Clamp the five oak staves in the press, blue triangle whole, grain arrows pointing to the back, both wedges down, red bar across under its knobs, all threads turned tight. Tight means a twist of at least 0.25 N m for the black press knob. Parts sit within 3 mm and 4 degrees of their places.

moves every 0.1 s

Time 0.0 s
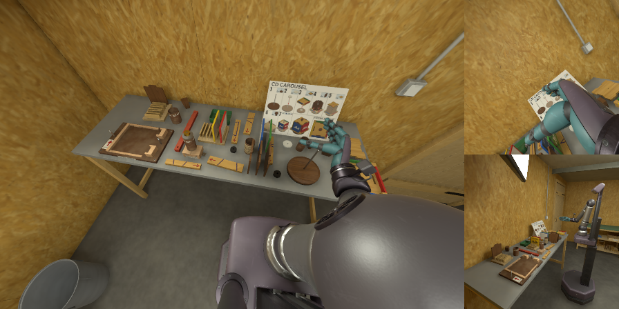C555 R568593336444515581579481558096t515488623i521606624m504606625r487607622l472604602e526530247

R501500500
hold
Ri501500500r500489501l500498501
Ri502500500m501500500r500458494l502476507
Ri502500500m502500500r502437467l506446496
Rm502500500r503451448l507440468
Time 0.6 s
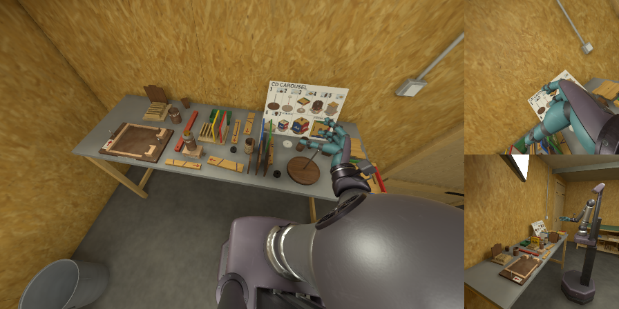C555 R568593336444515581579481558096t515488623i523605624m505606625r488561612l474575609e526530247

Rl505463455
Rl501490466
Rl500500486
Rr500500495l500501494
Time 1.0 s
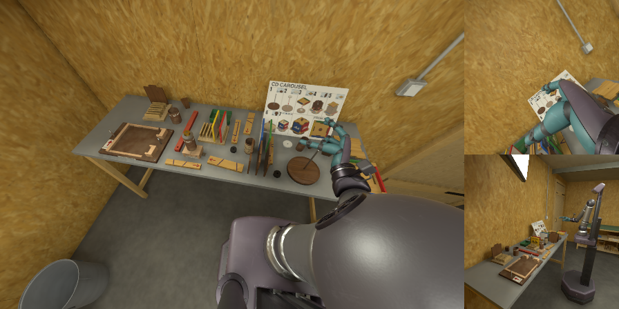C555 R568593336444515581579481558096t515488623i523606624m506606625r490540571l478538563e526530247

R500499499
Rr500500498e491508495
Rr500500499e486515492
Re482521490
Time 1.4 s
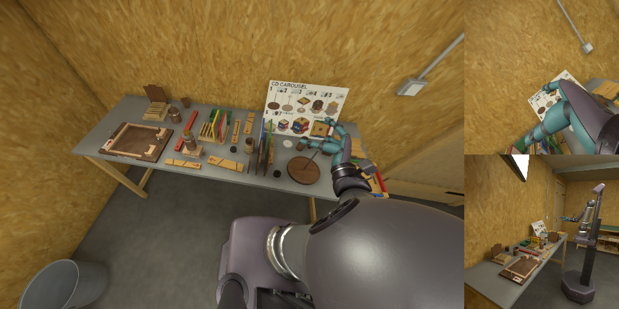C555 R568592336444515581579481558096t515488623i523606624m506606625r490540567l479539560e524530246

R501500500e484520490
Re488515493
hold
hold
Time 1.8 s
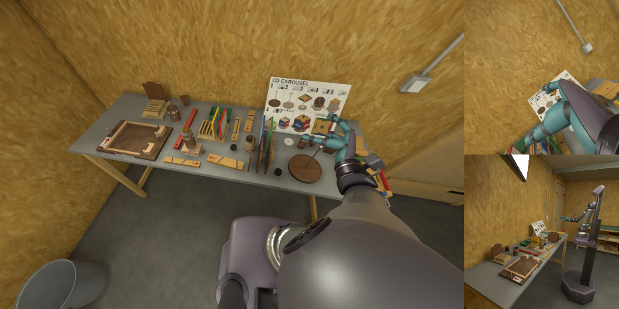C555 R568588336444515581579481558096t515488623i523606624m506606625r490540566l479539560e519532244

hold
hold
R501500501
R504498504500501498500
R509496509500502496500
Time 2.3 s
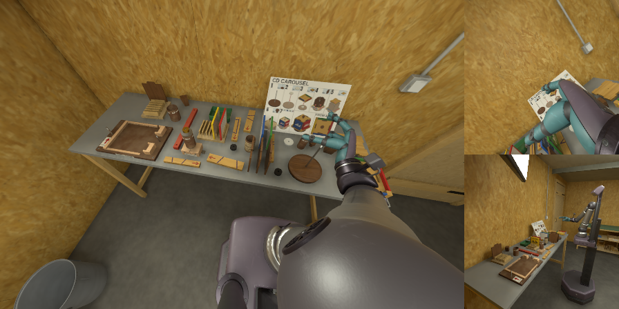C555 R569588336444515582579480558096t515488623i523606624m506606625r490540566l479539560e520532244

R516494515500504493500
R521492522499506490500
R525489529499507488500
R528486536499508486500
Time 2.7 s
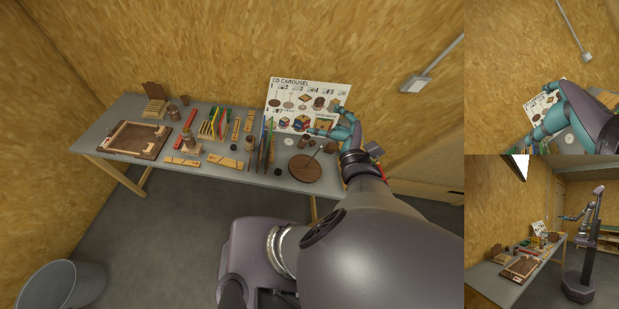C555 R575585343451522584580473554096t515488623i523606624m506606625r490540566l479539560e523530245

R529484543498509485500
R529483550497510484500
R526483557496510485500
R521483563495510486500
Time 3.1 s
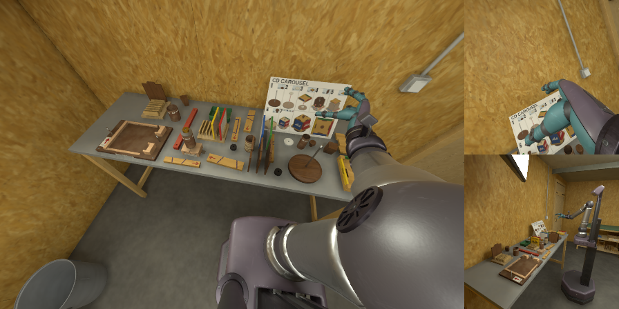C555 R585580359465532588579460546096t515488623i523606624m506606625r490540566l479539560e532529250

R513485570493509488500
R502488575491507490500
R488493578488504493500
R474497578485500495500
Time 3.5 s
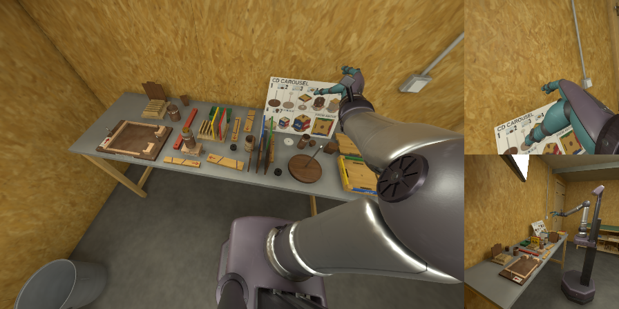C555 R588577384477544587577454544096t515488623i523606624m506606625r490540566l479539560e544528258

R463501573483495496500
R460504563481491494500
R464506551480489491500
R472506540479487486500e516508533
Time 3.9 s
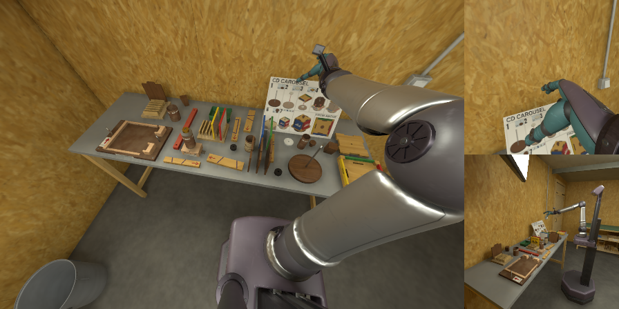C555 R576579406473563573570461560096t515488623i523606624m506606625r490540566l479539560e553530270

R477506532480484483500e512509532
R477506526480480481500e507509532
R472505523482475479500e504510533
R469504519484472479500e501510532
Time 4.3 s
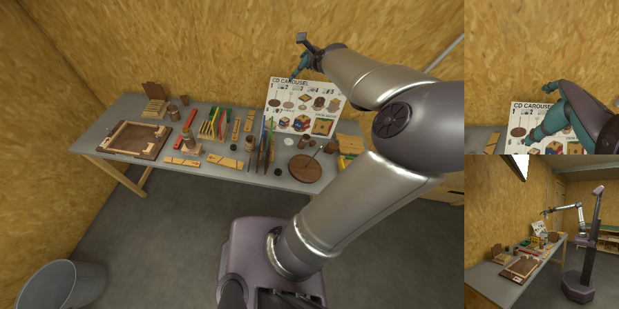C555 R568582416476583550547465581096t515488623i523606624m506606625r490540566l479539560e556533281

R464502516487469480500e499511532
R460499513489466481500e498512532
R457497510492463481500e496513531
R454495507495461482500e494513530
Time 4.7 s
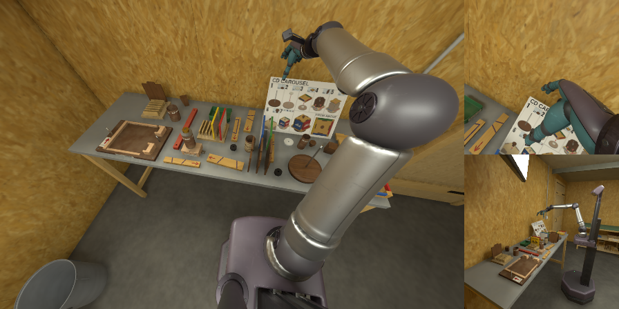C555 R555583421482594528505472596096t515488623i523606624m506606625r490540566l479539560e556537292

R452493504498460483500e491514529
R451491502501460485500e490514528
R451490499503460486500e489514526
R452490497505460487500e488514525
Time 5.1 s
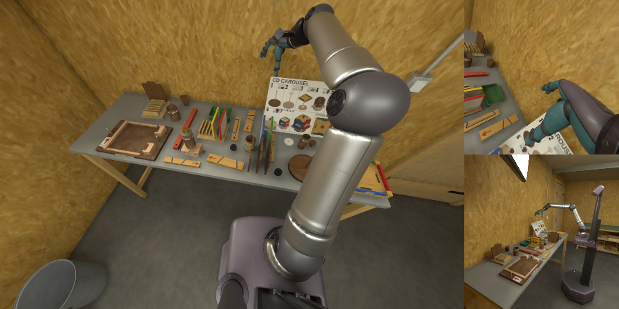C555 R539580422489597520456477587096t515488623i523606624m506606625r490540566l479539560e552541301

R454490495507461488500e488513523
R457489494508463490500e487513521
R459489492509466491500e488512519
R463490492509468492500e488512517
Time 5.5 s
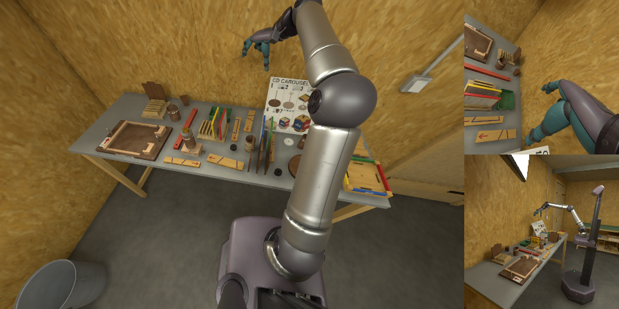C555 R523577420492597524421479557096t515488623i523606624m506606625r490540566l479539560e548545308

R466491491509471494500e489511515
R471492491508475495500e490510514
R476493491507479496500e491509511
R481494492506483497500e493508509
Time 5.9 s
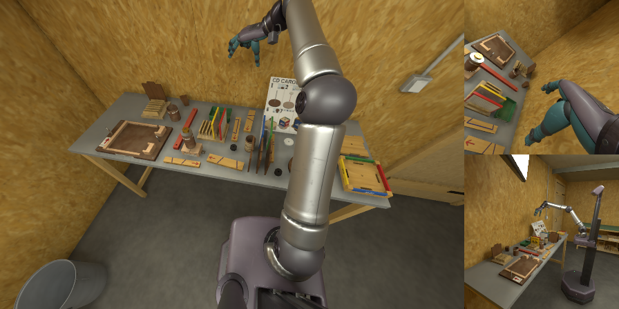C555 R512574418491595531406482527096t515488623i523606624m506606625r490540566l479539560e544548312

R486495493505486498500e495506508
R490497495503490499500e497505506
Re498503504
R499499498501498500500
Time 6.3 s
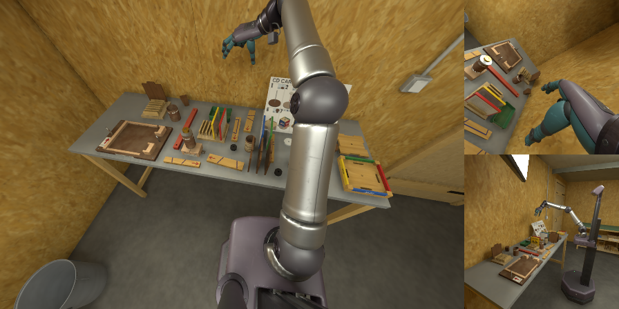C555 R508573417488593534402483513096t515488623i523606624m506606625r490540566l479539560e543550314

hold
R501499498
hold
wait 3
R502498497
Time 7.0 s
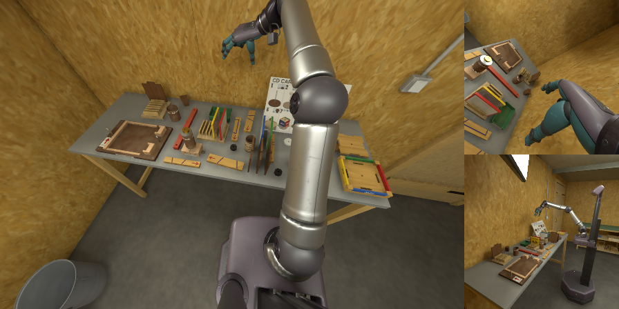C555 R508573417488593534402483513096t515488623i523606624m506606625r490540566l479539560e543549313

hold
hold
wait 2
R501500499
R501504498e500507502
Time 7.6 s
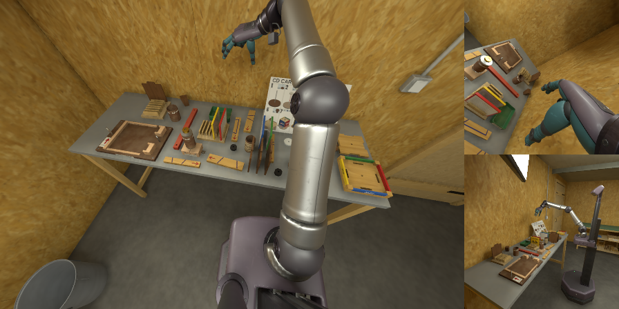C555 R508573417488593534402483513096t515488623i523606624m506606625r490540566l479539560e543549313

R501511498e500514502
R501519498e500522501
R501525499e500526501
R501530499e500526500
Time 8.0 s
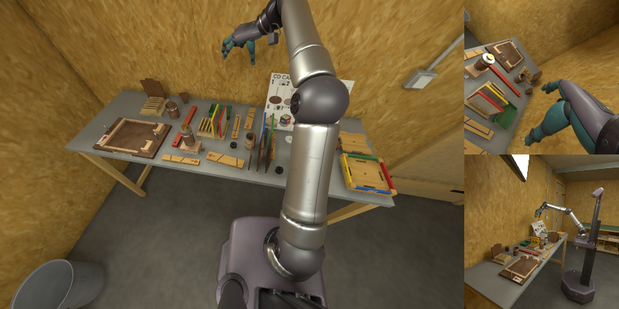C555 R508573417488593534402483513096t515488623i523606624m506606625r490540566l479539560e543548313

R501531498e500526500
R501529498e500527500
R501527498e500528501
R501525499e500528502
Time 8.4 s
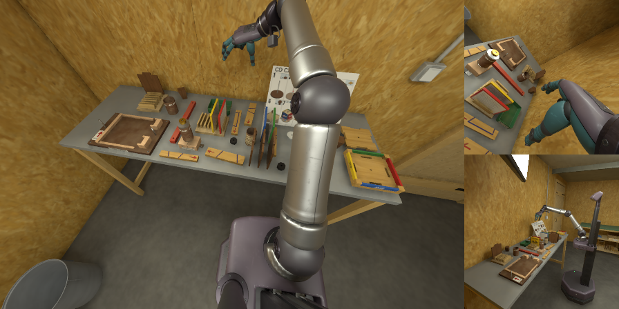C555 R508574416488593534402483513096t515488623i523606624m506606625r490540566l479539560e543548313

R501526499e500527501
R501524499e500527502
R501525498e500527501
R501525498e501528501
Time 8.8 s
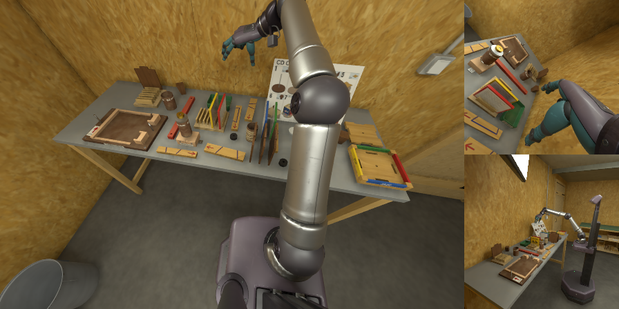C555 R508575417488593534402483513096t515488623i523606624m506606625r490540566l479539560e543548313

R501526498e500528501
R501525499e500528502
R502525499e500527501
R501524499e500527502
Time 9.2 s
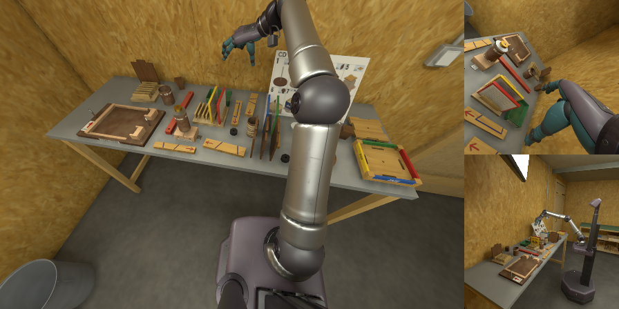C555 R508575417488593534402483513096t515488623i523606624m506606625r490540566l479539560e543548313

R501524498e500527501
R501520498e500529503
R501514498e500524503
hold
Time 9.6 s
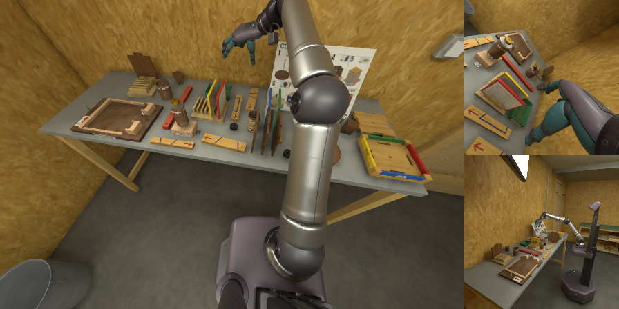C555 R508573417488593534402483513096t515488623i523606624m506606625r490540566l479539560e543548313

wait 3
R501500499
hold
R501502499499500500500t500506501i500491501m500493500
R501510499495500500500t500512501i500485501m500488500
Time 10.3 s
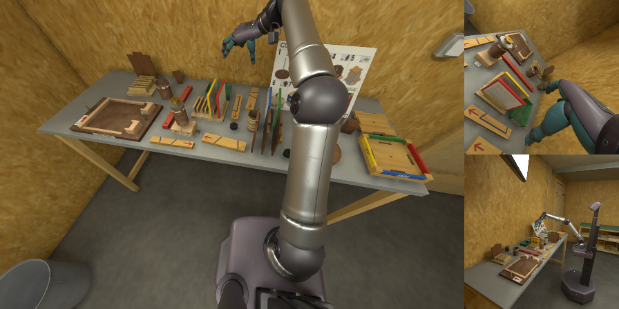C555 R508573417488593534402483513096t515489623i523603625m506605625r490540566l479539560e543549313

R501522500490500499500t500513501i500487500m500488500
R501541502482499499500t500513500i501489500m500488500
R500556503477499499500t500512500i501488500m500488500
R500565503478499499500t500513500i500487500m500488500
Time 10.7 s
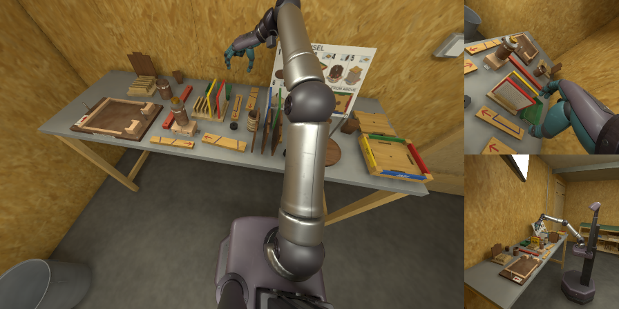C555 R508584417489598517402486515065t515506624i524585625m506588625r490540566l479539560e543557322

R500566502483499499500t500511500i500495500m500488500
R501562499490499499500t500504500i500496500m500495500
R501559498t500503500m500496500
R501555498t500499500i500499500m500499500
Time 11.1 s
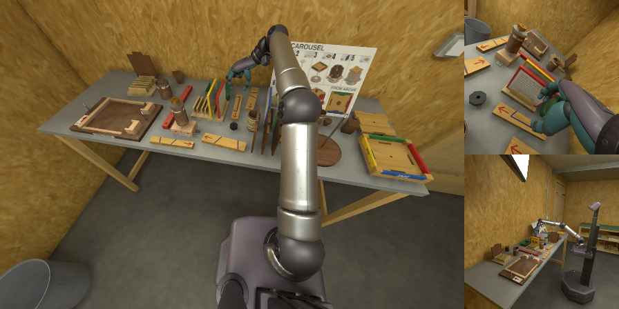C555 R508606417490599501402490516047t515515624i524577625m506578625r490540566l479539560e543565327

R501550499t500508499i499496499m500495499r500501498l500500499
R501540499t500501500i500499500m500499500r500501500
R501528499t500508499i500496500m500496499r500500499
R501514498t500498500i500501500m500501500r500500501
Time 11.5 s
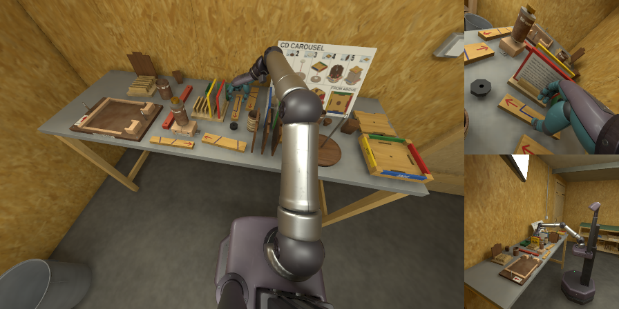C555 R508621417490599501402490516040t515520624i524574625m506574625r490540565l478539559e543565327

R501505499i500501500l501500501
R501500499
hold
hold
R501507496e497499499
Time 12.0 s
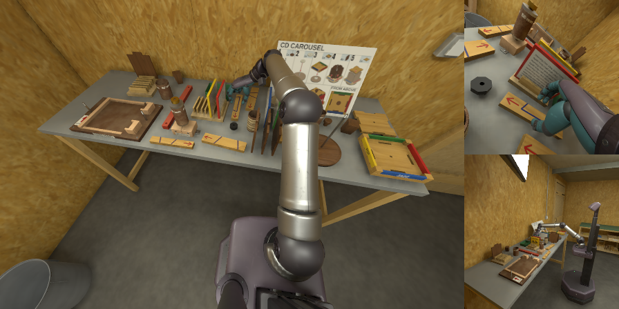C555 R508623417490599502402490516043t515518624i524575625m506575625r490540566l479539560e543565327

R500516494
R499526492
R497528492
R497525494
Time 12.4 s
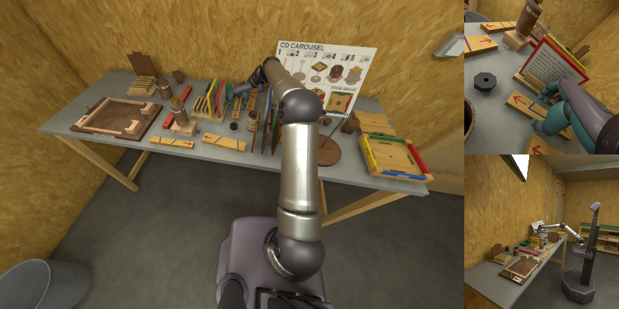C555 R507630415490599501402490516043t515518624i524575625m506575625r490540566l479539560e543564327

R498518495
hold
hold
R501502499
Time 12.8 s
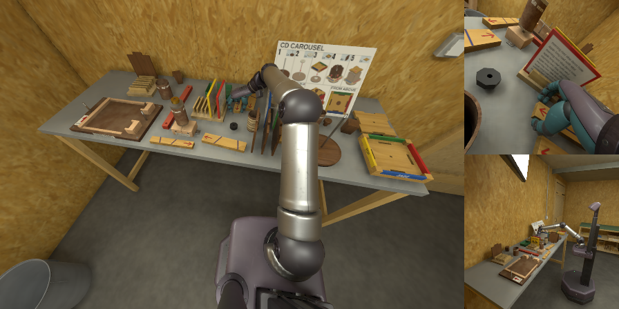C555 R507635414490599502402490516043t515518624i524575625m506575625r490540566l479539560e543564327

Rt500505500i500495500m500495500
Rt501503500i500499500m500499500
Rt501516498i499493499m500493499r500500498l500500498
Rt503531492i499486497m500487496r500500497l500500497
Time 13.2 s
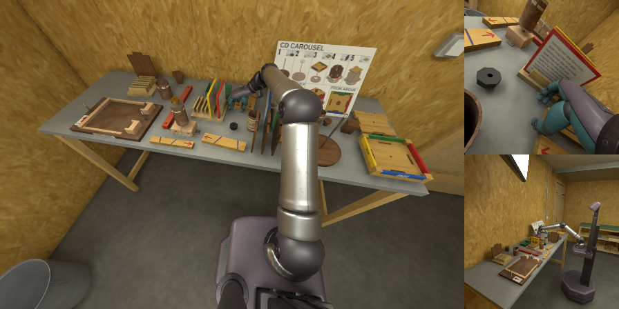C555 R507635414490600502402490516035t515522624i523572625m506572625r490540566l479539559e543565327

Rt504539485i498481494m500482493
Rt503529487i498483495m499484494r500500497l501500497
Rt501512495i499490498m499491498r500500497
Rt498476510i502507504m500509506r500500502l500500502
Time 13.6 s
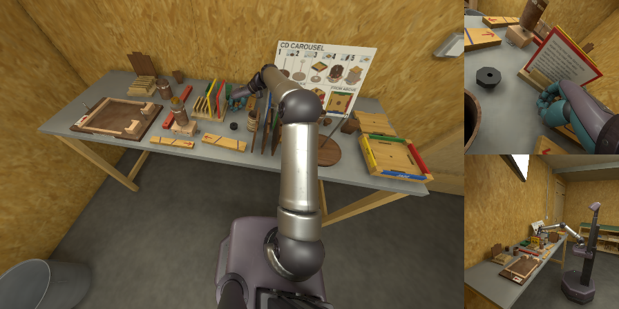C555 R507635414490599502402490516000t517552615i522558623m505554619r490540562l479539556e543565327

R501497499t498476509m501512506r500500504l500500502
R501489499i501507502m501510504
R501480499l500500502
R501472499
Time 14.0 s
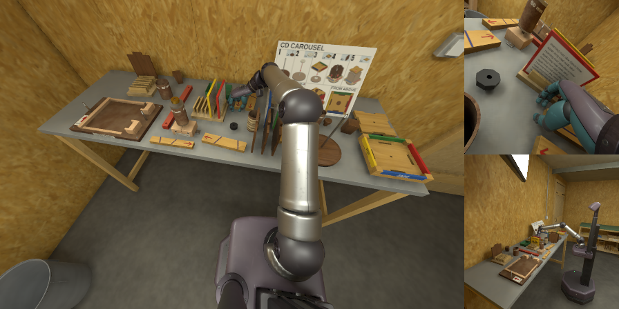C555 R507633414490599502402490516022t515529624i524566626m506566625r491540566l479539558e543564327

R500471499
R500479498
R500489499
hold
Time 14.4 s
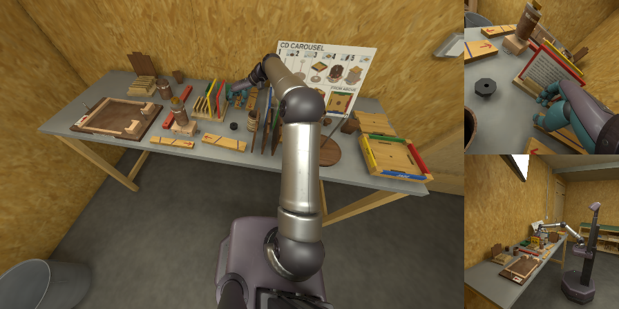C555 R507625414490599502402490516023t515528624i524566626m506566625r490540566l479539560e543562325

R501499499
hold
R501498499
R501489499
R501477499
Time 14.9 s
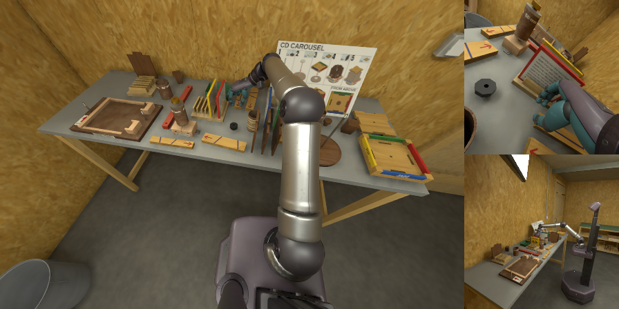C555 R507625414490599501402490516023t515528624i524566626m506566625r490540566l479539560e543562325

R502459498501500500500
R503449497503500500500t500494500i500505500m500506500
R508457498508500499500t500490500i500510500m500510500
R513477502514501498500
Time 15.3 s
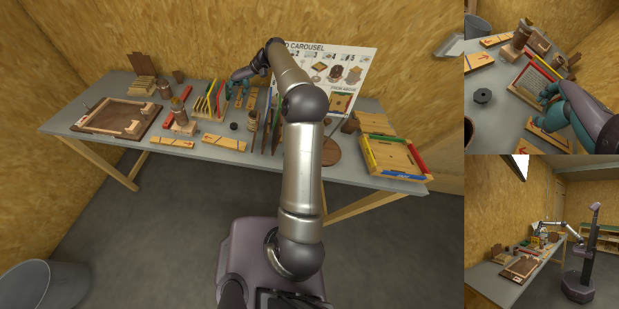C555 R507610414490599505402489516033t515523624i524571626m506571625r490540566l479539560e543559323

R514504519519502497500e500490491
R512521537522502496500
R507531551519502496500
R503532552515501497500
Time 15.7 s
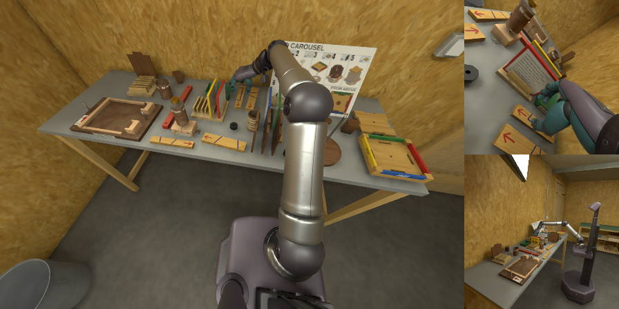C555 R511614425494596527402490515043t515518624i524576626m506576625r490540566l479539560e543559323

R501527539509501499500
R500521523506500500500
R500511509503500500500
hold
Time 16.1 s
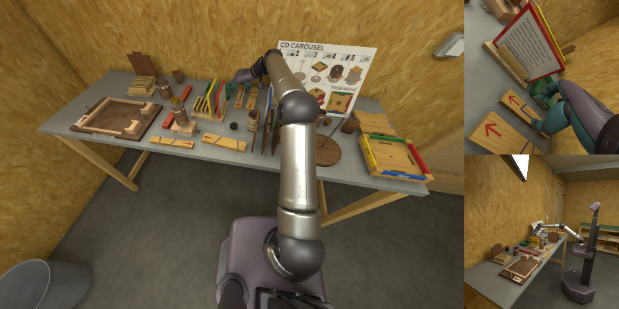C555 R512622436496594535402490515043t515518624i524576626m506576625r490540566l479539560e543568329

hold
hold
R500509499
R500518499
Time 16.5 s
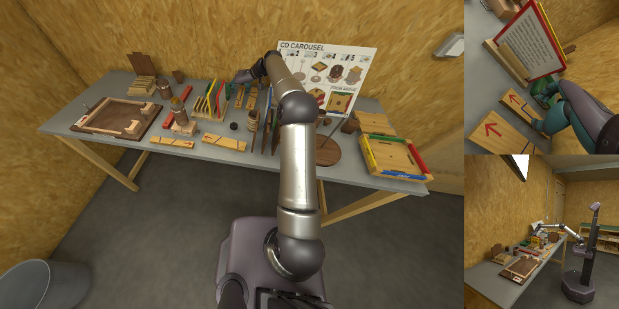C555 R511624436496593535402490515043t515518624i524576626m506576625r490540566l479539560e543568329

R500528499
R501530499
R501526498
R501519498
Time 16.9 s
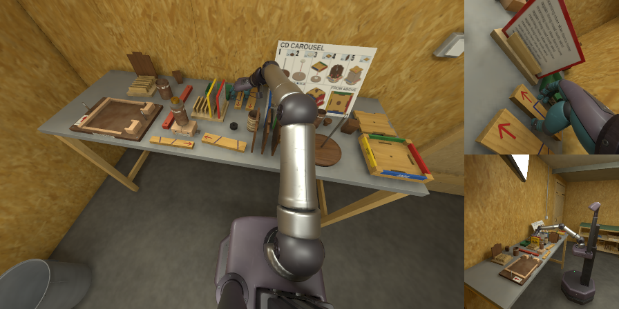C555 R511634436496593535402490515043t515518624i524576626m506576625r490540566l479539560e544570330

R501510498
hold
Rt501506500i500494500m500490500
hold
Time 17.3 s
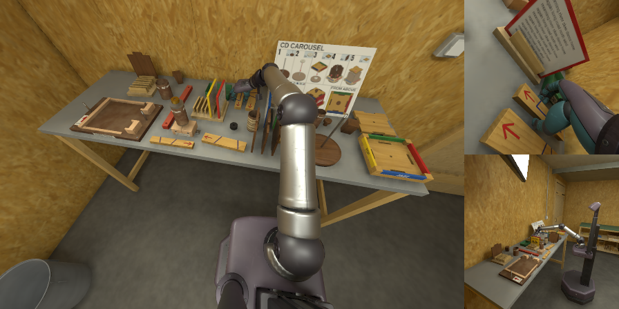C555 R511634436496593536402490515037t514520624i524573626m506571625r490540566l479539560e544570331

R500503500i500494500m500495500
Rt501501500i500499500
Rt502516497i499493498m500493497r500500499l500500499
Rt504531491i498486496m499485494r500500497l500500497
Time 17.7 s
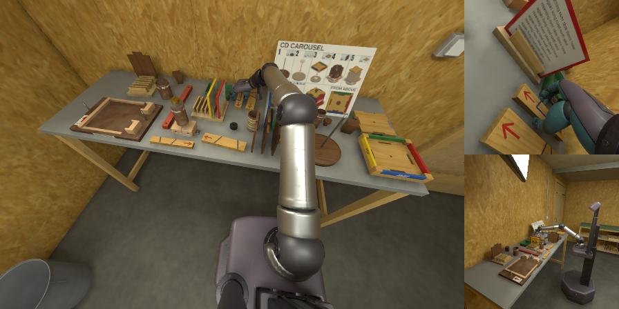C555 R511635436497593536402491515032t513522624i523568625m506568625r491540565l479539559e544570331

Rt506541484i498481493m499481491l501500497
Ri498482494m499481492r500500497
R500497499i498481494m499480492r500500497l501501497
R500488499t506538485i498482494
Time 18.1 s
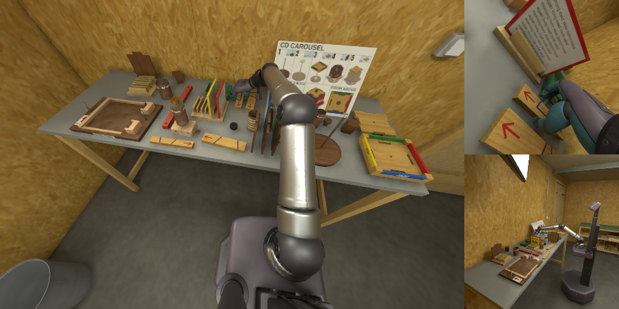C555 R511635436497593535402491515030t513523624i523568625m505568625r491540561l479540555e544570331

R500478499t506536487i498483495m500482493r499500497l500500498
R501469499t504531490i498485496m500484494r499500497l500500498
R501473498t502523493i499489497m500488496l500500498
R501483498t502521494i499490497m500489496r500501498l500501498
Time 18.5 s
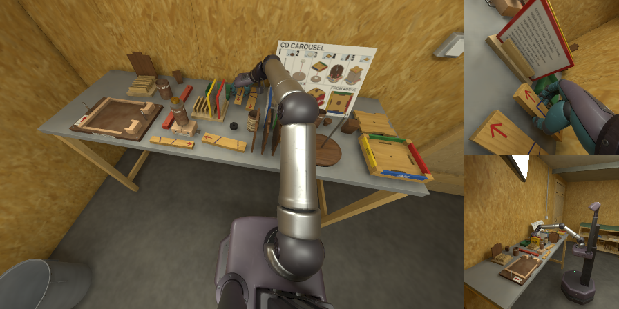C555 R511626436496593535402490515031t514523624i523568625m506568625r490540558l479540553e544568330

Rr500501498
R501497499t502523494m500488496l500501499
Rt502525493i499488497m499487495r500501499l500501499
Rt502528492i499487497m499486495r500502499
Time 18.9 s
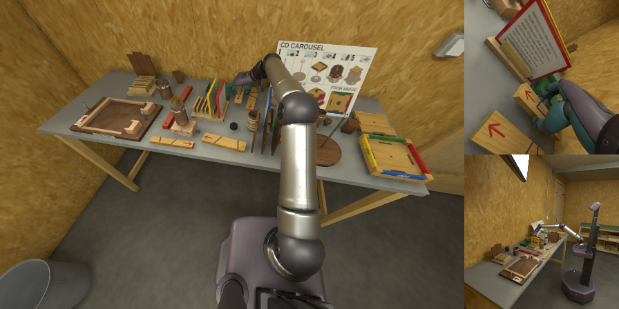C555 R511625436496593535402490515031t514522624i524568625m506568625r490541556l478541551e544568329

R501495497t502529491
R502488493500501500500m500486494
R505475485500503500500
R509461474500507500500
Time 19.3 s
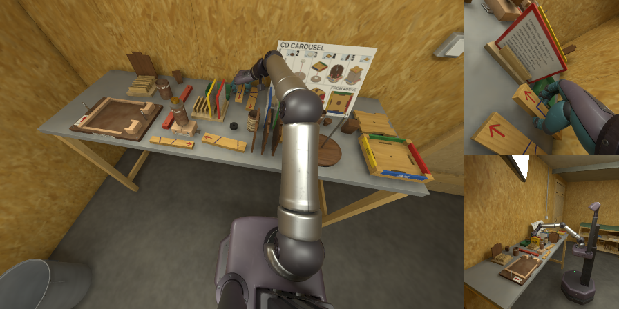C555 R512621433497594535402490517030t514522624i524568625m507568625r490543556l478541551e544565327

R513449464501513500500t503527492i498488497m499486495e496446454
R515442456501519500500e491439440
R516442451501526500500t503526493i498489497m499487495
R516445450500532499500t502525493
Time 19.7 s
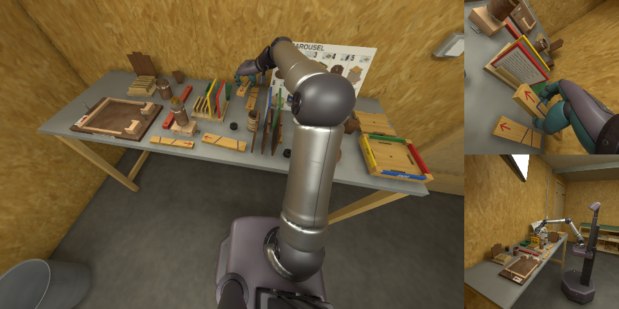C555 R517602419505593536409490539031t514522624i524568625m507568625r490543556l478541551e541546309

R516453452500536499500
R514462456500538499500i499489497m499488495
R511474464501533500500
R508483475501525500500
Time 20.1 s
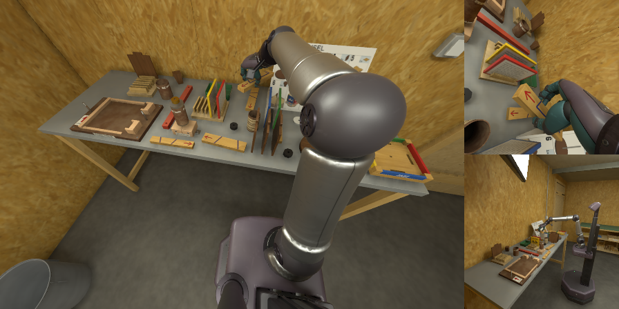C555 R522590405519593531432490573031t514522624i524568625m506568625r490543556l478541551e535533286

R505491485500516500500
hold
hold
hold
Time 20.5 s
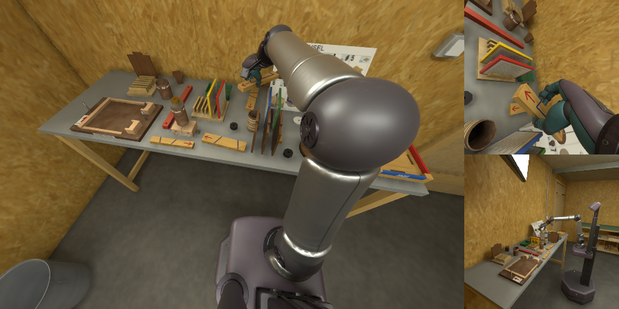C555 R523589403523593529440490579031t514522624i524568625m506568625r490543556l478541551e533532280

R501498499500500499500
hold
hold
hold
B500501500
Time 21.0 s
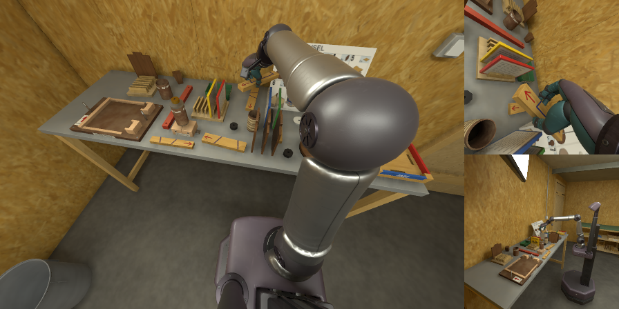C555 R523589403523593528440491579031t514522624i524568625m506568625r490543556l478541551e533532280

B500505500
B501510499
B501516499
R499500499 B502522499
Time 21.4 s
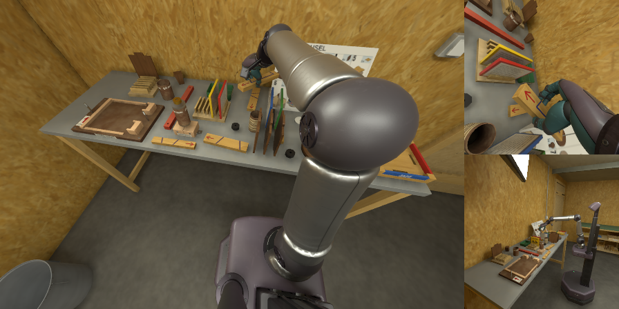C555 R523589403523593528440491579031t514522624i524568625m506568625r490543556l478541551e533532280

B502528498
B502533498
R500499499 B502538497
B503542498
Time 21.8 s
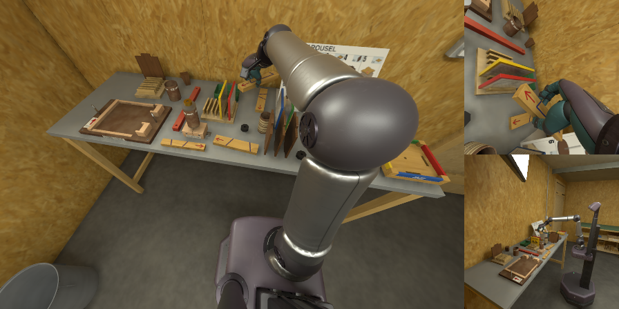C555 R523589403523593528440491579031t514522624i524568625m506568625r490543556l478541551e533532280

B504547497
B504551497
B504556496
B504560496
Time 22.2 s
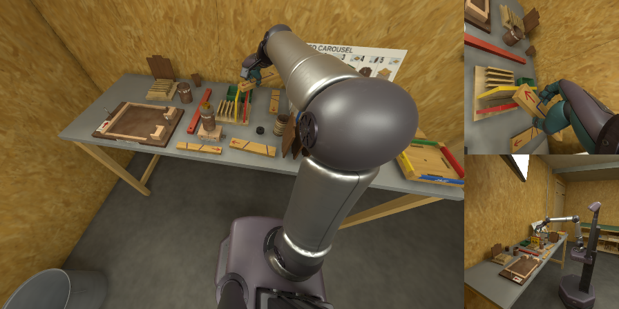C555 R523589403523593528440491579031t514522624i524568625m506568625r490543556l478541551e533532280

B504564496
B505567496
B505569496
B505572495
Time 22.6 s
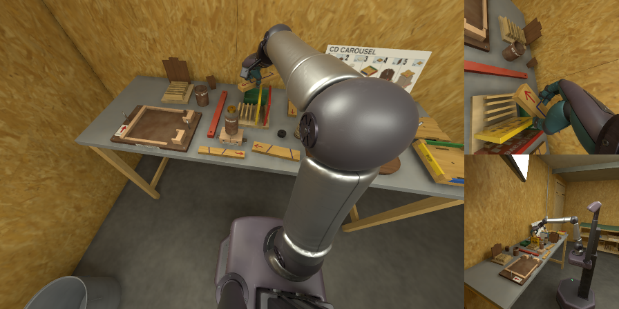C555 R523589403523593528440491579031t514522624i524568625m506568625r490543556l478541551e533532280

B505574495
B505576495
B506577495
B506579495
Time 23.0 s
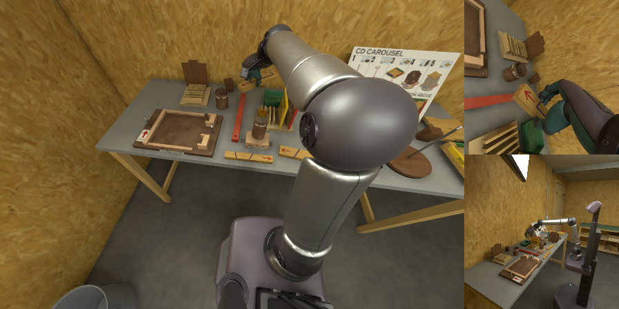C555 R523589403523593528440491579031t514522624i524568625m506568625r490543556l478541551e533532280

B506579495
B505579495
B506579495
B506579495
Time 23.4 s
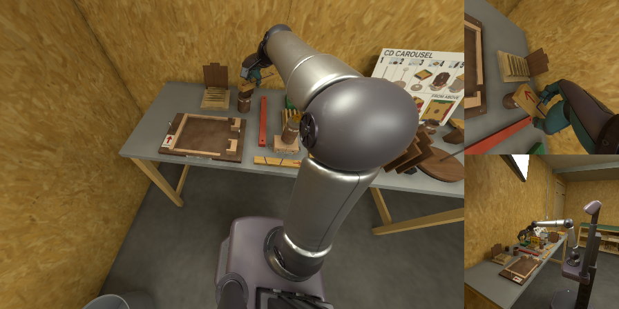C555 R523589403523593528440491579031t514522624i524568625m506568625r490543556l478541551e533532280

B506578495
B505576495
B505574495
B505572496
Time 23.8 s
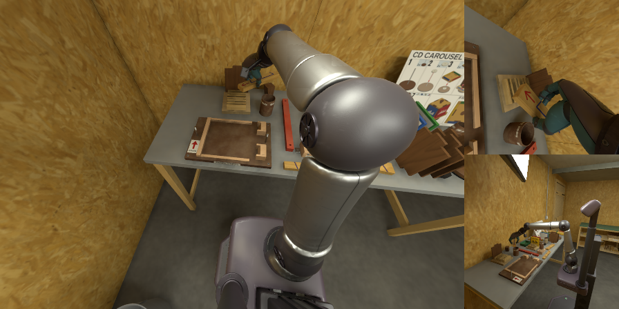C555 R523589403523593528440491579031t514522624i524568625m506568625r490543556l478541551e533532280

B505569496
B505566496
B504563495
B504560496
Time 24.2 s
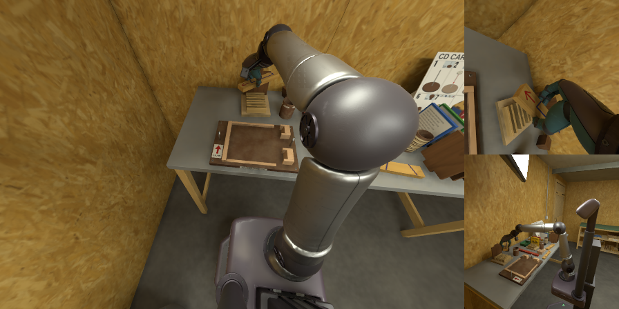C555 R523589403523593528440491579031t514522624i524568625m506568625r490543556l478541551e533532280

B504556496
B504551497
B503547497
B503542498
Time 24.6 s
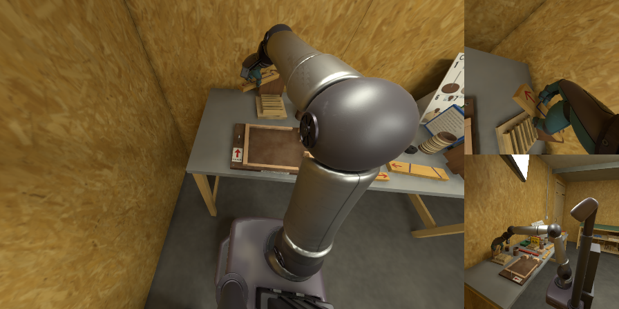C555 R523589403523593528440491579031t514522624i524568625m506568625r490543556l478541551e534532280

B503537498
B503532498
B502527498
B501521498
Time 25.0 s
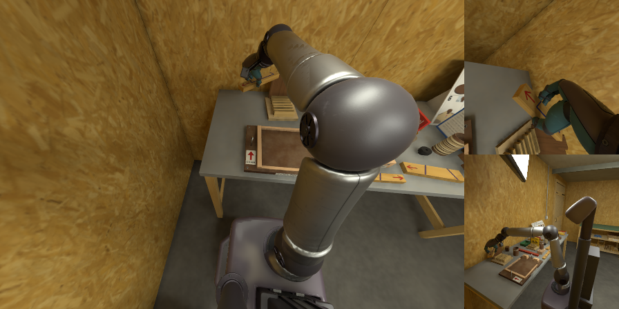C555 R523589403523593528440491579031t514522624i524568625m506568625r490543556l478541551e534532280

B501515499
B500510499
hold
Rt501525493i499490497
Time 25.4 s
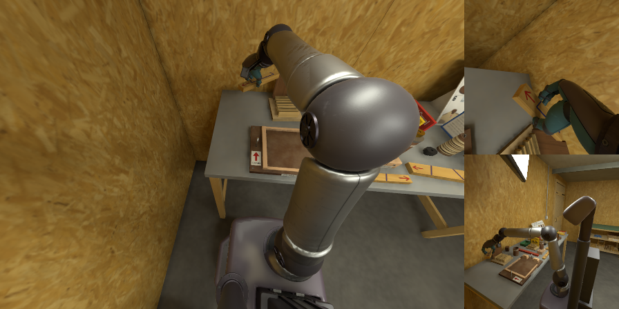C555 R523589403523593528440491579031t514522624i524568625m506568625r490543556l478541551e534532280

hold
hold
hold
R502501495500506500500
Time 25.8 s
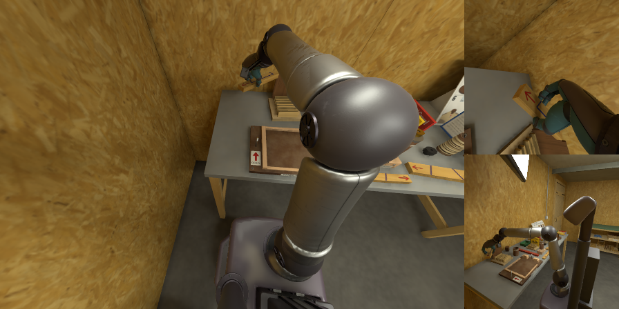C555 R523589403523593528440491579031t513522624i524568625m506568625r490543556l478541551e533532280

R505504490500513500500t502526492i499489497m500487495
R509510482500525499500
R512514476500534499500
R514516472500541499500
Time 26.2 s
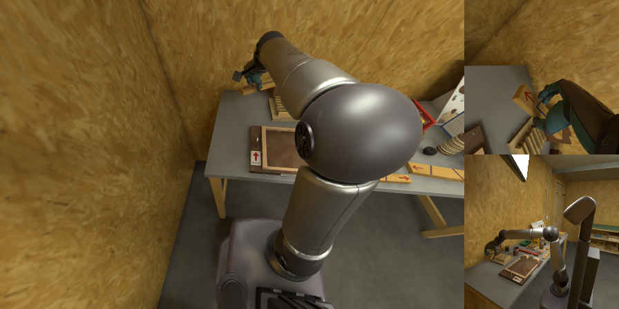C555 R525592398530593521460492591031t513522624i524567625m507568625r490543556l478541551e530531276

R515517471501545499500
R517517470501548498500
R518518468500550498500e458511498
R520518467500551498500e455515505
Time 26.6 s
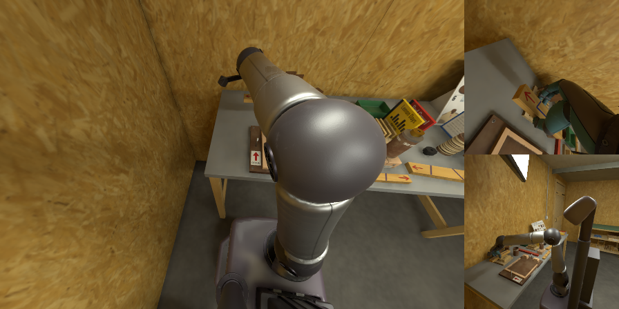C555 R531599388537593503513491599031t513522624i524567625m507568625r490543556l478541551e520532272

R520519467500552498500
R521519467499552498500
R521520466499552498500t503526492
R521520466498552499500
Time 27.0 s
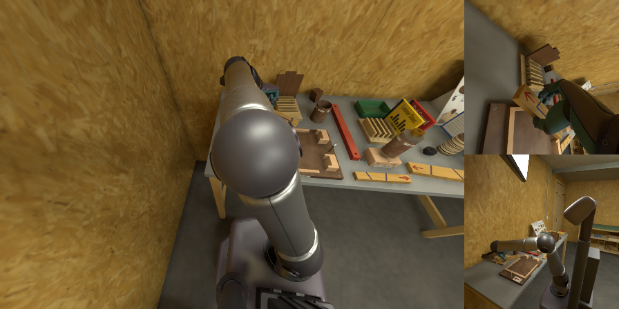C555 R537605376534592481566491574031t513522624i524567625m507568625r490543556l478541551e505538276

R521521465498552499500
R521521466498551500500
R521523467498550500500
R519525471498542500500
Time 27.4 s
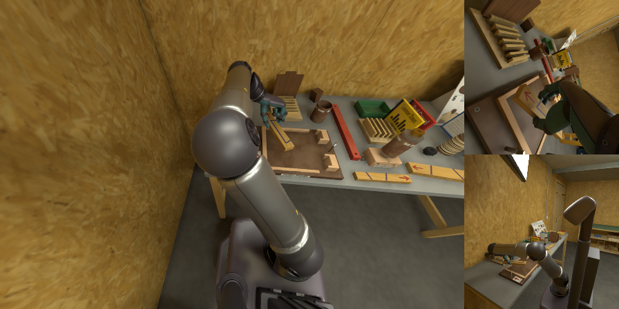C555 R543612364518592465597491525030t513522624i524567625m507568625r490543556l478541551e497547287

R514528477498533500500t504526492m499486494
R509526485498520501500
R505522492499511501500
R502514497
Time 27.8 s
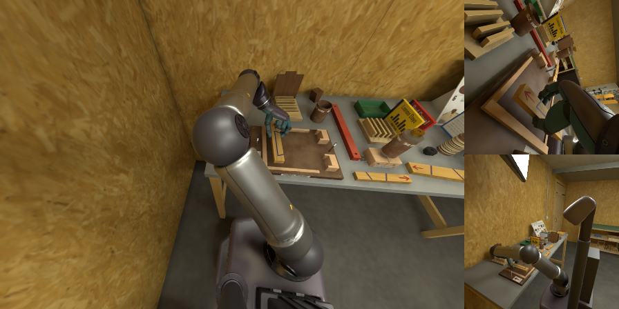C555 R546621358505591459600492495031t514522624i524568625m507568625r490543556l478541551e496552294

R501507499
R501502499
hold
hold
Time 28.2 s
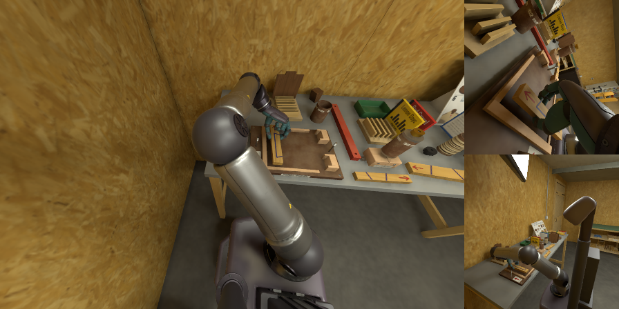C555 R547623358505591459599492494031t514522624i524568625m507568625r490543556l478541551e495553295

R504504500499500499500
R506509502498500499500
R506513502
R504513501
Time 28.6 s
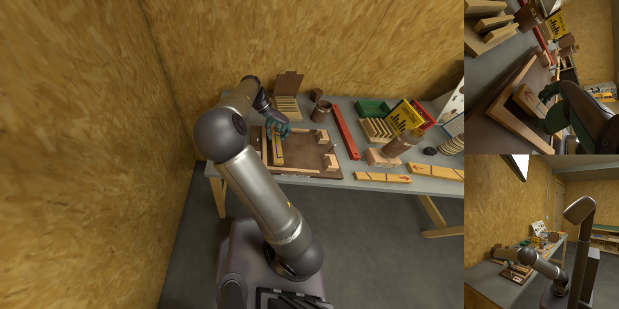C555 R548627358506590458599491494031t514522624i524568625m507568625r490543556l478541551e495554297

R502511499t503527492
R501509499
R501506501
R501503502
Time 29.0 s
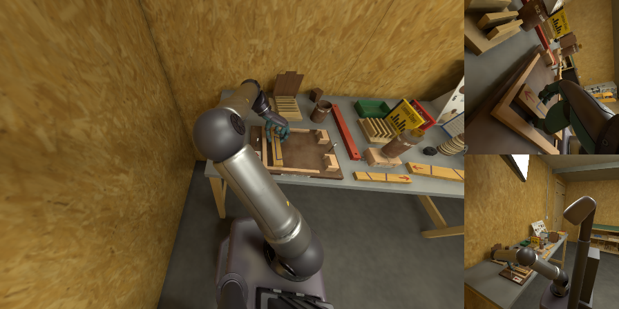C555 R548630359506590458599491494030t514522624i524568625m507568625r490543556l478541551e494556299

R501502502502500500500
R501503499504500500500t503521495i498492498m499489496
R501502498t501507499i499497500m500496499
Rt500499500i500501500m500501500
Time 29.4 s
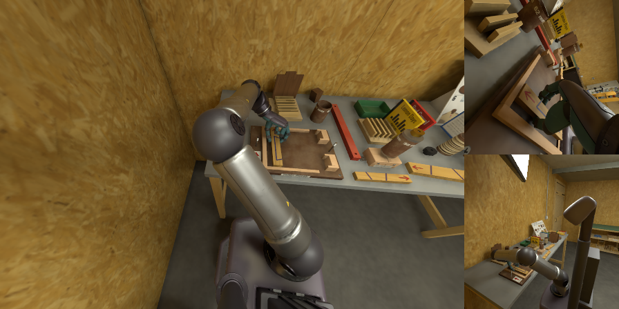C555 R548630359506592461599491493032t514522624i524568625m507568625r490543556l478541551e494555298

Rt500497500i501503500m500503500
R500502498t500495500i501505500m500505500
Rt501495500i500506500m500506500r500500503l500500503
Rt502495501i499506500m499504500r500499504l500499503
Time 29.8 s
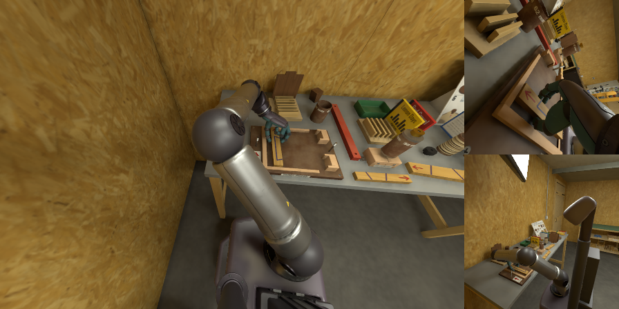C555 R548630359506592461599491493039t513520624i524573625m507575626r490542558l478541552e494555298

Rt503495501i499505500r500498507l501498506
R500501498i500501500r500499504l500499504
R501500494501502506500t503495501i500499500r500500503l500500503
R502498490502505512500t504494501r500500502l500500502
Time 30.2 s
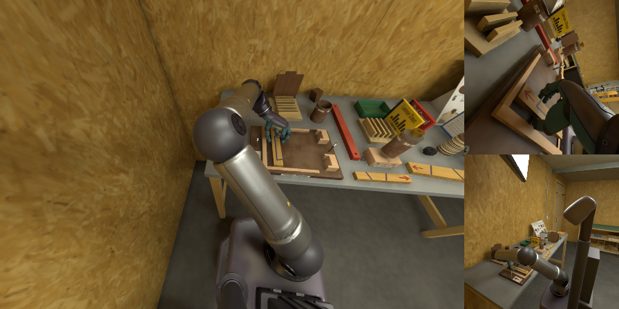C555 R548630358502592461600494492042t515519624i524576625m506575625r490541563l478540557e495555298

R503496486503507517500
R504495485503507519500t501499500r500500502
R504494485503507520500t498503500r500500502l501500501
R503495486503507519500
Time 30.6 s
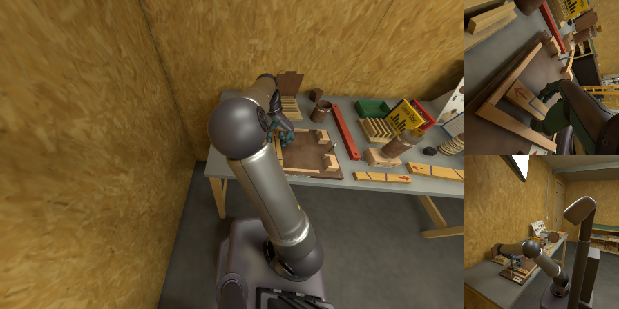C555 R548629354479591465597516484044t516517625i524575625m506575625r490541566l479540559e503547295

R497496490502505514500r500499501
R490498495
R484498499
R482499501m500499500
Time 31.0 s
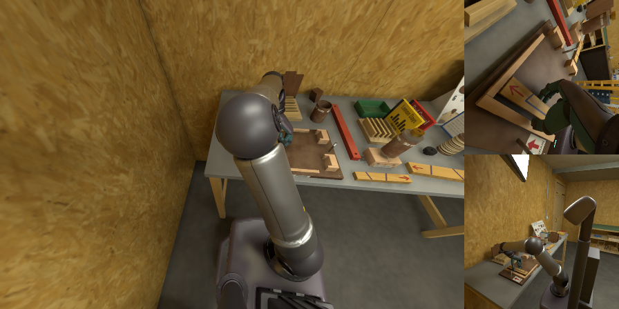C555 R544628353470590467595525481043t515518625i524575625m506576626r490540566l479540559e506544293

R486499501
R491500500
R500499499
R505498498i500499500
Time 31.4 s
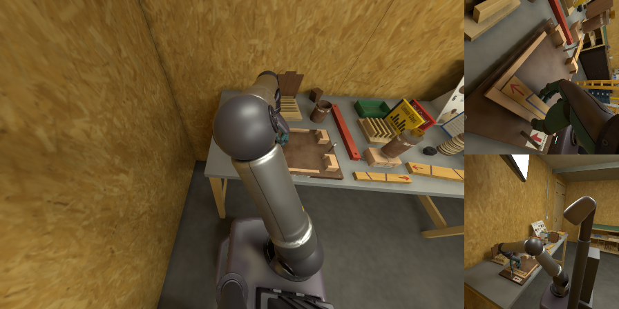C555 R542628353470590467595525481043t515518625i524576625m506576626r490540566l479540559e505545292

R507498498
hold
hold
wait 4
R501500500
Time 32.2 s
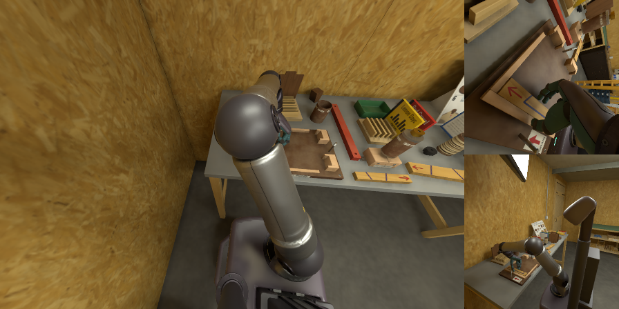C555 R543627353470590467595525481042t515518625i524575625m506575626r490540566l479540559e506544292

hold
hold
hold
hold
R503492500
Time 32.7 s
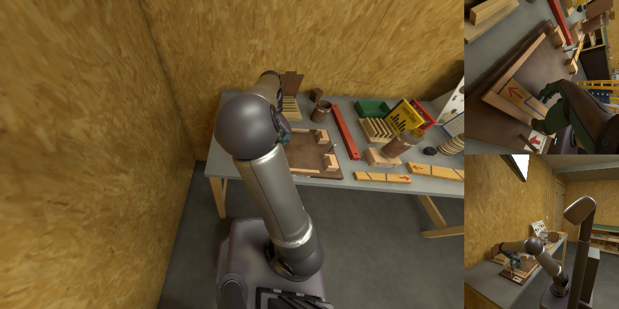C555 R543628353470590467595525481042t515518625i524575625m506575626r490540566l479540559e506544293

R508484501501499500500t500495500i500506500m500506500
R522474504502497499500t500489500i500511500m500512500
R537471507503494499500i500510500
R557472512505491499500
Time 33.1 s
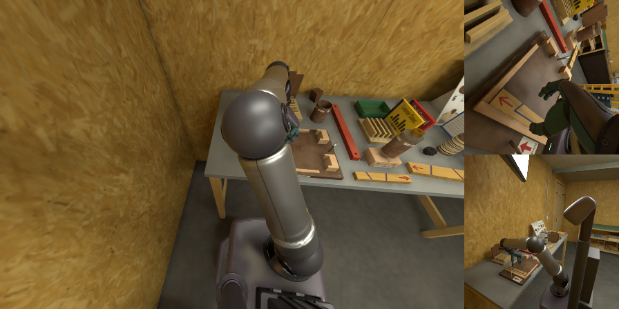C555 R551620355472591468596525486062t515508625i524585625m506586626r490540566l479540559e509543292

R570477515506488499500e521496511
R579481516506486498500
R581483516506486498500
R582483515506485497500
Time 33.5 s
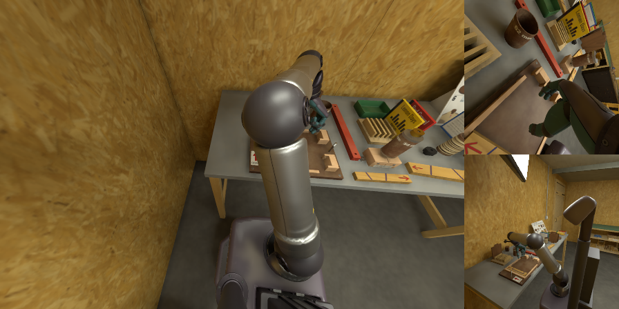C555 R577613361478593470597524503064t515507625i524586625m506587626r490540566l479540559e517542296

R582482514506485498500
R582482513506484497500
R582482512506484497500
R582482510506484497500
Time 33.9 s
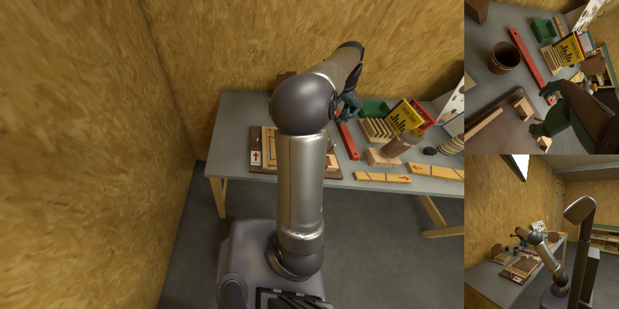C555 R605607365486595473595521522064t515507625i524586625m506587626r490540566l479540559e529542302

R582481507506483497500
R582480504506482497500
R582479501506481496500
R582478497505481495500
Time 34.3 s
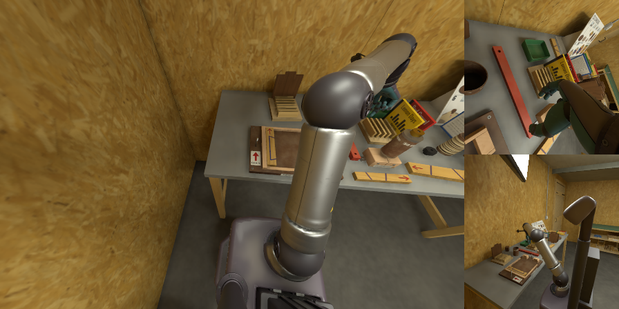C555 R633601367494597476589516542064t515507625i524586625m506587626r490540566l479540559e544543305

R581478493505480495500
R580478487505478495500
R578479480504477495500
R576483471504475494500e554507484
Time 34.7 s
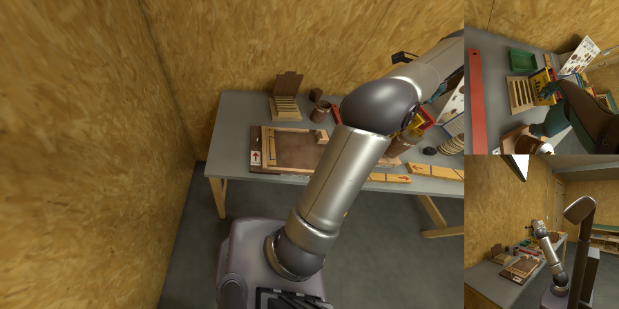C555 R660593362505598480576509564064t515507625i524586625m506587626r490540566l479540559e563545304

R573489464503474493500
R569496455503474493500
R564502449502474492500
R555514445501475493500
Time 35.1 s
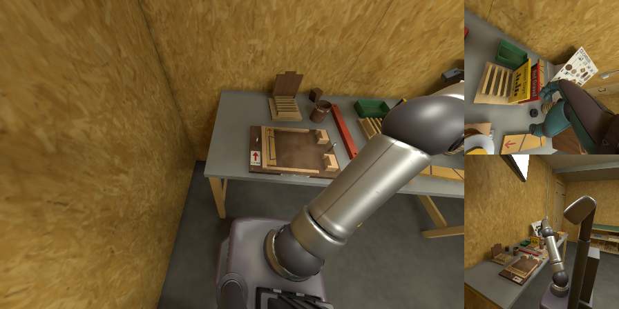C555 R684592348518597486554502584064t515507625i524586625m506587626r490540566l479540559e580548296

R547527446500476493500
R539542448499478493500
R533553450499481493500
R526558456498484494500
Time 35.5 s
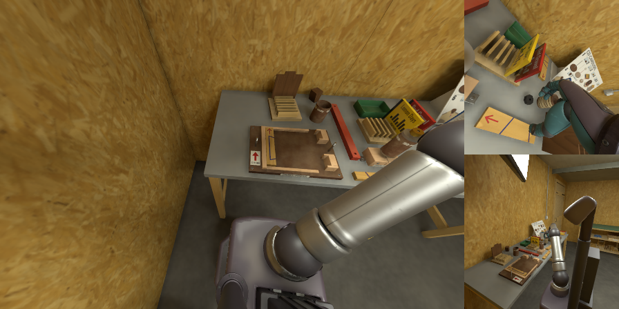C555 R698607331528595491531500595064t515507625i524586625m506587626r490540566l479540559e592550285

R520555463498487495500
R513545475499490496500
R507531485
R502517493
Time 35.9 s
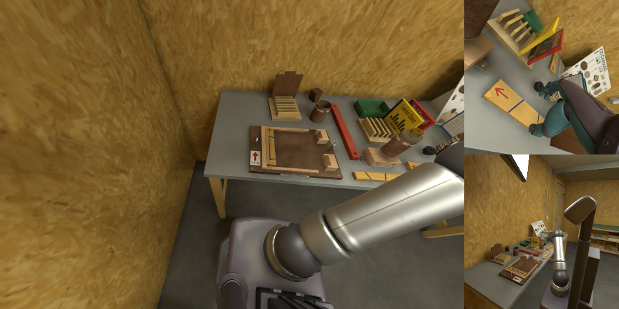C555 R703622323533594493521500598064t515507625i524586625m506587626r490540566l479540559e599554279

hold
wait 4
R498498500
hold
hold
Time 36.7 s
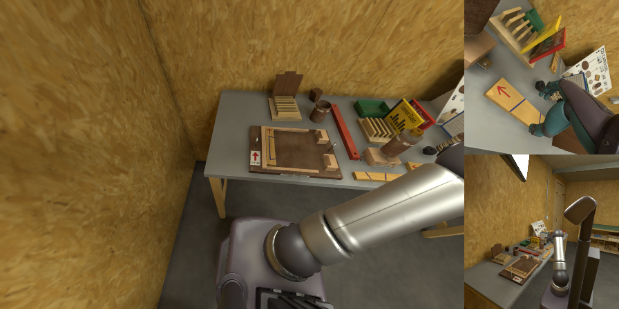C555 R703623322533594493521500598064t515507625i524586625m506587626r490540566l479540559e599554279

hold
R498508498
R497517497e501502503
R497527497
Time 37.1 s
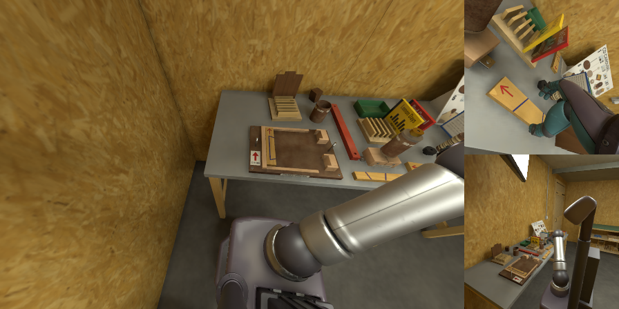C555 R702626322533594493521500598064t515507625i524586625m506587626r490540566l479540559e599554279

R497530498t500503500i500496500m500496500
R498526499
R499519499t500503500
R499509499
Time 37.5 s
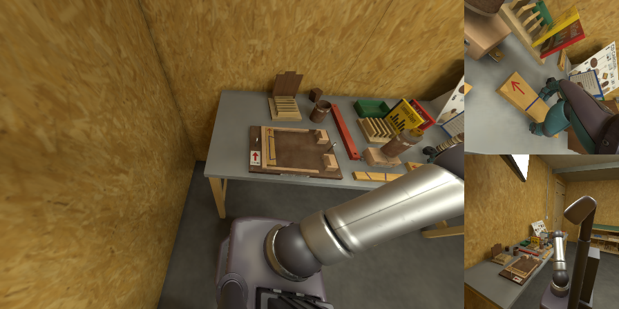C555 R702635322533594493521499598058t515510625i524582625m506583626r490540566l479540559e601556279

Rt500510499i500494500m500494499r500501498l500500499
Rt500502499i500498500m500498499r500500499l500499500
Rt500509499i500493500m500494499r500500498l500500499
Rt501521496i499485498m500488498r500500497l500500498
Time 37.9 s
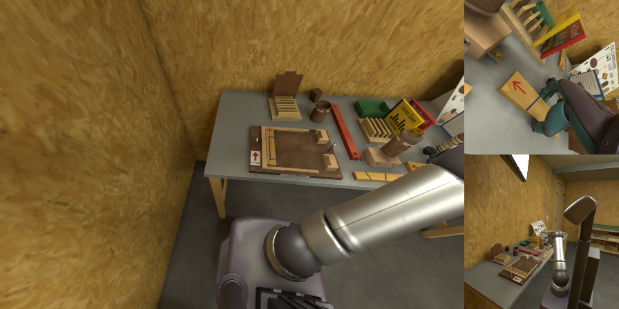C555 R702635322534594494521499598047t515517624i523580625m506578625r490540564l479539558e601556279

Rt503535490i499478496m500482495
Rt503536489i499480496m499481494r500500497l501500498
R499500498t503538487i499478495m499478493r500500497l501501498
R499492498l501501498
R499482498t503537487r500500497l500500498
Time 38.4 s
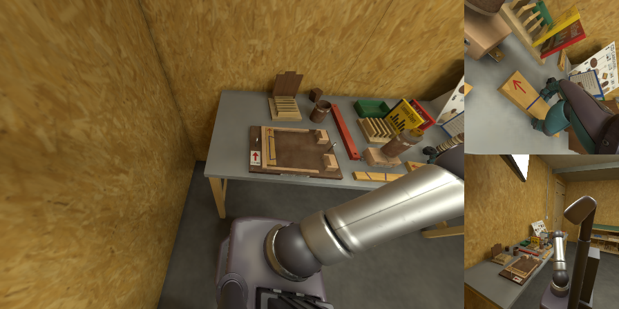C555 R702635322533594494521499598042t515519624i524576625m506576625r490540560l479540555e601556279

R499473499t503535488i498481496m499481494l500500498
R499469500t503530491i498485497m499485496r500501497l500500498
R499477500t502522495i499489498m500489497l500501498
Rt501521495l500501498
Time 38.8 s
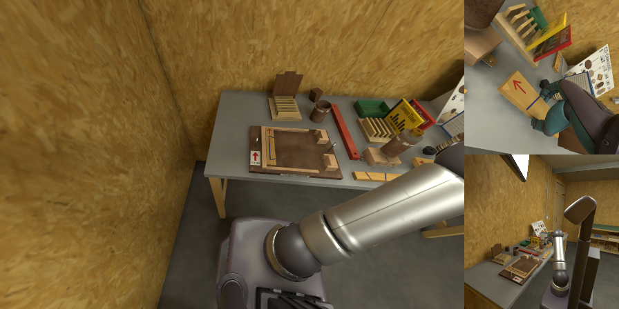C555 R702626322533594493521499598042t516518624i523576625m506576625r491541557l479540552e599554279

R499496499t501522495m500488497r499501499
Rl500501499
Rt501524494r499501499
R498497499t502527493i499487498m499486496r500502499
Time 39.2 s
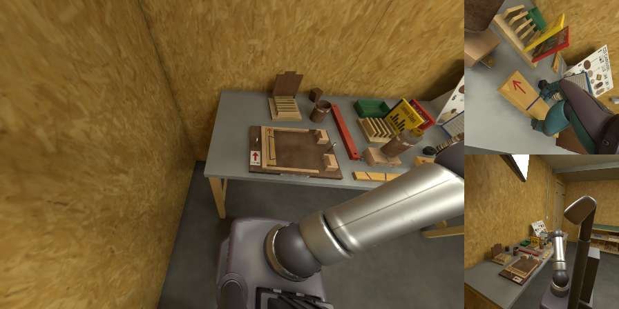C555 R702625322533594493521500598043t515518624i524575625m507576625r490542556l478542551e599554279

R496489499t502528493i499486498
R492479500t502530492i499485497m499485496r500501500
R484461502500501500500t502529492
R475445504500502500500t502528493i499486497
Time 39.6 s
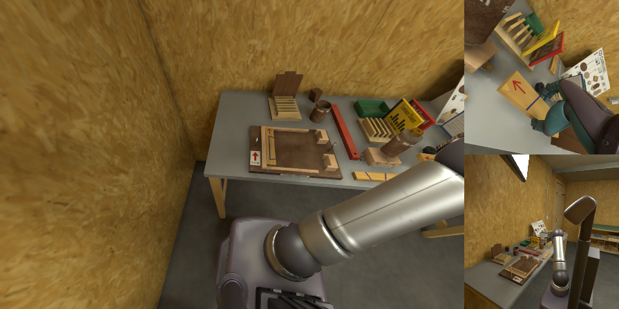C555 R699618322533594493521500598042t515518624i524575625m506575625r490543556l478542551e596551279

R467433506500503500500t502527493m499486496
R461427507500503500500
R459426507500504500500t502525494i499488498m500487496
R457428507500504500500m500488496
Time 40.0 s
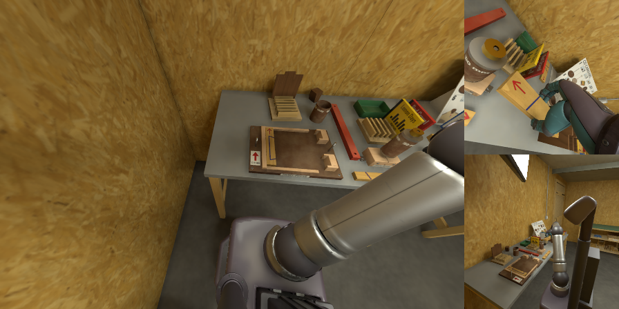C555 R687594325533594492525499597043t516518624i524575625m507575625r490543556l478542551e583542278

R451438509500506500500t501524494
R444450510500508500500i499489498m499488497
R433468512500510500500
R425482514500512500500
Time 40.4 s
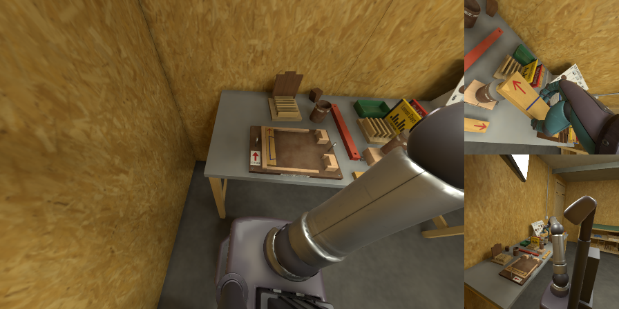C555 R667578329532594489534499594043t515518624i524575625m507575625r490543556l478542551e566533275

R419493515500515500500
R417498516500517501500
R418501516500519501500
R419505516500520501500
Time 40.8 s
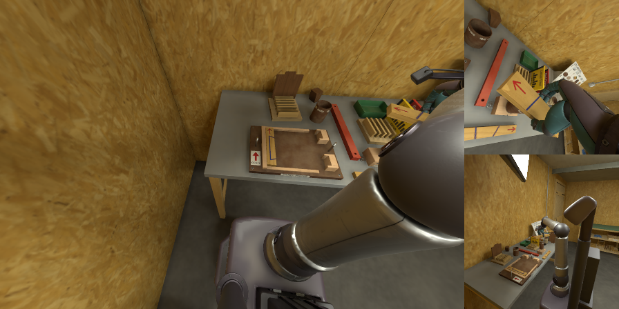C555 R640578334529594483552500585043t515518624i524575625m506575625r490543556l478542551e546528264

R421512516499522500500
R422520516499523500500
R424527515500525500500
R426531515500526500500
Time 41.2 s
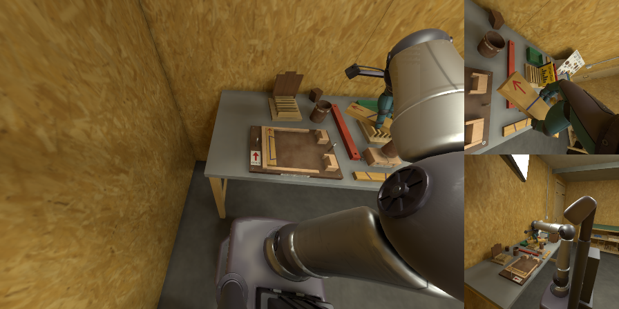C555 R613585340523594475573500569043t515518624i524575625m506575625r490543556l478542551e541528254

R427533515500528500500
R427533515500529500500
R426534515500531500500
R426534515500532500500
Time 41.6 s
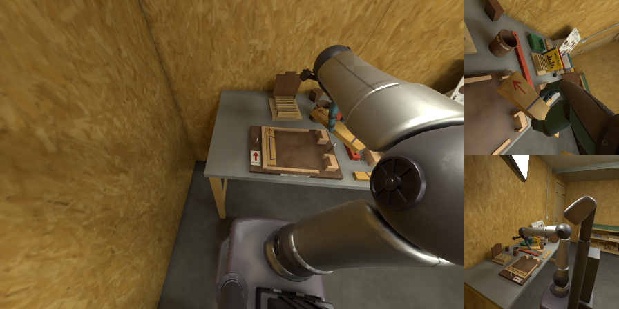C555 R587596345514594469591500540043t515518624i524575625m506575625r490543556l478542551e542528260

R427535515500534501500
R429535514500534501500
R437536512499532501500
R448538510499527501500
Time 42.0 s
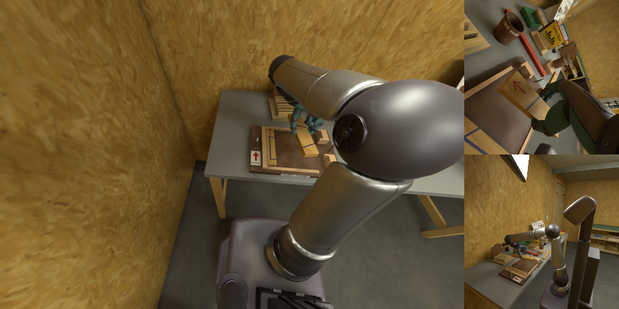C555 R564608349502594466600499504043t515518624i524575625m506575625r490543556l478542551e542530277

R465539506499519501500
R481539503500511501500
R493532500t502524494i498488498
R499523499
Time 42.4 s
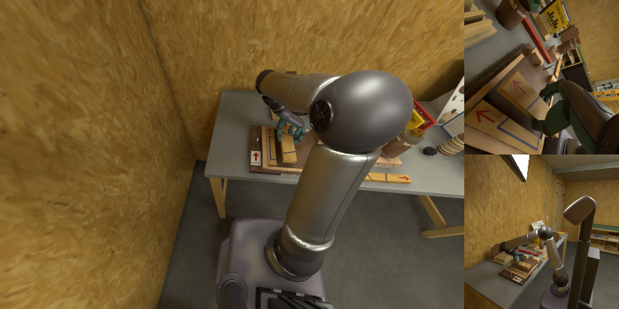C555 R556621351497594465600500491043t515518624i523575625m506575625r490543556l478542551e540534288

R501512499
hold
R501501499
Rt502525494m500487496
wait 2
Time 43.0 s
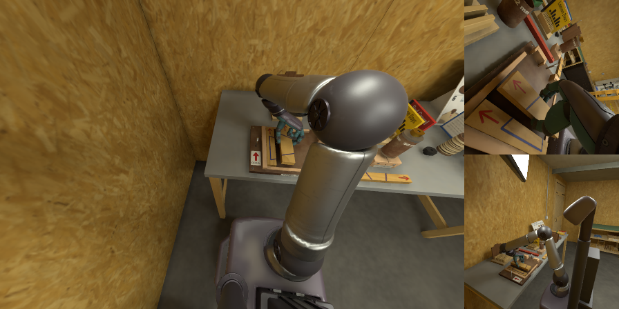C555 R556623351497594466600500491043t516518624i523575625m507575625r490543556l478542551e539534289

hold
R502499499
R502500499
hold
hold
R501499499
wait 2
R502503499498499500500
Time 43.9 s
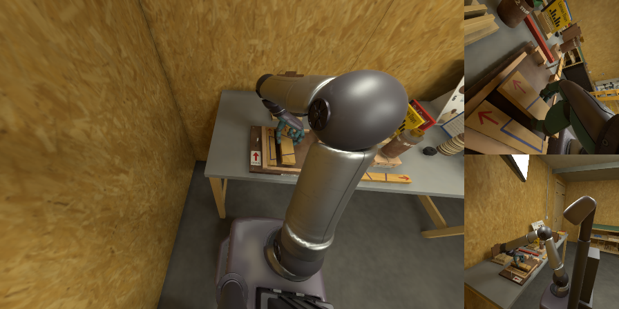C555 R557623351497594466600500491043t516518624i523575625m507575625r490543556l478542551e539534289

R503508498496498499500
R503512498
R502513498
R501511499
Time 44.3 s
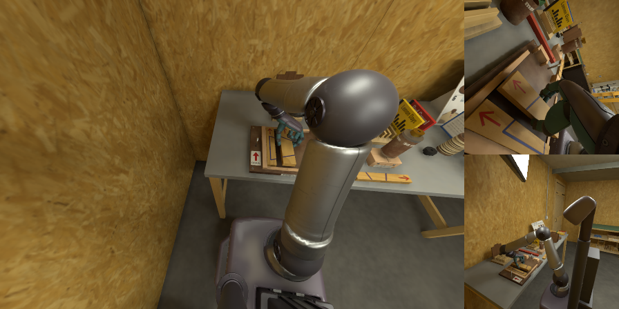C555 R557627350498593462600499492043t516518624i523575625m507575625r490543556l478542551e539536292

R501509500500500500500
R501505501
R501503502
R501502501502500500500t500525494i500488498
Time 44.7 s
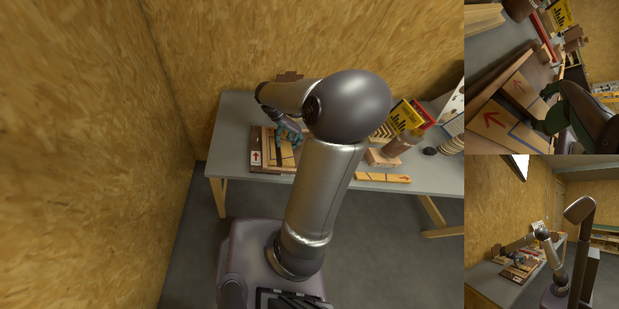C555 R557629351498592462600499492043t516518624i523575625m507575625r490543556l478542551e539536294

R500504499504500500500t500519496i500491498m499490497
Rt500506499i500497499m500497499
Rt500499500i499501500m500501500
R500501499501500500500t501497500i500503500m500503500
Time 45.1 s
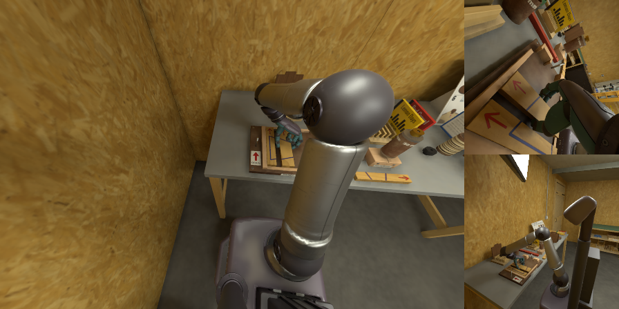C555 R557630351499594465600499492045t515516624i523576625m507576625r490543556l478542551e539536293

Rt501496500i500505500m500505500
Rt501496500i501506500m500505500r500498503l500498504
Rt500497500i501507500m500502500r500499503l500499503
Rt499498500r500498506l501498505
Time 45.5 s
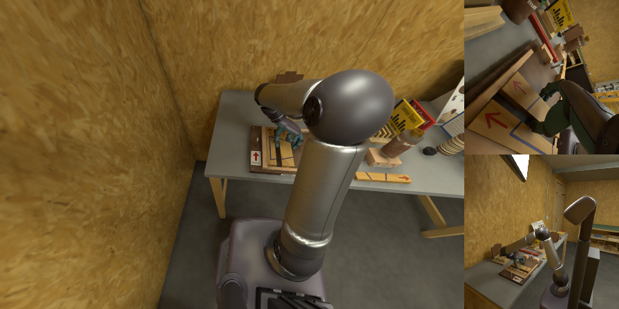C555 R557630351499594466600498492052t516514624i523580625m507581625r490542558l478540554e539536293

R501500499500500502500i501505501r500499504l500500503
R502498499501502507500r500500502l500500503
R504496499502505514500r500500502l500500502
R506494500502508519500i501502500r500500502
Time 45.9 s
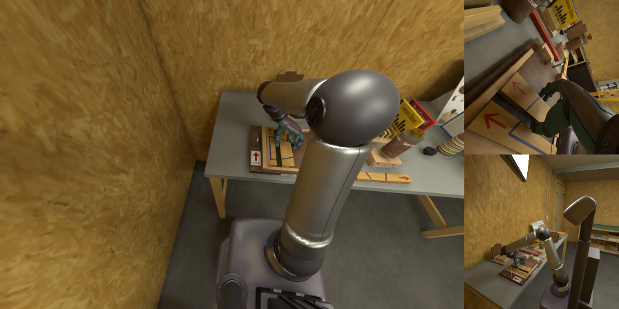C555 R558630351492594467599504490055t515512624i523583626m507581625r490541562l478540557e540535292

R506494500502508520500r500500502l501500501
R499496500502506514500t500501500i501501500r500500502l501500501
R491497500501503508500
R484499500l500499501
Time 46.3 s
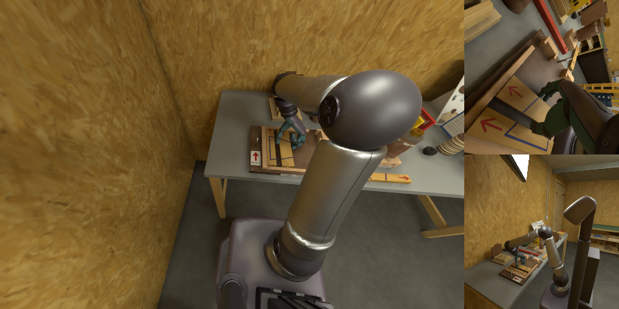C555 R557628352474592470596522483055t515513624i524585626m507581625r490541565l479540559e543534290

R482500501i500498500r500499501
R485500500
R490500500i500498500
R499499499i500498500
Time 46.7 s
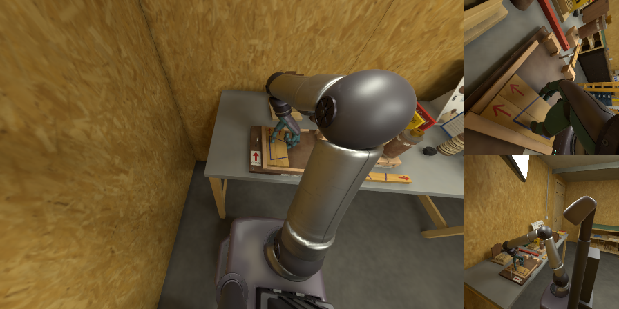C555 R552628352473591470596523483055t515513624i524583626m507582625r490540566l478539559e542535290

R506498499
R507498498i500498500
hold
hold
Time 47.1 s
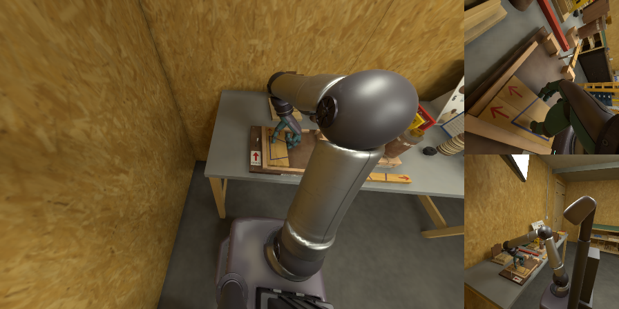C555 R553627352473591470596523483054t515513624i524581626m506581625r490540566l478539559e542534290

hold
R501491500
R503482501501499500500t500504500i500495500m500496500
R512471505502496500500t501510499i499495499m500495499r500500499
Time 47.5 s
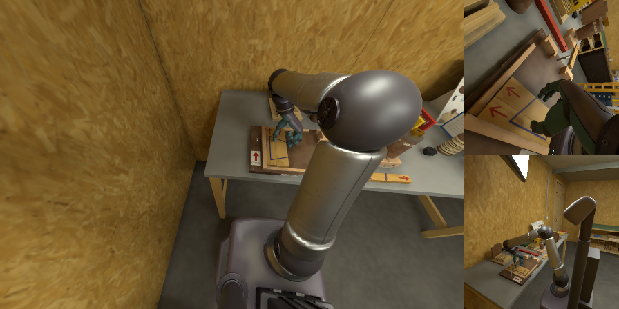C555 R553624352473592470596523483049t515515624i524579626m506579625r490540566l478539559e543534289

R524466509503493499500t500503500i500497500m500497500r500500501
R542469518506487499500t500510499i499494499m500495499r500500499l501500499
R557477524507482498500t499498501i500500501m500500501r500500501l501500500
R568484528509478498500i500501500
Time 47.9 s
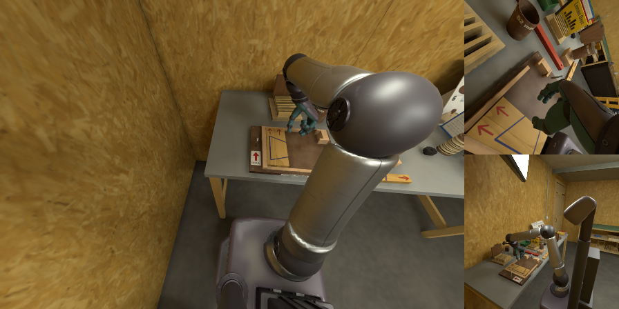C555 R568615359478594472597522500040t515521624i523575625m506575625r490540566l479539559e544533286

R573487528509476497500l500500501
R576488525509474496500m500501500
R577488521509471495500
R578488512509468494500
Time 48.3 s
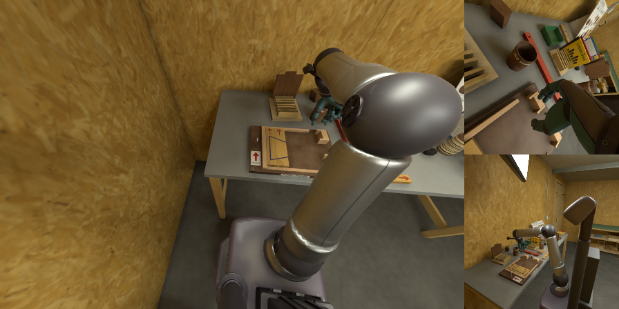C555 R594611368490597476593517532044t515518625i524577625m507577625r490540567l479539560e549533286

R577486502509465493500
R573485485508462492500
R566484470507460492500
R554485456505462491500
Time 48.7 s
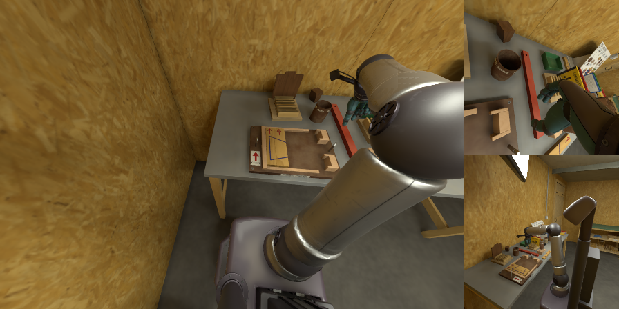C555 R618606363507598484571507570044t515518625i524577625m507577625r490540567l479539560e554531277

R542486447504464491500
R530491441502468491500
R522498437500471491500
R516509434499473491500
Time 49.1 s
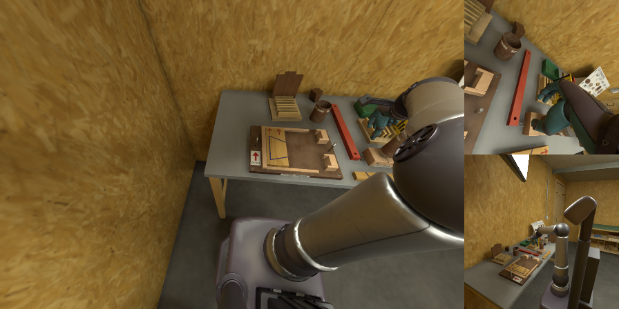C555 R629604344521597491541499591044t515518625i524577625m507577625r490540567l479539560e550529264

R512522432498474492500
R509533435498476492500
R506541443498480493500
R504540455498484494500
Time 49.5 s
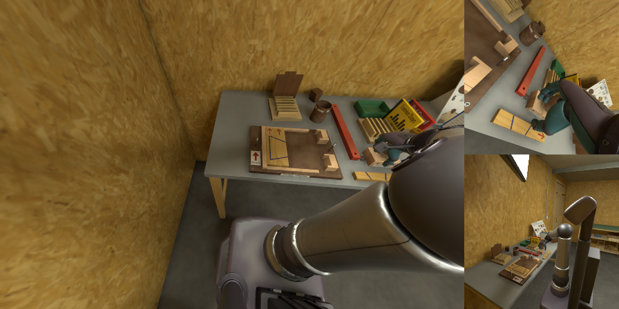C555 R632615323532595496515499599044t515518625i524577625m507577625r490540567l479539560e545528258

R502533471498490497500
R501523485499494498500
R500512494
hold
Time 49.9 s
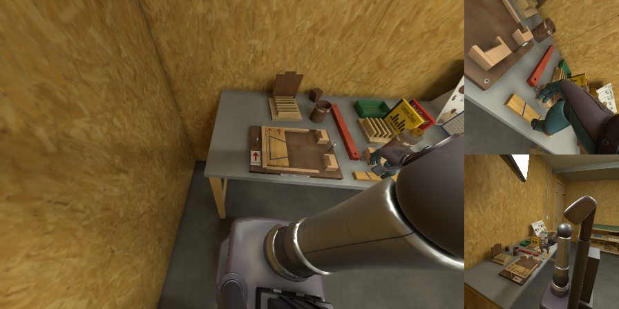C555 R633622317534594498508499600044t515518625i524577625m507577625r490540567l479539560e547528259

hold
R500500500
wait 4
R499500500
hold
hold
hold
R500509499
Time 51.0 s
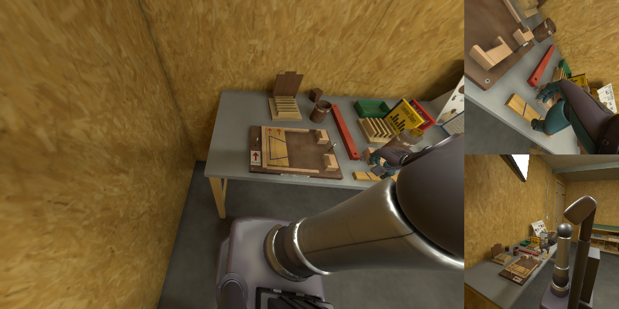C555 R633622317534594498508500600044t515518625i524577625m507577625r490540567l479539560e548528259

R499518499500499500500
R499528499
R499531499t501502500
R500527499t501506499i500498500m500497499r500500499l500500499
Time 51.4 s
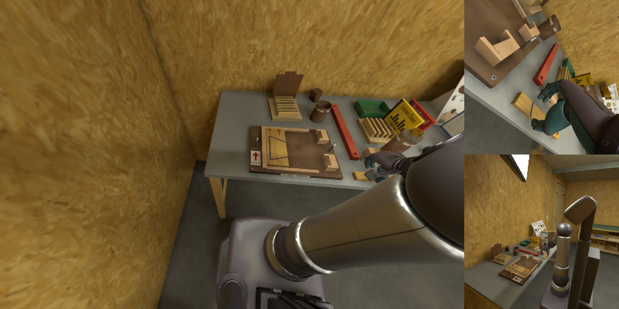C555 R632630317534594498507500600044t515518625i524577625m507577625r490540567l479539560e552529260

R500520499t500501500m500497500l500500499
Rt500505499i500498500m500497500
R500504499t500498500m500499500l500500501
Rl500500501
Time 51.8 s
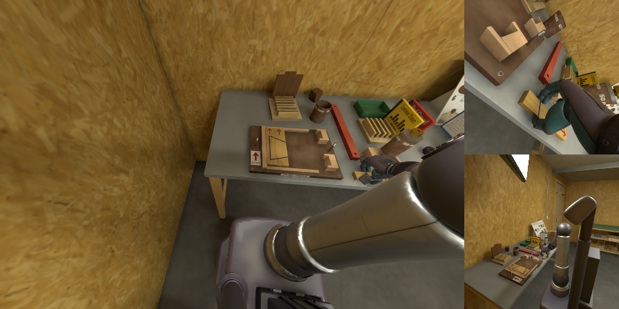C555 R632635317534594498507499600037t515522624i523575625m506574625r490540566l479539559e555529261

Rt500503500i500496500m500495500
Rt500504500i500491500
Rt500504500i500496500m500495500
Rt500504500i500495500m500496500
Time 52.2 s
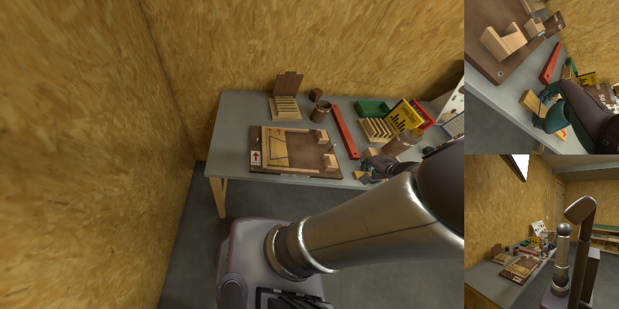C555 R632635317534594499507499600031t515524624i523572625m506569625r490540566l478539560e555529261

Rt500499500i500495500m500499500
hold
Ri501494500
Rt501515497i500493498m500493498r500500499l501500499
Rt502529491i499486496m499486495r500500497l501500497
Rt504537485i498482494m499481492
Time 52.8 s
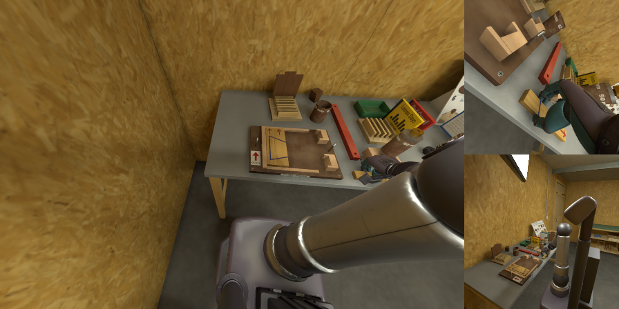C555 R632635317534594499507499600027t515526624i523569625m506568625r490540565l479539559e555529261

R499502499t503533487i498484495m499482492r500500497l501500497
R495502499t503531488r500500497l501500497
R490502500t502528490i499485496m499483493r500500497
R482501500t502526491i499487497m499484494r500500497l500500498
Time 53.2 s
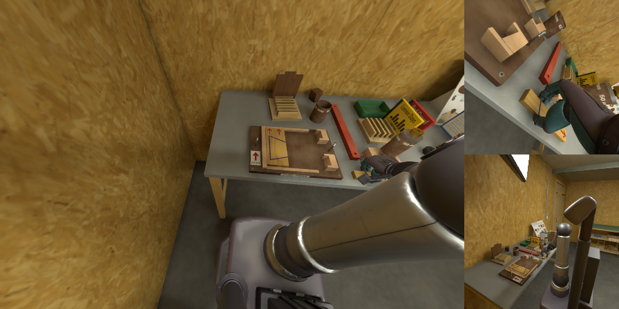C555 R631635317535594498507499600026t515527624i523568625m506568625r490540561l479539555e554529261

R476501501t502523492i499489497m500487495r500501497l500500498
R476501501t502520494i500491498m500489496l500501498
R481501501t501514496i500493498m500492497
R488501500t500505499i500498500m499497499r500500501l500500501
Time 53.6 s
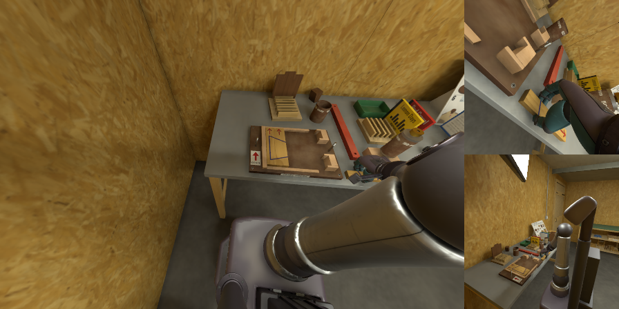C555 R625635318535594498508499600027t515526624i523568625m507568625r491541558l479540553e549528259

Rt500499500i500501500m499501500r500499501
Rt500498500i500504500m500503500r500499501
Rt500496500i500506500m500505500
Rt500494500i500508500m500506500r500500503l500500502
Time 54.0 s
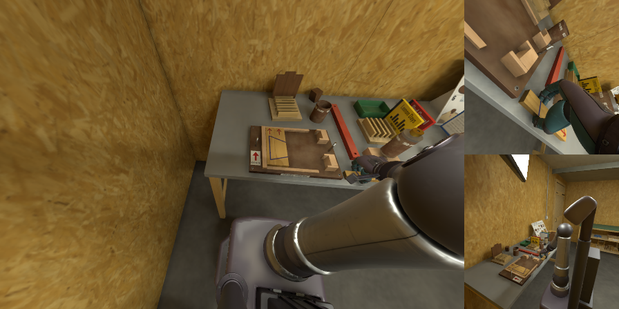C555 R623635318534594498507499600033t515523624i523570625m506571625r491540559l479539554e548528259

Rt500495500i501509501m500504500l501499503
Rt500498500i501508501
Ri501507501r500500502l500500502
Rr499500502l500500502
Ri502505500
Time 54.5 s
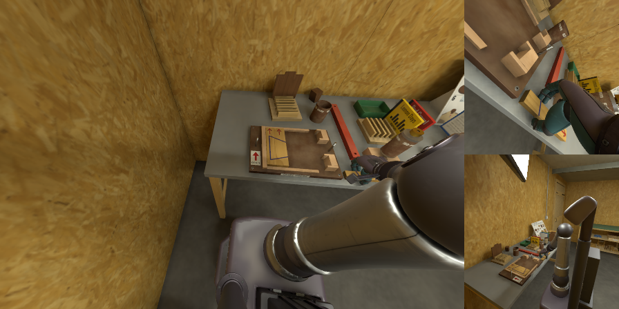C555 R623635318534594498507499600043t515519624i523578625m506575625r490540564l479538558e548528259

Rr500500502l500500502
hold
Ri501502501
R500500501r500501501
R500493500i501501501
R501484500t500496500i501506500m500504500
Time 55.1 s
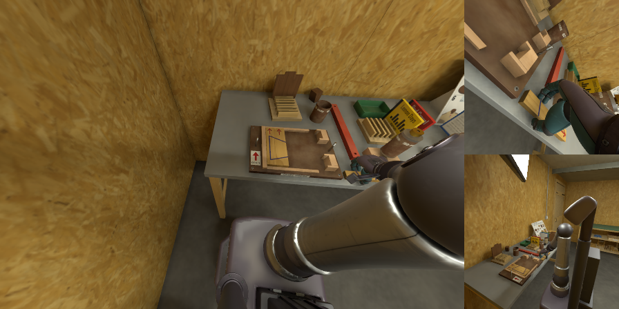C555 R623634318534594498507499600043t515519624i524579626m506575625r490540566l479539560e548528259

R509469499i500503500
R518461499500501500500i499498499
R528466498
R532479497500502500500
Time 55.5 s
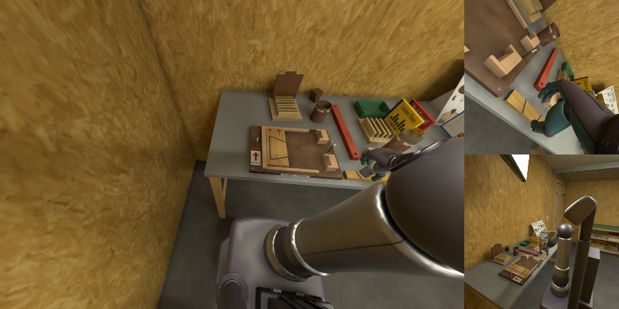C555 R628623318534594498508499600049t515515624i524579625m506579625r490540566l479539560e545528258

R527494497
R517503498
hold
R502503500
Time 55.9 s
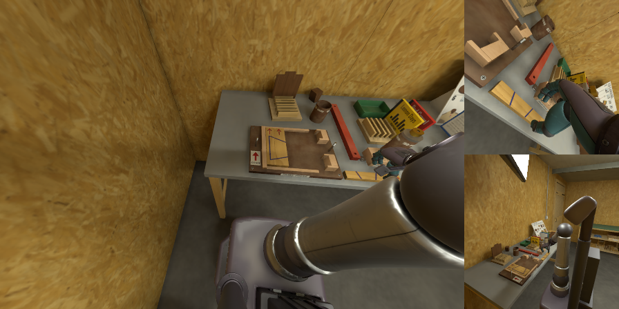C555 R635623317534594497509500600049t515515624i524579625m506579625r490540566l479539560e549528259

hold
hold
hold
R500509499
R500518499
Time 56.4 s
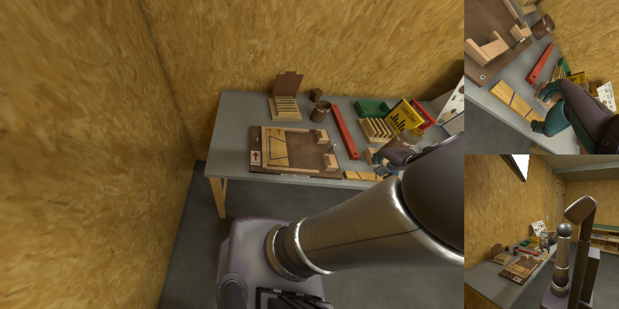C555 R635623317534594497509499600049t515515624i524579625m506579625r490540566l479539560e550528259

R500528498
R500531499t500504500i500495500m500496500
R500526499t501510499i499496500m500496499r500500499l500501499
R500520499t500504500i500497500m500497500r499500500l500501500e515503500
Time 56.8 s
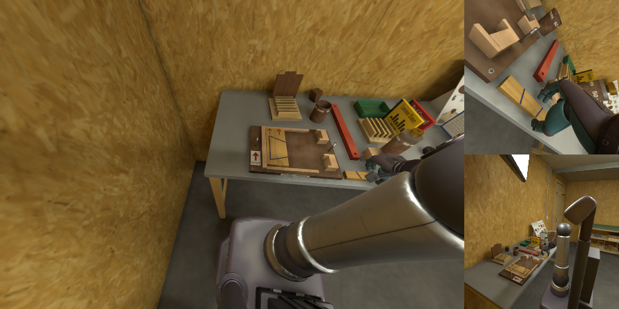C555 R635633317534594497509499600042t515519624i524575625m506576625r490540566l479539559e555529261

Rt501511499i500495500m500495499r500500499l500500499
Rt500498500i500501500m500501500r500500501l500500501
Rt500497501i500500501m500500501
R500503499t499501501i500495500m500495501
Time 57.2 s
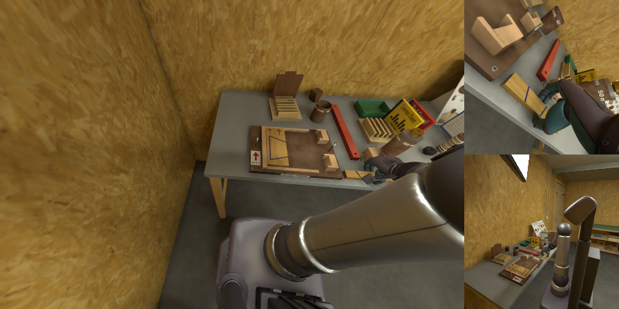C555 R635635317534594498509499600038t515522624i523575625m506574625r490540566l478539560e557529261

Rt500503500i500489500m500489500
Rt500505500m500494500
Rt500501500i500494500m500500499
Rt500501500m500498500
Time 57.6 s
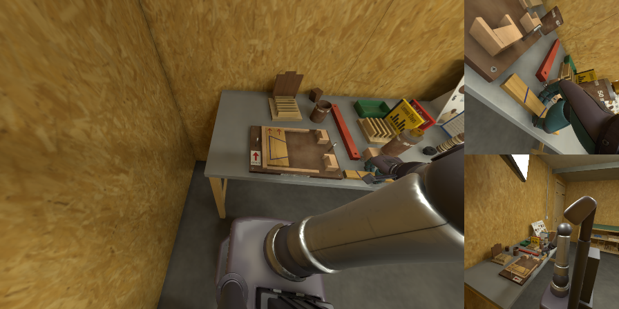C555 R635634317534594498509498600031t515523625i523569626m506569625r490540566l478539560e558529261

Rt501515496i500493498m500491497r500500498l501500499
Rt503530490i499485496m500483494r500500497l501500497
Rt504539483i498479493m499479490r500500497
R500501498t504537484i498480493r500500497l501500497
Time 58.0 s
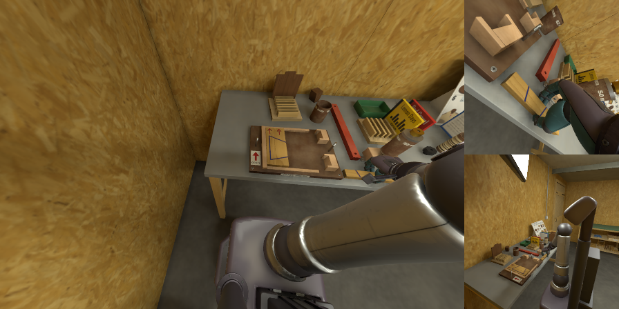C555 R635635317534594498509498600026t516527624i523568625m506567625r490540563l479539557e558529261

R500493498r500500497
R500483498t503535485m499479491r500500497l500500498
R500474499499500500500t502532488i498483495m500481493r500500497l500500498
R499472500t501524492i499487496m500485494l500500498
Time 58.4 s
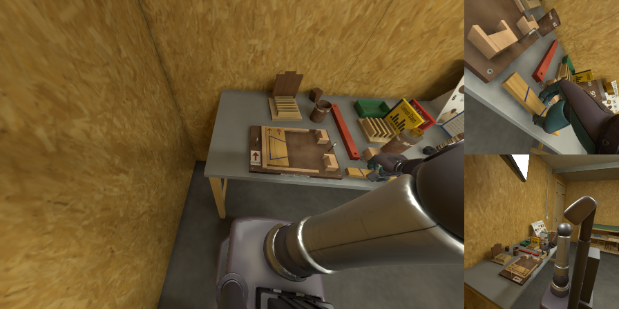C555 R635629317534594497509499600026t516526624i523568625m506567626r490540560l479539554e554529260

R499479499t501520494i499489497m500487495r500501497l500501498
Rl500501498
Rt501522493l500501498
Rr499501498
Rt501525492i499488497m499486495l500501499
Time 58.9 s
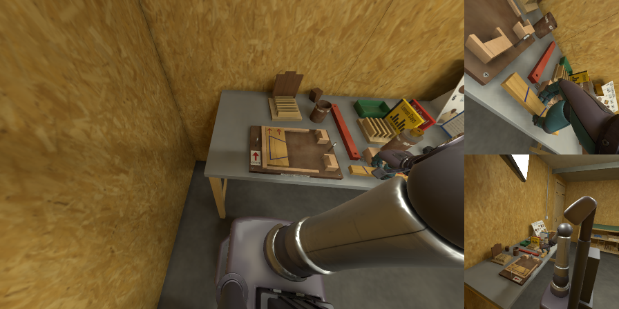C555 R635625316534594497509500600027t515526624i523567625m506567626r490541556l478541552e551528259

R499498500t502528490i499486496m499484493r500501499
R495493500500498500500t502529490r500502499
R489485500500494500500t502528490
R475475500500487500500
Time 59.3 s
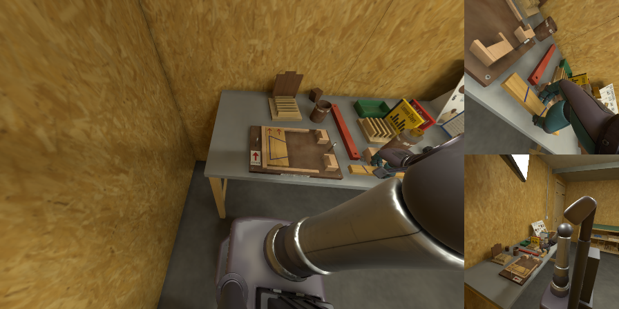C555 R633623317534594498505500600026t515526624i524567625m506567625r490543556l478542551e549528259

R461469500500479500500
R444470502500470500500
R434475504500464500500
R428481509500459501500t501527491i498487496m500485494
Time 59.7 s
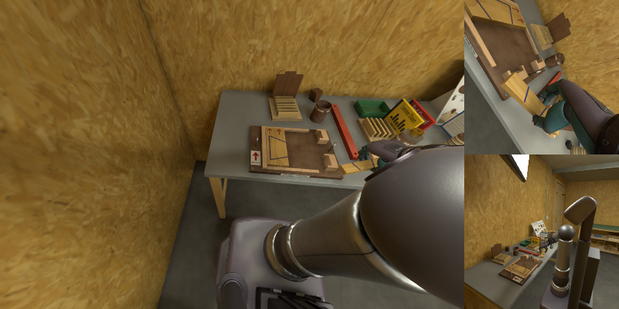C555 R615613318534594510471500596026t515526624i524567625m506567625r490543555l478542551e537528255

R427485514500456501500
R430488522500453501500
R434492529500452501500t501525492i499488497m499486495
R441499538500452501500
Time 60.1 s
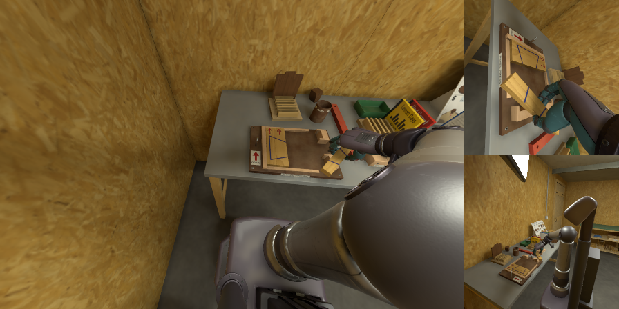C555 R591609327524594525426501568026t515526624i524567625m506567626r490543555l478542551e533528252

R446507545500453501500
R453516550500454501500t501524493
R459523549500458501500t501523493i498489497m500487495
R469528541500467501500
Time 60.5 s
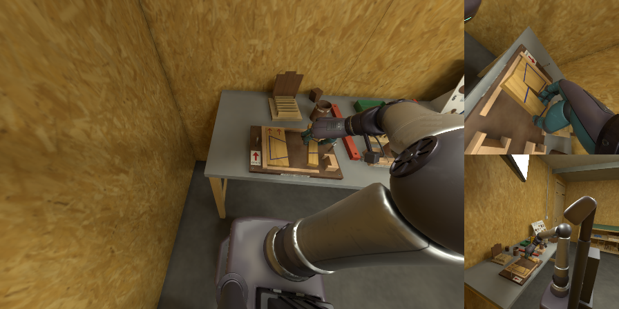C555 R575615343507594533402500521027t515525624i523567625m506566626r490543555l478542551e547528260

R479529530501477501500t501523493i499490497
R488524516501487501500e528506520
R495518506t502525492i499489497
R499510500m499487495
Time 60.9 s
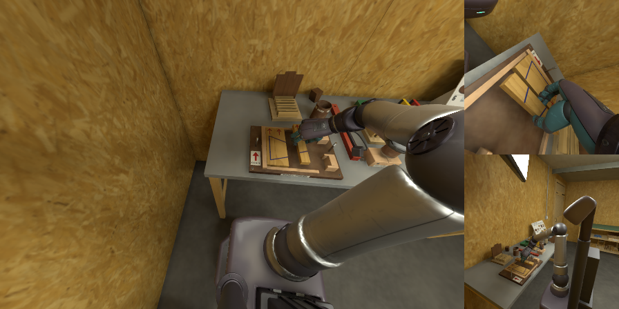C555 R570623349501594534400499505027t515525624i524567625m507567626r490543555l478542551e558530268

hold
R500501499
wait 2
R500503497498501499500
R501507496496501499500
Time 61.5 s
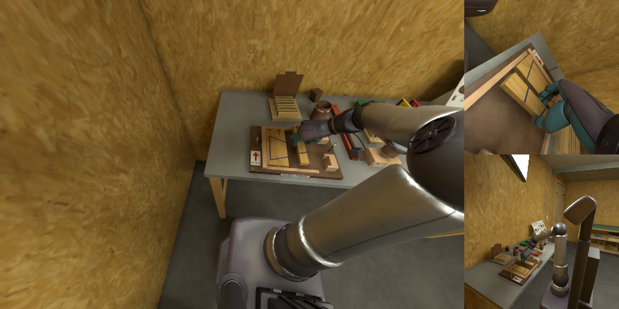C555 R570624349501594534400499506027t515525624i523567625m506566626r490543555l478542551e559530269

R501510496496501499500
R501511498
R500510499
R500509499
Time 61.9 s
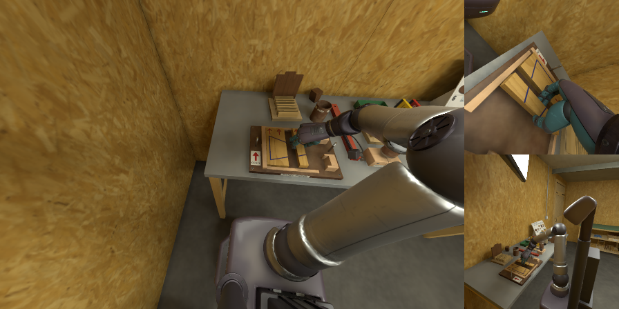C555 R570628348502595530400500507027t515525624i523567625m506566626r490543555l478542551e560531270

R500506501
R500504502
R500503501502500500500
R500504499504500499500t501519495i499492498m500490496
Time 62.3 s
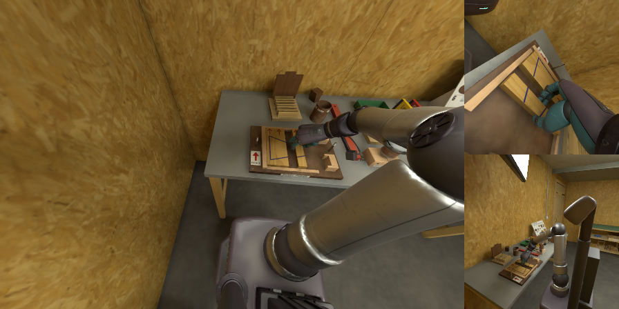C555 R570630349502595531400500507027t515525624i523567625m506566626r490543555l478542551e561531271

R500504498t500507499i500497500m500496499
Rt500499500i500501500m500501500
R500503499501500500500t500497500i500504500m500504500
Rt500496499i500506500m500506500
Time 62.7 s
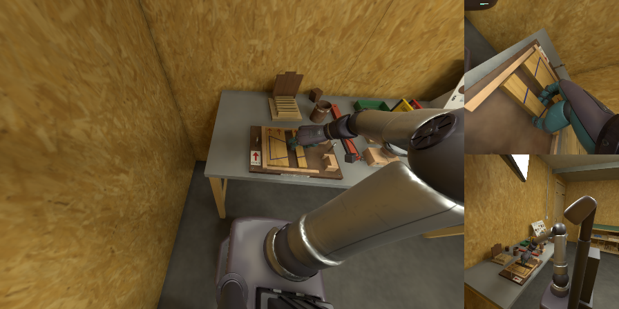C555 R570630349503594534400501507031t515522625i523567625m506568626r490543555l478542551e561531270

Ri501508501m500506500r500498504l500499501
Ri501509501m500503500l501498505
Rt500501500i501509501r500498507l500499504
R500501499500500501500i501510501r500500504l500499503
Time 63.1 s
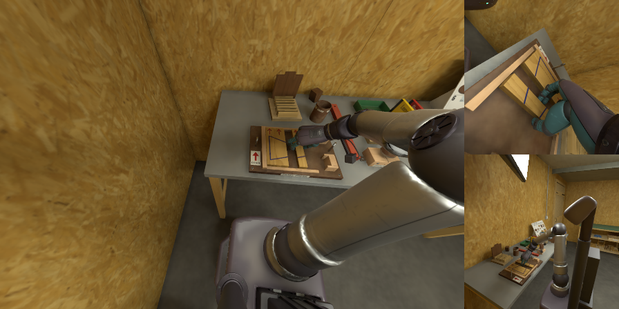C555 R571630349503594534400500507037t515520624i523569624m506573626r490541560l478540555e561531270

R501500499500500507500i502510501r500500502l500500502
R502498499501500514500i502509501r500500502
R504496499502500519500l501500502
R505494498502500521500i500497500r500500502
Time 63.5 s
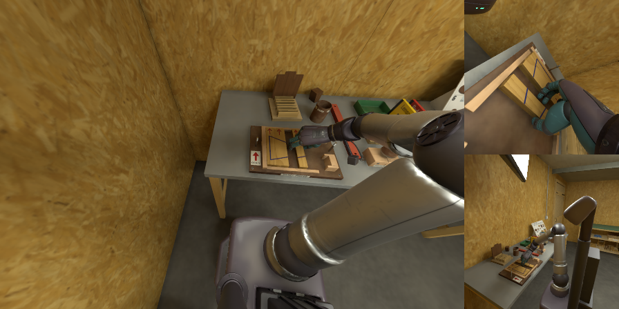C555 R571630349491593535401488507041t515521624i525579625m506573626r490541564l478540557e566533272

R505494498502500521500i499494500r500500502l500500502
R504495498502500520500
R497497499502500515500r500499501l500500501
R489498500501500508500i500499500
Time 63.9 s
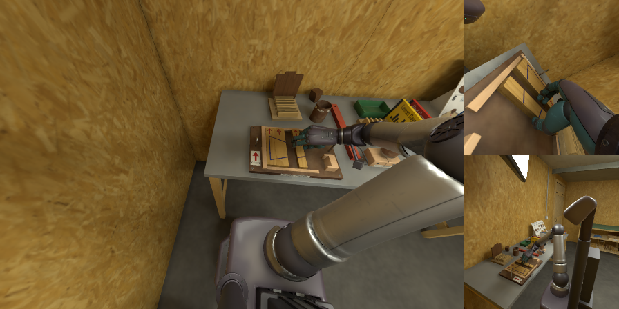C555 R571628348470588537406465506038t515521624i524573625m506573626r490541566l478540559e575536275

R482499501
R480500501
R480500501
R481500500
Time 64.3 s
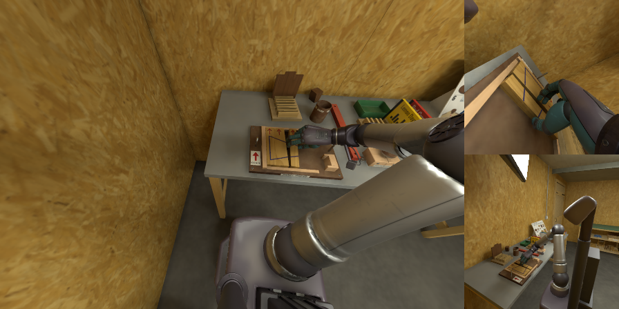C555 R565628349468587537407463506038t515520624i524573625m506573626r490540566l478539559e573536274

R484499500
R488500500
R498499500
R505498499
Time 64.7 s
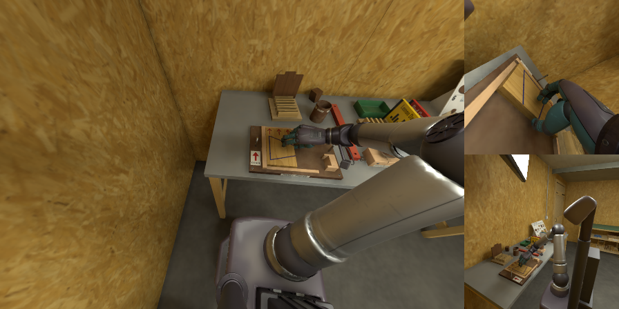C555 R561628349468587537407463506040t515518624i524573625m506573626r490540566l478539559e571535274

Rt500504500
hold
R502499499t500501500
Rt500499500
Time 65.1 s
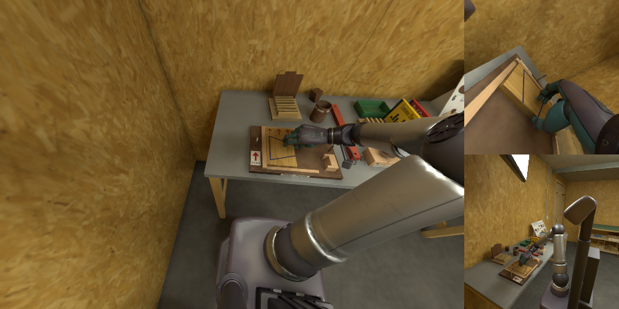C555 R562628349468587537407463506037t515522624i524573625m506573626r490540566l478539559e572535274

hold
hold
hold
R500493501500501500500
R502486505499503501500t500494500i500506500m500506500
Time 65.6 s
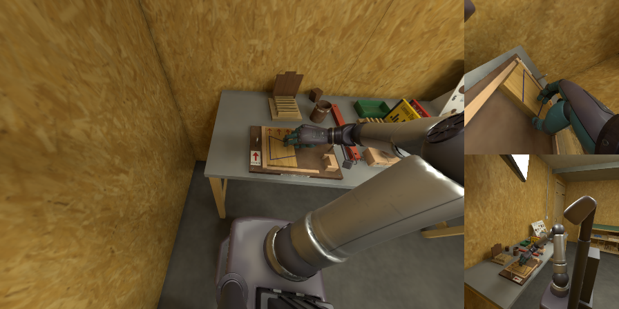C555 R563627349468587537407463506038t515521624i524573625m506573626r490540566l478539559e572535274

R506477516496510503500t500489500i500511500m500511500
R512475530493518505500
R519478548490529508500
R524483560488536510500
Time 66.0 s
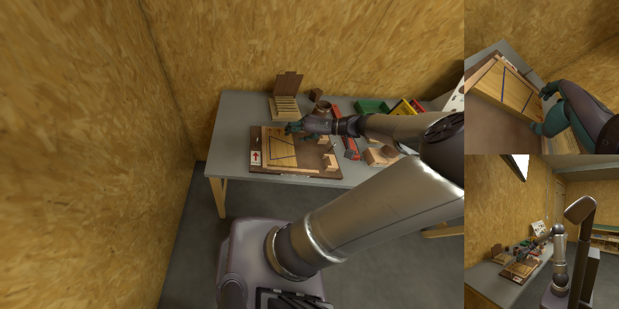C555 R566620358470588537412460525058t515510624i524584625m506584626r490540566l478539559e570535274

R525487565488540511500
R524486562489539510500
R519478549492531508500
R514468534495522506500
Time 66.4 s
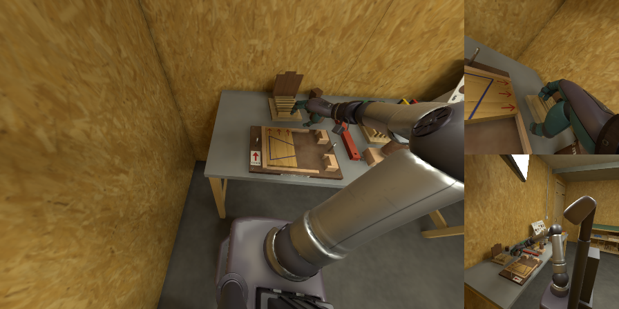C555 R575615379476590536437457565059t515510624i524584625m506584626r490540566l478539559e571536278

R507457518498512503500
R503450507
R501448501
R500450499
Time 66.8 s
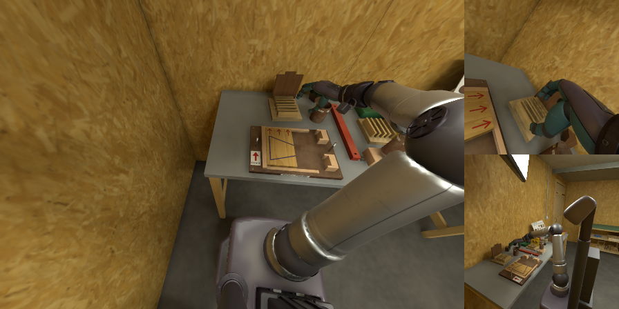C555 R577599384477590537446457572059t515510624i524584625m506584626r490540566l478539559e566534276

R500460499
R500472499
R500484499
hold
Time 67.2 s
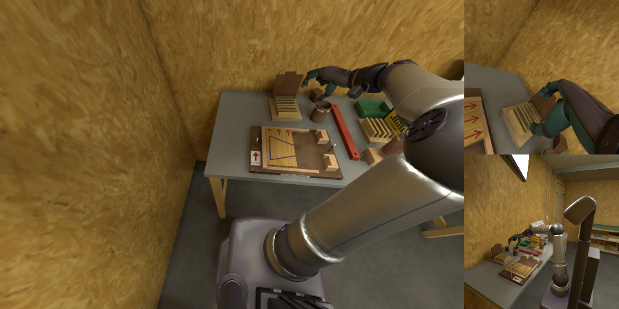C555 R577588384477590537445457572059t515510624i524584625m506584626r490540566l478539559e563532274

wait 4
R500500498
hold
R500499497
hold
hold
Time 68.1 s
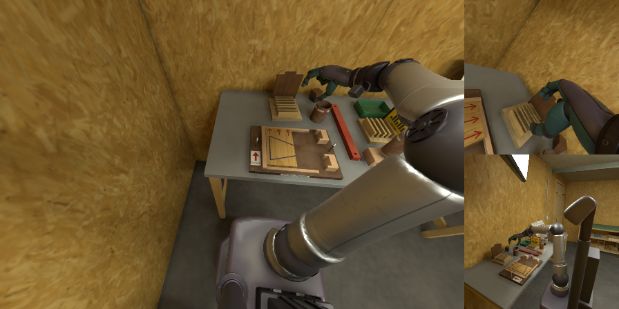C555 R577588384477590537445457572059t515510624i524584625m506584626r490540566l478539559e563532274

hold
hold
B500498500
B500493500
B500485501
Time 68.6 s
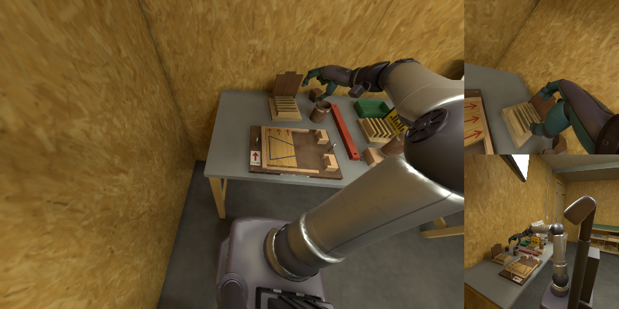C555 R577588383477590537445457572059t515510624i524584625m506584626r490540566l478539559e563532274

R501500499 B500476501
B500468502
B500460502
B499453502
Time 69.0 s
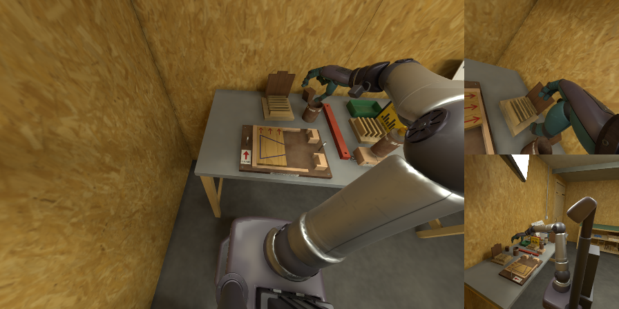C555 R577588383477590537445457572059t515510624i524584625m506584626r490540566l478539559e563532274

R501499499 B499447502
B499442503
B500437504
B500432504
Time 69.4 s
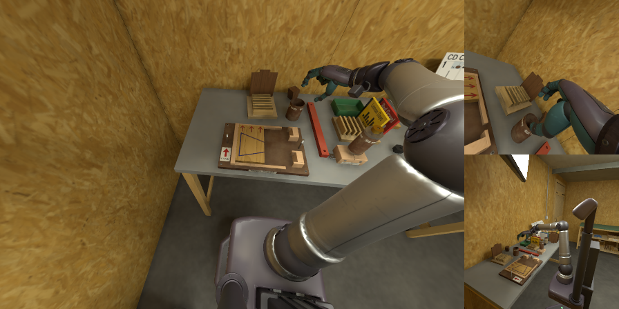C555 R577588384477590537445457572059t515510624i524584625m506584626r490540566l478539559e563532274

B500429503
B499426503
B499425504
B500424504
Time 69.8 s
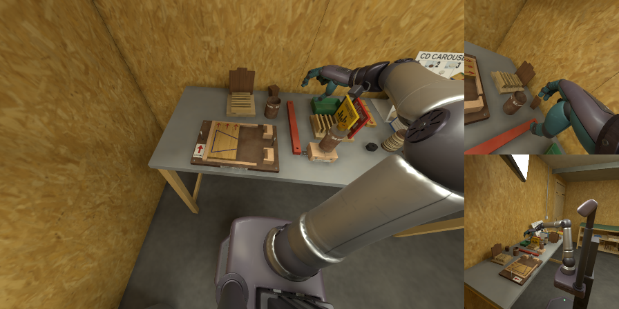C555 R577588384477590537445457572059t515510624i524584625m506584626r490540566l478539559e563532274

B500424504
B500425504
B499427504
B500430503
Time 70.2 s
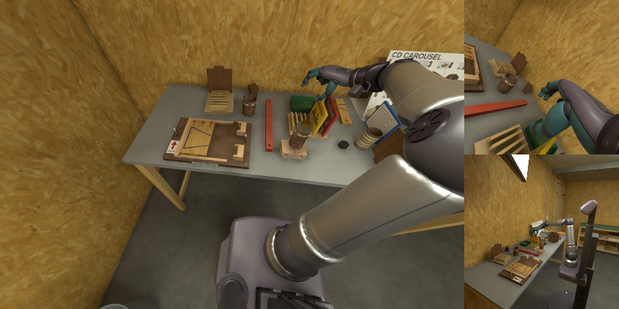C555 R577588384477590537445457572059t515510624i524584625m506584626r490540566l478539559e563532274

B500434503
B500439503
B499445503
B499451503
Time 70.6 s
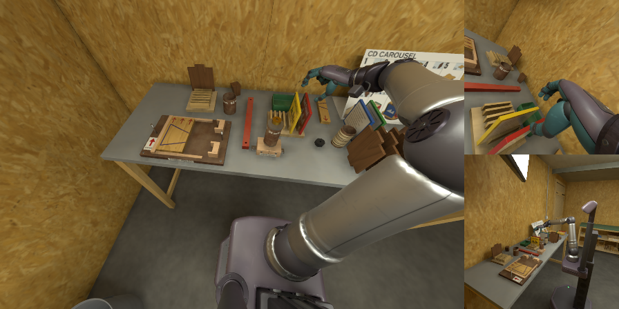C555 R577588384477590537445457572059t515510624i524584625m506584626r490540566l478539559e562532274

B500457502
B500464502
B500472501
B499480501
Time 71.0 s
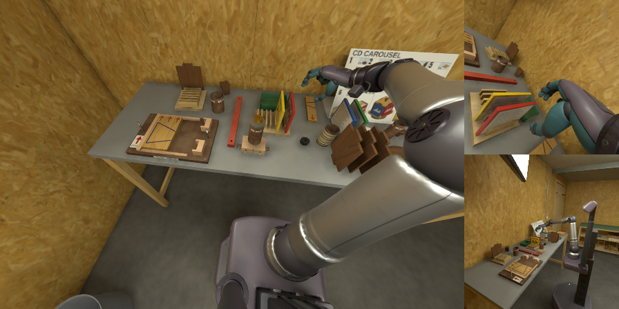C555 R577588384477590537445457572059t515510624i524584625m506584626r490540566l478539559e562532274

B500488500
hold
hold
hold
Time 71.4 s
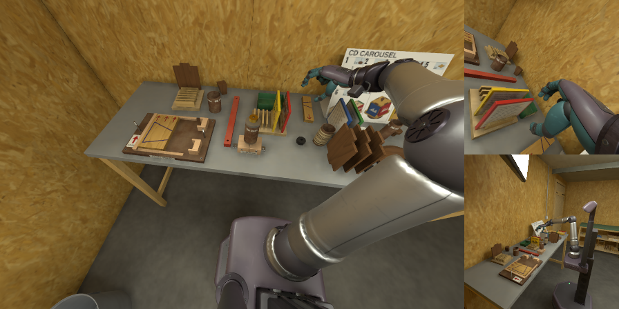C555 R577588384477590537445457572059t515510624i524584625m506584626r490540566l478539559e563532274

hold
hold
R504497507499505501500
R509493518497512503500
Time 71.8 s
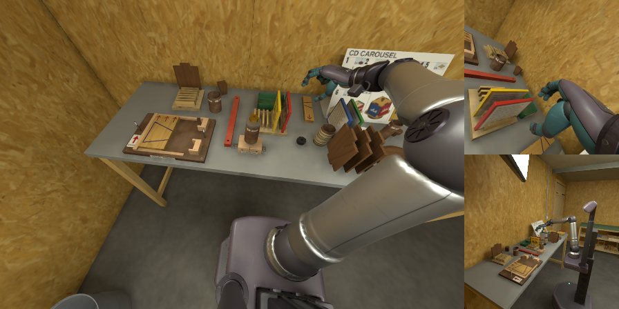C555 R577588385477590537448457573059t515510624i524584625m506584626r490540566l478539559e563532274

R517488537494523506500
R524483552493533509500
R528480562491541510500
R530477565491545511500
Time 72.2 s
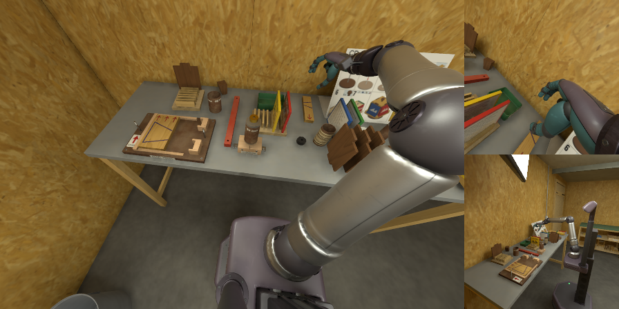C555 R586583402482592535483462591059t515510624i524584625m506584626r490540566l478539559e563534280

R529476561492547511500
R527475555493548511500
R524475546495549511500
R521474538495550511500
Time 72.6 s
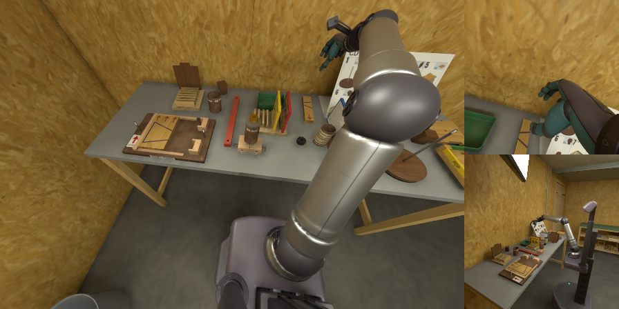C555 R595575420488593534539472588059t515510624i524584625m506584626r490540566l478539559e557539295

R517474527496550511500
R514475518496550511500
R511485507497550510500
R509501498498549510500
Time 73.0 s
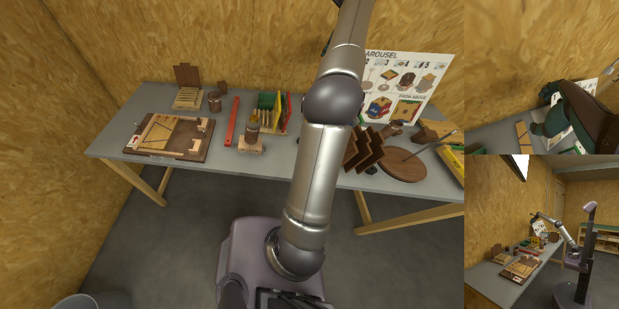C555 R601569426496594535584484553059t515510624i524584625m506584626r490540566l478539559e548548311

R506527491499546509500
R504550487499542509500
R503569484499538508500
R502578483500534507500
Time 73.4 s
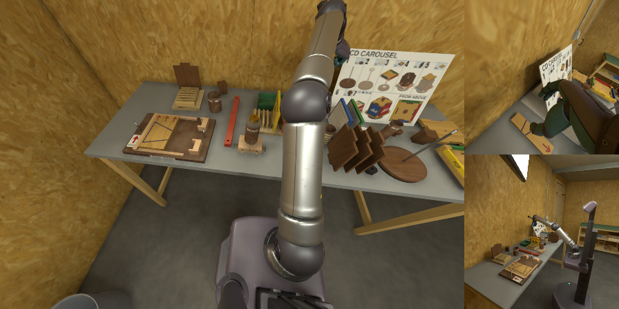C555 R602586423503594534600494507059t515510624i524584625m506584626r490540566l478539559e540555319

R502579483500528506500e473519514
R501576485501522505500
R501568490500515503500
R501560494500508502500
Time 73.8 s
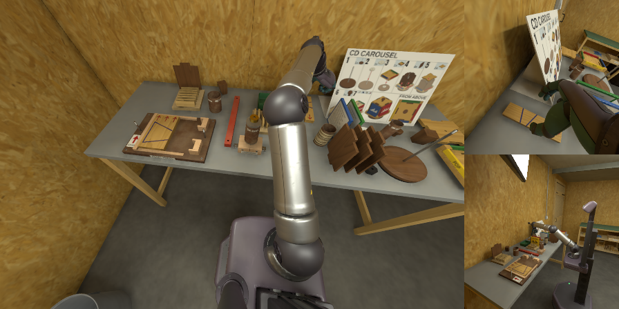C555 R603611418507594534598500482059t515510624i524584625m506584626r490540566l478539559e532561323

R501546497
R501532498
R500518498
hold
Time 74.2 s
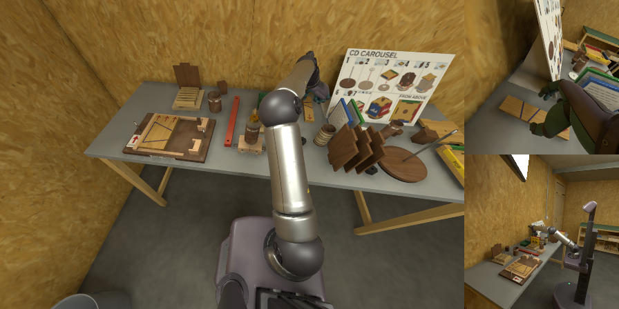C555 R603622418506594534598500481059t515510624i524584625m506584626r490540566l478539559e529564325

hold
hold
R501508499500501500500
R501517498
R501527498
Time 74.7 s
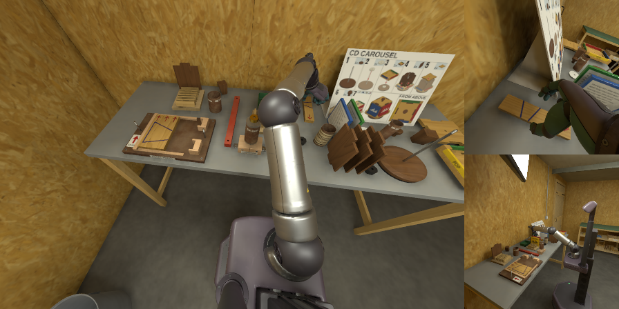C555 R603624418507594534598500480059t515510624i524584625m506584626r490540566l478539559e529565326

R501530498t500502500m500499500
R501525499t501509500i500496500m500496499
R501518499t500503500m500496500
R500510499t501510499i499495500m500495499r500500499
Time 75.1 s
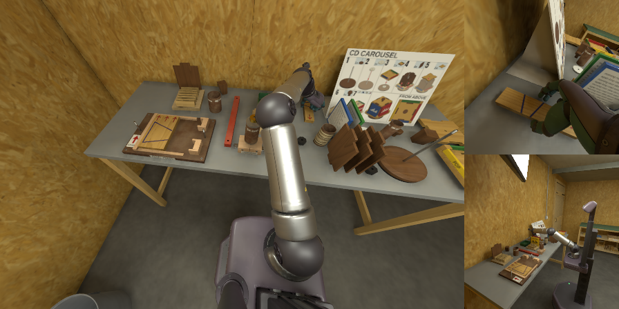C555 R603633418507594534598500480051t515515624i524581625m506581625r490540566l478539559e528568328

Rt500498500i500499500m500499500r500500501
hold
Rt499497501i500495500m500495501
Ri500495500m500491500
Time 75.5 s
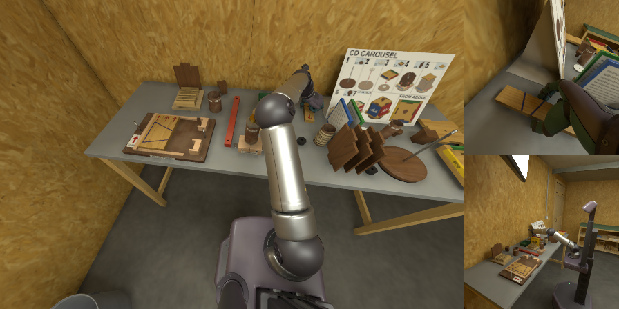C555 R603635418507594534598500480050t515514624i524579625m507579625r490540567l478539559e528568328

Ri500495500m500495500r500500499
Ri500495500m500495500
Rt500502500i500499500m500499500
Rt501512498i500496499m499495499r500500499l501500499
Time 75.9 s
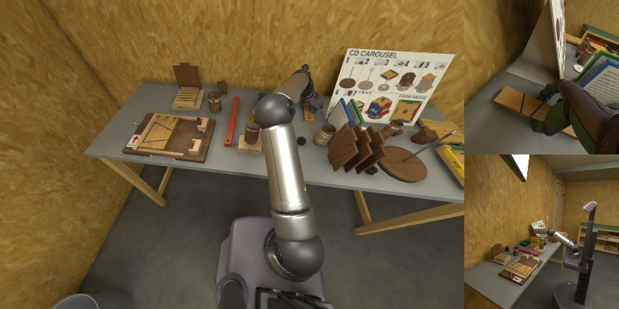C555 R603635418507594533598500480043t515515625i524573626m507573625r490540566l478539559e528568328

Rt502527493i499489497m499488496r500500497l501500498
Rt504539487i498481495m499481493l501500497
R500498499t504538487i498480495m499480493r500500497
R500490499t504538487i498478494m499478493r500500497l500500498
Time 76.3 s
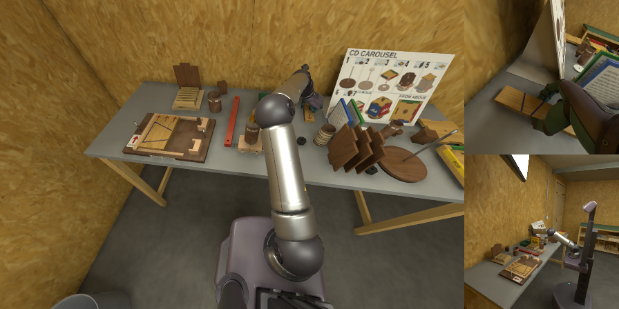C555 R603635418507594533598500480038t515520624i524572625m507572625r490540563l479540556e528568328

R501480499t503534489i498480495m499480494r500500497l500500498
R501471499t502527492i498485496m499485495r500500497l500500498
R502470498t502520496i498490498m499490497r500500497l500501498
R501478499t502519496i499491498m500491497l500501498
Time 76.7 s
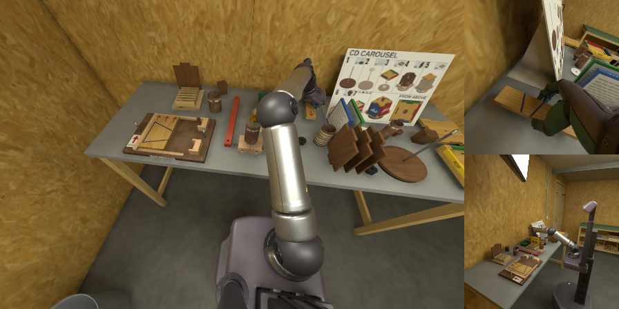C555 R603627418507594534598500480039t515518624i523571625m506571625r490540559l479540554e528566327

Rr500501498l500501498
Rt501519496l500501498
Rt501520496i499490498m499490497
Rt501523495i499489498m499488496r499501499l500501499
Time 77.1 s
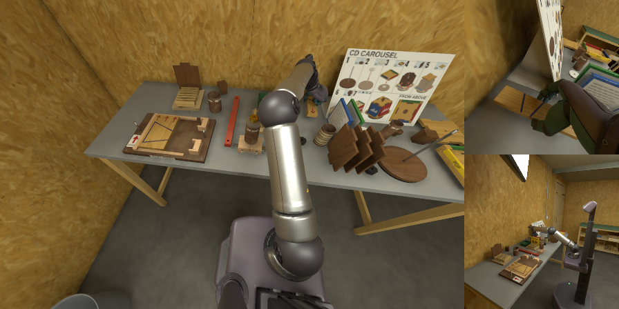C555 R603625418507594534598500480039t515518624i524571625m506571625r491540557l478541551e529565326

R499498499t502526494i499488497
R496492499500498500500r500501499
R491482498500494500500t502525494r500502499
R480467497500488500500
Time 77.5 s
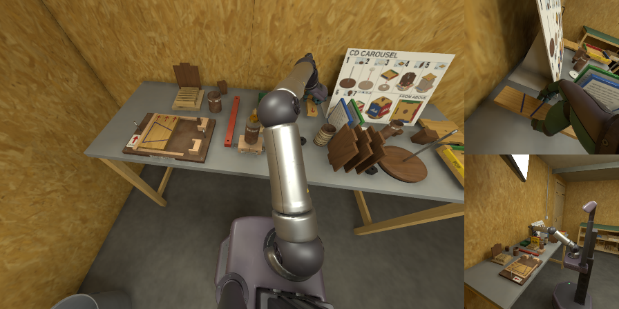C555 R601623418506594534598500482039t515518624i524571625m506571625r490542556l478542551e528564325

R470454496500482500500
R459444495500476500500
R453440494500472500500
R449442494500469500500
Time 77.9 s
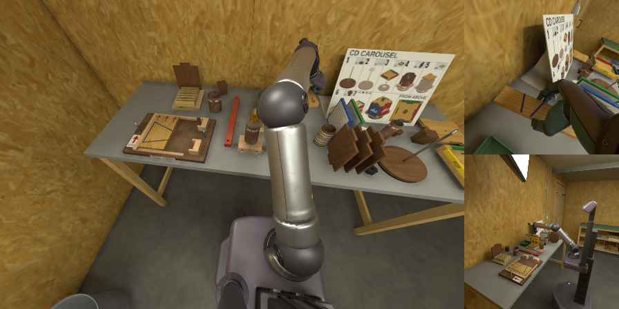C555 R589606417498594534600500507039t515518624i524571625m506571625r490543556l478542551e526551313

R445449493500467500500
R439462493500463500500
R433475491500460500500
R428487489500456501500
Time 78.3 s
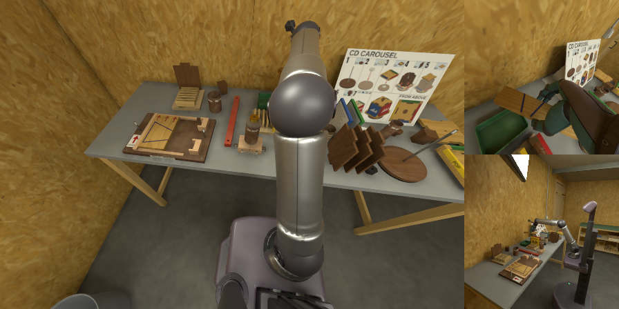C555 R568592415484594530588500547039t515518624i524571625m506571625r490543556l478542551e528540299

R425494487500455501500
R424498485500454500500
R423499483501453500500
R423501481501453500500
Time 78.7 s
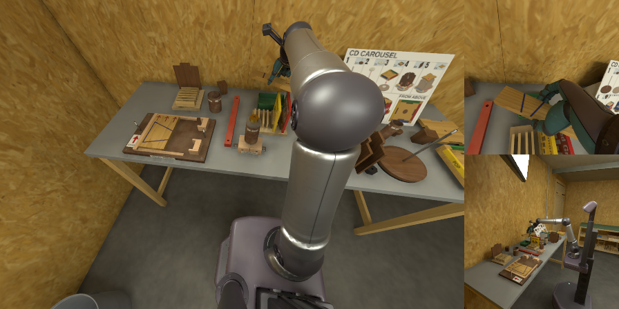C555 R541591410471594517551500586039t515518624i524571625m506571625r490543556l478542551e534534288

R424503479500454501500
R425508477500455501500
R426512475500455501500
R427516473500455501500
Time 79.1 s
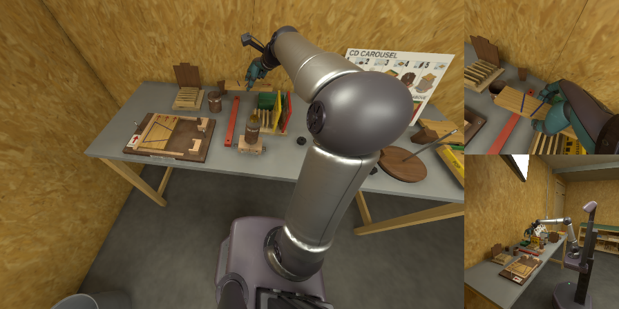C555 R515593402467594501500499600039t515518624i524571625m506571625r490543556l478542551e538533287

R428518471500456500500
R428519469500456500500
R428518467500457501500
R429518465499457501500
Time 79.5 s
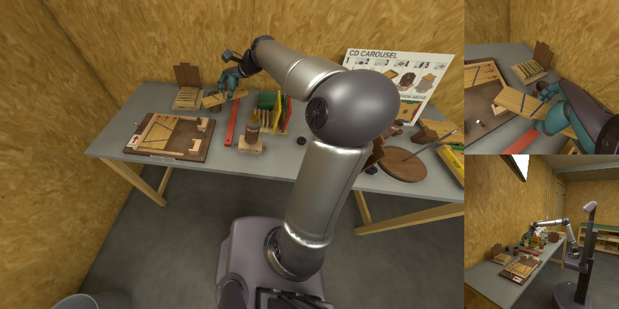C555 R490599392472595484450499587039t515518624i524571625m506571625r490543556l478542551e539536292

R430519464499458501500e488516530
R431522463499458500500
R432524463500459501500
R436527464500461501500
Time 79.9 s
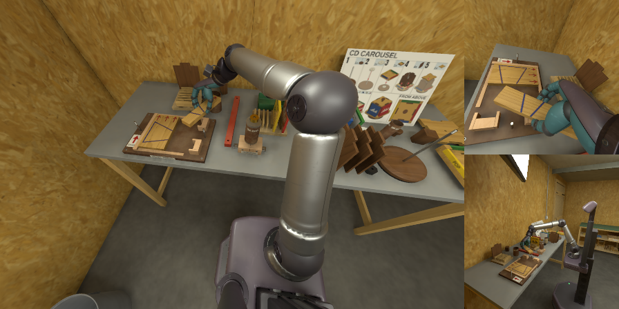C555 R466606379483594472415500552039t515518624i524571625m506571625r490543556l478542551e535542303

R442530466500464501500
R454533472500471500500
R466533479500480500500
R482527488500489500500
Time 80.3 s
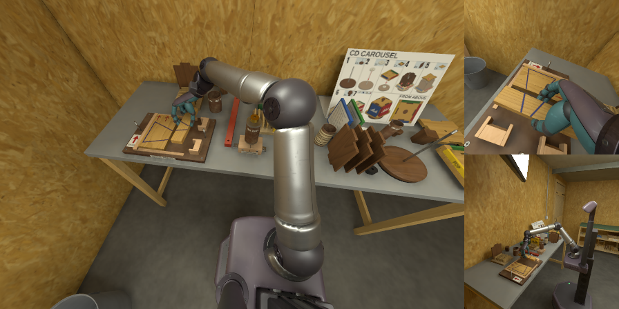C555 R450617370494594467402500518039t515518624i524571625m506571625r490543556l478542551e528550312

R493519494
R499511498
hold
hold
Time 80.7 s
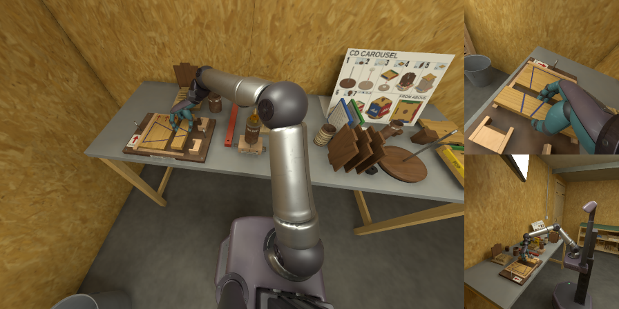C555 R447623368495594467401500514039t515518624i524571625m506571625r490543556l478542551e526552315

hold
hold
R500503500498500500500
R499507501496501500500
R499511501496501500500
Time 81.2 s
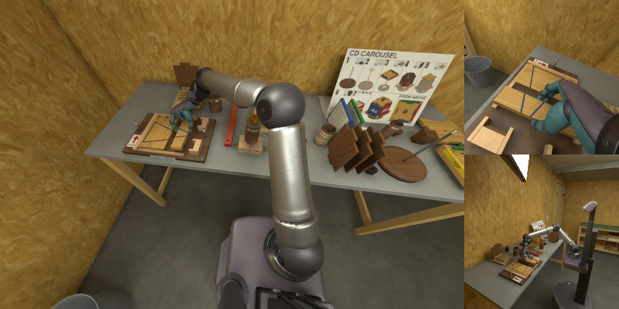C555 R447625369495593464401500515039t515518624i524571625m506571625r490543556l478542551e526554316

R500511500
R500510499499500500500
R501508499
R501505501
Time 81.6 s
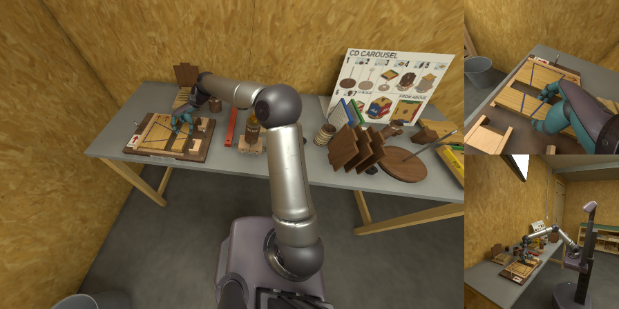C555 R447628369495593463401501515039t515518624i524571625m506571625r490543556l478542551e526555318

R501503502t502524495i498488497m500487495
R501503501503500500500
R501504499504500500500t502518497i498491498m500490497
R501502498504500500500t500507499i500497499m500497499
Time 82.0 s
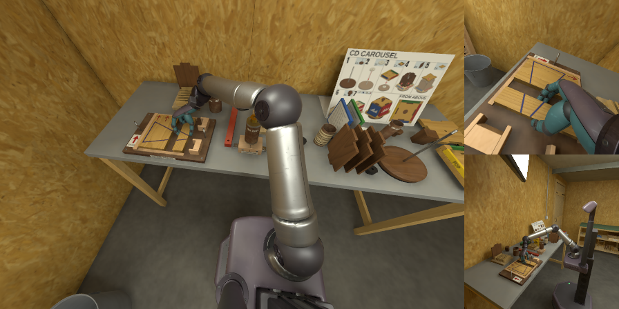C555 R447630369495594465401500515039t515517625i523571625m507571625r490543556l478542551e525556318

Rt500499500i501501500m499501500
R501500499t500498499i501504500m499504500
Rt500496499i500505500m500506500
Rt500497500i500506500m500508501r500498504l500498504
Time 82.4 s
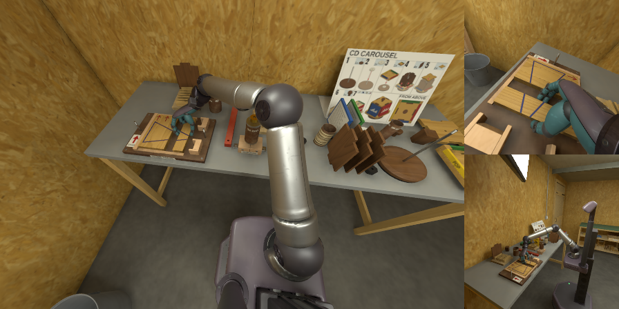C555 R447630369495594466401500515047t514513624i524576625m506574624r490543556l478542551e526555317

Rt500499500m500508501r500499504l500499503
Rt500502500m500507501r500498507l501498505
R501500499500500501500m500506501l500500503
R502498499501500505500r500500503l500500503
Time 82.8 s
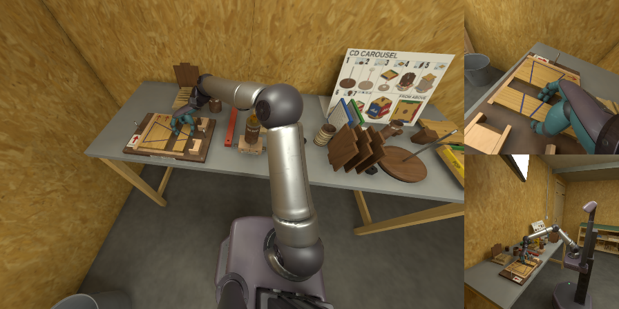C555 R447630369494594466401499515050t515514624i524578625m506580625r490540563l478540556e526555317

R503496499502500511500r500500502l500500502
R504494499502500515500r500500502
R505493499503500517500m500498500
R505493499502500518500m500497500r500500501l501500501
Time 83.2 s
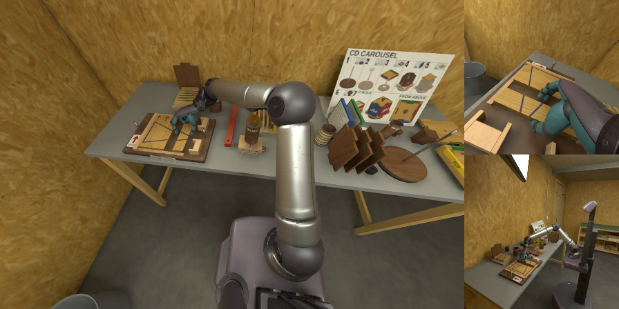C555 R447628370479593469403483514051t515514624i524579625m506581626r490540565l478540558e532554318

R504494499502500517500m500497500r500500501
R498496500501500512500e512504505
R490498500l500499501
R484498501t500501501
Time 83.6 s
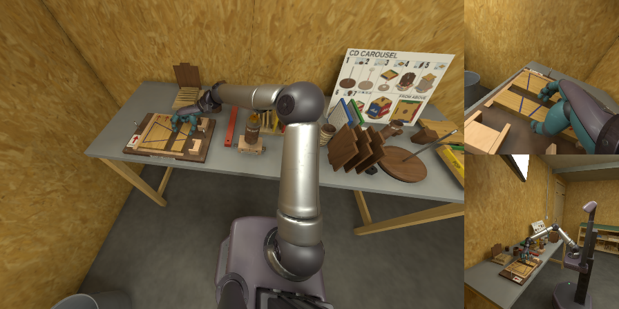C555 R445627370467590470406470514050t515514624i524579625m506579626r490540566l479539559e537555319

R482499501500500501500
R482499502
R483500502t501502500
R486499501
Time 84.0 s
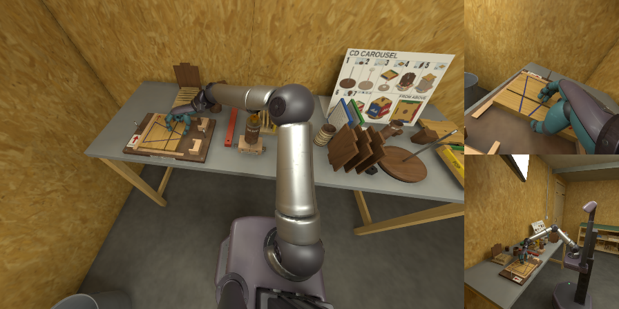C555 R439627371467589470406469514049t515515625i524579625m506579626r490540566l479539560e534558321

R491499500
R499498499
R505498498
R507498497
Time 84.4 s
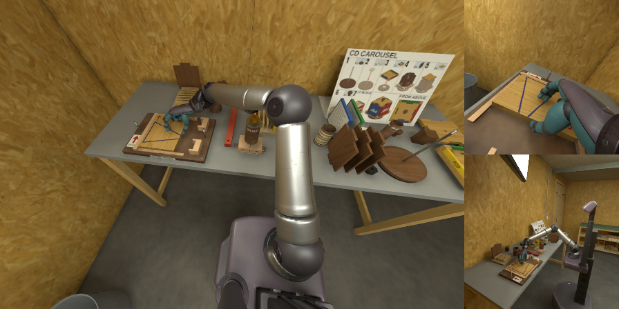C555 R438627371467589470406469514050t516514625i524579625m506579626r490540566l479539560e533558321

Rt499503499
Rt499501500
Rt499499500
Rt500499500
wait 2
R501498500
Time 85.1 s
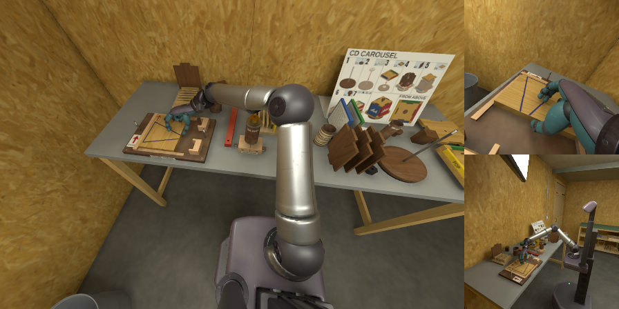C555 R439627371467589470406469514049t515515624i524579625m506579626r490540566l479539560e534558321

hold
hold
hold
R501491499
R501484499
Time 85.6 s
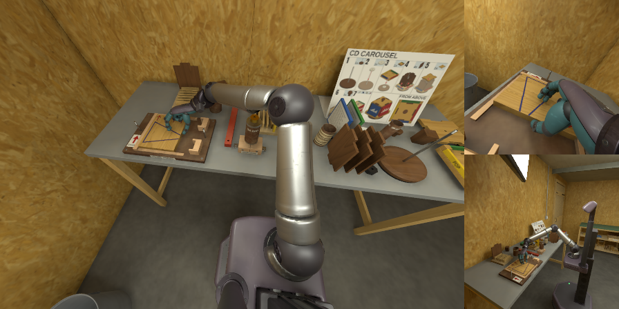C555 R439626371467589470406469514049t515515624i524579625m506579626r490540566l479539560e534558321

R501479499
R501482499
R501491499
R501499499
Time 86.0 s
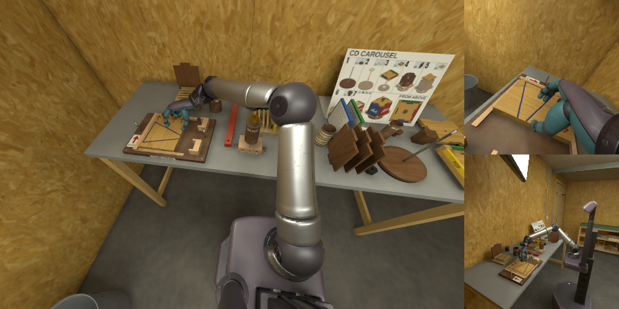C555 R439621371467589470406469514049t515515624i524579625m506579626r490540566l479539560e534556319

R501503499
hold
hold
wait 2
Rt500497501i499504501m500495498
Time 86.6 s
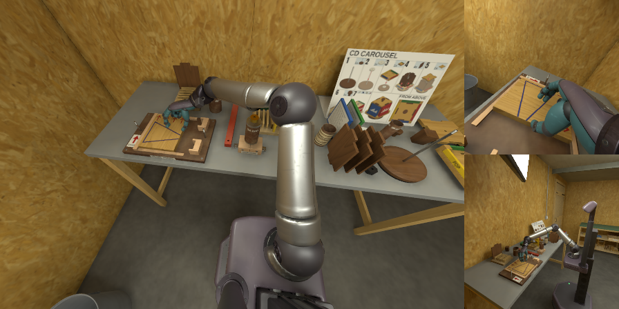C555 R439622371467589470406469514049t515515624i524579625m506579626r490540566l479539560e534556320

Rt500489502i496513502m499479487
Rt500480500i495518500m499467468
Rt500478498i494519498m500472461
Rt500484497i494514497m501487468
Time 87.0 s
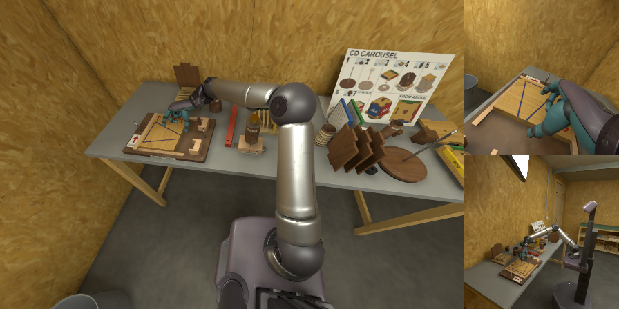C555 R439622371467589470406469514061t515496625i519598626m505546594r490540566l479539560e534556320

Ri496508498m501499483
Rm500500491
hold
hold
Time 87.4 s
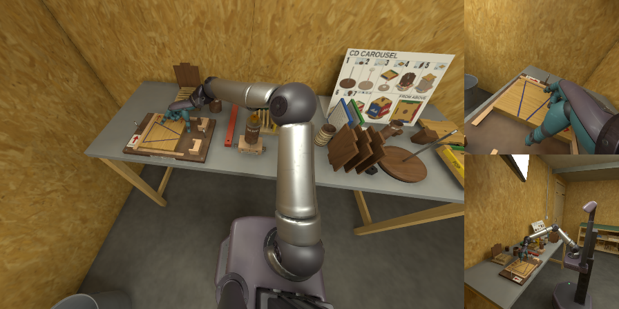C555 R439622371467589470406469514071t515488623i515604624m506544575r490540566l479539560e534556320

hold
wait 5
R503491499
R507481499500501500500t500510501i500494501
R520466500500502499500t500517501i500488501
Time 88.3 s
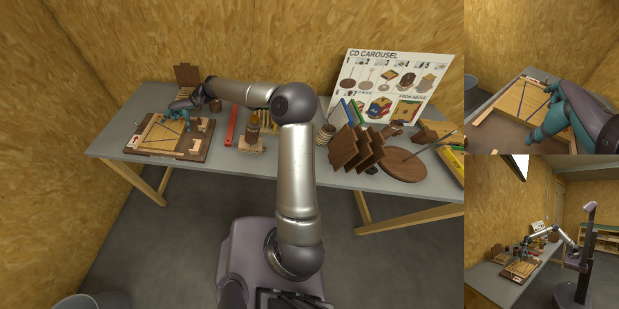C555 R440620371467589470406469514068t515490623i515602625m506543575r490540566l479539560e534555319

R535457501500504498500t500515501i500488501
R554454503499505498500t500513500i500492499
R567457504498506498500t500507500i500491499
R575461505498507497500t500503500i500501500e526477470
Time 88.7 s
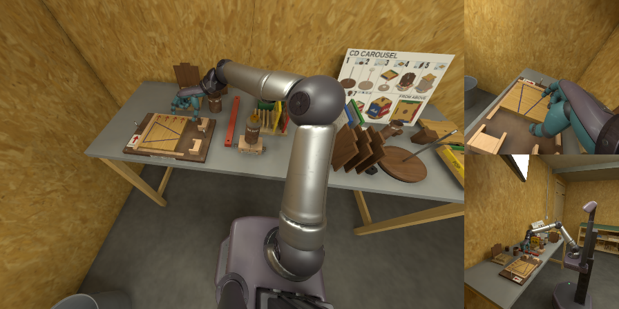C555 R455605372467590472406471519042t515509624i515587625m506543575r490540566l479539560e542547310

R578463505498507497500t501513499i501491500m500500498r500500499l500500499e523480470
R579465505498507496500t500503500i500495500m500500499r499500500l501500500
R580466505498507497500t501511499i501487499m500500499r500500499l500500499
R580468505497507497500t500496501i499500500m500500501r500500501l500500501
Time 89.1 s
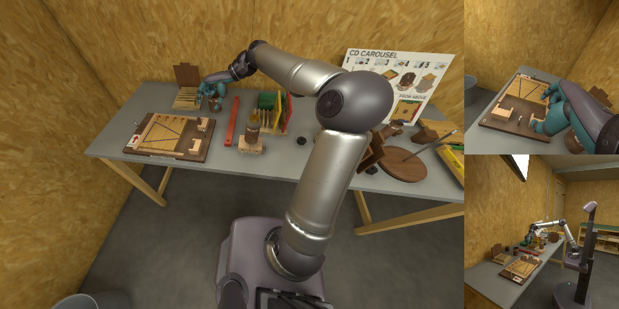C555 R482593374468591473407475528030t515516624i516579625m506543574r490540566l479539559e549540300

R581472505497507497500t500496500
R582481505497508496500
R583492506498508496500
R581502505498508496500
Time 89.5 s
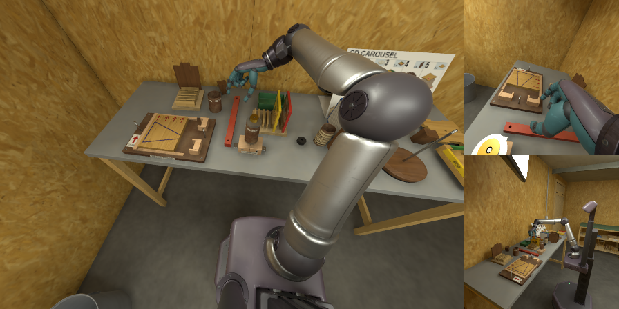C555 R509586376469591473410480538035t515512624i515581626m506543574r490540567l478539560e556538295

R576509505498507497500
R561510503498505498500
R544508502499503498500
R524505501
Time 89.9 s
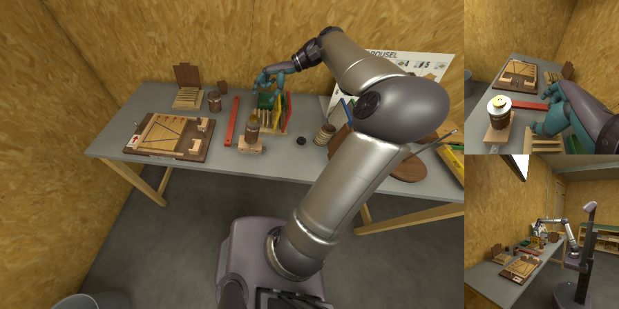C555 R531589378469591473412483544035t515512624i515581626m506543574r490540567l478539560e561540295

R510502500500501499500
hold
hold
hold
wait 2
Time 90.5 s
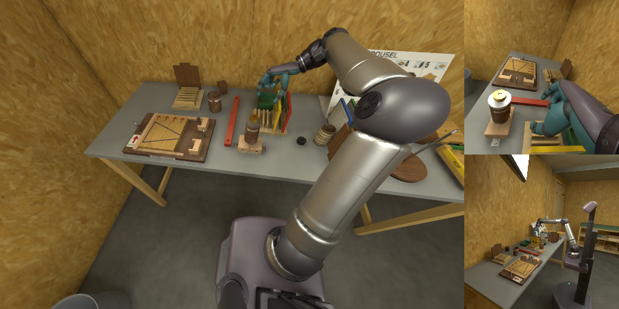C555 R534590378470591473412484545035t515512624i515581626m506543574r490540567l478539560e562540296

R499500498
hold
hold
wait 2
B500497500
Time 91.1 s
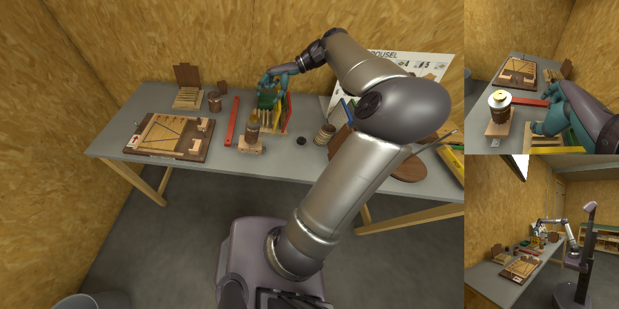C555 R534590378470591473412484545035t515512624i515581626m506543574r490540567l478539560e562540295

B500488500
R501499499 B499475500
Rr500500499 B499461500
B498449500
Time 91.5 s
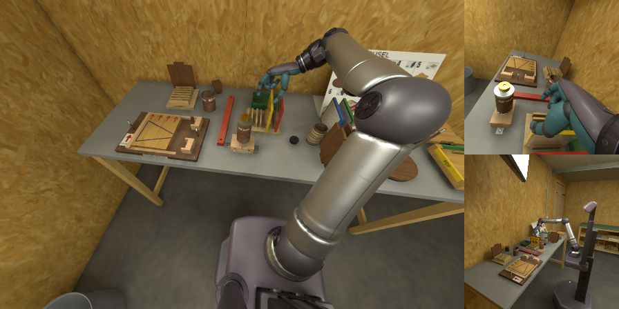C555 R534590378470592473412484545035t515512624i515581626m506543574r490540566l478539560e560540296

B499440500
B498435500
B499433500
B498435501
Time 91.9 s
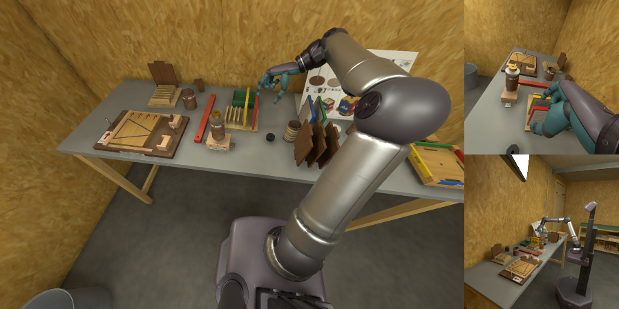C555 R534590378470591473412484545036t515512624i515581626m506543574r490540566l478539560e559540296

B499439501
B499446500
B499456500
B499468500
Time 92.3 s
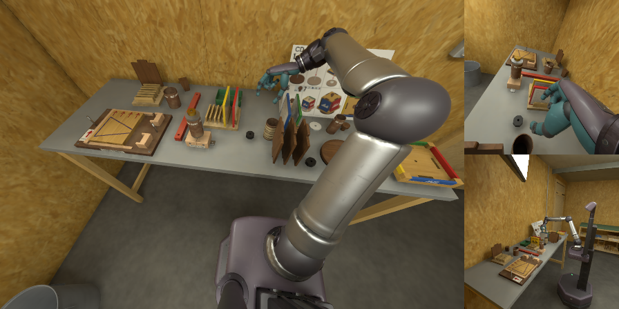C555 R533590378469591473412484545036t515512624i515581626m506543574r490540566l478539560e560540296

B499482500
hold
hold
hold
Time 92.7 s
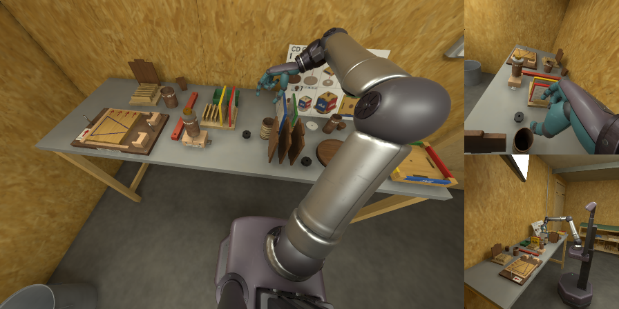C555 R533590378470591473412484545036t515512624i515581626m506543574r490540566l478539560e562540295

hold
hold
hold
hold
hold
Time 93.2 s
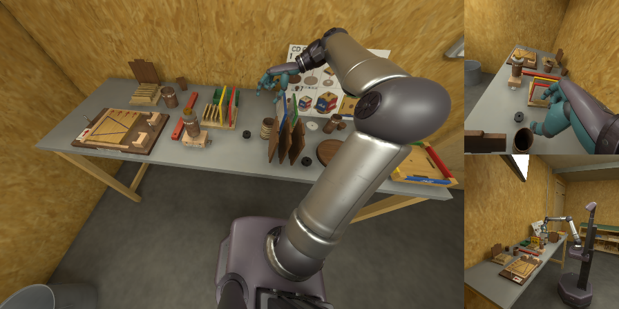C555 R534590378470591473412484545036t515512624i515581626m506543574r490540566l478539560e562540295

R507497495500501500500
R516495489
R533492479499503499500
R546491471499504498500
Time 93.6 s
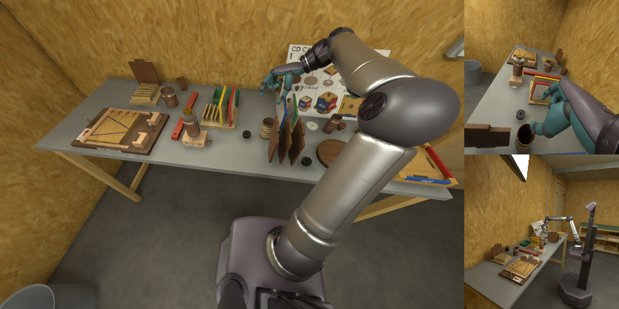C555 R538589375469591474413484546036t515512624i515581626m506543574r490540566l478539560e563539293

R558492465499506498500
R563496462499506498500
R561504463499505498500
R554513466498504498500
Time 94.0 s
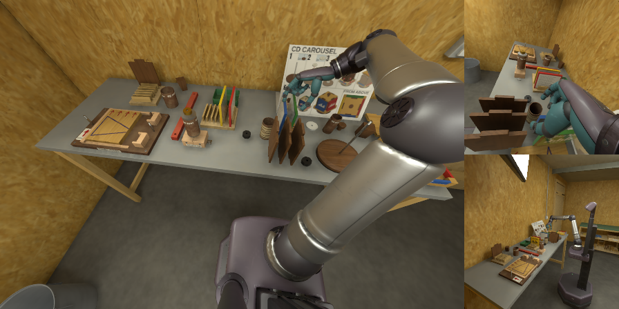C555 R558587363470592475416487552036t515512624i515581626m506543574r490540566l478539560e565536284

R540523474498503498500
R526530483499502499500
R513529491
R504524496
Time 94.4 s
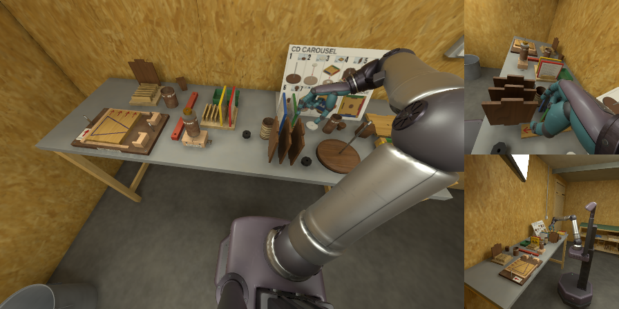C555 R569596356470592475417488555036t515512624i515581626m506543574r490540566l478539560e567536282

R501514498
hold
hold
hold
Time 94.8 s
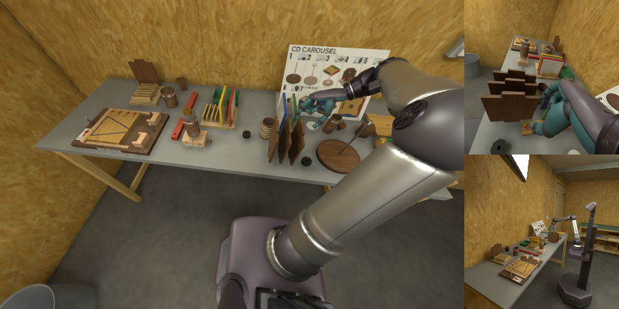C555 R569600356470592475417489555036t515512624i515581626m506543574r490540566l478539560e568536283

R498509500500501500500
R497521500
R497536500
R498546499
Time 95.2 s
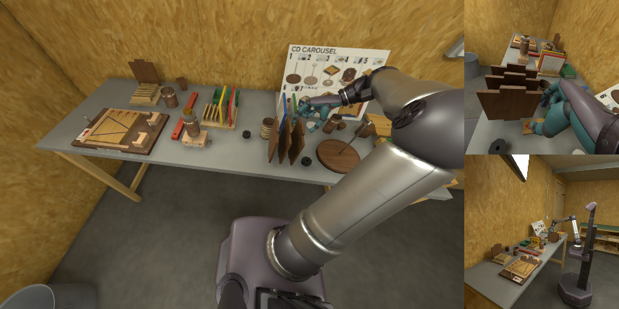C555 R569608356470592475418489556036t515512624i515581626m506543574r490540566l478539560e568537283

R499552499
R500553499
R500552499
R500549499t500502501i501499500
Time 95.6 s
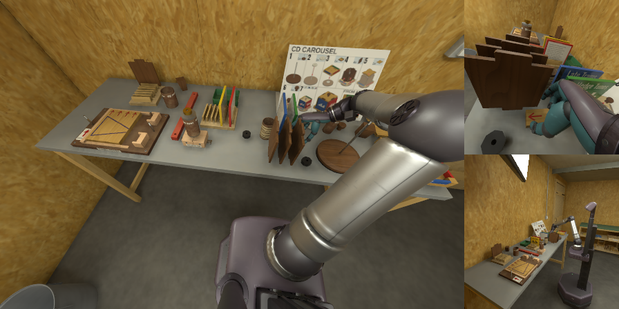C555 R568626356470592475418488556035t515512624i515581626m506543574r490540566l478539560e573540288

R500538499t500501501
R500526499
R500513499
hold
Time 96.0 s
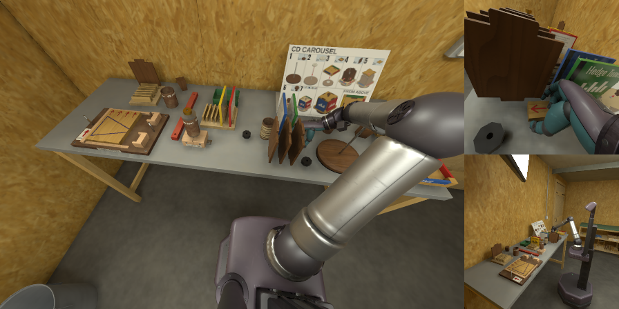C555 R569634356470592475418489556034t516513625i516581626m506543574r490540566l478539560e576543291

Rt499504500i499495500
hold
Ri500495500
Rt498505500i500496500
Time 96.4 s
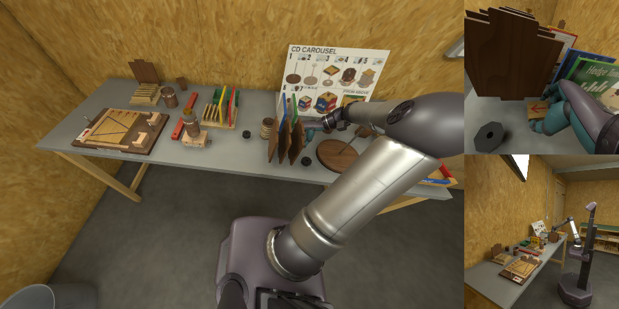C555 R569634357471592474418489556031t516514625i515576626m506543574r490540566l478539560e576543292

hold
Ri500499500
Rt499504499i501496499l501500499
Rt499508498i501491498m500500498r500500498l501500498
Rt499513498i501487498m500500497r500500497l501500497
Ri500489498m500500497r500500497
Rm500500497r500500497l501500497
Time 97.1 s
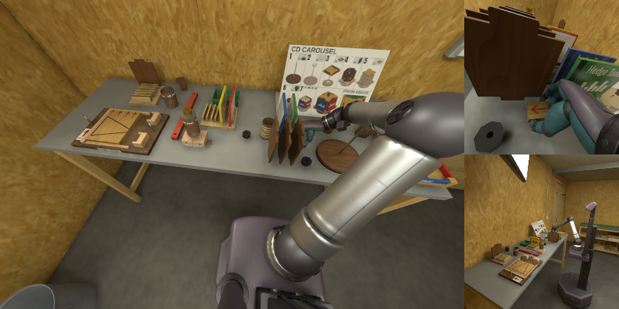C555 R569634357471592474418489556028t516515624i515572625m506543571r490540563l479539557e576543292

R504501499500498501500i501490498m500500497r500500497
R510500499500496501500m500500497r500500497l500500498
R520500501500494501500t499513498m500500497r500500497l500500498
R528500504501492500500i501489498m500500497l500500498
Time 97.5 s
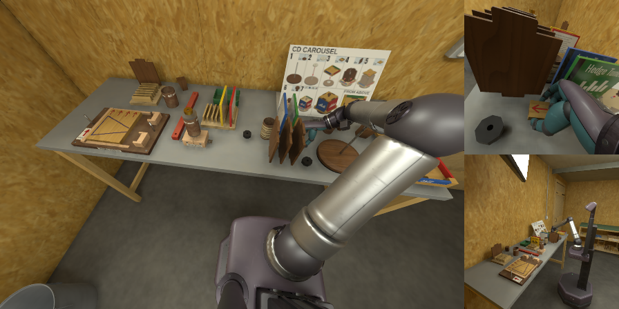C555 R572634357472592473415489551024t516519624i515571625m506544567r490540559l479539554e579544293

R535500507501491500500m500500497r500501498l500501498
R538500510500491500500
R503500499500500500500t501510499m500501498r500501498l500501499 B500500500
hold
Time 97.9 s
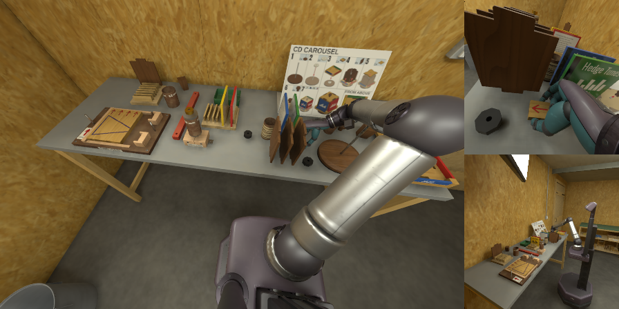C555 R575634357472592472413489549024t516519624i515571625m506544564r490541557l479540552e581546295

hold
Rm500501499r499501499l500501499
hold
R501500499500500500500t500505499i500494499r500502499l500501499
Rt500503500i500496500m500499501r500501501l501500501
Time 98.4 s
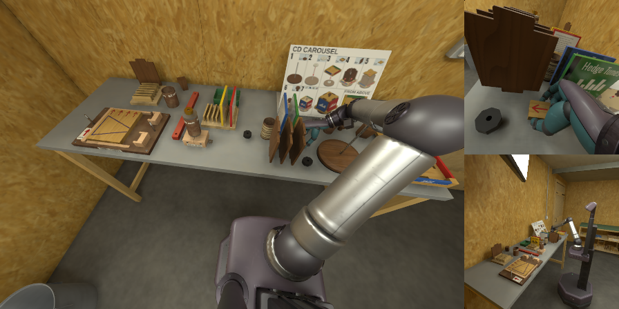C555 R574634357473592472413489549025t516519624i515571625m506545563r490542556l478541551e580546295

Rm500499503r500500502l501499502e501498501
Rm500499503r500499503l501499503e502496502
Rm500500503e503494503
R500501499t500502499i501496499r500500502e504493504
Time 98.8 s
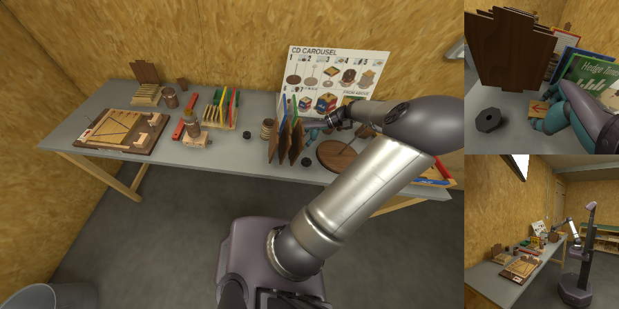C555 R574636357473592472413489549025t516518625i515572626m506544566r490542559l479540554e580547295

Ri501497499m500500502r500500502l500500501e504491505
Rt500501500m500499502l500499502e505490506
Rt499503500i500495499m500499502r500499502e506488507
Rt499504500m500500501r500500501e507488508
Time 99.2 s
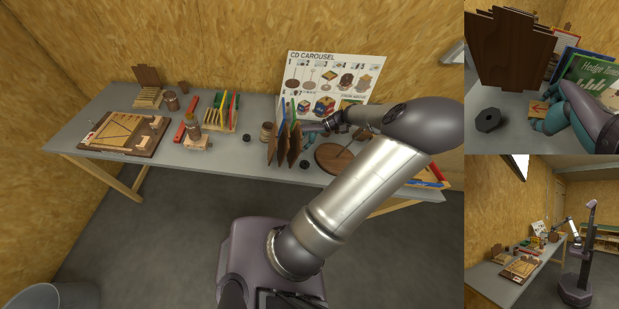C555 R574641357473592472413489549025t516518624i515572625m506543569r490541561l479540556e581549297

Rt500507499i501493499m500501499r500500499l500501499e507487508
Rt500506499i501494499m500501498r500501498l500501498e508487509
Rt500507499i501493499m500500497r500501497e508486509
Rt500504500i500495500e509486510
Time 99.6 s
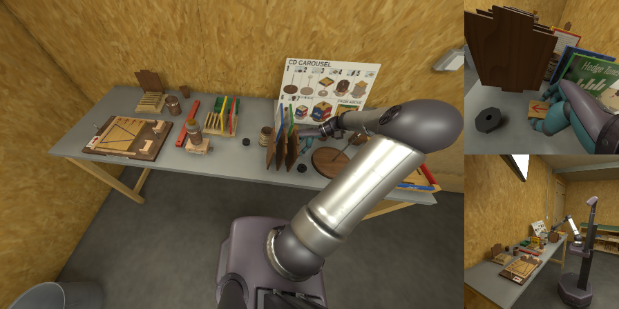C555 R574649357473592472413489549025t516518624i515572625m506544567r490542560l478540554e583552299

Rt500506499i500494499e509486510
Rt500504500i500495499e509487510
Rm500500501r500500501e509487510
Ri501496500e509488510
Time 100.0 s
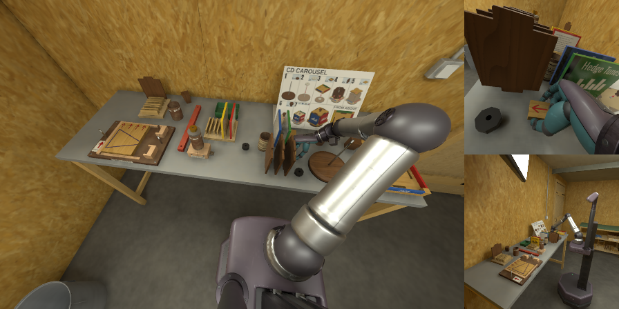C555 R574658357473592472413489548025t516518624i515571625m506544566r490542559l478540554e586556303

Rr500499501e509488510
Ri501495499e509489510
Re508489510
Ri500496499m500500501l501500501e508490510
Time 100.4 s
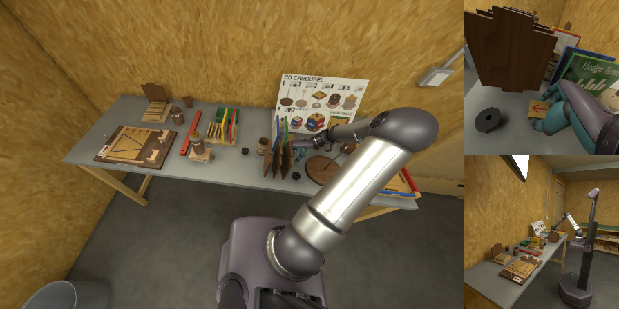C555 R574668357473592472413489549025t516518624i515572625m506544567r490541560l478540554e589561306

Rt499503500e508490509
Rt500505499i501494499e508491509
Rt500506499m500500499l500500499e508492508
R500500499t500507499i501493499r499501499e507493507
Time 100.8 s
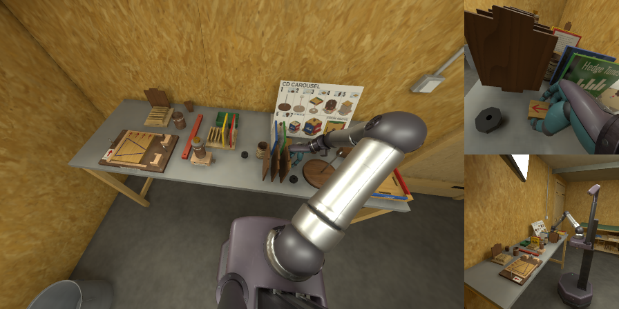C555 R574677357473592472413489548025t516518624i515572625m506544567r490541560l479540554e591567309

Rt500508499i500492498m500501498r499501498e506495506
Ri501491498m500501498l500501498e505496505
R499499499m500501498r500501498
Rt500508499m500500498r500501498e503497503
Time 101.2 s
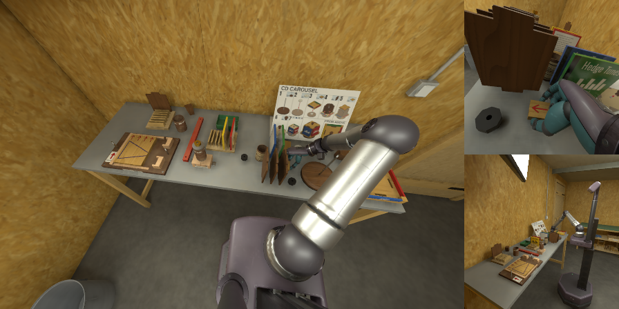C555 R574683357473592472413489548025t516518624i515571625m506545565r490542558l478541552e593571311

Rl500500499
hold
Rt500506499i500494499
Rt500505500i500495500m500500501r500500501l501500501
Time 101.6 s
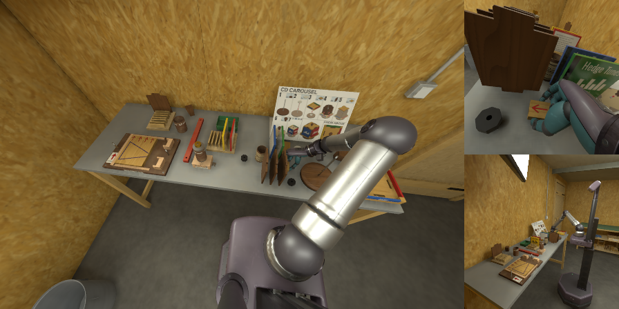C555 R574684357473592472413489548025t517518624i515571625m506545564r490543557l478541551e593572311

Rt500506499i500494499m500500502
Ri501493499
hold
Rt500504500i500495499m500500501r500499501l500499501
R502499500500499501500t500502500i500498500l500500501
R506499502499497501500t500501500i499500500m500500499r500500499l500501500
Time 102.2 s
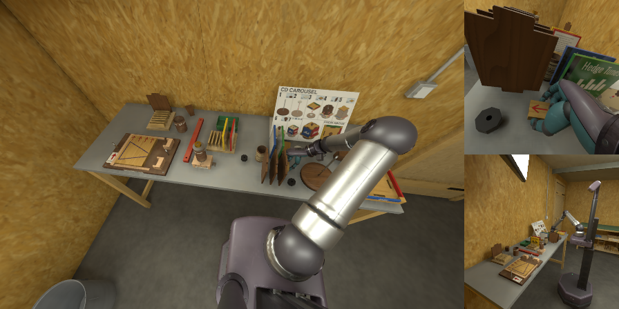C555 R574684357472592472413489548025t516518624i515572625m506545566r490542558l478541553e594572311

R512500505497495502500t500498500i500502500m500500499r500501499l500501499
R518500508495493502500t500496500i500504500
R521500509495492502500t500493500i501509500m500499502r500500502l500499501
R519500508495493502500t499492500m500499505r500500503
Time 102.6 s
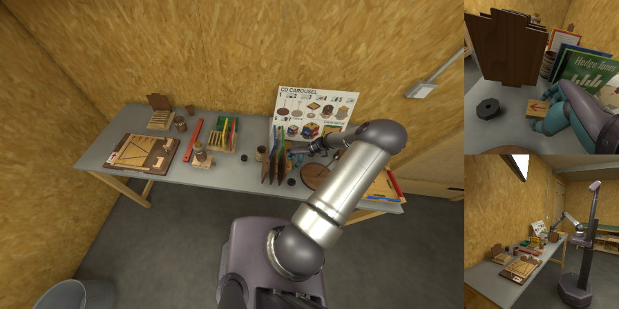C555 R579684359473590466410489543031t517515624i515577626m506544566r490543558l478541553e594578314

R513500506497495502500t498493500i500504500m500500506r500498506l501498503
R506500503498497501500t497495500m500500506l501499503
Rr500500502l500500502
Rt496497500r500500502l500500502
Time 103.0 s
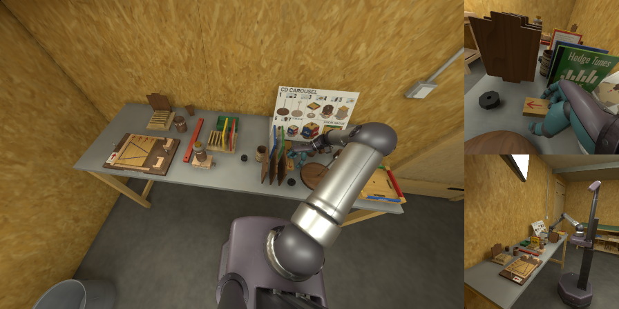C555 R582684361473588462408489539038t517510624i515582626m506544573r490541564l478540556e595582317

Rt498504500i500497500m500500501r500499502l501499503
Rt499509499i501493499m500500499r500499500l501499502
Rt499514499i501489499m500500497r500500497l500501498
Rt499513499i501489499l501500497
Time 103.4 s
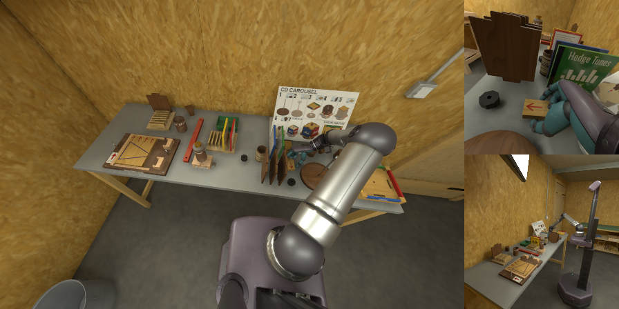C555 R582684361473588462408489539027t516517624i516575625m506544572r490540564l479539558e595582317

R499494499t499496501i500505501m500500502r500500502l500500502
R499485499i499508500r500500502l500499503
R500476499t499493500i499508500r500500502l500500502
R500471499t500498500i500502500r500500501l500500501
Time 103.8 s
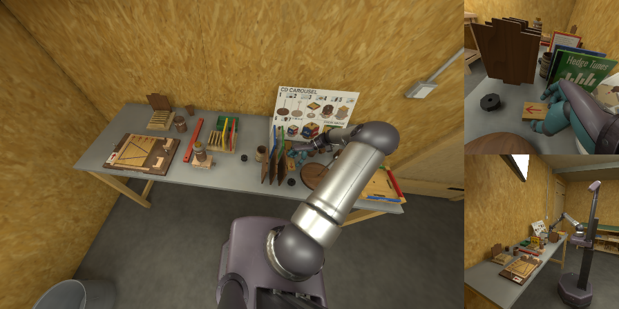C555 R582680361473588462408489539034t515514625i515581625m506544574r490540565l479539559e594579316

R499475499
R499484499r500500501
Ri500499500
hold
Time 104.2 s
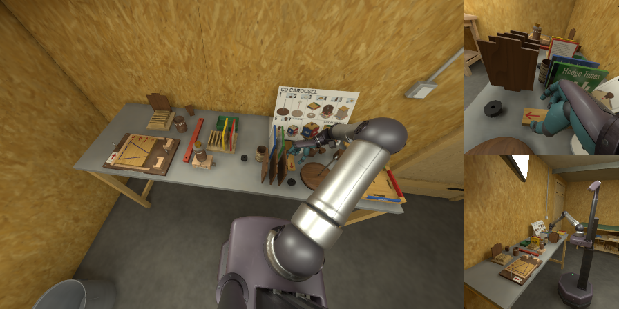C555 R582674361473588462408489539034t515513625i515580626m506544574r490540566l478539559e593575314

hold
R500491499
R499482499
R499467499
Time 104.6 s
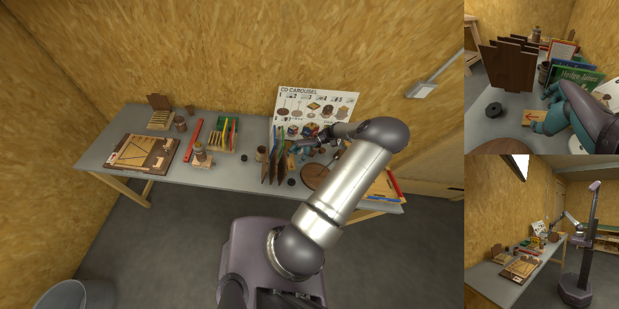C555 R582671361473588462408489539033t515513625i515580626m506544574r490540566l478539559e593574313

R499456499
R500450499
R500450499e488474489
R500460499
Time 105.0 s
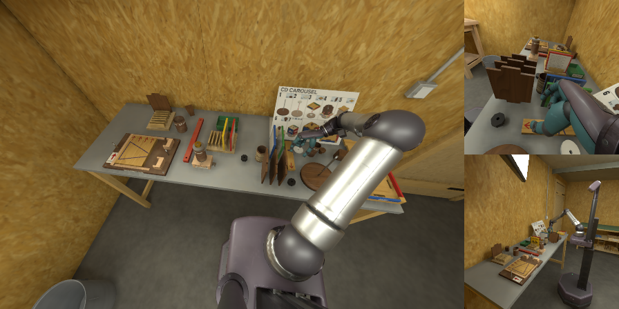C555 R582655361473588462409489539033t515513625i515580626m506544574r490540566l478539559e590566309

R499471499
R499484499
hold
hold
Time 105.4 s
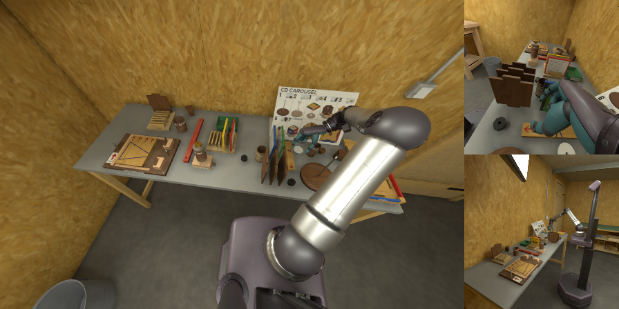C555 R582649361473588462408489539033t515513625i515580626m506544574r490540566l478539559e588562307

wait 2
Ri500501500m500500501
Rt500494501i501508501m500501510
Rt500485501i504516501m499513534
Rt500483500i507521499m499543547
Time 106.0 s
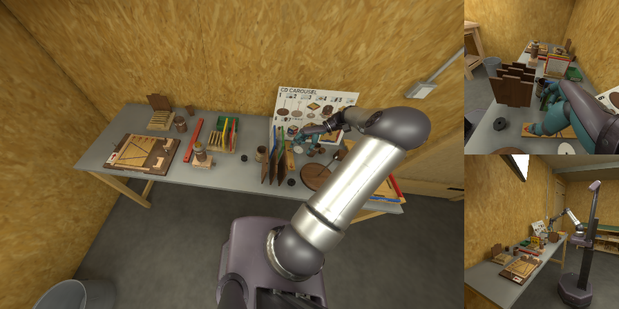C555 R582649361473588462408489539053t515503626i518593627m505549600r490540566l478539559e588562307

Rt500483498m501557537
Rt500488497i504508498m501548514
Rt500493498i502504499m501520501
Rm500509499
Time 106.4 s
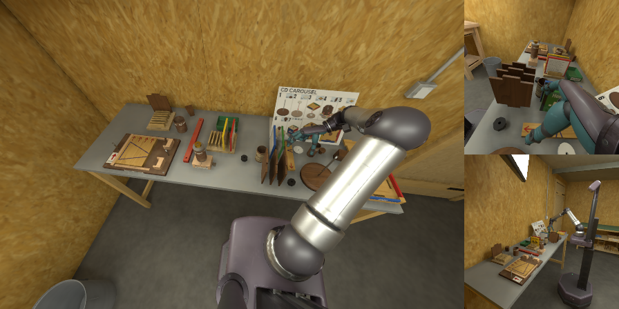C555 R582650361473588462408489539096t515488623i523605624m506603625r490540566l478539559e588562307

hold
R500497499m500503500
R500492500501499500500
R501486504504498499500t500513501i500492501m500491500
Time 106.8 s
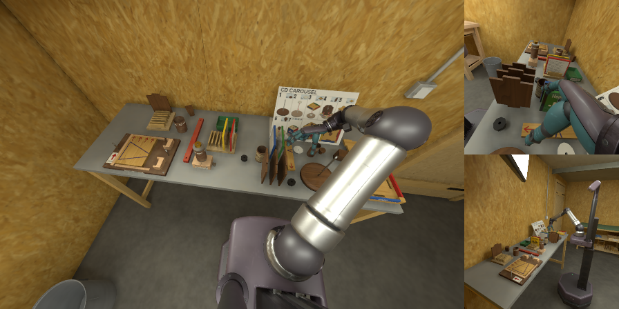C555 R582648361473589462408488538096t515488623i523605625m506606625r490540566l478539559e588562307

R502482512510495498500t500517501i500488501m500488500
R503482521518492496500t500515501i500487500m500488500
R505488531525487494500t500513500i500489500m500488500
R506497536529485492500t500507500i500488500m500488500
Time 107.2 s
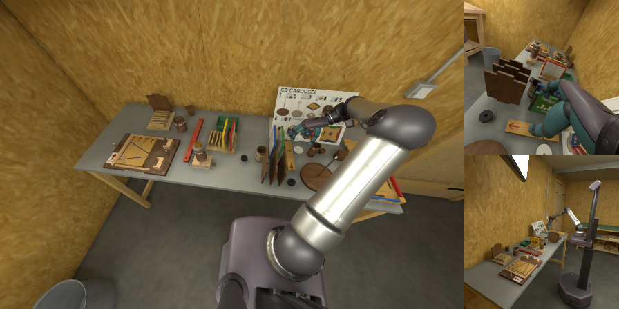C555 R584644370481596479404486526065t515509624i523588625m506589625r490540566l478539559e587560306

R506510533527486492500t500506500i500490500m500488500
R504523525521489494500t500504500i500496500m500495500
R502535514513493496500t500501500m501500500
R501543507t500510499i500495499m500496499r500500499l501500499
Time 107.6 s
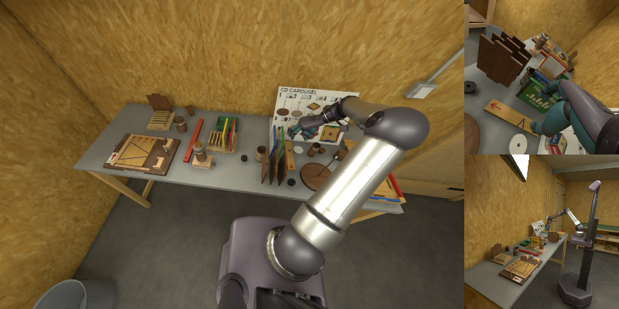C555 R586652379489599500401489510054t515513624i523581625m506582625r490540566l478539559e588563308

R500545502t500501500i500499500m500499500r499500500l501500500
R500542500i500499500m500498500r500500501
R499533498r500500501
R499522498
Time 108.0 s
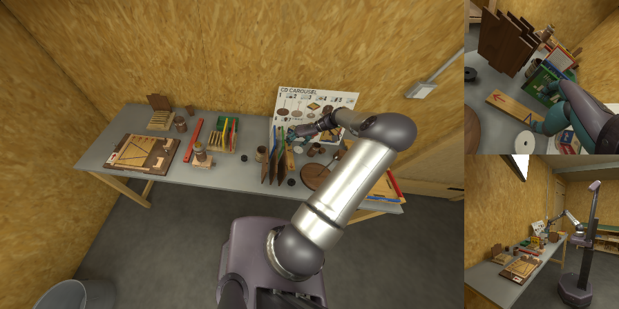C555 R586666379489599501401489510051t515514624i523579625m506580625r490540566l479539559e591569311

R499511498
hold
R500500499
hold
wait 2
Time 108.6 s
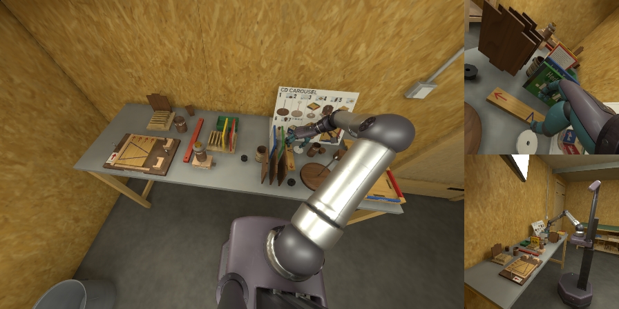C555 R586667379489599501401489510051t515514624i523579625m506580625r490540566l479539559e592571312

R498507498
R497516496
R496526494e501511507
R495531493
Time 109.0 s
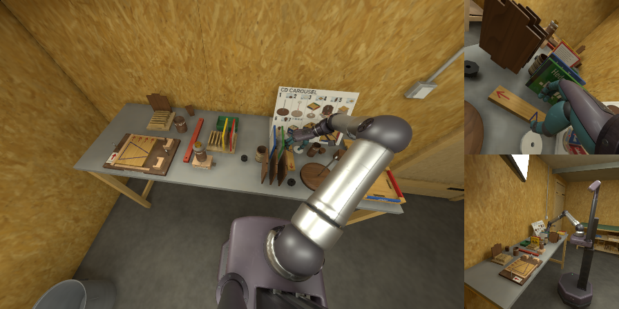C555 R585673378489599501401489510051t515514624i523579625m506580625r490540566l479539559e592572313

R495533493
R495531494t500501500
R497525495t500506500i500498500m500498500r500500499l500500499
R498517496t500501500i501500500m500500501r500500499l500500501
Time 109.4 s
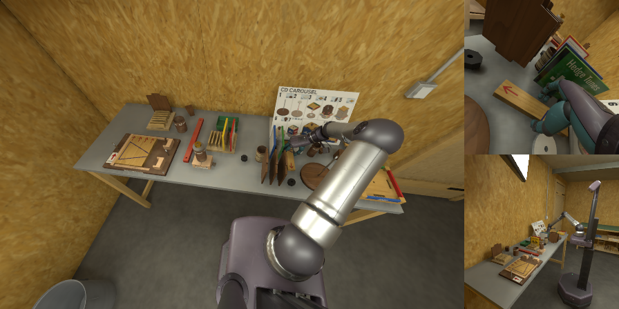C555 R584683376489599501401489510047t515517624i523579625m506579625r490540566l479539559e593577315

Ri500499500m500499500r500500499l500500501
R499503498r500500501
hold
Rt500505500i500494500m500494500
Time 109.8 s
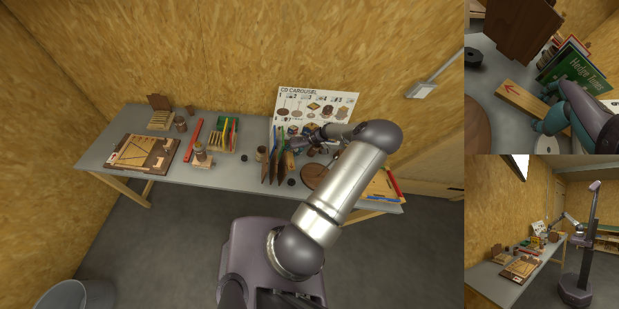C555 R584684376490599501401490510047t515516624i523578625m506578625r490540566l479539560e594578315

Rt501503500i500498500m500498500l500500499
Rt502517497i500493499m500493498r500500498l500500498
Rt503531492i499486497m500487496r500500497l501500497
Rt504538486i498481495m499482494r500500497
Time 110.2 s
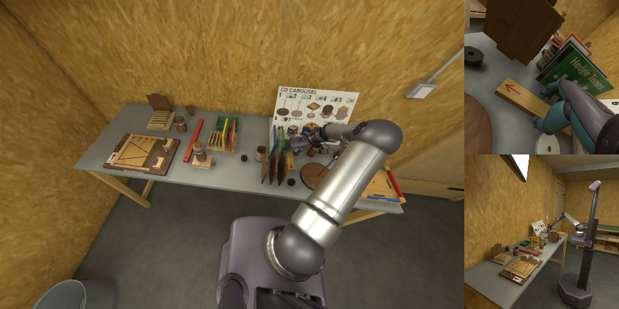C555 R584685376490599501401490510035t515523623i524573625m507573624r490540564l479539558e594578315

Rr500500497l501501497
R499499499t504537486i498479495m499481494r500500497
R499490499r500500497l500500498
R499481499r500500497l500500498
R500472499t504536486i498481495l500500498
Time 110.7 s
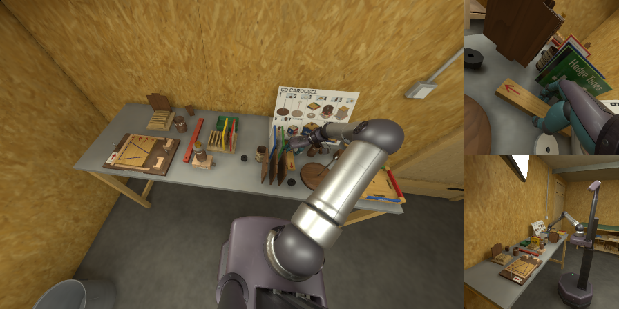C555 R584682376490599501401490510034t515523624i524572625m506572625r490540560l479540555e593576314

R500471499t503533488i498483496m500484495r500501497l500501498
R499478500t503531489i499484496m500486495l500501498
Rt503529490i499485496l500501498
R499496499t502527492i499486497m499487496r500501498
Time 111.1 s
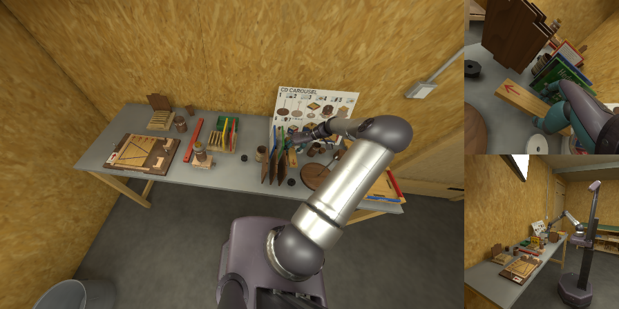C555 R584675376489599501401489510034t515523624i524572625m507572625r490541557l478541552e592572312

Rt502526492i498487497l500501499
Rm499488496r499501499
Rt502525492r499502499
Rt502526492
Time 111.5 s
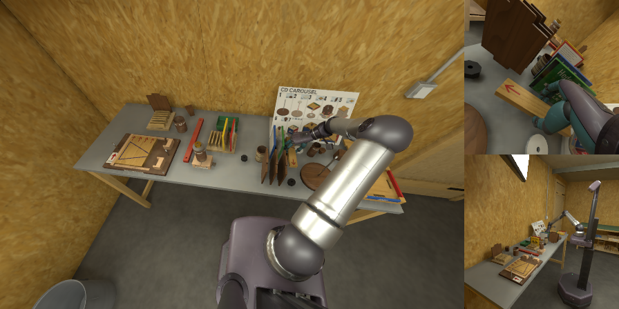C555 R584675376489599501401489510035t515523624i523572625m506572625r490543556l478542551e592572312

R499494499t503528491i499486496m500487495
R499485499t503529490i499485496m500486495
R499469499
R500451499t503530490
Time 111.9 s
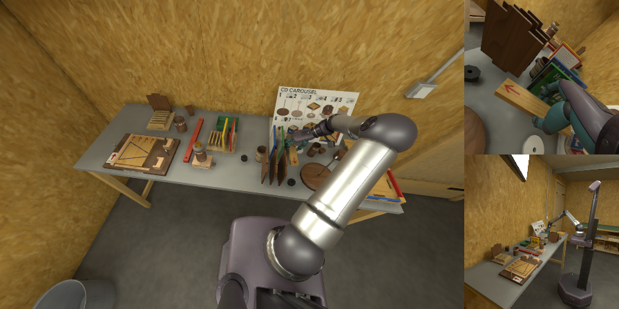C555 R584669376489599501401489510034t515523624i524572625m507572625r490543556l478542551e591570311

R497436499500504500500
R492426497500508500500e478457475
R484426494500516500500
R476431491500524500500
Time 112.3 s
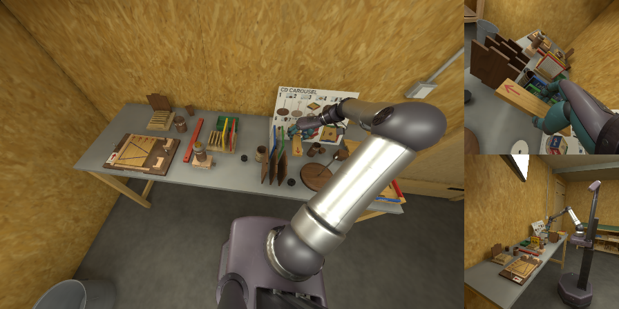C555 R580645375490599502403490521034t515523624i524572625m507572625r490543556l478542551e585556303

R469445489500532500500
R462461487500539500500
R457478485500543500500
R454490484500547500500
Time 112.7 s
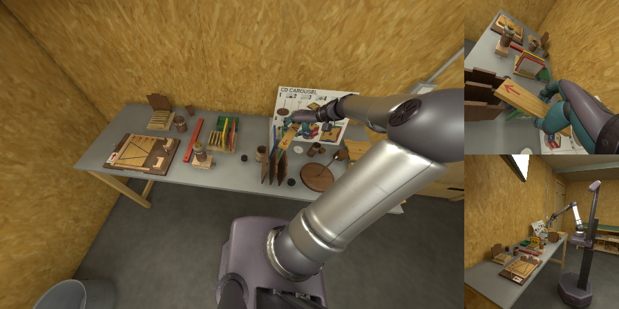C555 R568632372492599506422490562034t515523624i524572625m507572625r490543556l478542551e571539287

R453496483500548500500
R453499483500549500500
R459500484500543500500
R469500488500533500500
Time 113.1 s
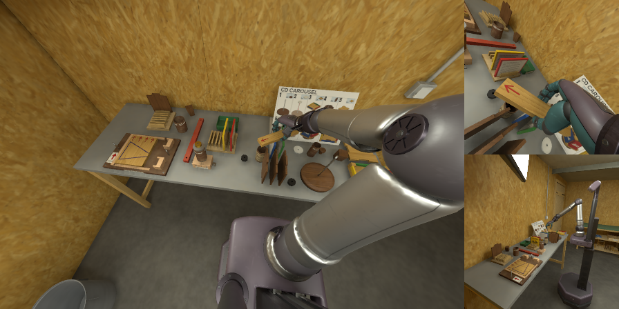C555 R553632367496600509466490593034t515523624i524572625m507572625r490543556l478542551e553530271

R480499492500523500500
R485499494500518500500
R486499494500516499500
R485500494500516499500
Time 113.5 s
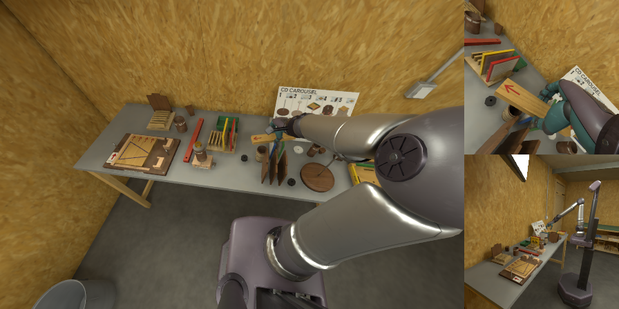C555 R547632365499600509487490599034t515523624i524572625m507572625r490543556l478542551e547528265

R485499495500515500500
R487499496500513500500
R489498496500512501500
R490499496500511500500
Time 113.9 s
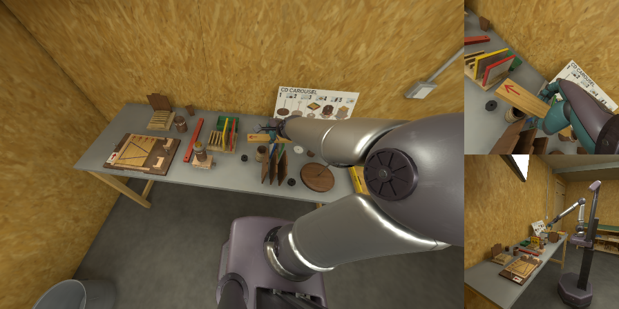C555 R543632364500600509503491600034t515523624i524572625m507572625r490543556l478542551e542528263

R490499495500511501500
R490499496500510500500
R490499496500510500500
R490499497500510500500
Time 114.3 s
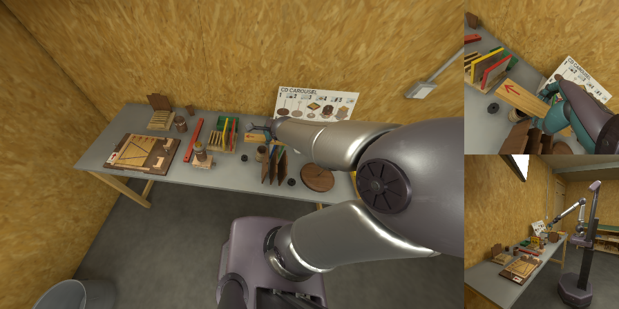C555 R539632363501600509514491599034t515523624i524572625m507572625r490543556l478542551e540528262

R490499497501511500500e493500498
R490499496501512500500e492500499
R483499494500519500500
R474499491500528500500
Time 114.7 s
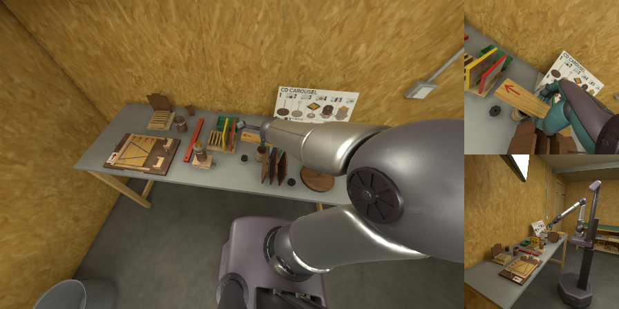C555 R535632361503600509531491595034t515523624i524572625m507572625r490543556l478542551e537528261

R465499489500536500500
R459502487501542500500
R456510486500546500500
R455524486500547500500e433520533
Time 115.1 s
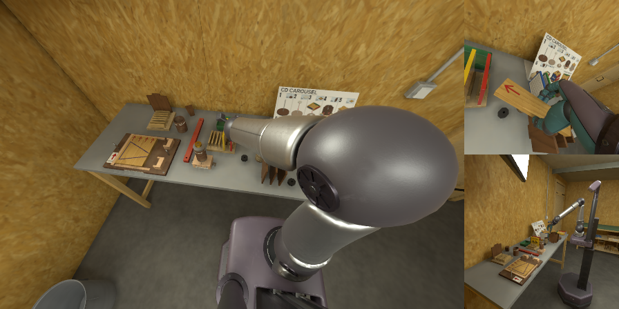C555 R521634358507599507572490569034t515523624i524572625m507572625r490543556l478542551e528530267

R455540486499547500500
R456555485499545500500
R458563485499544500500
R461564486500542500500
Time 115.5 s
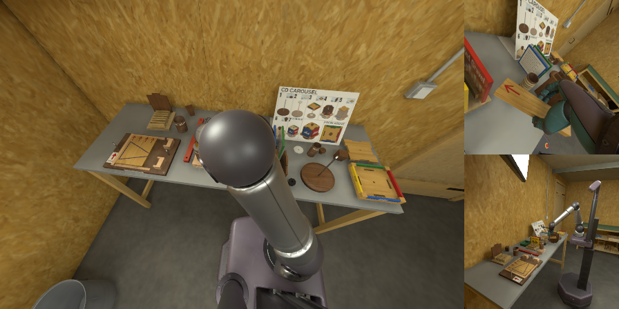C555 R507652353510599502597490523034t515523624i524572625m507572625r490543556l478542551e502541280

R465553488500538501500
R472531490500530501500
R481503493500521501500
R491475496
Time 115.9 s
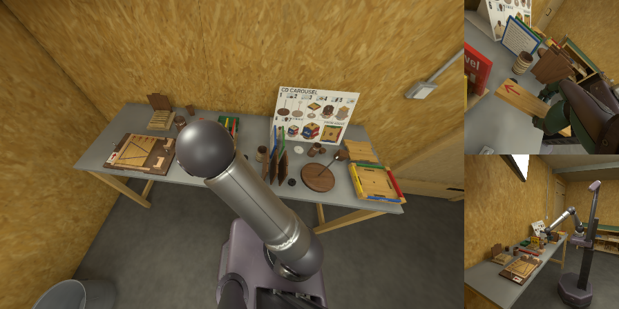C555 R497661350510599499599490488034t515523624i524572625m507572625r490543556l478542551e490554289

R497456498500505501500
R500445499
R501443499
R501445499
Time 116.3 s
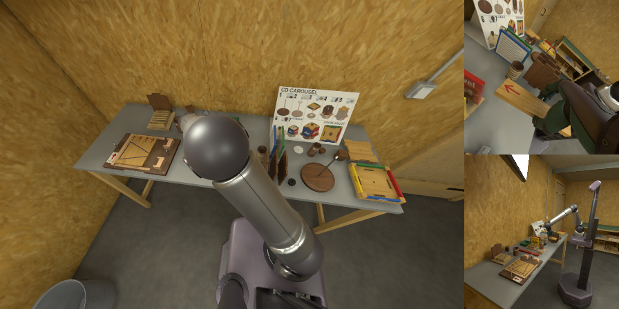C555 R497644350510600499599490486034t515523624i524572625m507572625r490543556l478542551e495548285

R501451499
R501461499
R501474499
R501486499
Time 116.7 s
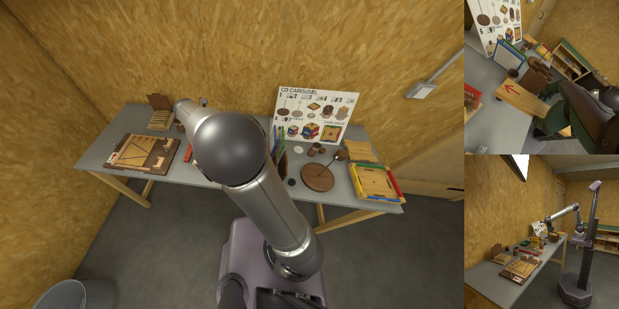C555 R497632350510600499599490486034t515523624i524572625m507572625r490543556l478542551e500543281

hold
Rt504530490
hold
hold
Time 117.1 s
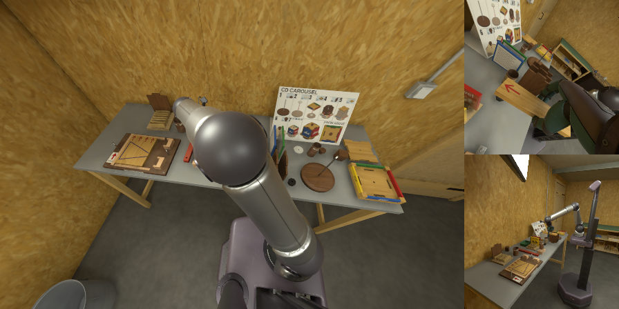C555 R497631350510600499599490486034t516523624i524572625m507572625r490543556l478542551e500543281

hold
hold
R502500499
R503500499
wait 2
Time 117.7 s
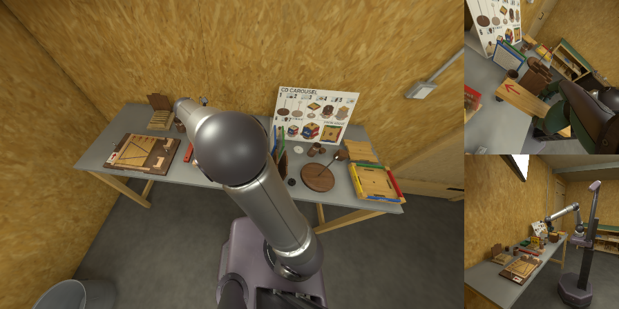C555 R497631350510600499599490486034t516523624i524572625m507572625r490543556l478542551e500543281

hold
hold
B500503500
B500510500
B500520500
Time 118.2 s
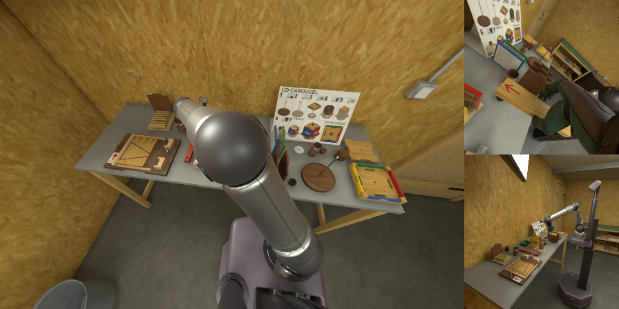C555 R497631350509600499599490486034t516523624i524572625m507572625r490543556l478542551e500543281

B501530500
B501539501
B501546501
B501553501
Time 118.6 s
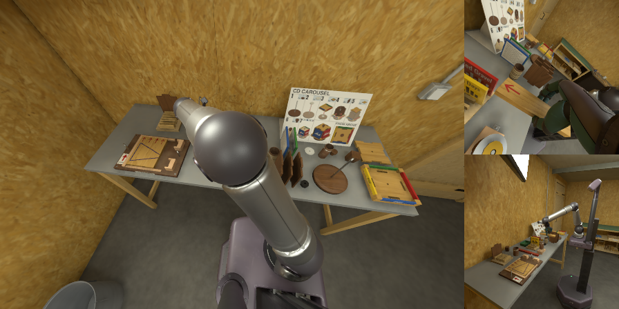C555 R497631350510600499599490486034t516523624i524572625m507572625r490543556l478542551e502543281

B501558500
B501562501
B501565501
B502567501
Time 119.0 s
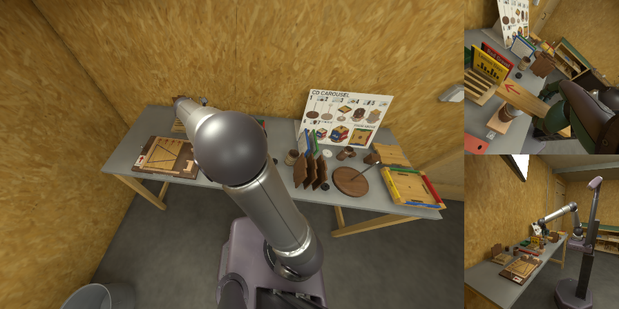C555 R497631350510600499599490486034t516523624i524572625m507572625r490543556l478542551e503543281

B502568500
B502566501
B501564501
B501560501
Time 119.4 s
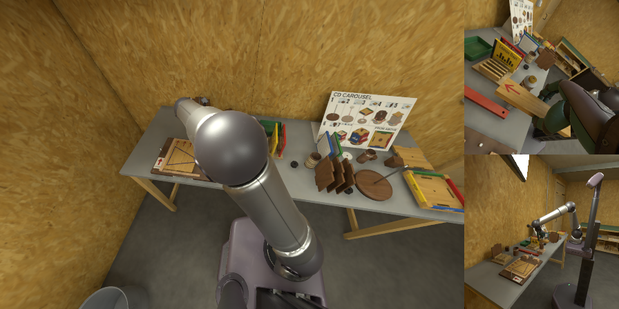C555 R497631350510600499599490486034t516523624i524572625m507572625r490543556l478542551e504543281

B501555500
B501549501
B501542501
B501534501
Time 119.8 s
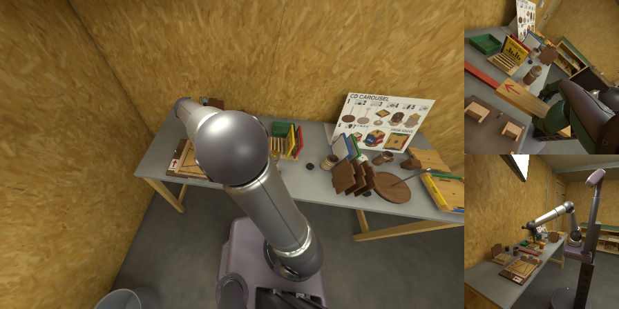C555 R498631350510600499599490486034t516523624i524572625m507572625r490543556l478542551e503542281

B501525500
B500516500
hold
hold
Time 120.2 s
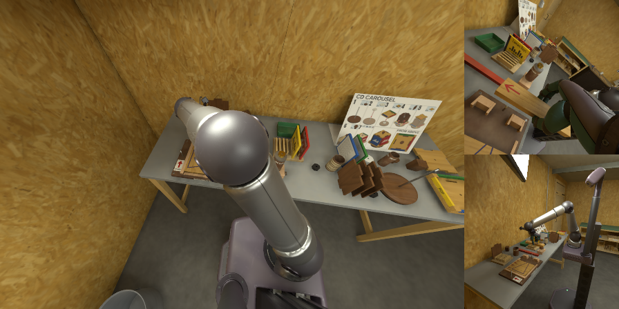C555 R498631350510600499599490486034t516523624i524572625m507572625r490543556l478542551e501542281

hold
hold
Rt502530490m499487496
hold
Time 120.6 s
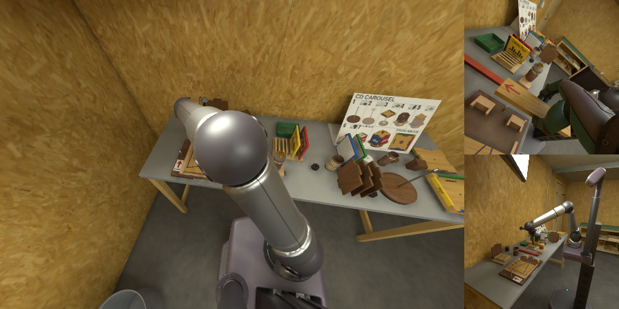C555 R497631350510600499599490486034t515523624i524572625m506572625r490543556l478542551e500543281

hold
hold
R499508503
R496520508
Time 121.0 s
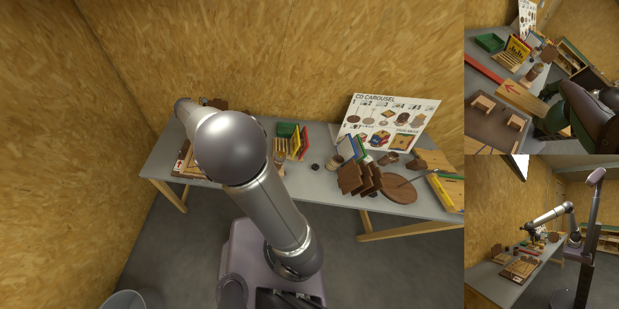C555 R497632350510600499599490486034t515523624i524572625m506572625r490543556l478542551e500543282

R492540517500501500500
R489555524
R487567529
R486571529500501501500
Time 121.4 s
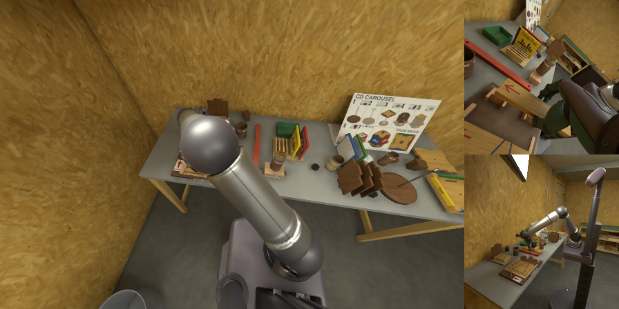C555 R493651359510599498598490485034t515523624i524572625m506572625r490543556l478542551e491553291

R489566523
R493558516501501501500
R497542508
R499528502
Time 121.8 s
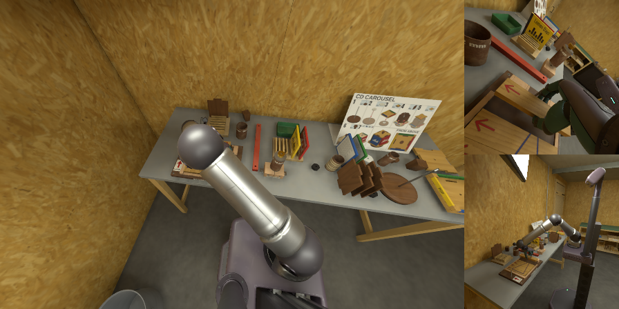C555 R490670364510600498598490484034t515523624i524572625m506572625r490543556l478542551e484568301

R500513500
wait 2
R501499499
hold
R501500499499500500500
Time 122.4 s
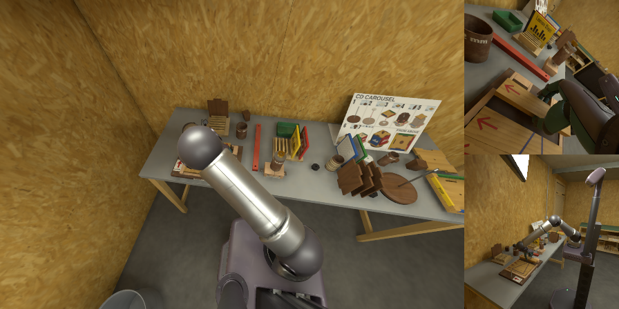C555 R490673364509600499598491484034t515523624i524572625m506572625r490543556l478542551e483570302

R501503499497500501500
R500508498496500501500
R500511498496500501500
R500513498
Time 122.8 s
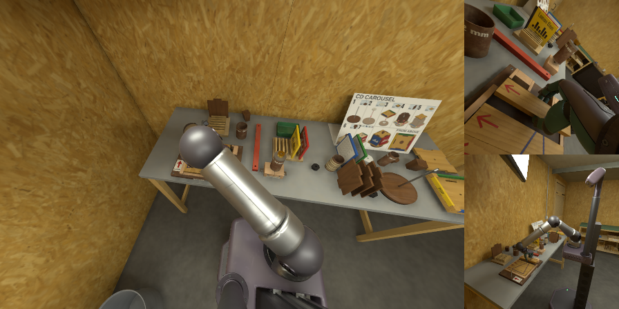C555 R490676364508599494598491484034t515523624i524572625m506572625r490543556l478542551e483572303

R501511499
R501509499
R501505501
R501503502
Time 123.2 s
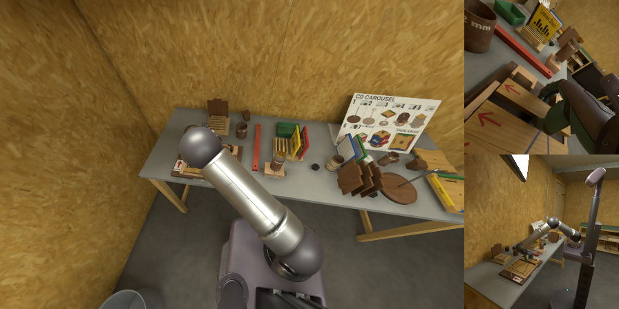C555 R490679364508599494598491485034t515523624i524572625m506572625r490543556l478542551e483574305

R501503501503500500500
R501504499504500500500t502523494i499489498m500490497
R501503498504500500500t501508498i500496499m500496499
Rt500499500i500501500m500501500
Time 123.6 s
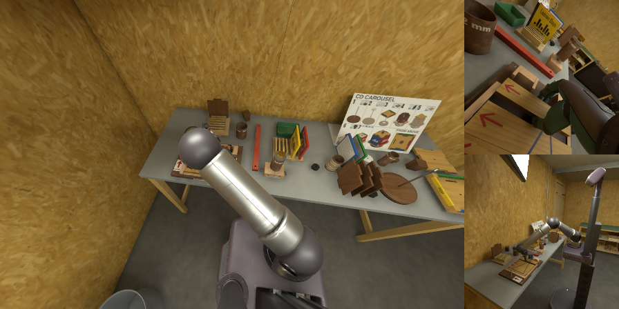C555 R490680365508600498598491484036t515522624i524573625m507573625r490543556l478542551e482574304

Rt500497500i500503500m500503500
Rt500496500i500505500m500505500
Rm500503500
R501501498500500501500t501496500i500501500
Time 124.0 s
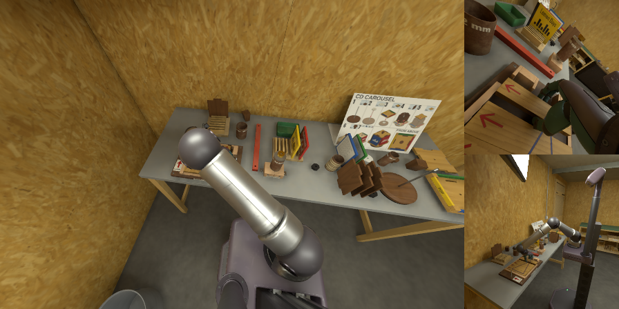C555 R490680365508600498598492484042t515521623i524578625m507577625r490543556l478542551e482574304

R502499498501500506500t501495501i500499500m500499500
R503497498502500512500t501495501
R504494498503500517500t500494501
R504493498503500519500m500499500
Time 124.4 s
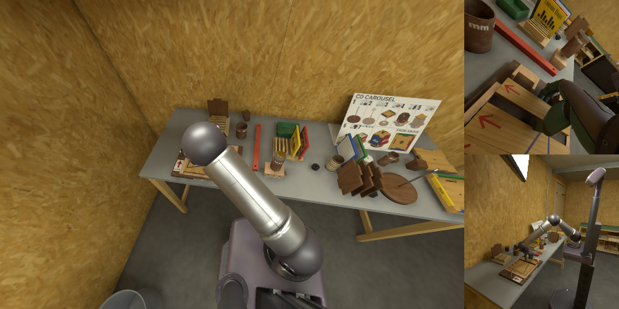C555 R490679365494600500599506484045t515516624i524577625m506576625r490543556l478542551e486569304

R505493498503500519500t500497500
R504494499503500518500t500499500r500499502l500499501
R499495499502500513500t500501500r501496503l501497503
R493497500m500501500r500497503
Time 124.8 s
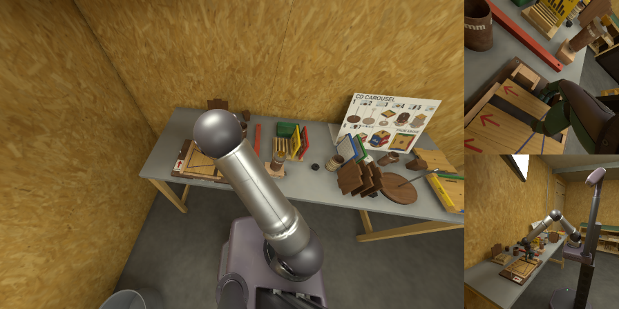C555 R490678365476597503596524484046t515515624i524576625m506576625r490540558l478540553e494560303

R487499501r500499502l501499502
R484499502t500501500l500500501
R486499501r500500501l500500501
R491499500r500500501l500500501
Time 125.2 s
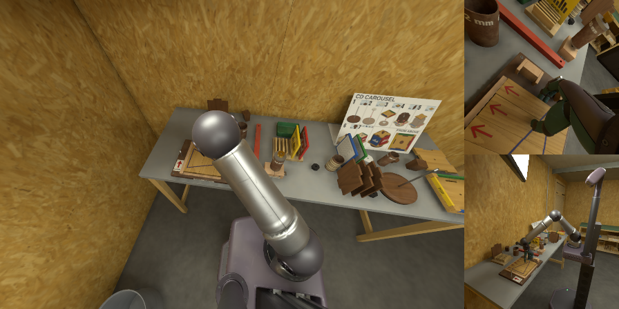C555 R485678365475597503596525485046t515516624i524577625m506577625r490540560l478539554e493561303

R500499499
R505498498r500501501l500501501
R506498498r500501501
Rm500499500
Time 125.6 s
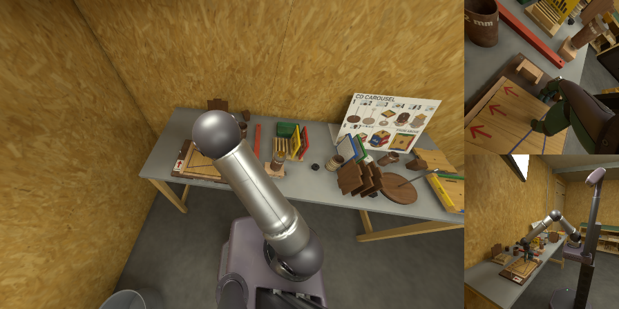C555 R486677365475597503595525485046t515516624i524577625m506577625r490541561l478540556e493561303

Rr500500502l501500502
Rr500499503
Rr500499503
R502498499r500500502l500500502
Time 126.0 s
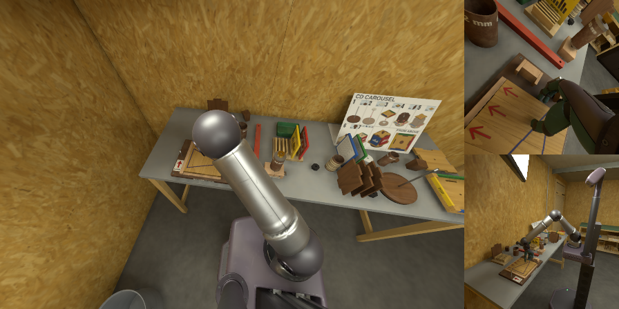C555 R486677365475597503596525485045t515516624i524577625m506576625r490540564l479540557e493560303

R502490499r500500502
R502480500t500494500i500506500m500507500
R503466507503498500500t500493500i500508500m500508500l500499501
R504458517507497500500
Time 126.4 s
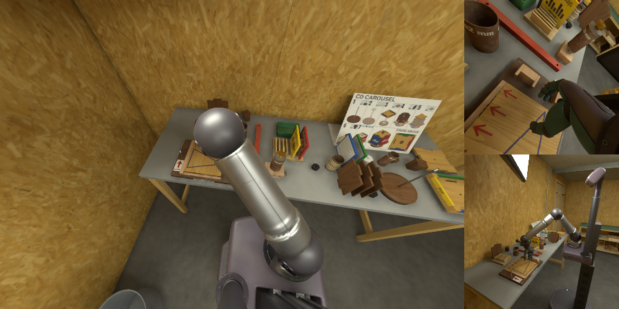C555 R486670366475597504596526486057t515511624i524583625m506583625r490540566l478539559e495558301

R509459535514494499500
R513466550521492497500
R516474563526490495500l501500500
R518478570528489493500e491509502
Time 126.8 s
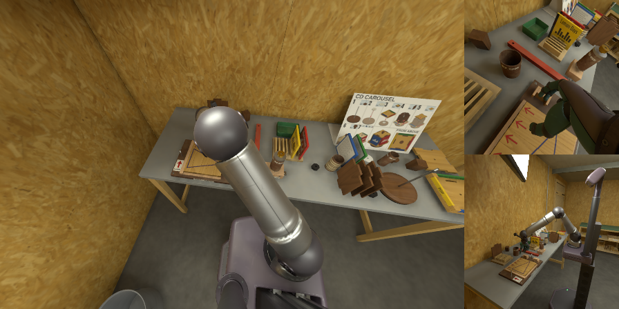C555 R491659385477594525597523501060t515509624i524584625m506584625r490540566l479539560e496554298

R520481573526489492500e491516511
R522484574522489492500
R526489575515488492500
R530494575509487493500
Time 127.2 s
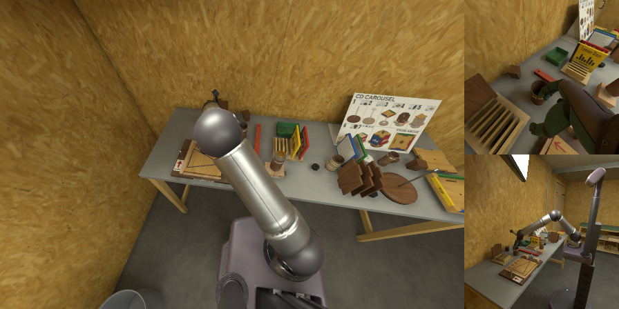C555 R498653411481588543598512518060t515509624i524584625m506584625r490540566l479539560e494560304

R536500574505487493500
R541505571503487495500
R549510564503488495500
R554515557504489496500
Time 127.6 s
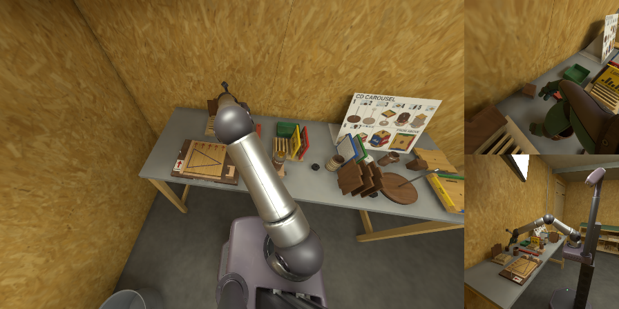C555 R512655434481588543594505533060t515509624i524584625m506584625r490540566l479539560e502570319

R554521545505492497500
R548524534505494498500
R534524520
R520520510502498499500
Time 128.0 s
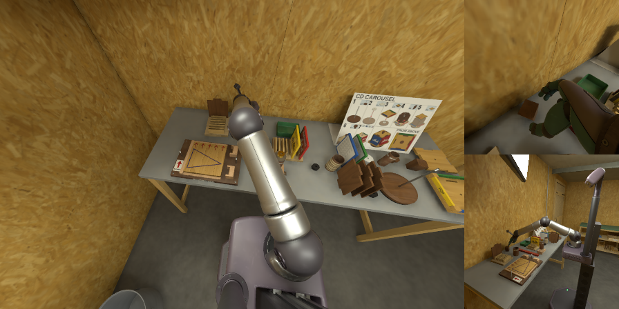C555 R527663445480587545592501539060t515509624i524584625m506584625r490540566l479539560e510579329

R509512503501499500500
hold
hold
R501500499
hold
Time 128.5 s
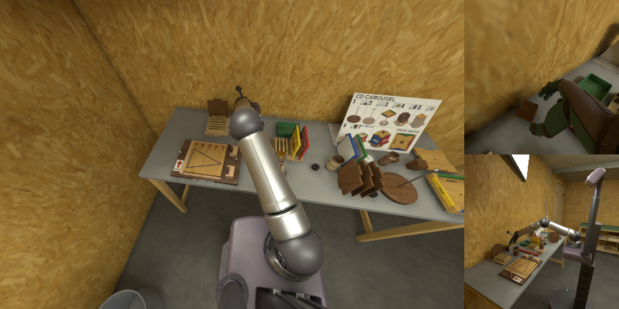C555 R528665446480587546592500540060t515509624i524584625m506584625r490540566l479539560e511581330

R500500500
R499506504500501500500
R497513509500502500500
R495520514500503500500
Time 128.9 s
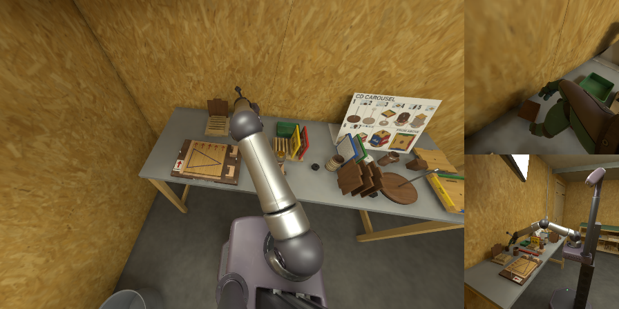C555 R527668448481587546592500539060t515509624i524584625m506584625r490540566l479539560e511584331

R493522516t500501500i500499500
R494518514t500509500i499496500m500496500r500500499l500500499
R496513510t500504500i500496500r500500501l500501500
Rt500512499i499494500m500494499r500500499l500500499
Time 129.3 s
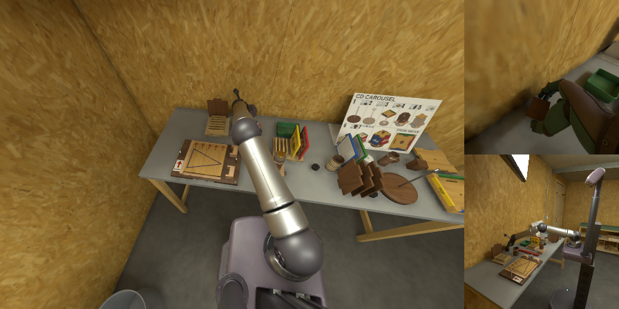C555 R525674453481587546593500537051t515515624i524581625m506581625r490540566l479539559e512594335

R500502501t500498500i500499500m500499500r500500501l500500501
hold
Rt500503500i500495500m500496501
Rt500504500i500495500m500490500
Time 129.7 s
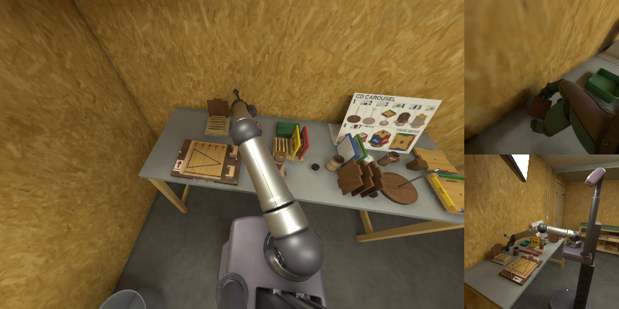C555 R525675453481587546593500537045t515517624i523577625m506577625r490540566l479539560e512596336

Rt500504500i500495500m500495500
Rt500499500i500495500m500501500
Ri500495500
Rt500508499i500497500m500495499r500500499l500500499
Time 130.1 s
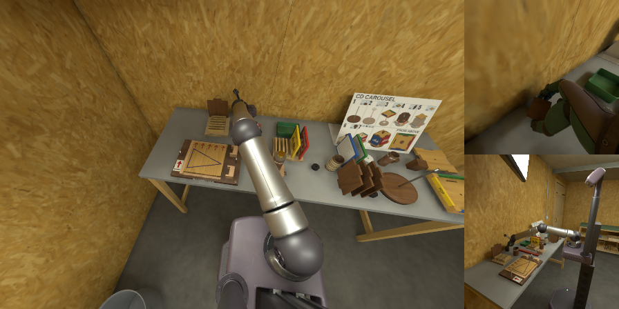C555 R525675453481587546593500537044t515516624i524573626m506576625r490540566l479539560e512596336

Rt502526495i499491498m500487497r500500497l500500497
Rt504539487i498484495m499481493l501500497
R501497499t504540486i498481494m499481493r500500497
R501489499i498479494m499479492r500500497l501501497
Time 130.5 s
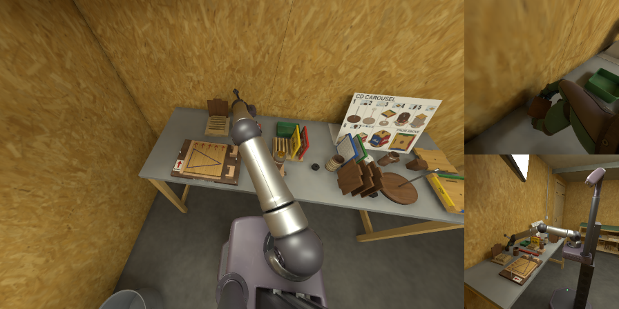C555 R525675453481587546593500537038t515520624i523573625m506573625r490540563l479539557e512596335

R501479499t503537487m499480493r500500497
R501472498t503534489i498481496m500481494r500500497l500500498
R501471498t503531491i499483496m500483495r500500497l500500498
R500479498t502527493i499486497m500485496l500500498
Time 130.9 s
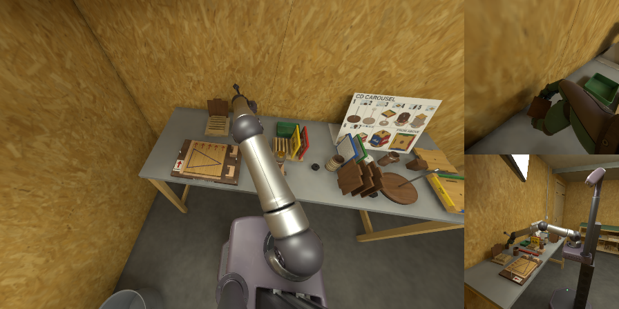C555 R525666453481587546593500537038t515520624i524573625m507573625r491540559l479540554e513591334

R500488499t502524494i499487497m499487496r500501498l500501498
Rt501521495i499489498m499488496l500501498
Rt501519496i499490498m499489497r499501498
Rt501518496m500490497r499501499l500501499
R501498499t501521495m500489496
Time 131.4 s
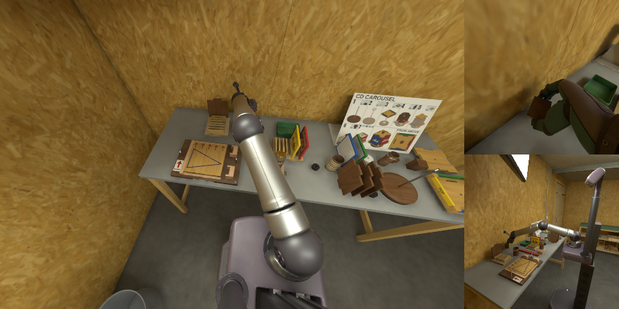C555 R525665453481587546593500537039t515519624i524573625m506573626r490541557l478541551e513589334

R501490499500499500500t502523494i499488497m500488496r500502499
R500480499500497500500t502525494i499487497m499487496
R497464499501490500500t502527493i498486497m499486496
R492453499500481500500t502528492
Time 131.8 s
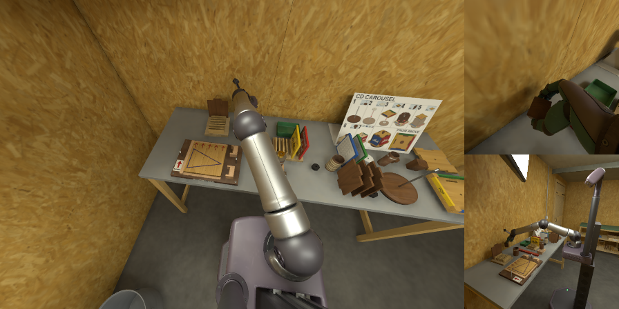C555 R524658453478587545590500543039t515519624i523573625m506573625r490543556l478542551e514586333

R487447499500469500500
R483445498500460501500
R480445496500454501500
R478444492501451501500t502526493m500486495e582477497
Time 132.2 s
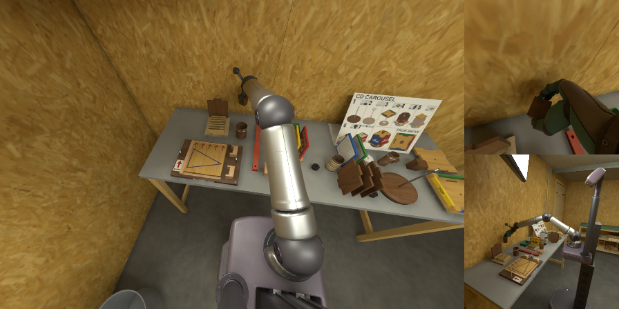C555 R517640453461587530562501578039t515520624i523573625m506573626r490543556l478542551e529571330

R478443487501450500500
R480443481501449500500t502525494i499487497
R482449473501449501500
R483461465501449502500t501524494m500487496
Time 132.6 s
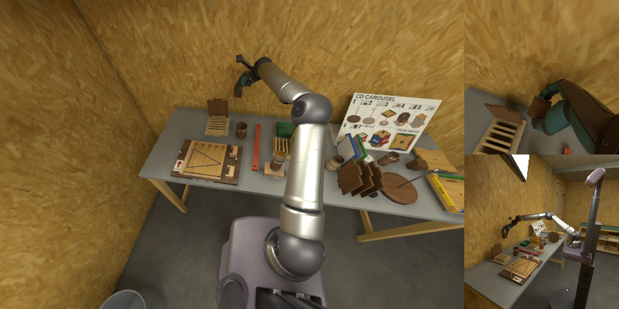C555 R509623445451587504508500600039t515519624i523573625m506573625r490543556l478542551e552569329

R484482456500449502500i499488497
R485501448500449502500t501524494m499488496
R486519440500450501500
R487527434500451501500
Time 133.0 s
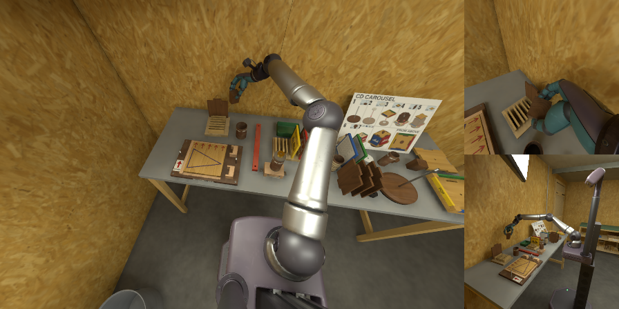C555 R504623427457587477452500588039t515519624i523573625m506573625r490543556l478542551e563575330

R487531428499453501500
R488531424499454501500t502525494i499487498m500487496
R489531422499456501500
R491530422499458501500e515510500
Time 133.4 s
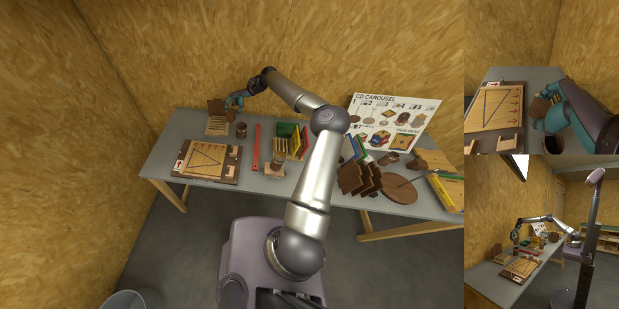C555 R500633402474587458414499551039t515519624i523573626m506573625r490543556l478542551e570579330

R492530428499462500500e511510501
R494532437499468500500t501524494i499488497m500488496
R495536455499477500500t501523494i499489497
R498540471499486500500t501522495
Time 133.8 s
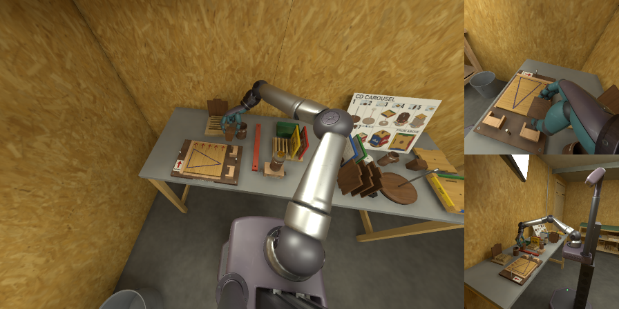C555 R498645382490587452402499519039t515519624i523573625m507573625r490543556l478542551e574582330

R500542486
R500541494t501524494i499488497
R500533497t502526493m499487496
R500523499i499487497
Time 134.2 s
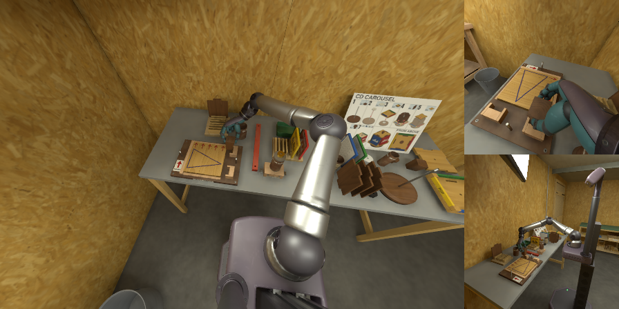C555 R498658380492587451401499515039t515519624i524573625m506573625r490543556l478542551e574588332

R501512499t502527493
R501504499500500500500m500486495
hold
hold
Rt502526493m499487496
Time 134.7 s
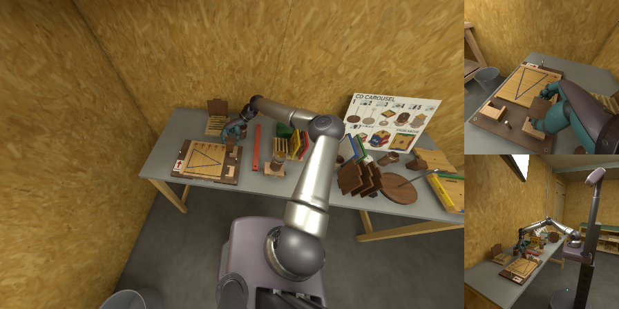C555 R498660380492587451401500515039t515519624i524573625m506573625r490543556l478542551e574589333

hold
R500499499
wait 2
R501502500495500501500
R502506502490500502500
R502509502490500501500
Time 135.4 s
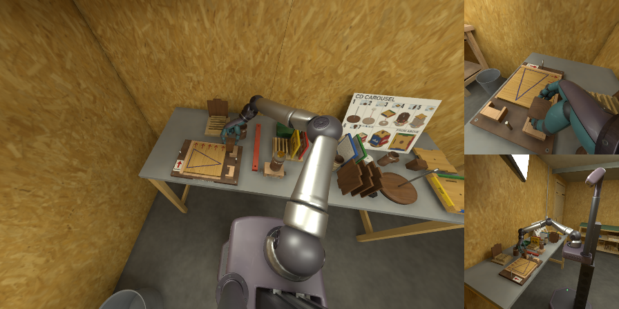C555 R498661381491584447401499515039t515519624i524573625m506573625r490543556l478542551e573592334

R501509502
R501506501498500500500
R501503501500500500500
R501503498506500499500
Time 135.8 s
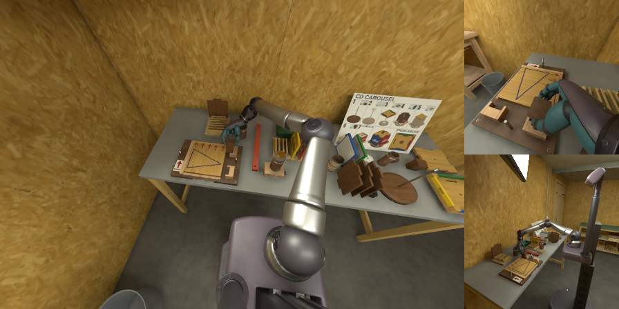C555 R499664381491581442401500515039t515519624i524573625m506573625r490543556l478542551e571596336

R500504494511500499500
R500507492510500499500
R500510494
R498513498502500500500
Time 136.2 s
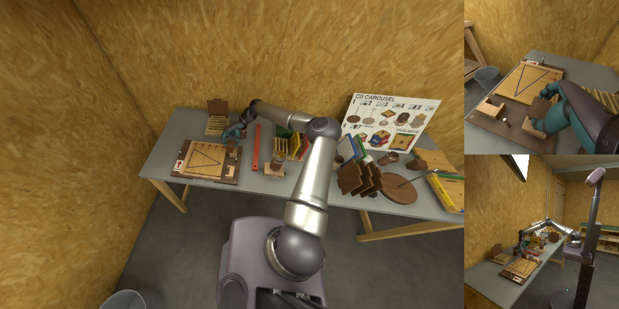C555 R498666380492587451401500515039t515519624i524573625m506573625r490543556l478542551e573593334

R496514499
R496512499
R498509499
R500506499
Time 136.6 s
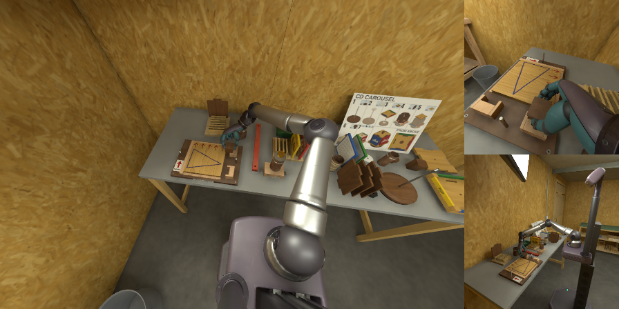C555 R497671380492587451401499515039t515519624i524573625m506573625r490543556l478542551e573595335

hold
hold
hold
Rt501514498i499494499m500493499
Rt499500500i499500500m500500501
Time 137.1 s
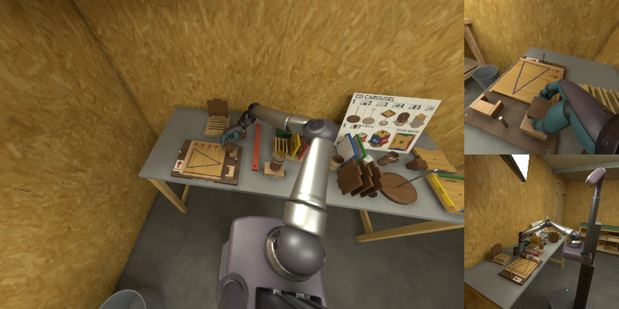C555 R497671380492587451401499515039t516518624i524573625m506572625r490543556l478542551e573596335

Rt500498500i500502500m500502500
Rt500496500i500504500m500504500
Rt500496500i500506500m500506499r500499502l500499501
Ri500504500r500499504l501497503
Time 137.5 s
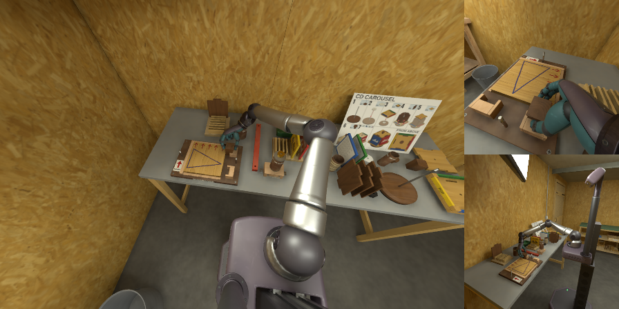C555 R497672380492587451401499515049t516514625i524578625m506578625r490542557l478541552e573596335

Rt499500500l500498505
Rr500499506l500499503
R501494499l500500502
R501485499r500499505l501500502
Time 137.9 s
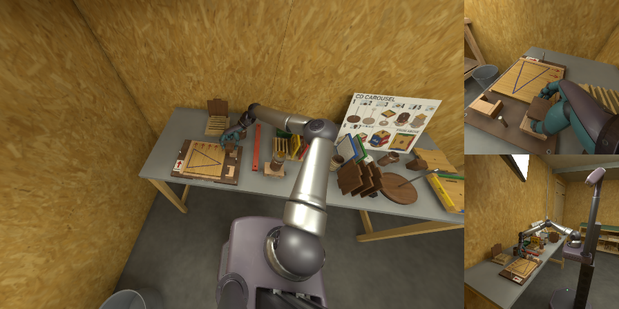C555 R497671380492587451401499515050t515514625i524579625m506579625r490541564l478539556e573595335

R505471500500501499500t500495500i500506500m500505500r500500502
R511459503500504498500r500500502l500500502
R525456510501509495500i500504500l500500502e512471485
R543463518502516491500e516470482
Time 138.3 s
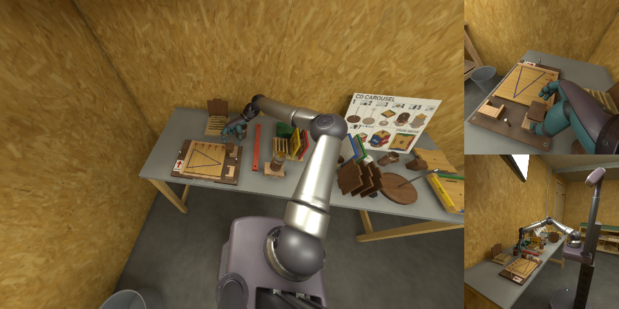C555 R502658382492587452402503521059t515510625i524584625m506584625r490540566l478539559e575588332

R560474524502521488500
R571482529502526486500l500500501
R576486530502528485500
R578488530503530484500
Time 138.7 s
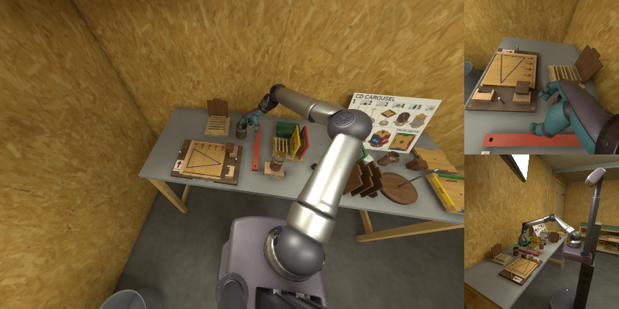C555 R525652392493590456415517549060t515509625i524584625m506584625r490540566l478539560e580578325

R579488527503531485500
R580489525503531485500
R580488522504532485500
R581488519504533485500e505481483
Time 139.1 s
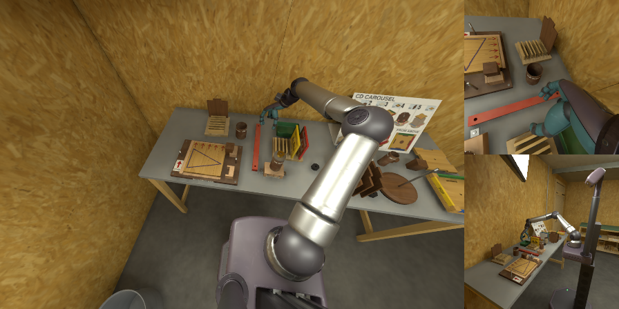C555 R552649401493592462443528577060t515509625i524584625m506584625r490540566l478539560e583570318

R582487515504534485500e504481483
R583488510504535486500
R583490505504536486500
R583491499504538486500
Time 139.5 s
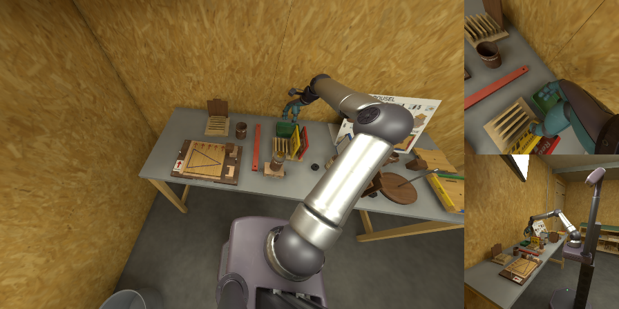C555 R581645405494595469484530594060t515509625i524584625m506584625r490540566l478539560e584563312

R583492493504538486500
R583493487504539487500
R582493482505539488500
R581494476505540488500
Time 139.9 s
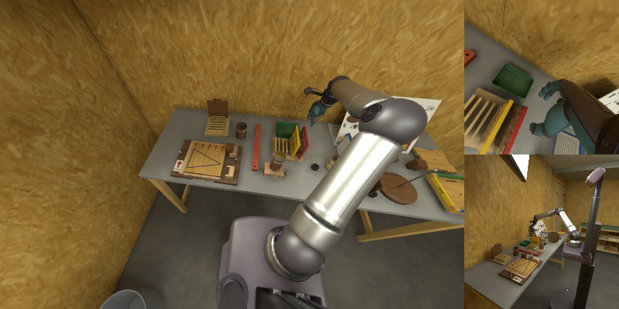C555 R609643401495597476532525591060t515509625i524584625m506584625r490540566l478539560e582557308

R579494471505540489500e493491494
R578494467504540490500
R575495465504539491500
R571495464504537492500
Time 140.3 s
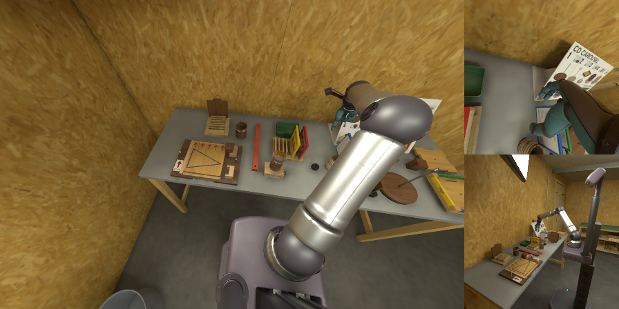C555 R636641391496598483573514567060t515509625i524584625m506584625r490540566l478539560e580555306

R559496468504532493500
R543497476503524495500
R526497485502515497500
R512498492
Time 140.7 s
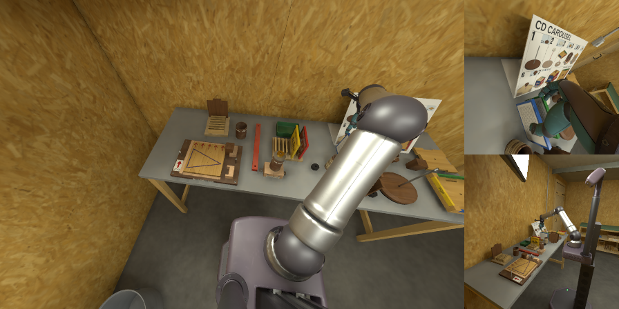C555 R650640383497599487589508545060t515509625i524584625m506584625r490540566l478539560e579555307

hold
hold
hold
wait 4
R498499500
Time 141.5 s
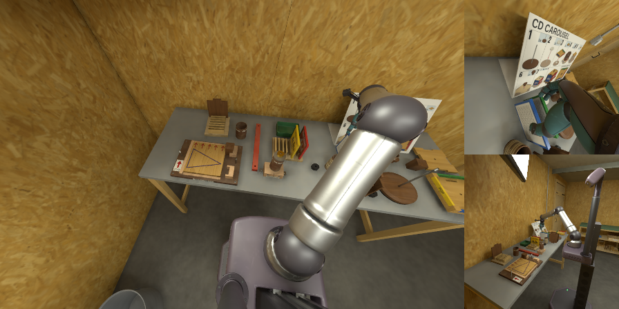C555 R651640383498599487589508544060t515509625i524584625m506584625r490540566l478539560e579555307

hold
hold
hold
hold
B500497500
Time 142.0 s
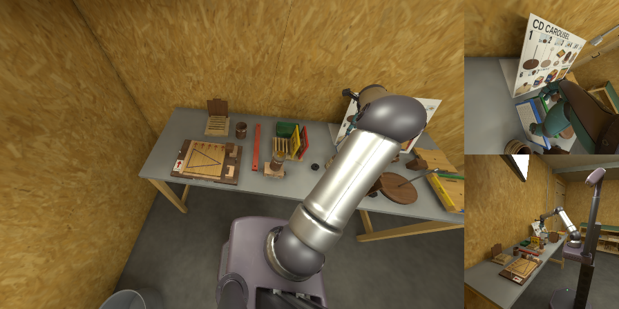C555 R650640383498599487589508544060t515509625i524584625m506584625r490540566l478539560e579555307

B500487500
R501500498 B499474500
B498459500
B498448500
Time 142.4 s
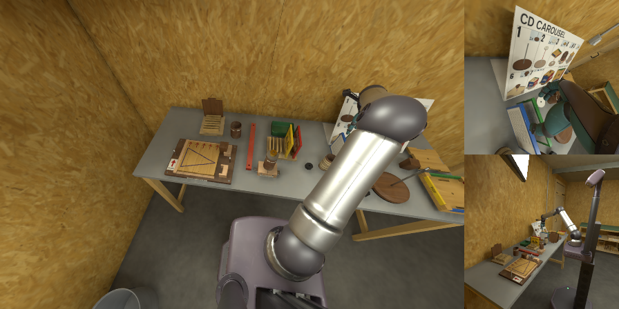C555 R651640383498599487589508544060t515509625i524584625m506584625r490540566l478539560e577555308

B498440500
B498435500
B498434500
B498436501
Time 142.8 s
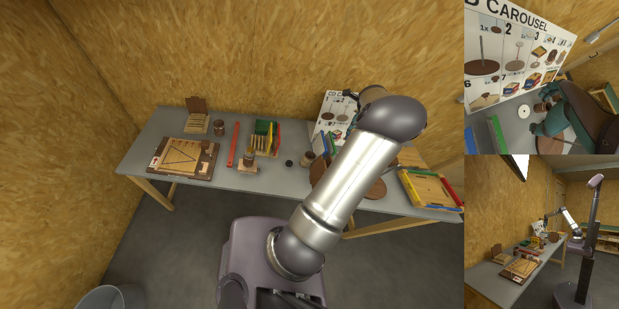C555 R650640383498599487589508544060t515509625i524584625m506584625r490540566l478539560e575555308

R499499499 B498442500
B498450500
B499461500
B499474500
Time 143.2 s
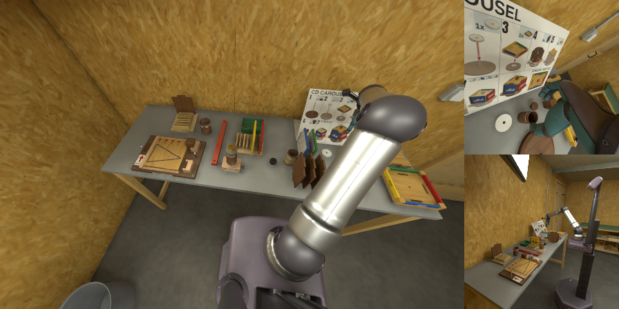C555 R650641383497599487589508544060t515509625i524584625m506584625r490540566l478539560e576555308

B500488500
hold
hold
hold
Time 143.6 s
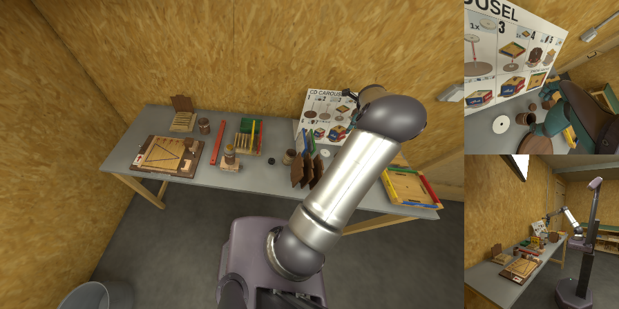C555 R650640383498599487589508545060t515509625i524584625m506584625r490540566l478539560e579555307

hold
hold
hold
hold
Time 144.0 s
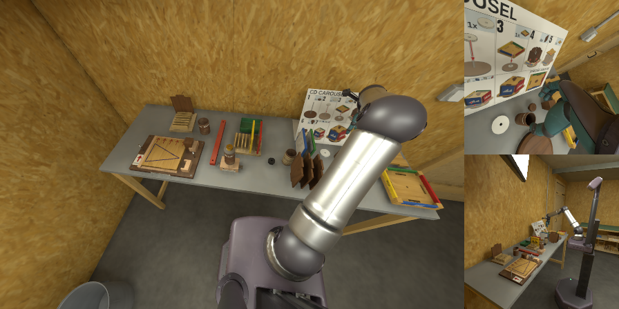C555 R650640383498599487589508544060t515509625i524584625m506584625r490540566l478539560e579555307

R508501500501503499500
R519504500501507499500
R538510500502515498500
R553515499503522498500
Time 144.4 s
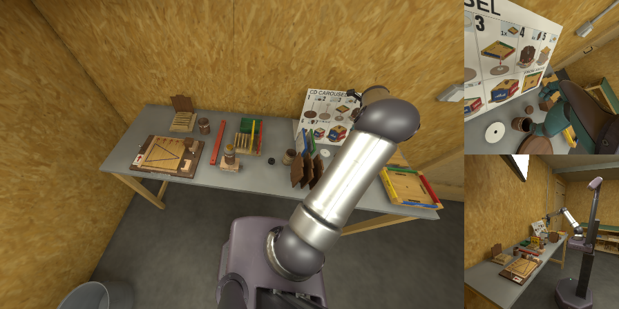C555 R658642383498599489593506535060t515509625i524584625m506584625r490540566l478539560e581559310

R565519494504529496500
R568522486504533496500
R563525471505537496500
R553527458505539496500
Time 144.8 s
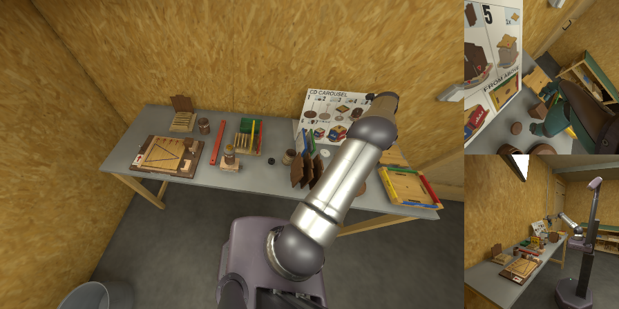C555 R681650377498600495600502496060t515509625i524584625m506584625r490540566l478539560e590577317

R538529453505536497500
R525529455504530497500
R513526467503520498500
R506520479502512499500
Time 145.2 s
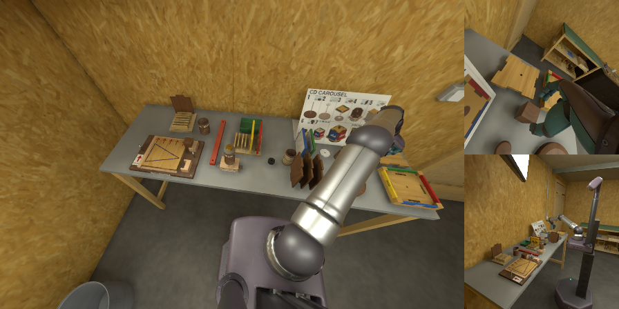C555 R689660364500600500593500464060t515509625i524584625m506584625r490540566l478539560e595585317

R502511491
hold
hold
R498499499
hold
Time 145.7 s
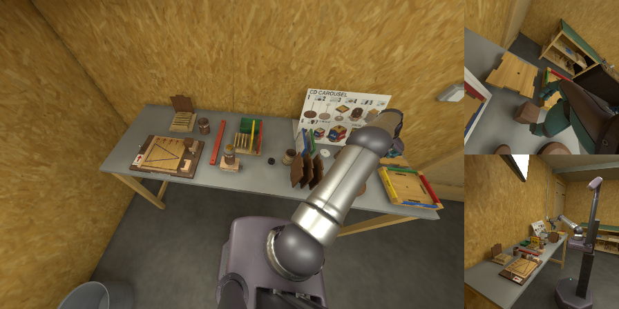C555 R690662363500600500592500461060t515509625i524584625m506584625r490540566l478539560e596586317

hold
R498508499500498500500
R498517498500497500500
R499527499500497500500
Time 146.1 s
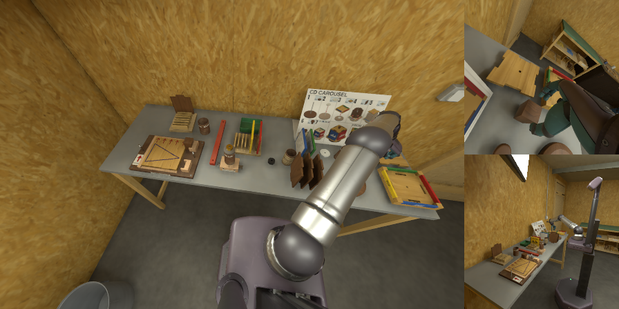C555 R690666363500600500593500463060t515509625i524584625m506584625r490540566l478539560e596587318

R500529501500498500500t500504500i500496500m500496500
R500526502t501509500i500495500r500500499l501500499
R500518502t500503500i500497500r500499500l501500500
R500509501t501511499i500494500m500494500r500500499l500500499
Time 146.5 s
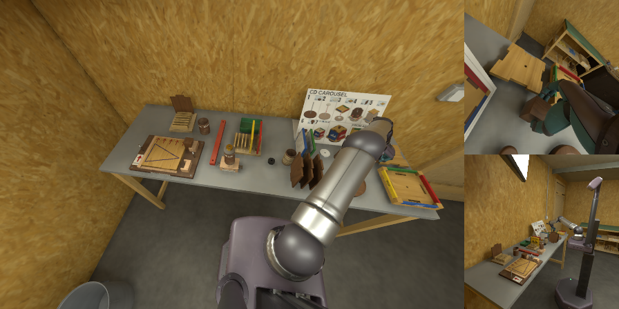C555 R690674364500600500593500464050t515515625i524580625m506580625r490540566l479539559e597592319

R499503500t500498500i500501500m500500501r499500500l500500501
Ri500501500m500501500r499500500
Rt499503500i500495500m500495500r500500501
Rt500505500i500495500m500495500
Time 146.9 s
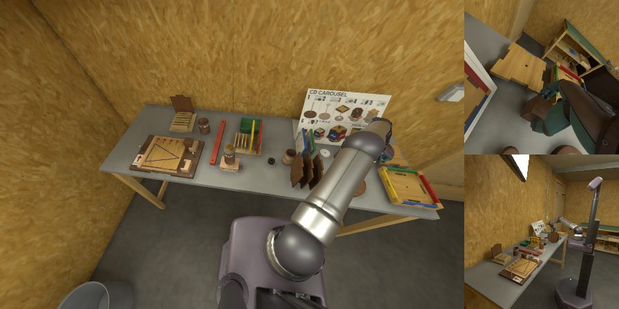C555 R690675364500600500593500464044t515517624i524576625m506576625r490540566l479539560e597593319

Rt500505500i500495500m500495500
Rt500501500i500499500m500499500
Rt501515497i499492499m500493498r500500498l500500498
Rt503531491i499485497m499486495r500500497
R499497499t504540485i498480495m499481493r500500497l501500497
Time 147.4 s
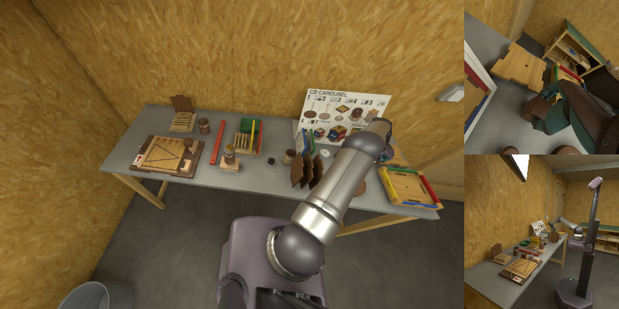C555 R690675364500600500593500464039t515520624i524574625m506574625r490540565l479539558e597593319

R499489499r500500497l501501497
R499480499i498478494m499480493r500500497
R499472499t503536487i498479495r500500497l501500498
R499471499t503533489i498481495m500482494r500500497l500500498
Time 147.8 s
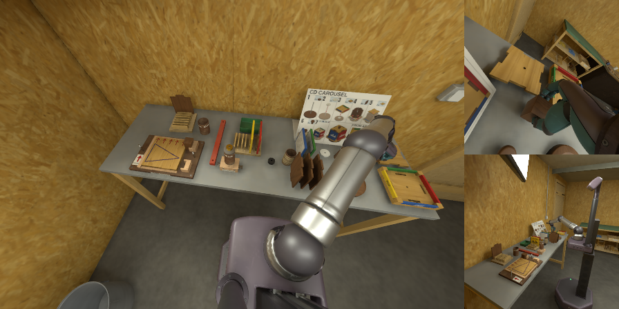C555 R690670364500600500593500464038t515521624i524574625m506574625r490540561l479540555e597590318

R499478499t502530491i498483496m500484495l500500498
R499488499t502527492i499486497m500487496r500501497l500500498
Rt501524493i499487497l500501498
Rt501522494m500489497r500501498
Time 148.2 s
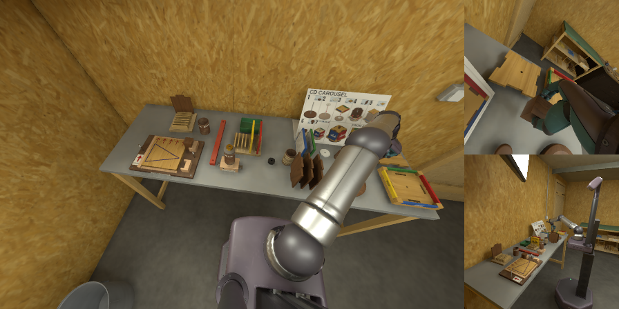C555 R690665364500600500593500464038t515521624i524574625m506574625r490541558l479540553e596588318

Rt501521495i499488498l500501499
R498498500t502523494m499488497r500501499l500501499
R492492502t502525493i499487497
R484484506500499500500t502526493m499487496r499501499e491484500
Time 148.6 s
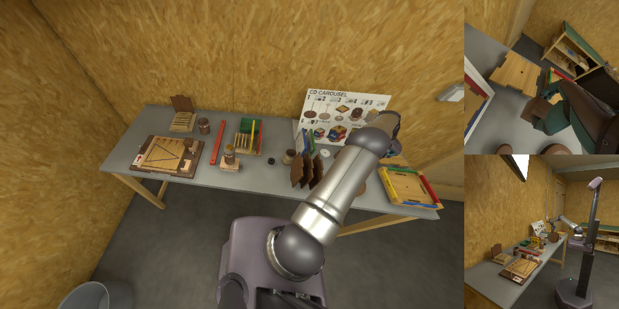C555 R690665364500600500593500464039t515520624i524574626m506574625r490542557l478541551e596587318

R471469512500498499500t503528493i498485497m500486496r499501499e482471501
R459458518500497500500t503529492
R448451523500496500500
R441452526500496500500t503528492
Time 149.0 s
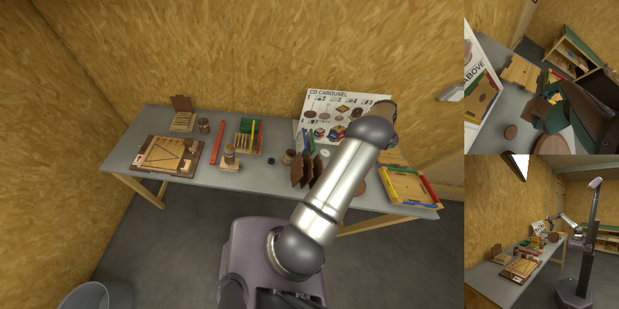C555 R678653370500600500594500467038t515521624i524574626m506574625r490542556l478542551e588575318

R434460528500495500500t503527493i499486497
R429469530500495500500
R425477530500494500500t502525493i499487497m499488496
R423480529500493500500
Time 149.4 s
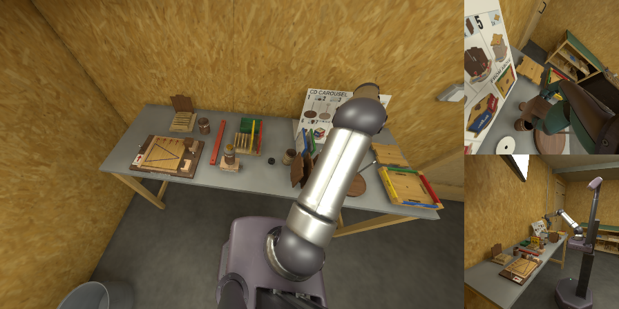C555 R655641380500600500596500473039t515520624i524574626m506574625r490542556l478542551e573564319

R422481528500491500500t502524494
R421481526500491501500t502525493
R421482524500490501500e464480493
R420484521500489501500e466481491
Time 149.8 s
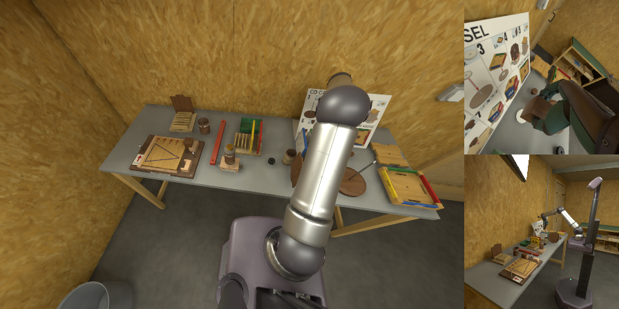C555 R629635390500600501599500483039t515520624i524573626m506574625r490542556l478542551e559556318

R419487518500488500500e467483490
R418490516500488500500e467485490
R417494513500487500500
R417496510500486501500
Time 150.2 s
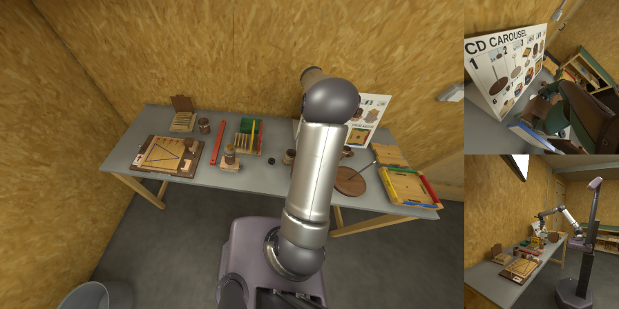C555 R601631396500600501600500497039t515520624i524573626m506574625r490542556l478542551e547550314

R417499505500485501500
R416499502500484501500
R416499498500484500500
R416499495500483500500
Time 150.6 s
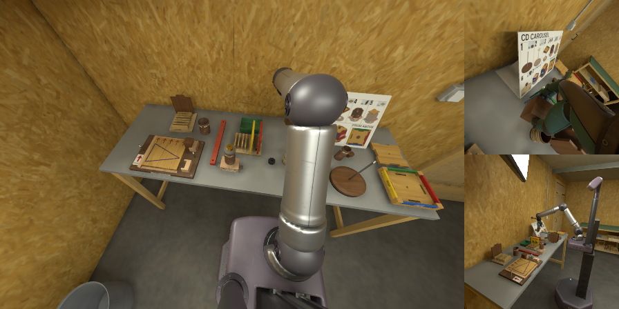C555 R572631398500600501599500516039t515520624i524573626m506574625r490542556l478542551e537546309

R417499492500483500500
R417499489500482501500
R418499486500482501500e483491482
R418501482500481501500e485492483
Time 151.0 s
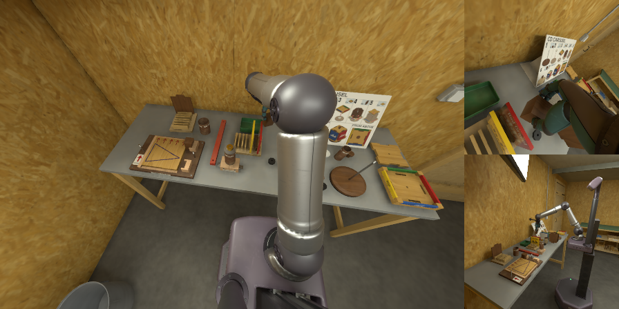C555 R544631395500600501593500536039t515520624i524573626m506574625r490542556l478542551e529542302

R419504479500481500500
R420508477500480500500
R421512476500480501500
R423516474500480501500
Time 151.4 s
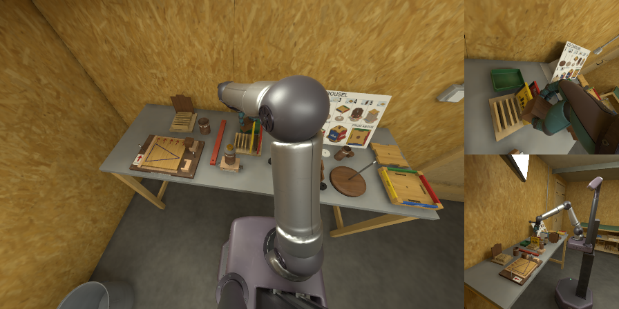C555 R516634389500600501583500556039t515520624i524573626m506574625r490542556l478542551e523540297

R424517472500480501500
R424518470500480500500
R424517469500479501500
R425518467500479501500
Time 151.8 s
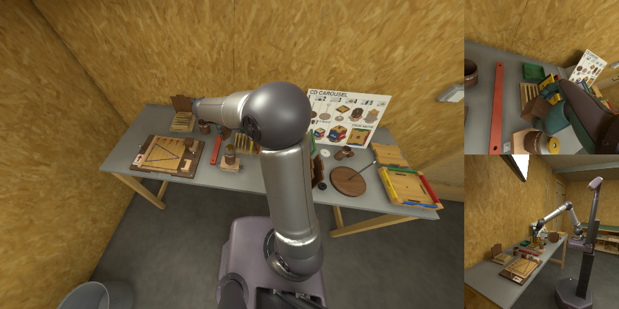C555 R490640379499600500567500574039t515520624i524573626m506574625r490542556l478542551e516541294

R425517466500478501500
R425517465500478501500
R425516465500477501500e477511500
R426516465500477501500
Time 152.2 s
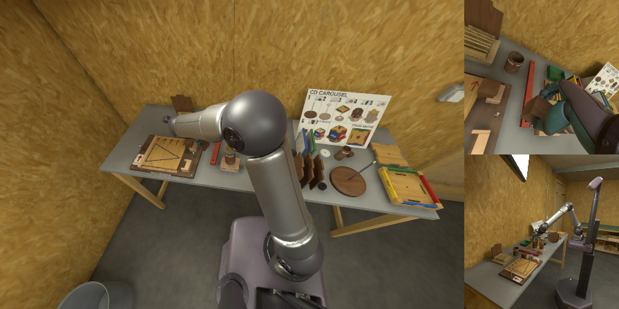C555 R464646368499600500546501589039t515520624i524573626m506574625r490542556l478542551e508544293

R429517465500478501500
R433518466500479501500
R445522472500482500500
R460525479500487500500
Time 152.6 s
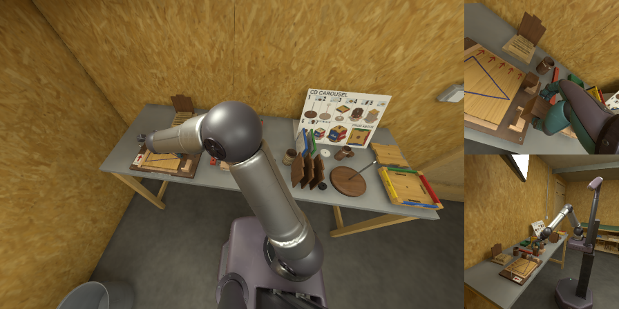C555 R440652357498600499522501598039t515520624i524573626m506574625r490542556l478542551e500548293

R478524488500492500500
R491519494
R499511498
hold
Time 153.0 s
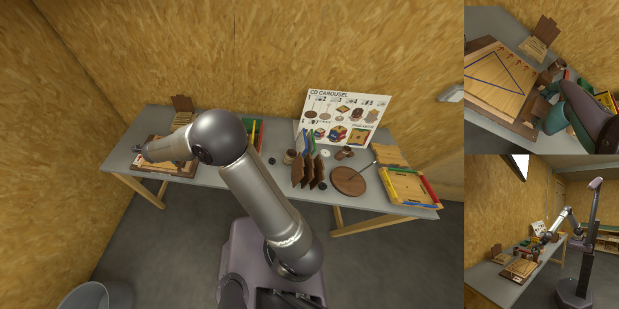C555 R435660355499600499515501599039t515520624i524573626m506574625r490542556l478542551e495552294

hold
hold
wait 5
R505501506495500502500
R507505512490501502500
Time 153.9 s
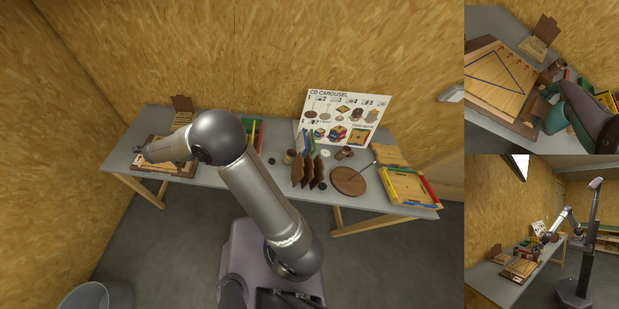C555 R435660355498600498515502599039t515520624i524573626m506574625r490542556l478542551e495552295

R508507513491501502500
R505508507
R502505503
R501503501
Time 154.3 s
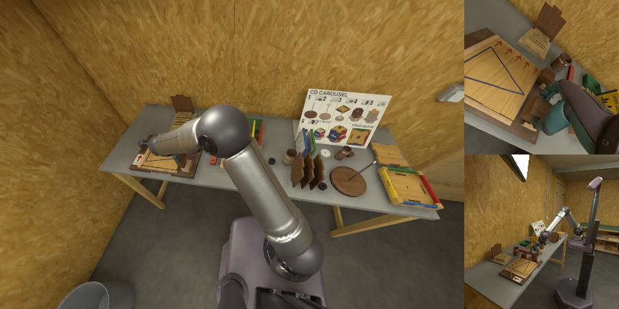C555 R436663358497599490516510598039t515520624i524573626m506574625r490542556l478542551e497554299

R501503498505500499500
R501505493510500499500
R500509492511500499500
R499511495t502527493i498486497m500488497
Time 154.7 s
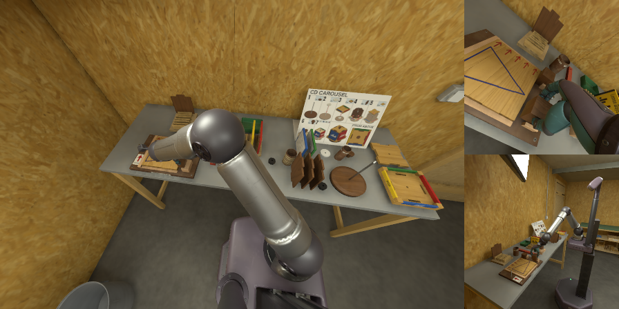C555 R436665357498600498516502599039t515520624i524573625m506573625r490542556l478542551e494554296

R499513498
R498513499
R498512499500500500500
R499510499
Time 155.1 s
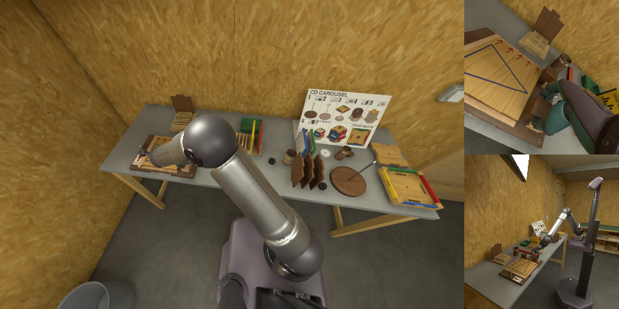C555 R435670357498600500516500599039t515520624i523573625m506573625r490542556l478542551e490557296

Rt502525493e498505505
R501503499
hold
Rt502527493m500488496
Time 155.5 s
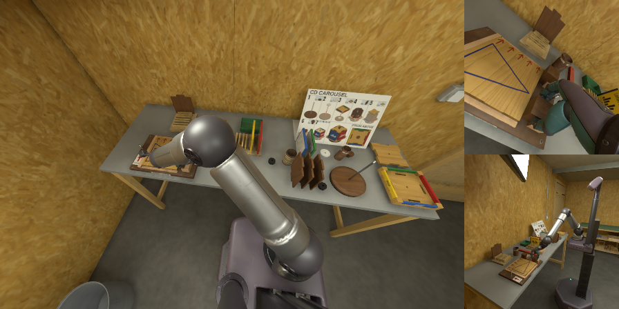C555 R435671357498600501516500599039t515520624i523573625m506573625r490542556l478542551e490558297

hold
Rt501521496i499490498m500491498
Rt500507499i500497499m500497499
Rt500499500i500501500m500501500
Rt500497500i500503500m500503500
Rt500496500i500505500m500505500
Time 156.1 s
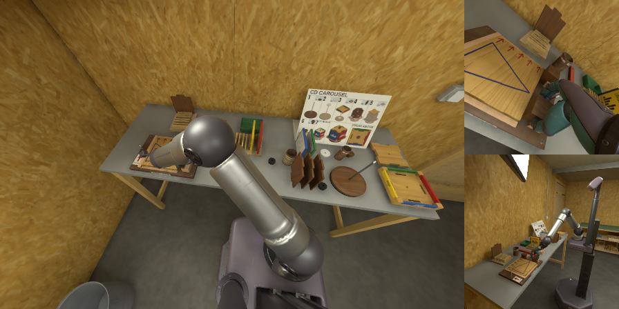C555 R435671357498600500516500599044t515517624i523575625m507575625r490542556l478542551e490558297

R501500499t500496500i500505500m500505500r500500503l501498502
Rt500498500i500503500m500503500r500499504l501497503
Rr500498507l500498505
R501498499r500500504
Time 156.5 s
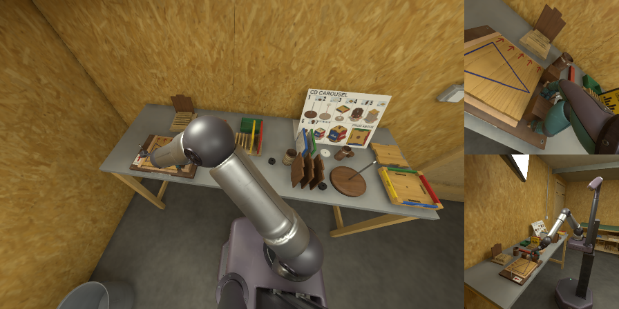C555 R435672357498600500516500599050t514514624i523579625m507579625r490541562l478539555e490558297

R501490499r500500503l501500503
R502481499t501502500r500499504l501500504
R507468500501504500500t501507500i500497500m500497500r500499502l501500502
R515461502502510500500t500501500i501500500m499500500r500499502l500500502
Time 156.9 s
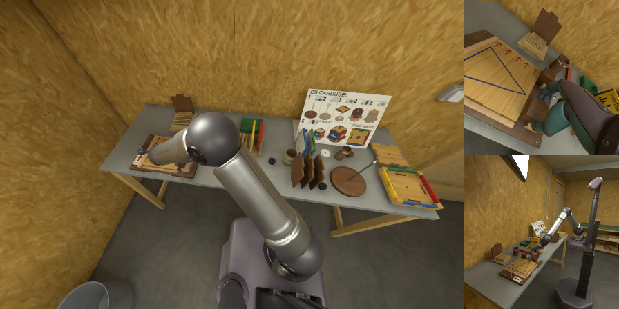C555 R436665357498600501518500598046t515517624i523578625m507578625r490540565l479539559e492556296

R529465506505520500500t500506500i500497500m500497500r500500499l500501500
R543475511507530500500t500498500i500499500m500499500r500500501l500500501
R553490517510538500500
R558500523511543502500t500497500i500501500m500501500
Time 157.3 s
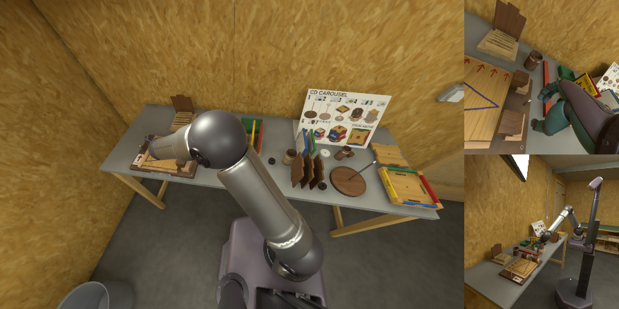C555 R450657362499600510551492586045t515517624i524577625m506577625r490540566l479539560e495551292

R557507530512545503500
R553511537512546505500e488523521
R548513546513546506500e488531530
R543514554513546508500
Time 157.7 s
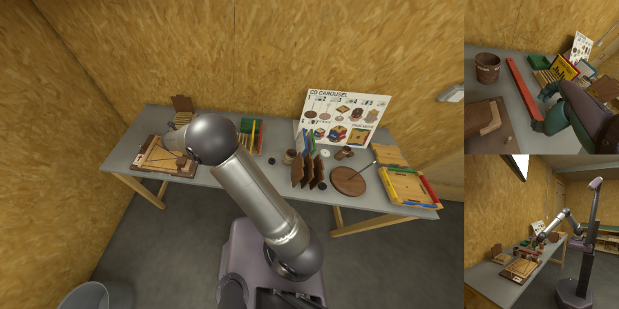C555 R468661376502597524588487546047t515516624i524578625m507578625r490540566l479539560e491557297

R537514561514544510500
R531514564513542511500
R525517559512536510500
R520519550510529509500
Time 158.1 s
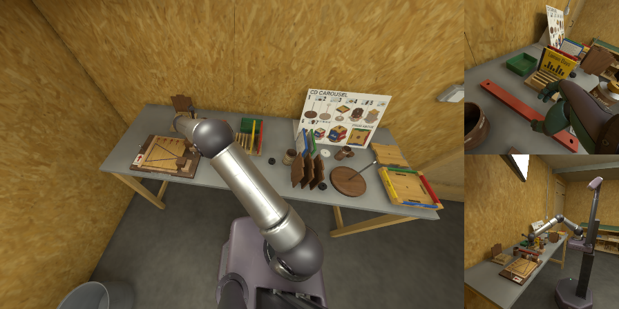C555 R478666397506593536600495498047t515516624i524578625m507578625r490540566l479539560e489573311

R513519533507519506500
R507515518504511504500
R503509507
hold
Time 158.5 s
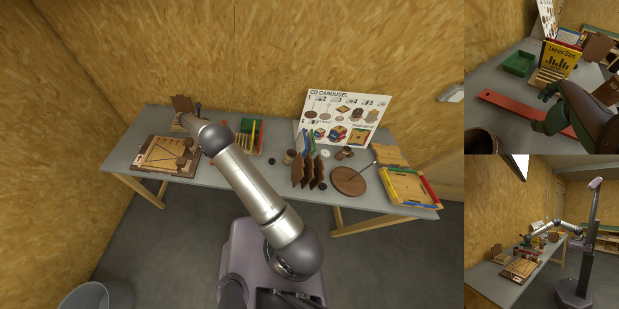C555 R481671404507592540599500484047t515516624i524578625m507578625r490540566l479539560e490584318

hold
R501500499
hold
R501501498
R501508498
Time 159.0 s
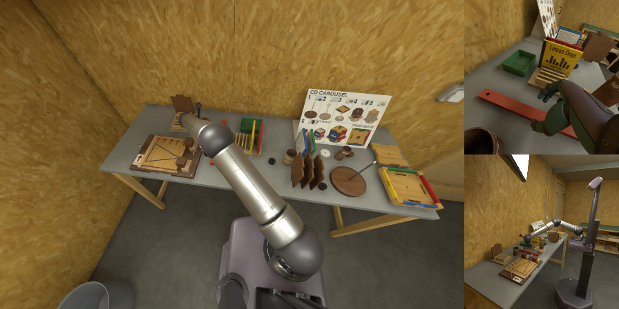C555 R481672404507592540599500484047t515516624i524578625m507578625r490540566l479539560e490585319

R502517497
R502525498
R502528498t500504500i500496500m500496500
R502525498t500510499m500496500r500500499l500500499
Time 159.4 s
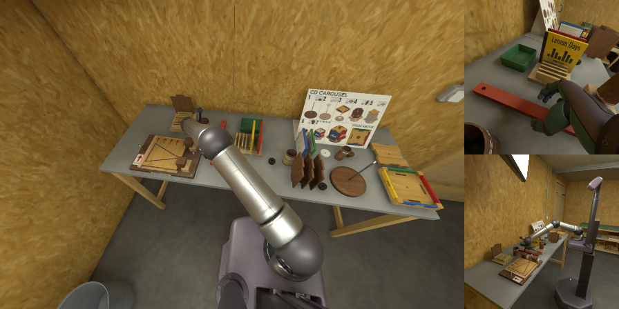C555 R481680404507592540599499484043t515518624i524575625m506575625r490540566l479539560e489589320

R501518499t500503500r500500499
R501510499t501510498i499494499m500495499r500500499
Rt500498500i500499500m500499500r500500501l501500500
Rr500500501
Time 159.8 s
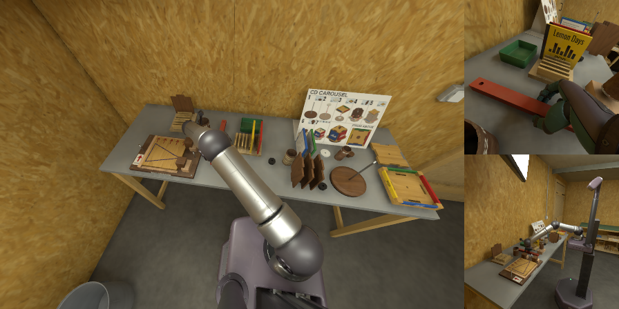C555 R481684404507591540599500484033t515524624i523572625m507572625r490540566l479539559e488592320

Ri501497501m500496501
hold
Ri500494500
Ri500494499m500495500
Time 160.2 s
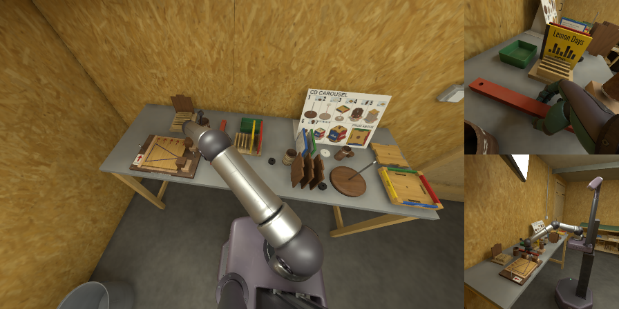C555 R481684404507591540599499484032t515521624i524567626m507569625r490540566l479539559e488592321

Ri500497500m500495500
Rm500499500
Rt501510499i499495499m499497499r500500499l500500499
Rt502526493i498487495m499489495r500500497l500500498
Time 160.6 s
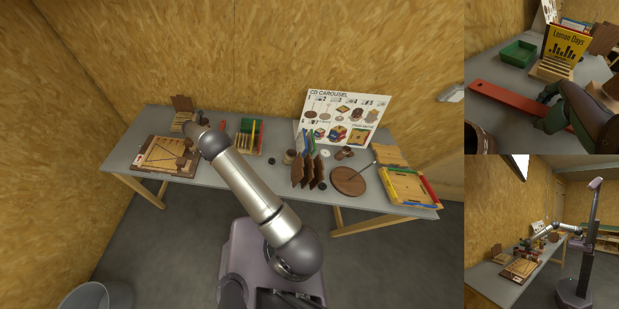C555 R481684404507591540599499484027t515523624i524564626m506565625r490540566l479539559e488592321

Rt504538485i497480492m499482492l501500497
Rt504538484i497480492r500500497
R501497498t503531489i497482494m499486494r500500497l501501497
R501489499t502526492i497485495m499488496r500500497
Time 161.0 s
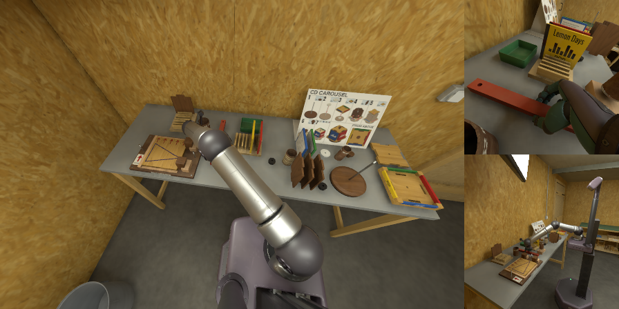C555 R481684404507592540599500484024t515525624i524564625m507564624r490540562l479539555e488592320

R501480499t502525492r500500497l500500498e504488498
R500471499t502524493i498486496m499489496r500501497l500500498e505484498
R501470499t502520494i499488496m499491496l500500498
R501478499r500501498l500501498
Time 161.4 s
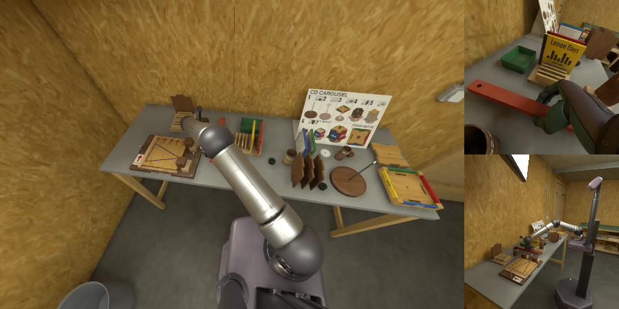C555 R481676404507592540599500484025t514524624i524564625m506564625r490541558l479540553e490587320

R501488499t503522494m499490496r500501498
Rt503526492i498486495m499489495l500501499
Rt503528491i498485495m499488495r499501499l500501499
Rr499501499
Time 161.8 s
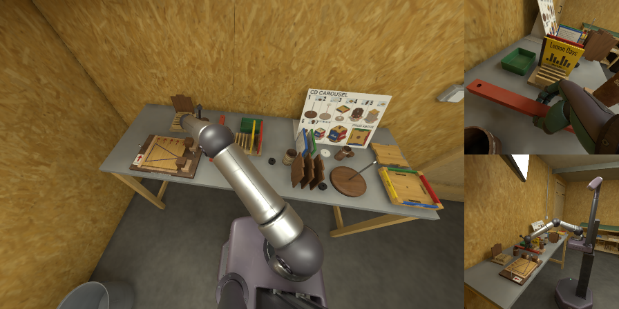C555 R481674404507592540599500484024t514524624i524563625m506564625r490542557l478541551e490585319

R501497499t504529490r500501499l500501499
R499489499r500501499
R497477499501498500500
R490458499501495500500
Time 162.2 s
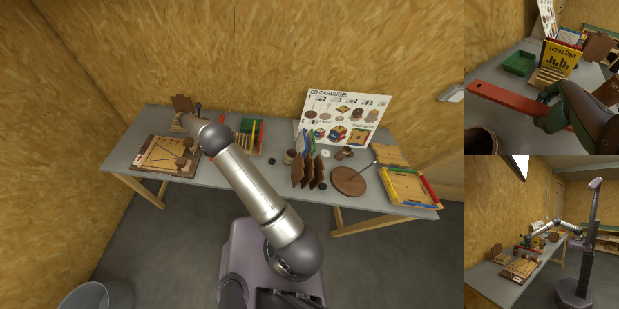C555 R480670404506591540599500485024t514525624i524563625m506564625r490543556l478542551e490584318

R483444499500491500500t504528491i497485495
R471440500500485501500
R459447500500479501500t503527491
R444464498500470501500
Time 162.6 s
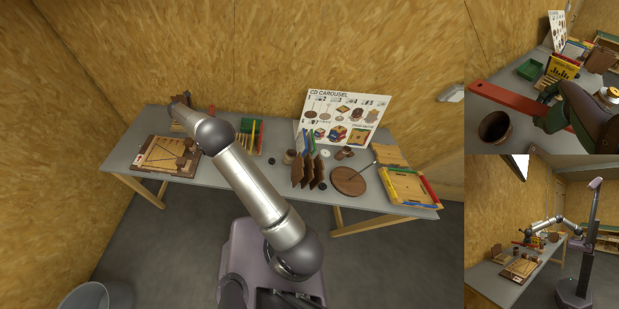C555 R469652405498591540600500504024t515525624i524564625m506564625r490543556l478542551e490574313

R433480496500464500500t503526492i498486495m500489496
R425492491500458500500e493491485
R424497485500455500500t503525492
R426500476500452501500
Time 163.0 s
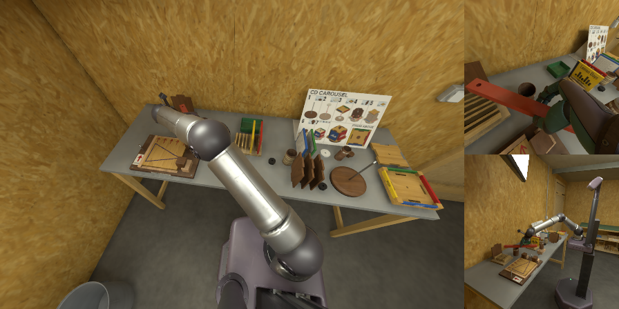C555 R444649402480592534587500550025t514525624i524564625m506564625r490543556l478542551e488571308

R429500468500450501500
R434501459500449501500
R440502453500450501500
R450507452499456501500
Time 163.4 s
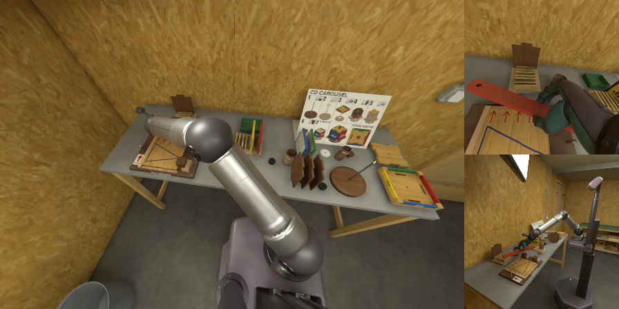C555 R420650388464592517544501590025t514525624i524564625m506564625r490543556l478542551e489564303

R461513457499464501500
R475523470499476501500
R487530483500486501500e495510506
R496529492e493513506
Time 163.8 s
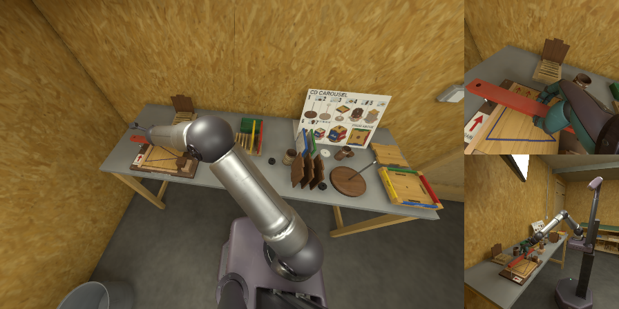C555 R411658378460592506518502598025t514525624i524564625m506564625r490543556l478542551e490563302

R500522497e493512504
R501511498
hold
hold
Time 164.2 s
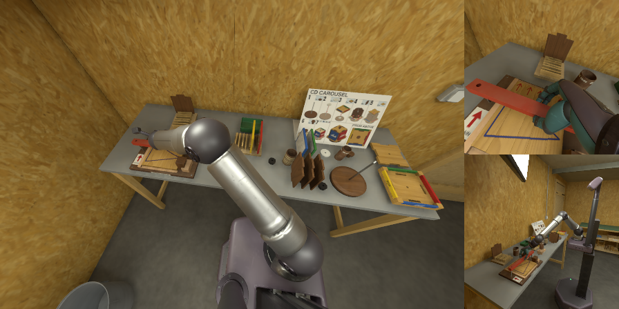C555 R411662378460591505517502599025t514525624i524564625m506564625r490543556l478542551e488565303

hold
R501502500
R500505501
R500506501
R500505500
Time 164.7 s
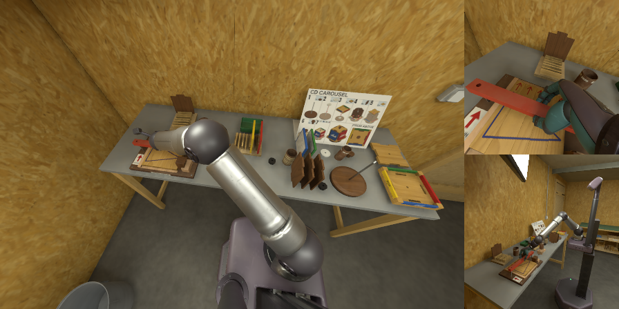C555 R411664379460592505517502598025t514525624i524564625m506564625r490543556l478542551e487567303

R501504499
R501504499
R501505499
R502505499
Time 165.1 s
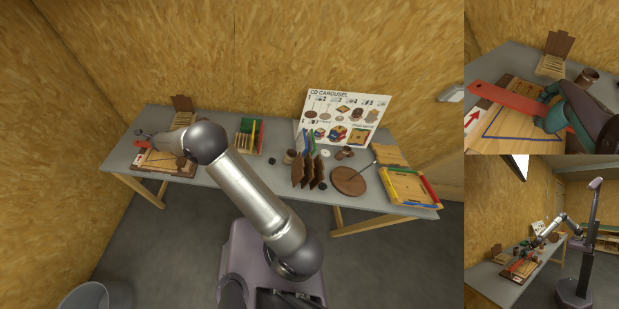C555 R411666379460591505517502598025t515525624i524564625m506564625r490543556l478542551e487568303

R502504499
hold
hold
hold
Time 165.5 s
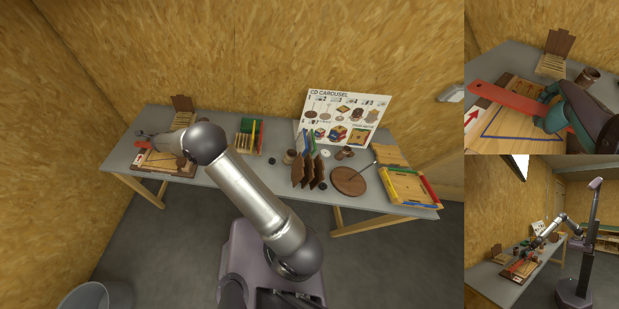C555 R411667379460591505517502599025t515525624i524564625m506564625r490543556l478542551e486568303

hold
R503501500498500500500
R503504501495500501500
R504506502495500501500
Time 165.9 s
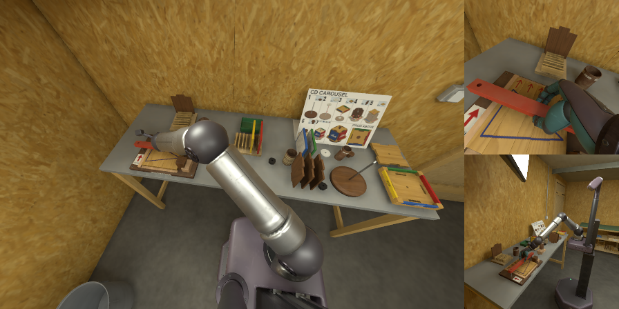C555 R411668379459591502517505598025t515524624i524564625m506564625r490543556l478542551e487569305

R504506501
R503505501
R501503501499500500500
R500502501
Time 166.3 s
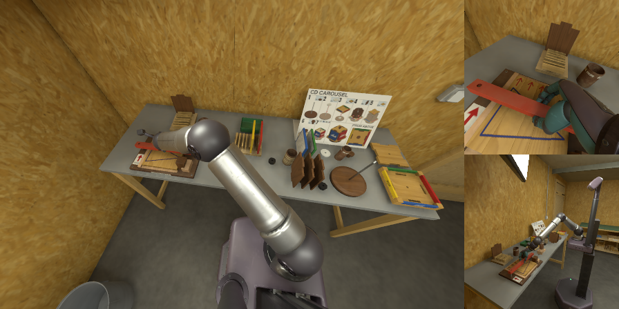C555 R411669379459591500517507598025t515524624i524563625m506563625r490543556l478542551e488570307

R499500501i498488496m500491496
R499501500
R500501499502501500500
R501502498504500500500t503527491i498487496m499490496
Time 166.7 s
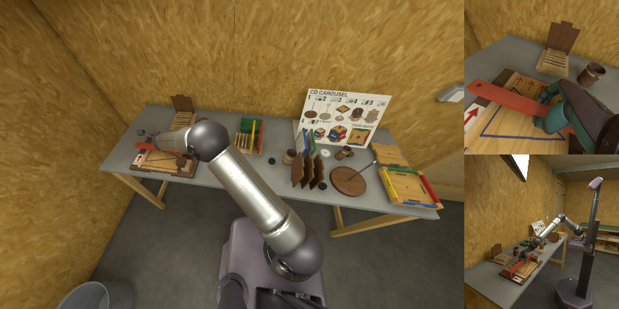C555 R410670379459591501517507598025t515524624i524563625m507563624r490543556l478542551e487571307

R503502497506500500500
R503502497
hold
hold
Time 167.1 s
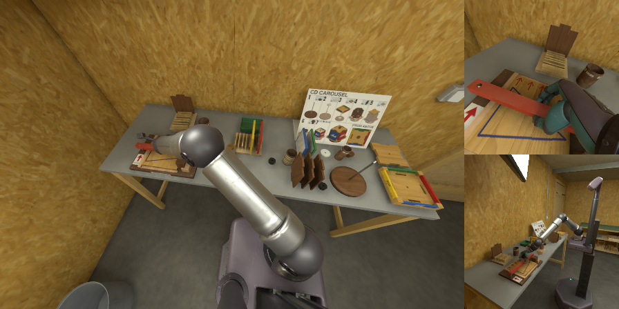C555 R411671379459591505517502599025t515524624i524564626m506564625r490543556l478542551e484570303

hold
R503500499t502525493
R503502499501500499500
R502504499
R501505499
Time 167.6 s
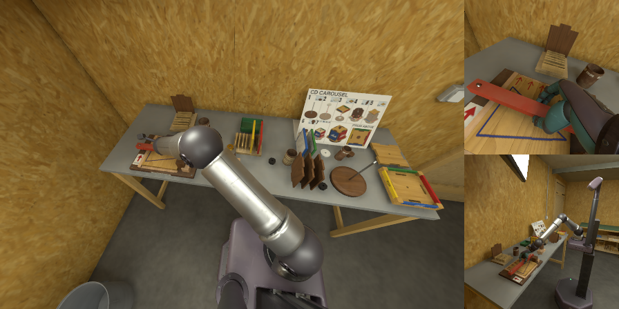C555 R411672379460591506517501599025t515524624i524563625m506564625r490543556l478542551e484571303

R501506499t502524493i498488496m499491496
R501506498t502523493
R501506498
R502506498t501518495i499491497m500493497
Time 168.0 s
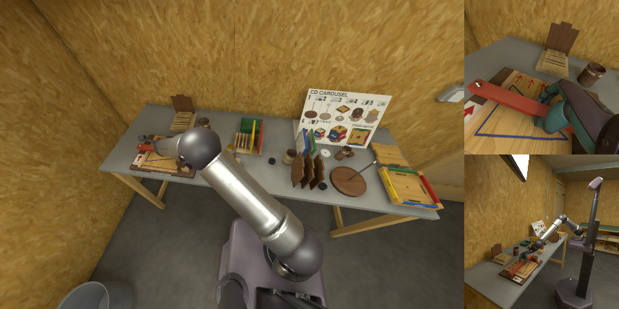C555 R411674379460592506517501599025t515524624i523564626m506564625r490543556l478542551e483572303

R502504499t500506499i500497499m500498499
Rt500499500i500501500m500501500
Rt500497500i500503500m500503500
Rt500495500i500505500m500505500
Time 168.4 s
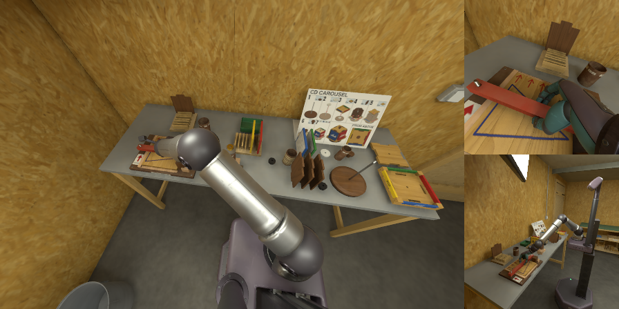C555 R411675379460592506517501599030t515521624i524566626m506565624r490543556l478542551e482573303

Rt500493500i500510500m500510501r500500503l500498504
Rt500497500i500508500m500512501r500499504l500499503
Rt500501500i500504500m500512502r500498507l501498506
Rm500509502r500499504l501499503
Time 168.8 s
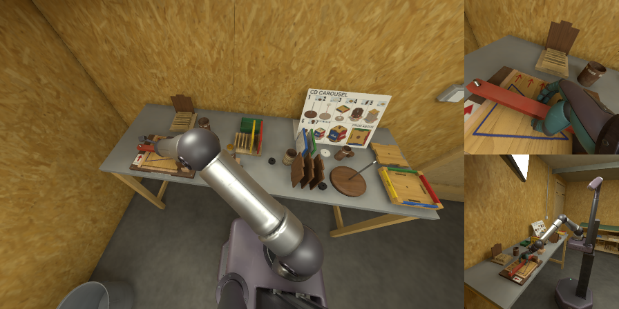C555 R411675379460592506517501599041t515518624i524574626m506574624r490541562l478540556e482573303

Rm500507502r500501504l500500503
Rr500500502l500500502
Rr500500502
Rm499505502l501500501
Rr500499501l501500501
R501500499r500499501
R501493499m500504502r500499501
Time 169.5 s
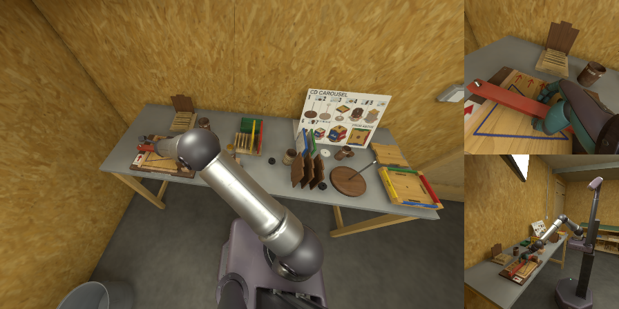C555 R411675379460592506517501599041t515519624i524574626m506576625r490540565l479539559e482573303

R503483499t500494500i500506500m500511502
R511468497500499500500t500493500i500507500m500511501l500500501
R522456493501497498500m500502499
R539454489502495496500m500496499
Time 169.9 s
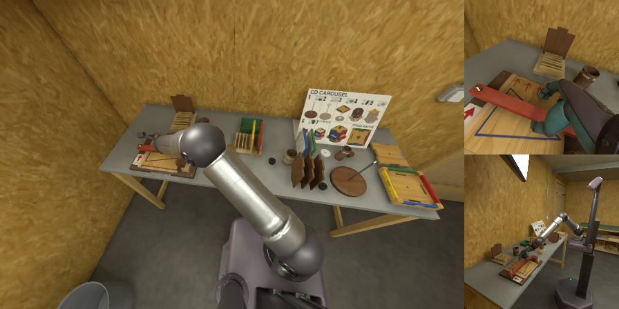C555 R414667378461592506516501599055t515513624i524581626m506586626r490540566l479539560e486566301

R554458485502493494500e539451486
R567466483502492493500e543452483
R572469482502491493500
R575472481502491493500
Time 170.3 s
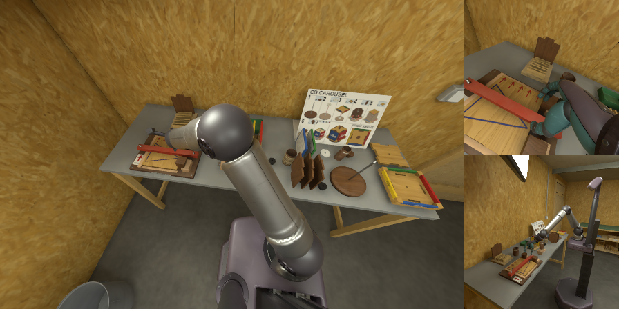C555 R434654373467594505507497600054t515512624i524581626m506582626r490540566l479539560e500550295

R575472480501491493500
R576473480501492493500
R576473481501492493500
R576474481501492493500
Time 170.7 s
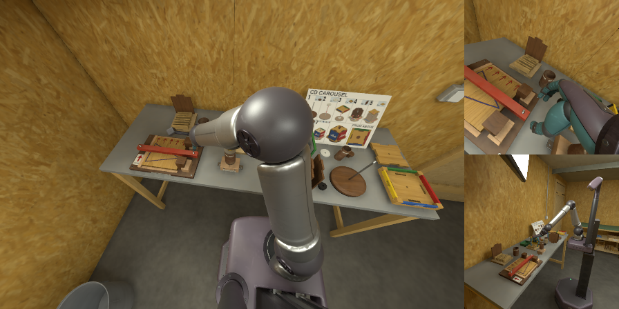C555 R460645367474597504497495600054t515512624i524581626m506581626r490540566l479539560e517537286

R575474481501492493500
R571476482501493494500
R566477483500494495500
R560481484500494495500e536490466
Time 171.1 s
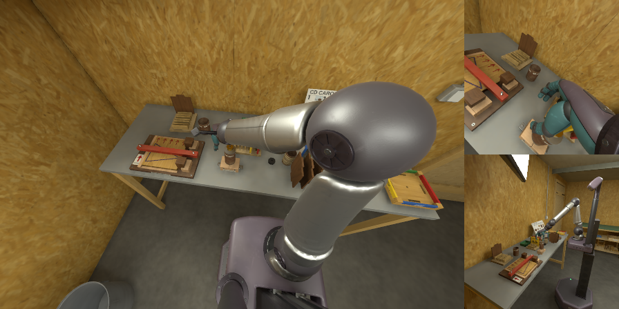C555 R484637361480598503488494599054t515512624i524581626m506581626r490540566l479539560e536530275

R555485486500495495500e526493466
R550488487500495496500e516495468
R549490488500496497500e511497470
R550492488500496497500
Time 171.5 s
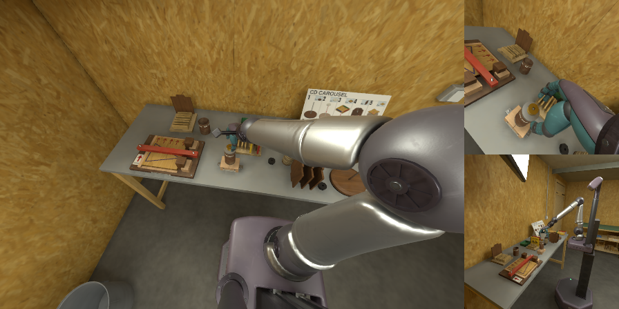C555 R502632356485599502483495598054t515512624i524581626m506581626r490540566l479539560e543528264

R551494488500496497500
R552494488500496496500
R560493485500495496500
R570492483500495496500
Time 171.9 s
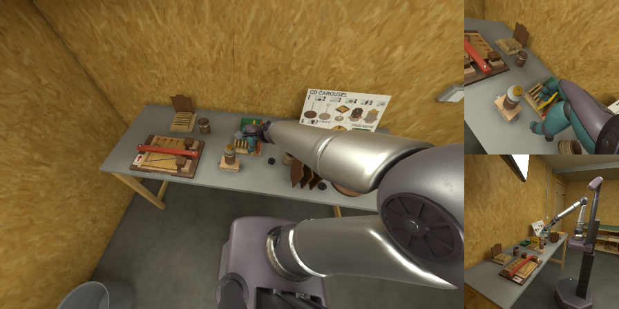C555 R519630352489599501478496598054t515512624i524581626m506581626r490540566l479539560e541528255

R577491481500494496500
R579491481500494496500
R580491481500494496500
R580492480500495496500
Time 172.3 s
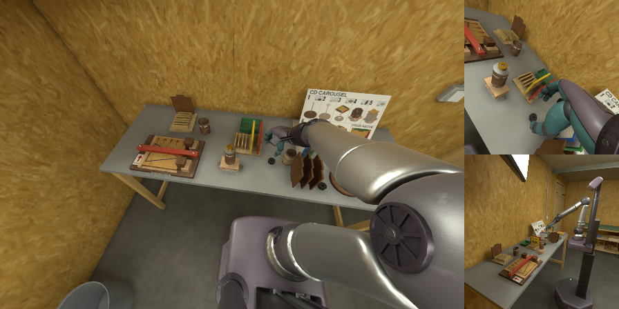C555 R545627346493600501472497596054t515512624i524581626m506581626r490540566l479539560e538528250

R581492480500496497500
R581493480500496497500
R581492480499497497500
R580492480499497497500
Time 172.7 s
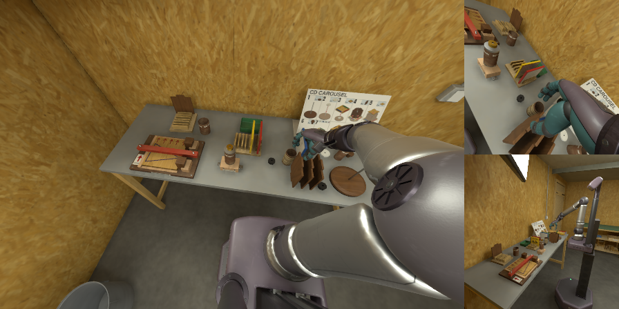C555 R573625339496600501467498594054t515512624i524581626m506581626r490540566l479539560e541528255

R580492480499497497500
R579492480
R577493481500498498500
R571493482500498498500
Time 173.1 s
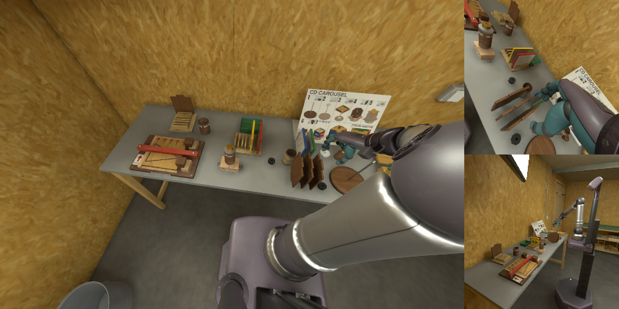C555 R600622332499600501464499593054t515512624i524581626m506581626r490540566l479539560e550529263

R557495485
R541496489
R522498494
hold
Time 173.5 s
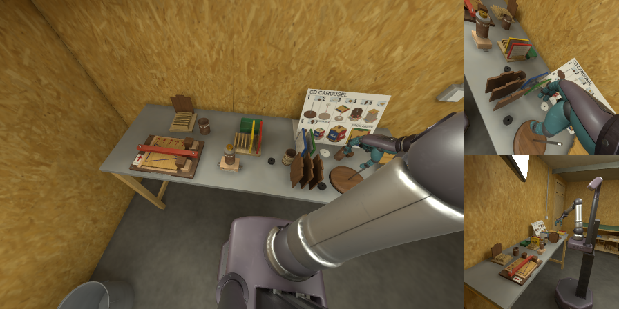C555 R616621328500600500463499593054t515512624i524581626m506581626r490540566l479539560e559531268

hold
hold
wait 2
R499499500
R498500500
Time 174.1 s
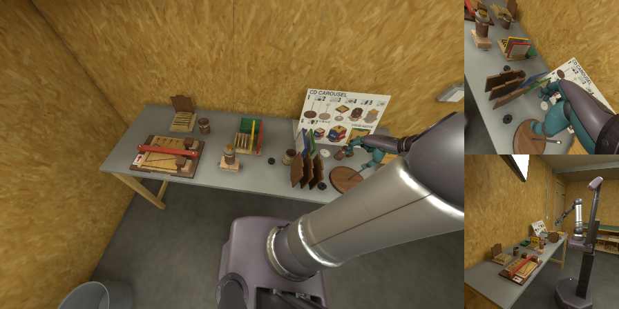C555 R616620328500600500463500593054t515512624i524581626m506581626r490540566l479539560e559531269

hold
hold
hold
hold
R500502499e501503498
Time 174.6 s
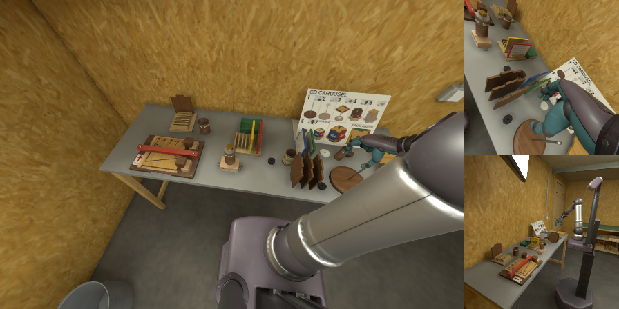C555 R616621328500600500463500593054t515512624i524581626m506581626r490540566l479539560e559531268

R500507499e501508498
R500514499e501515498
R499521499e501521500
R499527499e502525501
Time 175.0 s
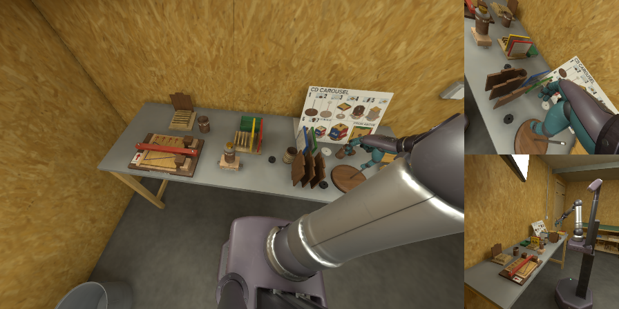C555 R616621328500600500463500593054t515512624i524581626m506581626r490540566l479539560e560529268

R500531499e502527501
R500531500e502528501
R500529499e501528501
R500527499e500527500
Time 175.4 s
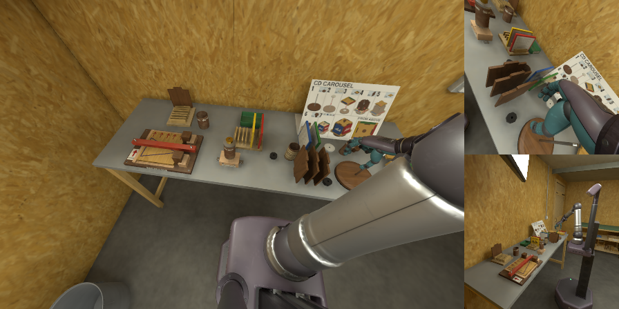C555 R616622328500600500463500593054t515512624i524581626m506581626r490540566l479539560e560530268

R499526499e500527500
R499525500e500527500
R499525499e500527500
R500526499e500527500
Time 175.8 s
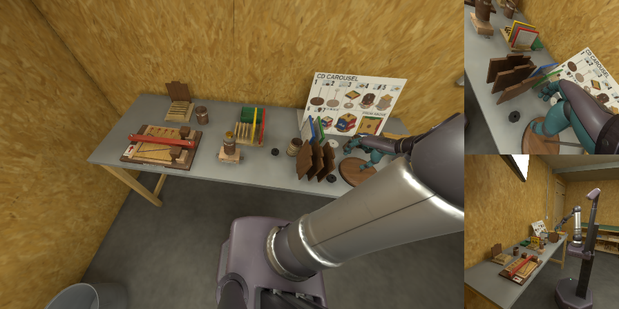C555 R616622328500600500463500593054t515512624i524581626m506581626r490540566l479539560e560530268

R500526499e500527500
R500527499e501527500
R500526500e500526500
R500525499e500526500
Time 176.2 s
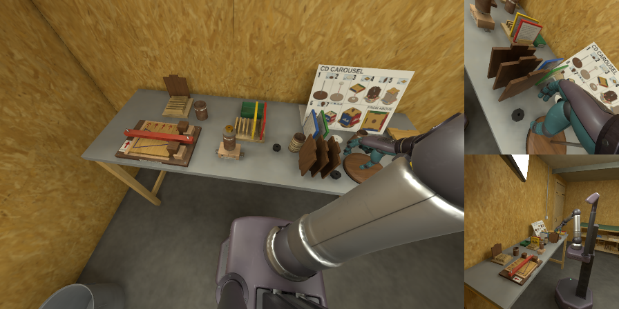C555 R616622328500600500463500593054t515512624i524581626m506581626r490540566l479539560e560530268

R500525499e500526500
R499525499e500526500
R499525499e500526500
R499525500e500526500
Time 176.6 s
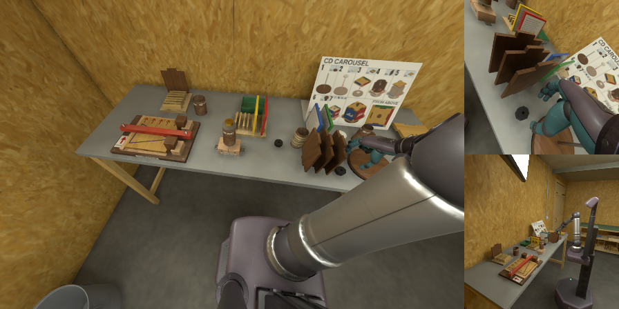C555 R616622328500600500463500593054t515512624i524581626m506581626r490540566l479539560e560530268

R500523500e499526500
R500519500e498526499
R500512499e498518499
Re499510499
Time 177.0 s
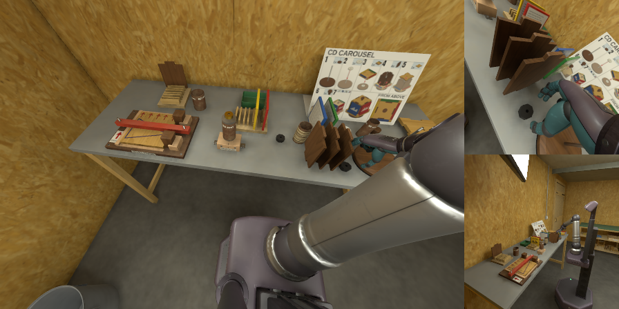C555 R616620328500600500463500593054t515512624i524581626m506581626r490540566l479539560e560530268

hold
hold
R498510498499500500500
R496519497
R494528497
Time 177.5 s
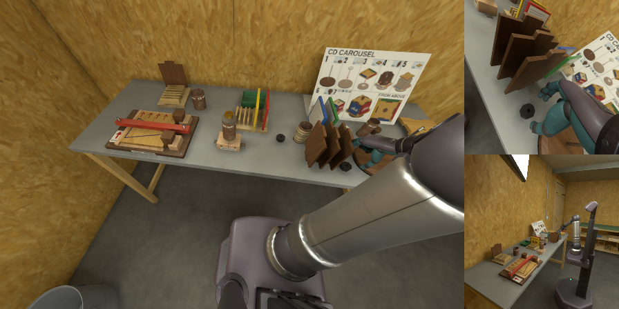C555 R616623328500600500463500593054t515512624i524581626m506581626r490540566l479539560e560531268

R494531497t500501500m500499499
R495527497t501509500i499496500m500495499r500500499l500500499
R496520498t500504500i500496500m500496500r500500501l500499500
R498510499t500511499i500494499m500495499r500500499l500500499
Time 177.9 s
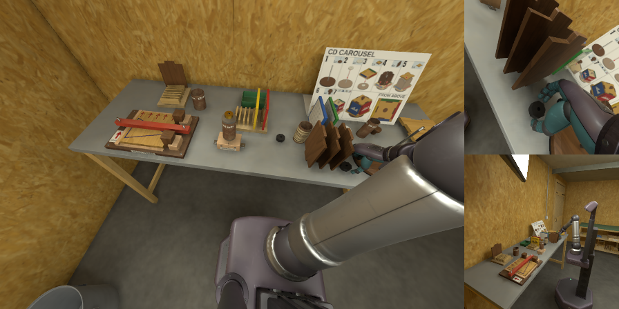C555 R614632327500600499463501593045t516518624i523578626m506578625r490540566l479539559e563532270

Rt499499500i500499500m501500500r500500501l501500500
R500501499t500497500m500501500
Rt500502500i500496500m500495500
Rt500504500i500491500m500490500
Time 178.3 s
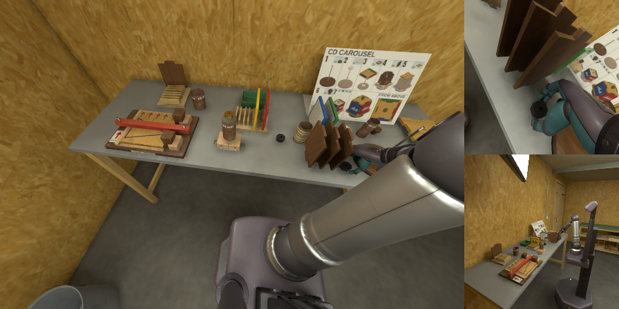C555 R614633327500600499463500593043t515518624i523576625m506576625r490540566l479539559e563532270

Ri500495500m500494500
Rt500500501i500495500m500496500
Rt501508499i500497499m500498499r500500499
Rt502524494i499490498m500491497r500500497l500500498
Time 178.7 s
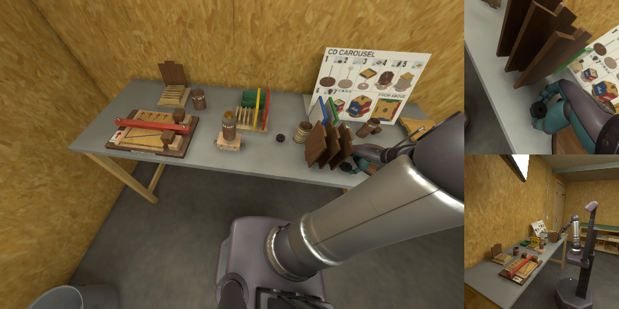C555 R614633327500600500463500593034t515520625i524569625m506570625r490540566l479539559e563532270

Rt504538486i498484495m499485494
Rt504537485i498482494m499483493r500500497l500500497
R499498500t503533488r500500497
R499490500t501524492i498486496m500486495r500500497l501501498
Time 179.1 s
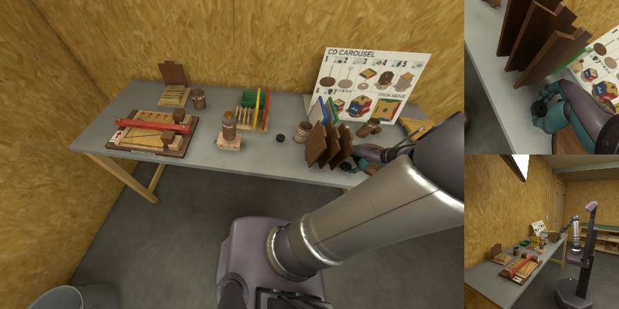C555 R614633327500600499463500593030t516525624i524569625m506570625r490540562l479539556e563532270

R499480500t501522494i498488497m500487496r500500497l501501498
R500473499t500520495i498489498m500489497r500500497l500501498
R500472499t500519495i498490498m500490497l500500498
R500480499t500518495i499491498m500491497r500501497l500500498
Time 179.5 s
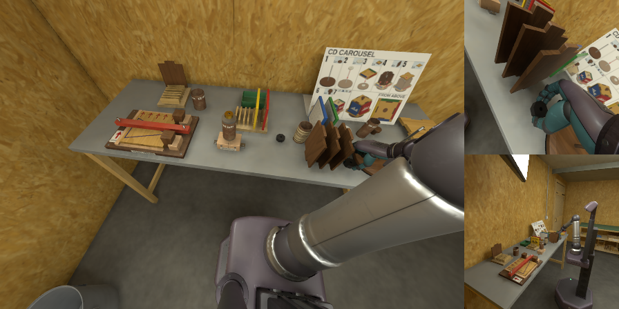C555 R614626327500600500463500593031t515523624i524569625m506569625r490540559l479540554e560531268

Rt500517496i499492498l500501498
Rt500516496m500492497
Rt500517496r499501499l500501499
hold
R500498499
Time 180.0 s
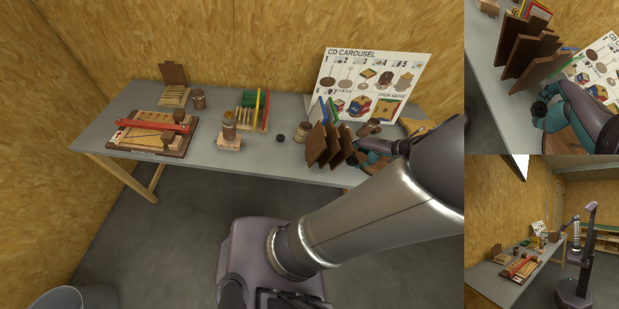C555 R614623327500600499463500593031t515523624i524569625m506569625r490541557l478542552e559530268

R500490499t501518496i498491498m500491498r500502499
R500479499
R500460500
R499443500
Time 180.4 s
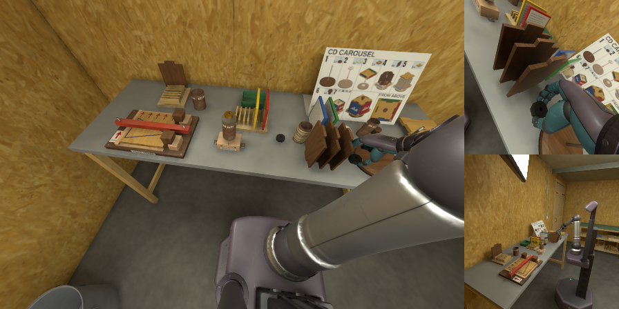C555 R614617327500600499463500593031t515523624i524569626m506569626r490543556l478542551e557530266

R499429500
R498425501
R492430507
R482440516t501520495m500490497
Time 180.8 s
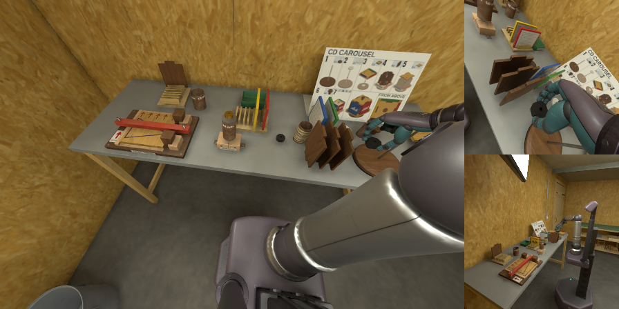C555 R613593328500600500463501593031t515523624i524569626m506569626r490543556l478542551e551528263

R467457529500501500500t501521494i499489497m500489496
R454472541t501522494
R444486549500502500500
R439493553500503501500
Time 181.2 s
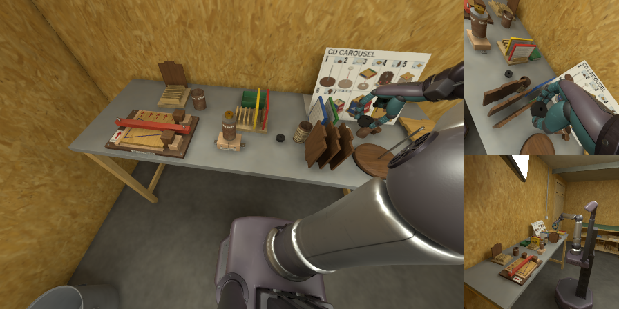C555 R600581340500600499464501593031t515523624i524569625m506569625r490543556l478542551e546528260

R437499553500504501500t501516496i498493498m500492497l500500499
R437502553501504500500t501517496i498492498
R436505551501504500500t501519495i498491498m500490497
R435507550501504500500t501523493i499488497m500488496
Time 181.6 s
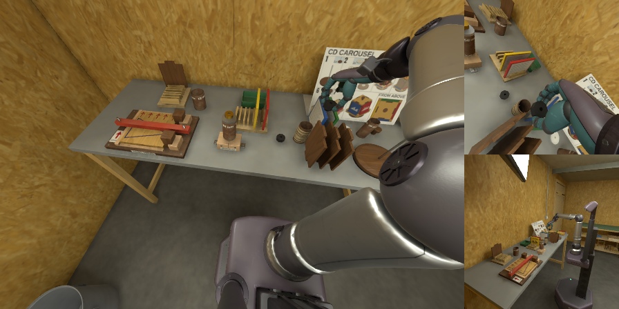C555 R579582359500600499468501595031t515523624i523569625m506569625r490543556l478542550e544528259

R433508548501505500500t501525493i499487497
R432509546501505500500
R430509543501506500500i498488497
R429510540501507500500t502523493
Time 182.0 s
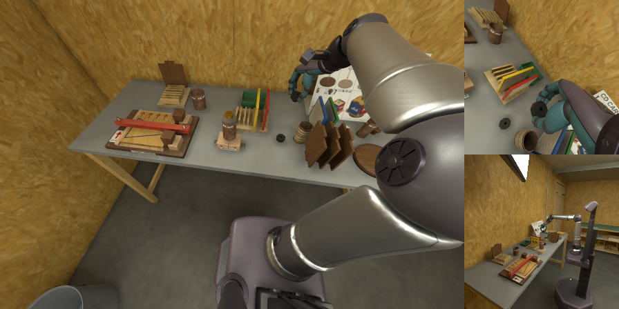C555 R556585375500600499474501597031t515523624i524569625m506569625r490543556l478542550e546528264

R427510536501508500500
R425510532501509500500t501522494i498489497m500489496
R423511527500510500500t501521494
R421511521500511500500t500515496i499493498m500492497
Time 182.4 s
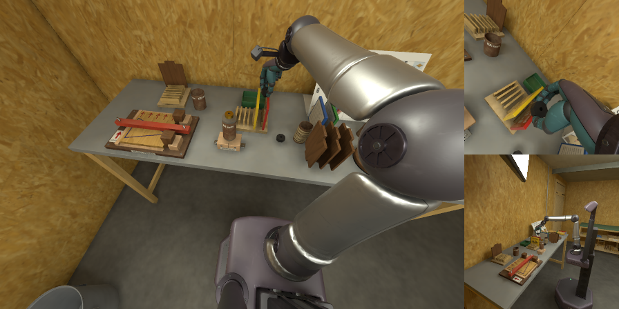C555 R531589387501600499484501599031t515523624i524569625m506569625r490543556l478542550e545529273

R420513514501512501500
R419513506501513501500
R420514498501514500500t501518496i498492498m500491497
R420514492500515500500t501520495i498491498m500490497
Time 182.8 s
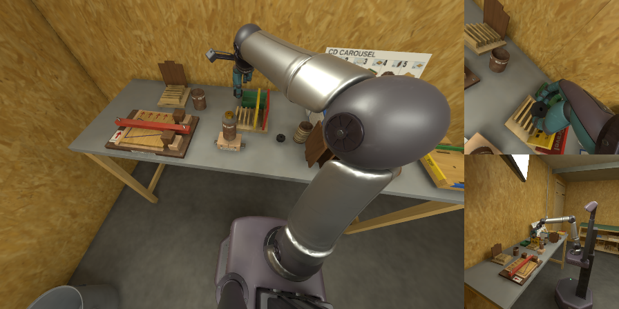C555 R503593391500600499498501600031t515523624i524569625m506569625r490543556l478542550e539532281

R421514485501516500500t502524494i498489497m500489496
R422513479501516500500t502526492i498487496m500487495
R424513473501517500500t502529491i498486496m500486495
R425513469500517500500t502528491
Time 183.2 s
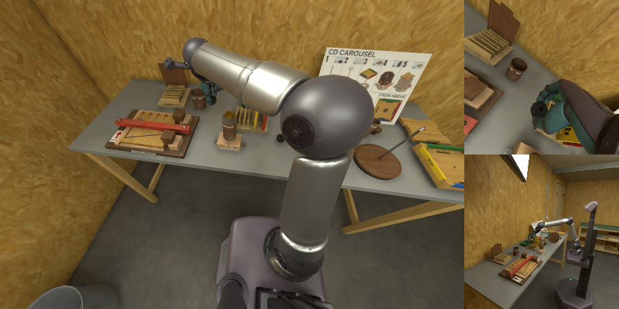C555 R476598385501600500517500599031t515523624i523569625m506569625r490543556l478542550e527535287

R428515467500518501500
R434516466500517500500t502527492i498487497e457519512
R447520471500514500500
R462523478500510500500t502525493i498488497m500488496
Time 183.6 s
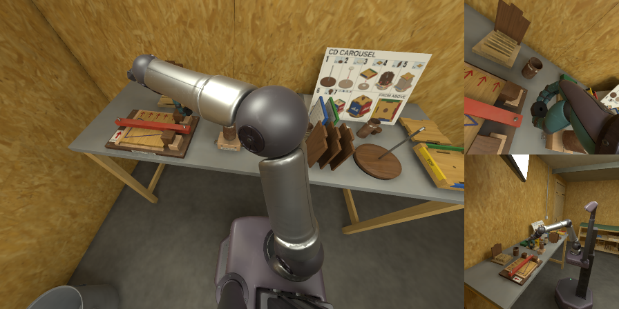C555 R453604375501600500536500593031t515523624i523569625m506569625r490543556l478542550e513540291

R480523488t501523493
R492518494500503501500t501519495i499491498m500490497
R499511497t500515496i499493498m500492497
hold
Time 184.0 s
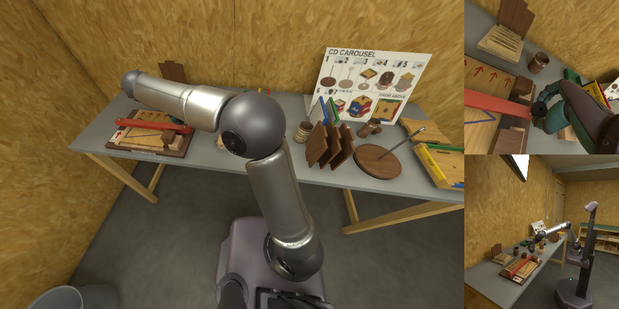C555 R448611372500600500541500591031t515523624i524569626m506569625r490543556l478542550e508543292

Rt500514497
R501499499t501517496i499492498m500491497
Rt501520495i499490498m500490497
Rt501521495
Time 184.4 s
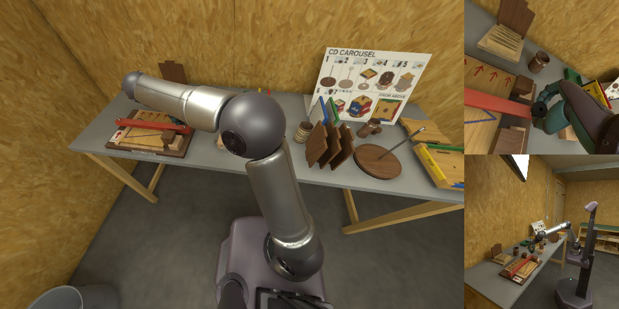C555 R448611372500600499541501591031t515523624i524568625m506569625r490543556l478542550e508543292

hold
hold
R502499499t501519495
Ri498491497
Rt501518496i498491498m500491497
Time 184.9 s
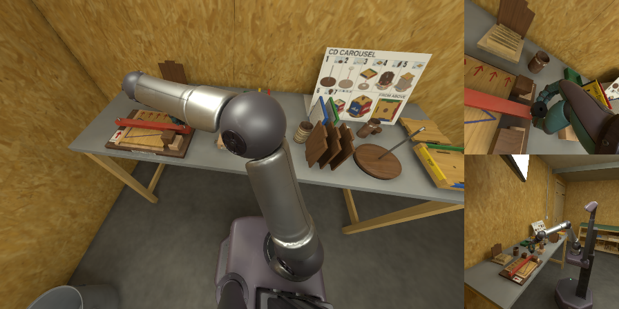C555 R448611372500600499541501591031t515523624i524569625m506569625r490543556l478542550e508543292

hold
hold
R502502499
R502505500501500499500
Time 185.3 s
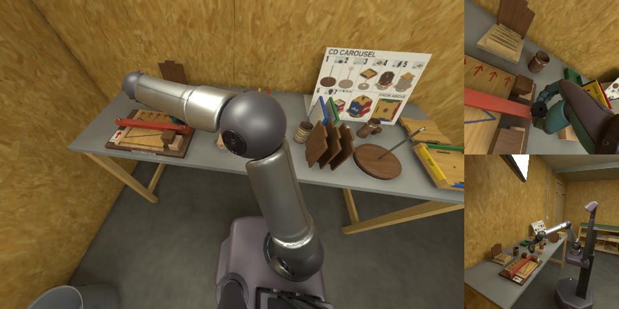C555 R448612372500600499541501591031t515523624i524569626m506569625r490543556l478542550e508543292

R502507500
R501506500
R501505499t501517496i499492498
R501505499
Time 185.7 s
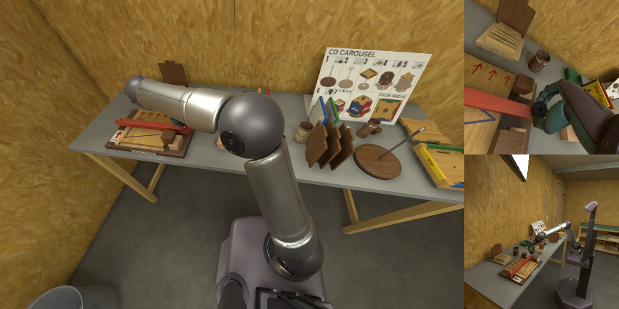C555 R448614372501600500541500591031t515523624i524569626m506569625r490543556l478542550e508543292

R501506499
R501506499
R501504499
R501502499
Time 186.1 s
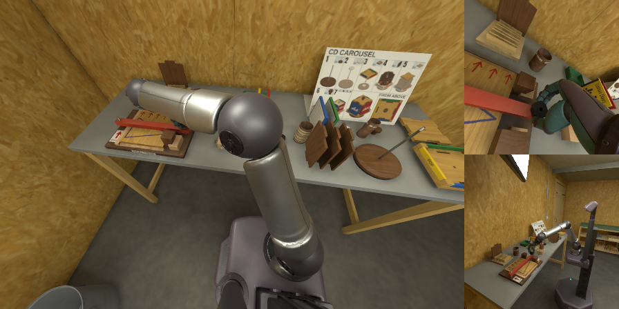C555 R448616372501600500541500591031t515523624i524569626m506569625r490543556l478542550e508544292

hold
hold
hold
R501502498
R501505497500504500500
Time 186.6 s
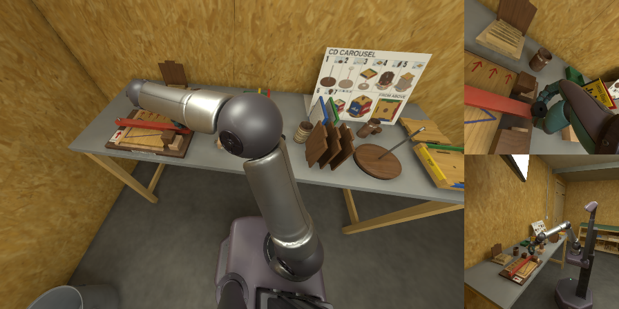C555 R448617372501600500541500591031t515523624i524569626m506569625r490543556l478542550e507544292

R501506498500522500500
R502505498500543500500
R502505498500559500500t500520495i498491498m500490497
R502504497500562499500t500516496i499492498m500492497
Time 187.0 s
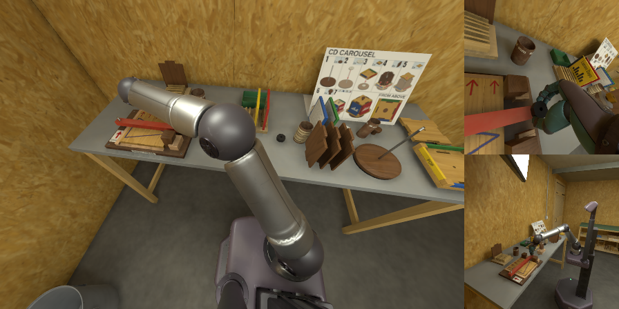C555 R448618372500600500578500562031t515523624i524569625m506569625r490543556l478542550e499551296

R502503497499545499500t500505499i500498499m500497499
R503502498499524499500t500499500i500501500m500501500
R508500500499508500500t501497500i500504500m500503500
R512498502500502501500t500495500i500505500m500505500
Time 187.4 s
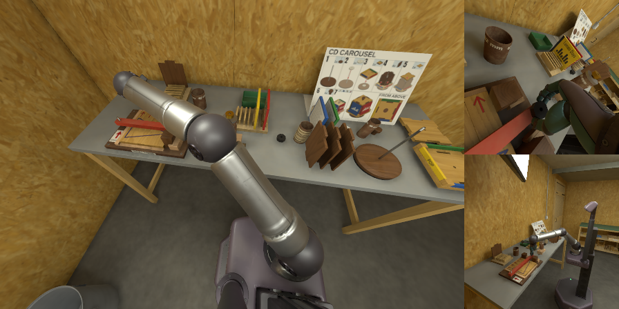C555 R450618372501600499593500536038t515518624i524571625m507571625r490543556l478542550e491561301

R512496502t500492500i500510500m500509500r500498504l500499503
Rr500499504
R504498500i499504500r500498507l501498506
Rl501499503
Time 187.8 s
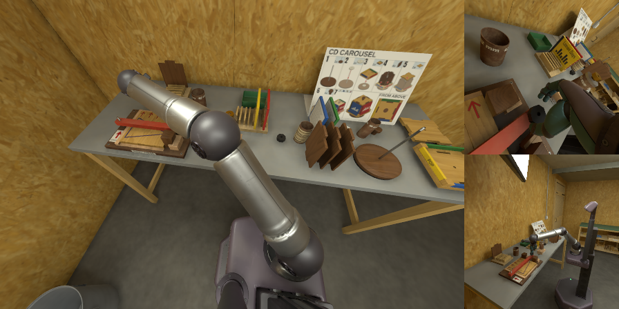C555 R452617373500600500593500536056t516509625i524579625m507579625r490541562l478540555e493559301

Rt499504499r500500504
R502498500t499505499r500500502l500500502
R502498508t499506499r500500502l500500503
R503498516t499507500l500500502
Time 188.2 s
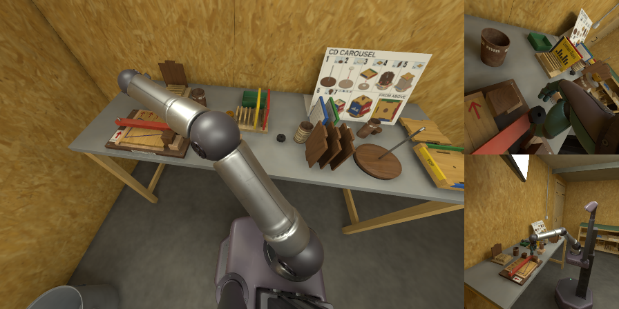C555 R452617374500600500593500536056t513508624i523579625m507579625r490541565l478539558e493559301

R508499520t500508500r500500501l500500502
R515499518t502510500
R522499508t502512500
R525499498t500514500l501500500
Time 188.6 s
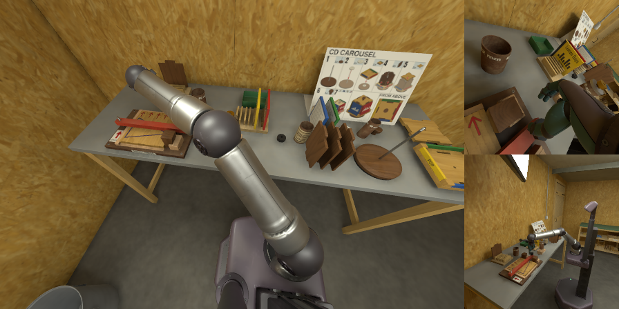C555 R456617379500600500593500536055t521510624i523579625m507579625r490541566l478539560e493561304

R522499485t496514500e518477491
R516499477t491511499
R505500473t489503500
R495501474t491497500
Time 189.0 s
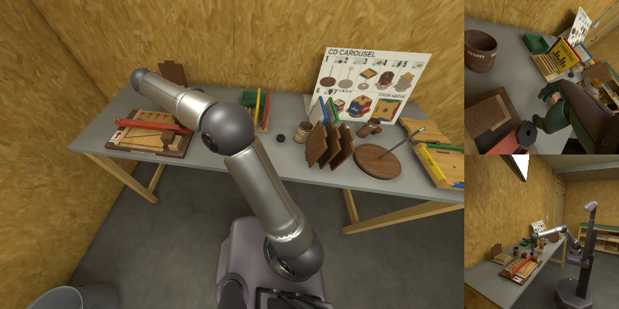C555 R460617373500600500594500535039t515526623i523579625m507579625r490541566l479539559e499554300

R485501480t494493501
R480501489t496490501
R478501500t499487501
R480501510t502487501
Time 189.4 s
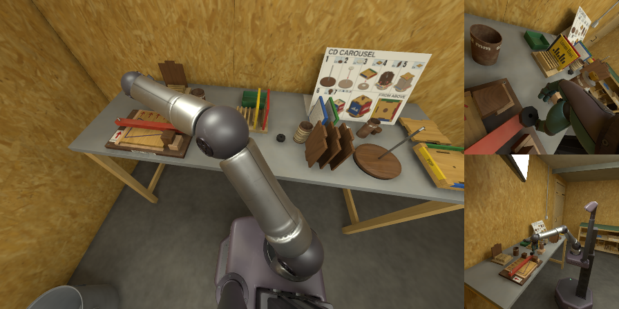C555 R454617371500600500593500536047t507518624i523579625m507579625r490541566l479539559e496555299

R487501518t505489500
R495500524t509493500
R506499523t510498500
R514499518t509504501
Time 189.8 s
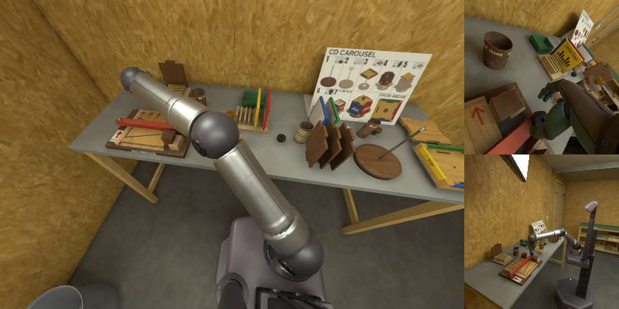C555 R453618377500600499593500536060t514504624i523579625m507579625r490541566l479539559e493562304

R521499508t506507501
R523499498t503510500
R521499487t499512500
R516500478t495512500
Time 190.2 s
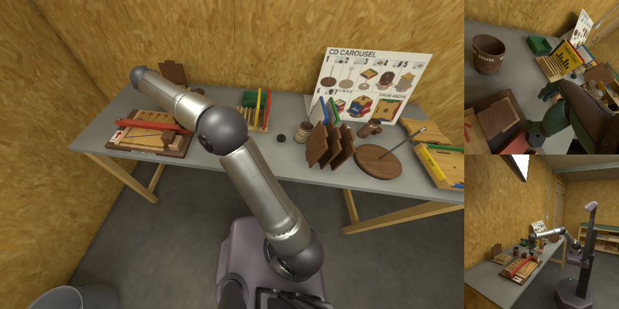C555 R459617377500600500594500535052t529513624i523579625m507579625r490541566l479539559e496558303

R507500473t489509500
R496501472t486502501
R485502478t486495501
R479502487t489489501
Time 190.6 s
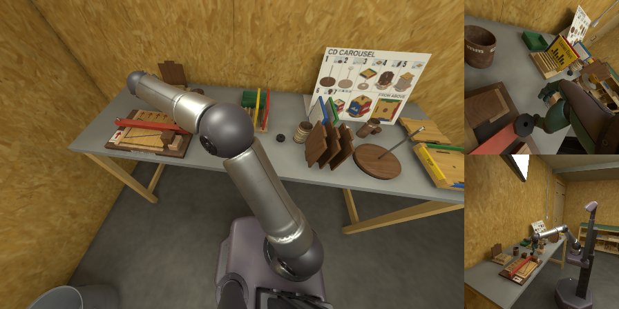C555 R458617370500600500594500535038t513527623i523579625m507579625r490541566l479539559e498553299

R477502500t494485501
R479501510t499485501
R486501519t503488501
R495500523t507493501
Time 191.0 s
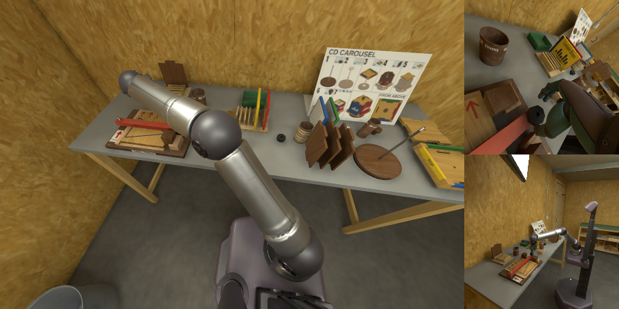C555 R452618374500600499593500536056t506508624i523579625m507579625r490541566l479539559e493559301

R506500522t509498501
R514499518t510502500
R520499508t508507500
R523499498t505511500
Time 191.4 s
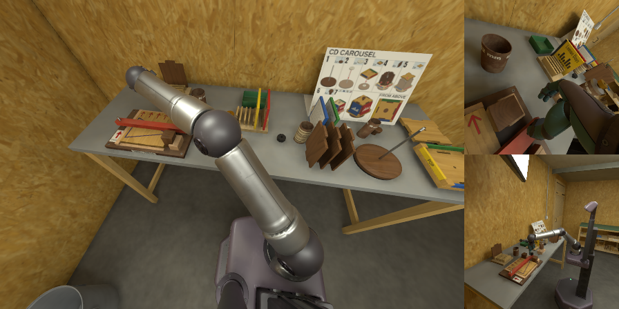C555 R456618379500600500593500536062t520503624i523579625m507579625r490541566l479539559e494561304

R522499487t501513500
R517499479t496515500
R508500473t489514500
R497501471t485506501
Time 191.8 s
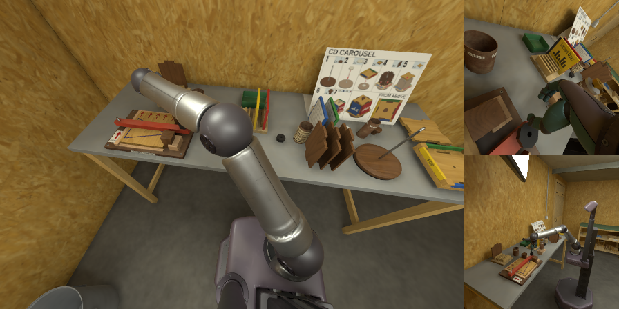C555 R461617374500600500594500535040t525525623i523579625m507579625r490541566l479539559e498554300

R486502478t485497501
R479502488t488490501
R477502500t493487501
R479501509t498485501
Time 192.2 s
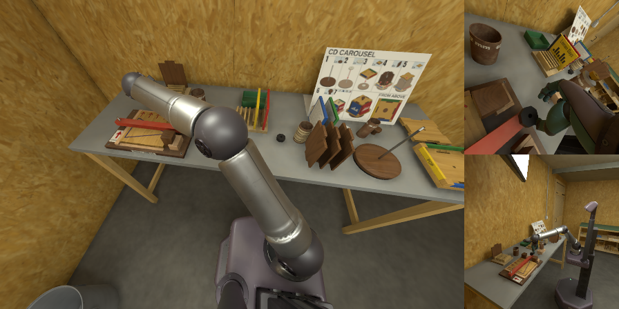C555 R455618371500600500593500536045t506520623i523579625m507579625r490541566l479539559e496555299

R486501510t503487501
Rt507491501
Rt509496501
Rt509500501
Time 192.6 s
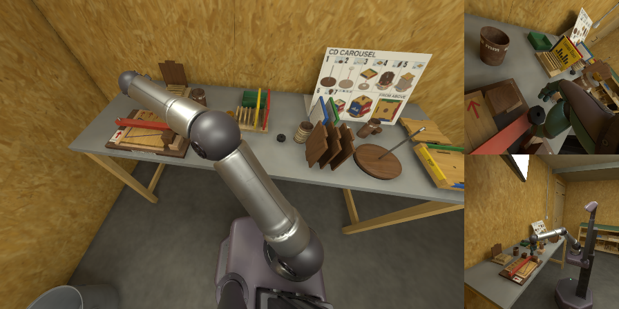C555 R452618373500600500593500536058t512507624i523579625m507579625r490541566l479539559e493559301

Rt507503501
Rt505504500
Rt503505500
Rt502506500
Rt501507500
R501499500t501508500
R501499507t500508500
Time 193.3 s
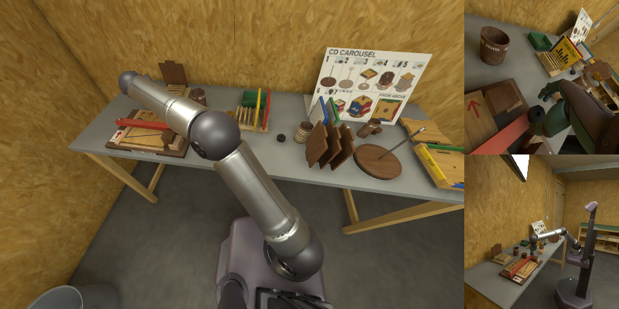C555 R452618373500600500593500536055t516509625i523579625m507579625r490541566l479539559e493559301

R502499516t500509499
R508499520
R515499519t502510499
R521499509t501511499e512494506
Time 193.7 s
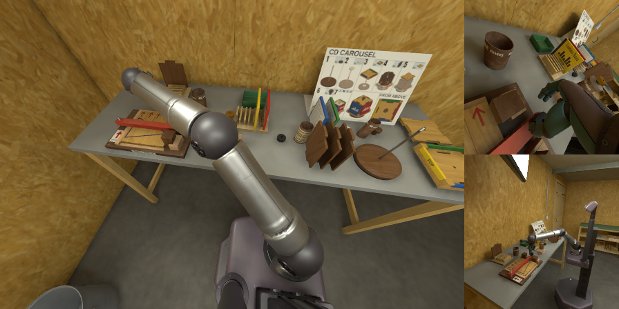C555 R453618378500600500593500536055t518509624i523579625m507579625r490541566l479539559e492562304

R524499499t498512499e516485499
R521499488t496510500
R517499479t492507500
R507500474t490501500
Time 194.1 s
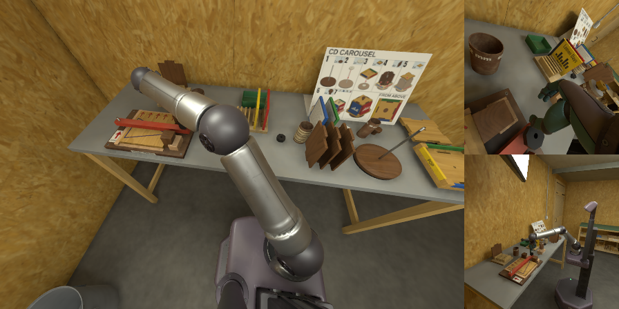C555 R460618377500600500594500535041t521524624i523579625m507579625r490541566l479539559e498556302

R498500473t490496500
R488501479t492491501
R482501486t495488501
R479501497t499487501
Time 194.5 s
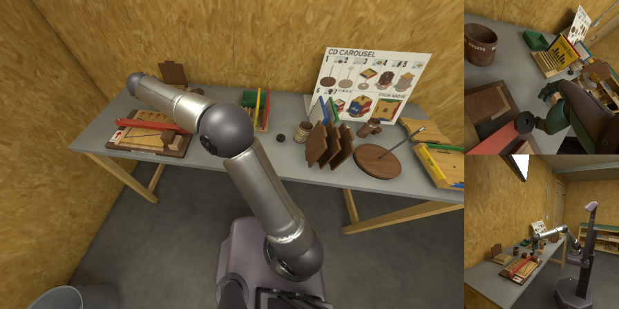C555 R458618370500600500593500536042t509522623i523579625m507579625r490541566l479539559e498553299

R479500506t502488501
R481498508t505490501
R484495506t507494501
R490489502t508498500
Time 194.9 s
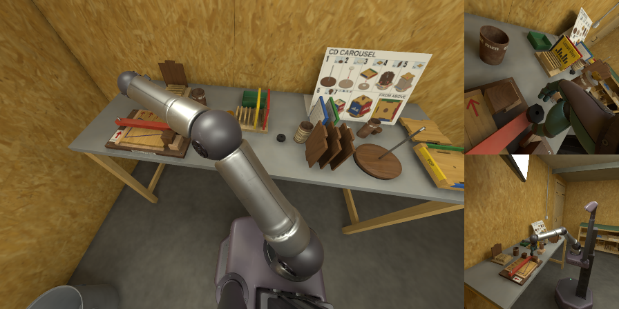C555 R451618372500600500593500536055t512509625i523579625m507579625r490541566l479539559e493559301

R495483499t504503500
R499484499t501505500
R501490499
R501496499
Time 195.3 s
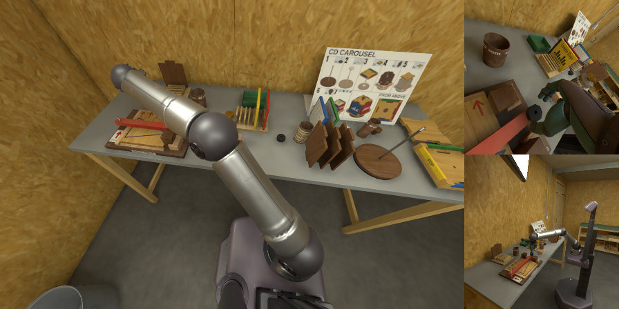C555 R450613372500600500593500536052t515513625i523579625m507579625r490541566l479539559e492560301

hold
hold
R503491499
R508482500t500499500i500502500m500502500
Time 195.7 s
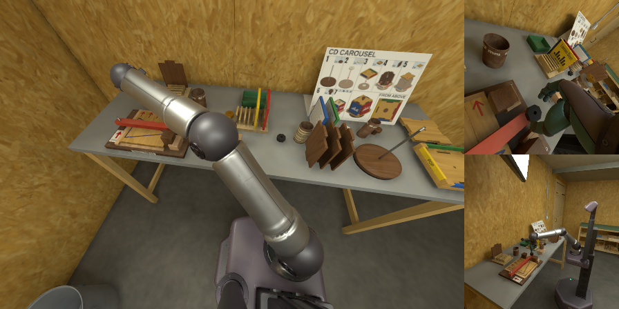C555 R450612372500600500593500536051t515514625i523579625m507579625r490541566l479539559e492560301

R522469502502499502500
R538462504505498503500
R557459507510497505500
R570462508514497507500
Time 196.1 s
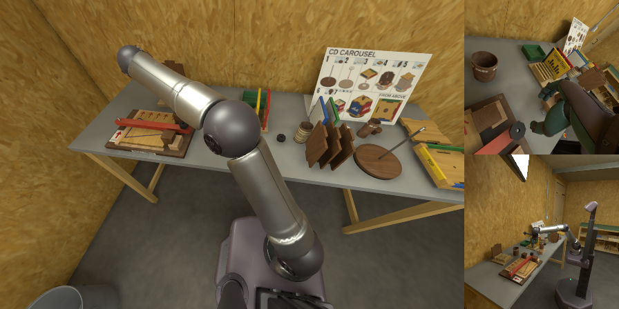C555 R463600375496600507592501538054t515513625i523581625m507581625r490541566l479539559e501550297

R578466509517497507500
R581471508518497506500
R582479509516497503500
R583487510512497500500
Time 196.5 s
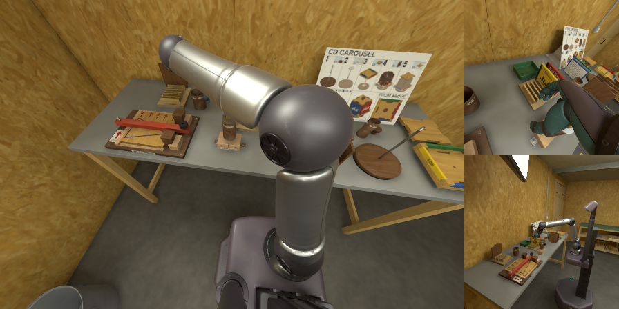C555 R490591379489596526591499542054t515513625i523581625m507581625r490541566l479539559e521534282

R584495512503497496500
R584500514495497493500
R585503516487497492500
R584504516483497492500
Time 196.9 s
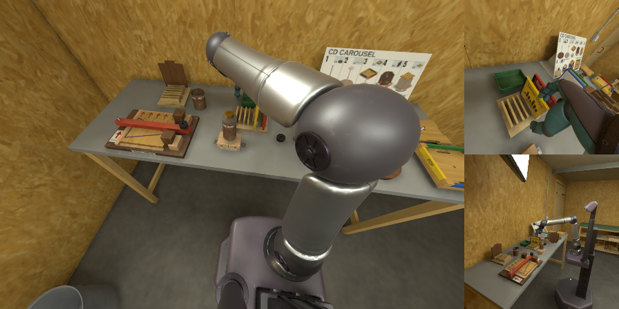C555 R518591384495598519589496546054t515513625i523581625m507581625r490541566l479539559e530531276

R581503516482497494500
R575502514484497495500
R559500510489497497500
R541499506493498498500
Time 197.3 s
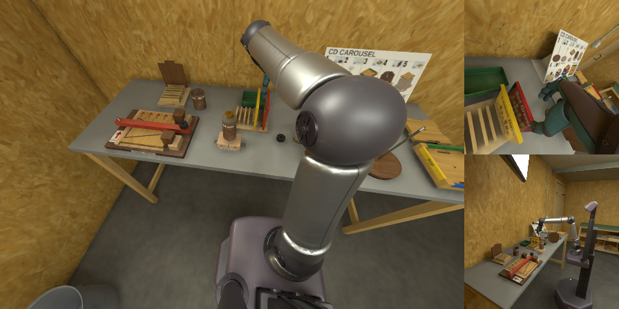C555 R542592387500600501587500549054t515513625i523581625m507581625r490541566l479539559e533532283

R522498502
hold
R503499499500500500500
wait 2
B500501500
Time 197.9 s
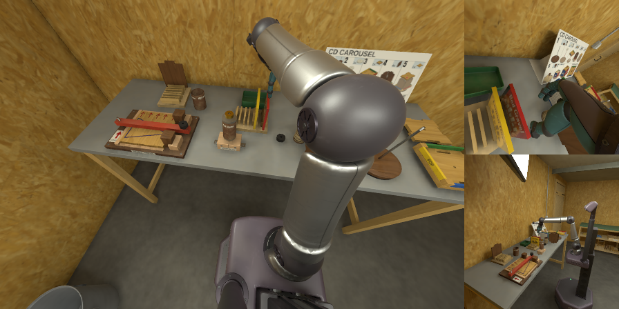C555 R546592388500600499587500550054t515513625i523581625m507581625r490541566l479539559e534533284

B499506500
B498515500
B496527500
B495538500
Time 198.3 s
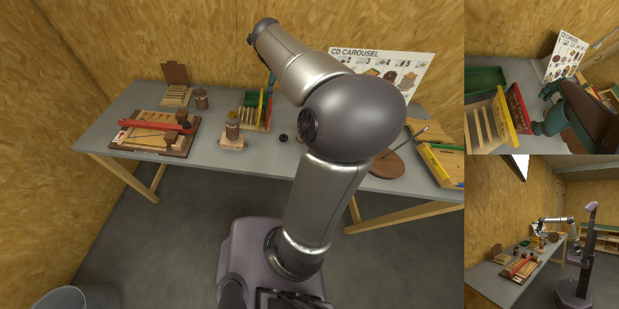C555 R545592388500600500587500550054t515513625i523581625m507581625r490541566l479539559e533533284

B493547500
B492555500
B491562501
B491567501
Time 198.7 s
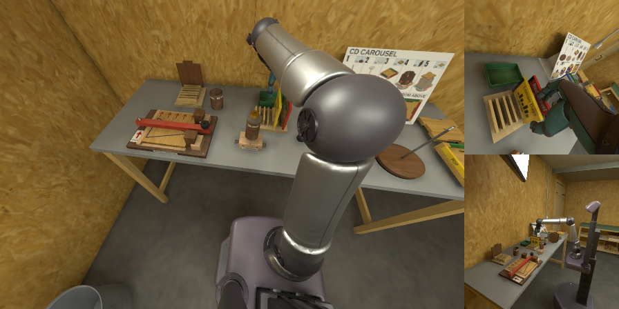C555 R545592388500600500587500550054t515513625i523581625m507581625r490541566l479539559e533533284

B491570500
B491570500
B490570500
B490567501
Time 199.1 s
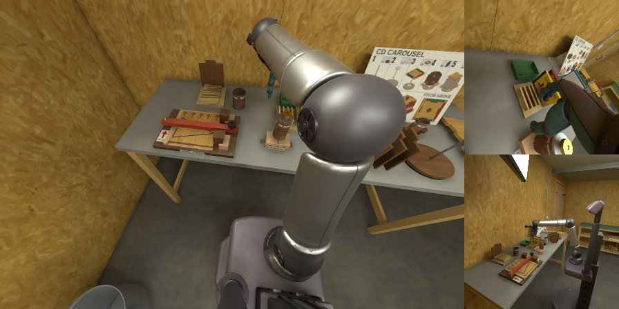C555 R546592388500600499587500550054t515513625i523581625m507581625r490541566l479539559e534533284

B491563500
B492556500
B494548500
B495539501
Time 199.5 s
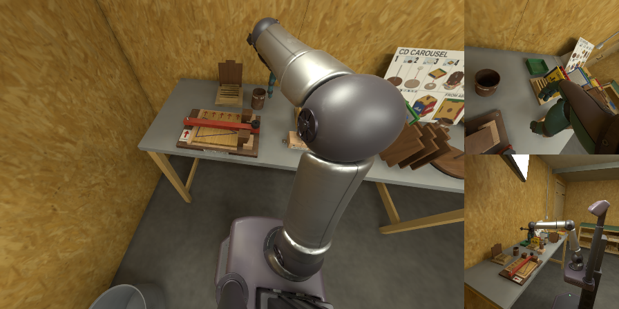C555 R546592388500600499587500550054t515513625i523581625m507581625r490541566l479539559e534533284

B496529500
B497518500
hold
hold
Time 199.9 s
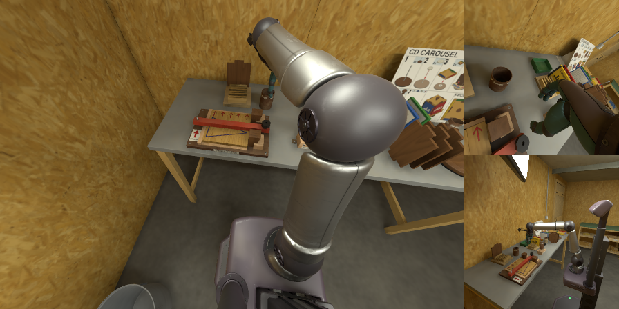C555 R546592388500600500587500550054t515513625i523581625m507581625r490541566l479539559e535533284

hold
hold
hold
hold
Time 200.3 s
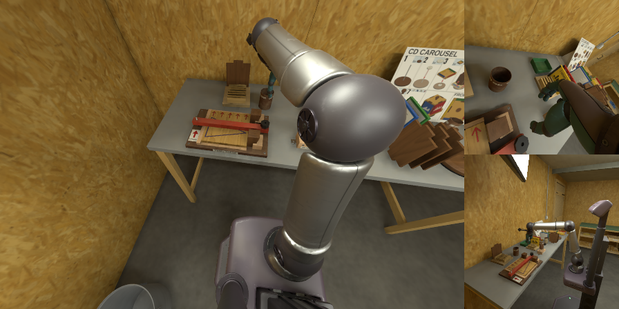C555 R546592388500600499587500550054t515513625i523581625m507581625r490541566l479539559e534533284

hold
hold
R510499500
R520499501
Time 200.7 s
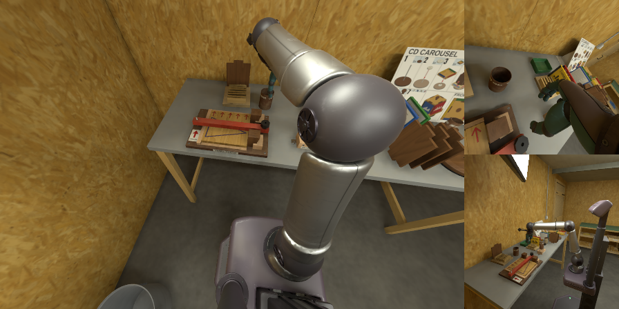C555 R547592388500600499587500550054t515513625i523581625m507581625r490541566l479539559e534533284

R539499503500499500500
R555500504500498500500
R570500504500497500500
R577500503
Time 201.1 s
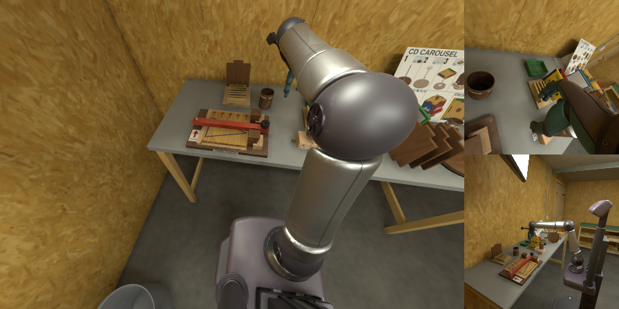C555 R565592390500600499585500552054t515513625i523581625m507581625r490541566l479539559e537533285

R579499501501498500500
R580499498501498500500
R580499493501497500500
R580500488501497500500
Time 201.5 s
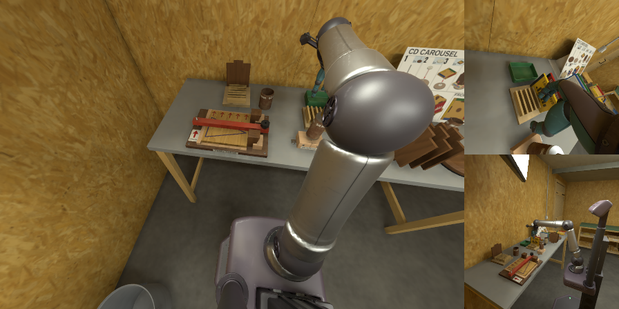C555 R592592389500600499584500554054t515513625i523581625m507581625r490541566l479539559e543533287

R578500482501497500500
R576500478501497500500
R574501472500497500500
R571504468500497500500
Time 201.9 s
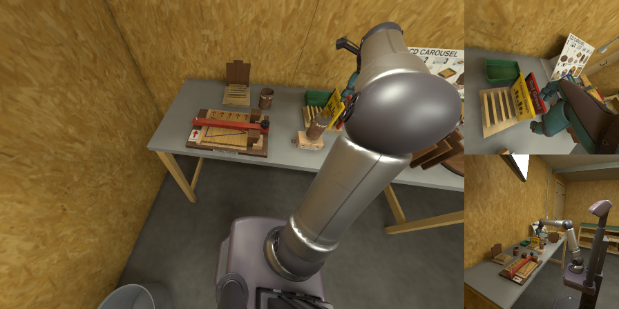C555 R618592381499600499582501557054t515513625i523581625m507581625r490541566l479539559e551534287

R565514466
R559526466501498499500
R550540468500498499500
R543549472
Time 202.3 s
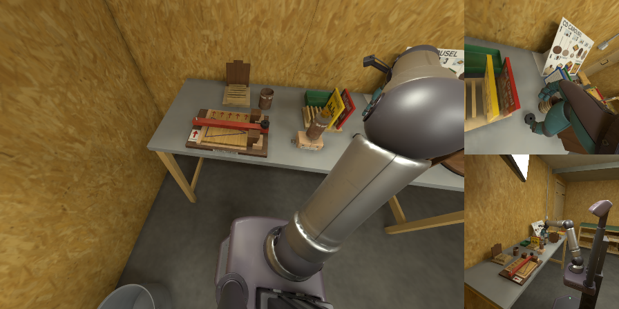C555 R637602370500600500580500560054t515513625i523581625m507581625r490541566l479539559e558535286

R531551478500499500500
R522549484
R511539490
R505527495
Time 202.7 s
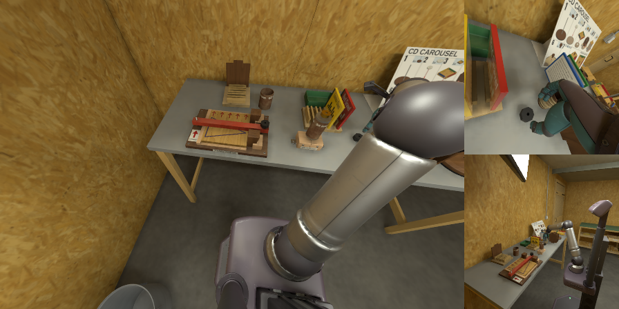C555 R645618365499600500580501560054t515513625i523581625m507581625r490541566l479539559e564537288

R500515498
hold
hold
hold
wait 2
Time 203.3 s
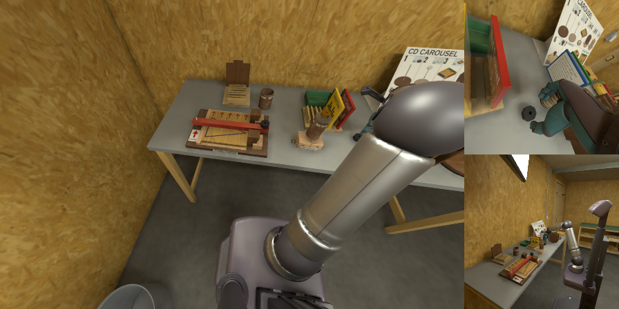C555 R645621365500600500580500560054t515513625i523581625m507581625r490541566l479539559e565538289

R499508500
R498517500
R498527499500499500500
R499529499t500503500i500496500m500496500
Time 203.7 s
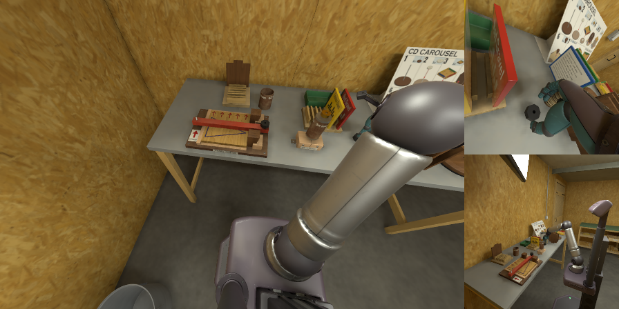C555 R644627365500600500580501560053t515513625i523581625m507581625r490541566l479539559e566538290

R499526498t500509499
R500518499t500503500
R499510499t500510499i500495500m500495500r500500499l500500499
Rt500498500i501500500m500500501r500500501l500499500
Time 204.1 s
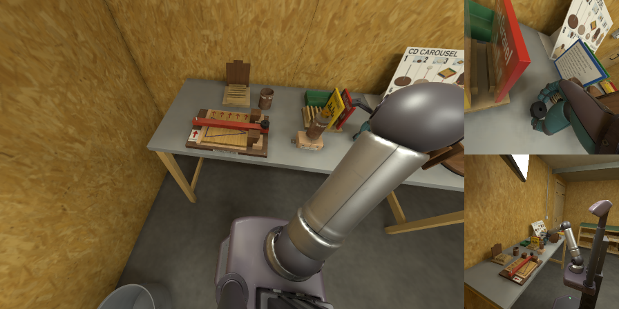C555 R644633365500600500579501561039t515521624i523575625m507575625r490541565l479539559e567540292

Ri500501500m500501500r500500501
Rt500503500i500495500m500495500l500500501
Rt500504500i500495500m500495500
Rt500504500i500495500m500495500
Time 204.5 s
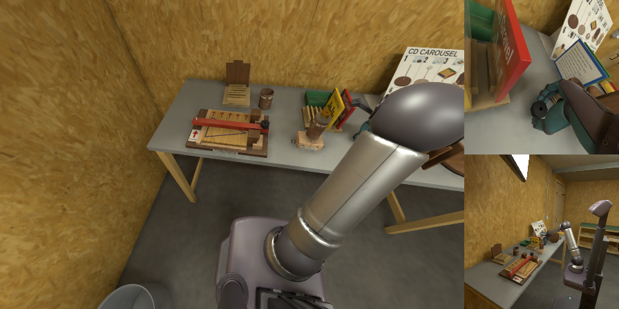C555 R644633365500600500579500561035t515522624i524572625m507572625r490541566l479539560e567540292

Rt500504500i500495500m500495500
R500500499t500499500i500498500m500497500
Rt501514497i499494499m499494498r500500498l500500499
R500500499t503530491i498487497m499488495r500500497l500500497
Rt504539484i498482494m499483492r500500497l501500497
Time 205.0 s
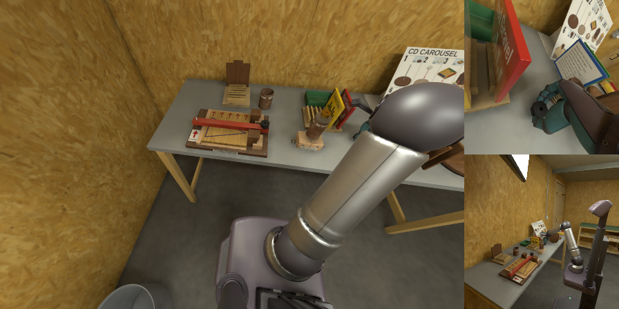C555 R644633365500600500579500561031t516524624i523570625m506570625r490541564l479539558e567540292

R500498499t503536486m500483493r500500497
R500489499i498481494m500481493r500500497l501501498
R500480499t502533488i498482495m500482493r500500497l501500498
R500472499t502530489i498484495m499483494r500500497l500500498
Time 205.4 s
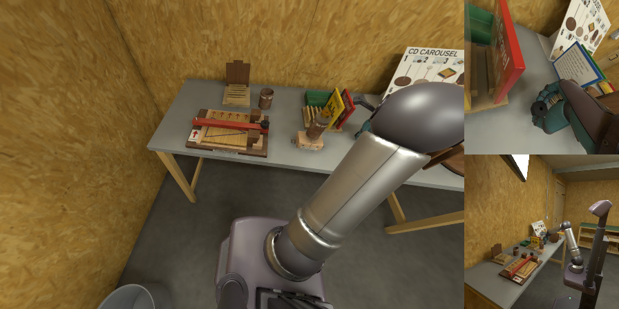C555 R644629365500600500579500561030t516525624i525569625m506570625r490540561l479540555e567539291

R499472499t501527491i498486496m499485495r500500497l500500498
R499479499t501524493i497488497m500487496l500500498
Rt500521494i498490498m501488496r500501497l500501498
Rt500520495i498491498l500501498
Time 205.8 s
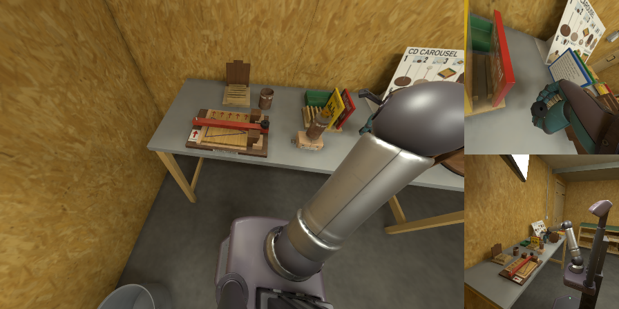C555 R644623365500600500579500561030t515524624i524569625m506570625r490541557l479540552e565538289

Rt500519495m500489497
Rt501518495m500490497r499501499l500501499
hold
Rt501519495r499502499
Rt501521494i498490497m500488496
R499500499t501523494i498489497
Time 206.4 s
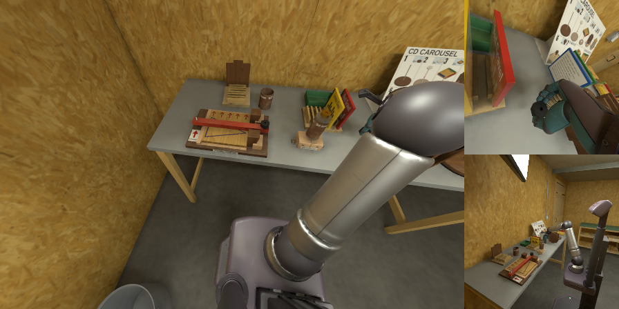C555 R644623365500600500579500561030t515524624i524569625m506570625r490543556l478541551e565538289

hold
Rt502523493m499487495
hold
hold
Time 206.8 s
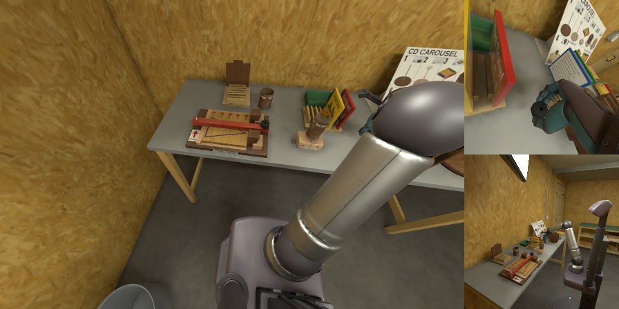C555 R644623365500600500579500561030t515524624i524569625m505570625r490543556l478541551e565538289

R496490500500498500500
R491479500500496500500
R482460501500492500500
R475444501500488500500
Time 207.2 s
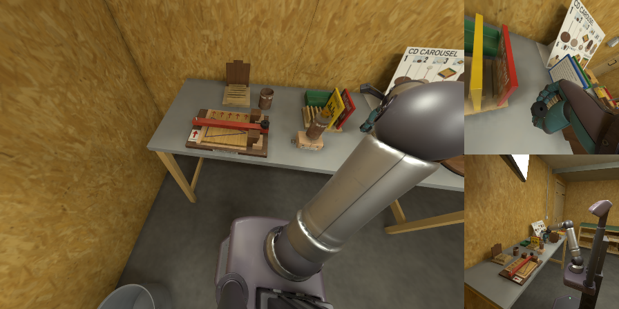C555 R641615366500600500576501565030t516524624i524569625m505570625r490543556l478541551e563536286

R468432502500484500500
R463429503500481500500
R454436504500477500500
R445446505500473500500
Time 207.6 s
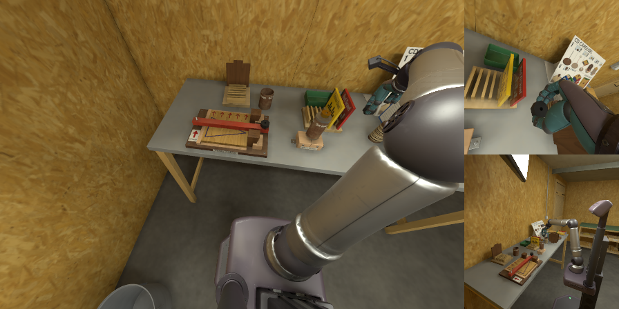C555 R628593367500600500559500581030t516524624i524569625m505570625r490543556l478541551e558532277

R434458505500467500500
R425468506500463501500
R420477506500460501500t500523493m501488496
R418484507500459501500
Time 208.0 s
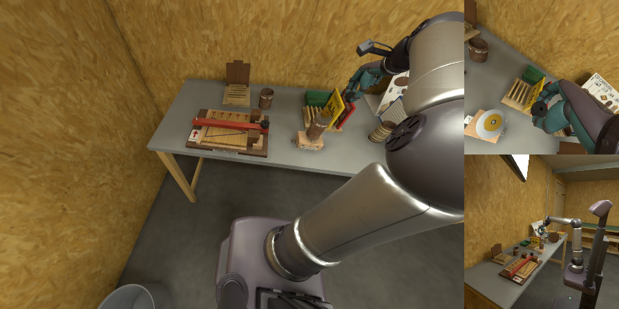C555 R603582370501600499520500598030t515524624i524569625m506570625r490543556l478541551e552529269

R417493507500458501500
R416500507500458501500
R416507507500458501500
R416512507500458501500
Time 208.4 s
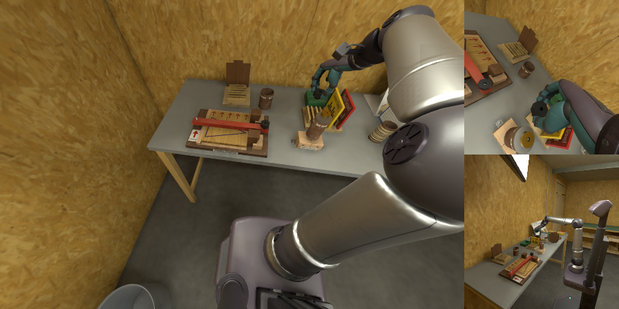C555 R574582373501600500471501596030t515524624i524569625m506570625r490543556l478541551e550529267

R417515507500458501500
R417516507500458501500
R417516507500458501500t501522494
R417515507500459501500
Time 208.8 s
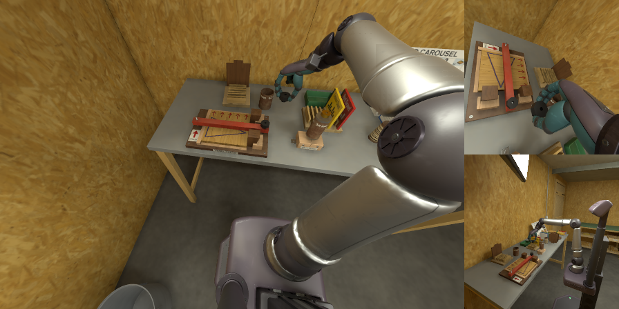C555 R546587375501600500429501570030t515524624i524569625m506570625r490543556l478541551e551530271

R418515507500459501500
R418515507500459501500e512513542
R417515507500458501500
R417515507500459501500
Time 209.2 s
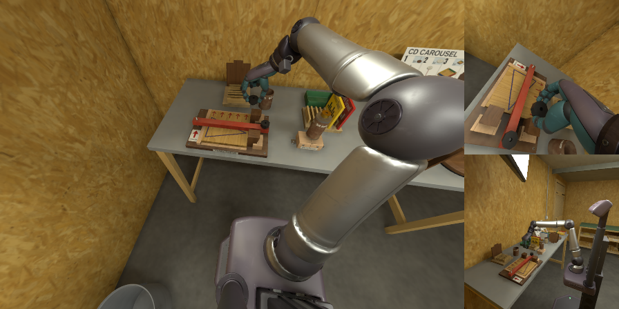C555 R518593378500600499404501528030t515524624i524569625m507570625r490543556l478541551e555534285

R417515506500459501500
R417515506501459501500t501521494i498490497m500489496
R417515506501459501500
R419515507500459501500
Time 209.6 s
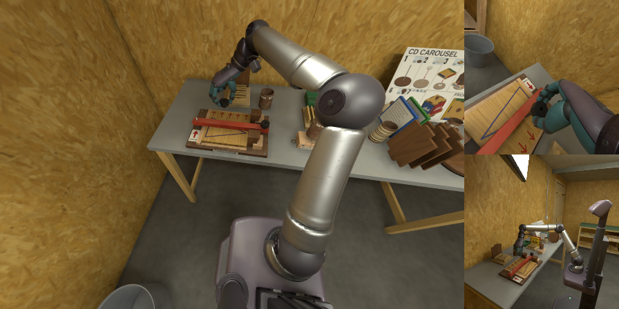C555 R489598381500600500402500479030t515524624i524568625m507570625r490543556l478541551e551544306

R423515506500461500500
R429515506500464500500t502523493i498489497m500488496
R441519504501471500500
R455523503501477500500
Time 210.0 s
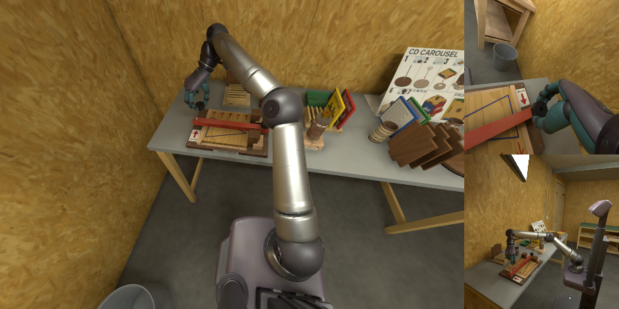C555 R466604383500600500419500442030t515524624i524569625m507570625r490543556l478541551e531564325

R472524501500486500500
R487521500500492500500
R496513499
R501506499
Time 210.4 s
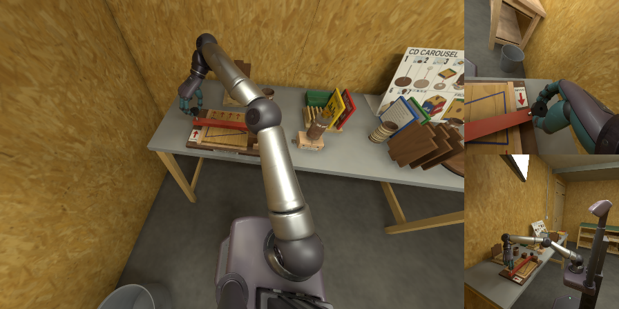C555 R460611384500600500425500434030t515524624i524569625m507570625r490543556l478541551e522573330

hold
hold
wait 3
R502498498
hold
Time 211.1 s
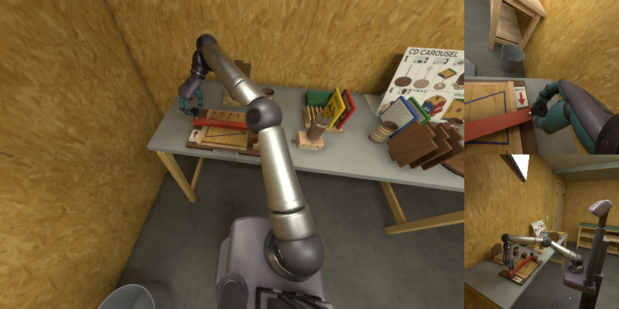C555 R461611384500600500425500434030t515524624i524569625m507570625r490543556l478541551e522573330

hold
hold
R501502499
R501505500501500501500
R502507500
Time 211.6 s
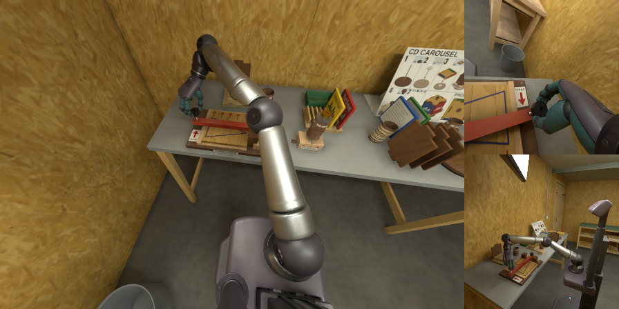C555 R461612384500600500425500434030t515524624i524569625m507570625r490543556l478541551e523573330

R502506499
R501505498
R500505498
R500506499
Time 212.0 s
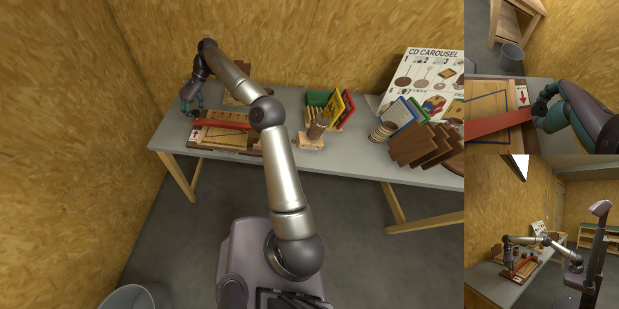C555 R461614384500600500425500434030t515524624i524569625m507570625r490543556l478541551e524572330

R501506499
R501505499
hold
hold
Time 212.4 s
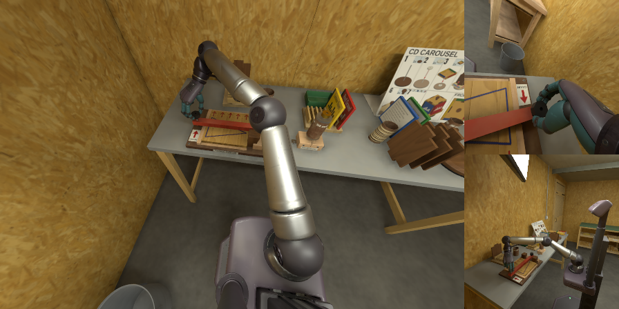C555 R461616384500600501425500434030t515524624i524569625m507570625r490543556l478541551e525572330

hold
R501502498
R501505498500503500500
R501506499500519500500
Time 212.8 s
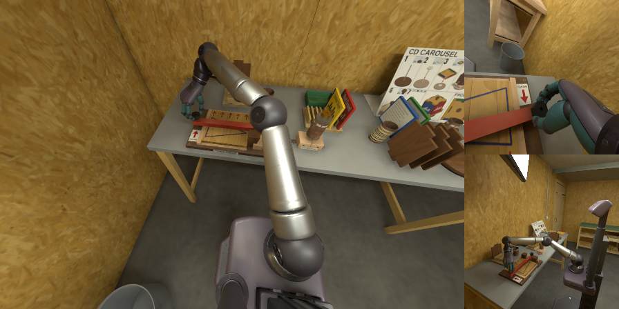C555 R461617384500600500424500436030t515524624i524568625m507570625r490543556l478541551e525572330

R500504499500536500500
R500502499500552500500t502524492m499488496
R500502499500560500500t502524493
R501502499500552501500t501512497i499495499m500494498
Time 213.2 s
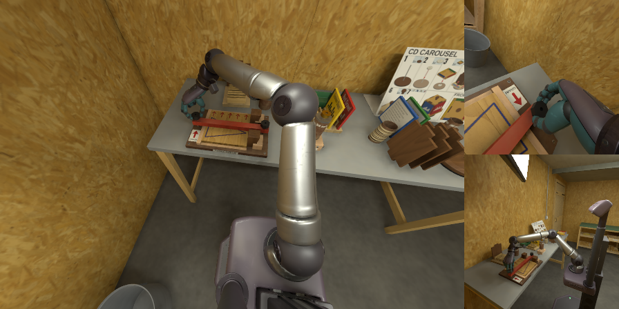C555 R460617384501600500401501488030t515524624i524568625m506570625r490543556l478541551e535557321

R501501500501532501500t500500501i500501500m501500500
R497499500500514501500t500498500i500503500m501503500
R490498501t501496500i500504500m500504500
R488497501t500491499i500510500m500509500r500498502l500499502
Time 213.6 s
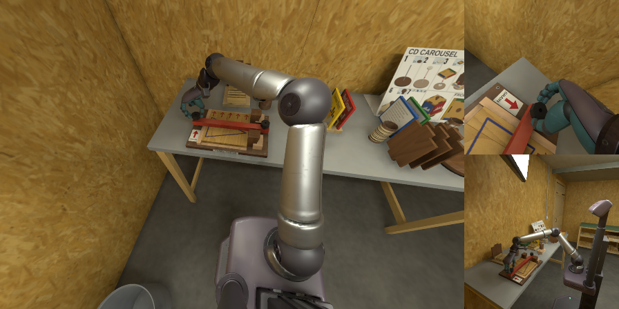C555 R459617385500600500400500507042t516516625i524572625m507574625r490543556l478541551e536550314

R491497500500500500500i500508500m499507500r500499504l500499503
R496497499t499498499r501497504
Rt499502500r500499505l501499505
Rt499504500r500500504
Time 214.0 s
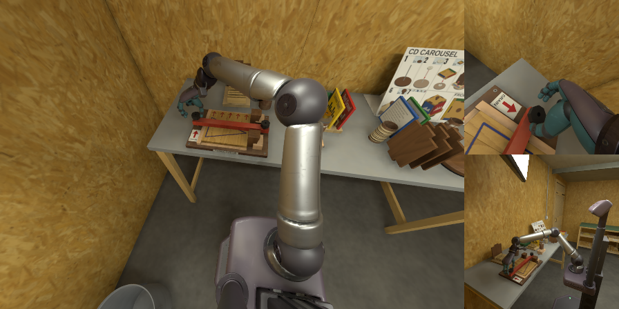C555 R457617385500600500400500507055t515509624i524579625m506579625r490540562l478540556e535551315

Rt499505500r500500504l501499504
R498499494t499506500l500500502
R494499486t500507500r500500502
R488499483t500508500l500500501
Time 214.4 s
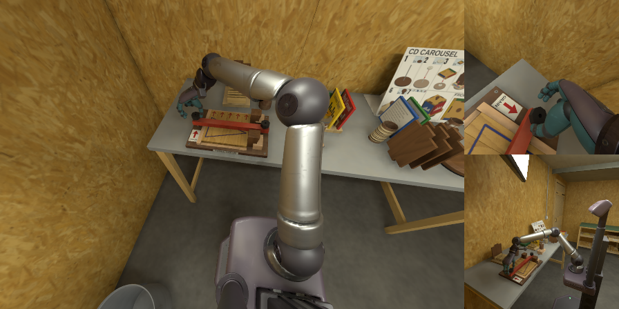C555 R456617383500600500400500507056t513508624i524579625m506579625r490540565l478539559e535550314

R482499484t502510500r500500501
R479499494t502511500
R479499505t500513500
R485499516t498512500
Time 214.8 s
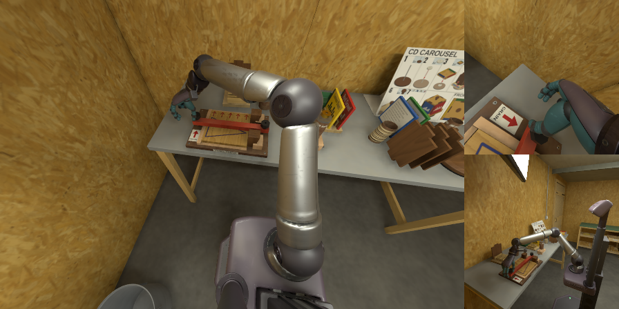C555 R449617381500600500400500507049t520516625i524579625m506579625r490540566l478539559e532550314

R493500523
R504500525t493504499
R514501523t492499499
R520501514t492494500
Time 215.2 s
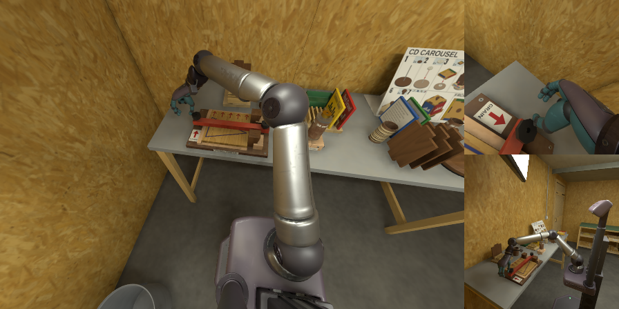C555 R450617389500600500400500507037t515528623i524579625m506579625r490540566l478539559e529556319

R524501505t494489501
R522500493t497486501
R518500482t501485501
R509500475t504486501
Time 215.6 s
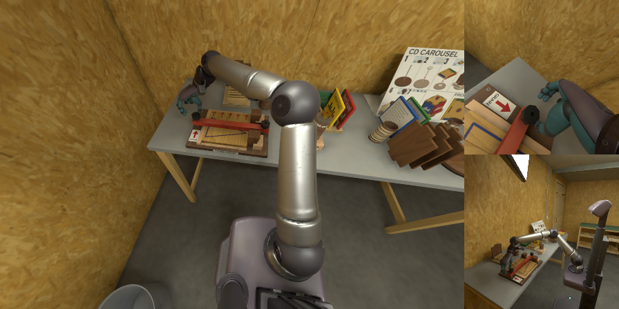C555 R456617387500600500400500507050t506514623i524579625m506579625r490540566l478539559e534553317

R500500472t508491501
R490500477t510497501
R483499483t509502501
R480499494t507506501
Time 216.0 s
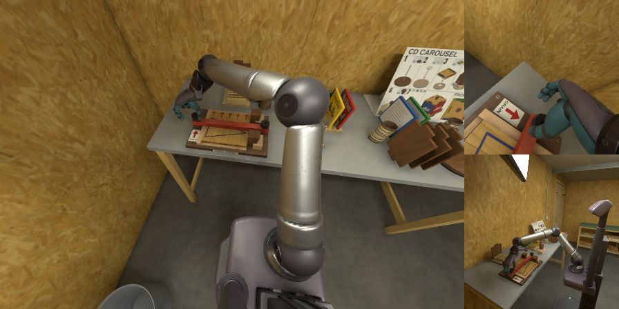C555 R453617380500600500400500507061t516504624i524579625m506579625r490540566l478539559e534550313

R480500505t505509501
R486500515t501511500
R493500522t497512500
R503500525t494510500
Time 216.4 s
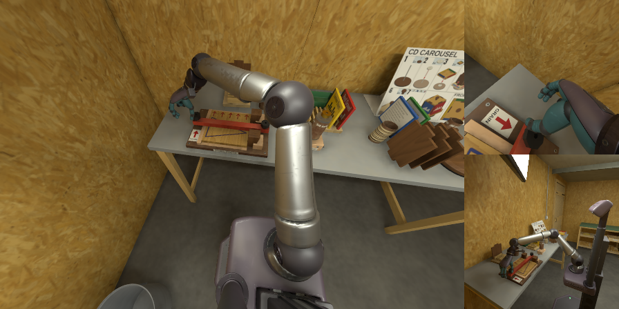C555 R448617385500600499400500508047t527517624i524579625m506579625r490540566l478539559e530553317

R513500524t489505500
R521501516t487498500
R526502506t487491501
R524502494t490485501
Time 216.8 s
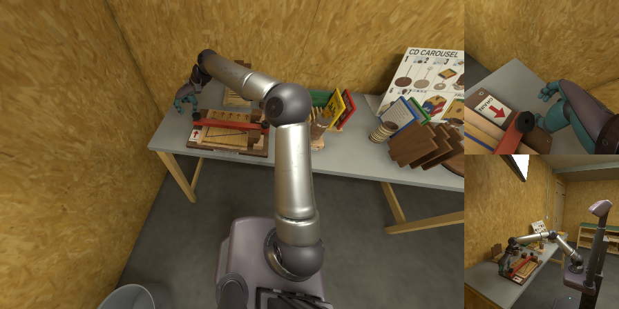C555 R454617390500600500400500508037t511528623i524579625m506579625r490540566l478539559e531556319

R519502482t496481501
R509500475t502483501
R500500472t506489501
R490500477t509495501
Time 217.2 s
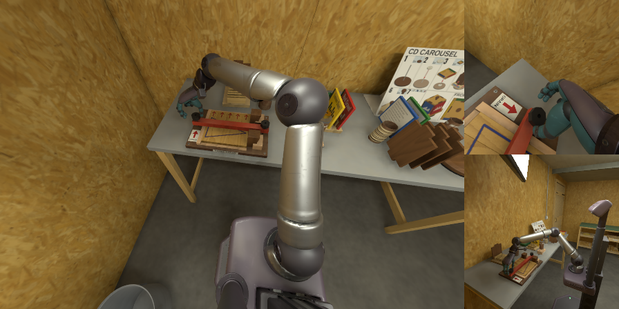C555 R456617383500600500400500507059t508506624i524579625m506579625r490540566l479539559e535551314

R483500483t509501501
R480500494t508505501
R480499504t506509501
R485500515t503512500
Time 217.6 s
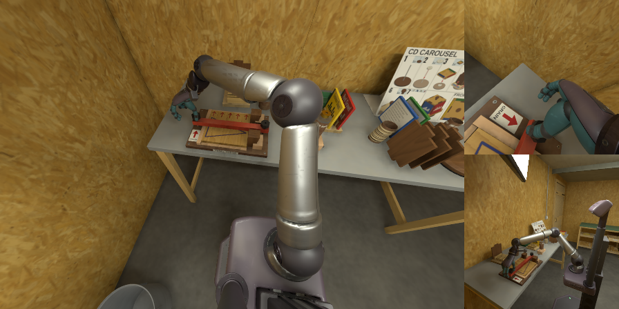C555 R450617381500600500400500507061t522503624i524579625m506579625r490540566l479539559e532551314

R493500522t498514500
R503500525t494513500
R513500525t488509500
R521501517t486500500
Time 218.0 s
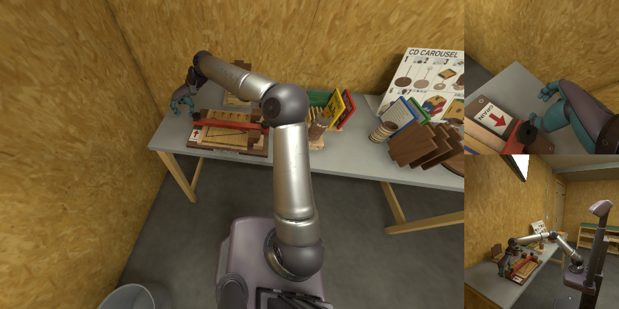C555 R450617388500600500400500508037t522527623i524579625m506579625r490540566l479539559e530556319

R526502506t487492501
R524502493t491487501
R519502482t496483502
R509500476t502484501e508484484
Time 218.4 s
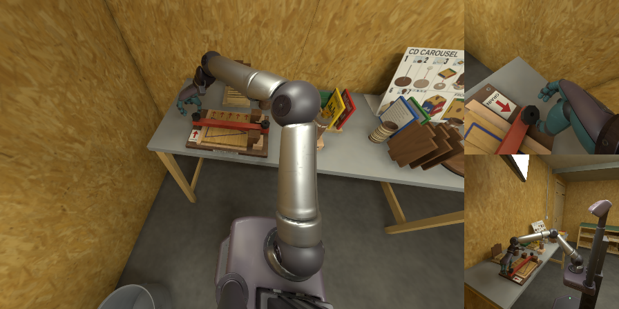C555 R456618387500600500400500507048t505516623i524579625m506579625r490540566l479539559e534554317

R500500473t507488501
R490500476t510494501
R483500483t510500501
R480500494t509505501
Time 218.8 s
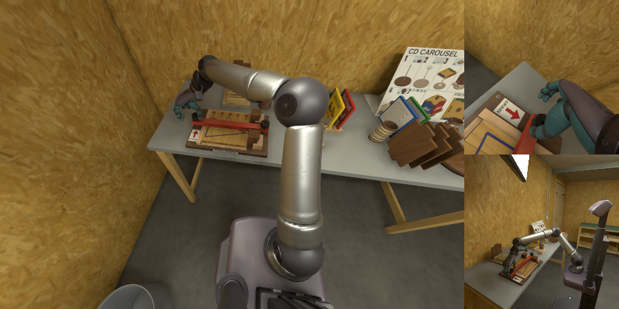C555 R453618380500600500400500507062t514503624i524579625m506579625r490540566l479539559e534549313

R480500505t506509501
R485500514t502512500
R493500522t498514500
R503500525t494513500
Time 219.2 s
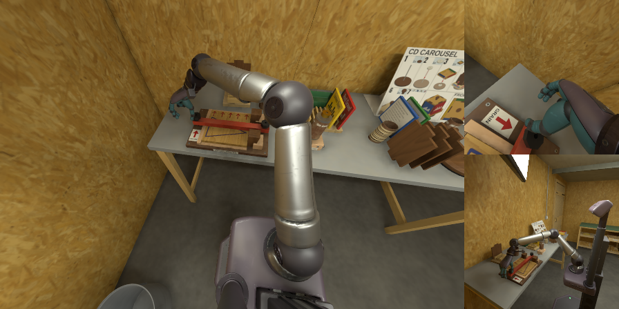C555 R448617385500600499400500508048t527516624i524579625m506579625r490540566l478539559e530553317

R513500525t492507500
R521501516t490499500
R525502506t487492501
R525502494t487485502
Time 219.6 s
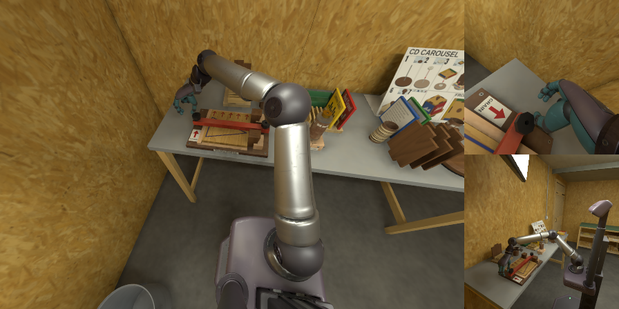C555 R453617389500600500400500508033t513531622i524579625m506579625r490540566l479539559e531556319

R521502483t492480502
R513501480t499479502
Rt505484501
R502500492t508491501
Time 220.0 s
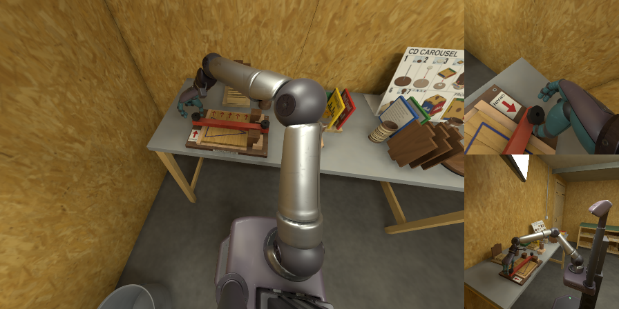C555 R457618385500600500400500507057t509507624i524579625m506579625r490540566l479539559e535551315

Rt507499500
Rt505506500
Rt503508500
R504499499
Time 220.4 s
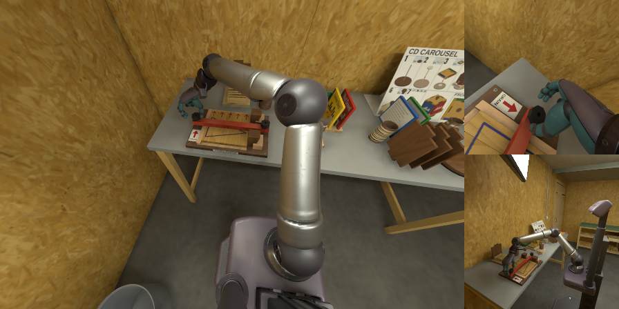C555 R457618385500600500400500507055t514509624i524579625m506579625r490540566l478539559e535551315

R510499498t501507500
R514499498t501501500i500490500m500490500
Ri500488500m500488500
Rt500501500i500496500m500495500
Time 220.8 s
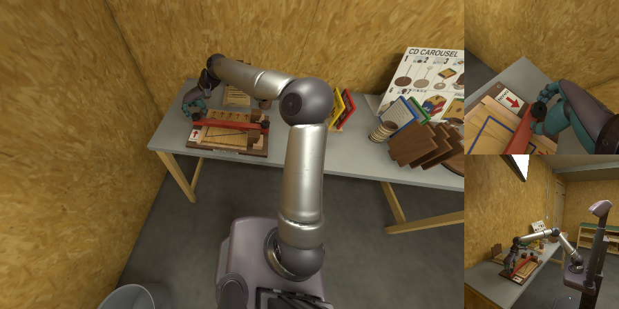C555 R460618384500600500400500507045t515512624i524570625m506572626r490540566l478539559e537550314

Rt501514499i499500500m500499499r500500499l500500499
Rt502528495i499494498m500493496r500500497l500500497
Rt503538489i498486496m499486494l501500497
Rt503531489i499485496m499485494r500500497
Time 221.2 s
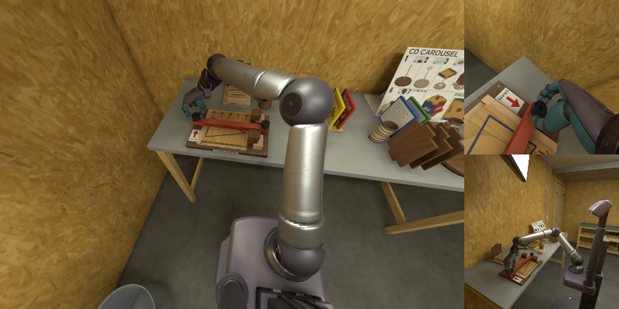C555 R461618384500600500400500507031t516525623i523570625m506571624r490540563l479539557e537550314

Rt503530490i498483496m499483495r500500497l501501498
Rt503531489i498482495l501501498
Rt503532488m500483494r500500497l500500498
Rt503532488l500500498
Rt503531489i499484495m500485494r500501497l500500498
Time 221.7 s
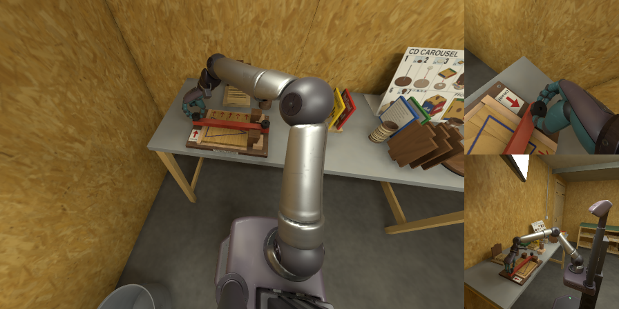C555 R461618384500600500400500507030t516524624i523570625m505570625r490540559l479540554e537550314

Rt502529490m500485495l500501498
hold
R501499499500509500500t502527491i498486496m500487495r499501499l500501499
R501499498500530500500t502526491l500501499
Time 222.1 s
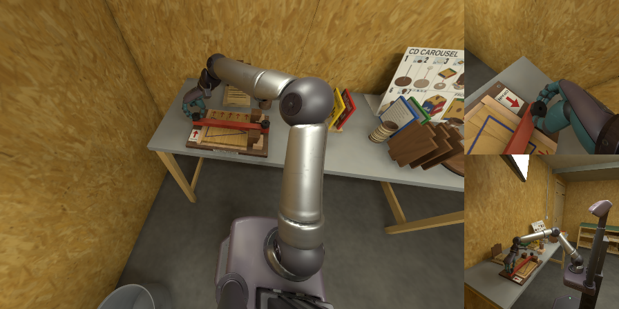C555 R461618384500600500400500509031t515524624i524569625m506570625r490541557l478541552e537550314

R501499498500549500500t502525492i498487497m500488496r500501499
R501499498500559500500r500501499
R501500499500561500500
R501500499501559500500t504524493r500501499
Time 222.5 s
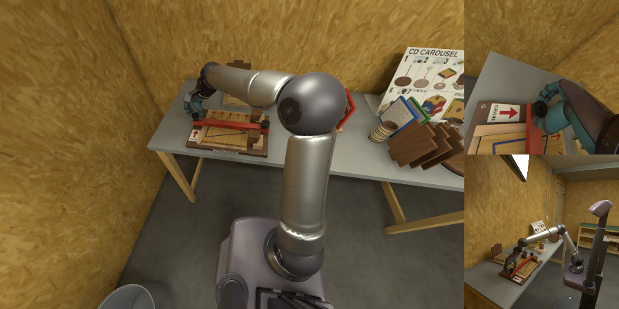C555 R460618384500600499423501564031t514524624i524569625m506570625r490542556l478542551e530540299

R501499499501556500500t505523493i498488497
R502499499501541500500m500488496
R502499500501524500500
hold
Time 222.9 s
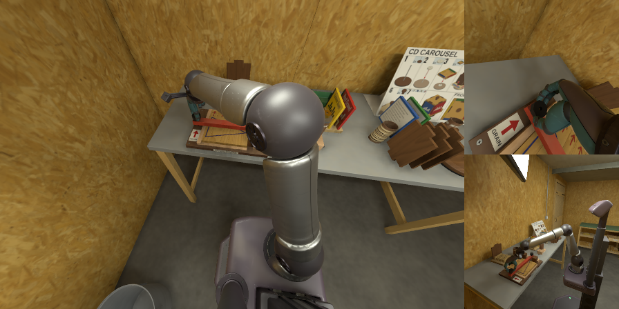C555 R461618384499600500465500594031t514524624i524570625m506570625r490543556l478542551e518538288

hold
hold
R501499499500519499500
R501499499500538500500
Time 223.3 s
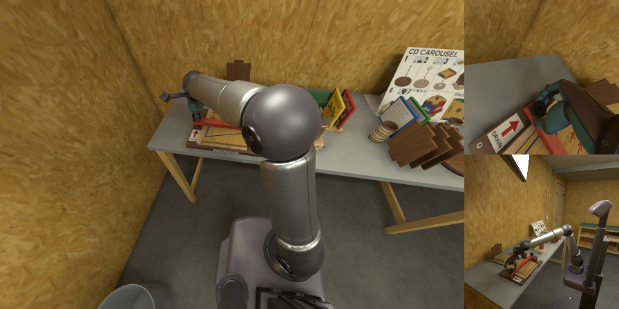C555 R461618385500600500471500596031t515524624i524570625m506570625r490543556l478542551e516538287

R501499499500555499500
R501499500500562500500t504524493i498487497
R502499500500565499500
R502498500501566499500
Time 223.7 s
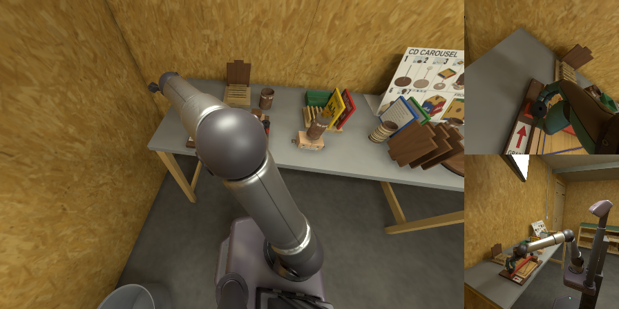C555 R461618385499600499537501593030t513524624i524569625m506569625r490543556l478542551e498545284

R502499499501551499500
R502499499501531500500t509524493i497489497m500490497
R502499499500512500500t512523494i497490497m500491497
Rt513522494i497491497
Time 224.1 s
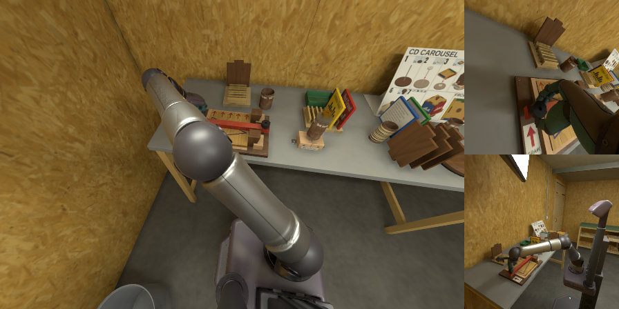C555 R461618385500600501574500568030t510524624i524568625m507569625r490543556l478542551e489554288

R502499499t514521494m499491497
Rm499492497
R502499499499509500500t514522494m499491497
R502499499500520501500t513524493i498489497
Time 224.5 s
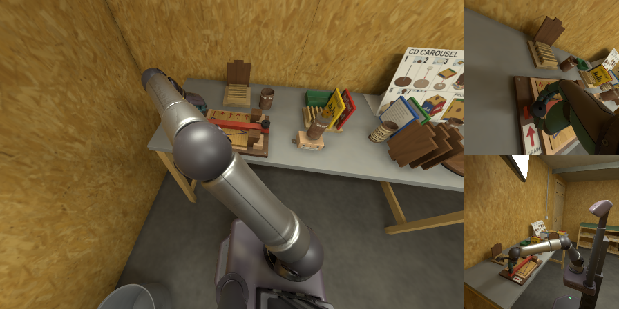C555 R461618385500600500575500566031t512523624i524569625m507569625r490543556l478542551e488555289

R501499500500530500500t513524493m499491497
R501499500500534500500
R502499500500527500500t514524493i497488497
Rt515524493
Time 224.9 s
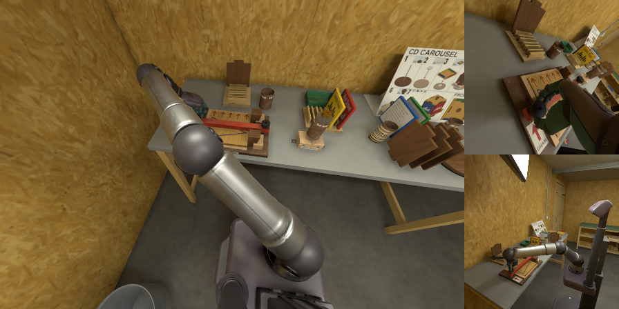C555 R461618385500600500592500538030t510524624i524569625m506569625r490543556l478542551e484564296

R502499499500507501500
Rt517524493i497489497
hold
Rt513521494i498490497m500492497
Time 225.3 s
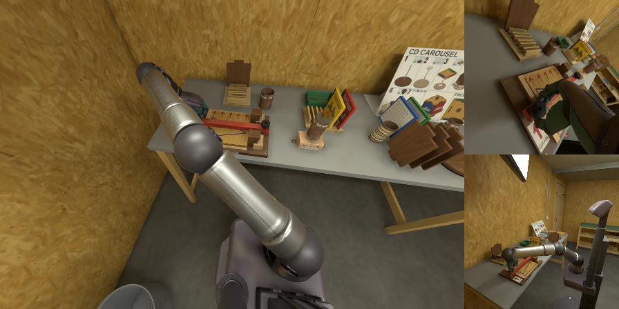C555 R461618384500600500594500534030t510524624i524569625m506569625r490543556l478542551e484565297

Rt507509499i499495499m500497499
R501498499t500499500i500501500m500501500
R501492499t500498500i500503500m500503500
R501483500500501500500t501501500i500501500m500501500
R504474507500495500500t501499500i500501500m500502500
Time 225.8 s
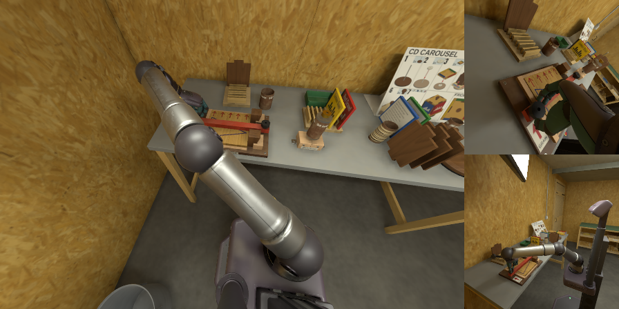C555 R461616384500600500594500533035t509521624i524571625m506571625r490543556l478542551e484565298

R507469516500487500500t501495500i500505500m500505500r500500501l500500501
R512473530500475500500t503490500i500510500m500510500r500498504l501498503
R516482542500465500500t504492500r500499503l501498505
R522491549500457500500i499505500r500498506l500499504
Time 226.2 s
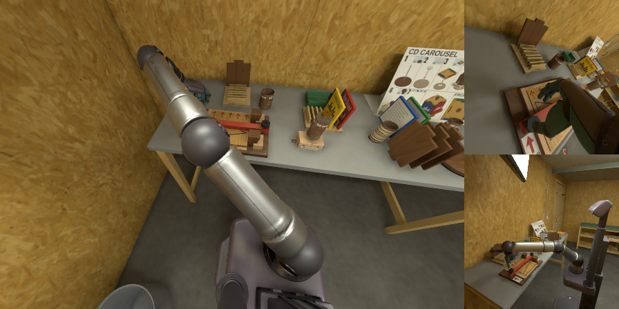C555 R464607393500600500584500554051t512514624i524579625m506579625r490541559l479540554e488562300

R525497550500453500500t502499500
R528498546501451501500r500500504l500500502
R530499540501450501500r500500502
R534499530501450501500r500500502l500500502
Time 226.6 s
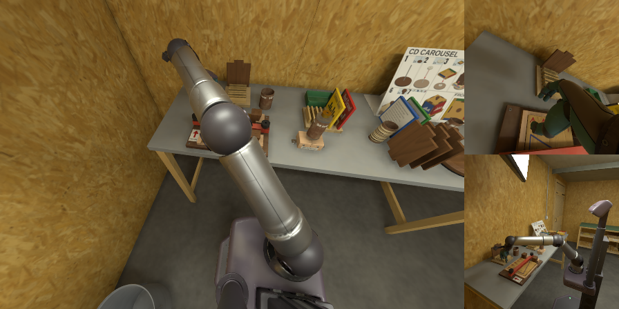C555 R473607410500600499543501590054t514512624i523581625m506581625r490541564l478540557e500554302

R537499521501450501500r500500502
R541498510502450501500
R544498500502450501500l501500501
R549499487501450501500l501499501
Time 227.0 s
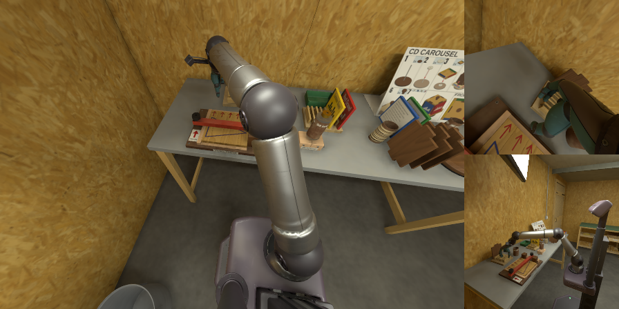C555 R486607415501600499486501599054t514512624i523581625m506581625r490541566l478540559e520546304

R552499477501450501500
R556498466500450501500
R558498457500451501500e560489488
R559498449500452501500
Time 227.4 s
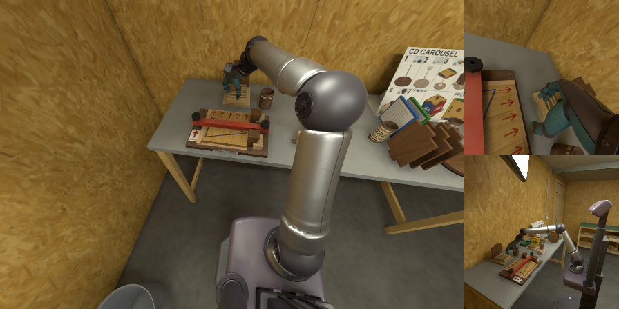C555 R504607406501600500434501575054t514512624i523581625m506581625r490541566l479539559e543541302

R559499444500453501500
R558499441500455501500
R558499439499457501500
R552503442499462501500
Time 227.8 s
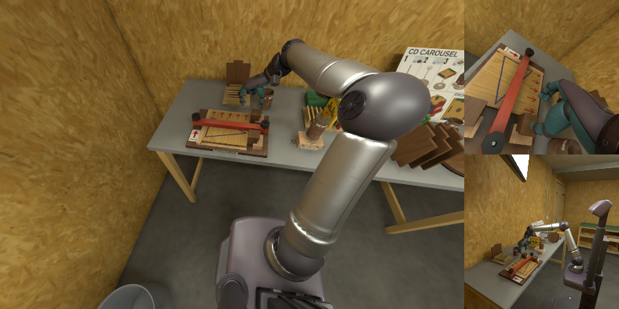C555 R524607387501600501405500531054t514512624i523581625m506581625r490541566l479539559e556538295

R545507449498468501500
R532512462498477501500
R520513476498485500500
R509511487
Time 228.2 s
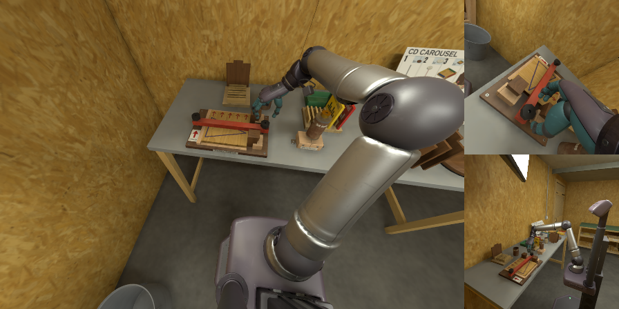C555 R536610374500600501400500501054t514512624i523581625m506581625r490541566l479539559e561538291

hold
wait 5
R500500499
hold
hold
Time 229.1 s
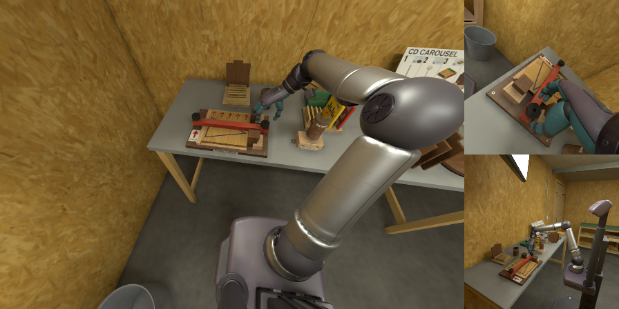C555 R537612372500600500400500499054t514512624i523581625m506581625r490541566l479539559e562538292

hold
R500508498
R499516498
R499520498
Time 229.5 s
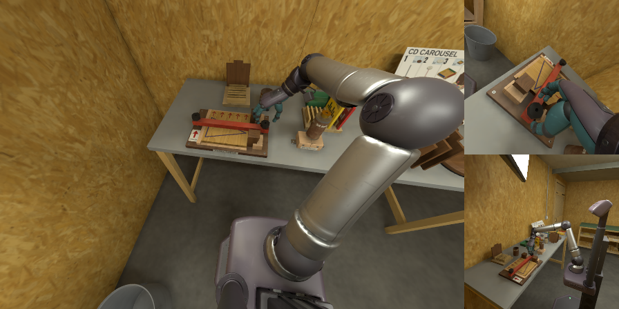C555 R537615372500600499400500499054t514512624i523581625m506581625r490541566l479539559e562538292

R500516499
hold
hold
hold
Rt501507500i500494500m500495500
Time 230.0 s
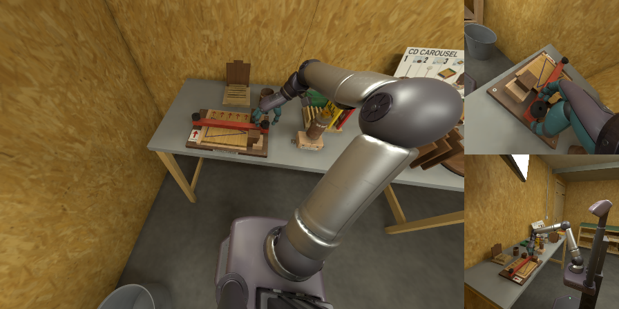C555 R537618372500600500400500499054t514512624i523581625m506581625r490541566l479539559e562539293

Rt501513500i500488500m500489500
Ri500488500m500489500
Rt500502500i500499500m500499500
Rt501512498i499496499m500497499r500500498l500500499
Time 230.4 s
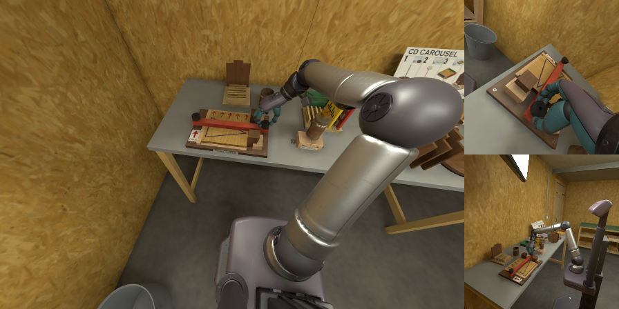C555 R537618372500600500400500499035t515521624i524571625m506571625r490541566l479539559e562539293

R500500499t502526492i499489497m500490496r500500497l500500497
Rt503532489i499485496m499486495l501500497
Rt503534487i498484495m499486494r500500497
Rt503534486i498483495m499485494r500500497l501501498
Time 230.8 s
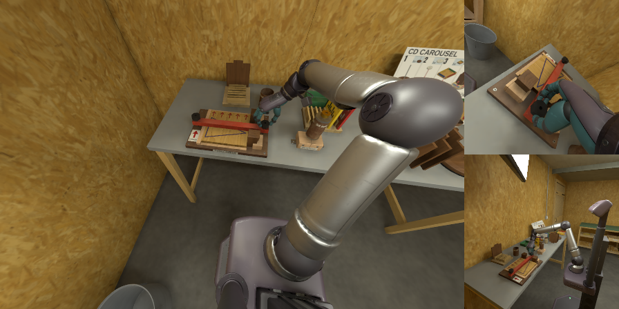C555 R537618372500600500400500499030t516525624i524570625m506570624r490540563l479539556e562539293

Rt503537485i498480494m500481494l500500498
Rm500482494r500500497l500500498
Rt503535486i497481495l500500498
R499499499500503500500t502531489i497484496m500485495r500501497l500501498
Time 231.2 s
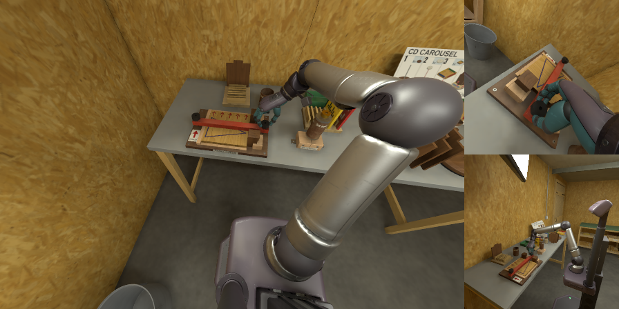C555 R537618372500600500400500499030t516525624i524569625m506570624r491540559l479539554e562539293

R500499499500521500500t502528490i498486496m500487495l500501498
R500500499501542500500t501526492i499487497m500489497r499501498
R501500498501559500500t502524493i498489497m499490497l500501499
R501500499501566500500t504522494i498490498r499501499l500501499
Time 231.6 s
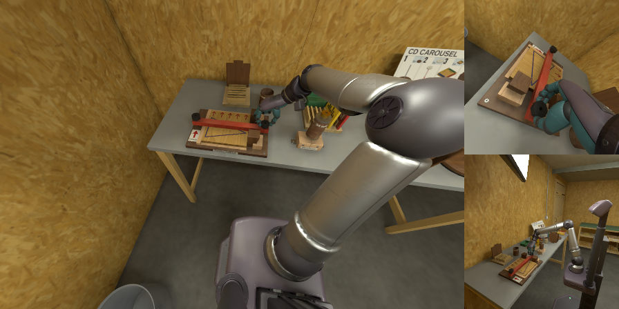C555 R536618372500600500406500535030t511524624i525568625m507570625r490541557l479541552e558534284

R502500500500565500500t507520495i498492498m499490497
R502500500500562500500t508519495i498493498m499491497r500502499
R502500500501554500500t509520495i498492498m499490497
R502500500501547500500t509521495i498491498
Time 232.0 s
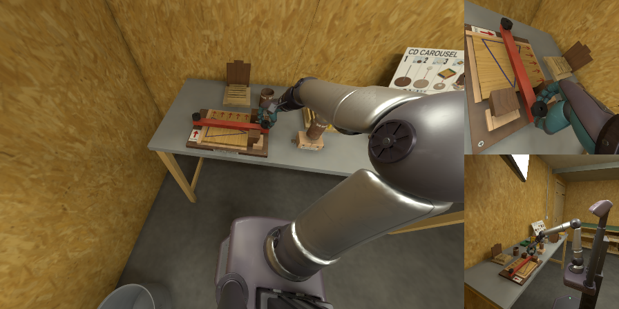C555 R536618372500600499453501588030t512525624i524568625m507571625r490543556l478541551e548529270

R503499500501540499500t508525493i498489497m499487496e481497483
R503500500500538499500t509526492i497488497m499486495
R503500500500537499500t509525492
R503500500500537500500t510524492i497489497e486500497
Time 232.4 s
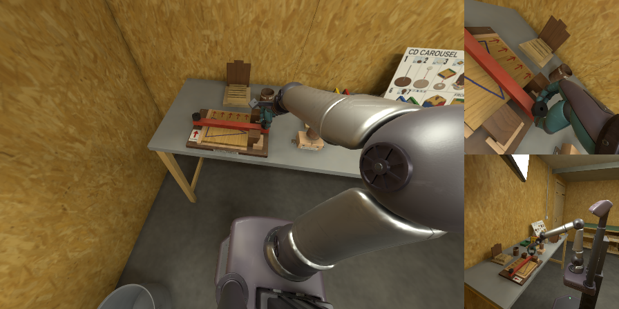C555 R536618372500600500496500600030t511525624i525568625m507572625r490543556l478541551e543528265

R504500500500537500500
R504499499500534500500t512523493i497490497
R505499499500524499500
Rt513522494m499487496
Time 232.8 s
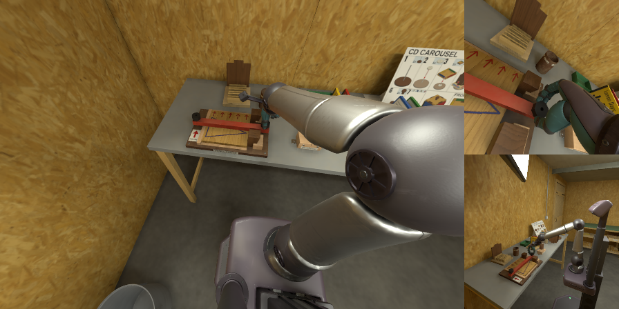C555 R536618372499600501532500595030t512525624i524567625m507572625r490543556l478541551e539528265

hold
R505499499499503499500
Rt512522494i497491498
hold
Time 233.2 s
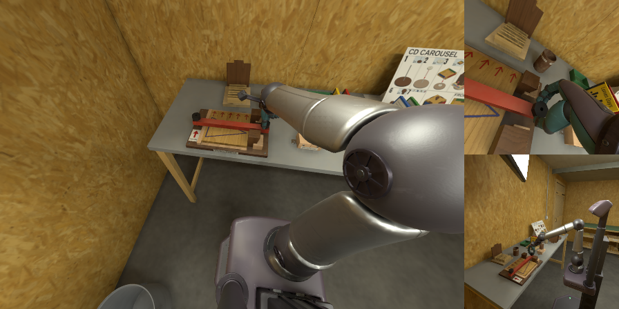C555 R536618372499600500535500594030t513525624i524568625m507572625r490543556l478541551e539528265

hold
R505500498499513499500t513521494
R505500498499524499500
R505500498499533499500t512520494i497492497m499488496
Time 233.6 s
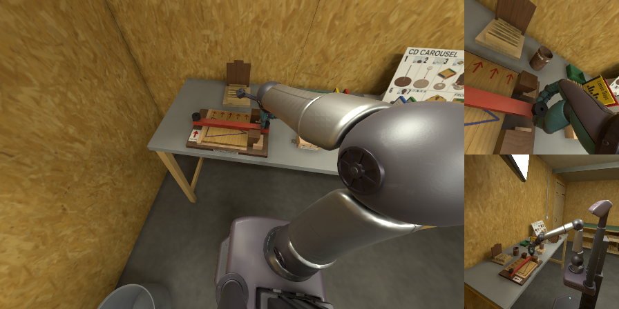C555 R536618372499600500547500588030t516525624i524567625m507572625r490543556l478541551e538528266

R506500498500534499500t510520494
R507500497499526499500t503515495m498486495
R508499495t497512496i498493498m498484494
Rt493514495i499494498m499487496
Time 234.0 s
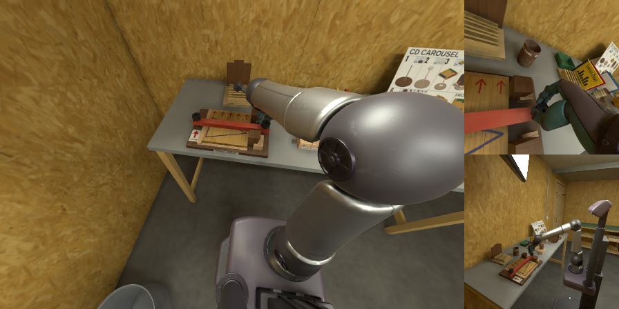C555 R535618373499600501568500574017t526535621i523563624m507571625r490543556l478541551e535529270

Rt492513496i499493498m499486496
hold
Rt495511497i499494499
R507499494t494504499i499498500m499490498r500499502l500500501
R505497496t491491502i500507501m499498499r500499503l501499503
R504490496t490483503i500512501m499504500r500498508l501498507
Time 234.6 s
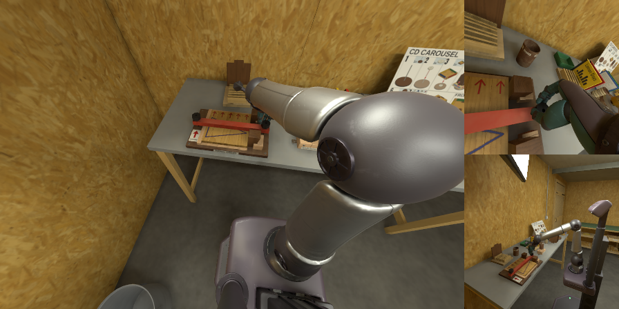C555 R535618373499600501568500573019t525534622i524565625m507572626r490542558l478541552e535529270

R504481498500502499500t490485502i500509500m499500499r500498507l500499504
R503470505505501499500t487476500i500516500m499512499
R500464516510500500500t496479499i500516500m500516500r500500502l500500502
R499461522514500500500t499486500i500513500r500500502
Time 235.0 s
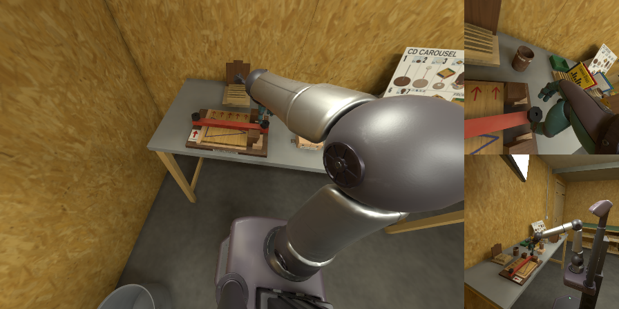C555 R536610375500600506570496572061t513508624i524584626m506584625r490540565l478540557e535529269

R499460523516500501500t502496500m500506500
R500457517512500501500l501500501
R500456509507500501500
R501461503
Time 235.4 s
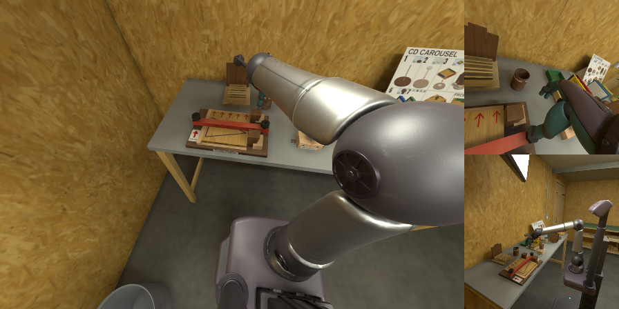C555 R535596383499598520570487570071t515504624i524589625m506590625r490540566l479540559e537528266

R501471499
R501483499
hold
hold
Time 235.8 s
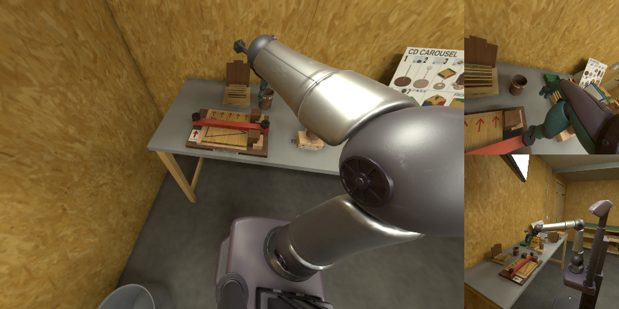C555 R535588383499598521570486570071t515504624i524589625m506590625r490540566l479540559e537528265

hold
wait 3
R502499498
hold
hold
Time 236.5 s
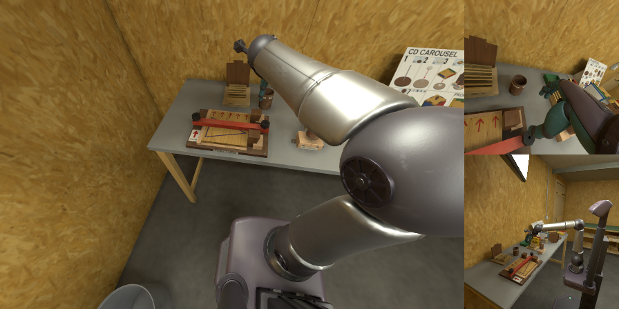C555 R535588383499598520570486570071t515504624i524589625m506590625r490540566l479540559e537528265

hold
R501500499
hold
R501501498500503500500t500506500i500495500m500495500
R501504497499507501500
R501510494497516502500t500505500i500495500m500495500
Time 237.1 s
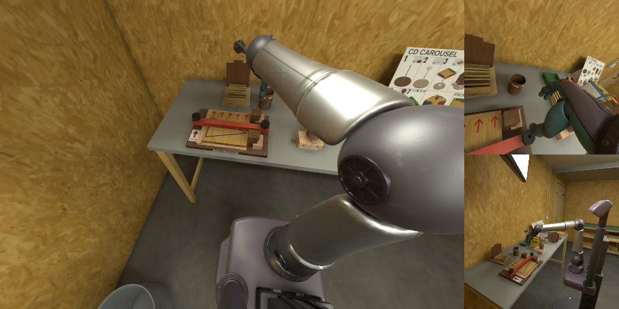C555 R536589382499598520573487567061t515509624i524585625m506585625r490540566l479540559e537528265

R502517492495525504500t499500500i500499500m500499500
R502523489493535505500t500509500i500495500m500496500r500500499
R502527487492541506500t500503500i500497500m500497500r500499500
R502528486491544505500t501511499i500494500m500494499r500500499
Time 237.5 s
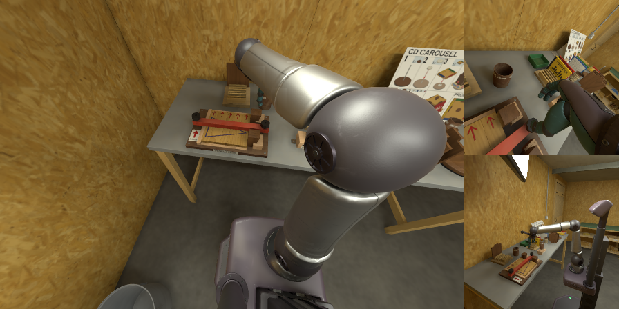C555 R536597379500599512594496534052t515514624i524581625m506582625r490540566l479540559e532530274

R503529485491545504500t500498500i500501500m500499500r500500501e472516540
R503529486492543503500i500501500r500501500
R502529487492539502500
R502526489494531501500
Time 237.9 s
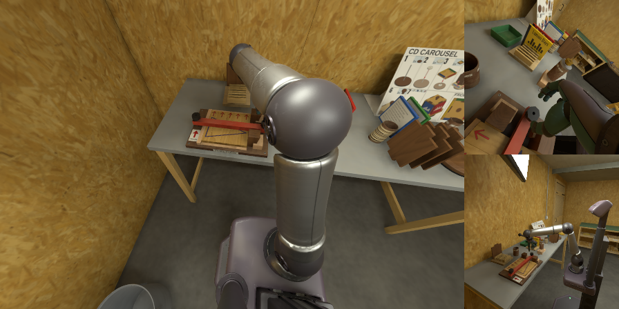C555 R537607374500600503599501485053t515513624i524581625m506581625r490541566l479540559e524535287

R503520492495522500500
R502513495498512500500
Rr500499500
hold
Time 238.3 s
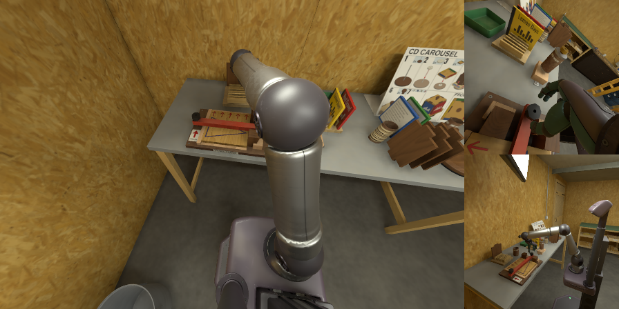C555 R537611372500600500595500470054t515512624i524581625m506581625r490540566l479540559e521539292

R501500499
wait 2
R501508499
R501516499
R501520499
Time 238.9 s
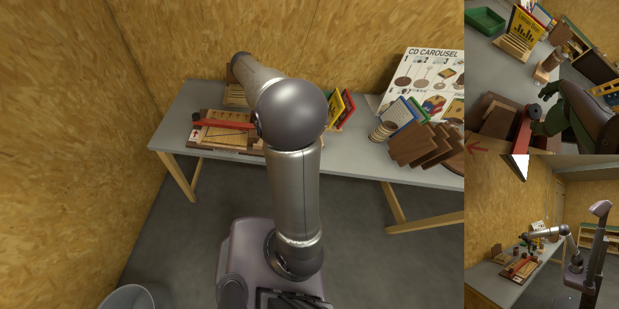C555 R537614372500600500595500470054t515512624i524581625m506581625r490540566l479540559e521539293

R500516499
R500509499
hold
hold
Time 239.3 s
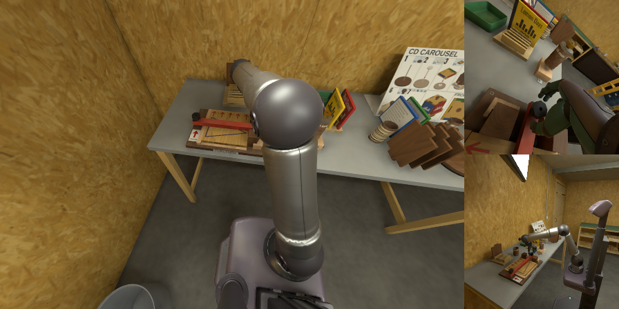C555 R537618372500600500596500470054t515512624i524581625m506581625r490540566l479540559e520540294

Rt500506500i500494500m500494500
Rt500512500i500488500m500488500
Rt500512500i500488500m500488500
Rt500503500i500498500m500499500
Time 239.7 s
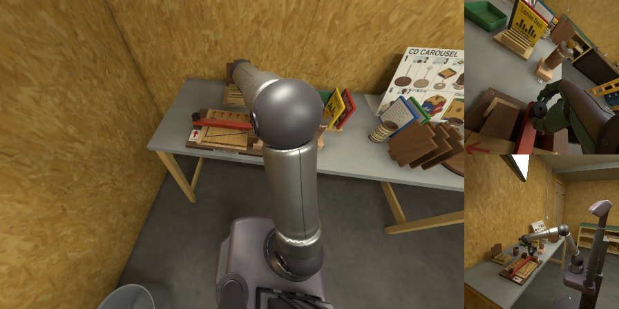C555 R537618372500600500596500470035t515522625i524571626m506571625r490540566l479540559e520540294

Rt501514496i499494498m500494497r500501498l500500499
Rt503529490i498486496m500487494r500500497l500500497
Rt504537485i498481494m499482493r500500497
Rt504535486r500500497l501500498
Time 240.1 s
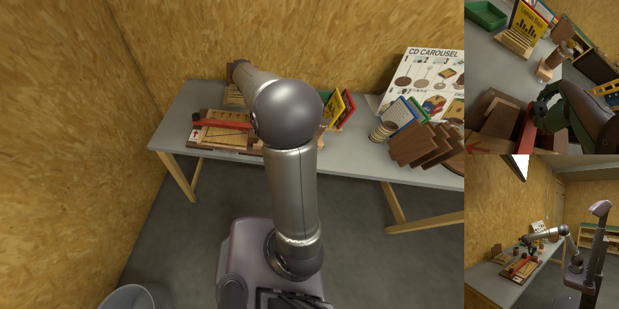C555 R537618372500600500596500471030t515525624i524570625m506571624r490540563l479540557e520540294

Rt504536485i497480494m499480493r500500497l501501498
Ri497480494r500500497l500501498
Rt504534487i498482495m500481494r500500497l500500498
Rt503532488i498483495m500483494r500500497l500500498
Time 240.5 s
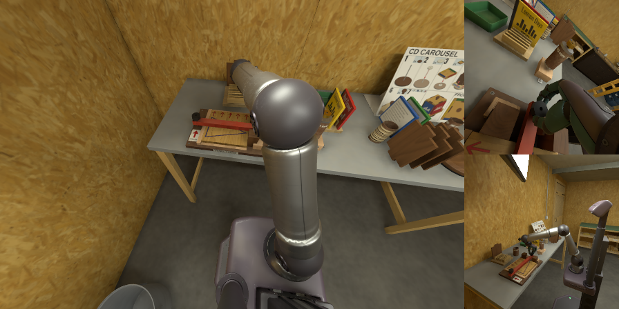C555 R537618372500600500596500471030t515525624i524569625m506570625r490540560l479540554e520540294

R501499498500505500500t503527491i498486496m500486495l500501498
R501499499500524500500t502524493i498488497m499488496r500501498l500501498
R501499499500542500500t502521494i498490498
R501499499499539500500t503520495m499489497l500501499
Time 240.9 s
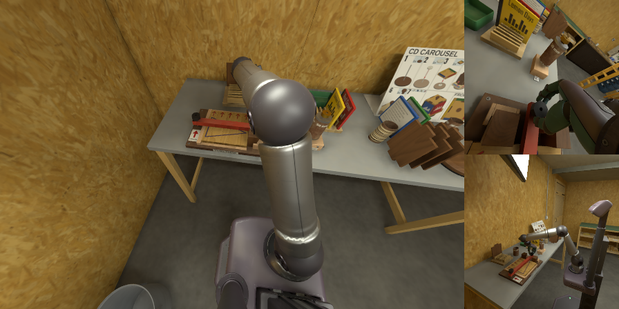C555 R537618373500600500587500451031t510524624i525568625m506571625r491541557l479541552e519542298

R500499498499524501500t508519495i498492498r499501499
Rt510517496m500491497
Rt511517496r499501499
Rt512518496r500502499
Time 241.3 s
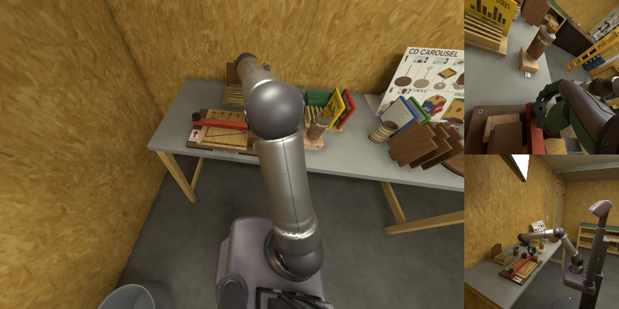C555 R537618372500600499576500435030t509525624i525569625m506569625r490542556l478542551e518545303

R501499499501502500500i498491498
R502499499501511500500t513519495
R502499500500519500500
R502499500500518500500
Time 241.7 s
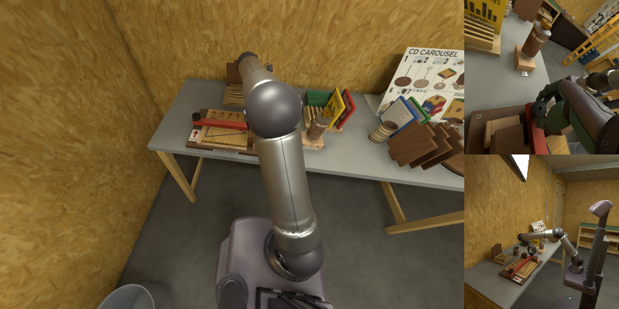C555 R537618372500600500567500426029t509525624i525569625m506569625r490543556l478542551e518546304

R502499500500511500500t515519495
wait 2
Rt517518495i497490497
Rt513514497i498492498m499493498
Rt505505499i499497499m500498499
R502497499t500499500i500501500m500501500
R502489499t500497500i500503500m500503500
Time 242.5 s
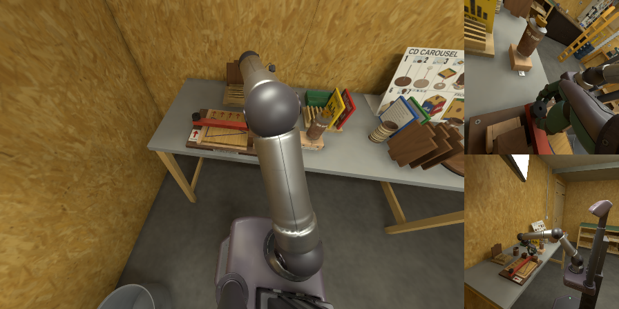C555 R537618372500600500563500423031t507524623i525570625m506570625r490543556l478542551e518548306

R501480499502502500500t501499500i500501500m500501500
R501472498507501501500t501498500i500503500m500502500
R501470496514501501500t502491500i500509500m500509500r500499502l500499501
R501477494524500502500t504482501i499518500m500517500r500497503l501498505
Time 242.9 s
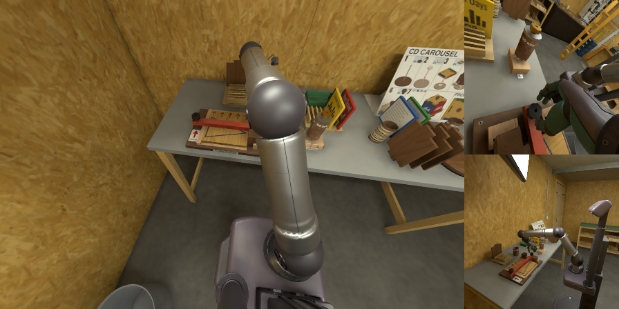C555 R537611372500600506562505422040t508520623i525574625m506575625r490543556l478542551e519544301

R500483493530500502500t505484501r500498506l500499503
R500481494528500502500t505491500r500499504l501497504
R501472496520500501500t503497500m500503500l501498503
R501461498511500500500t502499500r500500502l501499503
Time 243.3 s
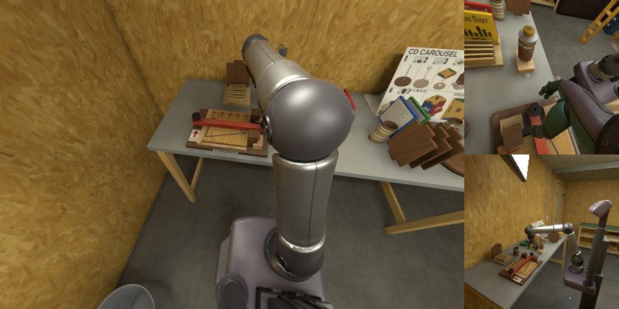C555 R537603372498593537562530427069t514505624i524589625m506589625r490540562l479539556e524535285

R501455499r500500502l500500502
R501459499r500500502
R501469499r500500502l500500501
R501483499r500500502l500500501
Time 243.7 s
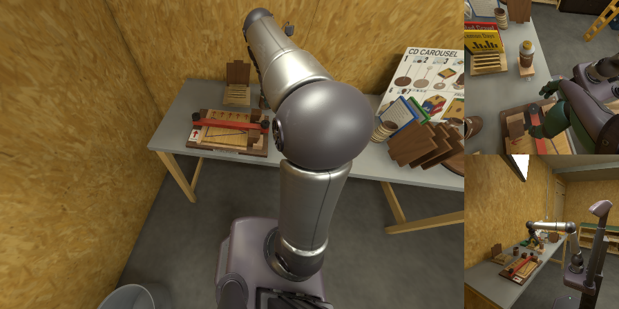C555 R537590372498591541562533429071t515504624i524589625m506589625r490540564l479539559e525533282

Rr500500502
hold
hold
hold
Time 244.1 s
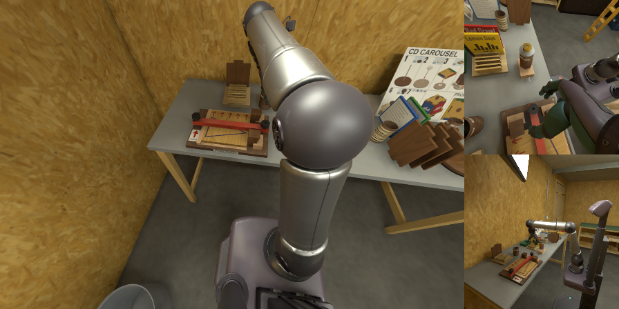C555 R537588372498591540562533429071t515504624i524589625m506589625r490540566l478539559e525533282

hold
hold
hold
hold
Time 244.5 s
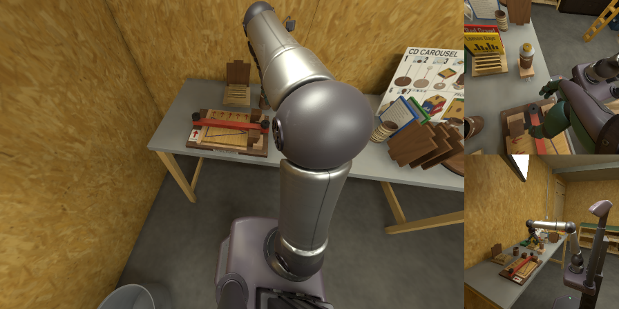C555 R537588372498591540562533429071t515504624i524589625m506589625r490540566l478539559e525533282

hold
hold
hold
hold
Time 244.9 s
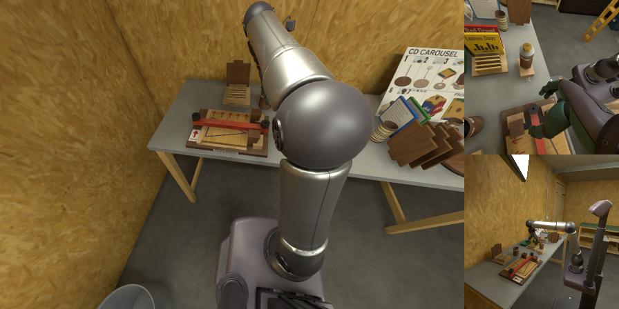C555 R537588372498591540562533429071t515504624i524589625m506589625r490540566l478539559e525533282

done
